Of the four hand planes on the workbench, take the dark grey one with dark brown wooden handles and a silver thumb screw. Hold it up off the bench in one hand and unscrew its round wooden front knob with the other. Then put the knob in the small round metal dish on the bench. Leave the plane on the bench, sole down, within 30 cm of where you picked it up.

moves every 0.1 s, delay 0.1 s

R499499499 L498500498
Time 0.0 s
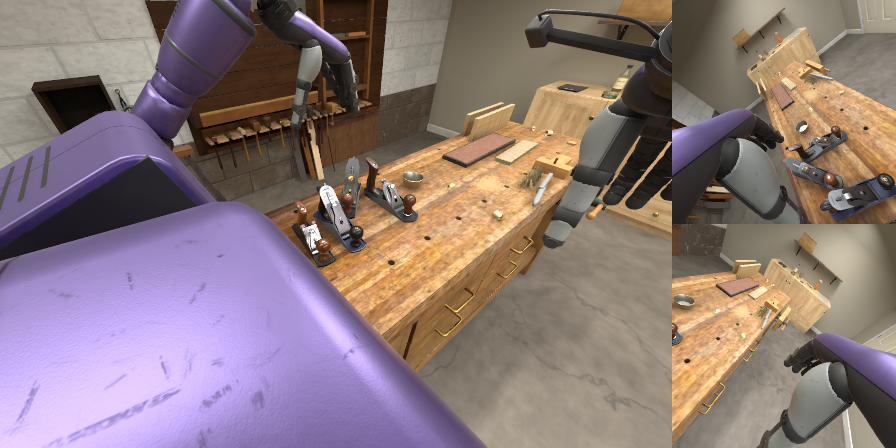C539 R600569344500600500580500560168t526482716i537682718m507683719r478684713l451681680e643508225 L491562452500600500422500438168t526519716i537317718m507317719r478316713l451319680e377570406

hold
Li502500500m501500500r500518502l500504502
Li503500500m502500500r501572489l503539511
Li504500500m503500500r503602448l510593492
R499499499 Lm503500500r504582408l513603443
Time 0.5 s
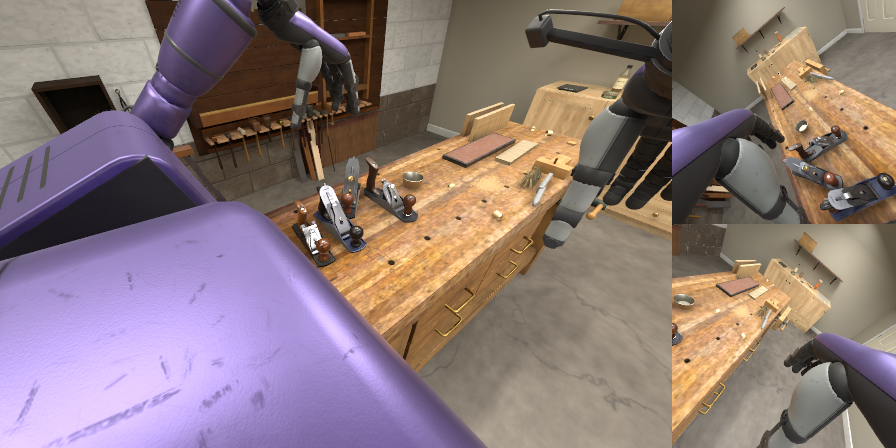C539 R600569344500600500580500561168t526482716i537682718m507683719r478684713l451681680e643508225 L492562452500600499421500438168t526519716i540318718m509317719r479396695l455372690e377568405

Lr504535428l508561421
Ll502514442
Ll500499479
Lt500499500i500502501m500501500r500499492l500498491
L506504497500504500500t500491502i500512501m500509500
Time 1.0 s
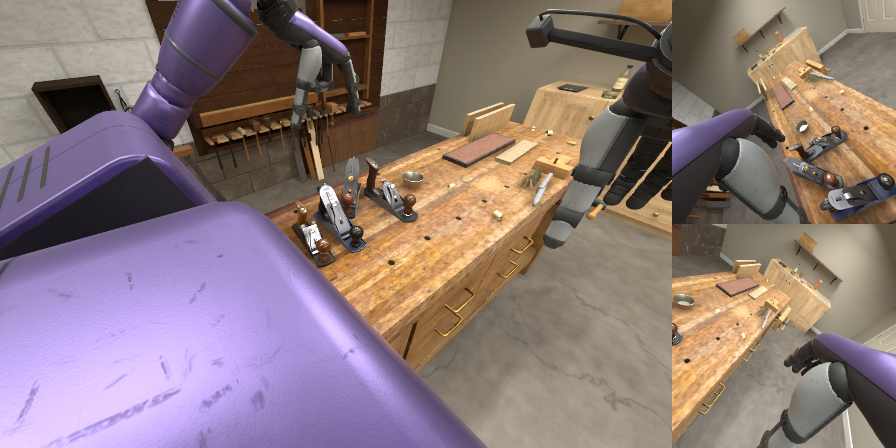C539 R600569344500600500580500561168t526482716i537682718m507683719r478684713l451681680e643508225 L492562452500600500421500438168t526519716i541318719m511317719r483431621l463433607e377569405

L518511496500509500500t500486502i500514501m500512500
L524515496500511500500t500487501i500511500m500512500
L522515496501511499500t500492500i500510499m500512500l501500500
L517512497501509497500i500511500m500512500e486452490
L516511498501508496500i500511500m500512500e494453492
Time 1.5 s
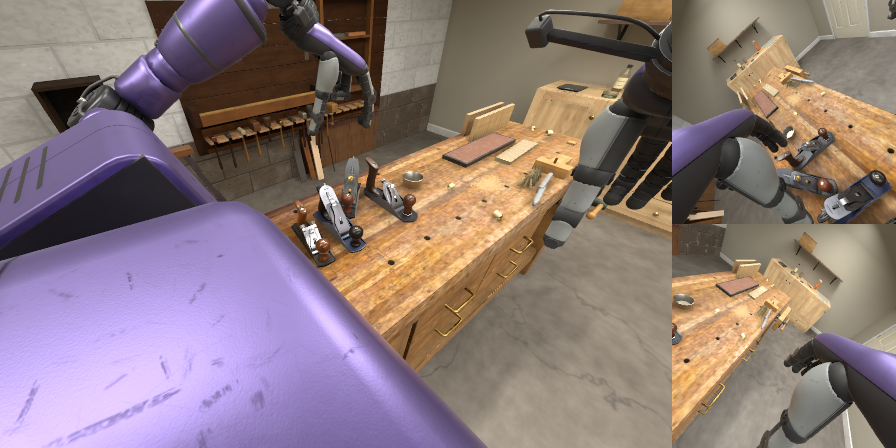C539 R600569344500600500580500560168t526482716i537682718m507683719r478684713l451681680e643508225 L503570450495600499411495455136t527501720i541340719m511337719r483430616l463432604e370545402

L518512500501507495500t500496498i500512500m500512500e500457494
L522513499500508494500t500490500i500511500m500512500e504457495
L522511498501508495500t500488500i500512500m500512500
L521510498502507495500t500489500i500512500m500512500
L522513498502508495500t500489500i500512500m500512500
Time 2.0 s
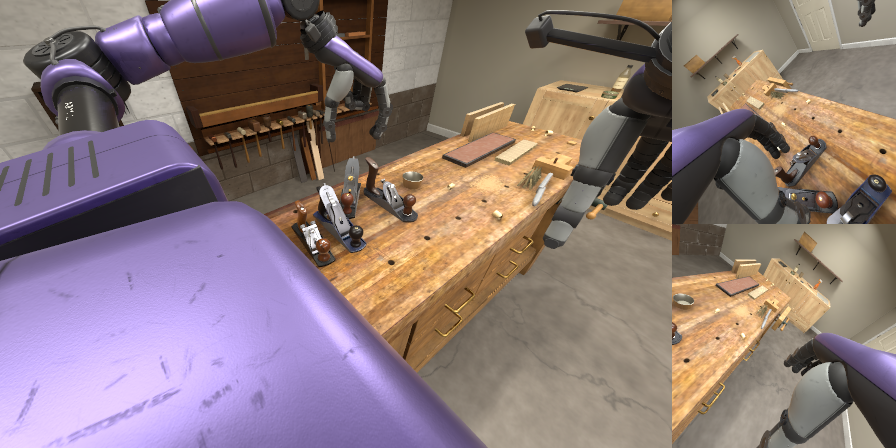C539 R600569344500600500580500560168t526481716i537682718m507683719r478684713l451681680e643508225 L516576450496600499404496471105t526490718i541360720m511357719r483430616l463432604e373525400

L523515498501509495500t500489500i500512500m500512500
L524516498500509496500t500489500i500512500m500512500
L525516498501510496500t500489500i500511500m500512500
L525517498501510496500t500489500i500505500m500505500
L525519497501510496500t500489500i500504500m500505500
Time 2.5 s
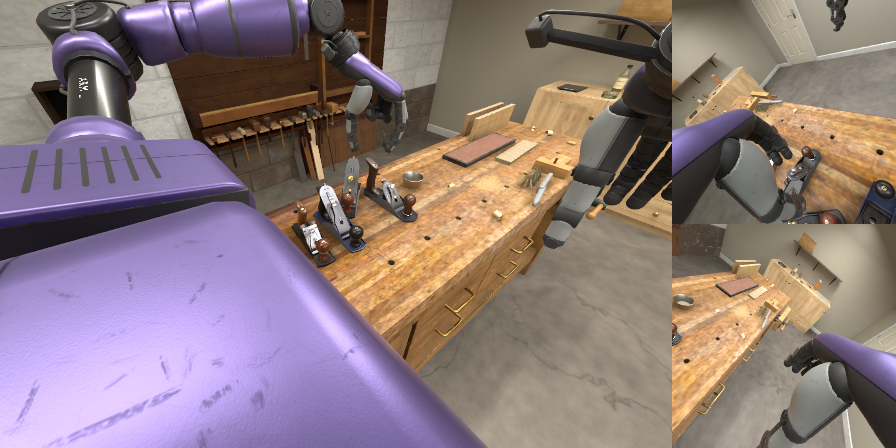C539 R600569344500600500580500560168t526482716i537682718m507683719r478684713l451681680e643508225 L530585449496600499400496492069t526472718i541377720m511376719r483430616l463432604e385514403

L526521498501511495500t500489500
L526522498500512496500t500495500i500501500m501500500
L526523497500512496500t500493499i500504499m500505499r500500498l500500499
L526525497500512496500t500496500i501500500m500501500r500499500l501500500
L525527497501512496500t500494499i500502499m500502499r500500499
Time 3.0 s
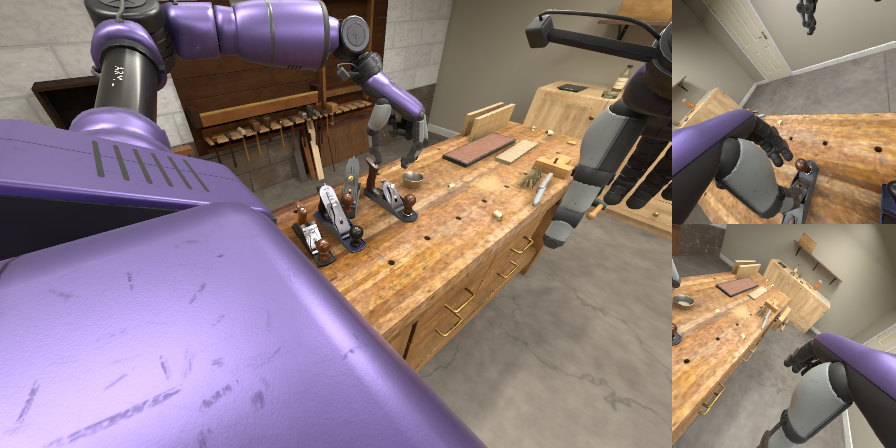C539 R600569344500600500580500560168t526482716i537682718m507683719r478684713l451681680e643508225 L545598448497600499402497517052t527459717i541381719m511380719r483430615l463432603e403512410

L525530498501512496500t501486498i499505499m500506499r500499496l500499497
L523534498501513497500t500499500i500498500m500499500r500500501l500500501
L517533498500513497500r500500502
L509528498500510497500m500496501
L503517499501505497500
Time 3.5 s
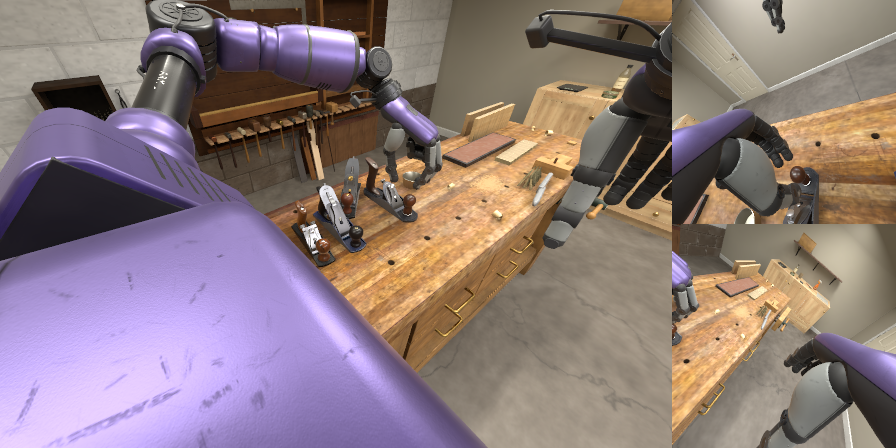C539 R600569344500600500580500560168t526482716i537682718m507683719r478684713l451681680e643508224 L556616448498600499409499542051t527456717i541379719m511379719r483429616l463432605e420517416

L499506499
hold
L499498499500500499500
L499499499
hold
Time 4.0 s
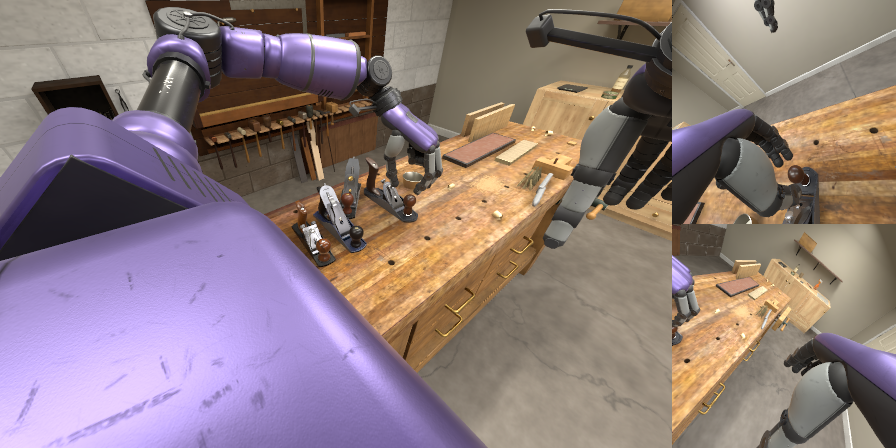C539 R600569344500600500580500560168t526482716i537682718m507683719r478684713l451681680e643508225 L556618448500600500410500543052t526457717i541379719m511379719r483429616l463432605e420519417

hold
hold
hold
L497498499
L497497499
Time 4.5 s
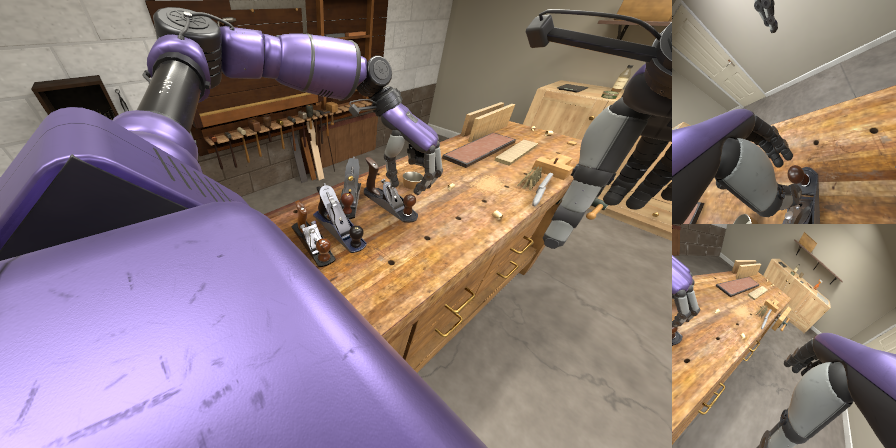C539 R600569344500600500580500560168t526482716i537682718m507683719r478684713l451681680e643508225 L556617448500600500410500543052t526457717i541379719m511379719r483429616l463432605e419519417

hold
hold
hold
L497484498
L495468497
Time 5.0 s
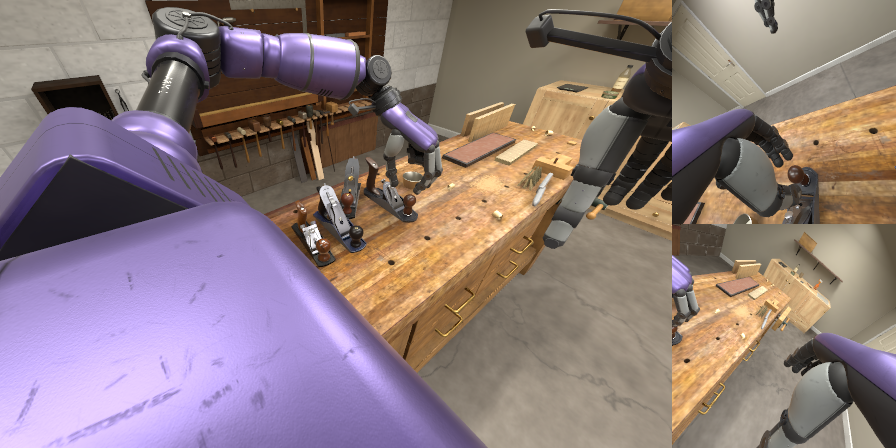C539 R600569344500600500580500561168t526482716i537682718m507683719r478684713l451681680e643508224 L556615447500600499410500543052t527457717i541379719m511379719r483429616l463432605e418518416

L491455495
L486453492
L481455490e499486495
L476458489e496486494
L471460486
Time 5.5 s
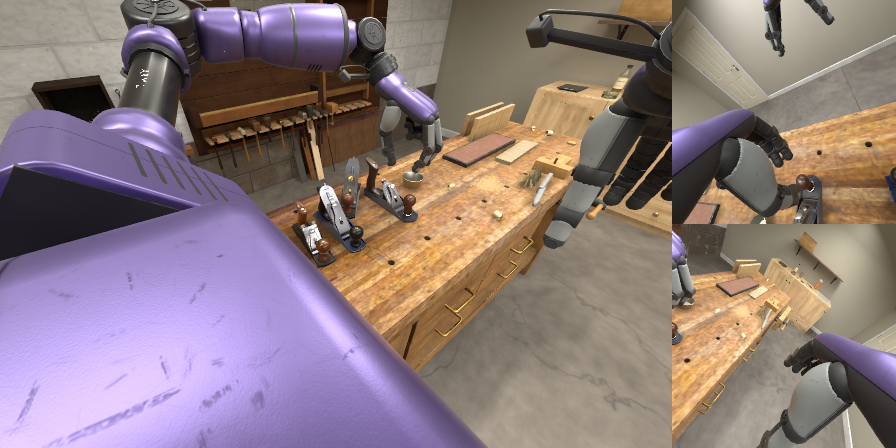C539 R600569344500600500580500561168t526482716i537682718m507683719r478684713l451681680e643508225 L548592444502600501410501543052t527457717i541379719m511379719r483429616l463432605e407513412

L468462484
L465465483
L463468483
L462471482
L462474481
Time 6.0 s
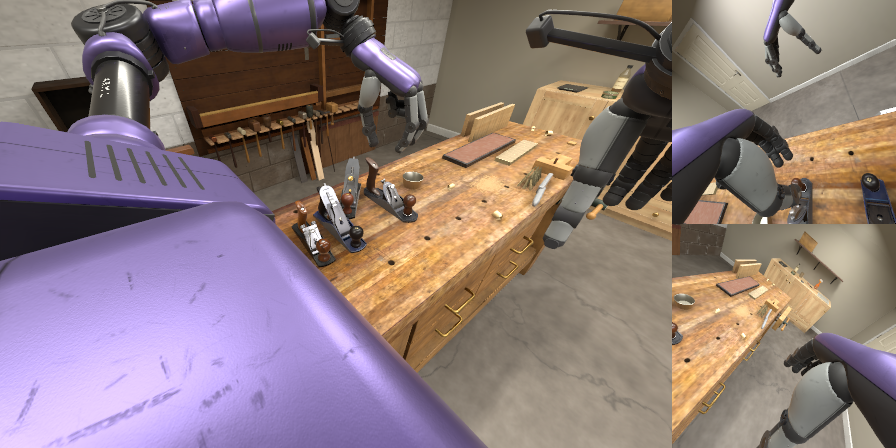C539 R600569344500600500580500561168t526482716i537682718m507683719r478684713l451681680e643508225 L530573435503600501409502542052t527457717i541379719m511379719r483429616l463432605e388519407

L467480483
L474486488
L485493494
hold
hold
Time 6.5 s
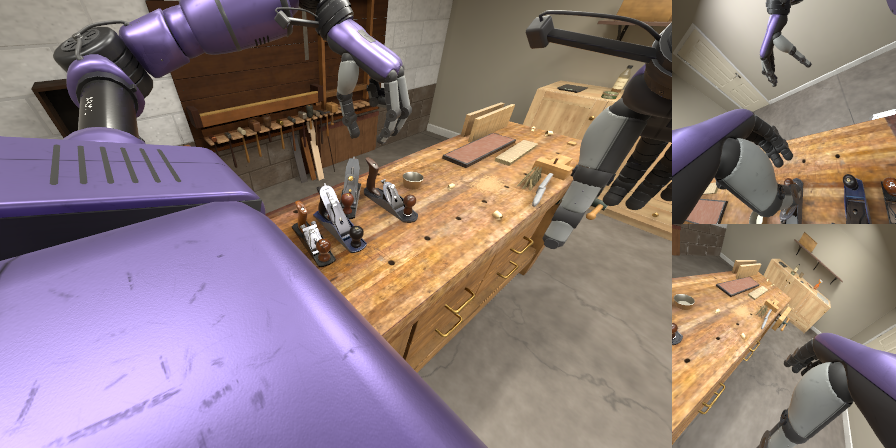C539 R600569344500600500580500560168t526482716i537682718m507683719r478684713l451681680e643508225 L520567430502600501410502543052t527457717i541379719m511379719r483429616l463432605e381525405

hold
hold
R498499499 L498498498
L498498497
hold
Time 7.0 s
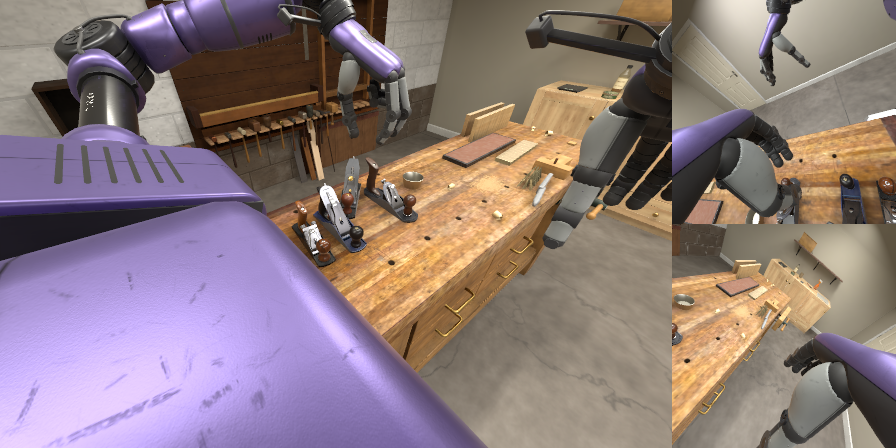C539 R600569344500600500580500560168t526482716i537682718m507683719r478684713l451681680e643508225 L520567429500600500410500543052t527457717i541379719m511379719r483429616l463432605e382524405

hold
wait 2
L498499499
L497499499
L496499500500499500500
L495499502
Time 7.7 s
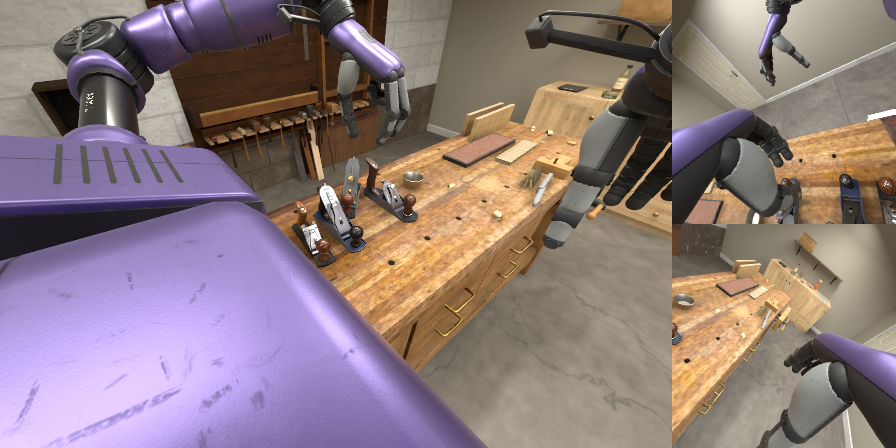C539 R600569344500600500580500561168t526482716i537682718m507683719r478684713l451681680e643508225 L519567430500600500409500542052t527457717i541379719m511379719r483429616l463432605e382524405

L494499503500499499500
L494499503
L493500503500499500500
L493500504500498500500e509486501
L492500505500498500500e507486500
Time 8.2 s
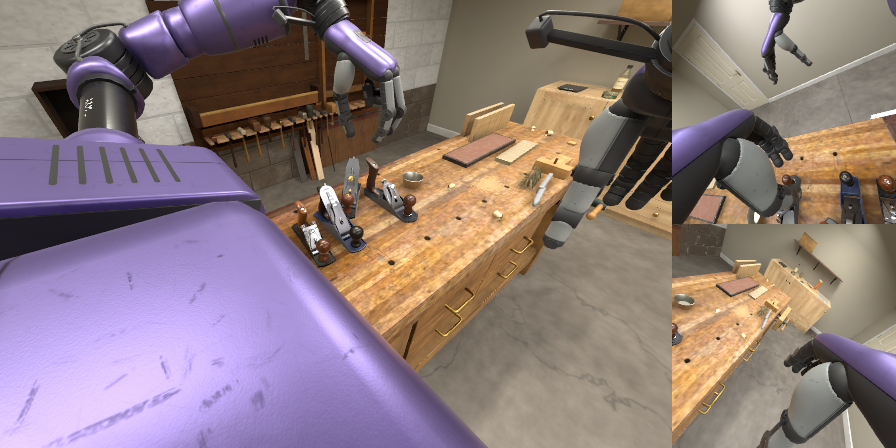C539 R600569344500600500580500560168t526482716i537682718m507683719r478684713l451681680e643508225 L517568432501600499408501540052t527457717i541379719m511379719r483429616l463432605e380527404

L491499506500498500500e508487501
L490499506500498500500e507488501
L489501506500498500500e505489500
L489501507500498500500e505489500
L489501507500498500500e506489501
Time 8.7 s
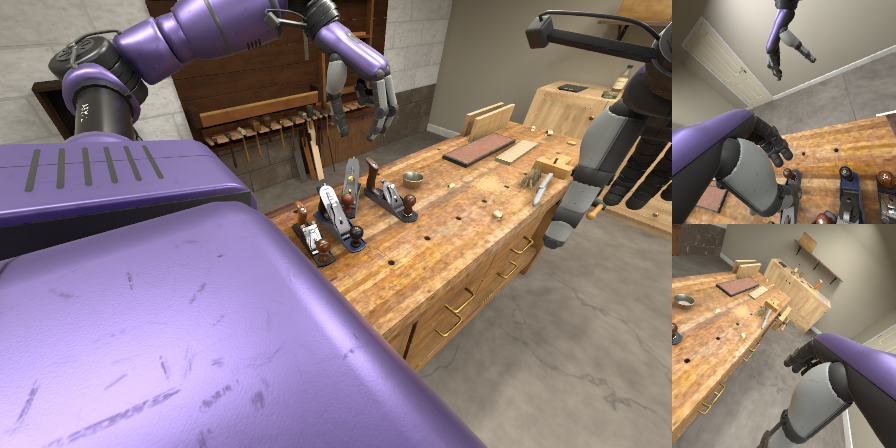C539 R600569344500600500580500561168t526482716i537682718m507683719r478684713l451681680e643508225 L512568437503600499407503536052t527457717i541379719m511379719r483429616l463432605e376531403

L489501508500498500500e505488500
L488502508500498500500e505487500
L487503508499498500500e504488500
L487503508499497500500e504488500
L487504507499497500500e504487500
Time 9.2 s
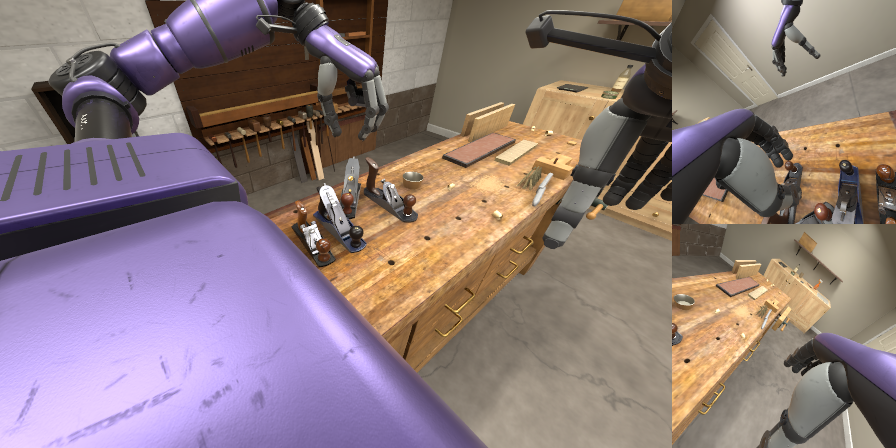C539 R600569344500600500580500561168t526482716i537682718m507683719r478684713l451681680e643508225 L507570442505600498405505531052t527457717i541379719m511379719r483429616l463432605e373537403

L487504507500498500500e502487499
L487504507500498500500e503487500
L486506506499498500500e503486500
L487507506498498500500
L487507506498498500500
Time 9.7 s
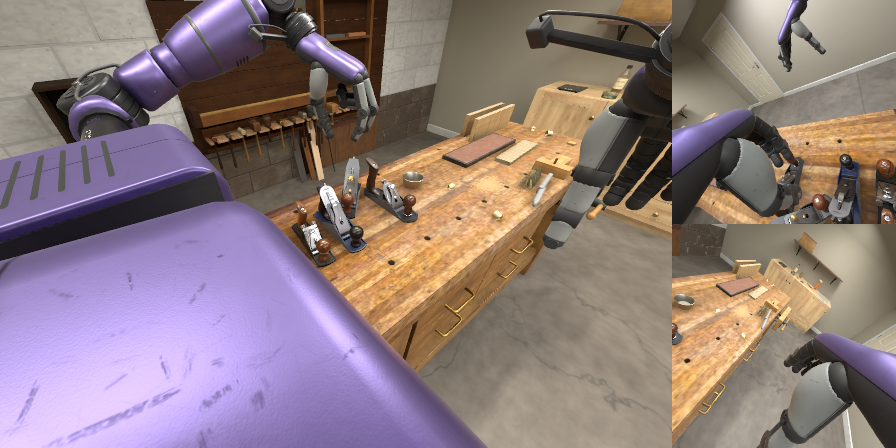C539 R600569344500600500580500561168t526482716i537682718m507683719r478684713l451681680e643508225 L502573447507600496404508527052t527457717i541379719m511379719r483429616l463432605e372547403

L487508505
L489509503499499500500
L490509503499499500500
L492510503498499500500
L493511502
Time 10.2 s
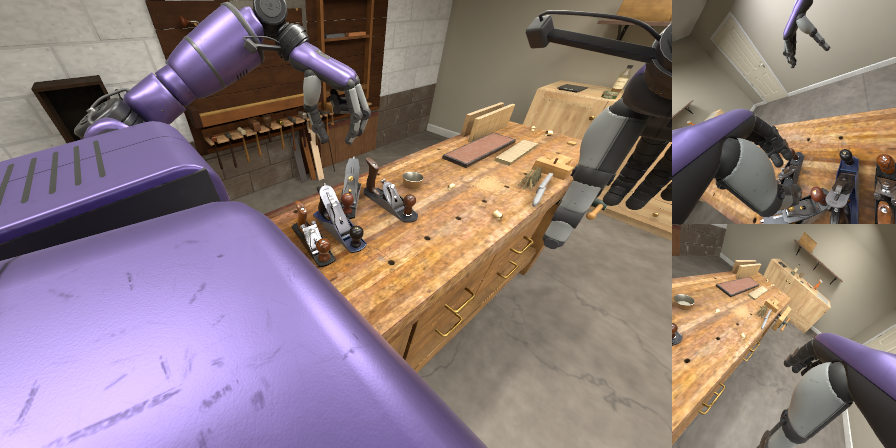C539 R600569344500600500580500561168t526482716i537682718m507683719r478684713l451681680e643508225 L499579451510599493403511523052t527457717i541379719m511379719r483429616l463432605e372559403

L495511500499500500500
Re502507502 L497510499499499500500e502484502
L498511500499499500500e505491504
L499512502498499499500e513505508
L501515502e515510508
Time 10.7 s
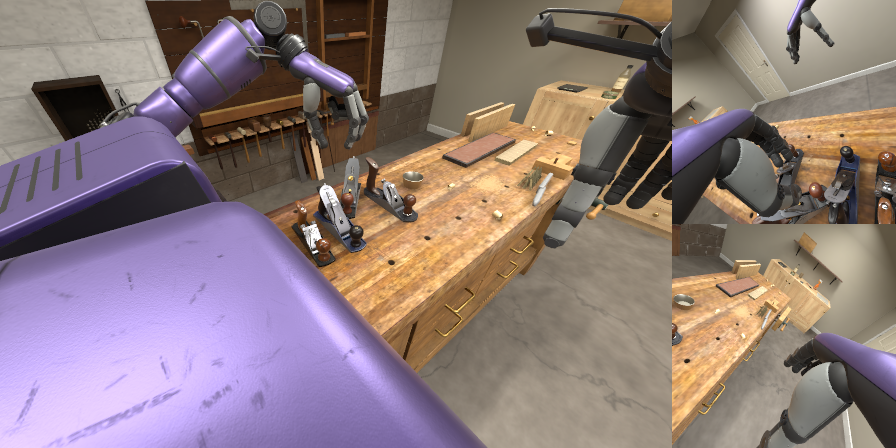C539 R600569344500600500580500560168t526482716i537682718m507683719r478684713l451681680e643508225 L498583454511599491403512521052t527457717i541379719m511379719r483429616l463432605e375568405

L503515501498500500500e514502508
L504516497e512500507
L510467506507501491500e500470503
L505506499500500497500e497470501
L501527495e508500505
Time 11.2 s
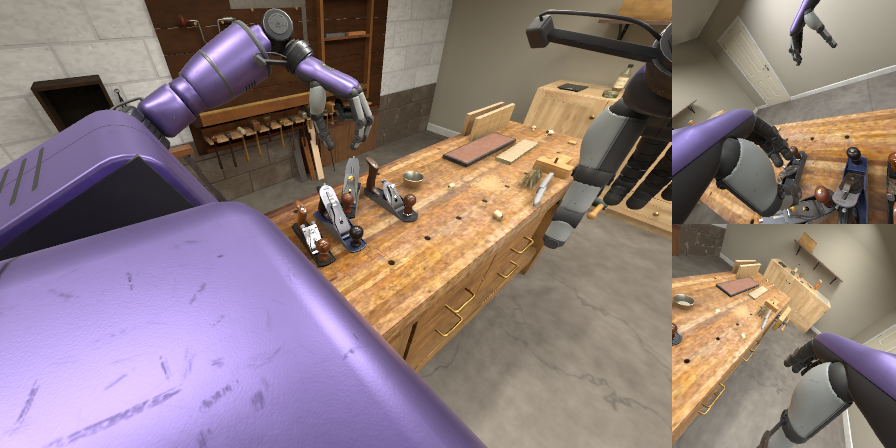C539 R600569344500600500580500561168t526481716i537682718m507683719r478684713l451681680e643508225 L503586457511599489403514522052t527457717i541379719m511379719r483429616l463432605e374557405

L510530498498499499500e520532510
L512511502499500498500e529540514
L515505496e532537515
L516502495501501499500e532531514
L516504497501502499500e533527514
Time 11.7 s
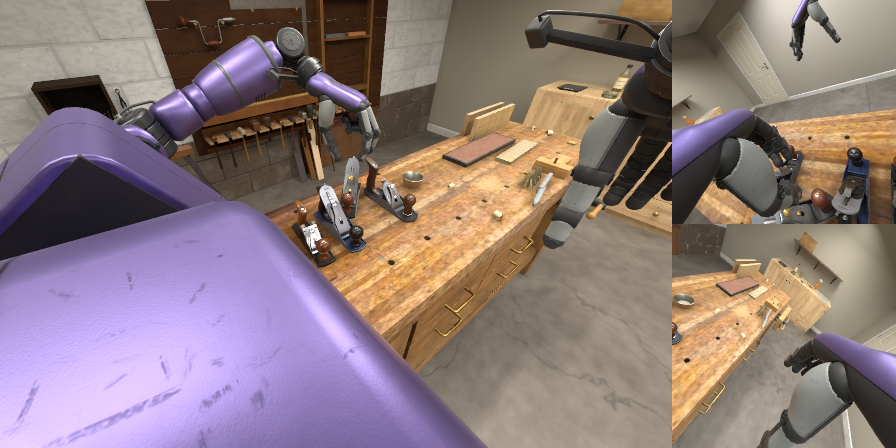C539 R600569344500600500580500560168t526481716i537682718m507683719r478684713l451681680e643508225 L511595456511598485404515522052t527457717i541379719m511379719r483429616l463432605e381565409

L517506498501502499500e533522514
L517504497500502499500e531520512
L517501495501502499500e533517513
L517500495e531514512
L517501496502502500500e531512511
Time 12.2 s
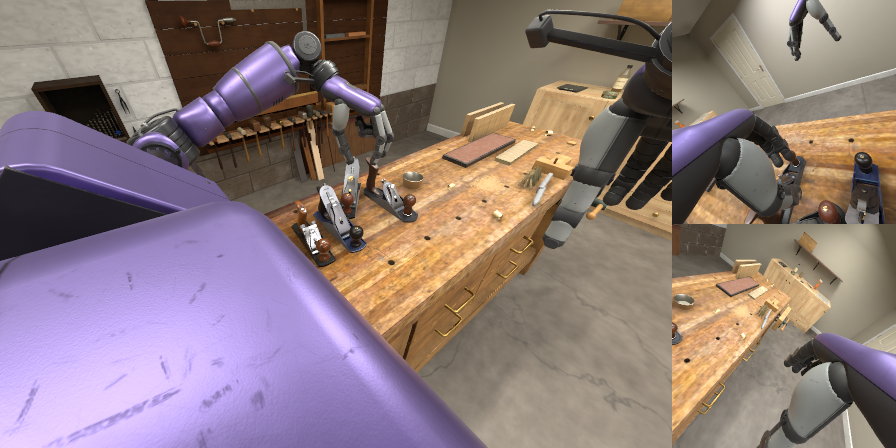C539 R600569344500600500580500560168t526481716i537682718m507683719r478684713l451681680e643508225 L521597455510598485405514526052t527457717i541379719m511379719r483429616l463432605e391570413

L517500496e531510511
L518498496501502499500e532508511
L517498495502502500500e531507510
L517497495502502500500e531505510
L517497495502502500500e530504509
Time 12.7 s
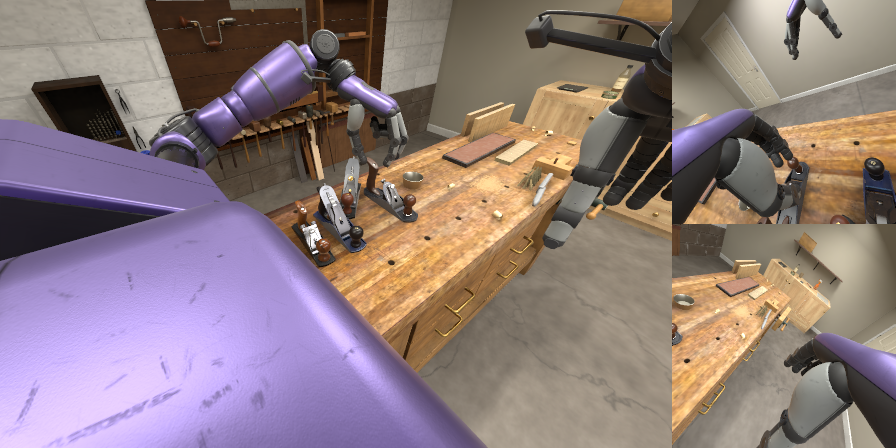C539 R600569344500600500580500560168t526481716i537682718m507683719r478684713l451681680e643508225 L531597453507599487406511531052t527457717i541379719m511379719r483429616l463432605e401570416

L516496496502502500500e529503508
L515495495502502500500e529501508
L515495495502502500500e528501507
L515494495503502499500e528501507
L514494496503501500500e526500506
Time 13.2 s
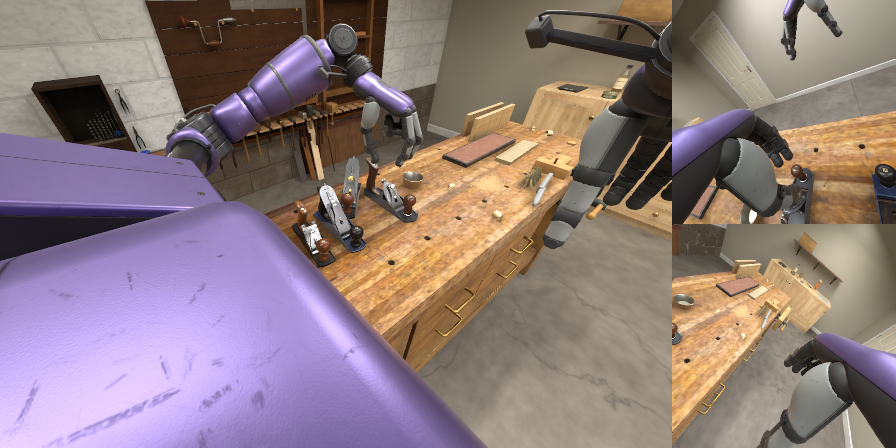C539 R600569344500600500580500560168t526481716i537682718m507683719r478684713l451681680e643508225 L540595451505599490407509536052t527457717i541379719m511379719r483429616l463432605e410569419

L513494496502501500500e527500506
L513494495502502500500e528499506
L512494496503502500500e525497505
L510493496503501500500e525498505
L509493496502501500500e523498504
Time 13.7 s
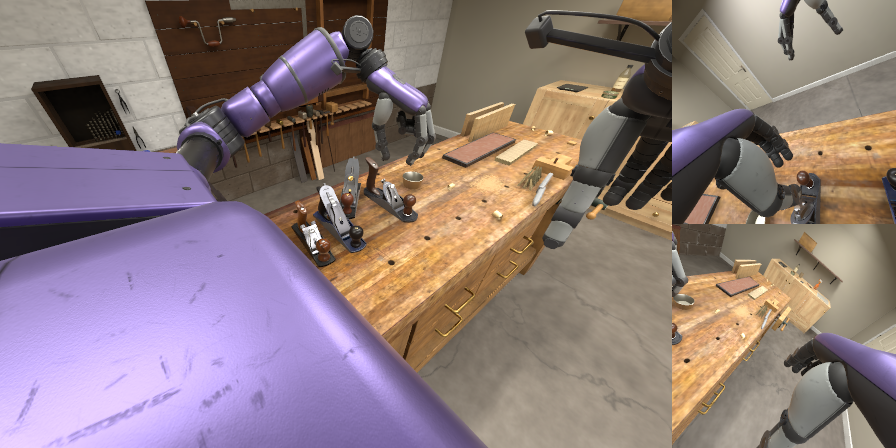C539 R600569344500600500580500560168t526481716i537682718m507683719r478684713l451681680e643508225 L548592449503600494408505539052t527457717i541379719m511379719r483429616l463432605e418566421

L509494497502501500500e523497504
L509494497502501500500e524497504
L508494497502501500500e524497504
L507493497502501500500e522497503
L505494497e521498503
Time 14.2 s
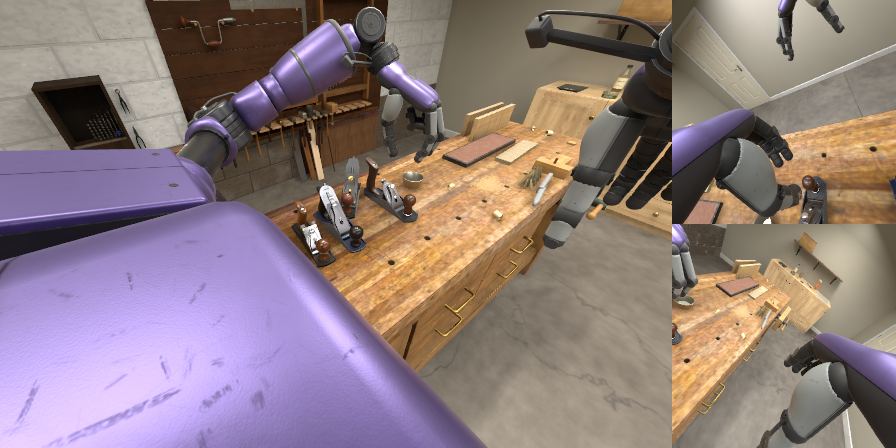C539 R600569344500600500580500560168t526481716i537682718m507683719r478684713l451681680e643508225 L553590448501600497409502542052t527457717i541379719m511379719r483429616l463432605e423562422

L505495497502500500500e520497503
L504496498502501500500
L504496498
L503495498501500500500
L502497498501500500500
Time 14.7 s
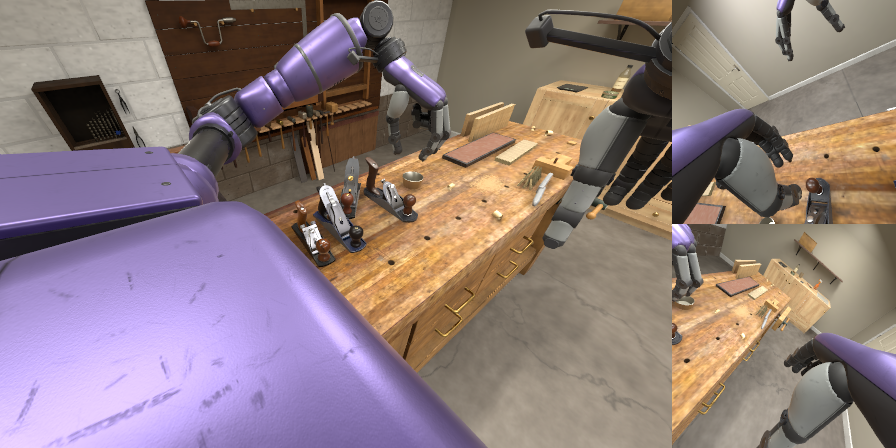C539 R600569344500600500580500560168t526481716i537682718m507683719r478684713l451681680e643508225 L556587448500600499409500542052t527457717i541379719m511379719r483429616l463432605e426560423

L501497498
hold
L500498499
hold
L499499499
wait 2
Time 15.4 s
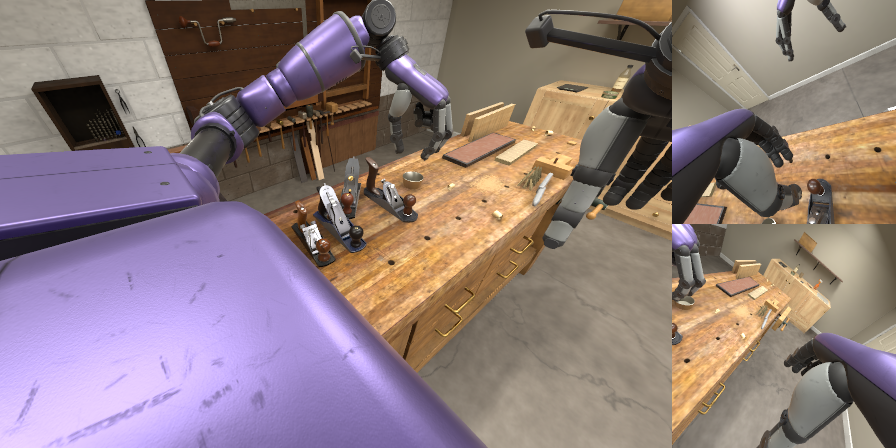C539 R600569344500600500580500560168t526481716i537682718m507683719r478684713l451681680e643508225 L556587448500600500410500543052t527457717i541379719m511379719r483429616l463432605e427560423

hold
hold
L500500500
hold
hold
hold
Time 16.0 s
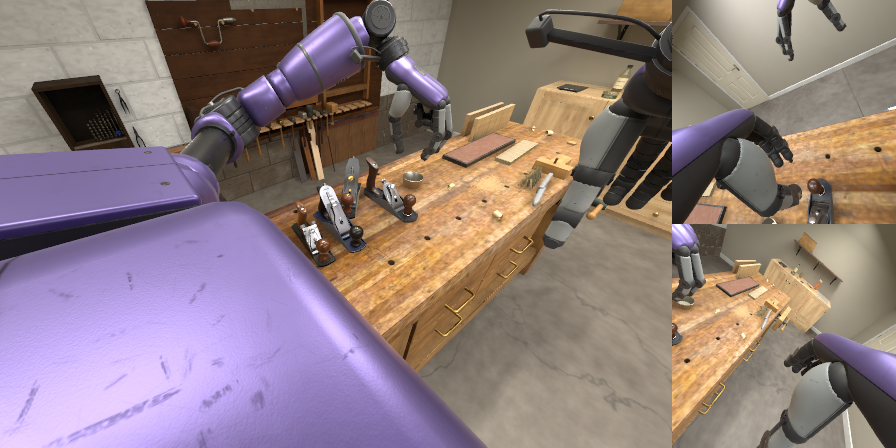C539 R600569344500600500580500560168t526481716i537682718m507683719r478684713l451681680e643508225 L556587448500600500410500543052t527457717i541379719m511379719r483429616l463432605e427561423

L501507498t500501500m500499500e513503501
L502517498e511505501
L503527498
L504532498
L504534497
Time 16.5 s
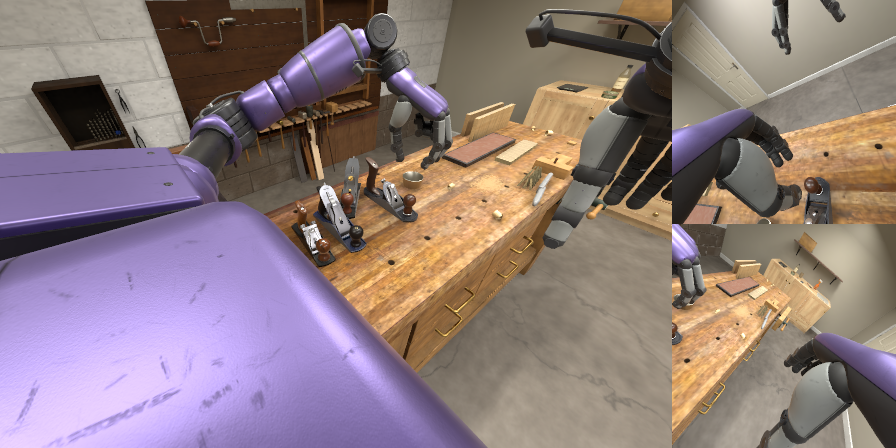C539 R600569344500600500580500561168t526481716i537682718m507683719r478684713l451681680e643508224 L558598447500600500410500543053t527458717i541379719m511378719r483429616l463432605e425563422

L504534497
L503534498
L502534498
L500533499e510512500
L499531499e507511499
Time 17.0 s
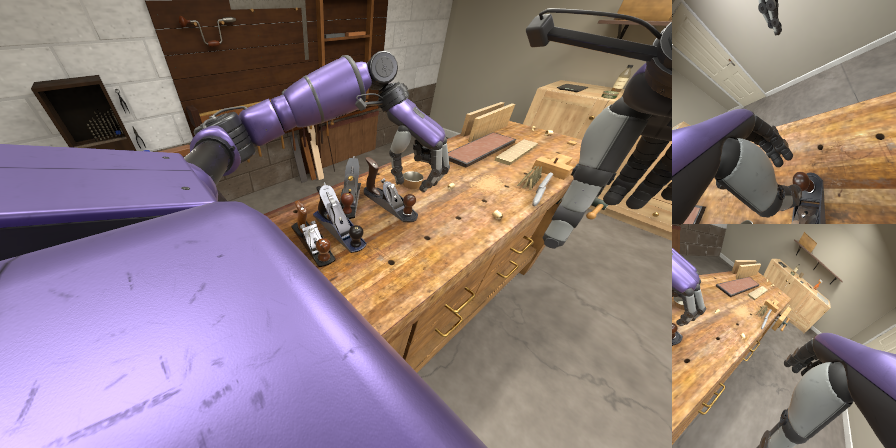C539 R600569344500600500580500560168t526481716i537682718m507683719r478684713l451681680e643508224 L560618446499600499410500543053t527458717i541379719m511378719r483429616l463432605e423570421

L499527499
L498525499
L499521500
L499517499
L499513499
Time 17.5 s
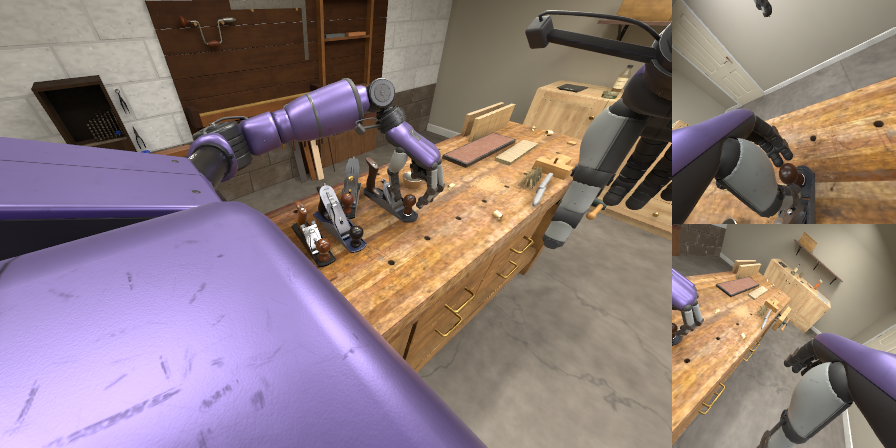C539 R600569344500600500580500561168t526481716i537682718m507683719r478684713l451681680e643508225 L560632446500600499410500543053t527458717i541379719m511378719r483429616l463432605e421574421

L499510499
hold
hold
hold
L499499499t500496500i500504500m500505500
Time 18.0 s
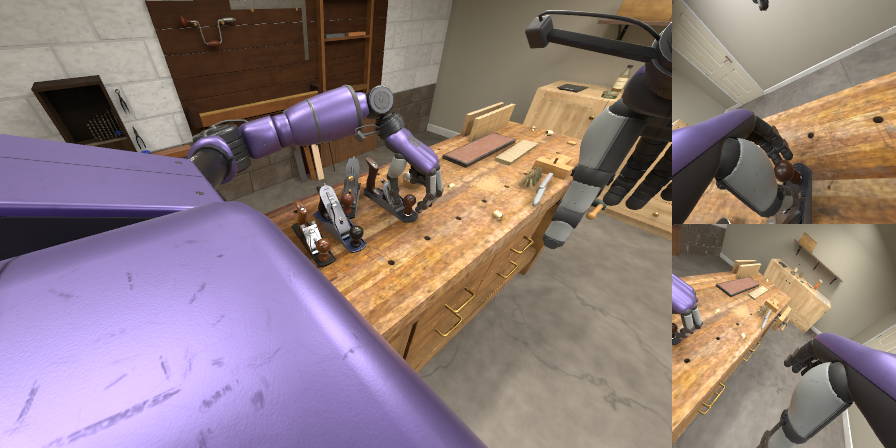C539 R600569344500600500580500560168t526481716i537682718m507683719r478684713l451681680e643508225 L560635446500600500410500543053t527458717i541379719m511378719r483429616l463432605e421575420

hold
Lt500496500i500504500m500505500
Lt500497500i500504500m500505500
Lt499497500m500505500
Lt499497500i500504500m500505500
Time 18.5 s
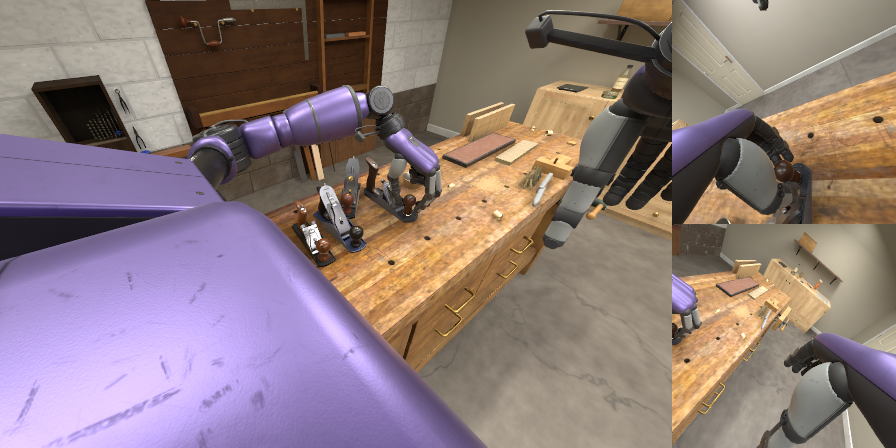C539 R600569344500600500580500560168t526481716i537682718m507683719r478684713l451681680e643508225 L560635446500600500410500543040t527452717i541385719m511387719r483429616l463432605e421576420

Lt500496500i500504500m500505500
Lt500496500i500504500m500505500
Lt500496500i500504500m500505500
Lt500496500i500504500m500501500
Lt500496500i500504500m500499499
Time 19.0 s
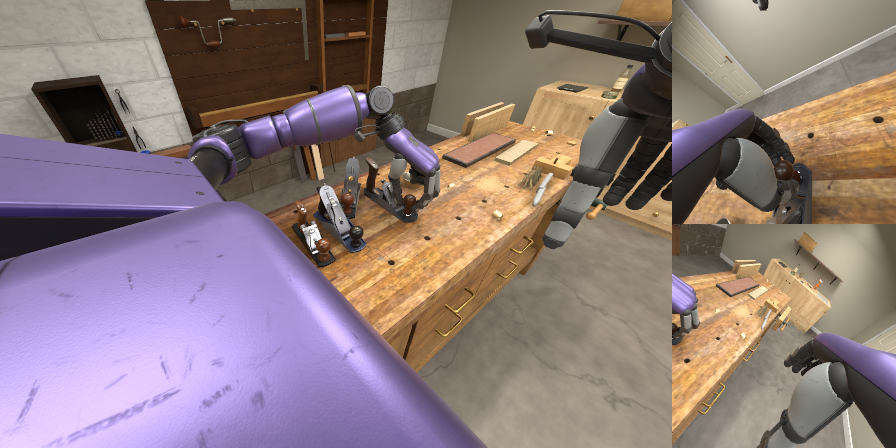C539 R600569344500600500580500560168t526481716i537682718m507683719r478684713l451681680e643508225 L560635446500600500410500543029t526447718i541392719m511392720r483429616l463432605e421575420

Lt500501500i500504500
Li500500501
Lt501488497i499504499m500507498r500500497l500500498
Lt502475493i498510496m499512496r500500495l501500495
Lt503470491i498513495m499514495r500500495l501499495
Lr500500495l502499496
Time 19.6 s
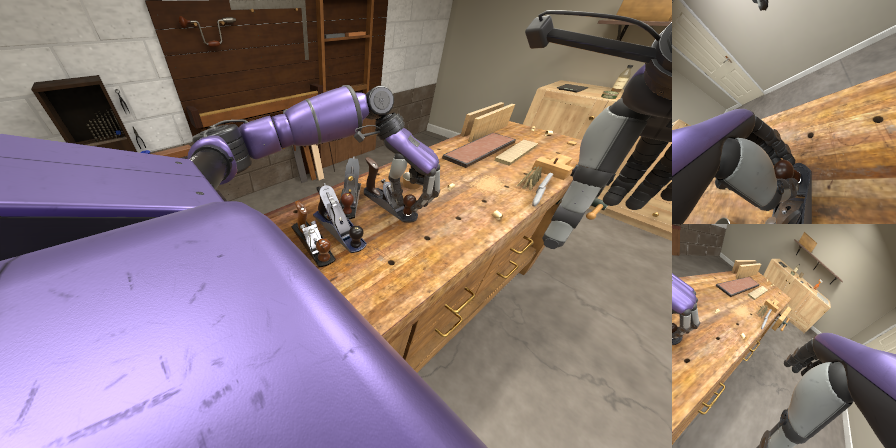C539 R600569344500600500580500561168t526481716i537682718m507683719r478684713l451681680e643508225 L560635446500600500410500543023t526443717i541395719m511393719r483430612l463431601e421576420

L499497499t503472491i498513496m500514495r500500495l501499496
Lt503469490i497514495m499515494r500499495l501499496
Lr499499495l500499496
Lr499499495l500499496
R499499498500499499500t500508501i500492501m500492500r500492500l500494503 L500498499m500515493r499499495l500499496
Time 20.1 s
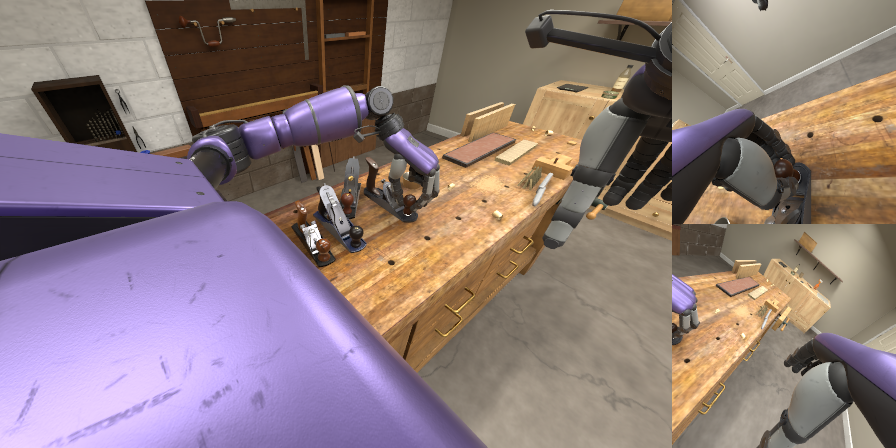C539 R600569344500600500580500561168t526481716i537682718m507683719r478684713l451681680e643508224 L560635446500600499410500543021t526442717i541395719m510394719r483429604l463429594e421576420

R500500497500497498500t500511501i500488501m500488500r500488500l500491505 L500500499
R502501497500494498500t500512501i500487500m500488500r500488500 L499498499r500498497l500499497
R503503496500492498500t500513500i500489500m500488500r500488500l500495502 L499494500
R504504495500491497500t500513500i500488500m500488500r500488500l501492504 L499489500r500498498l500499498
R503503495500490496500t500512500i500488500m500488500r500488500l500494503 L498485501r499497498
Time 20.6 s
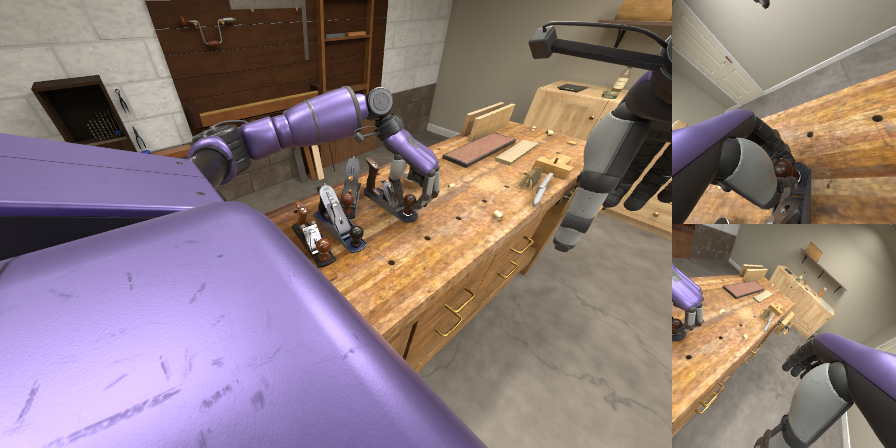C539 R602570343504600500573497569138t527500718i537664719m507666719r478666713l451670685e646509221 L560636447500600499410501543020t526441717i541396718m510394718r483427599l462428590e421576420

R503503494500489495500t500512500i500489500m500488500r500488500l500494503 L497483500501500500500
R505504493499488495500t500512500i500488500m500488500r500488500l500493503 L497482499
R506505493499488496500t500511500i500488500m500488500r500488500l501489503 L498485496501501501500
R506505493500488496500t500510500i500489500m500488500r500488500l501489502 L499490492501502501500
R505505493500488496500t500508500i500495500m500495500r500495500l500488501e513512485 L498493488501503501500e516501502
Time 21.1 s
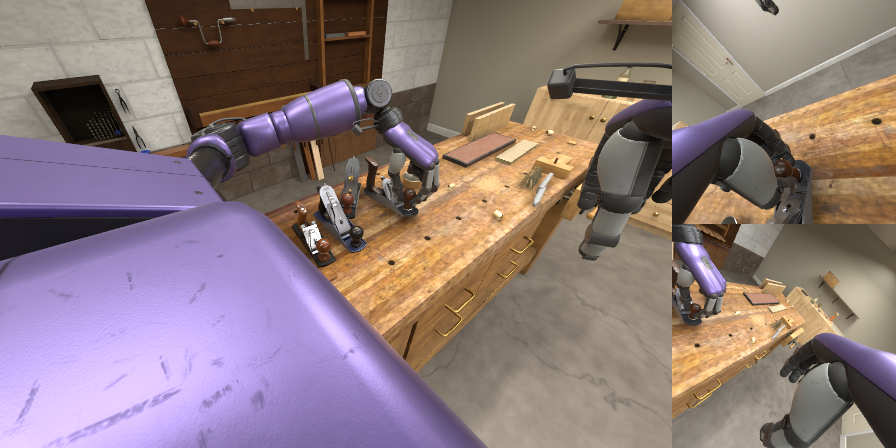C539 R606573340514599500554492584099t527519718i537643719m507645719r478646713l452655691e651512214 L559630447501600499410501544020t526442717i541396718m510394718r482425598l461427589e420574420

R505504493500488496500t500502500i500497500m500496500r500496500l499490500 L497493485501504501500e515501502
R505503493500488495500t500502500l500496500 L496492483501506501500e515502502
R505504493500488495500t500503500i500497500l500498500 L496494479501507501500e515503502
R506505493500488496500t500501500i501500500 L495494477501507501500e514502502
R505504493499488496500i500501500 L493494474500508501500
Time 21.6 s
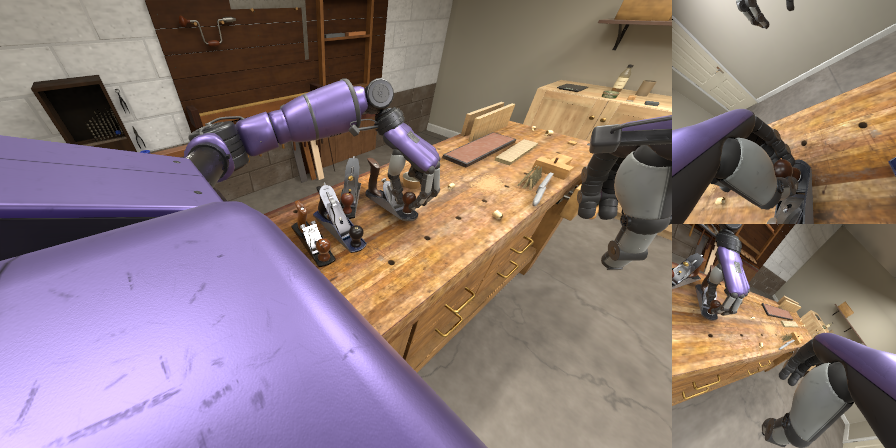C539 R610576338524597504531489594087t527525718i537638719m507640719r478640713l452644691e657514205 L557630439501600500415501553020t526442717i541396718m510395718r482425598l461427589e418574420

R505504492499488496500i500501500 L492493472500509501500
R505504493500488496500 L490493471500510501500
R506505493500488496500 L487495469500510501500
R506505493500488496500 L485496467500510501500
R505505493500488496500 L485495466500510502500
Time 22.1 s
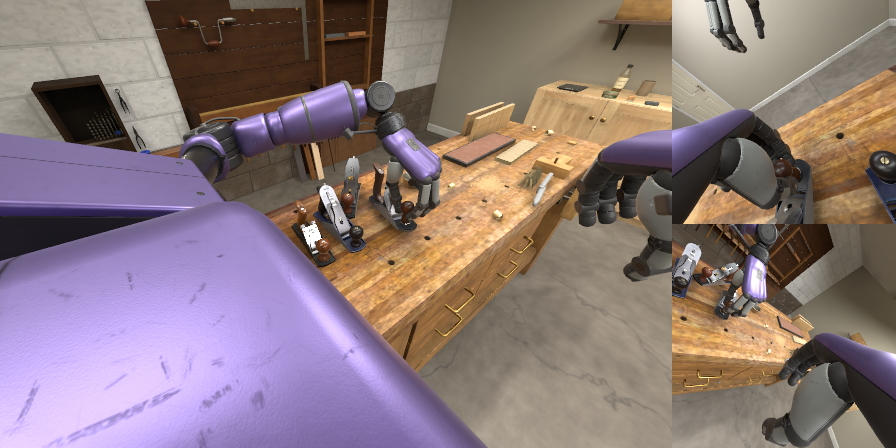C539 R614579335532594509505489599088t527525718i537639719m507640719r478640713l452644691e662519195 L552630423501600500426501567020t526441717i541396718m510394718r482425598l461427589e414574419

R505505492500489496500e509512483 L486494467500509502500
R506505492499489496500e508512485 L488495467500508501500
R506504493499488496500e508514485 L490495466499507501500
R506504493500488496500 L493494466499505502500t502470489i498512496e512505502
R507505492500488496500 L497495465500504502500e515504503
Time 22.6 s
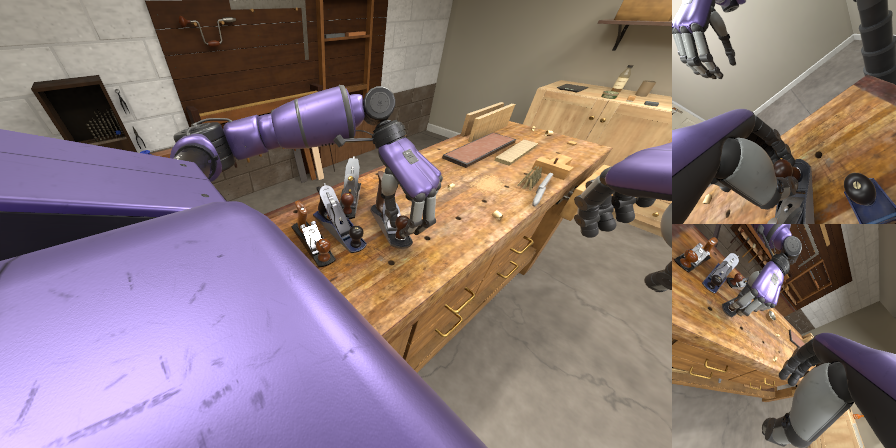C539 R618582333538591516480491597088t527525718i537639719m507640719r478640713l452644691e666523186 L545630405501600500438500578020t526441717i541396718m510395718r482425598l461427589e410573418

R506504492499488496500 L501494464e515506503
R506505493499489496500 L503495463e516508503
R506504494500489496500 L504495464e516507503
R506504493500490496500 L505495463499499500500e518507503
R505504493499491496500 L508494464500498500500e519506504
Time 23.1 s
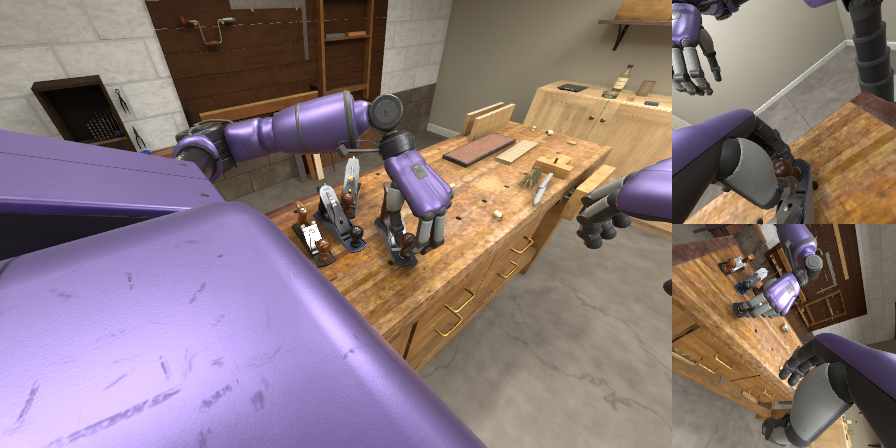C539 R622585330541587525456495590088t527525718i537639719m507640719r478640713l452644691e668527177 L546630386499600500439499579019t526441717i541396718m510394718r482425598l461427589e412574419

R504504495499492497500 L509494465500497500500
R504503496499493498500 L512495468500495499500
R503501496500494498500 L516495470500493499500
R502500495500495498500 L519494473500492499500
R501501496500496498500 L522494477500491499500
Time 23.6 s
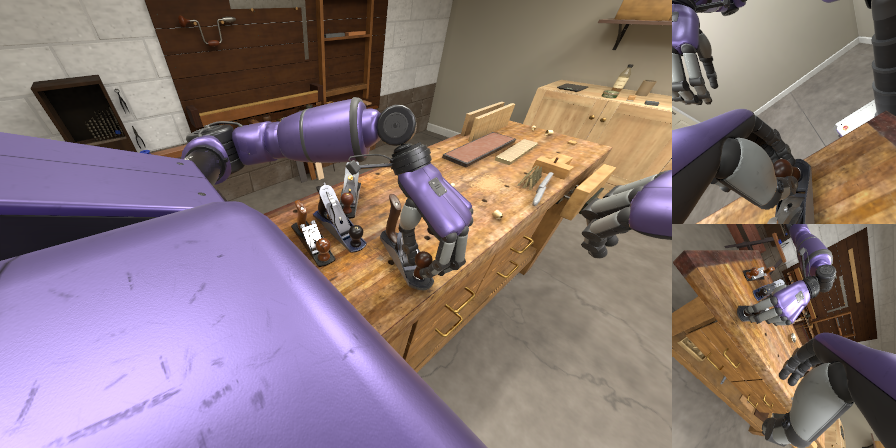C539 R625586328542585531443499582088t527525718i537639719m507640719r478640713l452644691e670529172 L554630368499600500431499573019t526441716i541396718m510394718r482425598l461427589e420576420

R500501498 L527495482500490498500
L530495487500488498500
L532495491501487499500e533506502
L533494496501486499500e532504502
L534494502501485498500e529505501
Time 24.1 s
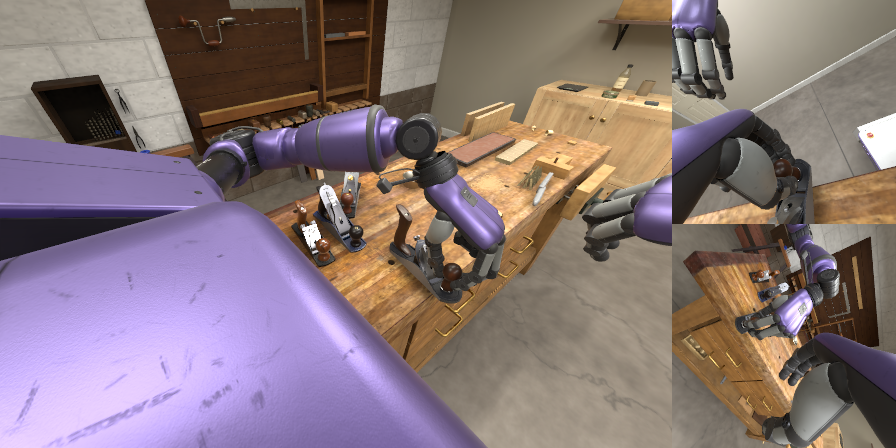C539 R626587328543585532441499580088t527525718i537639719m507640719r478640713l452644691e670529172 L570630361498600499417499555019t527441716i541396718m510394718r482425598l461427589e435579421

L533495508501484498500e529508499
L533494513502483498500e528506499
L532494515502483498500e527503499
L530495518502483498500e524503499
L528495521502482498500e524504498
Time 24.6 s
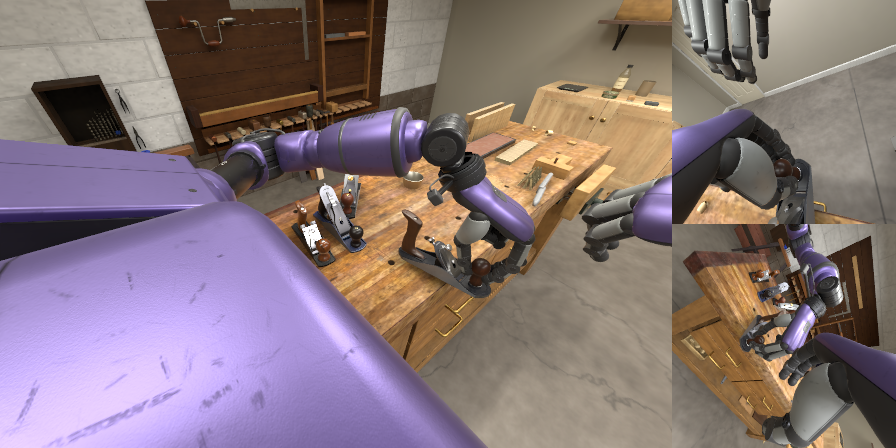C539 R626587328543585532441500581088t527525718i537639719m507640719r478640713l452644691e670529172 L589630367498600498403499526019t527440716i541396718m510394718r482425598l461427589e447580421

L526495524502482498500e525504497
L524493526503482499500e523502498
L522493528503482499500e524503497
L520494530503482499500e522502497
L517495532502482499500t500471490m500515493e521501497
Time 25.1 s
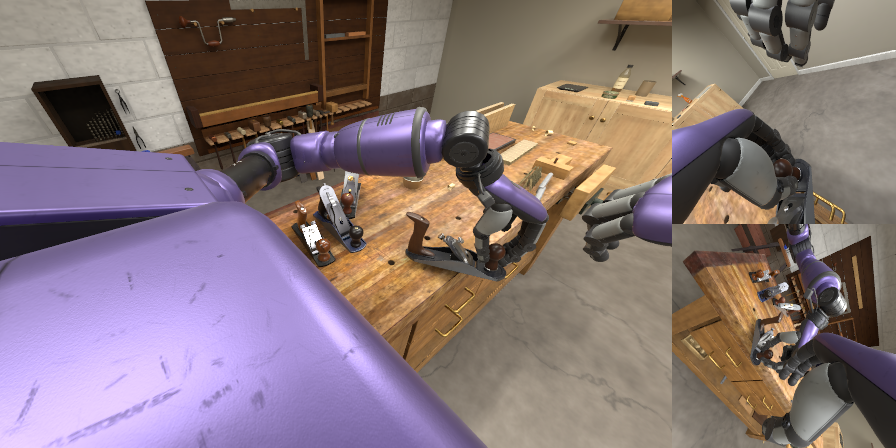C539 R626587328543585532441499580088t527525718i537639719m507640719r478640713l452644691e670529172 L602630381499600498400499490019t527440716i541396718m510394718r482425598l461427589e456581420

L515494533502482500500e521501497
L513495534502482500500e523501496
R499498499 L511495535503482500500e521501496
L508495536503482500500e521501496
L505494536502482500500e518499497
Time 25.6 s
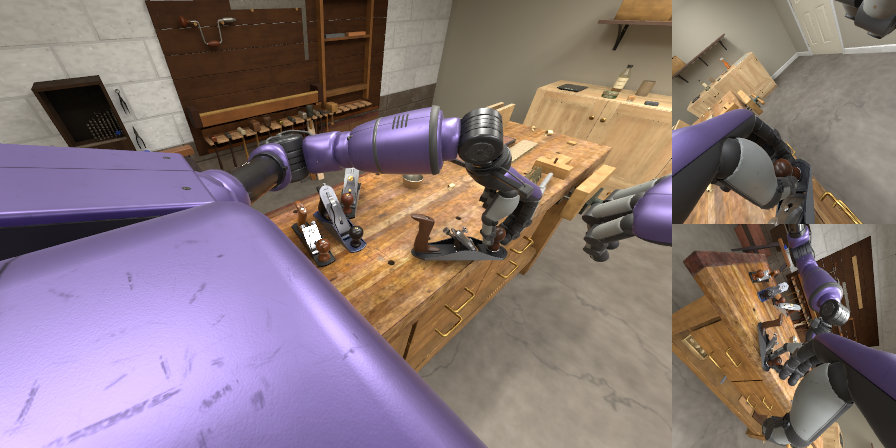C539 R626587328543585532441500580088t527525718i537639719m507640719r478640713l452644691e670529172 L610630399500600498410499456019t527440716i541396718m511394718r482425598l461427589e463581419

L502494537502482501500e518499497
L500494537503482501500e519500496
L498494535502483501500e517500496
L496494534502484501500e515498497
L494494531502485501500e515499497
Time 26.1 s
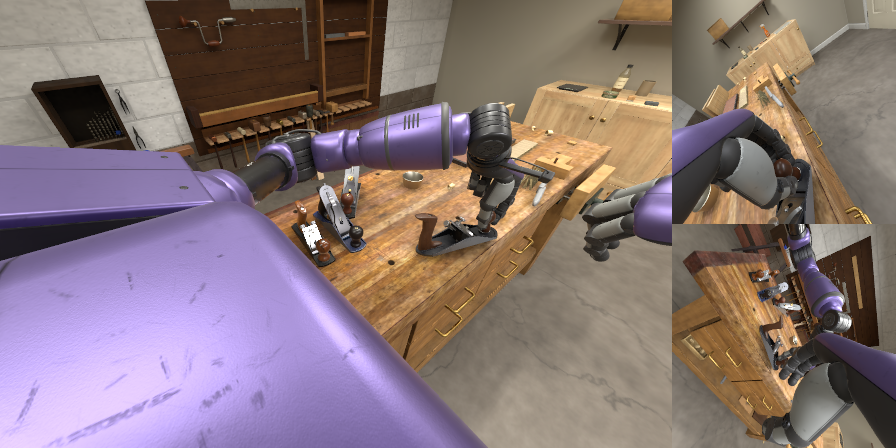C539 R626587328543585532441499580088t527525718i537639719m507640719r478640713l452644691e670529172 L611630418501600498430499428019t527440716i541396718m511394718r482425598l461427589e467579418

L492495527502486501500e514500497
L492494525502487501500e513499497
L492494522502489501500e514498497
L492494519501491502500
L492495516501492502500
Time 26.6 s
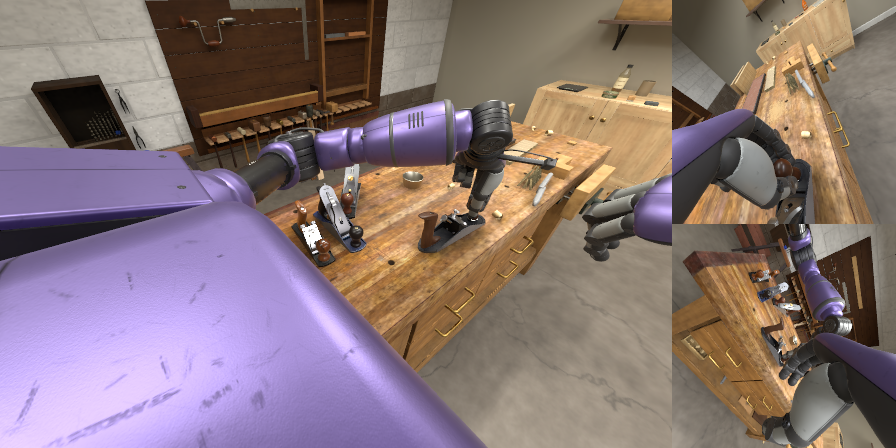C539 R626587328543585532441499580088t527525718i537639719m507640719r478640713l452644691e670529172 L608630432501600500450500413019t527440716i541396718m511394718r482425598l461427589e468579418

L493494513501493501500
L494494510501495501500
L495493508501497501500
L497494506500498501500
L498497504
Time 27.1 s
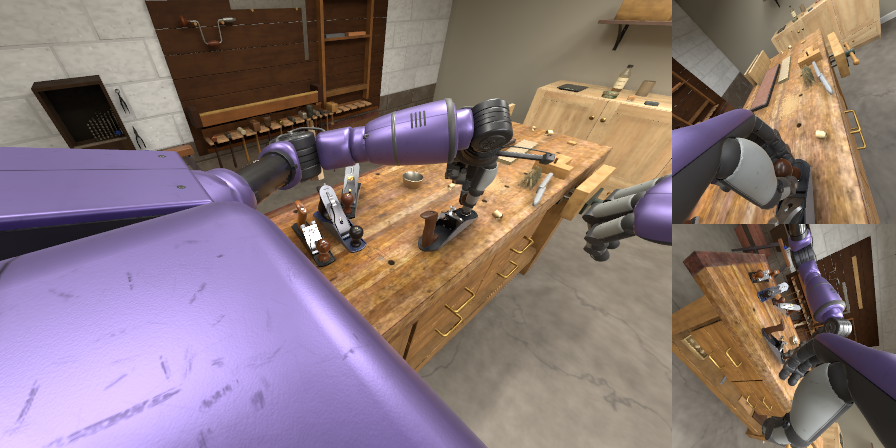C539 R626587328543585532441499580088t527525718i537639719m507640719r478640713l452644691e670529172 L606630437501600500460500408019t527440716i541396718m511394718r482425598l461427589e469579418

L499501503
L500504502
L500505502
L500504501
L500502500
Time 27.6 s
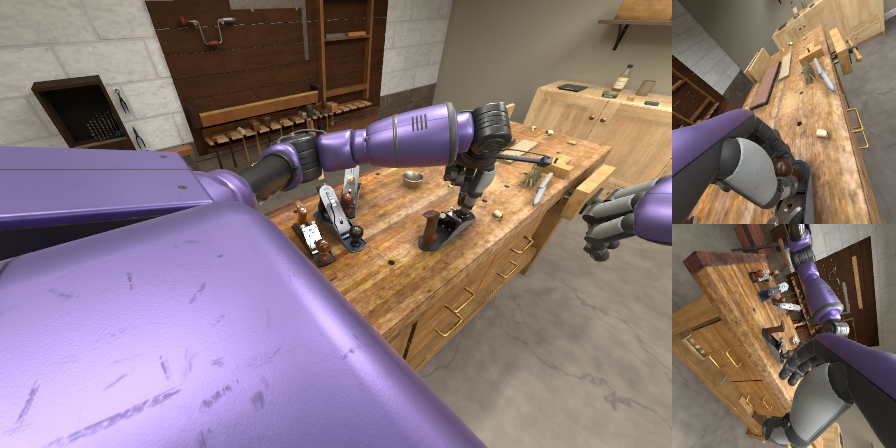C539 R626587328543585532441499580088t527525718i537639719m507640719r478640713l452644691e670529172 L606634439500600500461500408018t527440716i541396718m511395718r482425598l461427589e470580417

L500499499t499472490i498512496m499515493
L499497499
hold
hold
hold
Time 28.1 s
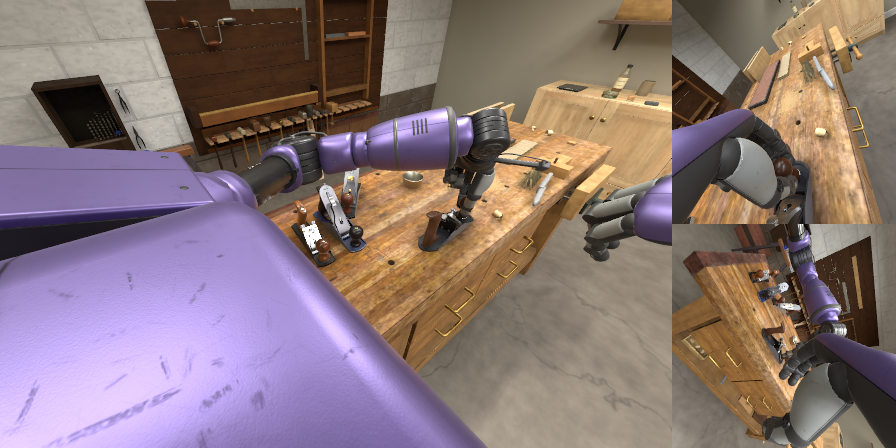C539 R626587328542585532441499580088t527525718i537639719m507640719r478640713l452644691e670529172 L606636439500600500460500408017t527439716i542396718m510395717r482425598l461427589e470581417

hold
hold
R497498497
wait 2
R498498499
hold
L499498499t498476491i498511496m500514494
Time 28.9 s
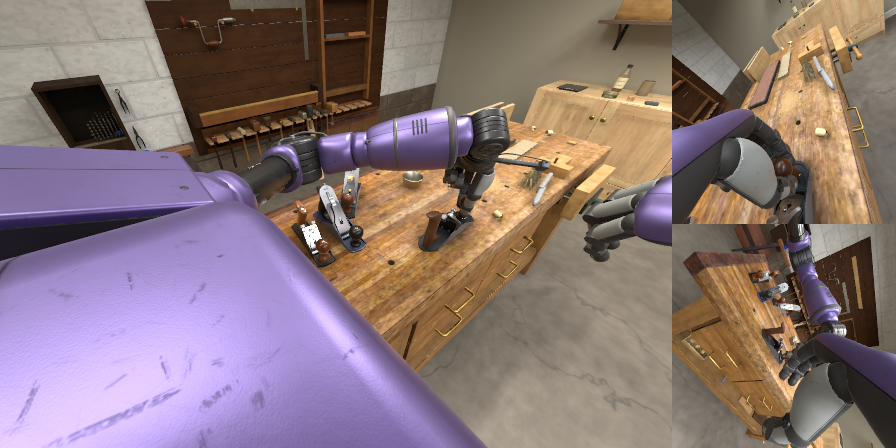C539 R625587328542585532441499580088t527525718i537639719m507640719r478640713l452644691e670529171 L606636439500600500460500408017t527439716i542396718m510395717r482425598l461427589e469581417

Lt499489497i499505499m500506498
Lt500501500i500499500m500499500l500500501
Lt500502500i500498500m500498500l500500501
Lt500503500i500498500m500497500l501500500
Lt500503500i500497500m500497500l501500500
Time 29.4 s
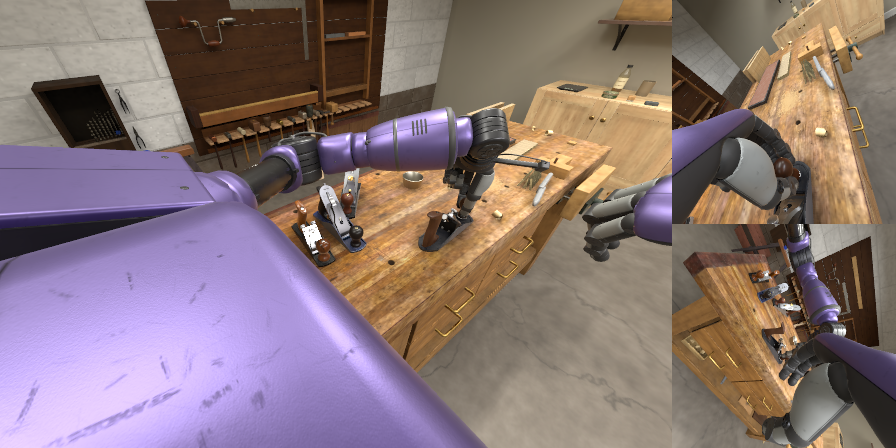C539 R625587328543585532441499580088t527525718i537639719m507640719r478640713l452644691e670529172 L607636439500600500460500408025t526443717i542392719m510391718r482425598l461427589e470581417

Lt500507500i499493500m500493500r500501503l501501503
Lt500509501i499492500m501492500r500501507l501503508
Lt500506501m501495501r501506509l501502505
Lt500503501i500499500r501503510l501502508
Lr500499506l501500505
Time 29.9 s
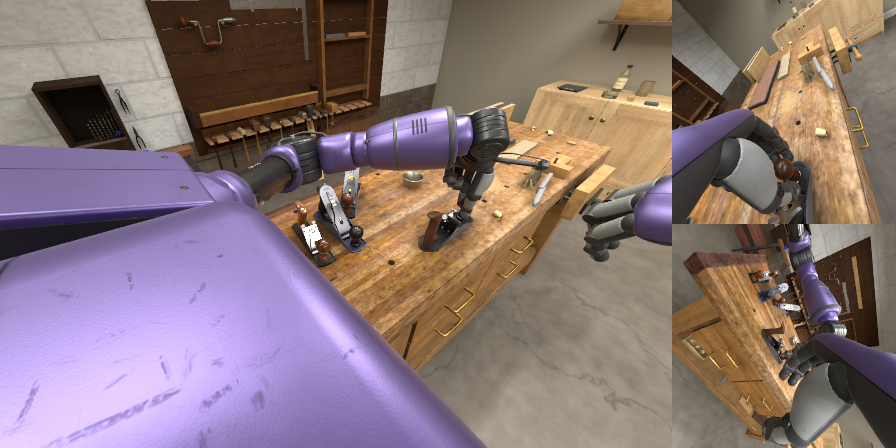C539 R625587328543585532441499580088t527525718i537639719m507640719r478640713l452644691e670529172 L607635439500600500460500408042t526452718i541384719m511383719r483430608l462430597e470581417

R496499506 L499499501r499499506l500499505
R491500515500499500500 L500499503l501500503
R487501523 L500499503500512500500e497499501
R485501527 L500500502500529500500r500501502e480496505
R484499529 L498498501500536499500l501501502e472492507
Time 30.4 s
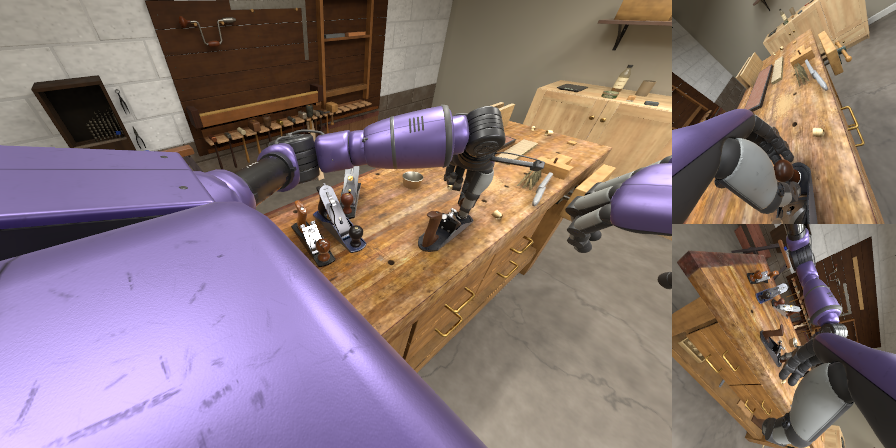C539 R621588337542585531440500580088t527525718i537639719m507640719r478640713l452644691e668529183 L607636440498600500441499419042t526452718i541384719m511383719r482429615l462430602e464579419

R484499528501499499500 L497496500499535497500
R485501526 L498497499499532497500
R485501526502499500500e493508528 L499498500499530497500
R486500526e492508528 L499498500499528497500
R486500525502499500500e492508526 L498497500499527497500
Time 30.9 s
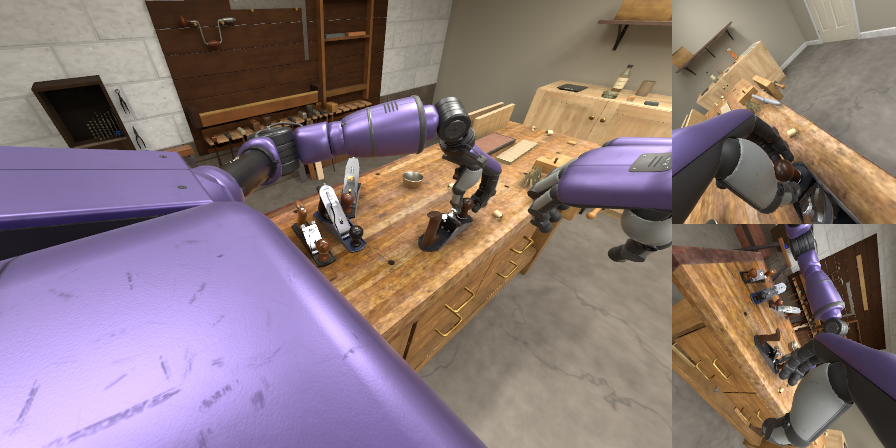C539 R614589353542585531440501580088t527525718i537639719m507640719r478640713l452644691e662527200 L607636440498600501404498471042t526452718i541384719m511383719r482430616l463431604e454577421

R486500524502498500500e492509525 L498497500499527498500
R486501524e492510524 L499498500499526498500
R486501524 L499499500499526498500
R486502524 L498500499499527499500
R486501524 L499499500499527500500
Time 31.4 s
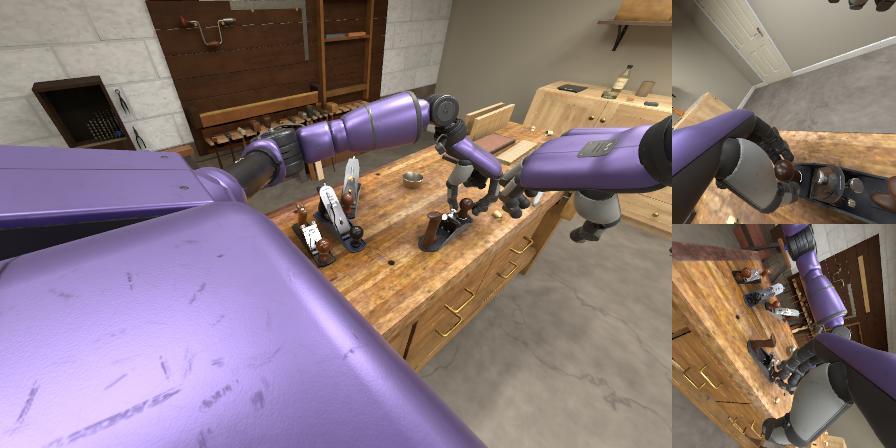C539 R606590367542585531439501579088t527525718i537639719m507640719r478640713l452644691e656527214 L607636441501600501403500526042t526452718i541385719m511383719r482430616l463431604e459578420

R486501525502498500500 L500499499499528501500
R485502526 L500499499500530502500
R484502527e486511526 L500499499500531502500
R481503531e482511530 L499499498500524502500
R477504537503499499500e478514534 L499499497501510502500
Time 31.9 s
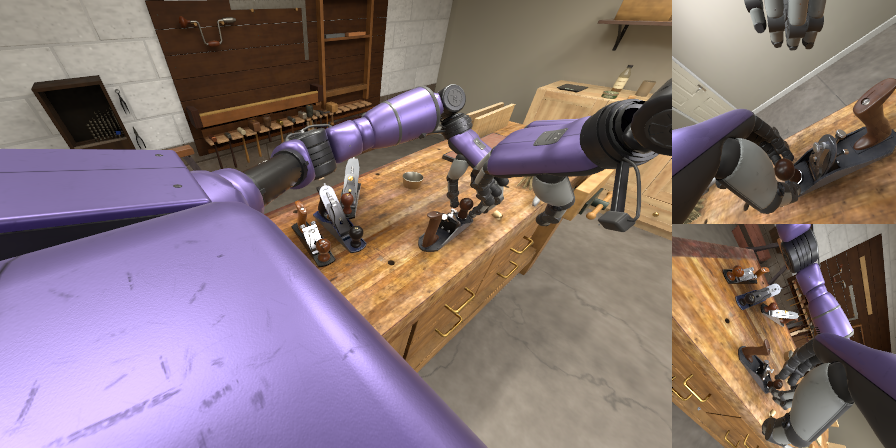C539 R598592383541586531437501578088t527525718i537639719m507640719r478640713l452644691e647529230 L607636441502600499432502573042t526452718i541385719m511383719r482430616l463431604e482576415

R474507541503498499500e474516537
R473508542e472517536
R475509537e473518533 L499499498
R478508531504498500500e478519526 L499498498
R481506524 L498497499500500500500
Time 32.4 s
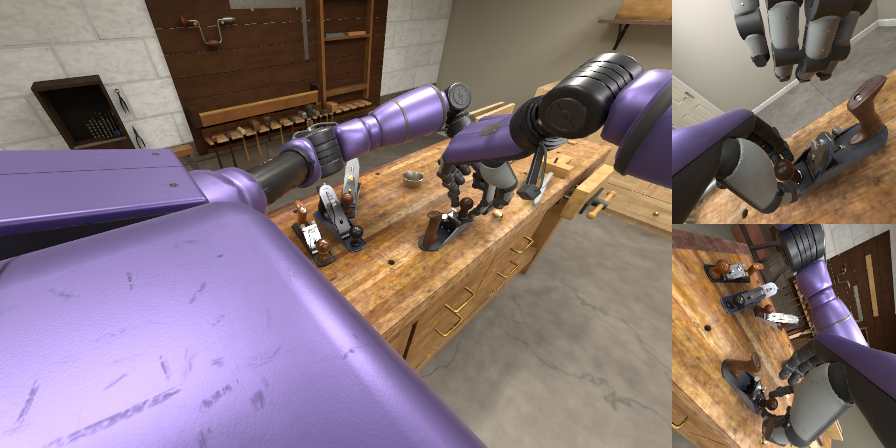C539 R585597404541586531436502577088t527525718i537639719m507640719r478640713l452644691e630532249 L607635440500600500432500574042t526452718i541385719m511383719r482430616l463431604e483575414

R486506517 L498499499
R492503511
R496500503
hold
hold
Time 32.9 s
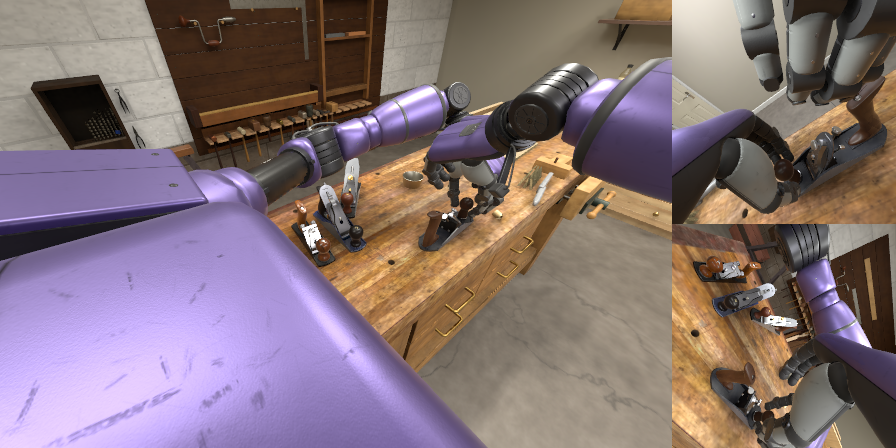C539 R581599410541585534435500576088t527525718i537639719m507640719r478640713l452644691e626534253 L607635441500600500432500574042t526452718i541385719m511383719r482430616l463431604e483575414

hold
hold
R492509501 L499497498
R485519503 L499496497
R481525505
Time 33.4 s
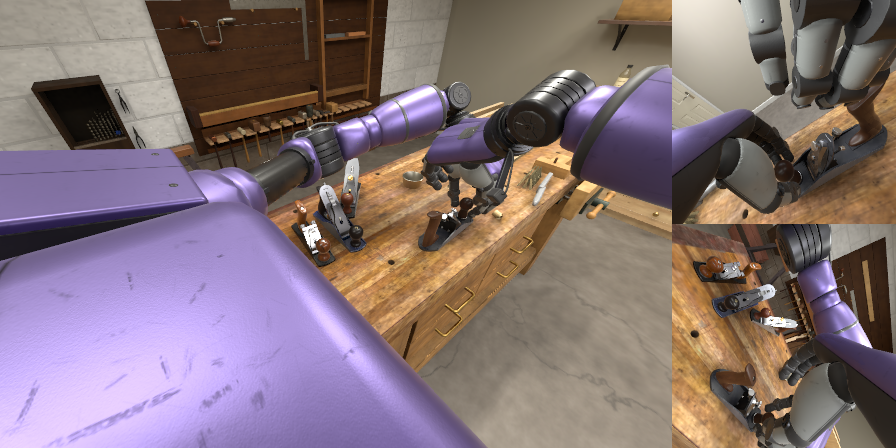C539 R578603411540585534435500576088t527525718i537639719m507640719r478640713l452644691e625537255 L607634440500600500432500574042t526452718i541385719m511383719r482430616l463431604e483575415

R484521504 L498499500
R490511501
hold
hold
Lt500495500i500503500m500504500
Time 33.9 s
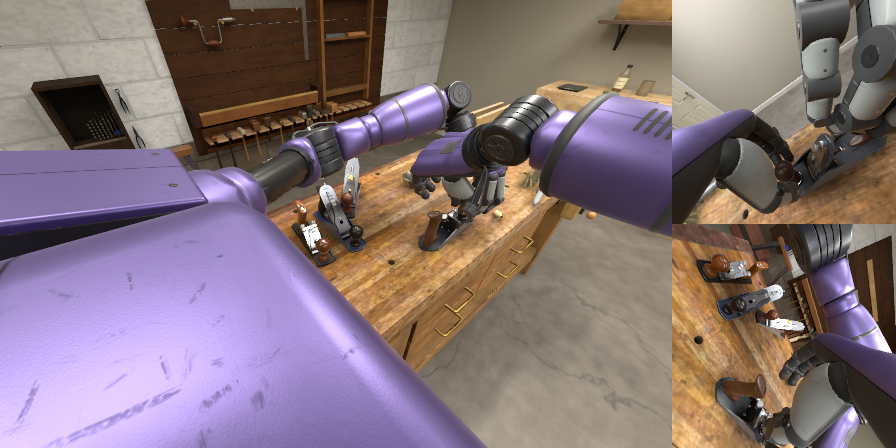C539 R574609413541585535435500576088t527525718i537639719m507640719r478640713l452644691e623540257 L607634440500600500432500574042t526452718i541385719m511383719r482430616l463431604e483575415

Lt500494500i500504500m500505500
Lt500495500i500504500m500505500
Lt500495500i500504500m500505500
Lt500501500i500504500m500505500
Li500504500m500505500
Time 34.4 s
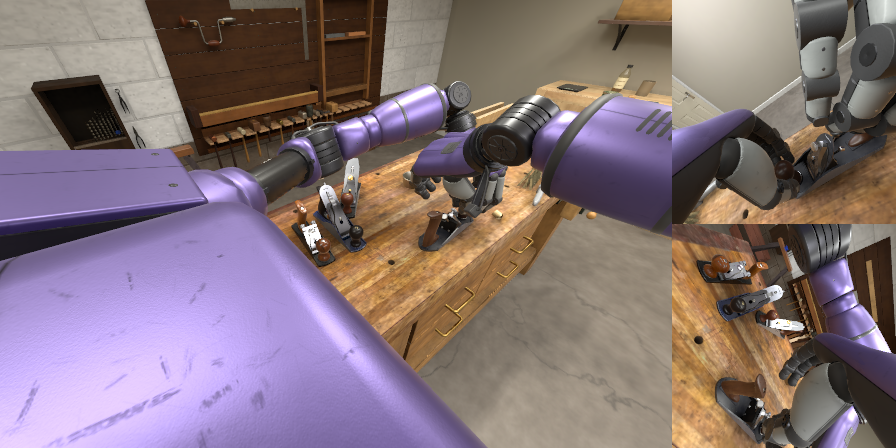C539 R574609413540585535435500576088t527525718i537639719m507640719r478640713l452644691e623540257 L607634440500600500432500574029t526447718i541391719m511391719r482430616l463431604e483575415

Lt500501499i500504500m500501500
Li500504501
Li500504500
Li500501500m500501500
Lt501488498i499505498m499506498r500499497l500500498
Lt502480495i498509497m499510496r500500495l501500496
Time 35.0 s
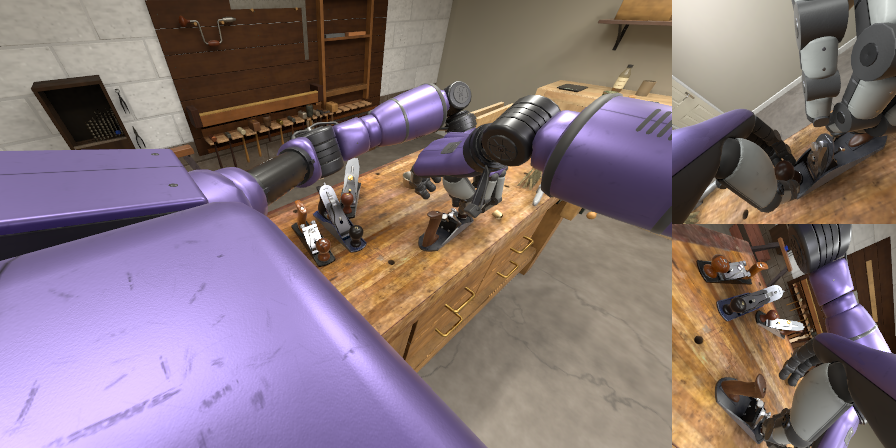C539 R574609413540585535435500576088t527525718i537639719m507640719r478640713l452644691e623540257 L607635440500600500432500574028t526448717i542395720m511393719r482430616l463431604e483575415

Lt502480495i498510497r500500495l501499496
Lt501478494i498511496m500510496r500500495l501499496
Lt501479494r500499495l501499496
Lt501478494i498512496m500511496r500499495l501499496
Lt501476493i498512496m499512495r500499495l501499496
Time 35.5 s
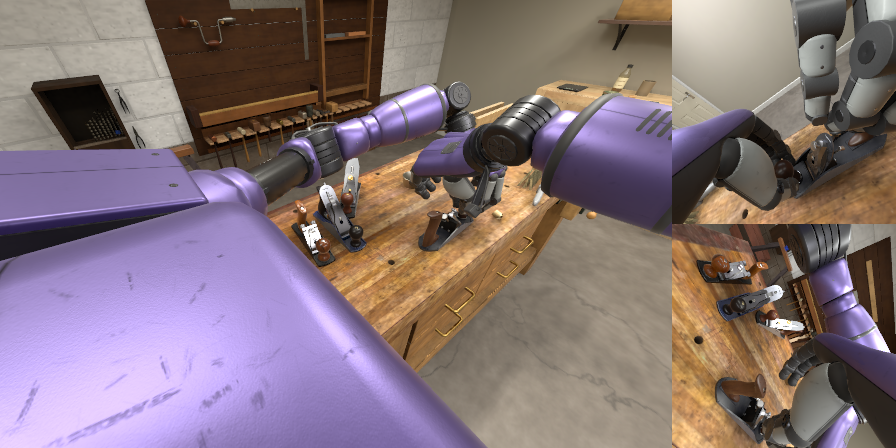C539 R574609413540585535435500576088t527525718i537639719m507640719r478640713l452644691e623540257 L607635440500600500432500574022t527444717i541397719m511395719r483429607l463430597e483575414

Lt502473492i497514496m499513495r500499495l500499496
L499497498500501500500t502470490i497515495m499515494r500499495l500499496
R499501499 L499496498t502468489i497516494r499499496l500499496
R500504499e497508504 L499494498501500499500t502471490i497515494m500514494r499498497l500499497
R501508500 L498491497502500498500t502471490r499498498l500499498
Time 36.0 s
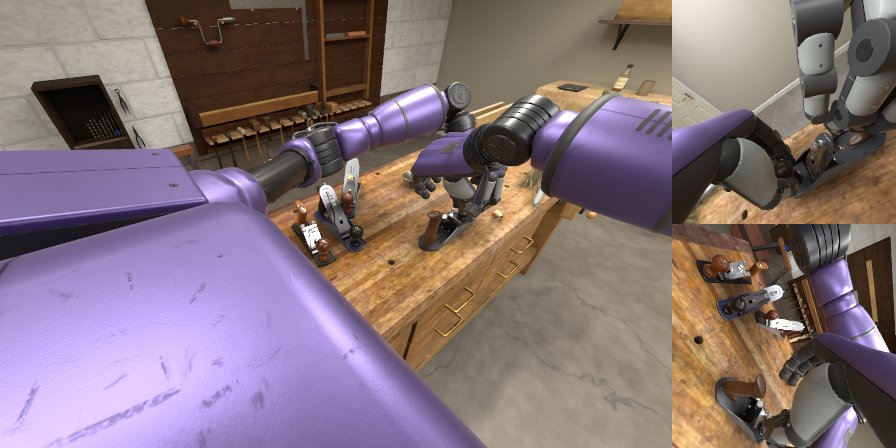C539 R574610413540585534435500576088t527525718i537639719m507640719r478640713l452644691e623540257 L606635440500600500433500574020t527443717i541397719m510396719r483428600l462428590e482575415

R501510501 L496487497503500497500t502469489i497516494m500515493r500498498
R502514501 L495484495504500496500r500497498
R504515502 L493481495505500494500t501470490e490497504
R503517502 L492478494505500493500
R503519501 L491474493505500493500
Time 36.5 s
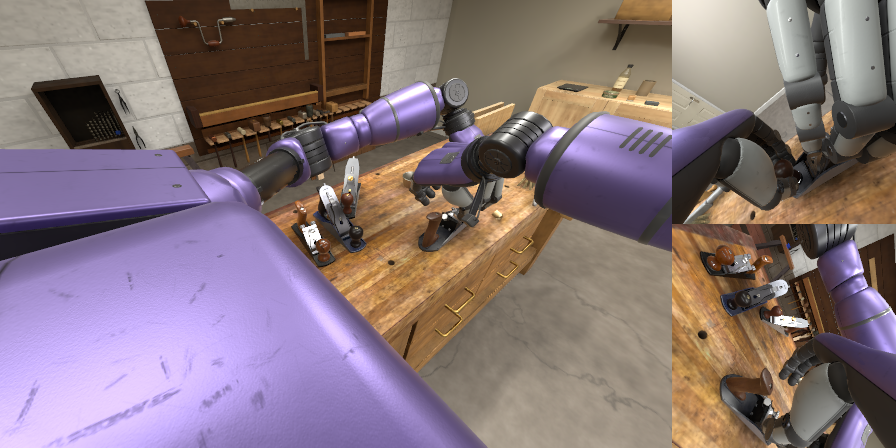C539 R576618414540585534435500576088t527525718i537639719m507640719r478640713l452644691e622546257 L605630439508599508432499574020t527443717i542397719m511395719r483425598l461427589e469575418

R503520502e498533503 L491475492504501493500
R504520502e497537504 L491479493504501493500
R504521502 L492483495503501494500
R504520503 L493485496501501496500
R503520502 L495487496500501497500
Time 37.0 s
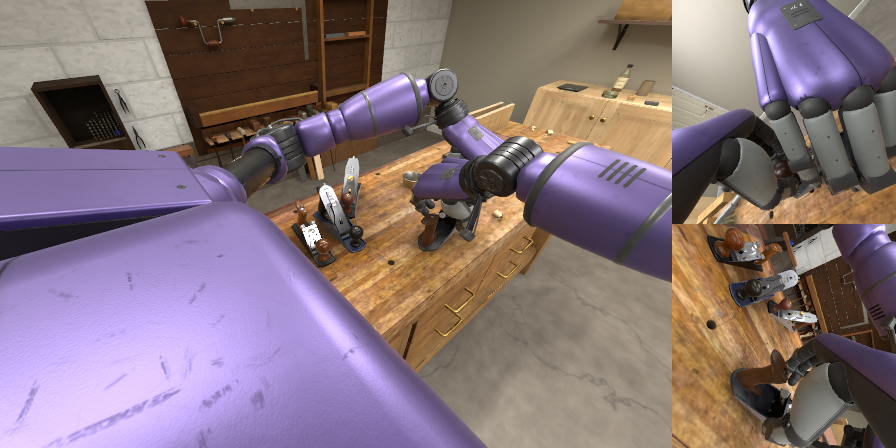C539 R579630417540585534435500576088t527525718i537639719m507640719r478640713l452644691e622557258 L602621436520596518432500574020t527443717i542397719m511395719r483425598l461427589e455576421

R503519502 L497491497500501499500
R502516501 L498493498500500500500
R502513501 L499494499500500500500
R502510500
R500508500
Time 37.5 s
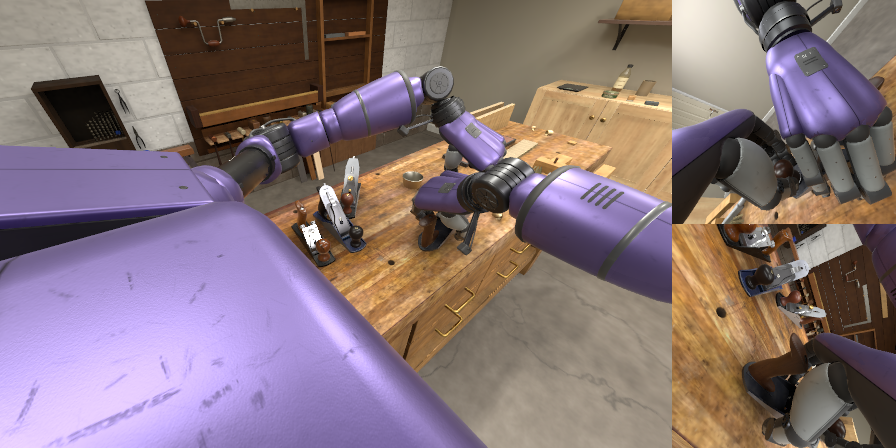C539 R581640419540585534435500576088t527525718i537639719m507640719r478640713l452644691e621563259 L601619436522596519433501574020t527443717i542397719m511395719r483425598l461427589e453576421

R500504499
R499500498
hold
L499494498
Rt500505500i500495500m500495500r500495500l500496500
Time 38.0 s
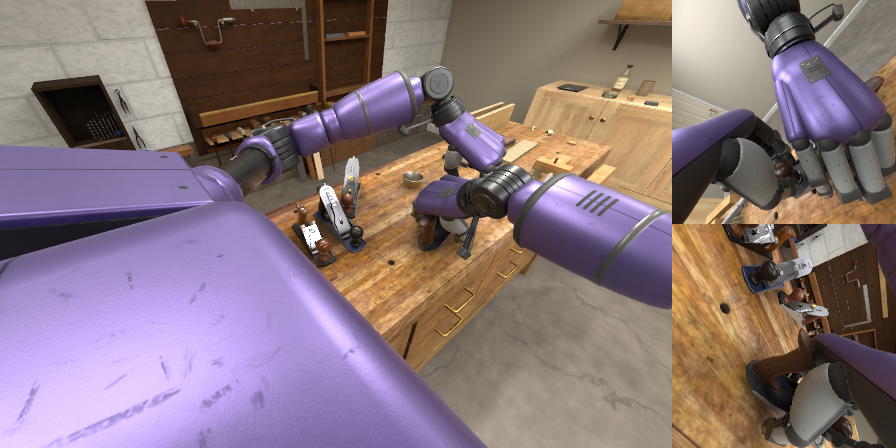C539 R582642419540585535435500576088t527525718i537639719m507640719r478640713l452644691e621564259 L601619436522596519433501574020t527443717i542397719m511395719r483425598l461427589e453576421

hold
Rt500505500i500495500m500495500r500495500l500496500
Rt500504500i500495500m500495500r500495500l500496500
Rt499504500i500495500m500495500r500495500l500496500
Rt499504500i500495500m500495500r500495500l500496500 Lt499470490
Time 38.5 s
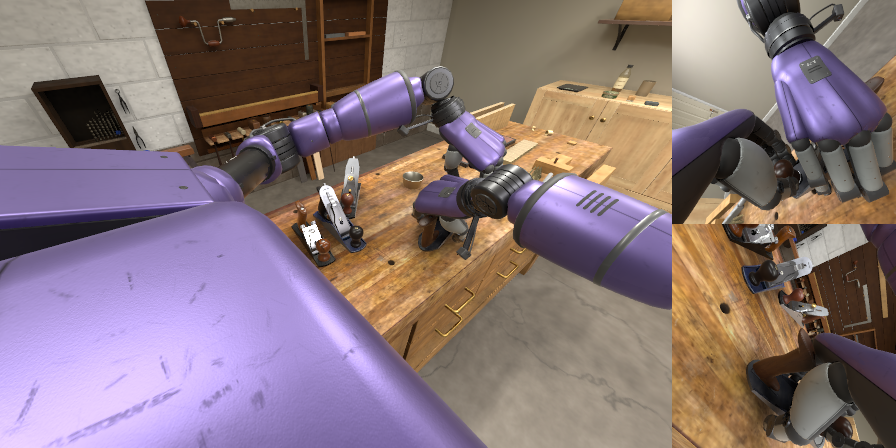C539 R582642419540585535435500576073t527532718i537630720m507631719r478631713l452637691e621564259 L601619436522596519433501574020t527443717i542397719m511395719r483425598l461427589e453576421

Rt500504500i500495500m500495500r500495500l500496500
Rt500504500i500495500m500495500r500495500l500496500
Rt500504500i500495500m499500500r500499500l500496500
Rt500499500i500495500m500501500r500501500l500496500
Rt500499500i500499500l500496500
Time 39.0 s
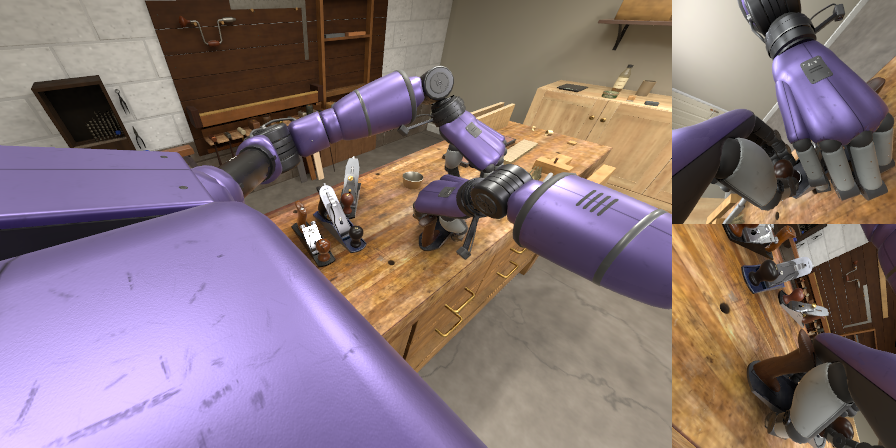C539 R582642419540585535435500576065t526535718i537623720m507629720r478628713l452630691e620564259 L602619436523596519433501574020t527443717i542397719m511395719r483425598l461427589e453576421

Rt501513498i500494499m500494499r500498499l500493500
Rt502527495i500488497m500491498r500496499
Rt503536492i499482496m500489497r500495499
Ri499483496
Rt502534492i499482496m500488497
R498497498
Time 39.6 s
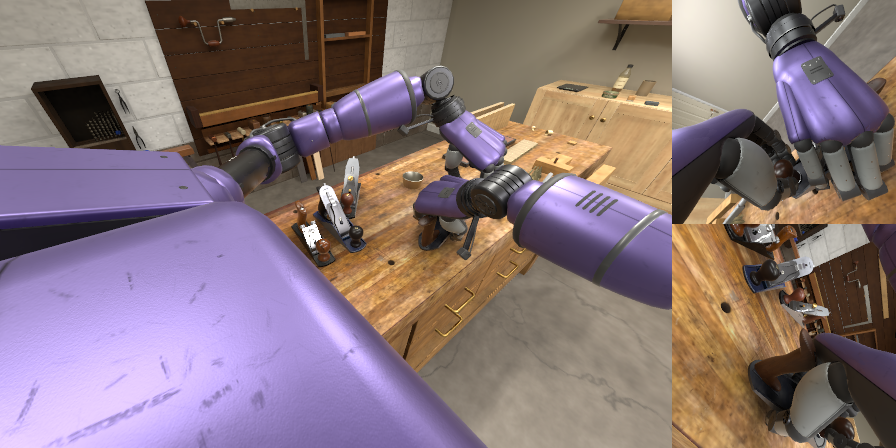C539 R582643419540585535435500576058t527539717i537621719m507626719r478627712l451625691e620564259 L602619436523596519433501574020t526442717i542397719m511395719r483425598l461427589e453576421

Rr501495499
Rt501533492m501489497
R498493498 L498494500
R498489497500501501500 L498491500499501501500
R498483497499501503500e496497504 L500487501498500502500
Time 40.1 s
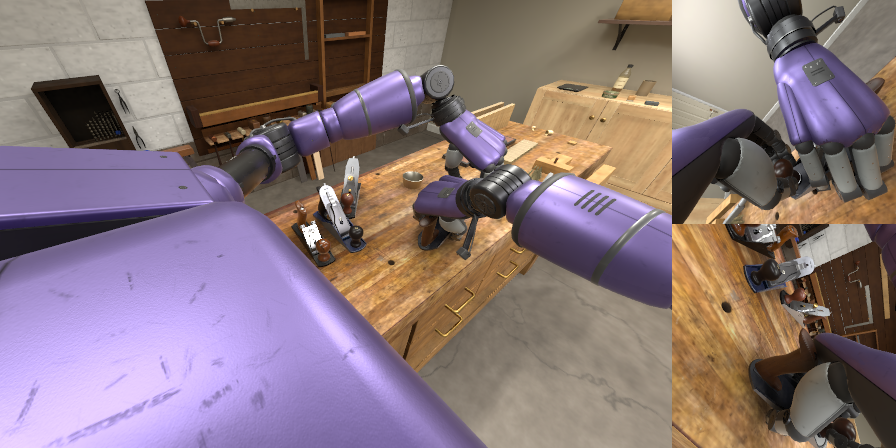C539 R582642419541585534435501576055t527541717i537620719m507623719r478628712l452625691e620564259 L601618435522596518433501574019t527441716i542397719m511395719r483425598l461427589e454575421

R498477497498501505500 L502485502497500504500
R498473496497501506500 L504484502496500505500
R498471495495501508500 L504485501495500507500
R498468493494500509500 L504485501495498508500
R498465491494499509500 L502485500495497508500
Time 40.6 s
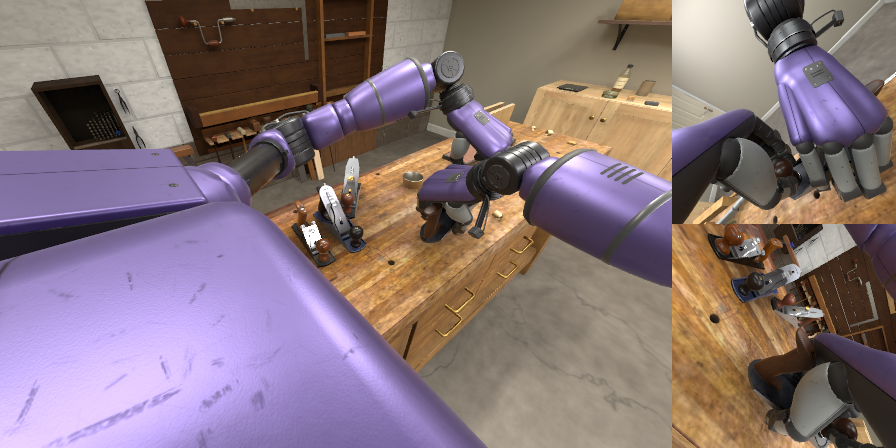C539 R581632417531591526433501575055t527541717i537620719m507623719r479628712l452625691e619559260 L603612436512599509432502574018t527441716i542397719m511396718r483425598l461427589e466570419

R497461487494497509500t500532492m500493498l501497499e493494506 L500485497494495508500
R497463485493495509500e492488505 L498486496494493508500t499474491i497517494
R497467483493494508500t502533491m500493497r500496499l500498500e490485508 L495488495494491508500
R497471482493493507500e488486508 L492490493494490507500
R496472481494491505500e486489509 L488493492495489505500t500488496i498508497m500507497
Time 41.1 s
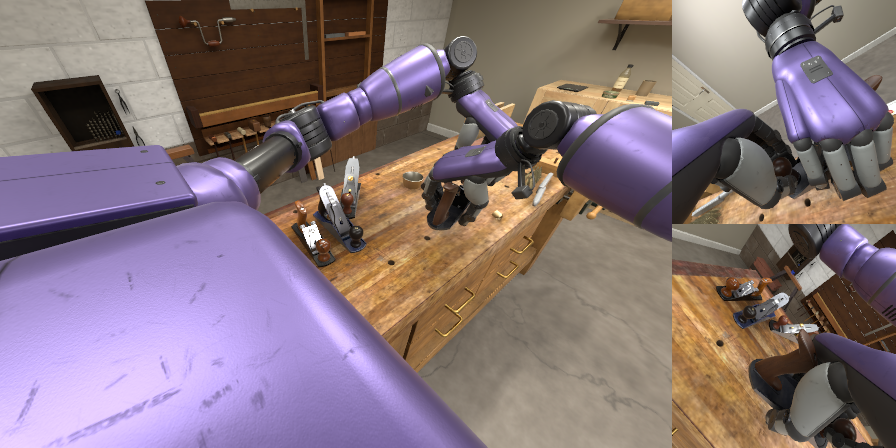C539 R579618409513598516424500565054t528541717i536620719m507623719r478628713l452625691e618552261 L601606433496600495422500563014t526438716i542399718m511397718r483425598l461427589e474564418

R496474478494489504500e485491508 L485492491495488504500t501500500i500499500m500501500l500500501
R496476477496488503500e488490507 L482491489496487502500t500502500i500498500m500499500l500500501
R497479476497488502500e490492506 L481489486497486501500t500502500i500497500m500498500l501500500e477504504
R497481475498487500500e491497505 L479488484498489499500t500503500i499497500m500497499l501500500e475503504
R496482474499486499500e492497505 L477488482498495498500t500509500i500490500m500492499r500501503l501501503e481503503
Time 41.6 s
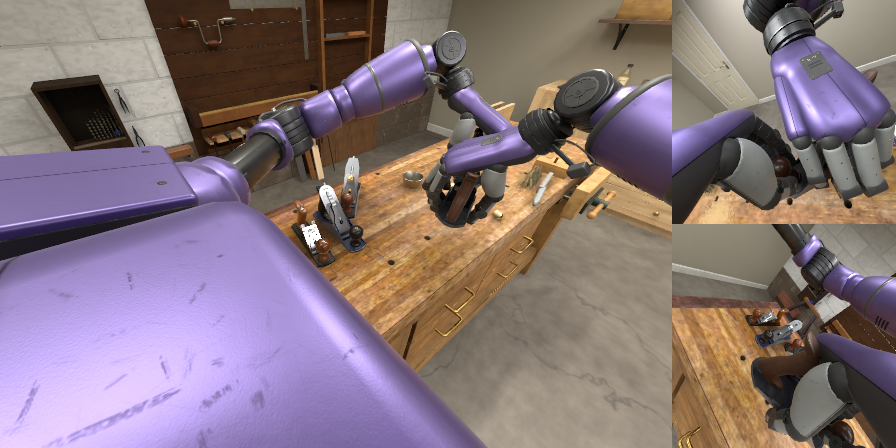C539 R577610397505599513409499542052t529543717i536618719m507622718r478629712l452624691e619547260 L592601427493599488409499542021t526441716i542395719m511392719r483424598l461427589e458565422

R496485474498486500500e491493504 L476490481498500497500t500513501i500483500m500486500r500500506l500500506
R497486474498485500500e489489506 L476492481498501497500t500511501i500486500m500486500r500502507l501502506
R497486475499485500500t499530492r500496500l500498500e489494508 L476494479i499494501r500504511l502505507
R496485475499485499500 L475494477498501499500t500503501i499500501m500499501l502504506
R495488473499484499500 L476495476498501498500m500503501r499499505l501501507
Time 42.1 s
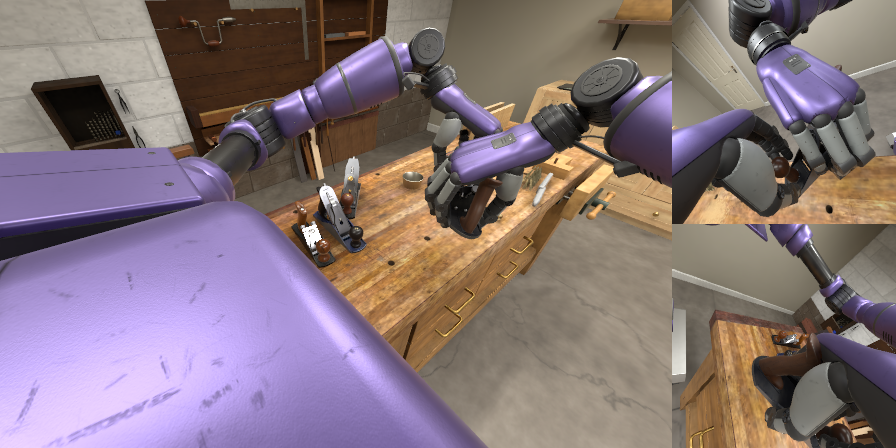C539 R575606384501599513401499513050t531543717i536618718m507621718r478628713l452623691e621544258 L580598416499599488409504541051t526455717i541379719m511377719r483429611l463432599e440566423

R495489474499484499500l500498500 L476496476498502498500i500501500r500500504l501500503
R495490475499486499500 L476496475497500499500l501500503
R496490475499486499500e490491507 L477497474498498500500r500501502
R496490476499487499500e490487507 L478497475498494500500r500501501
R497490479499488499500e489495508 L480498477498491501500
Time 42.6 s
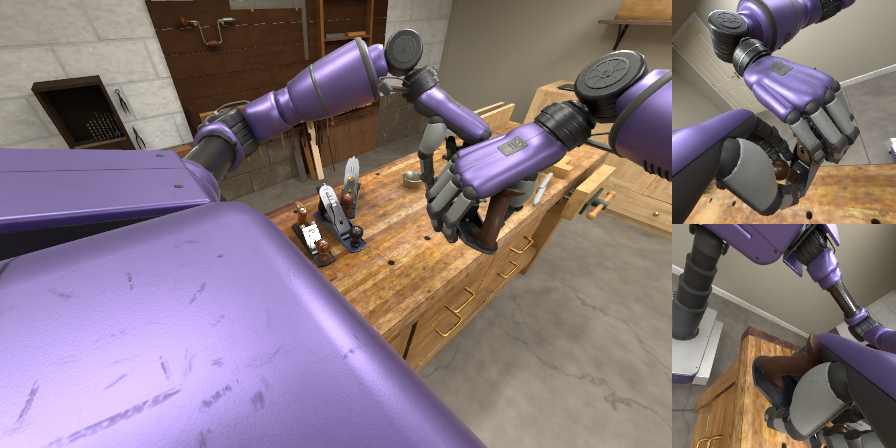C539 R573604370497599513401500483050t531543717i536618718m507621718r478628713l451622691e623541257 L568596403503599488407507537050t526456718i541380720m511380719r483429615l463432604e423566422

R497490481499489500500 L482497478498490500500
R497493483499490500500 L484499479498491500500
R498493485500492499500 L486499482499492500500
R497493487500494499500 L488498485499494501500e498497500
R497492489500495499500e492500506 L490498486499496501500
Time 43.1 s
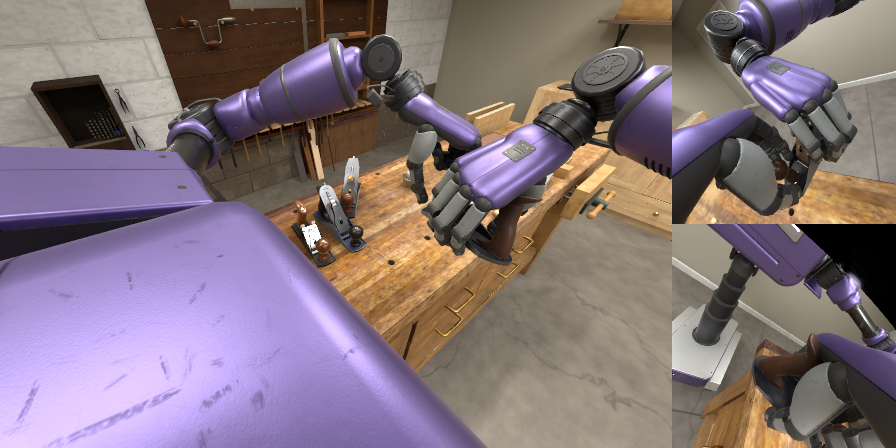C539 R572603362495599511406500465050t531543717i536618718m507621718r478628713l451622691e623541256 L561595393505599488402507519050t526456718i541380720m511380719r483430615l463432604e409562419

R498492491500497500500e494499504 L493498489499497500500
R498492493500498500500 L495498493t500502500i500499500m500499500
hold
hold
hold
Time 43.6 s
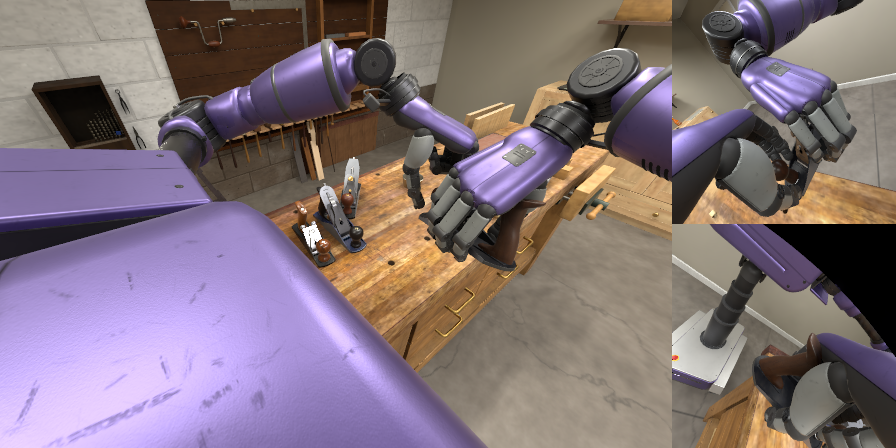C539 R571604360495599510408500462050t531543717i536618718m507621718r478628713l451622691e623541257 L559596391506599487402508516053t526458718i541379720m511379719r483430615l463432604e407562419

hold
R498492498502501500500
hold
R500492498502500501500
R499492497
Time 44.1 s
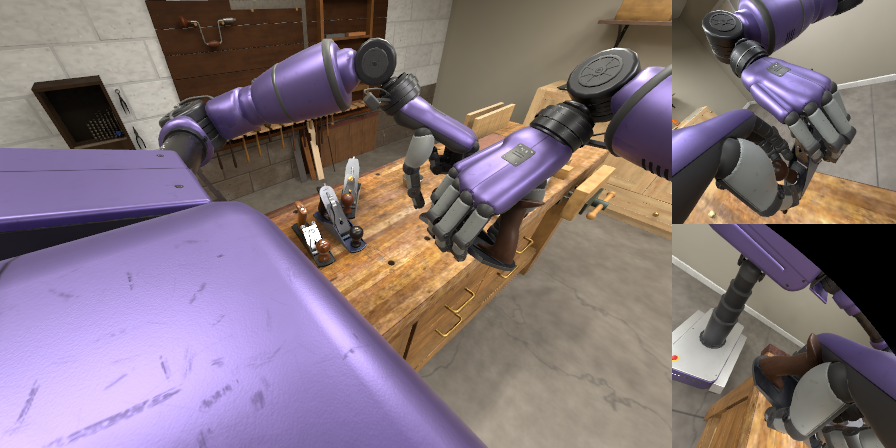C539 R571604360495599511407500462050t531543717i536618718m507621718r478628713l451622691e623541256 L559596391505599487402507517053t526458718i541379720m511379719r483430615l463432604e407562419

L499497500499503500500
L501494502498508501500
L502492504497512502500
L503491504496513502500
L503491504496512502500
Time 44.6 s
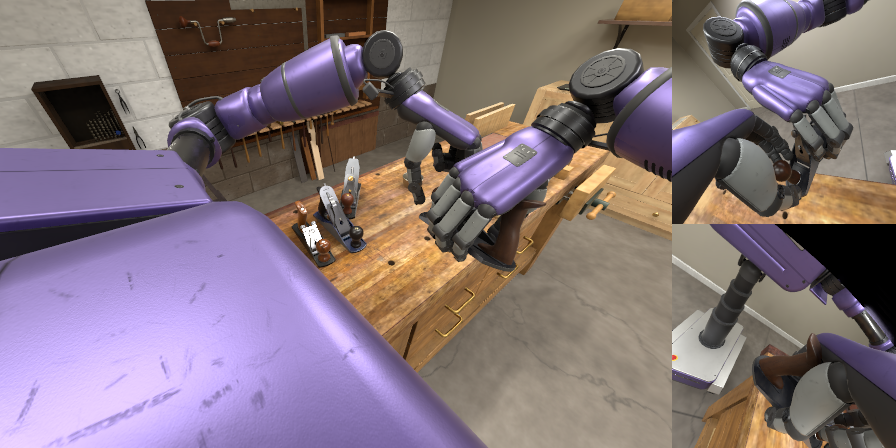C539 R571604360495599511407499462050t531543717i536618718m507621718r478628713l451622691e624541256 L560593392501598482406507532053t526458718i541379720m511379719r483430615l463432604e414564420

L503491504497512502500
L502493503498518500500t500497500i500502500m500502500
L501496500499527496500t501489498i499506499m500505498r500500497l500499497
L500499498499534494500t500496499i500502499m500502499r499500500l500499500
L499500498499536494500t501489498i500506499m500505499r500500497l500499498
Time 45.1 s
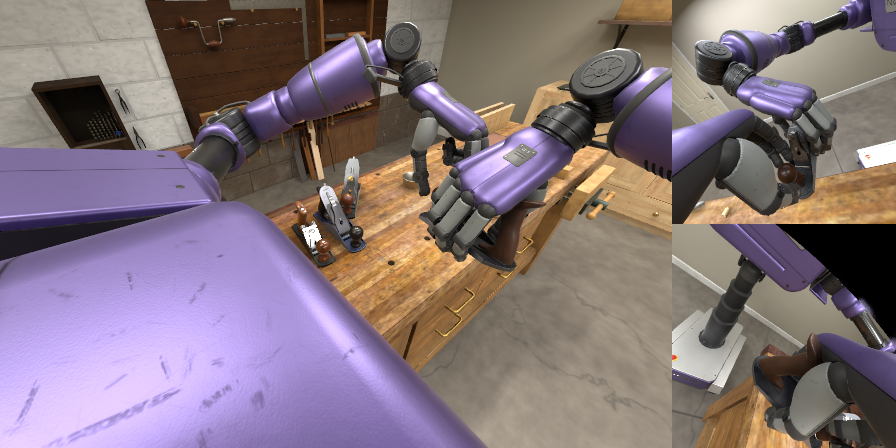C539 R571604360495599511407499462050t531543717i536618718m507621718r478628713l451622691e624541256 L561591394498598478429514569042t527451716i541383719m511382718r483430614l463431602e432569422

L500499498500536494500t500501501i500500501m500500501r500500501l501500502
L500498498500536494500t500494499i500503500m500503500r500500497l501500498e570504497
L500499497501528496500t501483496i499508498m500508498r500499495l501499496
L500499498501513500500t502471491i498514496m499513495r500500495
Lr500499495l501499496
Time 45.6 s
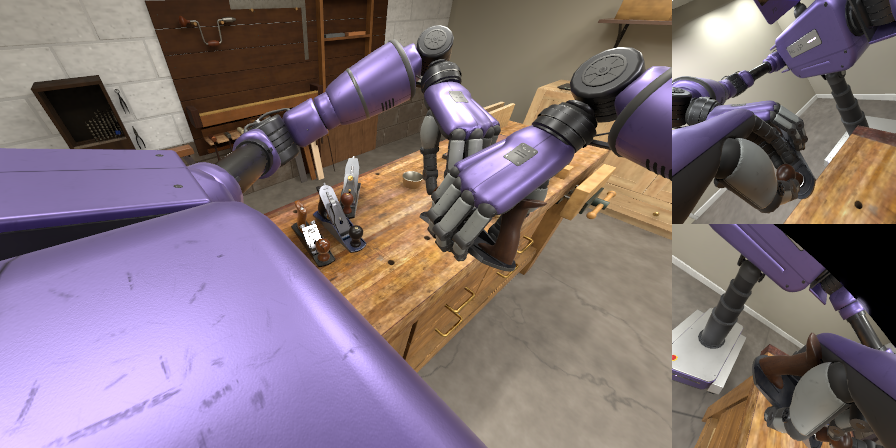C539 R571604360495599511407499462049t532543717i536618718m507621718r478628713l451621691e624541256 L561590394498597477477522595031t528446716i540391717m511385718r483429609l463430599e453571422

Lt501472491i499510498m499516495r500499495l501499496
L499498497502488504500m500516495r500499495l501499496
R499493499 L500499497503468508500t501472491r499499495l500499496
Rm500495499r500496499l500501500 L499498498503456509500t501471491m500518494r499499495l500499496e451493503
L497497499502455507500
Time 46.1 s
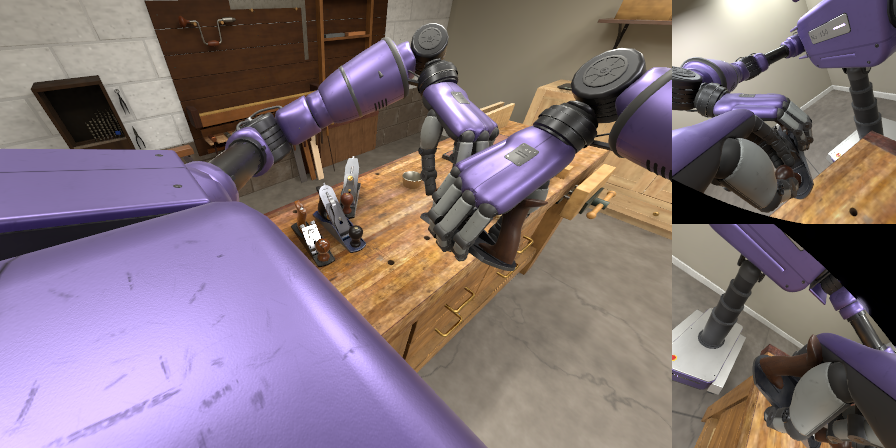C539 R572604360494599510407498463049t533543717i536617718m507620718r478627713l452621691e624541256 L561591393493598479440512579022t529440715i540399716m511383719r483428602l462428592e441568423

L498497500502458505500m499523492r500498497l500499497
L499498501501461505500t498485495i500504499m498525491r500498498
Rr501497500l500499500 L498498503501463504500t498488496i500504499m498522492r499498498
L497498505502465504500i500505499r499498499e476489497
L497498506503465504500t498490497i499505499m498520493
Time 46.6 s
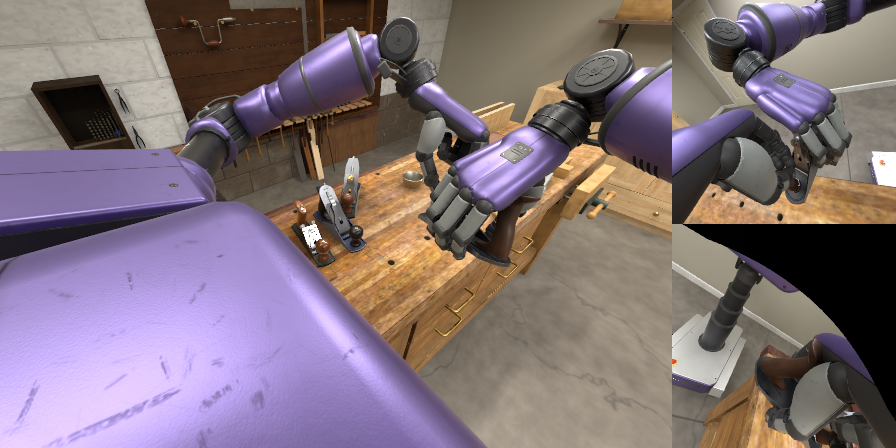C539 R571605361495600507407497462049t528543717i536618718m507620718r478628713l452621691e620541259 L561591392494597477402498519003t533424711i540403715m512387720r482426598l461427589e420562421

L498497505503466505500t497488496i499505499
L497500504503467506500t496485495i499506499m499521493
L497500505504466507500t497482493r500499499
L497500503504466508500t496479492i499505499
L497499502503467508500t497477491i499505498m498520493
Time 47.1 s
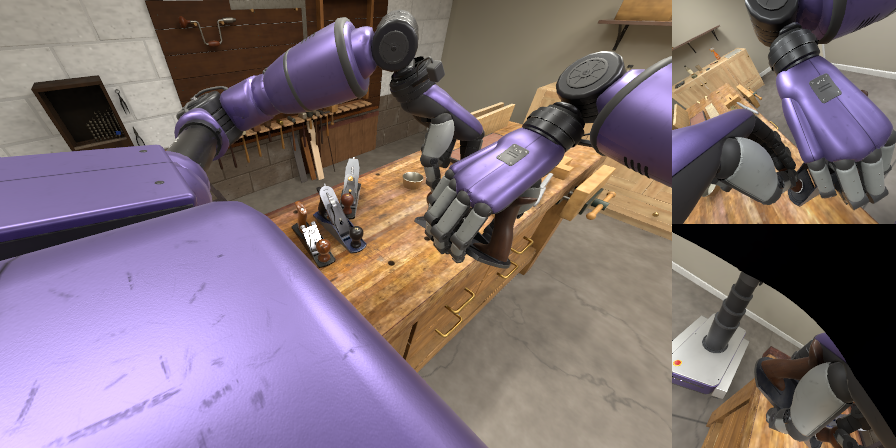C539 R570605360496600506408498460050t527543717i536618719m507621719r478629713l452622691e619541260 L562591393497597477411487456005t533429714i539407716m513389720r482425598l461427589e420557422

L497500502503466509500e543490506
Rr500494499 L497500503503464511500
L497500502503463511500t499478491m498518494
L498499500503474509500t498490497i500502500m499507498
Rr500494499 L497499498503491506500t498501500i499500500m501498500l500500501
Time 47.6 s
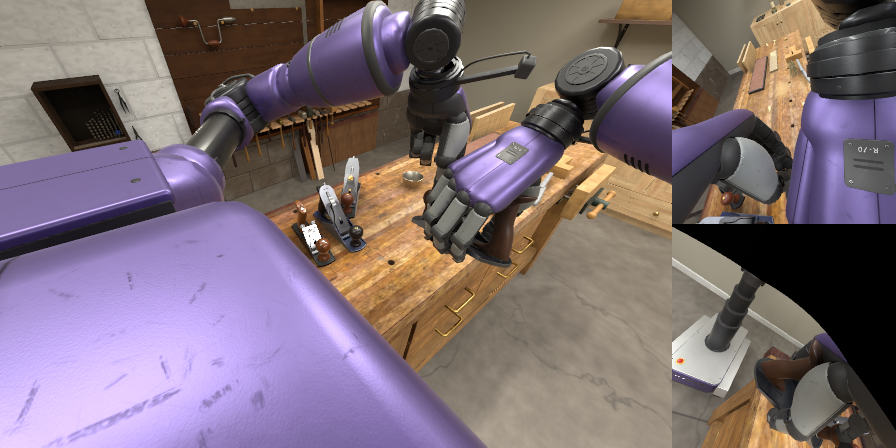C539 R570604360496600507409500458050t526544717i537619719m508622719r478631713l452624691e619540260 L562590394500597477458479412004t535429715i539407716m512391719r482425598l461427589e439550424

Lt498502500i500499500m501497500l500500501
Lt497504500i500497499m501496500l501500500
Lt496505500i500496500m500496500l501500500
Lt493517502i501486502m499492500r500501503l501501503
Lt490523503i502479504m498490500r500504511l502505506
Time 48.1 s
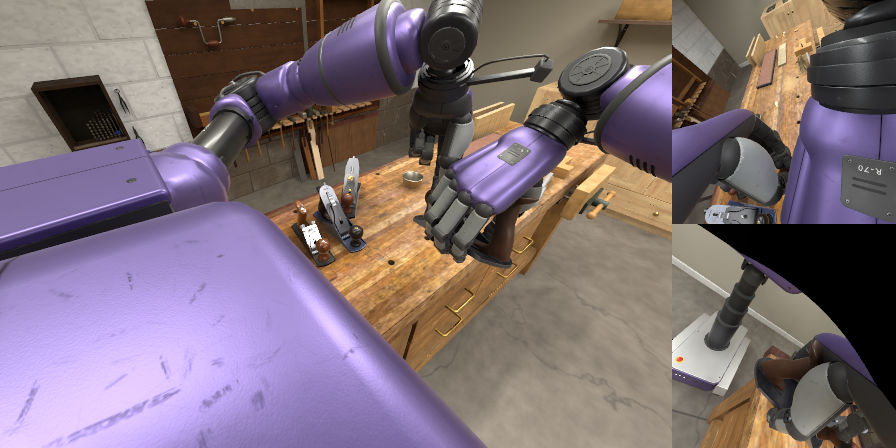C539 R571604360496600508409500460050t527544717i537619719m508622719r478631713l452623691e620540259 L561590394497598479459479411020t533438715i539399716m513383720r482425599l461427590e442550423

Lt490523502i502478503m499494499r500502507l502503509
Lt496509502i501484502m499502500r500505507l501501504
Lt500500501i501492501m500506500r500503506l501500503
L499498498499512498500i500503500l500500503
L499498498499528494500i500507500r500500503e472508499
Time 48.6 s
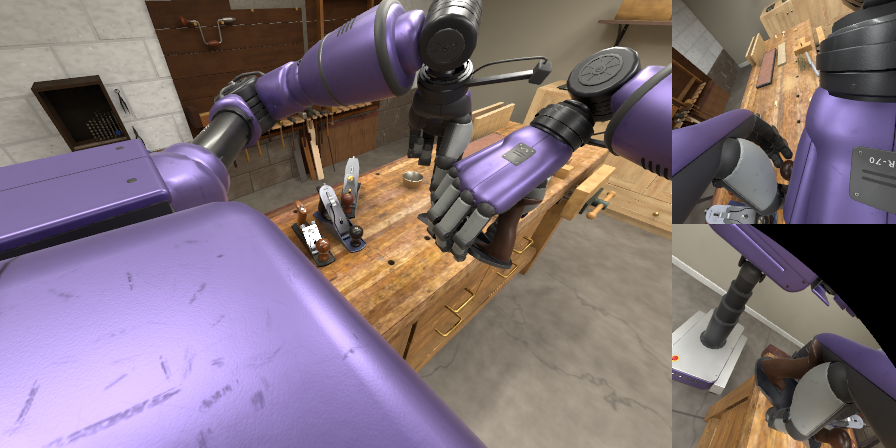C539 R571604360495599510407499462050t529544717i536619719m507621719r478629713l452621691e623541257 L561590394495598479452479415050t526455718i542376720m511381720r483431612l462431599e439550424

L498498499498536491500r500499503l501500503e457509498
L497498498497536490500i500505499l501500503
L498498497497533490500i499504499m500502500r500499502l501500503
L499498498497532490500i499503499m500503499l501501502e476514497
L498498498497531490500r500499501
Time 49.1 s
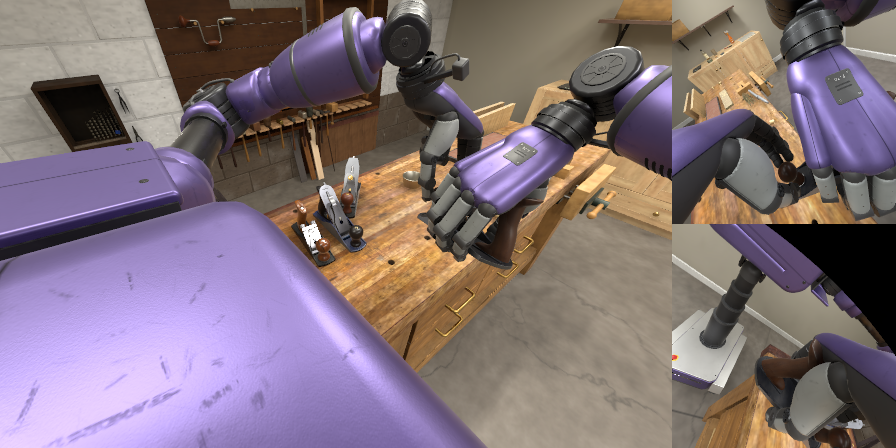C539 R571603360495599511408499462050t529544717i536619719m508621719r478629713l452621691e624541256 L561590394493598480407487467046t526454718i541383719m511380720r483430615l463431604e420554422

L497498498497530490500i501500500m500504499
L498498499497530490500
L498499499497531491500i500499501
L499499499498531492500m500503499e522513503
L499499499498531493500
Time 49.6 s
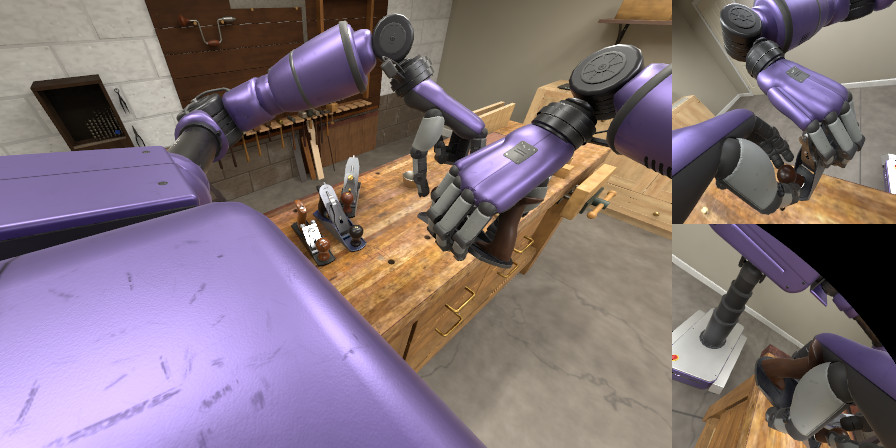C539 R571603360495599511408500462050t529544717i536619719m508621719r478629713l452621691e623541256 L561590394496598480404502529045t526454718i541383720m511383719r483430616l463432604e419560421

L499499498497533493500
L499500498498536493500m499500500
L499500499498538493500m500499500e562513503
L500499498498540493500m500498501e567505501
L500499497499541494500
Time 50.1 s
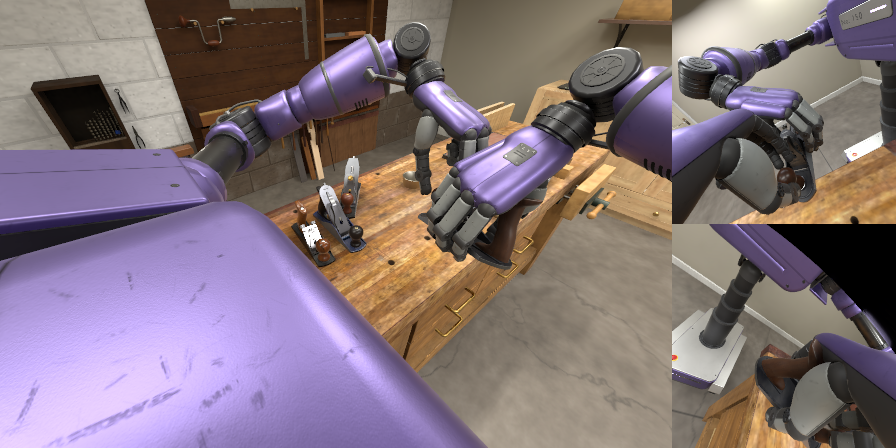C539 R571604360495599511407499462050t529544717i536619719m507621719r478629713l452621691e623541256 L561590394499597478450519584045t526454718i541383720m511384719r483430616l463432604e440567423

L500499498501531496500t500494499i500507499m500504500
L500499498501514500500t500498500m500505500
Rr501495499 Li500506500m500505500
Li500504500m500505500
Li500504500m500505500
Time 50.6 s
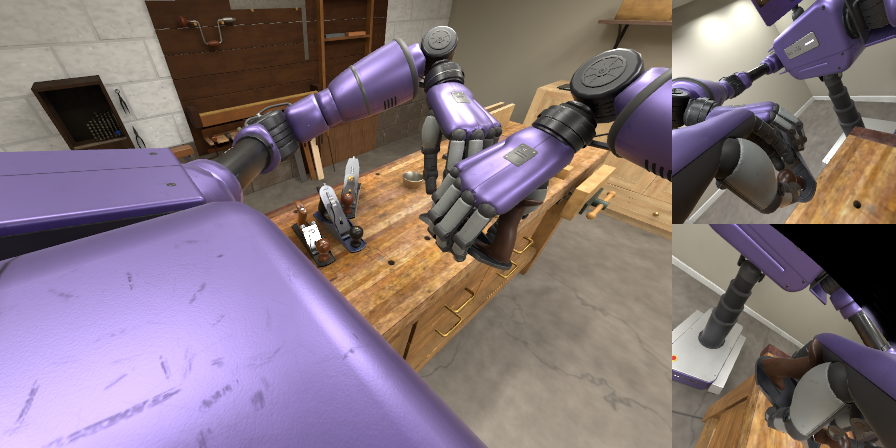C539 R571604360495599511407499463050t530544717i536620719m507621719r478628713l452621691e624541256 L561590394497597478477521595038t527454718i541391719m511389719r483430616l463432604e453568422

Li500505500m500505500
L499499498i500505500m500501500
Li500505500
Li500505500
Li500505500
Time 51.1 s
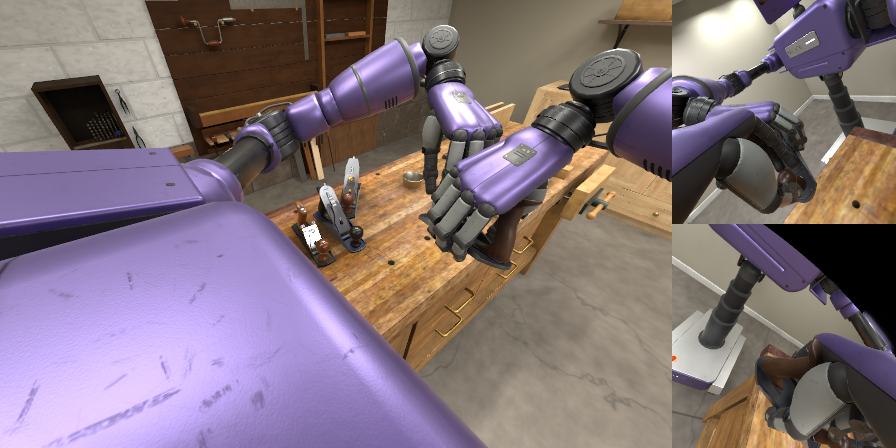C539 R571604360495599510407499462050t530544717i536620719m507621719r478628713l452621691e624541256 L561591394496598478476520595033t527454718i541399720m511392720r483430616l463432604e453568422

Li500505500
Li500505500
Li500505500
Li500506500
Lt500483497i499505498m500506498r500500498l500499498
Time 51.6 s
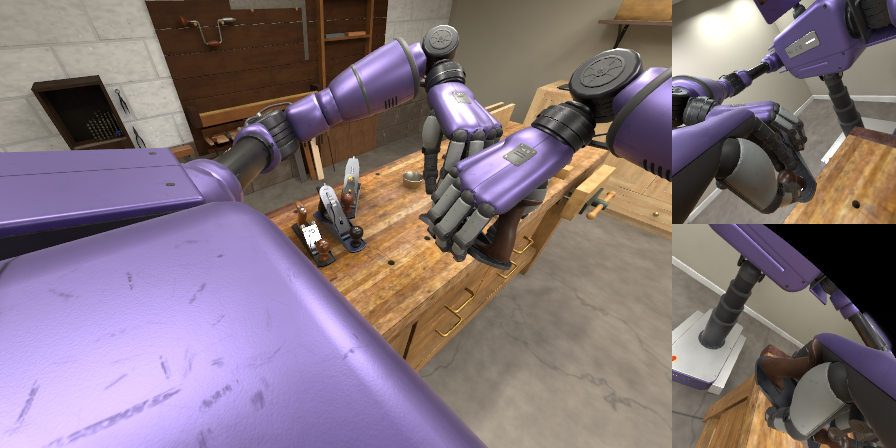C539 R571604360495599510407499462050t530544717i536620719m507621719r478628713l452621691e623541256 L561591394496598478476520595029t527454718i542406720m511392720r483430616l463432604e453568422

Lt502470492i497509495m499512495r500500495l501500495
Lt502469491i497509495m499513494r500500495l501499495
Lm499515494r500500495l501499496
L499499497501490502500t498482495r500500495l501499496e499497501
L499500498502470507500t499485495m500509496r499499495l501499496
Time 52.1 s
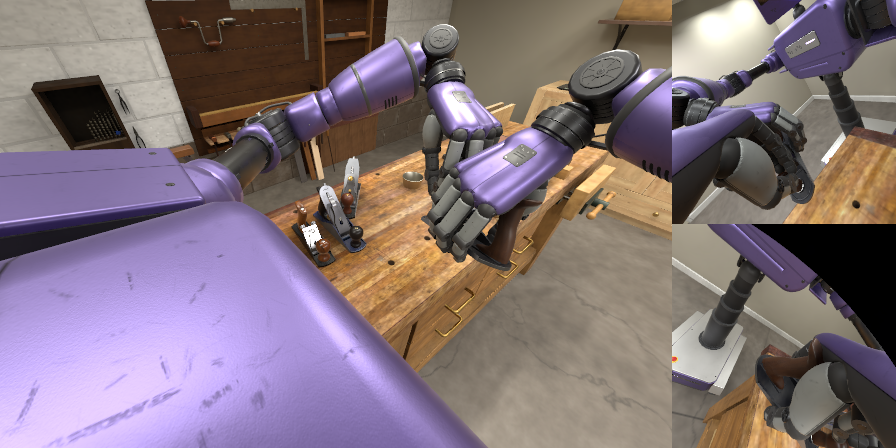C539 R571604360495599509407499463050t533544717i536620719m507621719r478627713l452621691e623541256 L561590393495598479470519594005t530437715i539415715m510396717r483430608l463430597e450566422

L498499499502457508500t499484494i500502499r499499495l500499496
L497498501501457507500t499484494i500503499m500511496r499499495l500499496
L497499501501460505500t499482494i499507498m499515495r500499496l500499496e456492498
L498500502502462505500m499517494r500498497l500499497
L497499502502465505500t499481494i498509498m499518494r500498498l500499498
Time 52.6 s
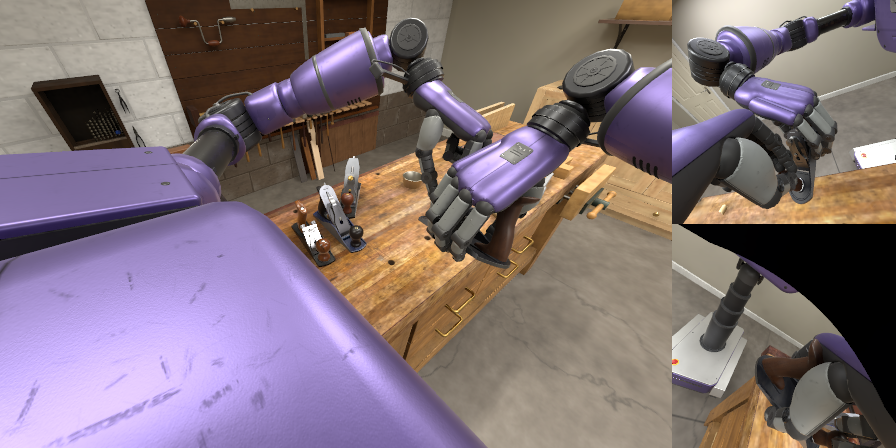C539 R571604360495600507408498462050t531544717i536620719m507621719r478628713l452621691e620541259 L561590393494597479411504546003t530433714i540414716m511393719r483428601l462428591e424560422

L496499503502466504500t499480493i498510497m499520493r499498498
L496499503502467504500t499478492i497511496m498521492r499498498
R502490495507501501500 L496500503503467505500t499476492i497512496m498522492r499498498
L497500504503467506500t499475491r500498498l501499499e505491501
L497500503503468507500t499474490i497513495m498522491e514490503
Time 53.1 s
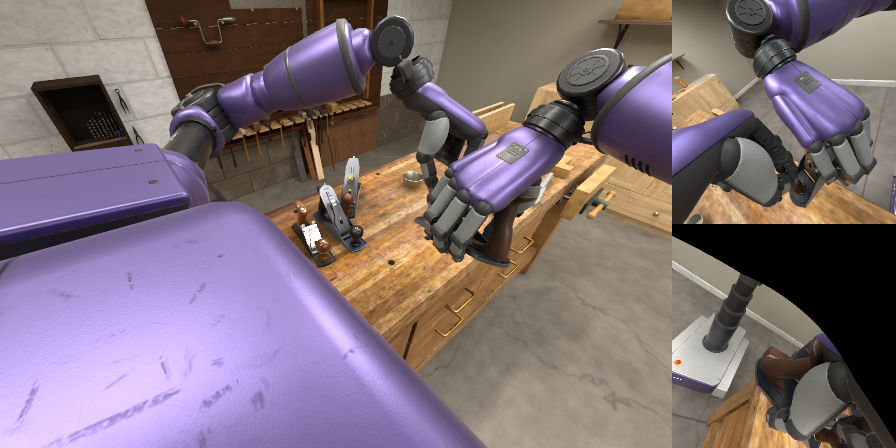C539 R570604360496600506408499460051t528544717i536620719m507622719r478630713l451622691e619541260 L562589392496597477402492483002t531434715i540416718m512395721r482426599l462427590e415554421

Rr500495499 L496500503503468508500t499472490i496513495m498522491
L496500503504467508500
L497500502504467509500
Rr500495499 L497501501504466510500t500469488i497513494m497522491
L497501500503464511500e559485504
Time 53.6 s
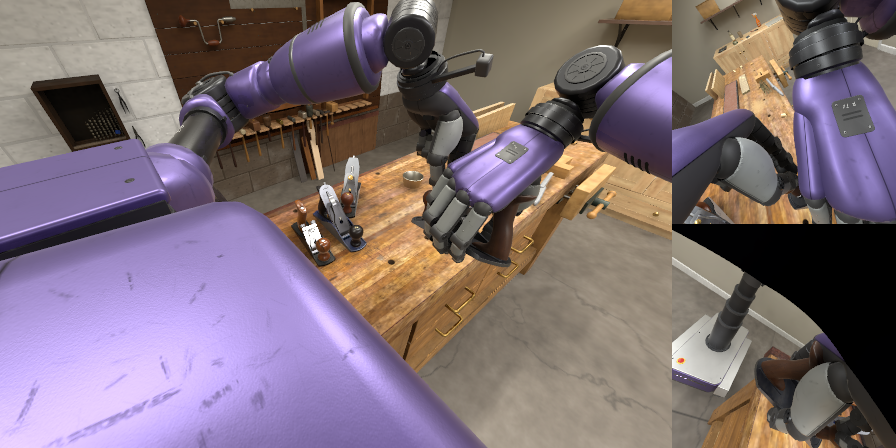C539 R570604360497600507409500458051t526545717i537620719m508624719r478632713l452624691e619540260 L562589393499597477435482427002t531435716i540417718m512397720r483425598l462427589e428548423

L496501499503470510500t500482494i498507497m499512495
Rr500495499l500497500 L496500498503486507500t500498500i499500500m501501500l500500501
L496501497t500501500i499498500m501498500l500500501
Lt500503500i500498500m500497500l501500500
Lt499504499i500496500m500497499l501500500
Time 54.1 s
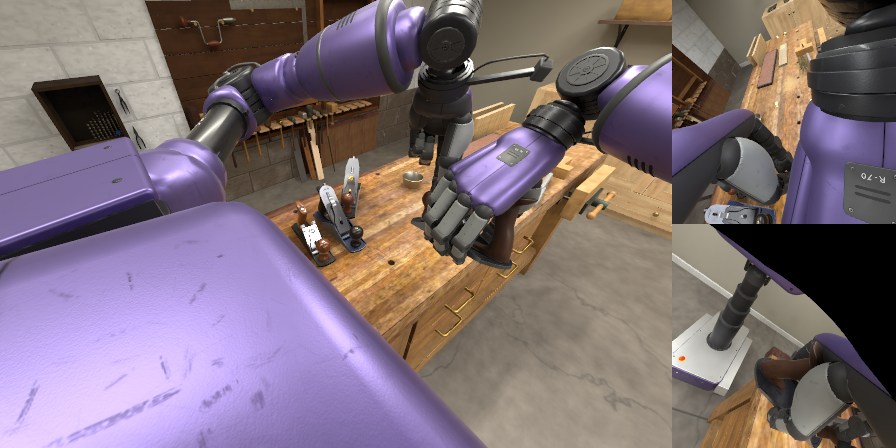C539 R570604359497600509409501458051t526545717i537620719m508624719r478633713l452625691e620540258 L562590394497598479459479411007t532437717i540414718m513392721r483425598l461427589e440545423

Lt497508500i501490501m500497498r500501503l501501502
Lt495518501i503474501m499491498r500505506l501503506
Lt494522501i501473501m498487498r500503511l501504509
Lt497512501i500478499m498489498r500501507l500501504
Rl500498499 Lt499500500i498482498m499497499r500501504l502503505
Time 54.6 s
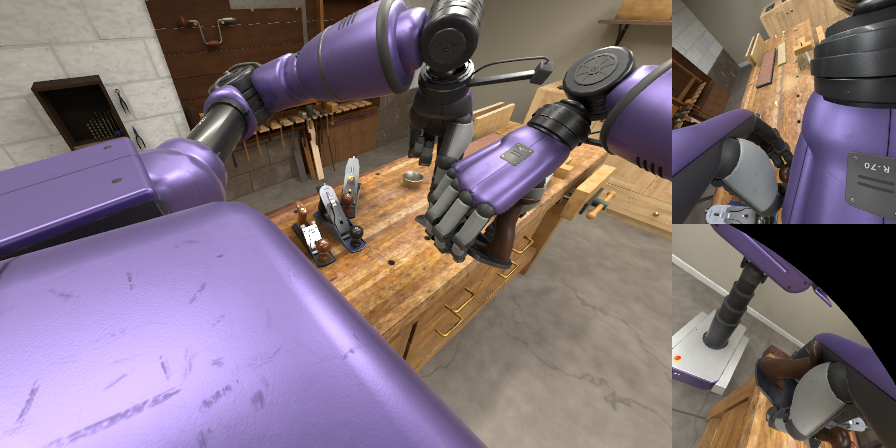C539 R571604360496599510408500461051t529545717i536620719m507623719r478631712l452623691e622541257 L561590394496598479459479411053t526459717i541383719m511377719r483429608l462430597e440545423

L499498498500507498500t500495500i499492499m500505500r500500504l502502505
L499498498499523495500t500496500i500502501m500506501r500500504e478510500
L498498499498535492500i501508502r500500504l500500503e462510498
L498497499498536490500m500503500r500500503l500499502
L498497498497534490500r500500503l500499502
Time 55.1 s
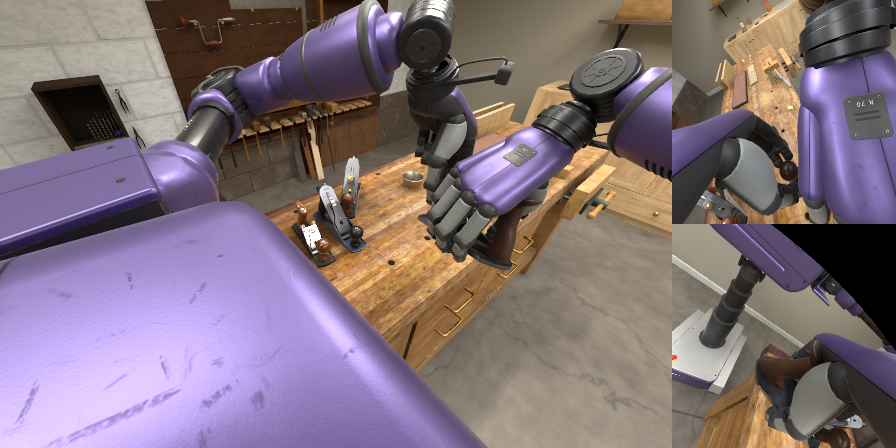C539 R571604360495599511407500462051t529545717i536621719m507623719r478630712l452622691e624541256 L561591394493598480422482440047t527454717i541381720m511381719r483429614l463432603e425548422

L498499498497532490500i500502500
L499499499497531490500i500501500m501503500
R499492499 L498498499497530490500e490511498
L498498498497529491500
L498498499498529491500
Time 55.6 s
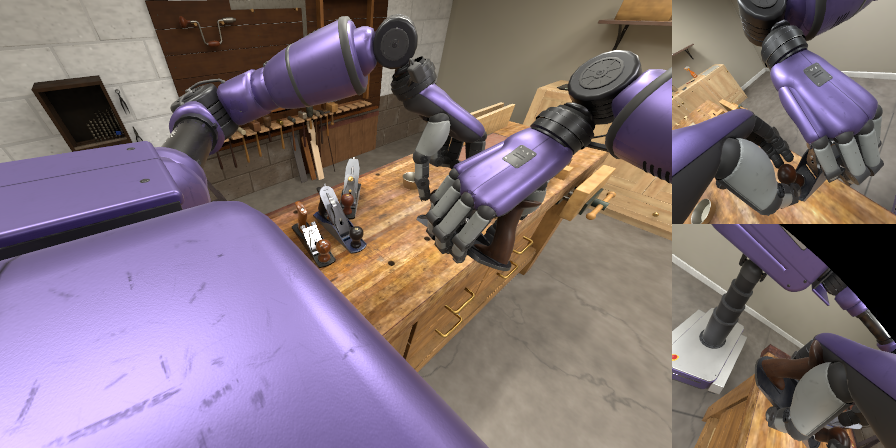C539 R571605360495599511408500462051t529545717i536621719m507623719r478630712l452622691e624542256 L561592394494598480400494499045t526454717i541383720m512382720r483429616l463431604e415555421

L499500499497530492500m500502499
L499500499497530492500
L499499499498531493500
L499498498498534493500m500499500
L500499498498536493500e558512506
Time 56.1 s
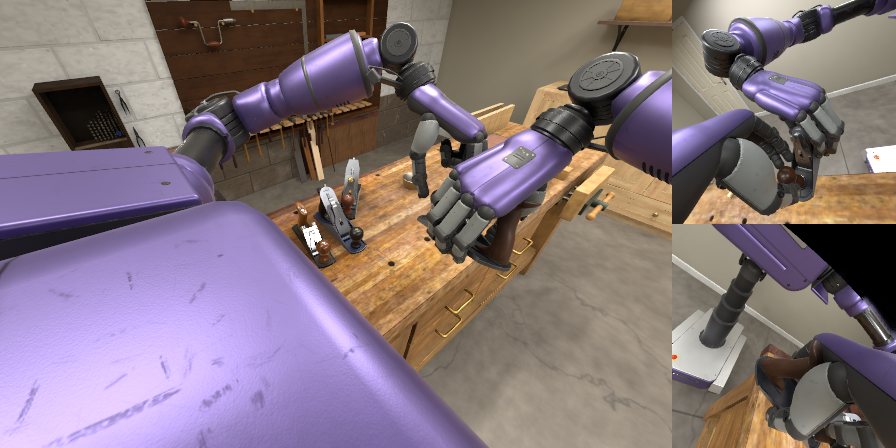C539 R571605360495599511407500462051t529545717i536621719m507623719r478630712l452622691e624542256 L561591394498598479420510559045t526454717i541383720m512384719r483429616l463431604e425562422

L500501498498538493500
L500500498499540494500e570505501
L500497498499539494500t500497500i500504500m499503500
L500497497500525497500t499500500i500506500m499505500
Rr501496500l500499500 Li500506500
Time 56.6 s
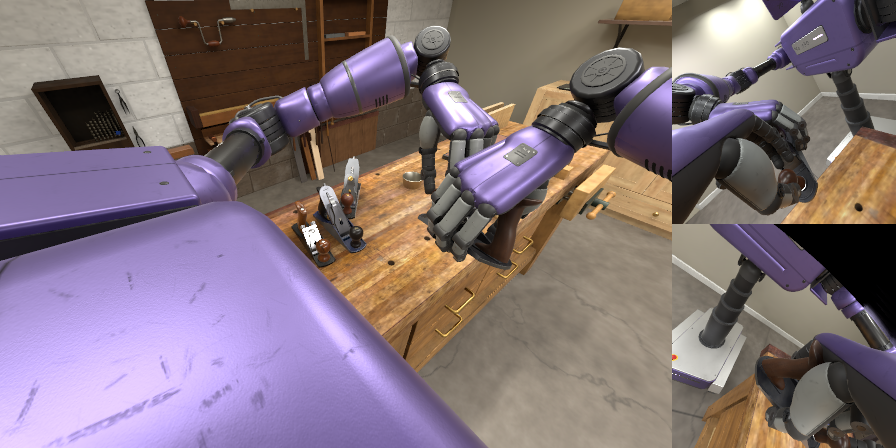C539 R571604360495599511407499463051t530545717i536621719m507622719r478630712l452622691e624541256 L561590394499597477476522595042t527455718i541387720m511386719r483429616l463431604e449564423

Li500506500m500505500
L498498498501500502500t500499500i500506500m500504500
Lt500499500i500506500m500505500
Li500506500m500505500
Li500506500m500505500
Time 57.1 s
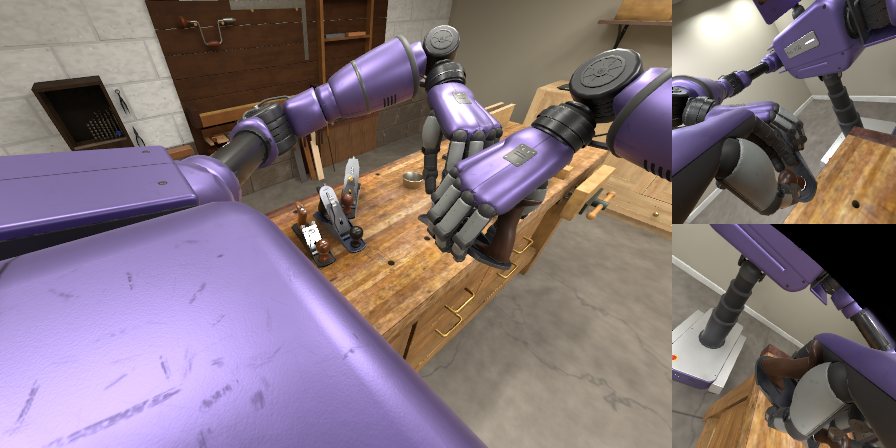C539 R571604360495599511407499462051t530544717i536621719m507622719r478629713l452621691e624541256 L561591394496598478477520595035t526455718i541396720m511393719r483429616l463431604e452564423

Li500507500m501500500
Li500507500m500499500
Li500507500
Lt500493499i500503499m500503499
Lt501480496i498507497m500509497r500500496l501500497
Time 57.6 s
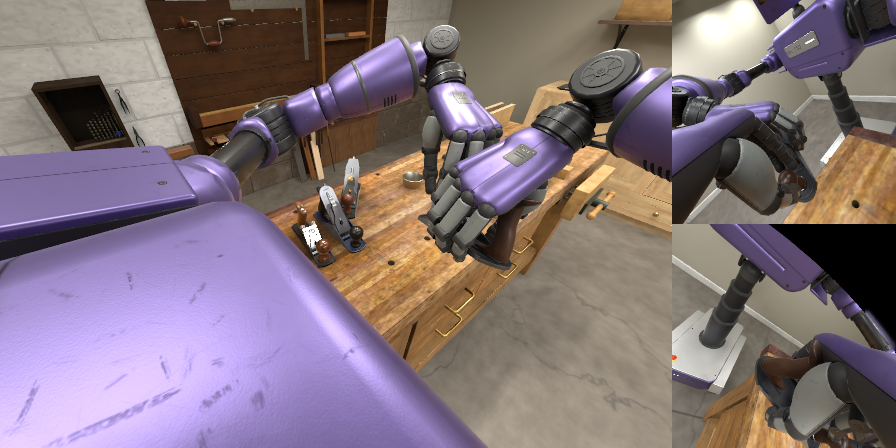C539 R571604360495599511407499462051t530544717i536621719m507622719r478629713l452621691e624541256 L561591394496598478477520595029t526455718i542406720m511393720r483429616l463431604e452564423

L499499498t502470492i497511494m499514494r500500495l501499495
L499499498500498500500t503470492i497511495m499514494r500500495
L499498498501482503500r500500495l501499496e485499501
L499498498502463508500t502473493i498508497m500515494r499500495l501499496
Rr500496499 L497498499502456508500t502475493r499499495l501499496
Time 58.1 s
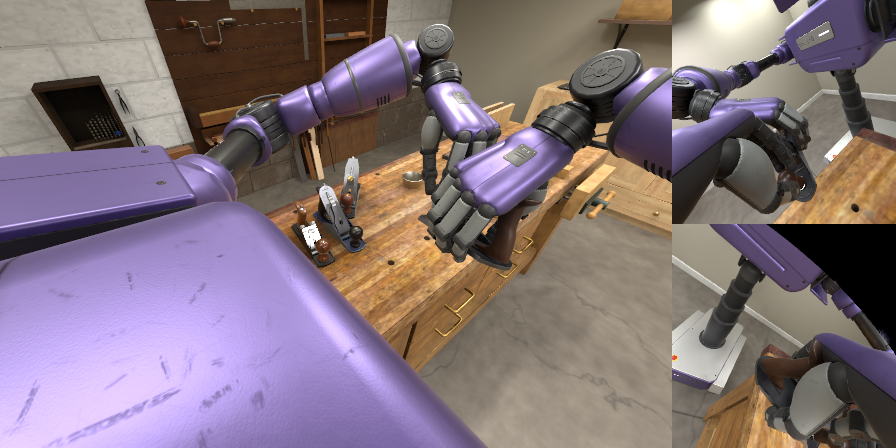C539 R572604360495599510407499462051t531544717i536621719m507622719r478629713l452621691e623541257 L561590394494598480449514585011t529441715i539415715m511393719r483429608l463430597e441561423

L497499499501458506500t498490497i500501500r500499495l500499496e451494498
L498500500501461505500t497493498i500502500m499517493r500499495l500499496
L497500501501464504500i500503500m498518493r500498496l500499497
L497500501501466504500t497494499m498517494
L496500501502467504500t496498500i500500501m499515495r499498500l501500501
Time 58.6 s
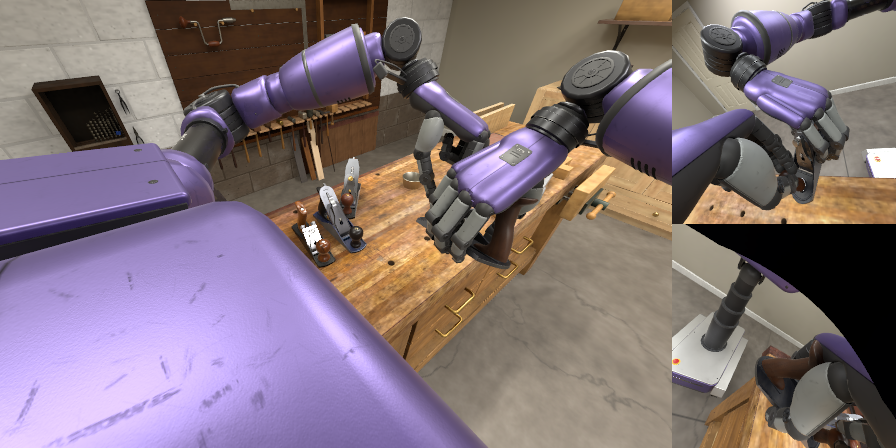C539 R571605360495600507408499461051t529544717i536621719m507623719r478630713l452621691e620541259 L562590393494597478404501529006t529438715i539416716m511395719r483427601l462428592e419556422

L496500501502468505500r499499502e489490498
L496501501502469506500m499514494l501501502
L497500501503469506500
L497502501503468507500t495500500i501498501m499511496r500500501l501501501
L497501501503468508500t495503500i501496501m500507497r500501502l501501502
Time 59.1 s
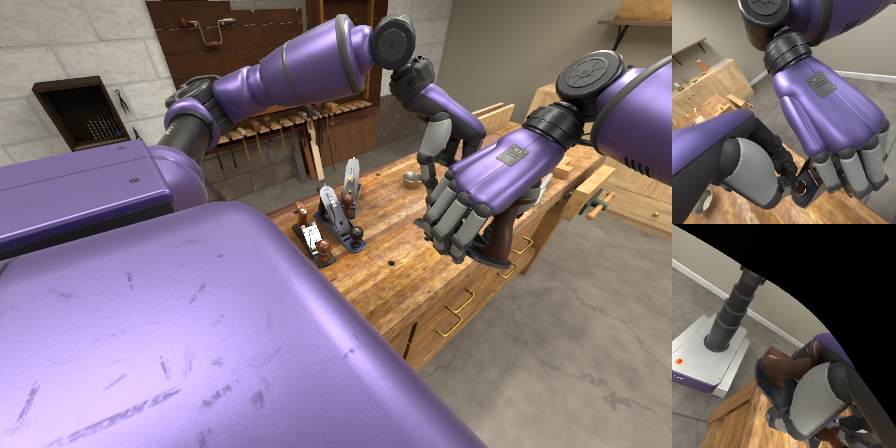C539 R570605360496600507409499459051t528545717i537621719m508623719r478631713l452623691e619541259 L562590393497597477406490467007t529440716i540415717m511397719r482427604l462429594e415550421

Rr500496499 L497501499503468508500t495505501i501496501m500505498r500501503l501501503
L496501499502475507500r500501504l501501503e535490506
L497502498502488505500r500501503l501501503
Lt499500500r500501503
hold
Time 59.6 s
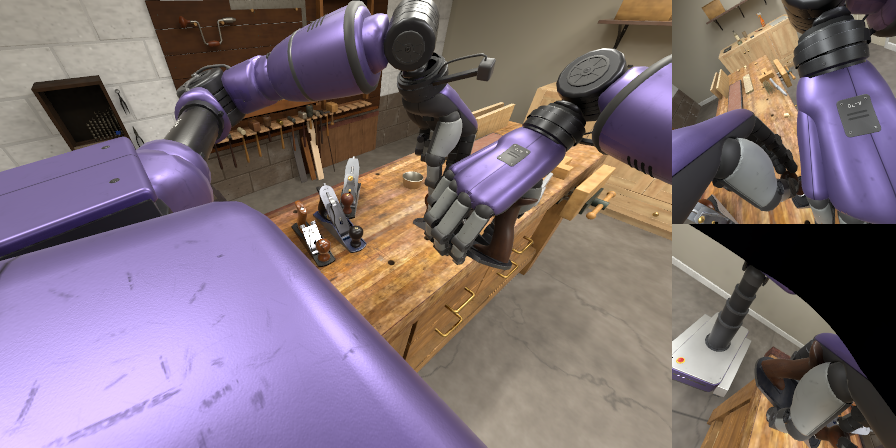C539 R571605359496600508409500459051t528545717i537621719m508624720r478631712l452623691e620541259 L562590394499598479426485434014t525445717i541411718m512397719r483429609l463431599e423545422

hold
L496502497500484505500
L496502497500467509500l500500501
L497502496501468509500t500499500m499504499
L498502496501484507500t501500500m500502500l501500500e538492501
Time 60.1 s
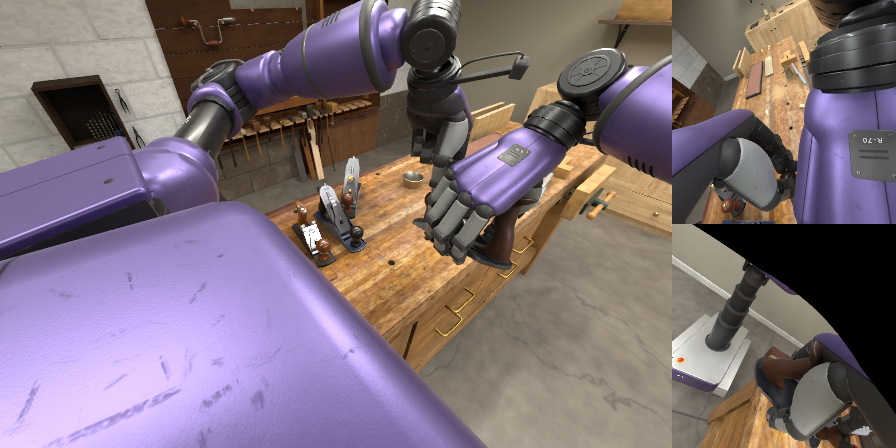C539 R570605359496600508409500458051t528545717i537621719m508624720r478632712l452623691e620541259 L561590394500598478456480413015t525445717i541411718m512395719r483429610l462431600e434542423

L497502496t501502500i500499500m500500499l501500499
L496502497500501503500t500503500i500497500m500500499
Lt500505500i500496500m500499499
Lt500506500i501489501m500497500r500500501l500500501
Lt501511501i502475501m499489500r500500503l500500503
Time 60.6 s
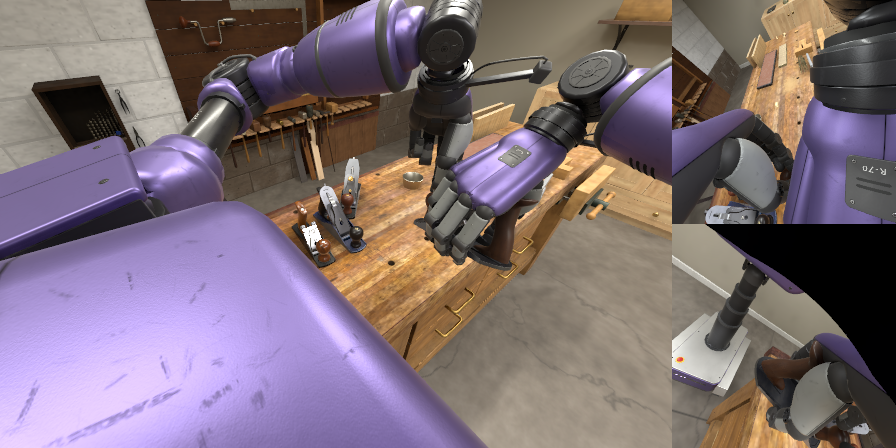C539 R571605359496600508409500459051t528545717i537621719m508624720r478631712l452623691e620541258 L561590394497598479459480411026t525450717i541406718m512390719r483429610l462431599e437540423

Lt501507501i500476501m499489500r500500504
Lt501501500i500476499m498492499r500500504l501500503
Li498485499m499498500
L499498498500506499500i500496500m500502500l501500502
L499498498499521496500i500506501m501504500e480506500
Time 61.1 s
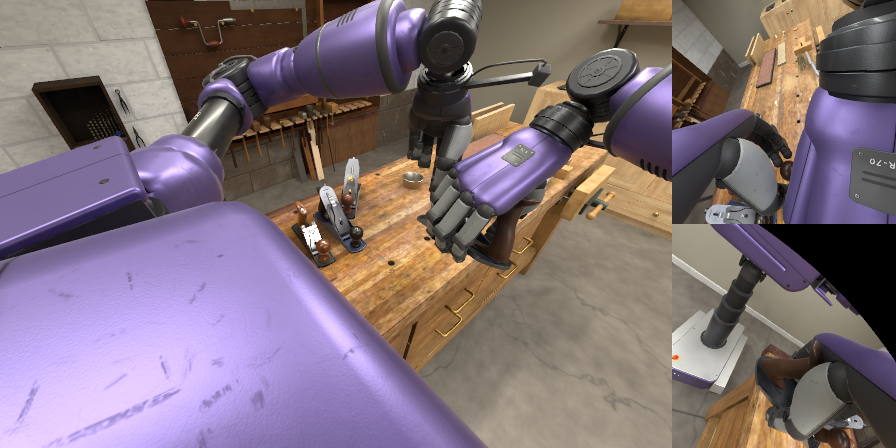C539 R571604360495599511408500462051t529545717i536621719m507623719r478630712l452622691e623541256 L561591394496598479455479413052t527454717i541373718m511379719r483429615l463431604e436541423

L498498499498533493500i501509501
L497497499498535491500
L498498498498533490500i500505500m500503500r500501501
L498499498497531490500
Re495503505 L498499498497531490500e481514497
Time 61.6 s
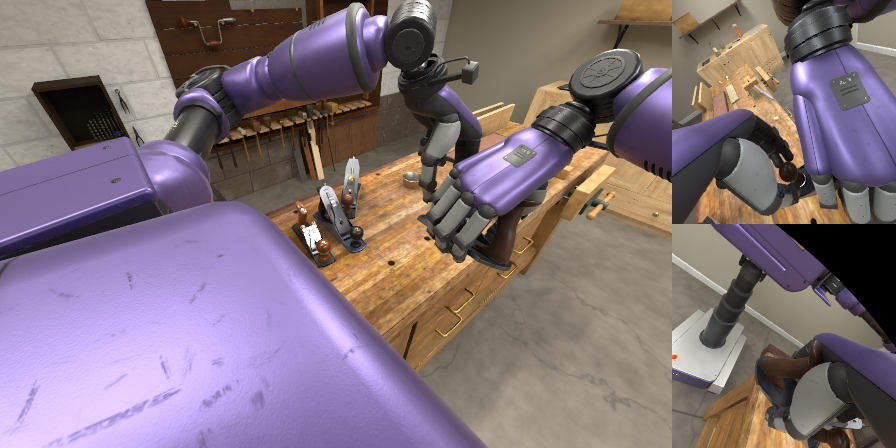C539 R571604360495599511408500462051t530545717i536621719m507623719r478630712l452621691e624541256 L561591394493598480410486460046t527454717i542383719m511381720r483430616l463431604e418548421

L498498499497530490500i500499500m500503500
L498498499497529491500i500499500
L498498498497529491500m500503499
L498499498497530492500
L498500499498530493500
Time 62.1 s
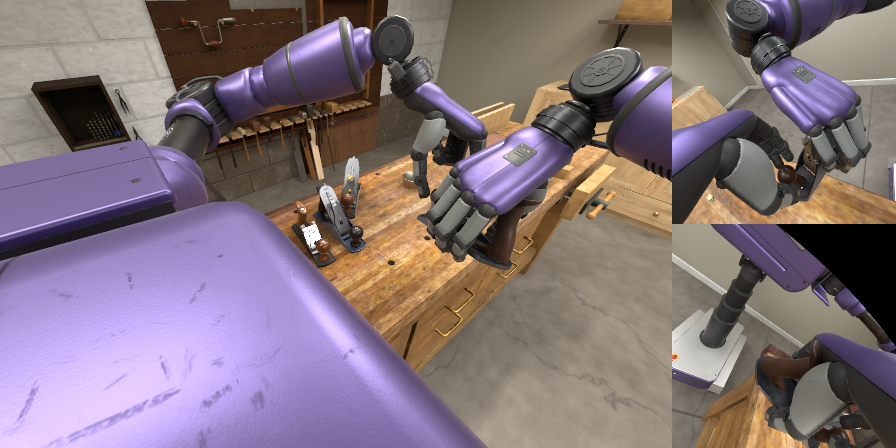C539 R571604360495599511408500462051t530545717i536621719m507623719r478630712l452621691e624541256 L561590394496598480402500520045t527454717i542383719m511383719r483430616l463431604e415553421

L499500499498529493500e533511506
L499499499498520495500
Lm500499500
L498498498499500501500
Lm500498500
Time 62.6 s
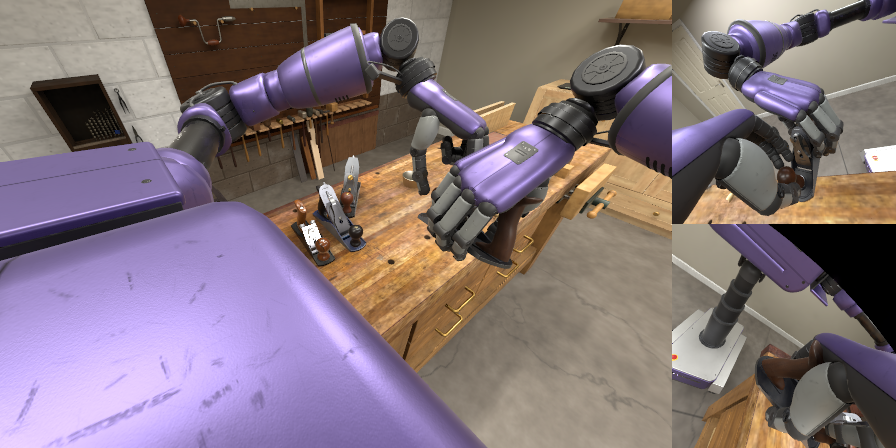C539 R571603360495599511407499462051t530545717i536621719m507623719r478630712l452621691e624541256 L561590394497598478413508549045t527454717i542383719m511383719r483430616l463431604e421555422

L499499498501500500500
R500494498502500500500 L500501501501504498500
R500493498503499499500 L500503504500511495500
R501493499504498499500 L499503504499522494500
R502494500504498499500 L499502502499533493500e554511505
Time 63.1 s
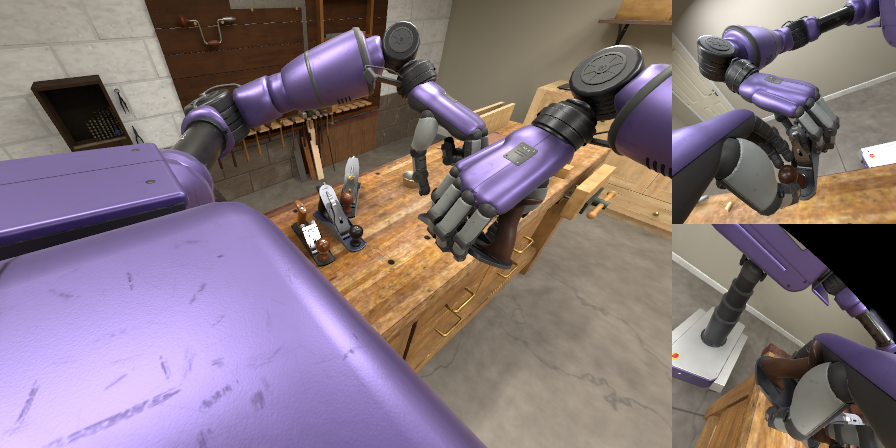C539 R572603360496599513408502461051t530545717i536621719m507623719r478630712l452621691e624540256 L561591395499598479424513564045t527454717i542383719m511382719r483430616l463431604e425558422

R503495500504497498500 L500501499499539492500
R503494499503497498500 L500500497500542493500
R501493498503498499500 L499500497501533496500t500496500i500505500m500504500
R501493499503499499500 L500499497501516500500
L499499497502493505500i500505500m500504500e509497499
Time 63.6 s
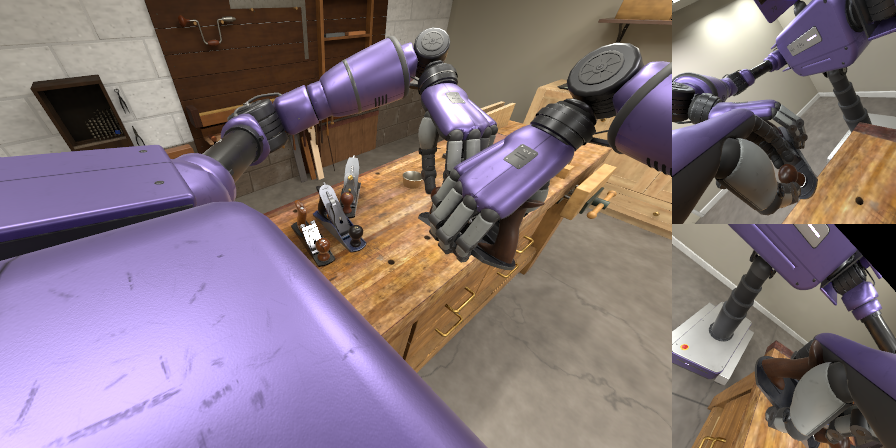C539 R574605361500599516410507457051t530545717i536621719m507623719r478630712l452621691e624539255 L561591395500597477477522595039t527451717i542386719m511385719r483430616l463431604e448562423

L499498498502469509500t500502500i500505500m500504500
L497497499501457509500i500505500m500504500e454493500
R497493497 L497497500500458507500i500505500m500499500
R499493497502500500500 L498497500500461505500i500505500m500499500
L498498499500464505500t500494499i499503499m500504499r500499499l500500499
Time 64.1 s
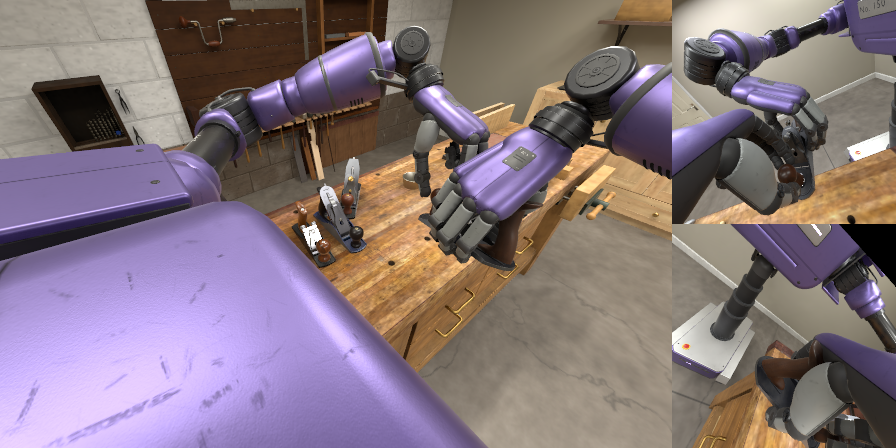C539 R574606361500599516410507457051t530545717i536621719m507623719r478630712l452621691e623540256 L562593395496598479419509558038t527453717i542392720m511385720r483430616l463431604e425558422

L497497499501466504500t501481496i498509497m499512496r500499495l500500496e473491496
L497497500501468504500t502470492i497514495m499518494r500500495l501500495
L497497500501469504500t502470491i497516494m499518493r500500495l501499496
L498497500501470504500t502470491i497518494m500519493r500500495l501499496
L498497500502470505500r500499495l501499496
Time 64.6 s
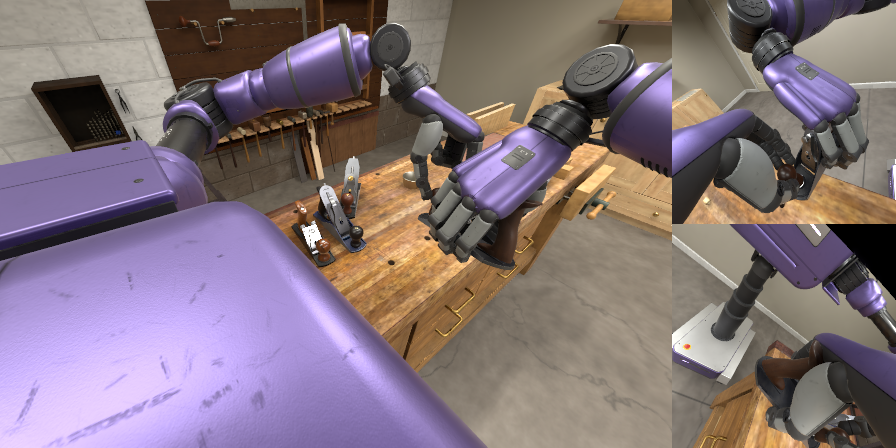C539 R574605362500599515410507457051t529545717i536621719m507623719r478630712l452621691e623539257 L562592395497597477400497498030t527447716i542393719m511387719r483429609l463430598e411552420

R500492496503500501500 L498497500502470505500r499499495l501499496
Re503504499 L499497499502470506500r499499495l500499496e518490504
L499498499502470507500r499499495l500499496
L499498500502469507500r500499495l500499496
L499498500502468508500
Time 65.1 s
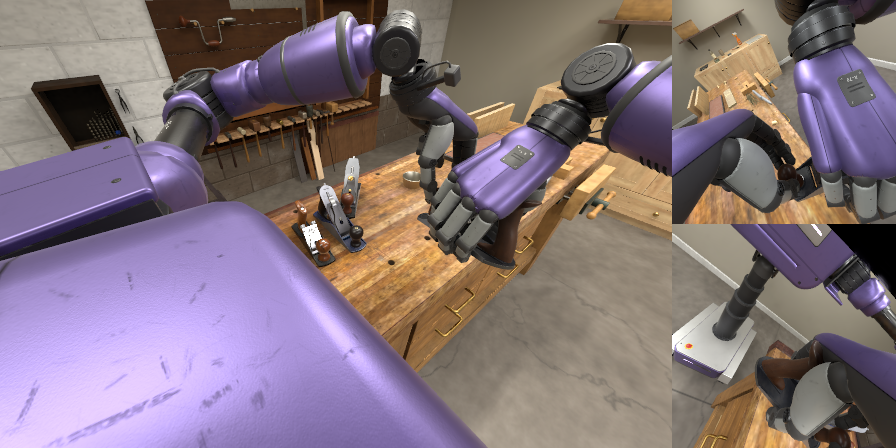C539 R574605362501599516411508456051t529545717i536621719m507623719r478630712l452622691e622539257 L562592395500597477421486441030t528447717i542394719m511388720r483428601l462428591e417546421

L498498499502467509500r500498498l500498498
L499498499502467509500t501474492i497514495m499516494l500499499e558484504
L499498499502478507500t500489497i499506498m500507498r500499500
Lt500501500i500499500m500499500r500501501l501501501
L498498500501500503500t500501500i500498500m500498500
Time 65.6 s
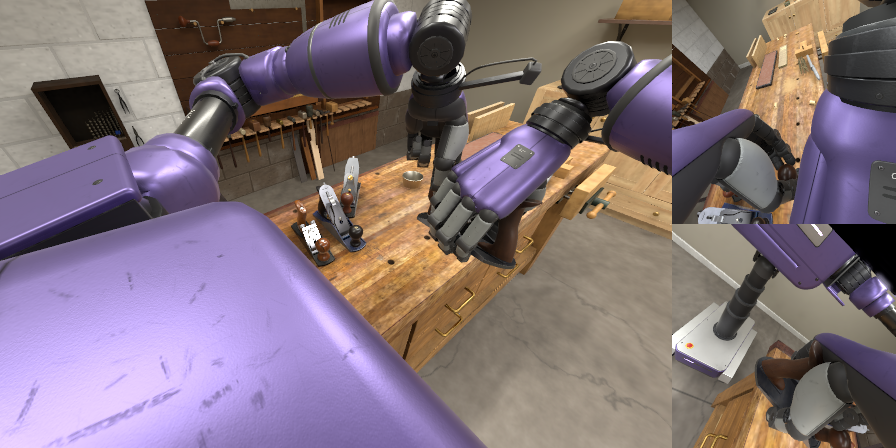C539 R573604361501599516411508456051t528545717i536621719m507623719r478630712l452622691e623539256 L562591395500598479459481411032t528449717i543394719m511388720r483427599l462427590e434539423

Lt500502500i500497500m500497500
L498499498t499502500i500496500m500496500
Lt499504500i499490500m500496500r500501503l500501503
L498498498500501500500t498505500i499491499r500504506l500501506
Lt499501501i498494500r500501510l501502505
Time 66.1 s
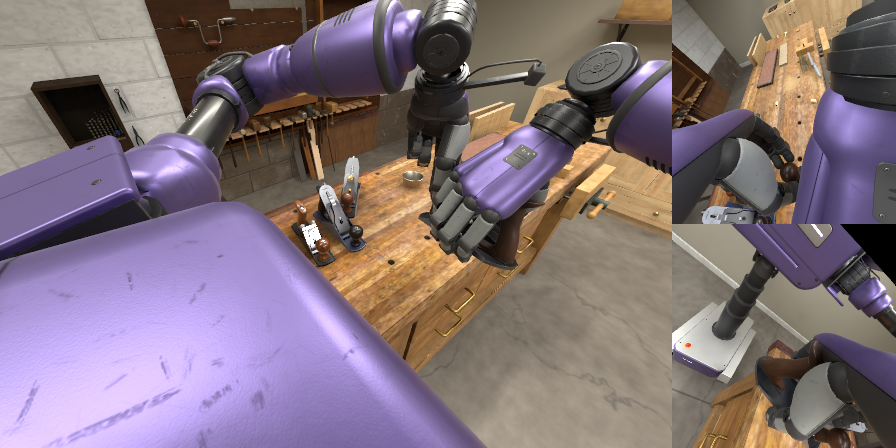C539 R574604361500599517410507456051t530545717i536621719m507623719r478630712l452621691e624539256 L561591396498598479459480411046t527454717i542382719m511382720r483430604l462429594e435539422

Li499499500r500500507l502504506
L499499498500501499500i500502500r500500504l502503506
L499499498500513497500t499500500r499500504
L498498498500528494500i500501500l500500503
L498498499499535491500r500499503l500499502e463518498
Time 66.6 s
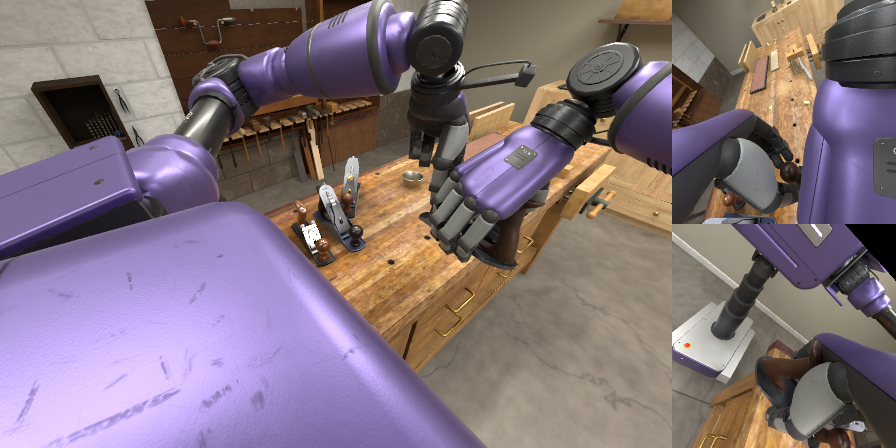C539 R574604361500599517410507457051t530545717i536621719m507623719r478630712l452621691e624539255 L561592395497598479440482422045t526454718i542382719m511382720r483430613l463432602e428542422

L498498499498535490500r500499503l500499502
L498497499498532490500
R499493498501500501500 L498498498498530490500
L499498499498530490500
L498498500499529491500e496512500
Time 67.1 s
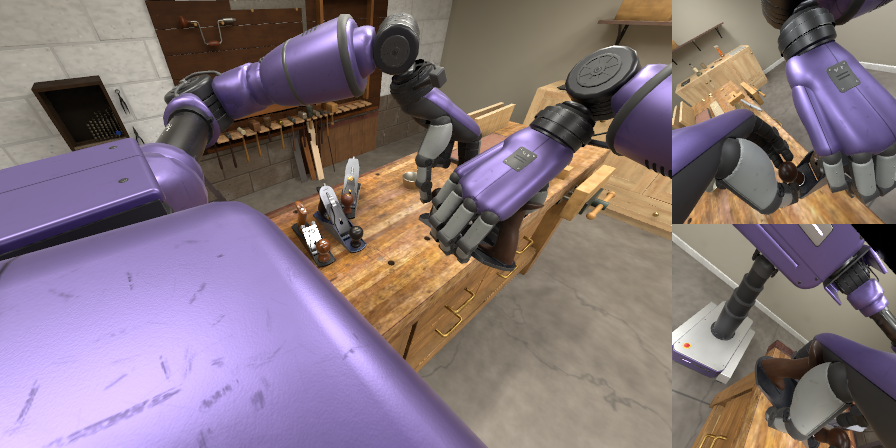C539 R574605361499599516410507457051t530545717i536621719m507623719r478630712l452621691e624540256 L562593395496598479403491477046t526454718i541382719m511382720r483429616l463432604e413550420

L498497499498528491500
L499497498498528491500
R499491498 L500497499498529492500
Re493502506 L499499498498530493500e529510506
L499499499499530493500
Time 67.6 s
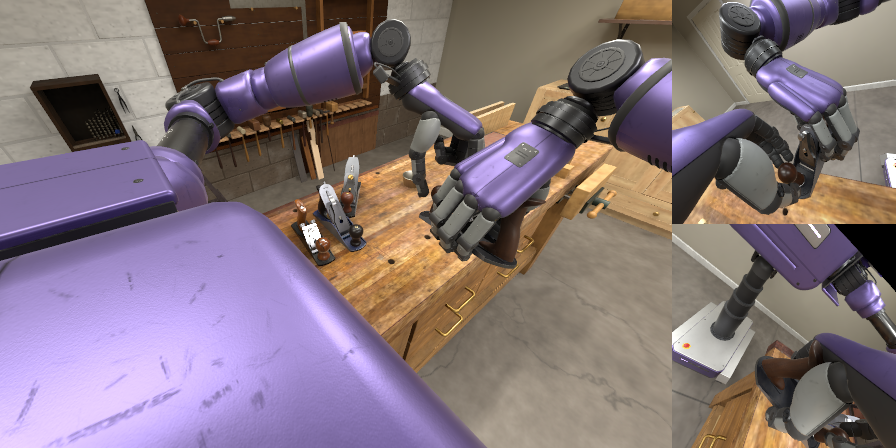C539 R574604361500599516410507457051t530545717i536621719m507623719r478630712l452621691e624539256 L561591395499598479407506536046t526454718i541382719m511382720r483429616l463432604e415553421

L499499499499532493500
L499499498499535493500
Re492502506 L500499498499538493500e566511505
L500499498499542493500
L500499497500541494500t500494499i500504500m500506499
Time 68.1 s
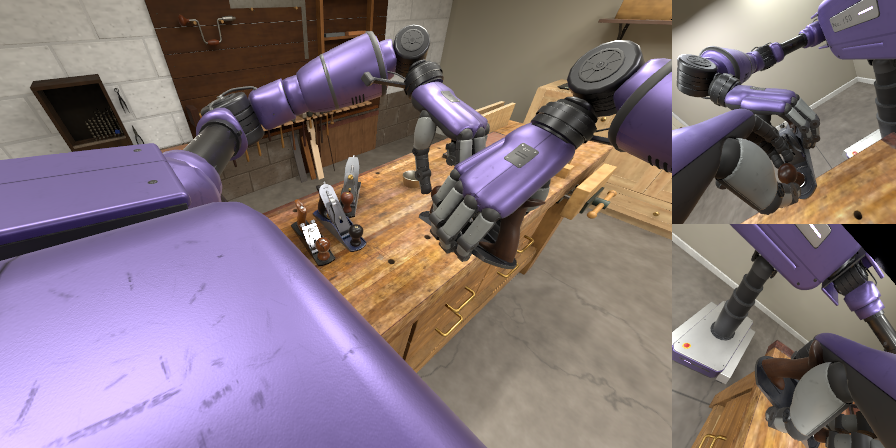C539 R574604361500599517410507457051t530545717i536621719m507623719r478630712l452621691e624539255 L561591396502598478456521587046t526454718i541382719m511382720r483429616l463432604e437559423

L501499496501525498500
Lt500495500i500504500m500506500
Lt500501500i500504500m500500501
L498498498i500504500m500499500
Li500504500
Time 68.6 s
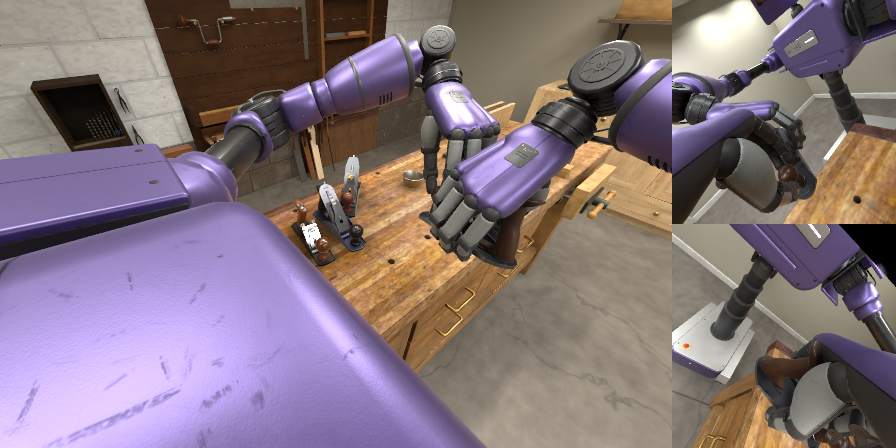C539 R574604361499599516410507457051t530545717i536621719m507623719r478630712l452621691e624539256 L561591395499598478476521595038t526452718i541389719m511387720r483429616l463432604e449560423

L499499498500500500500i500504500
Li500504500
Li500505500
Lt500494499i500502499m500503499r500500499
L499498499t501485497i499505498m500507498r500500495l501499496
Lt501483497i499506498m500507498
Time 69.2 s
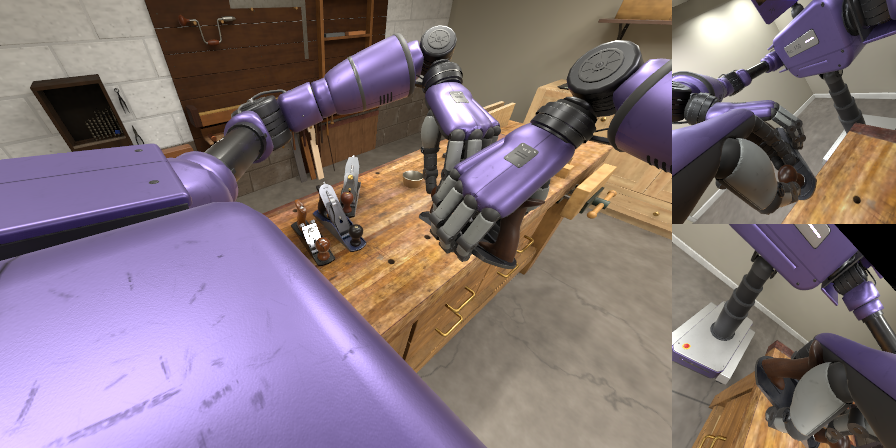C539 R574604361500599516410507457051t530545717i536621719m507623719r478630712l452621691e624539256 L561591395499598478476521595034t526451717i542393719m511388719r483429615l463431604e449560423

L499498498500495501500t502484496i499507498m499507498r500500495l501499496e507498499
L499498498501478505500t502481495i498509497m499509497r500500495l501499496
L498498498501461508500t503476493i498511496m499511495r500499495l501499496
L496498499501457507500t503473492i498513496m500513495r500499495l501499496e452496499
L497497500500460505500t503470490i498514495m500514494r500499495l500499496e455493497
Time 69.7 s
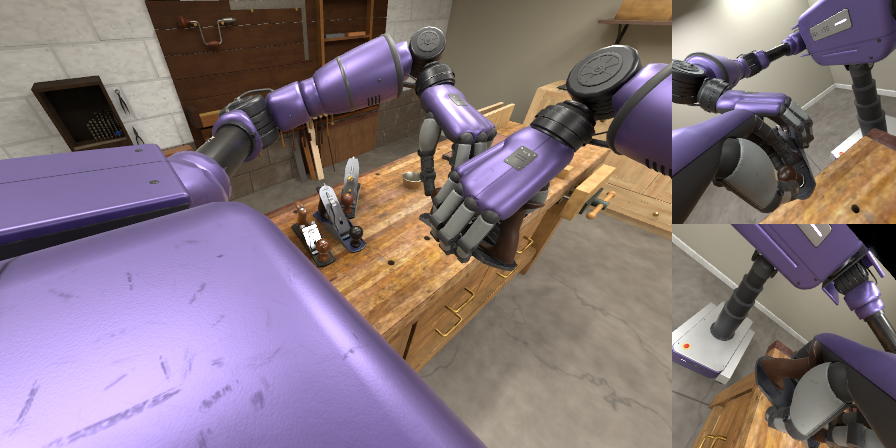C539 R574605361499599516410506457051t530545717i536621719m507623719r478630712l452621691e624540256 L562593395495598479439514578031t526448717i541394719m511388718r483429607l463429596e432558423

L498497500500463504500t503469490i497515495m499515494r499499495l500499496
L498497499500465504500r499499495l500499496
L498497499501467504500m499516494r499498496l500499496
L498497500501469504500
L498497500501470504500t504471491r500497498l500499499
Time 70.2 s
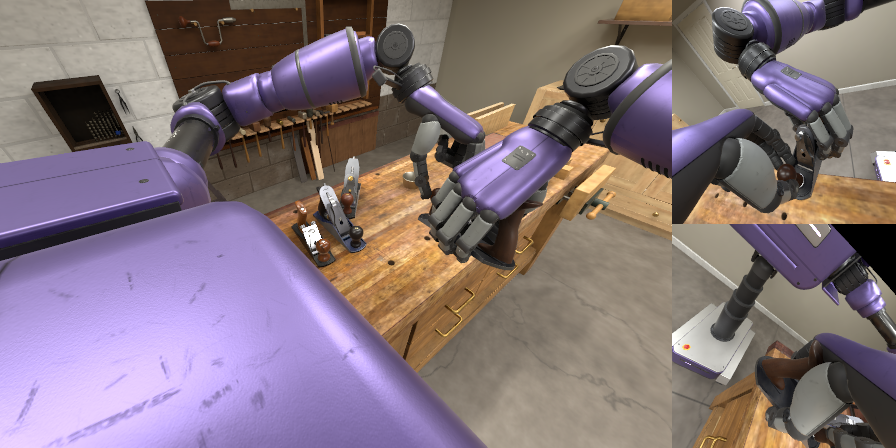C539 R574605362500599515410506456051t530545717i536621719m507623719r478630712l452621691e623539256 L562593395497598478402501521030t526447717i542393719m511387719r482427599l462427590e413553420

Re501504499 L498497500501470504500e500491500
L498497500502470505500
L498497500502470506500
L499496500502470506500
L499497500502470506500
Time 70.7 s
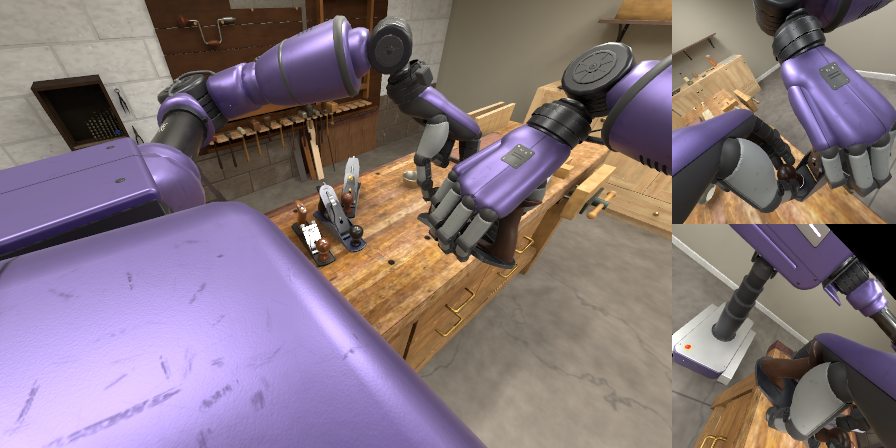C539 R573605362500599515410507456051t529545717i536621719m507623719r478630712l452622691e622538257 L561592395499597478408490461030t527447717i542393719m511387719r483425598l461427589e413547420

L499498500502469507500e539486506
L499498499501467509500
L499497499501466510500
L499498499502472509500t501484496i498509497m500509497
L499498499502487506500t500498500i500501500m500501500
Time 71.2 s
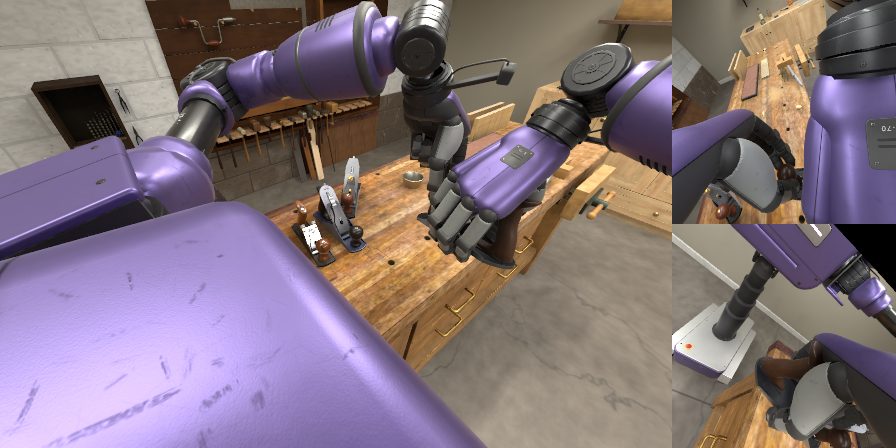C539 R573605362500599516411507456051t529545717i536621719m507623719r478630712l452622691e622539257 L562592395501597477453480414030t527447717i542393719m511388719r483425598l461427589e432540422

Lt500501500i500498500m500498500
Lt500502500i500497500m500497500
Lt499502500i500496500m500496500
Lt499503499i500497500
hold
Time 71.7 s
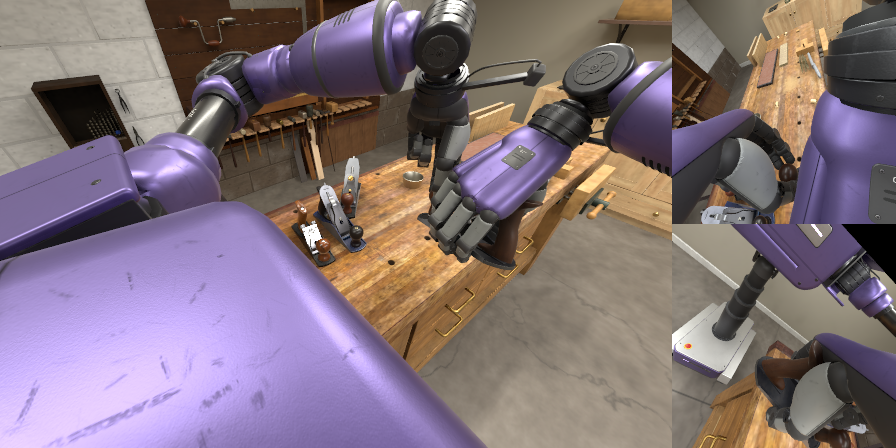C539 R574605361500599516410507456051t529545717i536621719m507623719r478630712l452622691e623539256 L562592395499598478459480411039t528451717i542388720m511384719r483425598l461427589e435539422

Lt500500499
L498498498500507498500t500499500i499500499r501500500l499500500
L499498498500522495500
L498499498499534492500e465515498
L498498499499536491500
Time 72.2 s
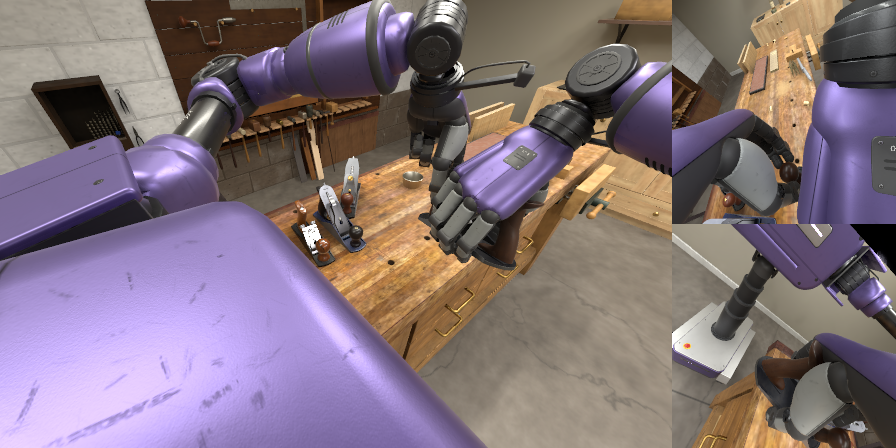C539 R574605361500599516410507456051t529545717i536621719m507623719r478630712l452622691e624539256 L562592395497598479439481423041t528452716i541386719m511383719r484425598l460427589e425542422

L498497499499533490500
L498497499498531490500i500502500
L498498499498530490500r499500500l501500500
L498498500498529490500
L498498499498529491500i500503500
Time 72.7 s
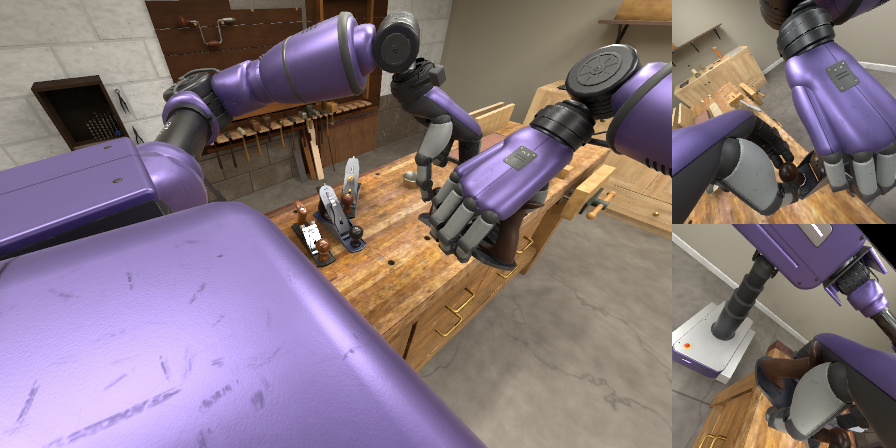C539 R574605361500599517410507456051t529545717i536621719m507623719r478630712l452622691e624539256 L562592395496598480403492478041t528452716i541387719m511383719r483425598l461427589e412549420

L498498499498529491500e508510502
L499499499498529492500
L499499499498529492500
L499499499498529493500
L499499498499531493500
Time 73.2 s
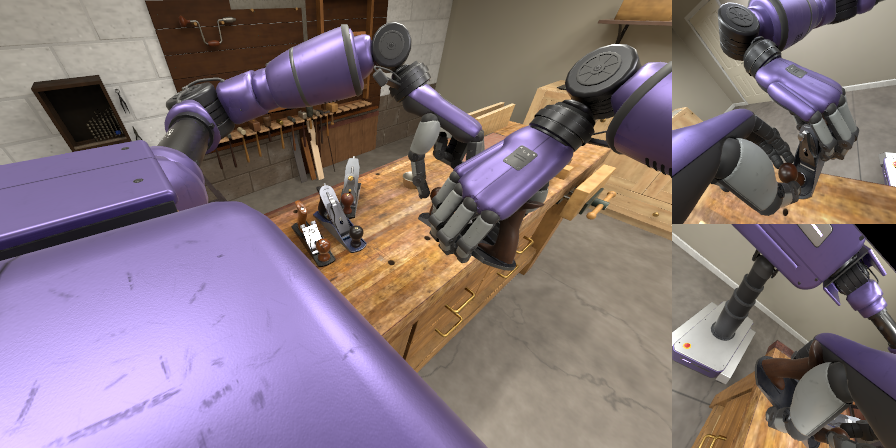C539 R574605361500599516410507456051t529545717i536621719m507623719r478630712l452622691e624539256 L561592396499598479407506537040t528452716i542388719m511383719r483425598l461427589e417554421

L499499498499535493500e550512507
L500499498499537493500
L500499498499540493500i500500499
L500499498500544493500t499502501i500501500m500502500r501503508l501503507e581508501
L500499497500532496500t499499501i500499500m500505500r500504518l502505515
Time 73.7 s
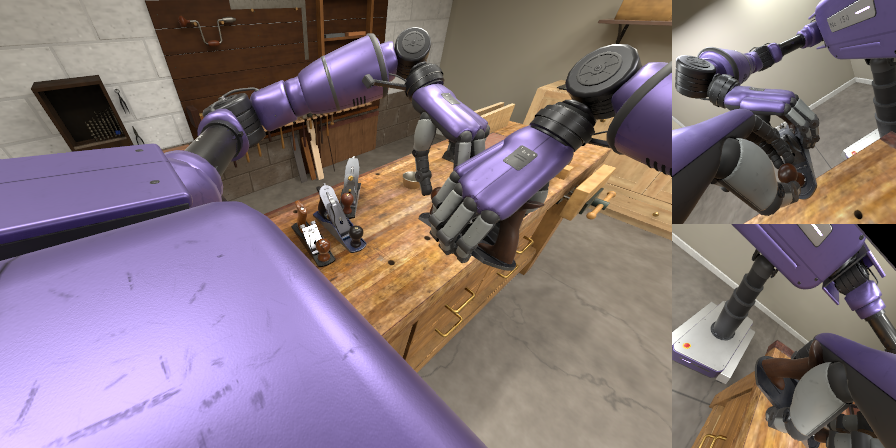C539 R574605361500599517410507457051t530545717i536621719m507623719r478630712l452621691e624539255 L561592396502598478457520588040t528452717i542389719m511383719r483426599l461427589e442560423

L501498497501513501500t499498501i500498501r500503515
Lt499496500m500505500
L498498498t499495500m501500500
Lt500492498i499505499m500504498r499500499l501500499
Lt501480495i499511497m499510496r499499495l501499496
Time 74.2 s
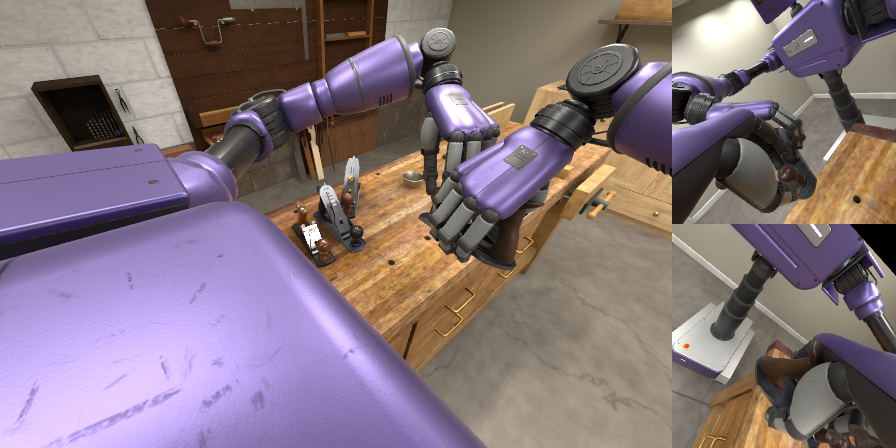C539 R574605361500599516410507457051t530545717i536621719m507623719r478630712l452621691e624539256 L561592395499598479477521595037t527450718i542387720m511387720r483430615l462432604e448560423

Lt503468490i498516495m499516494r500500495l501499495
Lt503471491i498511496m499515494r500500495l501499496
L499498498500486503500t502477494i498507498m500512496r500499495l501499496
L499498498501466507500t502474492i498509497m500513495r500499495l501499496e466496501
L497498499501457508500t503470491i498511497m500515494r500499495l501499496
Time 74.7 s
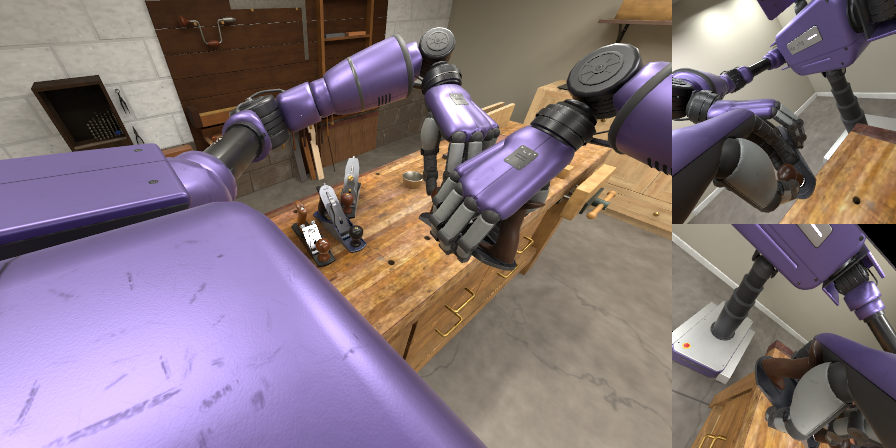C539 R574605361499599517410507457051t530545717i536621719m507623719r478630712l452621691e624539255 L561592395497598479461518590031t527448717i541392718m511388719r483429607l463430597e439558423

L496497499500458506500t503469490m500516494r499499495l500499496
L498497499500461505500i498512496r499499495l500499496
L499498499500464504500r499499496l500499496e469493496
L498497499500467504500m499517493r500498497l500499497
L497497499501469504500
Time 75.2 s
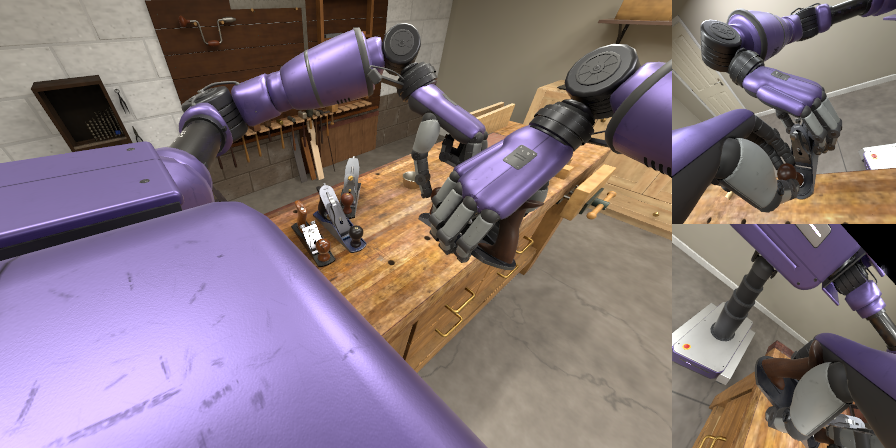C539 R574604361499599516410506456051t530545717i536621719m507623719r478630712l452621691e623539256 L561592395496598478407505537031t527446717i541391719m511387719r483428600l462428590e416552421

L497496500501469504500r499497498l500499499
L498497499501470504500
L499498499502470505500e504491501
L499498499502471505500
L499497499502471506500
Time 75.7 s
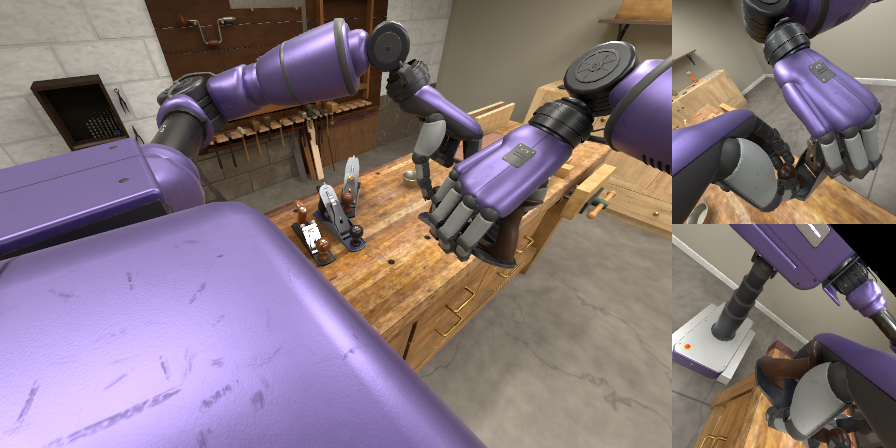C539 R574605362500599515410507456051t529545717i536621719m507623719r478630712l452621691e623539256 L562592395498598478403493477030t528446717i541391719m510387719r482425598l461426589e411548420

L498498499501470507500
L499498500501469507500
L499497499502468508500t500471491i498514496m500518493
L499497499502466509500e552482506
L499498499502468509500t500478494i498510497m500513495
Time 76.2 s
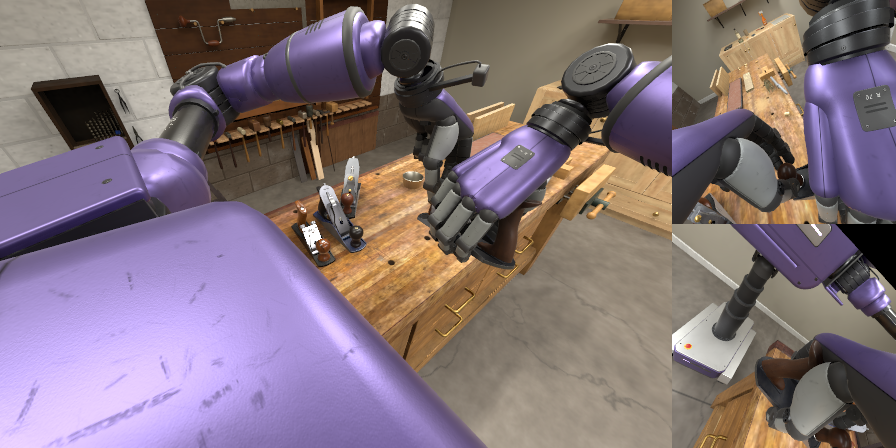C539 R574605362500599516410507456051t529545717i536621719m507623719r478630712l452622691e623539257 L562592395501597477437483424030t528446717i542391719m510388719r482425598l461426589e426541422

L499498499502481507500t500492498i499503499m500505498
L499498499501495504500t500501500i500499500m500499500l500500501
Lt500501500i500497500m500498500l500500501
Lt500502500i500496500m500496500l501500500
Lt500502500i499497500m500496500l501500500
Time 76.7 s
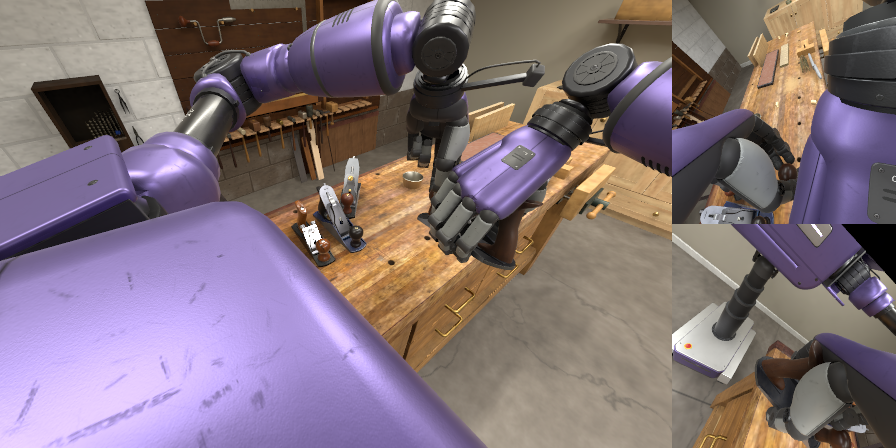C539 R574605361500599516411507456051t529545717i536621719m507623719r478630712l452622691e623539256 L562592395500598479459480411036t529449717i542388719m510386719r482425598l460426590e434538422

hold
hold
L498498498500503500500i500500499r501500500l500500499
L499498498500516497500l499500500
L499499498499530493500
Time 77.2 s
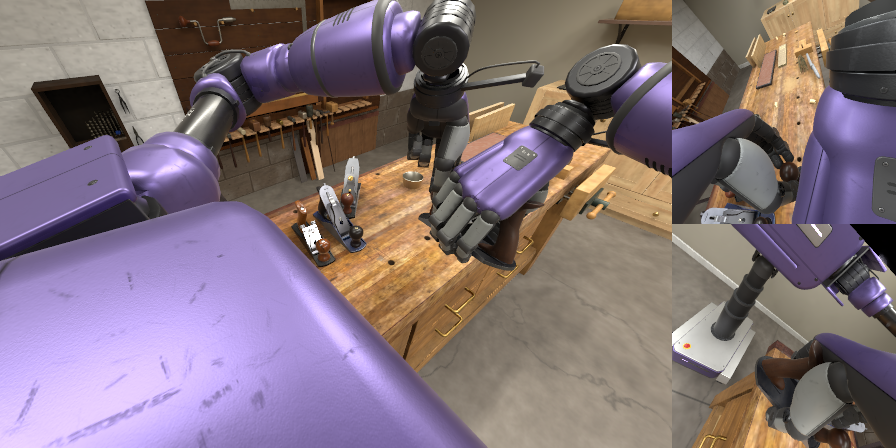C539 R574605361499599516410507456051t529545717i536621719m507623719r478630712l452621691e624539256 L562592395498598479454480413041t529451717i541385719m511383719r483425598l460426589e431539422

L497499499499531492500
L497498500499517494500
L498497498499504496500
hold
hold
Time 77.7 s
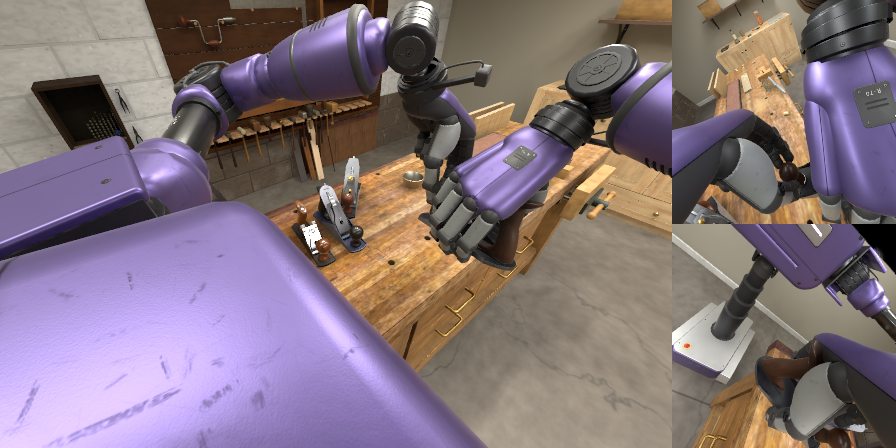C539 R574605361500599516410507456051t529545717i536621719m507623719r478630712l452621691e624539256 L561592395498598479425484435041t529451717i541385718m511382719r483425598l459426589e420544421

Lr499500500l501500500
Li500501501
hold
L499498497l501500500e511497501
Li500502500e510499502
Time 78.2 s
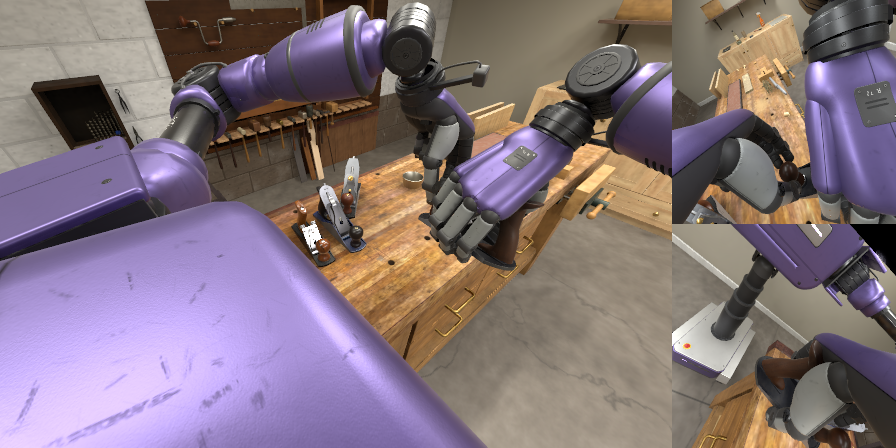C539 R574605361499599516410507456051t529545717i536621719m507623719r478630712l452621691e624539256 L561592395499598478426485435041t529451717i542385719m511382719r482425598l460426589e420543421

Li500502499
Lr501500500
L497501498500501500500
L498500499500510498500
L499498499500523495500
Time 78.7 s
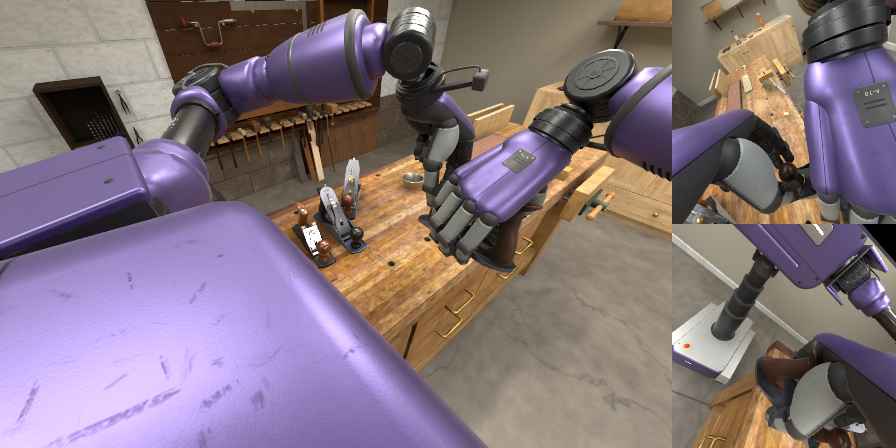C539 R574606361500599516410507456051t529545717i536621719m507623719r478630712l452621691e624540256 L562593395499598479424485437040t529451717i542386719m511382719r483425598l460426589e418545421

L498497498499530493500
L498497499499531492500
L499498499498530491500
L499498500498529491500e502511501
L498498500498528492500
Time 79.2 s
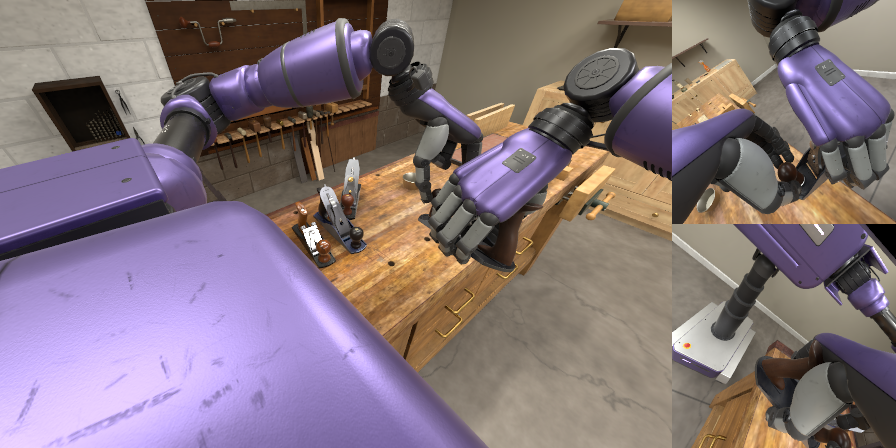C539 R574606361500599516410507456051t529545717i536621719m507623719r478630712l452621691e624540256 L562593395497598479401495490040t529451717i542386719m511382719r483425598l460426589e411551420

L498498499499528492500i499500500
L499498499499529492500
L499498499498529493500
L500499499498521496500e533507506
L500500498499508499500t499500500i501498500r500501503l500501502
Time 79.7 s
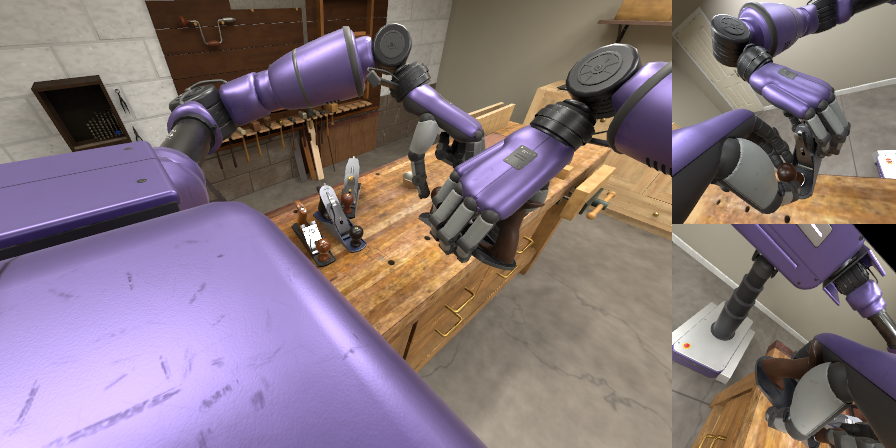C539 R574605361500599517410507457051t530545717i536621719m507623719r478630712l452621691e624539255 L561592395500598479411509545040t529451717i541386719m511382719r483425598l460426589e418554421

L499498498t498502500l502505505
Li501497501r500503510l501502505
Li500498501r500502506l501502509
L499499498500500500500t499501500l501501507
L499498498r499501504l501500505
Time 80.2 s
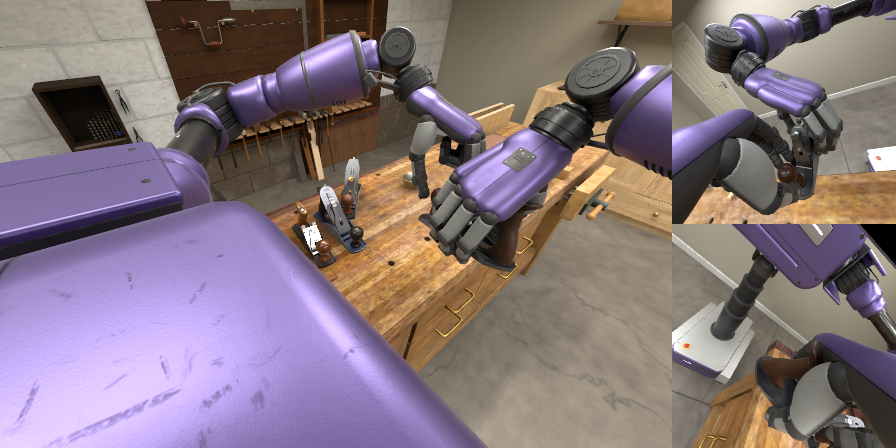C539 R574606361500599516410507457051t530545717i536621719m507623719r478630712l452621691e624540256 L562593395499598478413509548044t527453717i542383720m510382719r483428607l461430598e418555421

R499492497 Ll501500503
Lr499500504l501500503
R500492498 Lr500500504
Lr500500504l501501502
hold
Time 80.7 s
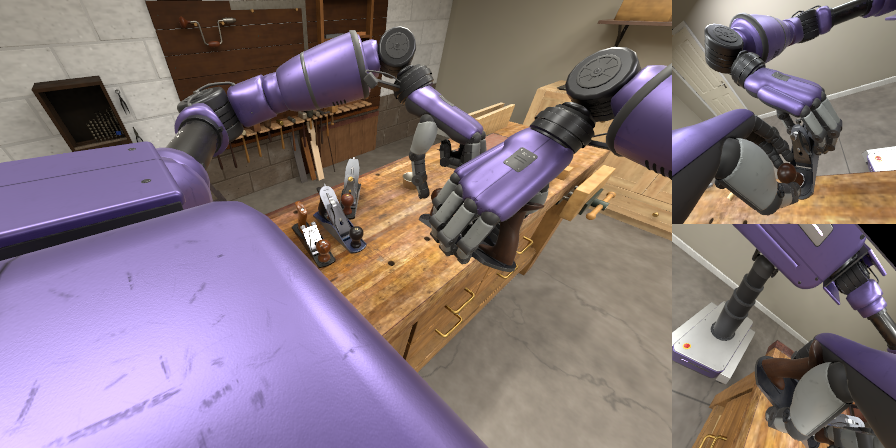C539 R574606361499599516410507457051t530545717i536621719m507623719r478630712l452621691e624540256 L562593395499598478413509548044t527453717i542383720m510382719r483429613l462431603e419555422

L499498498500502500500r500500502
L500498499500508500500
L502499499499515499500
L502499499499527496500
L500499499499536493500
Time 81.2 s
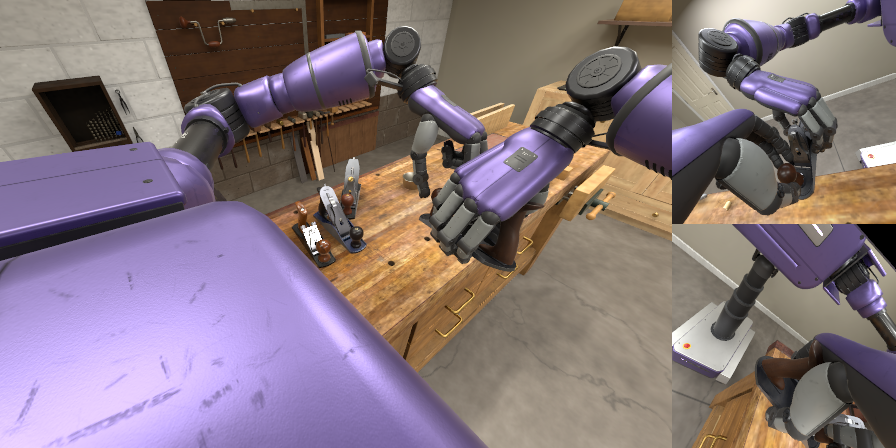C539 R574606361500599516410507457051t530545717i536621719m507623719r478630712l452621691e624539256 L562593395497597478423512563044t527453717i542383720m510382719r483429616l463432605e428557423

L500499499499541492500e574508502
L500499498499541493500t500498501i500504500m501503500
L500499497500527497500t500496501i500506500m501505500
Lt500496500i500506500m500505500
Lt500500499i500506500m500505500
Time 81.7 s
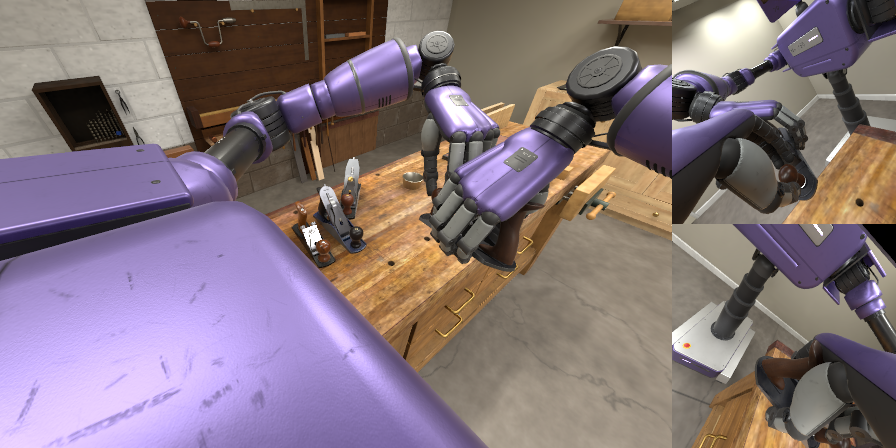C539 R574606361500599516410507457051t530545717i536621719m507623719r478630712l452621691e624540255 L562593395498597477477522595039t527452718i542387720m511386719r483429616l463432605e450560423

R497492498 Li500506500m500501500
Li500506500
Lt500496499i500503499m500503499
Lt501484497i499507497m499508497r500500496l500499496
Lt502473493i498511495m499513495r500500495l501499495
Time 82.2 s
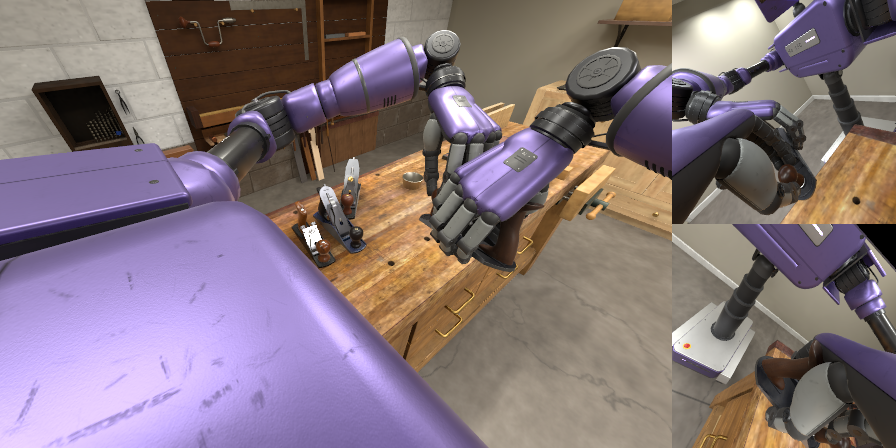C539 R574606361499599516410507457051t530545717i536621719m507623719r478630712l452621691e624540256 L562593395496597478476521595034t526452717i542393720m511389719r483429616l463432604e451560423

Lt502476494i498511497m499511496r500500495
L499498498500498500500i498511497m500512496r500500495l501499496
L499498498501482504500r500499495l501499496
L498498499502463508500r500499495l501499496e463495502
L497498499502457508500t503474493i497512496m499513495r500499495l500499496
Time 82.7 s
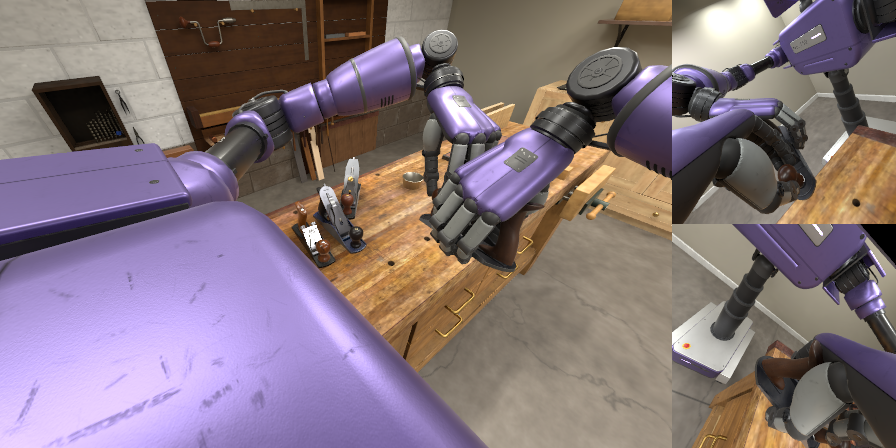C539 R574606361499599516410506457051t530545717i536621719m507623719r478630712l452621691e624540256 L562593395494598479457517589032t526450717i542394719m511390719r483429607l463430596e441558423

L497497500501458506500t503471491i497514495m499515494r499499495l500499496
L498497500501461505500t504467490i497515495m499516494r499499495l500499496e459493496
L498498499501465505500i497516495r499499496l500499496
L497497499502467504500m499517493r500498497l500499497
L497499499502469504500l500499498
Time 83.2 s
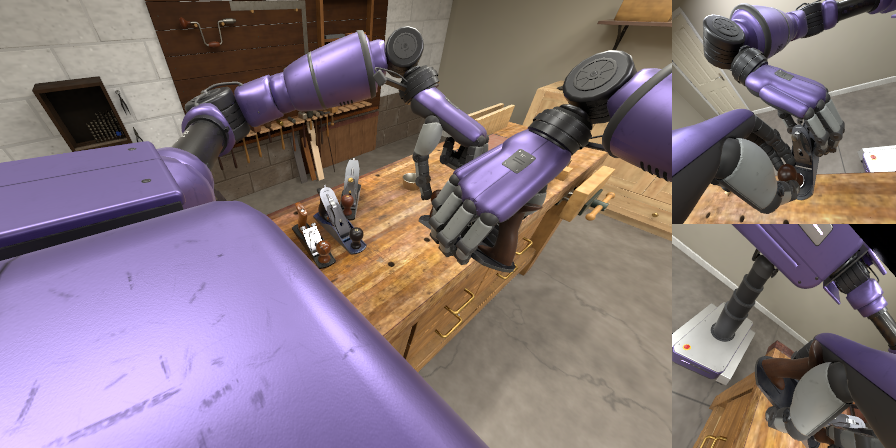C539 R574607362499599515410506456051t530545717i536621719m507623719r478630712l452621691e623540256 L563594395494597477406502535031t526449717i542394719m511389719r483428599l462428590e418554422

L498498500502470505500r499497499
L498497500502470505500e500490500
L498497499503470505500
L498497499503471506500
L499497500502470507500
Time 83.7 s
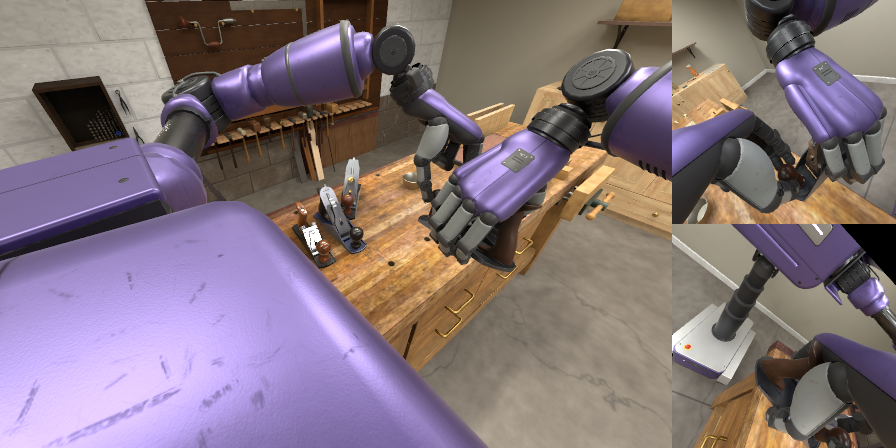C539 R574606362500599515410507456051t529545717i536621719m507623719r478630712l452621691e623540257 L562593395496597477404490474031t527448717i542393720m511389719r482425598l461427589e414547420

L499498499502470507500
Re502505500 L499498499503470508500e539487506
L499497498503468509500
L499497498503466510500
L500498498503471509500t501481495i498511497m500510496
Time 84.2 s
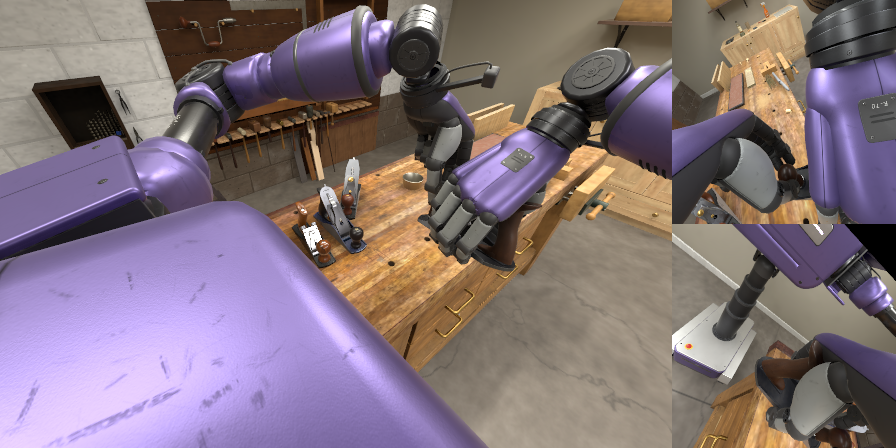C539 R574606362500599516411507456051t529545717i536621719m507623719r478630712l452622691e623539256 L562593395498597477441480422031t527448717i542393720m510390719r482425598l461427589e429540422

L500498499502486506500t500497499i500502499m500502499l500500501e536490501
Lt500501500i500499500m500499500l500500501
Lt500502500i500497500m500497500l501500500
Lt499502500i500496500m500496500l501500499
Lt499504500i500493500m500494500r500501502l501501502
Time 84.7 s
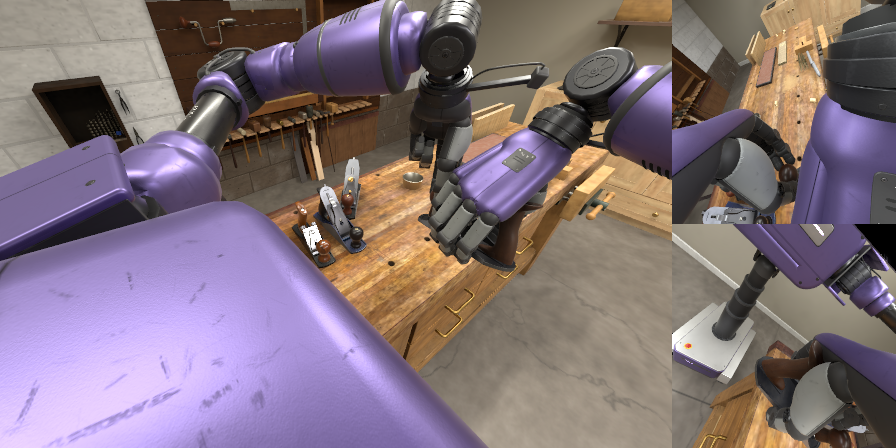C539 R574606361500599516410507456051t529545717i536621719m507623719r478630712l452622691e624539256 L563593396497597478459478411037t528452717i542390720m511387719r482425598l461427589e436537422

L499499497t499504500i499491499m500496500r500503508l500500505
L498499497500500500500t499501500r500502506l501502506
L498499498500506499500i500498500r501503511l502503509e502501500
L499498498499521495500l501502506
L498498498498532492500r501501508l500500504e468515499
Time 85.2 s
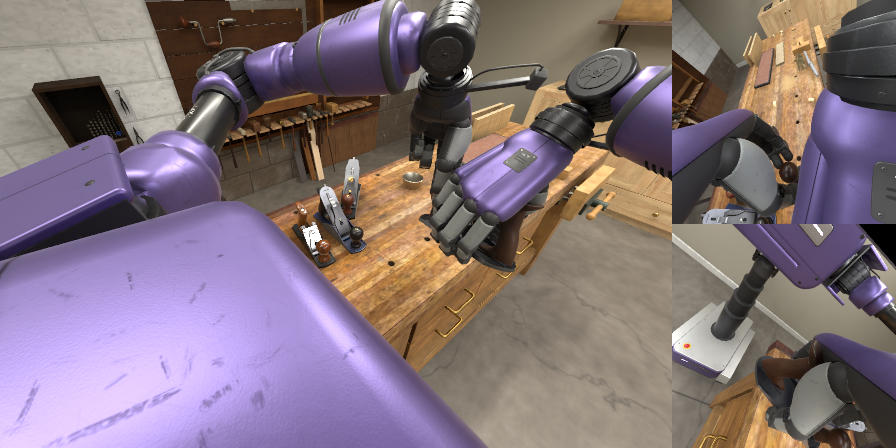C539 R574606361499599516410507457051t530545717i536621719m507623719r478630712l452621691e624540256 L562593395495597478451479415046t526454717i541381719m511382719r483429610l462430598e431538422

L497498499498535491500i500501500r500500504l501500503
L498497499498533490500
L499497499498531490500l501501502
L498498500497530490500l500501502
L498498500497530490500e491513500
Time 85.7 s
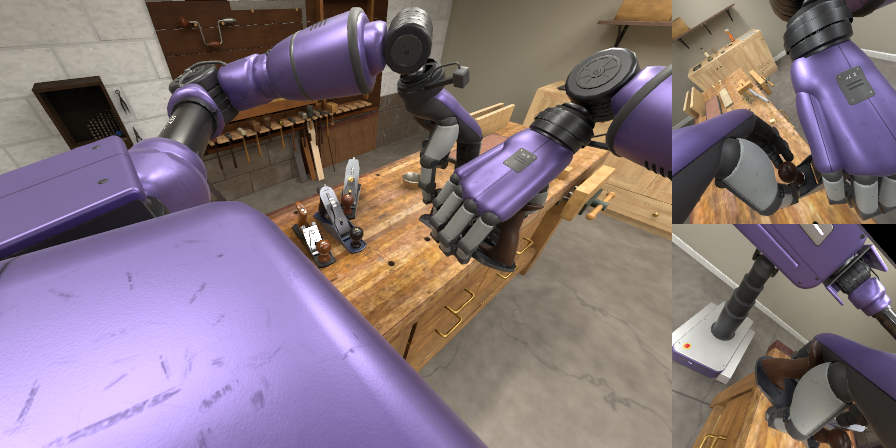C539 R574606361500599516410507457051t530545717i536621719m507623719r478630712l452621691e624540256 L562593395493598479407486465046t526454717i542382720m511382719r483430615l463431603e415546421

L498499500497529490500l501501501
L499498499497528491500
L499499499497528492500
L499499500498529492500
L499499499498530493500e531511506
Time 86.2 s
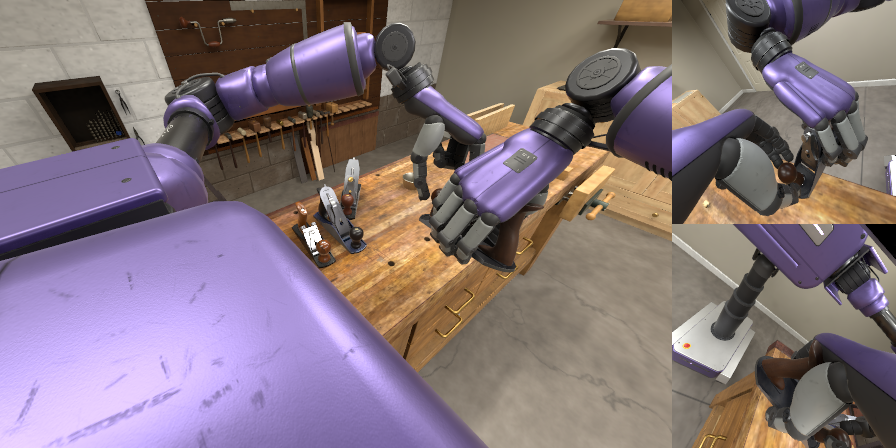C539 R574606361500599516410507457051t530545717i536621719m507623719r478630712l452621691e624540255 L562593396496598479403501525046t526454717i542382720m511382719r483430615l463432604e416552421

L499498498498531493500
L500498499498534493500
L500499499498536493500
L500500498498539493500e568511503
L499500498498544493500i500501500m500501500
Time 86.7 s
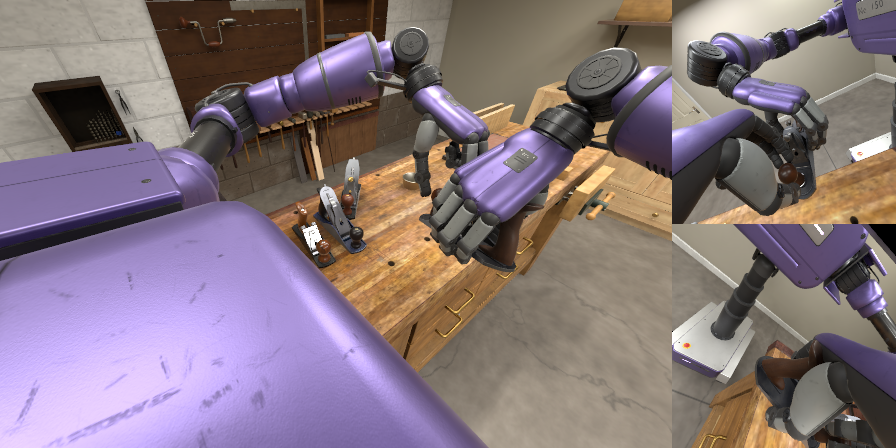C539 R574606361500599517410507457051t530545717i536621719m507623719r478630712l452621691e624540255 L562593396498598478441517579045t526454717i542382720m511382719r483430615l463432604e436557423

L500499497499534495500t500496501i500505500m500505500
L501500497501515500500i500505500e544499498
Lt500496500i500506500m500505500
L498497498t500500499i500506500m500505500
Li500506500m501500500
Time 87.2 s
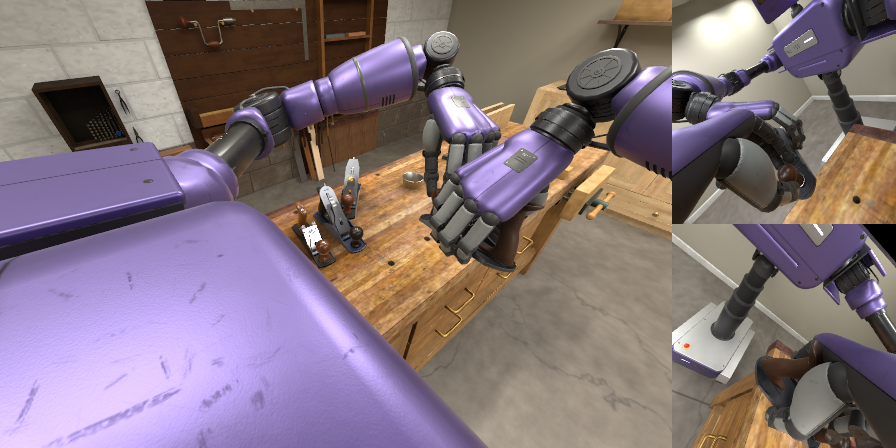C539 R574606361499599516410506457051t530545717i536621719m507623719r478630712l452621691e624539256 L562593396496597478477521595036t527451718i542389720m511387720r483430615l463432604e450557423

L499498498t500501500i500506500
Lt500493499i499503499m500505498
Lt501482496i498507497m499510496r499499495l500499496
Lt501484496m499509497r500500495l501499495
Lt502482495i499508497m500510496r500500495
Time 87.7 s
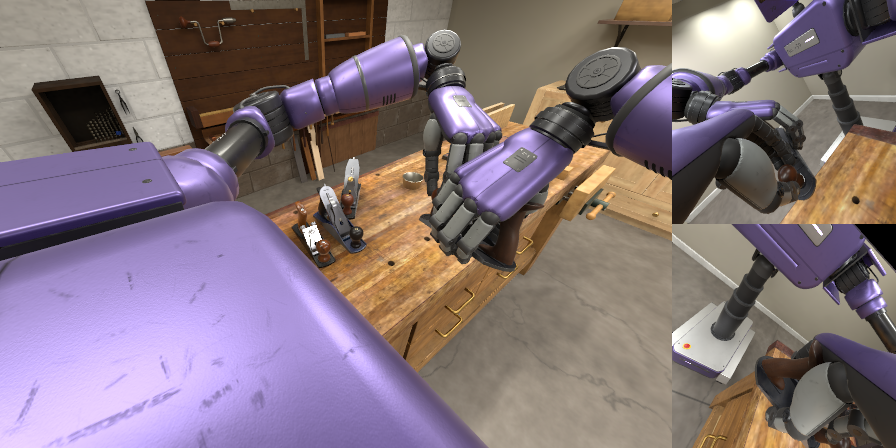C539 R574606361499599516410507457051t530545717i536621719m507623719r478630712l452621691e624540256 L562593395496597478477520595032t526450717i541393719m511389719r483429612l463431601e450557423

L499498498500487503500t502479495i499510497m500512496r500499495l501499496
L499499499501467507500t502476493i498512496m499513495r500499495l501499496
L497498499502458508500t503471491i498513495m499515494r500499495l501499496e453496500
L496497499502459507500t503468490i497515495m499517493r499499495l500499496
L497497499501461505500r499499495l500499496
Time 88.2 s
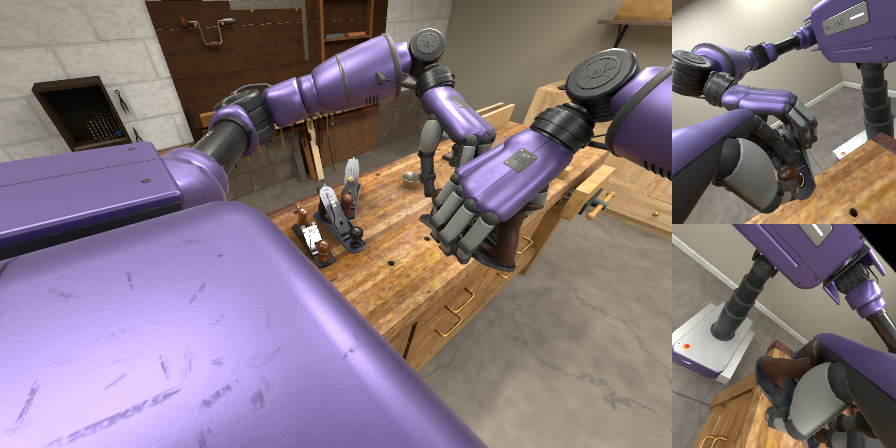C539 R574607361499599516410506457051t530545717i536621719m507623719r478630712l452621691e624540256 L563594395493597479433511574031t526449717i542395718m511389719r483429605l463429595e431555423

L498498499501464505500r499499495l500499496
L498498500501467504500r500498496l500499497e475492496
L498497500502469504500
L497496499502469504500r499497498l500499499
L497498499502470505500
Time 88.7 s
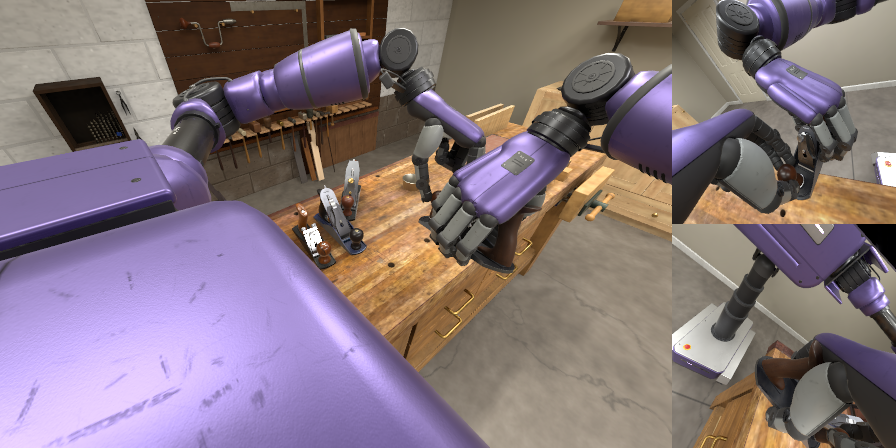C539 R575608362500599515410506456051t529545717i536621719m507623719r478630712l452621691e623541257 L563595395494597477401498516030t526448717i541394719m510389719r483427599l462428590e414551421

L498498500502470505500
L499498500502470506500
Re502505500 L498497499503471506500e520488504
L498497499503470507500
L499498499503470508500
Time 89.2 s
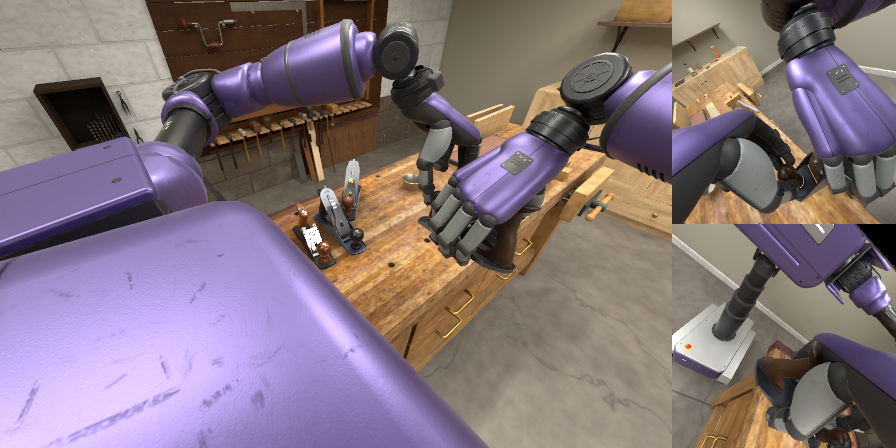C539 R574607362500599515410507456051t529545717i536621719m507623719r478630712l452622691e623540257 L562594395497597477411486456030t527448717i542394719m511389719r482425598l461427589e416544421

L500497500503469508500
L499498499502466509500e552481504
L499498498502467510500
L499497499502479508500
L500495499502493505500t501469491m500518493
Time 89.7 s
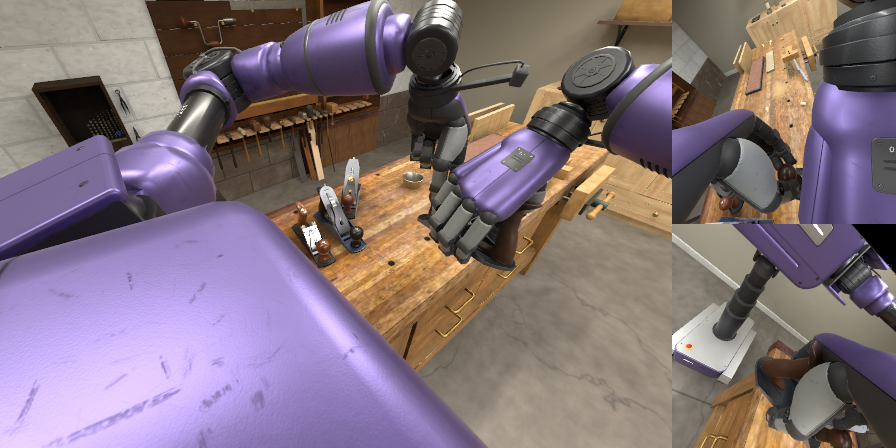C539 R574606361500599516411507456051t529545717i536621719m507623719r478630712l452622691e623538256 L562593395498597477457478412030t527448717i541394719m510389719r482425598l461427589e434534422

L498495499501499503500
L498494500501500501500
L499494500501499501500
L499493499
L499494499500500500500
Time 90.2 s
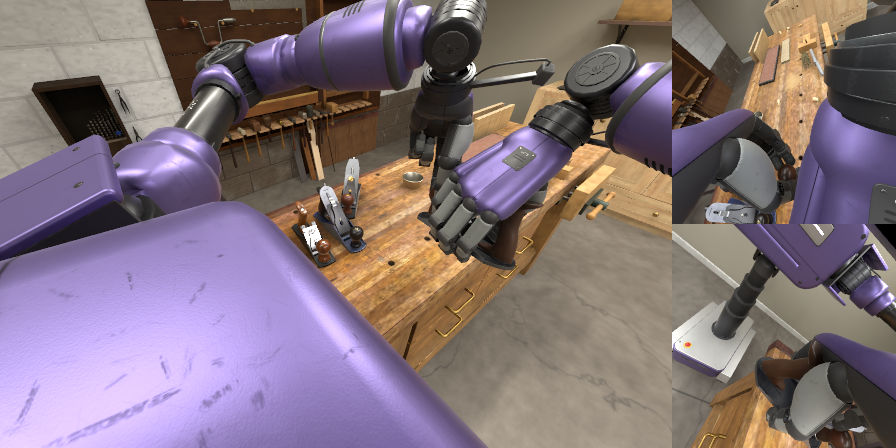C539 R574605362500599517410507456051t528545717i536621719m507623719r478630712l451622691e624539255 L562591396496597478463478410030t527449717i541394719m511389719r482425598l461427589e437533422

L498495499500500500500
hold
hold
L498499499
L498501498
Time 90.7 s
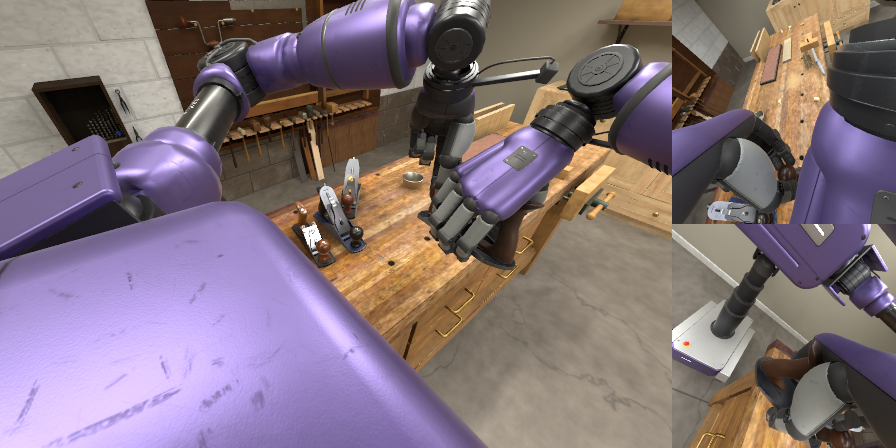C539 R574605362499598518410507456051t528545717i536621719m507623719r478630712l451622691e624539255 L562591396496598478464478409030t527449717i541395719m511389719r482425598l461427589e438533422

L498502498
L498503498t500476493i498510497m499513495
Lt500492498i499504499m500505498
Lt500501500i500499500m500499500l500500501
Lt500502500i500498500m500498500l500500501
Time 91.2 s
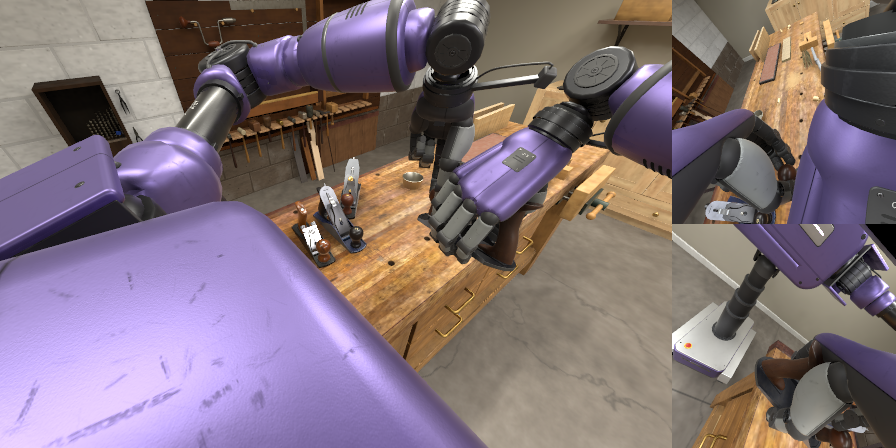C539 R574606361500599516411507456051t528545717i536621719m507623719r478630712l452622691e623539256 L563593396496597478464478409032t527450717i542394719m511389719r482425598l461427589e438533422

Lt500503500i500497500m500497500l501500500
Lt500503500i500496500m500496500l501500500
Lt499504500i500491500m500496500r500501503l502503504
Lt499502500i499491500m500497500r501504511l501502505
Lt499500500r500502508l501503509
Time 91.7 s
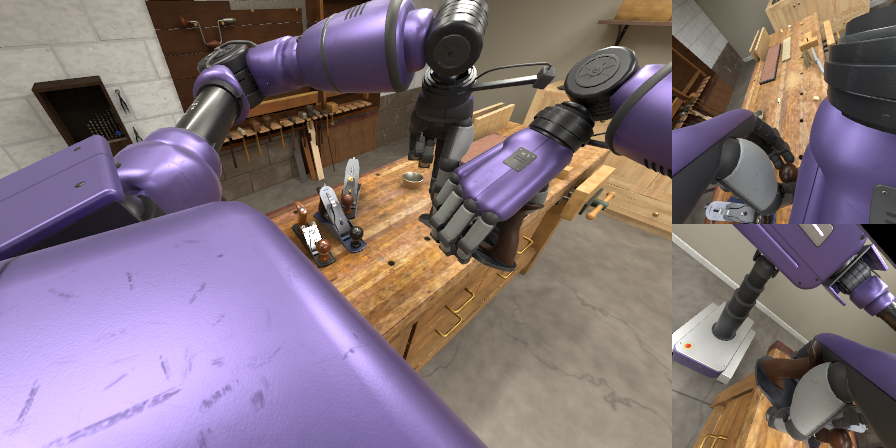C539 R574606361500599516410507456051t529545717i536621719m507623719r478630712l452622691e624539256 L562593396496597478464478409045t527455717i542385719m511383719r482426601l461429592e437533422

Li500499500r501501504l500501505
Lr500500504l501500503
Li500502500l501500503
Li500501500r499500504
Lr500500504l500500503
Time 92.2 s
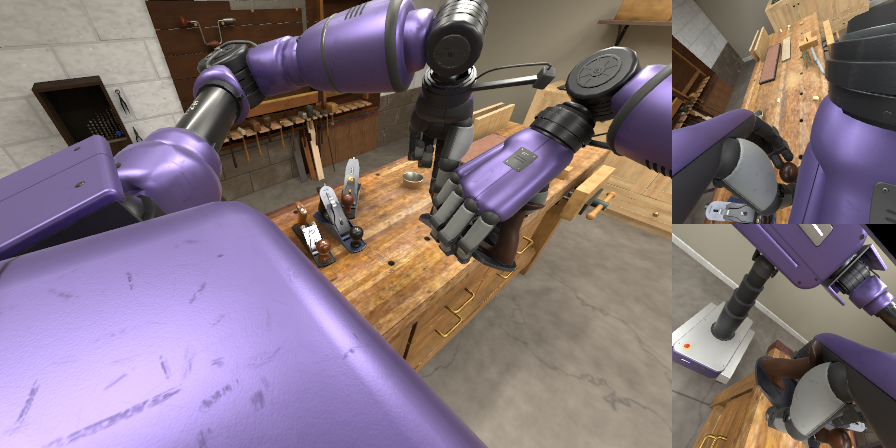C539 R574606361499599516410507457051t529545717i536621719m507623719r478630712l452621691e624539256 L562593396496597478463478410046t526454717i541382719m511382719r483429611l462430600e437533422

Lr500500504l501500503
L499498498500501500500r500501503
L499498498500506498500r500501502l501501501
L498498498500514496500l501501501
L498498499499524494500
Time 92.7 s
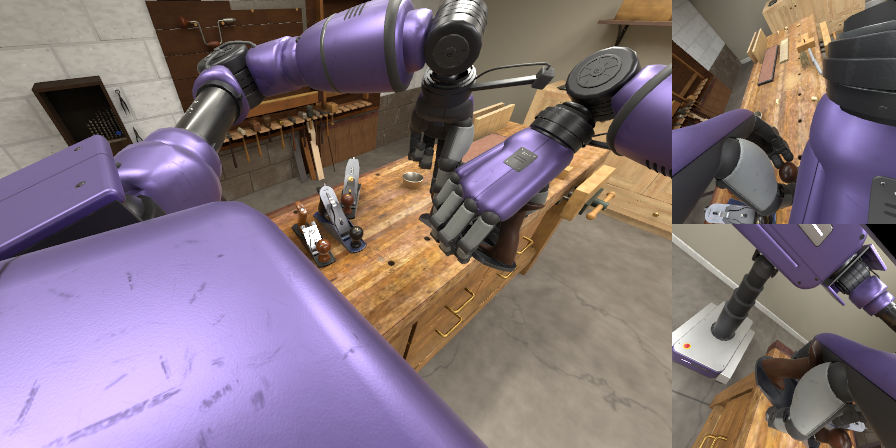C539 R574606361499599516410507457051t530545717i536621719m507623719r478630712l452621691e624539256 L562593396496598478457479412046t526454717i541383719m511382719r483430616l463431604e434535422

L498499499498532492500e468516499
L498499499497534491500
L498497499497532490500
L498497499498530490500
L497498499498530490500
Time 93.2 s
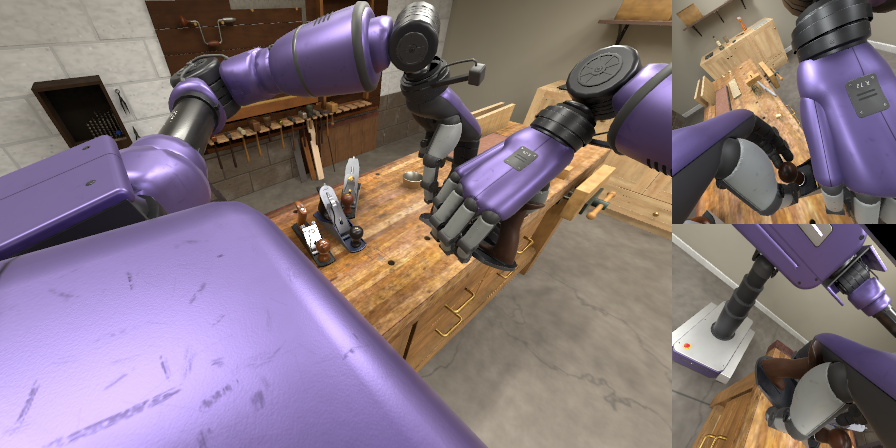C539 R574605361500599516410507457051t530545717i536621719m507623719r478630712l452621691e624539255 L562592395493597479412484455046t526454717i541383719m511382719r483430616l463432604e417543421

L498499499497529490500
L498499500497528491500e501511501
L498499499497528492500
L499498499497528492500
L499500499498529492500
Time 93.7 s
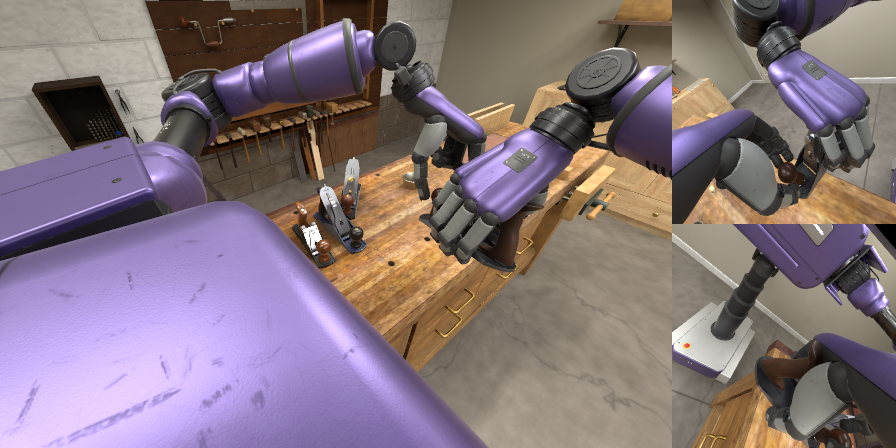C539 R574606361500599516410507457051t530545717i536621719m507623719r478630712l452621691e624539256 L562593396495598479401498514046t526454717i541383719m511382719r483430616l463432604e415549421

L499500499498530492500
L499499498498531493500e543511507
L499499498498534494500
L500499498498536494500
L500500498498539493500e568510503
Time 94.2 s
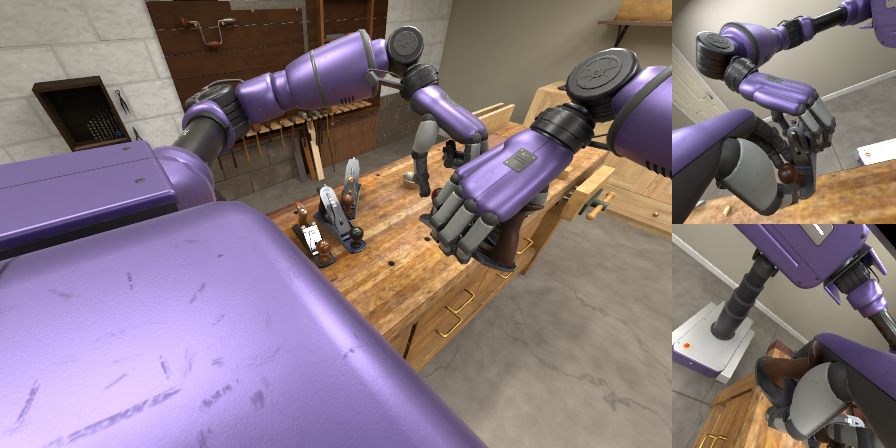C539 R574606361500599517410507457051t530545717i536621719m507623719r478630712l452621691e624539255 L562593396498598479430514570046t526454717i541383719m511382719r483430616l463432604e431556423

L499500498498543493500m500501500
L499499497499533496500t500496500i500505500m500505500
L500500496501514500500m500505500
Lt500496500i500505500m500506500
Lt500502500i500505500m500506500
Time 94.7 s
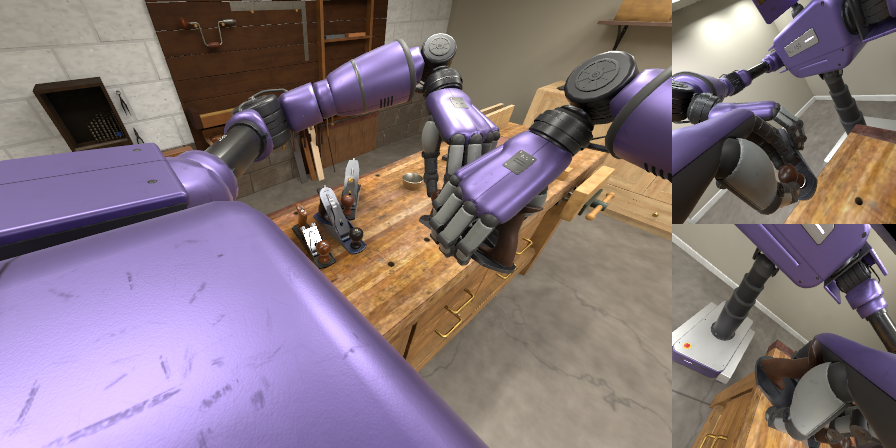C539 R574607361499599516410507457051t530545717i536621719m507623719r478630712l452621691e624540255 L562594396498597477477522595038t526452717i541387719m511387719r483430616l463432604e449559423

Li500505500m500501500
L500500499500500501500i500505500
Li500505500
Lt501493499i499503499m500505498r500500499l500500499
Lt502480496i498509497m500511496r500499495l500499496
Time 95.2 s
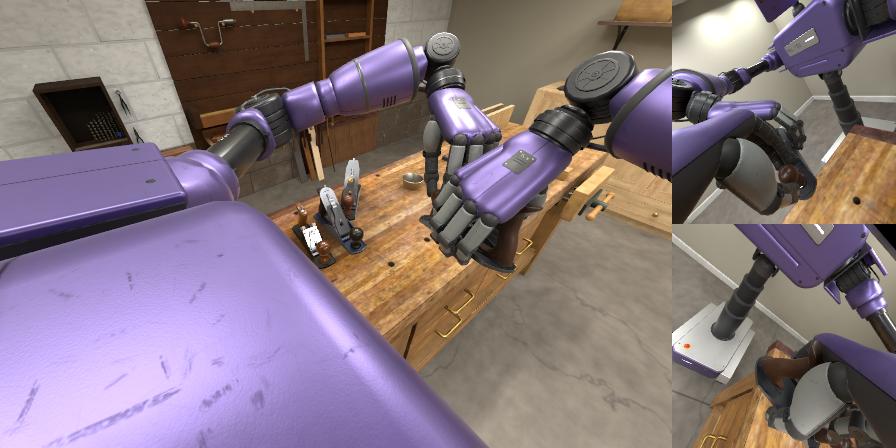C539 R574607361500599516410507457051t530545717i536621719m507623719r478630712l452621691e624540256 L563594396496597477477521595037t526453717i542393720m511389720r483430616l463432604e451558423

L498498498t503469492i497514495m499516494r500500495l501499495
L498498498501487503500t502476494i498512496m499513495r500500495l501499496e496496501
L498498499502468507500t502479494i498511496m499512495r500500495l501499496
L497498499502458508500t503474492i498513495m500514494r500499495l501499496
L496496500501458507500t503470491i498515495m500515494r500499495l501499496
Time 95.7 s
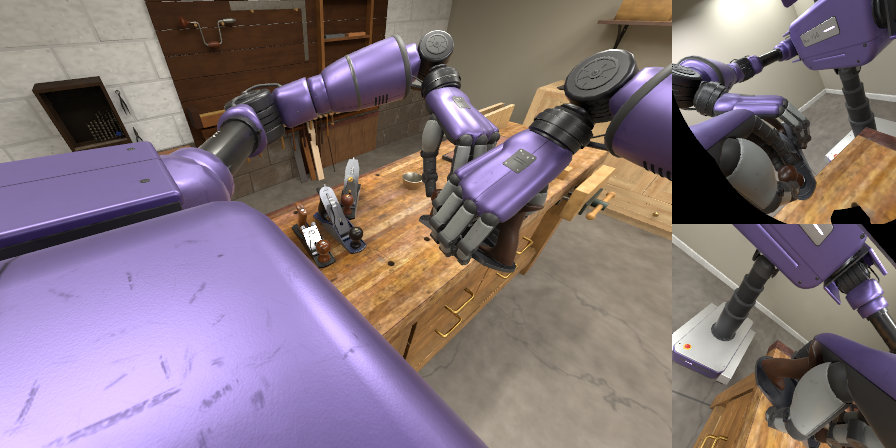C539 R574606361499599516410506456051t530545717i536621719m507623719r478630712l452621691e623539256 L562594395493598479447514583032t526450717i541393719m511391719r483429608l463430597e436555423

L497497499501461505500t503469490m499516494r499499495l500499496e460493497
L498498499502464505500r499499495l500499496
L498497499502467504500r499499495l500499496
L498496499501469504500
L497497499501469504500i497516495r500498498l500499498
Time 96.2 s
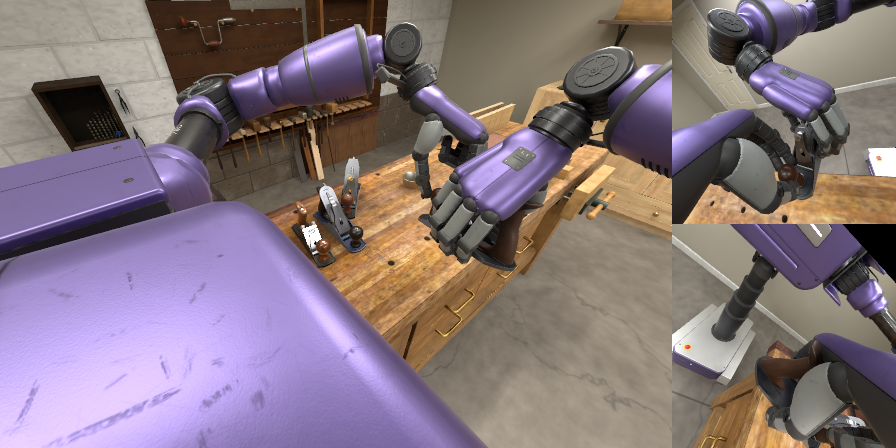C539 R574606361499599515410506456051t529545717i536621719m507623719r478630712l452621691e623539256 L562593395494597478404501528031t526449717i542393719m510390719r483428600l462428591e416549421

L498498499502470505500e496490500
L498498499502471506500r500497499
L498497499502471506500
L498498498503470506500
L499498499503470507500
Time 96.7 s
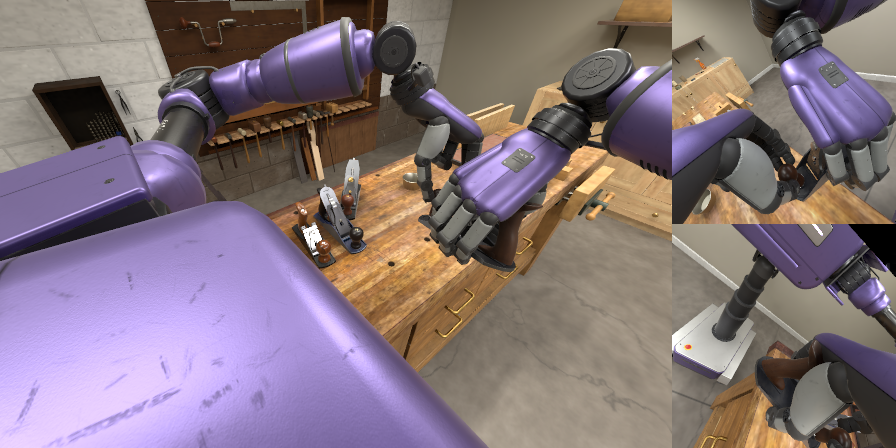C539 R574606362500599515411507456051t529545717i536621719m507623719r478630712l452621691e623539257 L562594396496597477406489468031t527448716i541392719m510390719r483425599l462427589e413544420

L499497499502471508500e537484505
L500498498502470509500t501471491i497518494m500517493r499499499
L499498498503467509500
L499497498503467509500
L499497498502478508500
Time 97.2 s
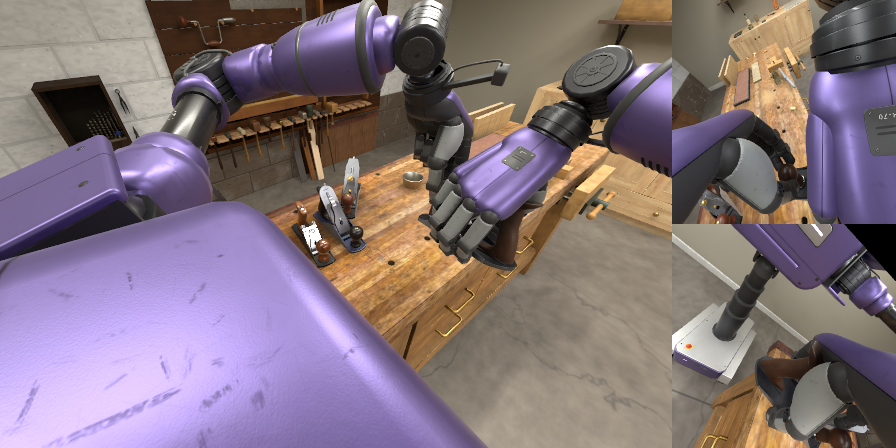C539 R574605361500599516411507456051t529545717i536621719m507623719r478630712l452622691e623539256 L562592396499597477447480418031t527448716i542392719m511390719r482425598l461427589e430535422

L500496498501491505500
L500495499501498503500
L499495499
L499494498500500502500t501472492i497516495
L499494498500499501500t500479495i498513496m500513495r500499498l500499499
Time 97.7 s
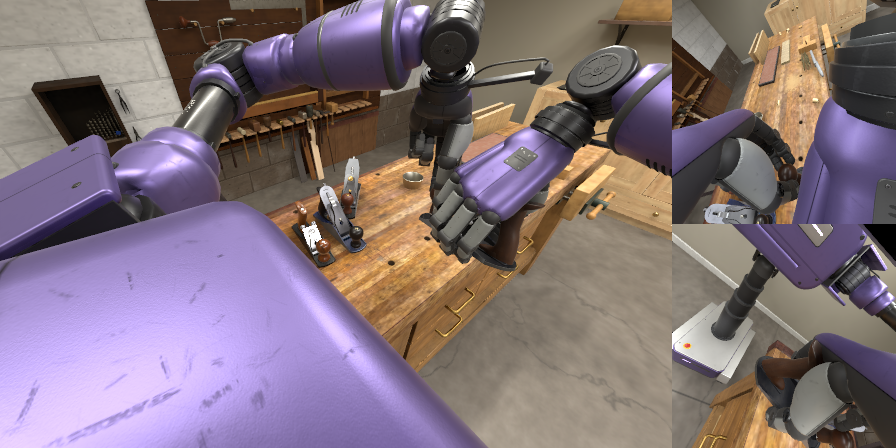C539 R574605361500599516410507456051t530545717i536621719m507623719r478630712l452621691e624539256 L562591396497598478462479410031t527449716i542393719m511390719r482425598l461427589e437532422

L499496499500499501500i498512496r500499499l500500499
Lt501478494
L499498498t501479494i498510496m499512495
hold
hold
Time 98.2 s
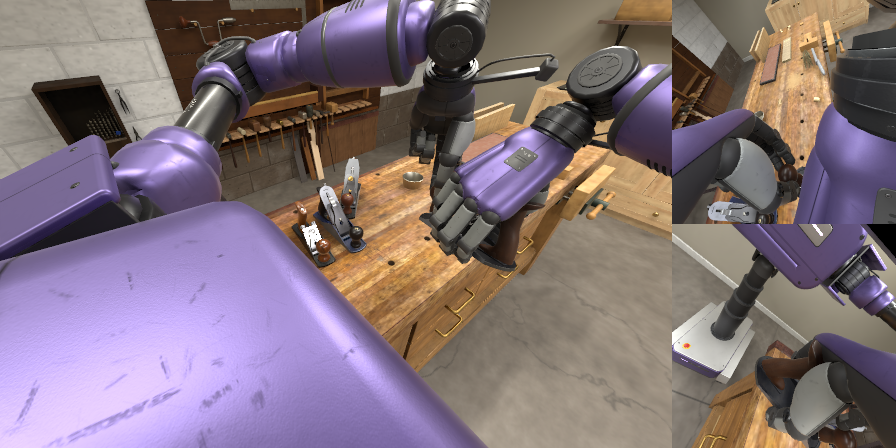C539 R574605361499599516410507457051t530545717i536621719m507623719r478630712l452621691e624539255 L562590396496597478463478410031t526450717i542394719m511391719r482424597l461427588e438532421

hold
L498495499
L499492500
L499488500
L499486502e507495500
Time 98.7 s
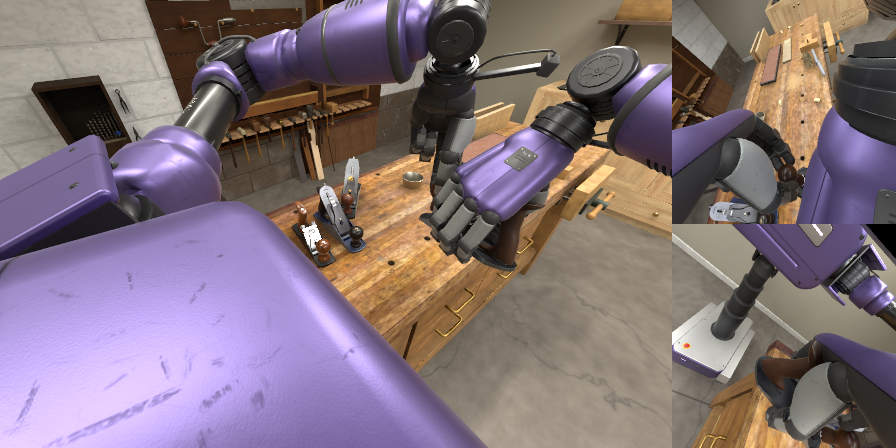C539 R574605361499599516410507457051t530545717i536621719m507623719r478630712l452621691e624539255 L562588397496597478463478410031t526450717i542393719m510391719r482424597l461427588e438531421

L501484510501504499500
L502483520502509498500t501477494i498511497l501500501
R499494502502502500500 L503489532502512498500t502474492i498512496m500514494
R500495506503505500500 L505493542502514497500t502471491i497514495m500516493
R501496509504507501500 L505497545502515497500t502469490i497515495
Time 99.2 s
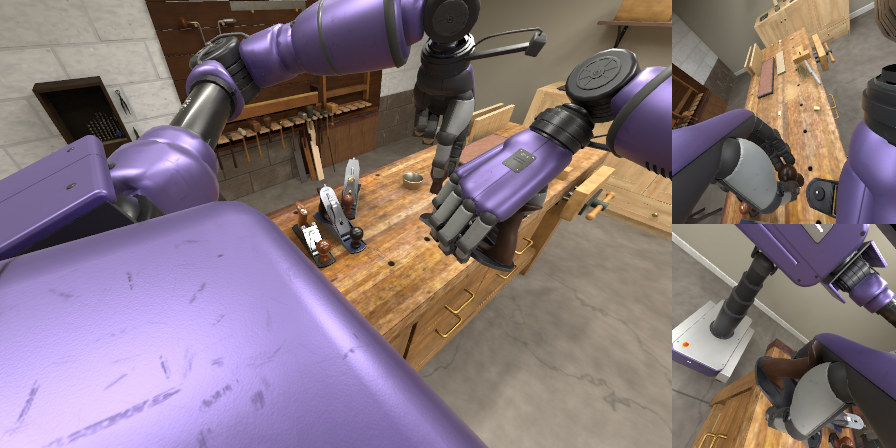C539 R575607363501598517409508460051t530545717i536621719m507623719r478630712l452621691e625539255 L565582411493598481447480418031t526449717i542393719m511391719r482424598l461427589e433532421

R501497511505508501500 L505499545503514496500
R500497513505510501500 L505501544503514495500e492510501
R500497516506511501500 L504502545504514494500
R501498518507512501500 L504502546504513494500
R501498518507513501500 L504504545504513494500
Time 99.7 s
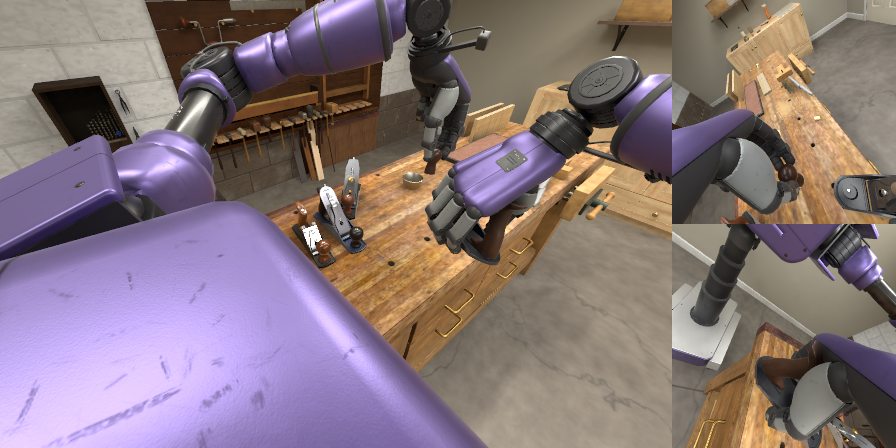C539 R576609373505597523403510480051t530545717i536621719m507623719r478630712l452621691e627541253 L569583437492599486424484437031t526449717i542393719m511391719r482424598l461427589e428536422

R501499518508513500500 L504505545504513495500
R500499518508512501500e502507499 L504505545505513495500
R500498518508512501500e502507501 L504506544505513495500e514509502
R501498518508512501500e502507499 L504507544505513494500
R500501517508512501500e502509500 L504513543504513495500e523515503
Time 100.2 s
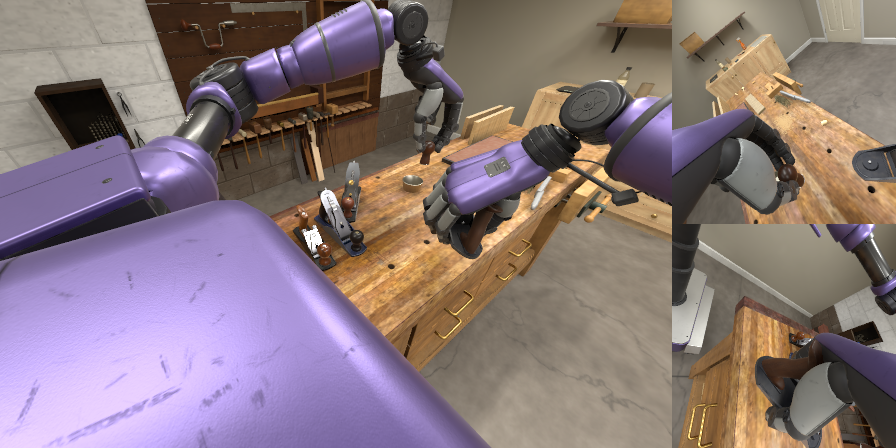C539 R578619386513595529401512506051t530545717i536621719m507623719r478630712l452621691e629547253 L573593464493599492408491462031t526449717i542393719m511391719r482424598l461427589e431545423

R501501518509512500500e502508500 L504514544504513495500
R500501518508512500500e501508502 L503520542504513496500e533518502
R500497519508512501500e500506503 L504518540505513495500e538519502
R499499517508512501500e498507504 L502526536505513497500e542519501
R500496519509512500500e497504504 L504526535505512496500e544515500
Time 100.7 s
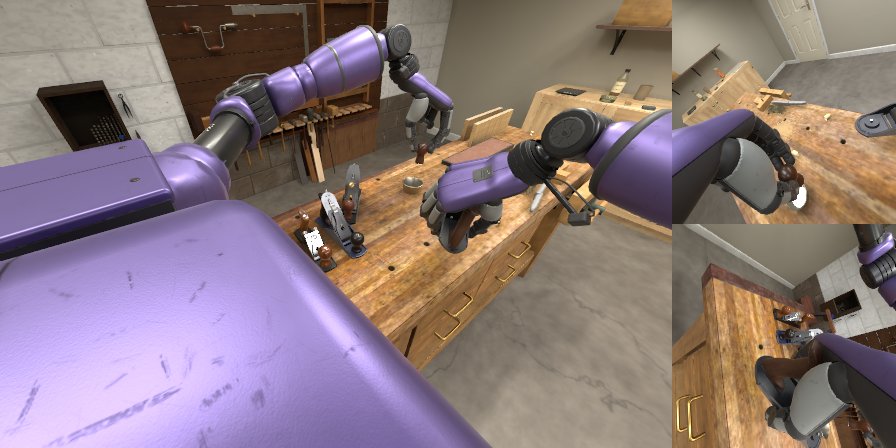C539 R580623398521592533406510532051t530545717i536621719m507623719r478630712l452621691e629546252 L576603488498600496401497490031t526449717i541393719m511391719r482424598l461427589e444552423

R500495517508511499500e495510506 L503528527504507497500e541514499
R498497515507510500500e495518507 L501531519e533516499
R499497514507509500500e495515507 L501529512e524515500
R500495511506507499500e495516506 L500526506e518510499
R498493507506505499500e497518506 L499517501e519511499
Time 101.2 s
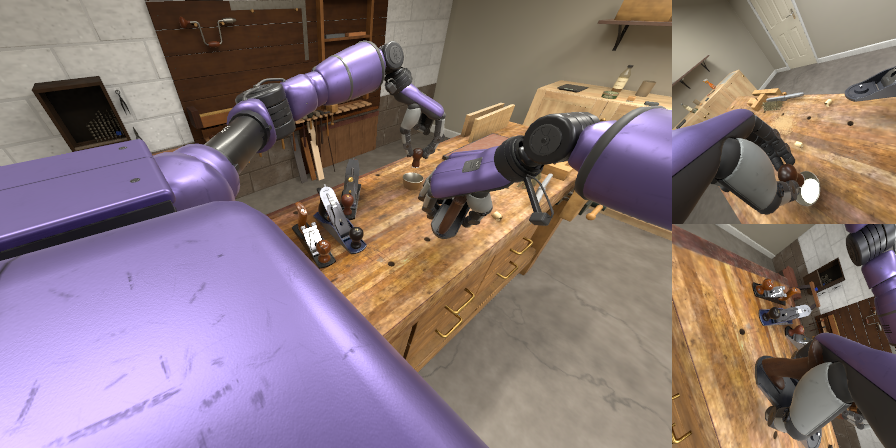C539 R581620407529589535415508551051t531545717i536621719m507623719r478629712l452621691e626542253 L577615498500600498400499497031t526449717i542393719m511391719r482424598l461427589e452552422

R497491504506504500500 L498509499
L498506497
R498494498 L499503498501500500500t502475493i498512497m499514494l501500499
Lt502478494i498510497m499513495
R498492497501499499500 L499496497t502479494l501500500
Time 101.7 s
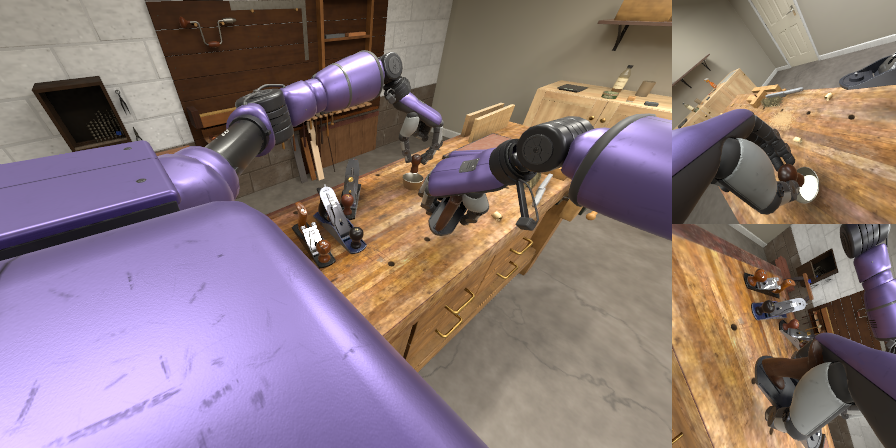C539 R581621409530588538417505555051t531545717i536621719m507623719r478629712l452621691e627544253 L577619499500600500400500496031t526449717i542393719m510391719r482424597l461427588e451555423

Lt502479495i498510497m500512495
R497492498500500499500
R498493498
L498501498
L498506498
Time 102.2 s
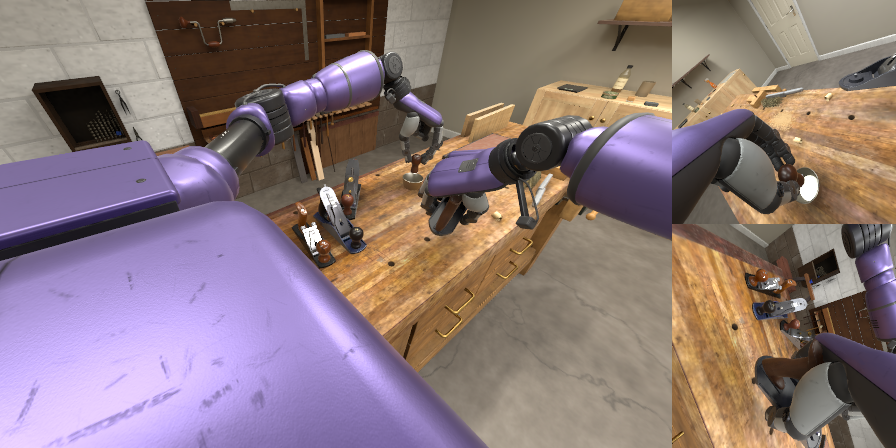C539 R581621409531588537416506555051t531545717i536621719m507623719r478629712l452621691e627544254 L577620499500600500400500496032t526450717i541393719m511391719r482424597l461427588e451555423

L499510498
L499513498
L498514498
L498514498
L498512498
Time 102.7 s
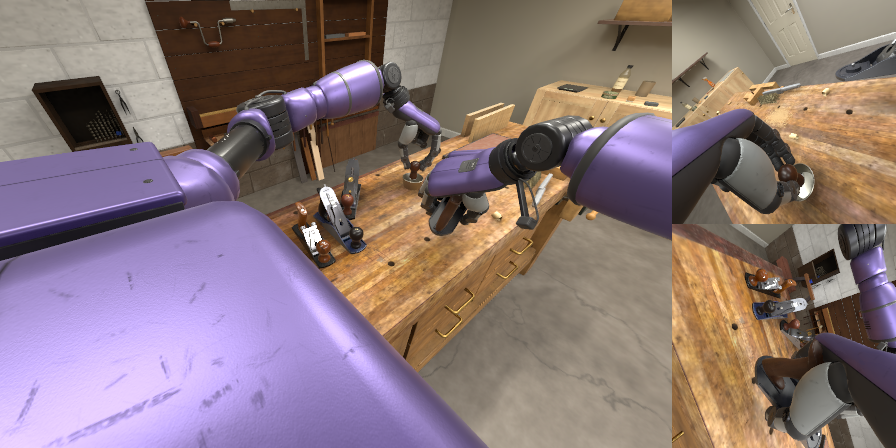C539 R581621410531588537416506555051t531545717i536621719m507623719r478629712l452621691e627544254 L577628499500600500400500496032t526450717i541393719m511391719r482424597l461427588e451559423

L498511498
L499510498
L499507498
L499506498
L498504498
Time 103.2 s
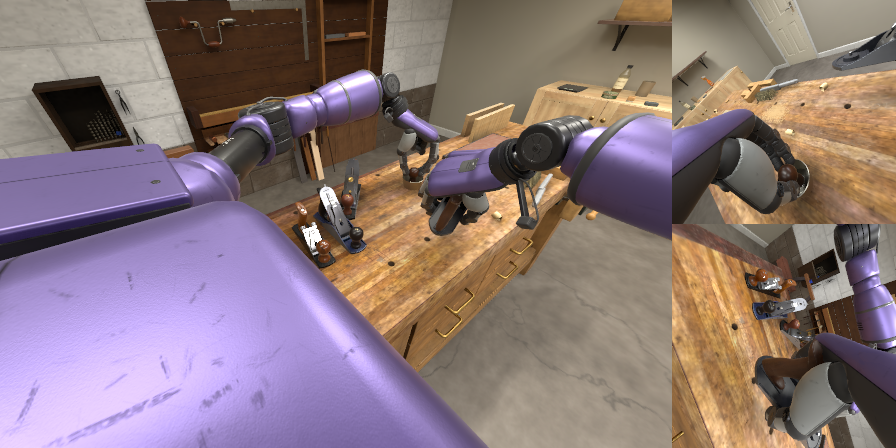C539 R581621410531588537416506555051t531545717i536621719m507623719r478629712l452621691e627544254 L577634499500600500400500496032t526450717i541393719m511391719r482424597l461427588e451563423

L498502498t501489498i499505499m500506498
Lt499500500i500501500m500500501l500500501
Lt500501500i500499500m500498500l500500501
L498500498t500502500i500497500m500497500l501500500
Lt500503500i500496500m500496500l501500500
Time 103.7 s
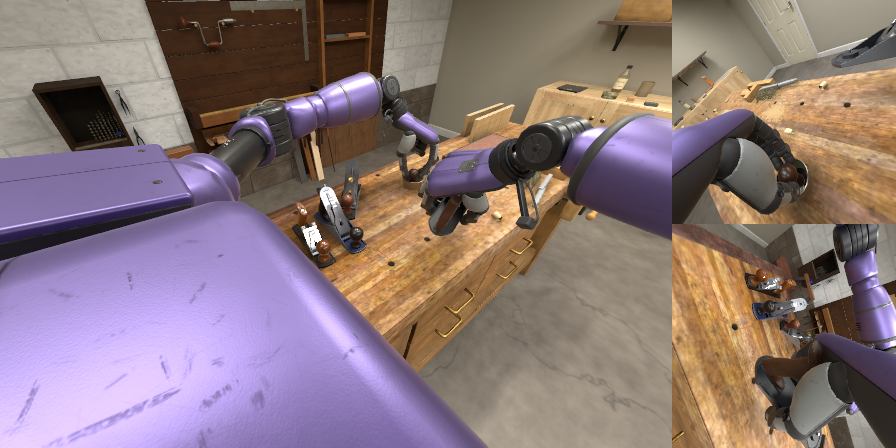C539 R581621410531588537416506555051t531545717i536621719m507623719r478629712l452621691e627544254 L577635499500600500400500496036t526452717i542391719m511388719r482424598l461427589e451563423

Lt500505500i500491500m500493500r500501503l501501503
Li500492500r500500506l502504508
Lt501500500i500494500r500502507l501502506
Lr500504511l501502509
Ll501502507
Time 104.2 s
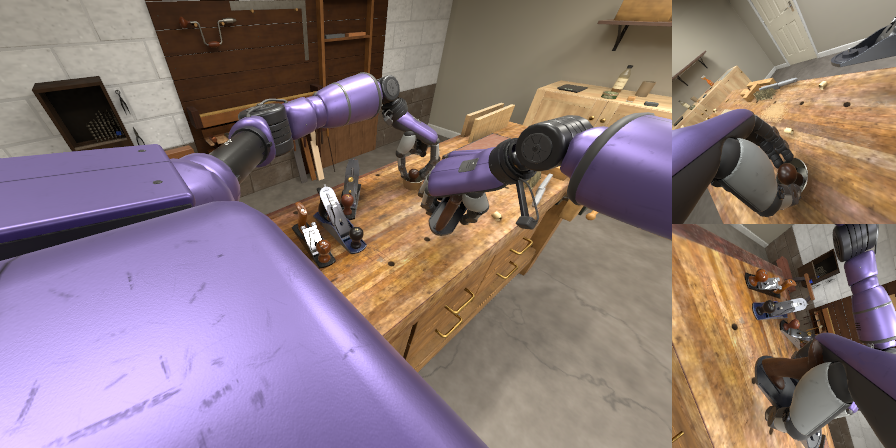C539 R581621410531588537416506555051t531545717i536621719m507623719r478629712l452621691e627544254 L577635499500600500400500496047t526455717i542382719m511382719r483427607l462430597e451563423

Lr500500503l501502506
Lr500500504l501500503
Ll501500502
hold
Lr500501501
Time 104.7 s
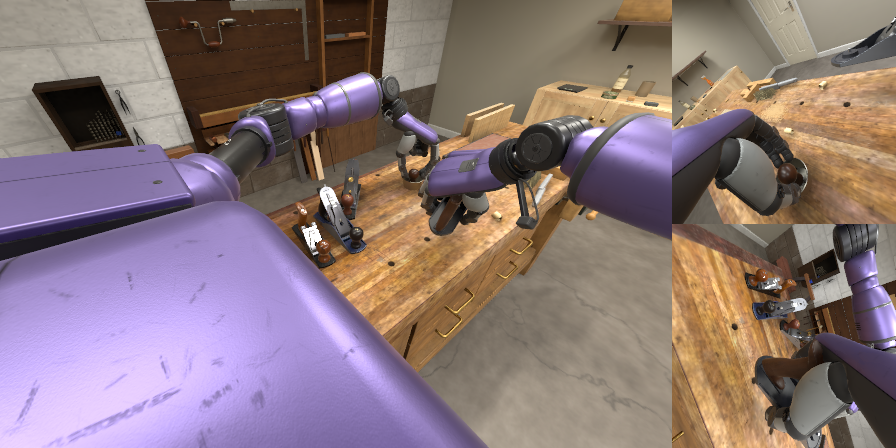C539 R581621410531588537416506555051t531545717i536621719m507623719r478629712l452621691e627544254 L577635499500600500400500496047t526455717i542382719m511381719r483429615l463432604e451563423

Lr500501501
hold
L498496498
hold
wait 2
R497495498501500499500 L499494498e525498498
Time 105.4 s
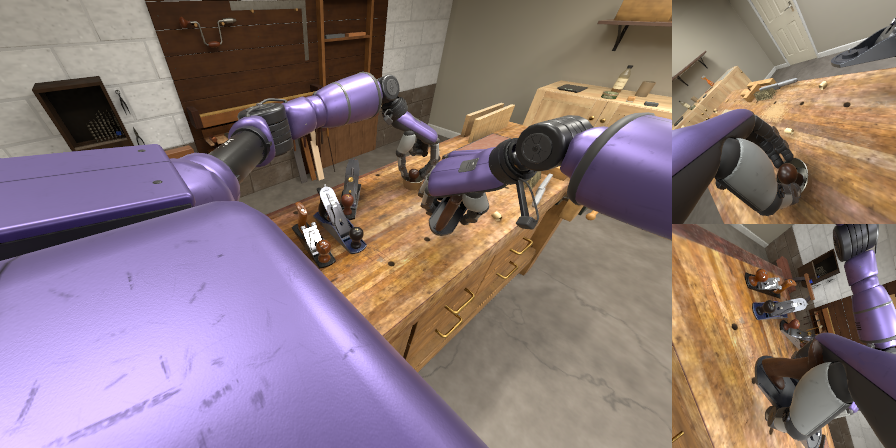C539 R581621410531588537416506555051t531545717i536621719m507623719r478629712l452621691e627544254 L577635499500600500400500496047t526455717i542382719m511381719r483430616l463432604e451563423

R496498498502500498500 L499489498
R496502498503500497500e498516504 L499481499
R496504498503500497500e499523503 L498476498t500505500i500495500m500495500
R495507499504500497500e499521503 L499468495502504501500t500513500i500487500m500487500
R495508499504500497500e499523502 L500462492504508501500t500519500i500481500m500481500
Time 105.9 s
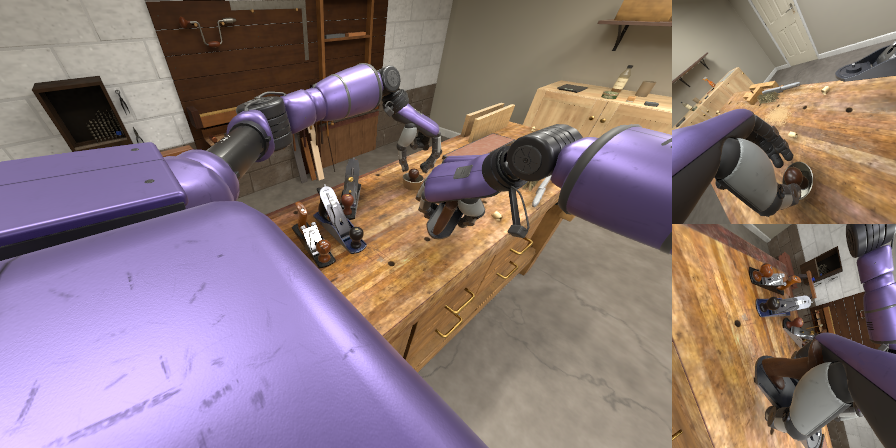C539 R580626411535585540417508555051t531545717i536621719m507623719r478629712l452621691e627549254 L577625499500600501400500499059t526461717i542375719m511375719r483430616l463432604e451558423

R495507498504499497500e500527501 L503457484505509501500
R495506497505499497500e501524501 L504457476505510502500t500508500
R495508497505499497500e500519501 L507464467505511502500
R496507498504499497500e499521501 L508471461504511502500
R496507497504499497500e499526501 L508480456504511502500
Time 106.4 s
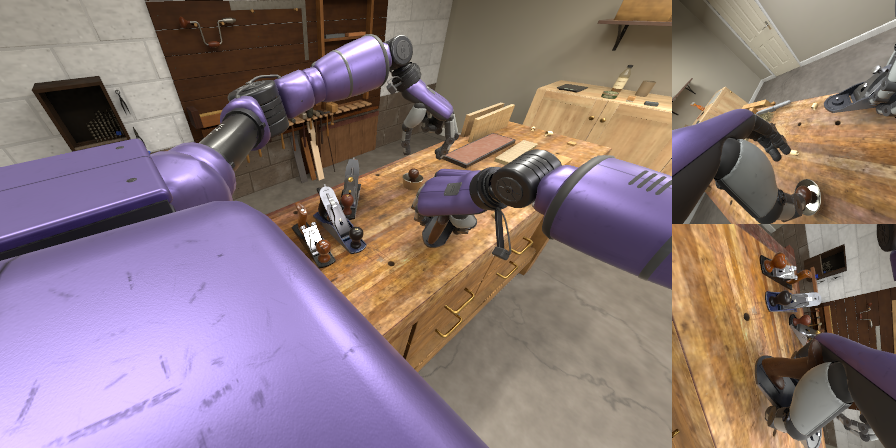C539 R580633412540580546417509556051t531545717i536621719m507623719r478629712l452621691e628558253 L580605486499599512402497518088t526475717i542361719m511361719r483430616l463432604e447550423

R496508497504499497500 L509488453503511502500
R497506497503499497500 L511493452503511502500
R496504497502499498500 L510498451503511502500e519500500
R495504496 L509501451503511502500e517501499
R498504496501500500500 L509502451502511502500e519504499
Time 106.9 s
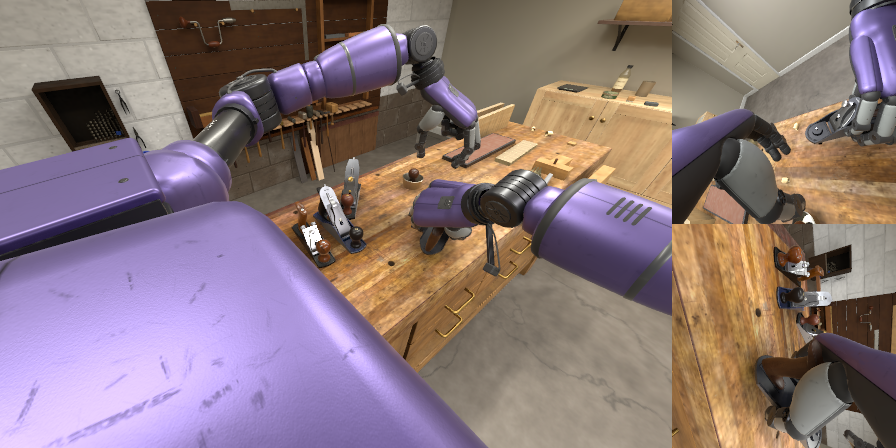C539 R579641412542576549417510555051t532545717i537621719m508622719r478629712l452621691e628564253 L586603461499597523407490536088t526475717i542361719m511361719r483430616l463432604e444549423

R499499498 L510502451502512501500e520502499
R498501496 L510508450503512502500
R498498498e497517502 L511508452503511502500
R497498496e497521502 L510512454502510502500
Re497513502 L510521466500507501500
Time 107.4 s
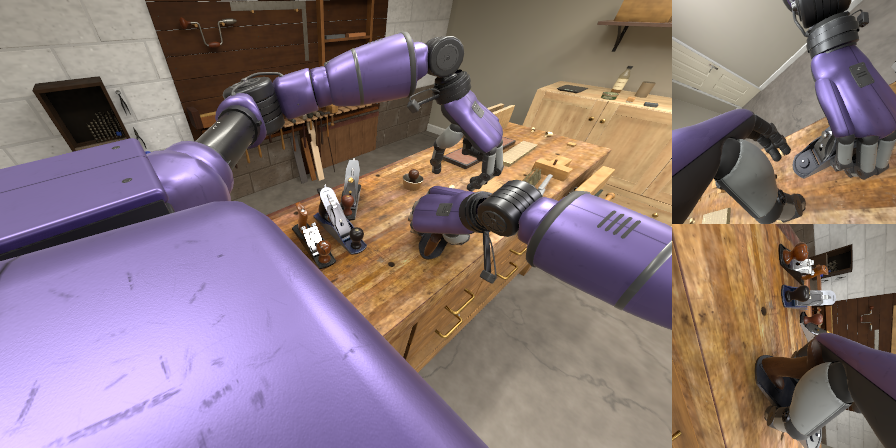C539 R579643413542576549417510555050t532545717i536621719m508622719r478629712l452621691e628569253 L592607436501595532417483553088t526475717i542361719m511361719r483430616l463432604e447549423

R498496497 L509528480e522512499
L505533497e518515499
L502533509e515518499
L501528511499500499500
L500524509
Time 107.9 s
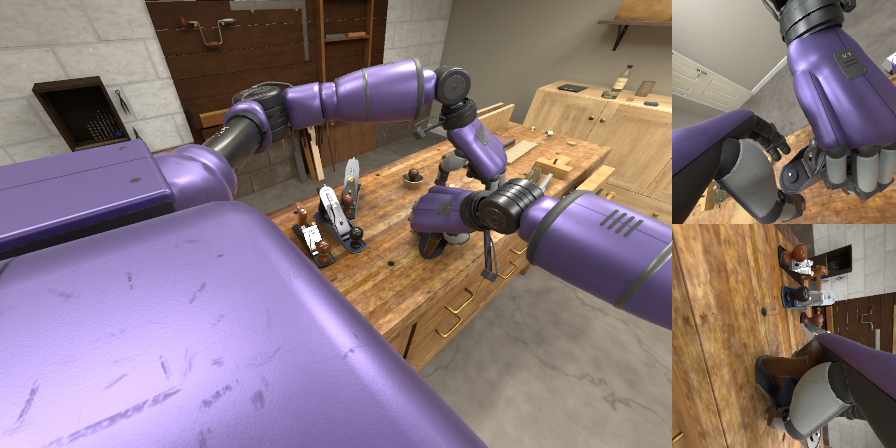C539 R579643412541577549417510555050t532545717i536621719m508622719r478629712l452621691e628569252 L595624435501595531419483555088t526475717i542361719m511361719r483430616l463432604e450555423

L500518507
L500513505
L500505502
L499500499
hold
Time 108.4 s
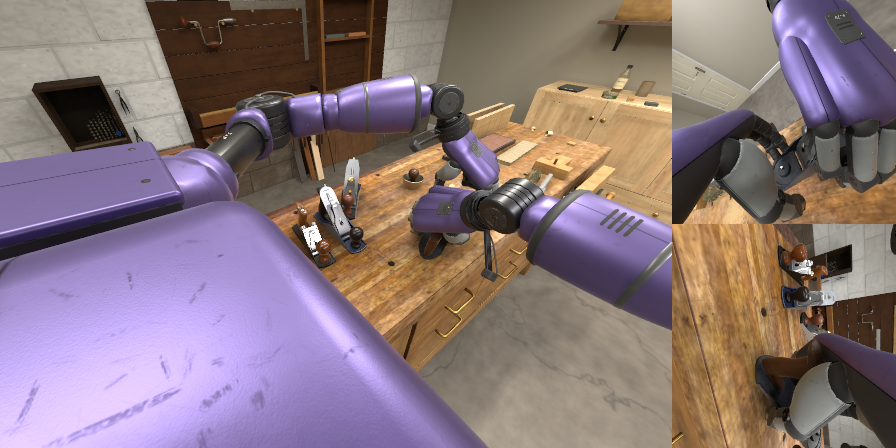C539 R579643412541577549417510555050t532545717i536621719m508622719r478629712l452621691e628569253 L596631437501595530418484555088t526475717i542361719m511361719r483430616l463432604e450558423

Lt500493500i500504500m500504500
Lt500486500i500512500m500512500
Lt500487500i500512500m500512500
Lt500490500i500506500m500506500
Lt500496499i499501499m500501499r500500498l500500499
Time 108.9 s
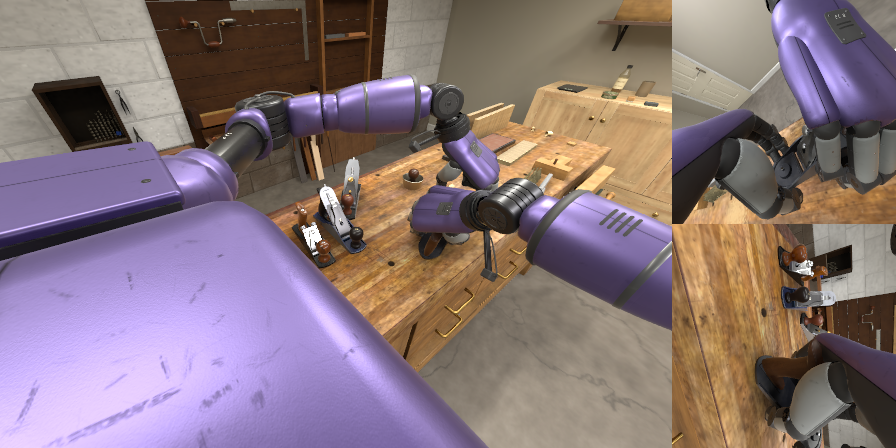C539 R579643412541577549417510555050t531545717i536621719m508622719r478629712l452621691e628569253 L596631437502595531418484555066t526463718i542371720m511371720r483430616l463432604e450558423

Lt501484496i499507498m500506497r500500495l501499496
Lt502472493i498515497m500513495r500500495l501499495
Lt503472494m500513496r500500495l502499496
Rt499528492r500497500 Lt503472494i498519497m500516496r500500495l501499496
Lt502476494i499520496r500499495l501499496
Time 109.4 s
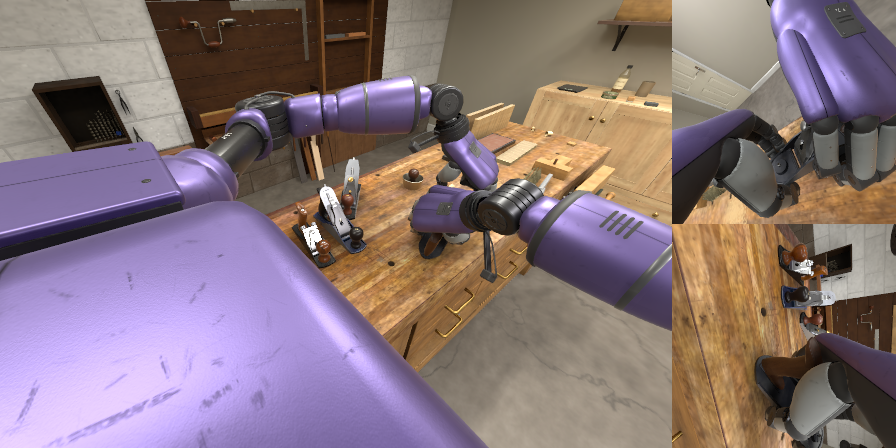C539 R579642412542576550418509556050t531545717i536621719m507621718r478628712l452621691e628569252 L596632438501595531418483555045t527450715i541375718m511383716r483430608l463430598e450559423

Lt502479495i499520497m500507500r499499495l500499496
Lt501484497i499514498m500502501r499499495l500499496
Lt501489498i499511499m500498502r499499495l500499496
Lt501495499i499508499m500495502r500499495l500499496
R498497497 Lt501501500i500506499m500493502r500498496l500499496
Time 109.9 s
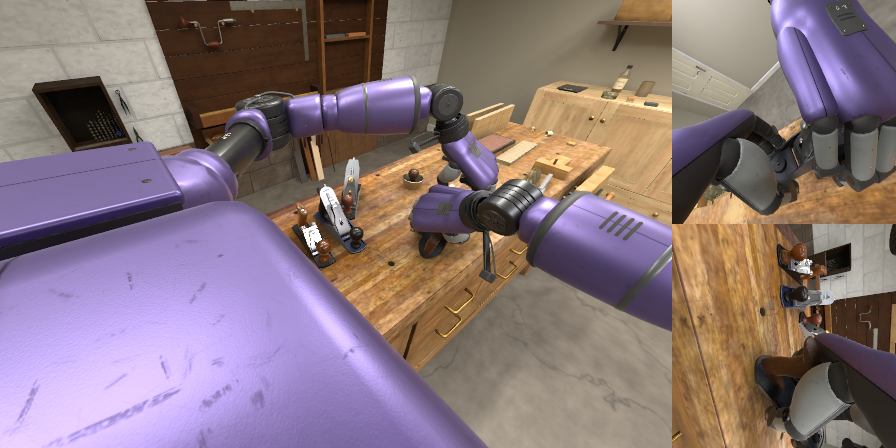C539 R579642412542576550418509556049t532545717i536621719m507620718r478628712l452621691e628569252 L596632438501595531418483555042t526449716i541376719m511385717r483429600l462428591e450559423

R499500499t499522494i500487497m500497499 Lt500504501i500505499m500495501l500498498
R499499499t500507499i500496500m500499500r500499500 Lt500504502i500503500m500497501r499497499
Rt500499500i500501500m500501500r500501500l500501500 Lt500503501i500502500m500498501r499498501l501500501
Rt500498500i500502500m500502500r500502500l500503500 Lr499499503l501502503
R499498498500500500500t500497500i500502500m500503500r500503500l500504500 Lt500501499i500503499m500498500r500501505l502502505
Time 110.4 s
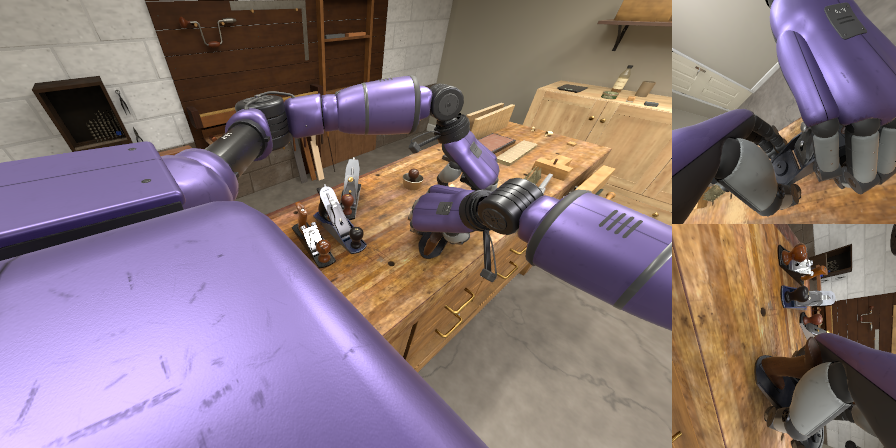C539 R579643413542576550417510555054t532543717i536624719m507622719r478630712l452622691e628569252 L596632438501595531418483555054t526457718i542375720m511379719r482426600l462428590e450558423

Rt500496500i500503500m500503500r500504500l500505500 Li500503499r500502506l501502506
Rt497486500i500512500m500512500r500511500l500515500 Lt501500500r500502506l501502505
Rt495475500i500523500m500516500r500519500l500523500 L499495498t501496500i499505499m500501500
Rt496476500i500524500m500528499r500521500l501520501 Lt501491499i499508499m500504499r500499500l501500500
Rt498486500i501513500m500518500r501512500l501510501 Lt501484497i499510498m500506498r500499496l501499497
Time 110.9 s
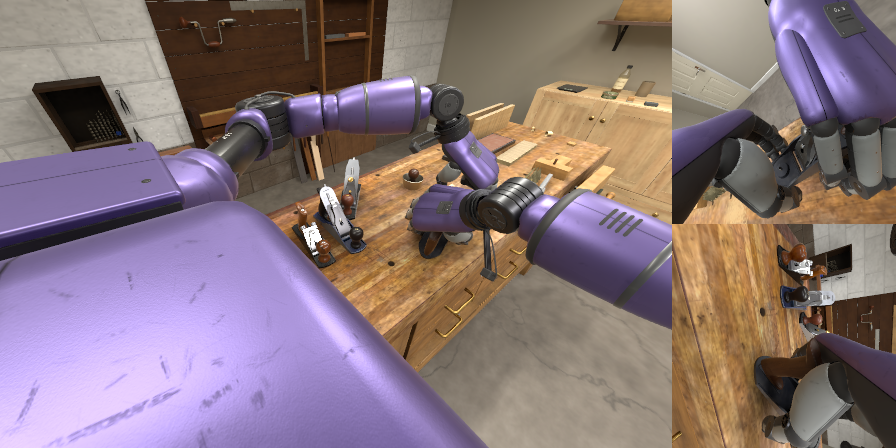C539 R579642413542576549417510556101t528518717i536647719m507644719r478651713l452648691e628569253 L596632438501595531418483555058t526460718i542374720m511378719r482428607l462430597e450559423

Ri501503500m500507500r501502500 Lm500506498r500499495l501499496
Rt499499500r500496500l499505499 Lt502486498r500499495l501499496
R499498497i500499500m500498500 Lt502488498i499509499m500504499r500499496l501499496
R498492495m500499500 Lr499498496l500499497
R498484492 Lt502489498i499508499m500503499l500498498
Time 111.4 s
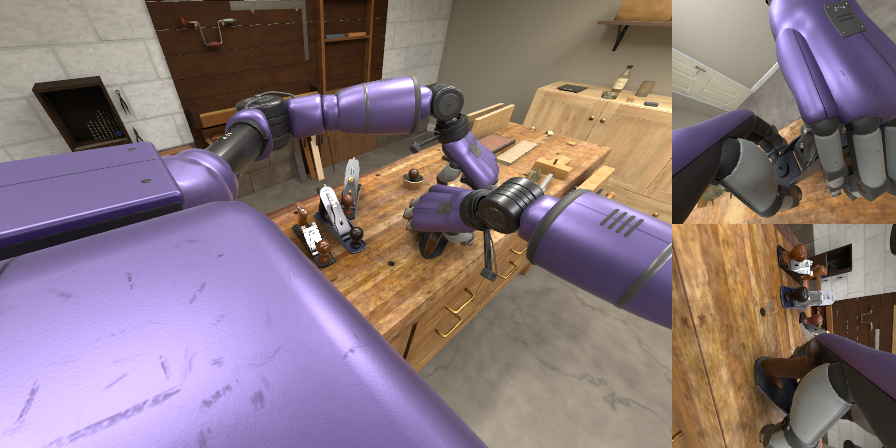C539 R579641412542576549417510556111t526513717i537650719m507651719r478651712l452655691e628568252 L596632438501595531418483555056t526459718i542374720m511379719r483426600l462428590e450559423

R498476489 Lt501491498r499498498
R498470486e508487494 Lt501492499i499508499
R498466485e507483496 Li499507499m500502500
R500464484
R501465484 L499497498498501500500t502492499i500507499
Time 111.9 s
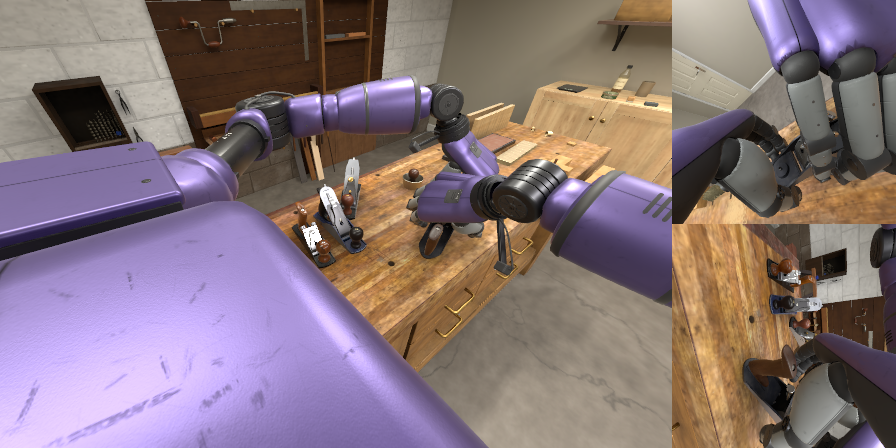C539 R579625405542575551417509555111t526513717i537650719m507651719r478651712l451655691e635559247 L596632438501595531418483555057t526460718i541374720m511378719r482425598l461427589e450559423

R503465484 L500499499497501500500t502493499i500506499m500501499
R504465484 L501502501495501500500t501495499r500500501
R505464484e506483494 L501505502494501499500i499505499r500501502l501501502
R506464484e507483492 L501508503492501500500t501495499r500501503l501502503
R505465484e507484491 L501509503491501500500t501494499i500506499r500501503
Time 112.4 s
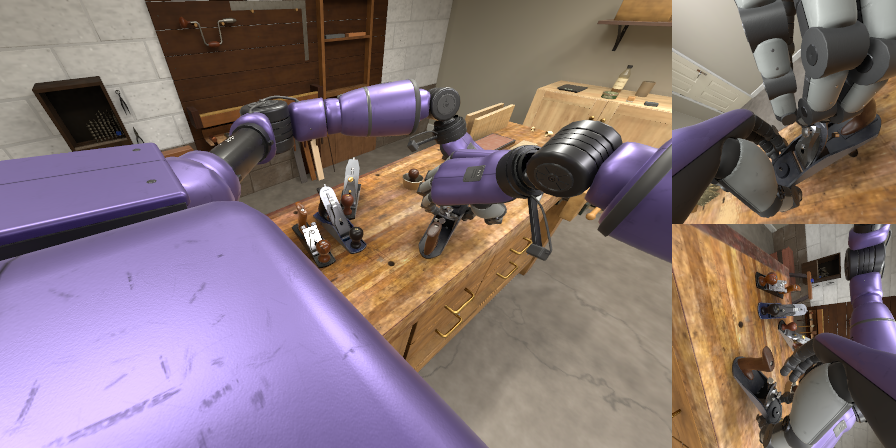C539 R582606397542575551417509555111t526513717i537650719m507651719r478651712l451655691e641548241 L597636439501598520420489558059t526461718i541373720m511378719r482426601l462428591e454562423

R507468484 L502510503491501500500t501491499i500507499r500500501l501500501
R507468486 L502510503492501500500t501489498i499508499m499505499r500499498l501499499
R505475488 L500511504493500500500t499503500i500499500m500500501r501505509l502505508
R504483492 L500512503494500500500t499506501m500498501r500505509l501503512
R502492496 L499510503496500501500r500501505l501502510
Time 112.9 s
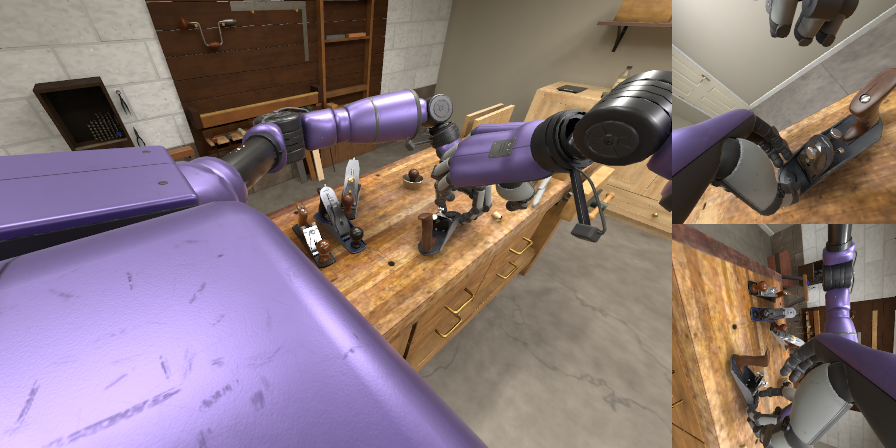C539 R586592390542576550417509555111t526513717i537650719m507651719r478651712l451655691e645541235 L598642440501600503421499561053t527456717i542376719m511378720r483431609l463432600e461568421

R500497499 L498505501r500500504l500499505
Li500503500e517501497
L498503499501500500500i500504500r500500504
Lt500501500r499499503
Lt500501500
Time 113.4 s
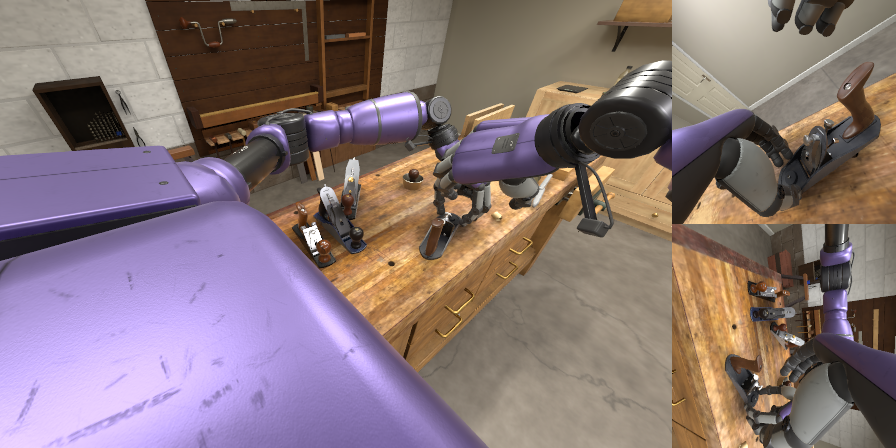C539 R586592390542576550417510556111t526513717i537650719m507651719r478651712l451655691e645540236 L598643440501600501421500561055t526458718i542377720m511378720r483430614l462431605e462568421

L499499499500500500500i499504499
hold
hold
L498500499
Li500502500
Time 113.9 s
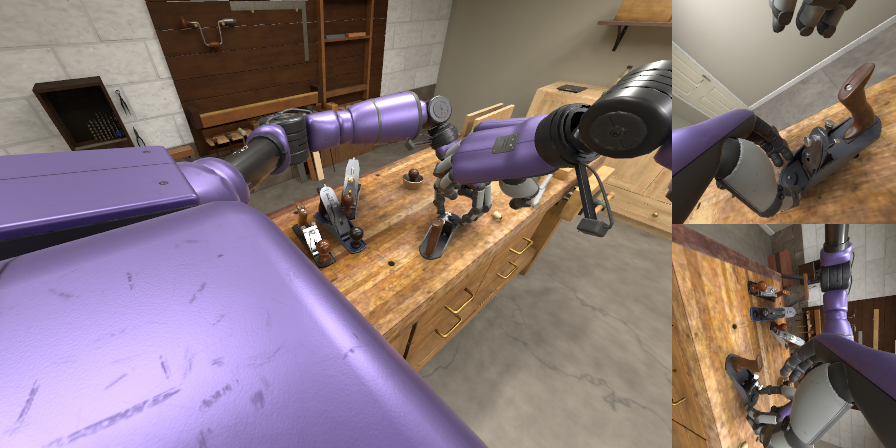C539 R586592390542576550417510556111t526513717i537650719m507651719r478651712l451655691e645540236 L598643440501600501421500561055t526459718i541378719m511378720r482430615l462431605e462568421

L498502500t500499500
R499500500 L497506500
R499500501 L497508501
hold
hold
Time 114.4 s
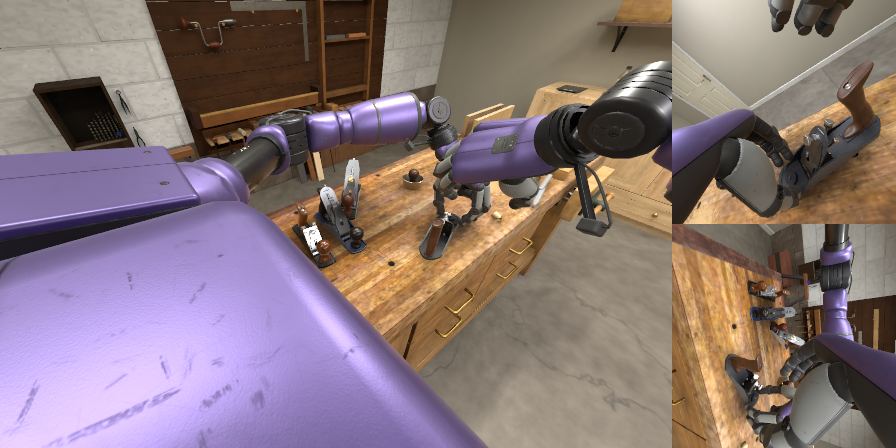C539 R586592390542576549417510556111t526513717i537650719m507651719r478651712l451655691e645540236 L598643441501600501421500561054t526458717i541378719m511378720r482430615l462431605e462568421

Lt501500501
Li500503500
hold
R499500500
R499501501
Lt501500500i500503499
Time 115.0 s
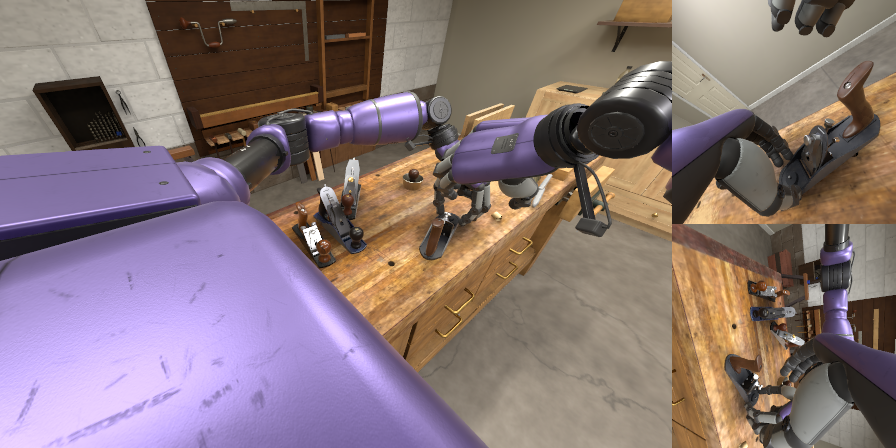C539 R586592391542576550417510556111t526513717i537650719m507651719r478651712l451655691e644540237 L598643441500600501421499561054t526458718i541378720m511378720r482430615l462431605e462568421

hold
R498499499
hold
L497505499
L497496499
L497482500t501503500i500499500m500497500
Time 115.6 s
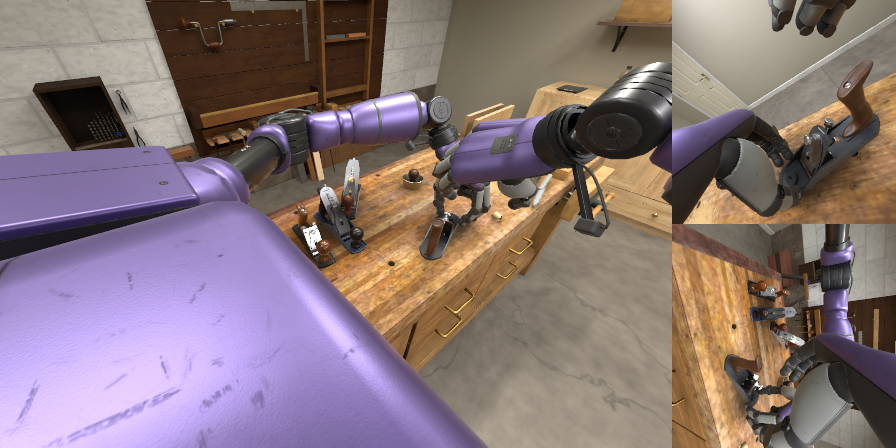C539 R586592390542576550417510556111t526513717i537650719m507651719r478651712l451655691e644540237 L598643441500600502421499561054t526458718i542378719m511378720r482430615l462431605e462568421

L496465502t501513500i500490500m500489500
L496452503t500515500i500484500m500486500e515482498
L494449505t499510500i500488500
L492452509
L488455512
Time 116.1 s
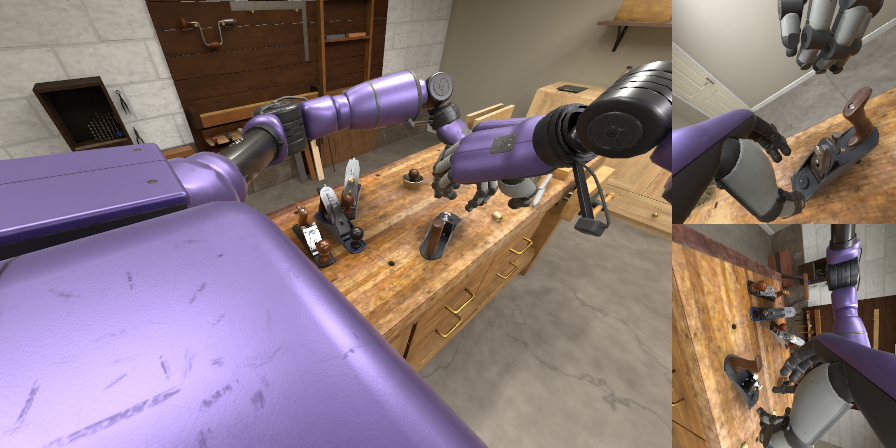C539 R586592391542576550417510556111t526513717i537650719m507651719r478651712l451655691e644540237 L596622443501600502421500561083t527473718i542364719m511363720r482430615l462431605e460559422

L486456514e520482497
L487462513e521482497
L489471511
L493486507
hold
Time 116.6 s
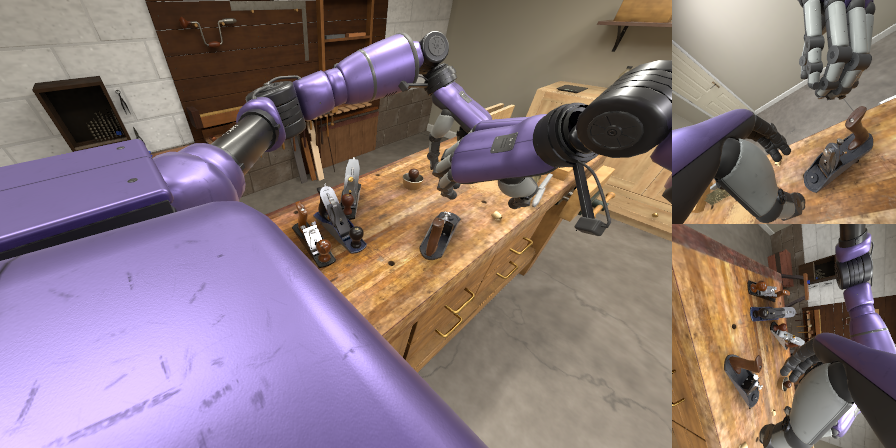C539 R586592390542576550417510556111t526513717i537650719m507651719r478651712l451655691e644540236 L590602450502600501421501561084t526473718i542363719m511363720r482430615l462431605e459550422

L499500499
hold
hold
hold
hold
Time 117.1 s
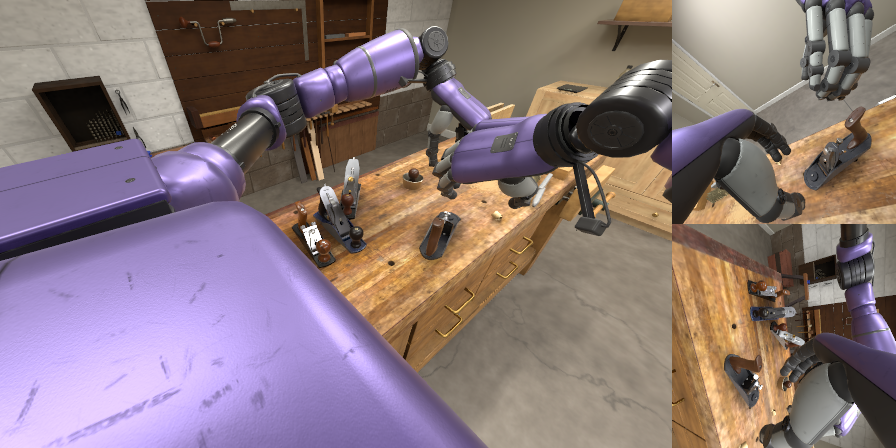C539 R586592390542576550417510556111t526513717i537650719m507651719r478651712l451655691e644540236 L589602450501600501421500561084t526473718i542363719m511363720r482430615l462431605e460550422

L499500500
R499499499 L499500500
hold
hold
L499499499
hold
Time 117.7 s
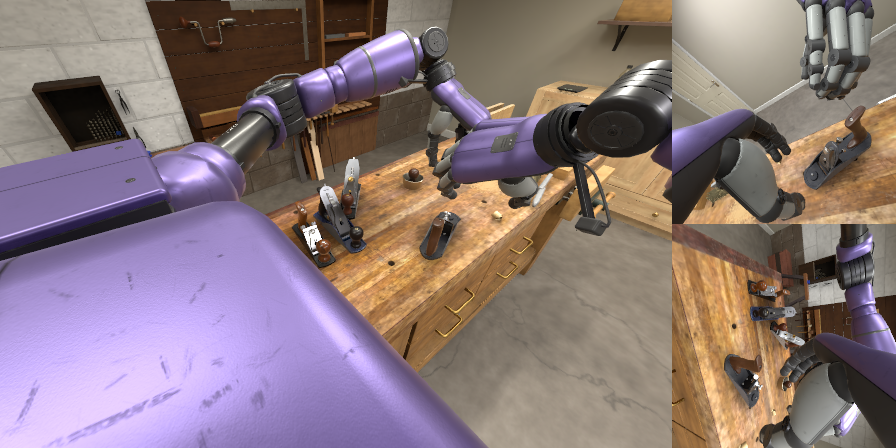C539 R586592390542576550417510556111t526513717i537650719m507651719r478651712l451655691e644540236 L589603450501600501421500561084t526473718i542363719m511363720r482430615l462431605e460550422

hold
hold
hold
hold
hold
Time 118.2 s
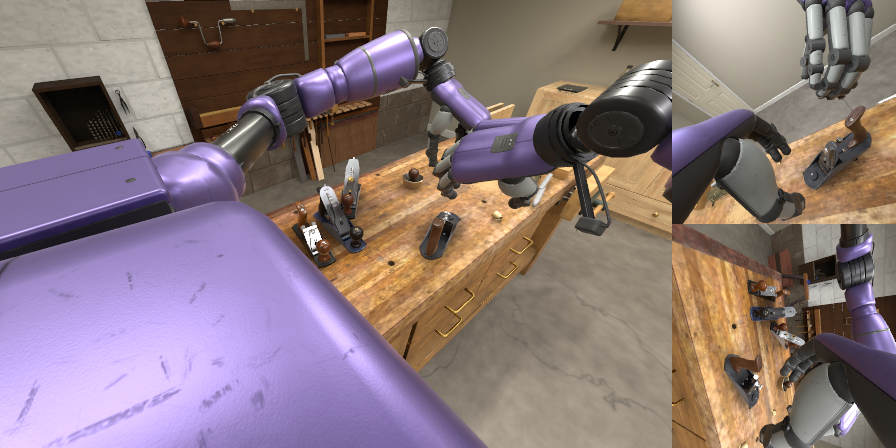C539 R586592390542576550417510556111t526513717i537650719m507651719r478651712l451655691e644540236 L589603451501600501421500561084t526473718i542363719m511363720r482430615l462431605e460550422

done
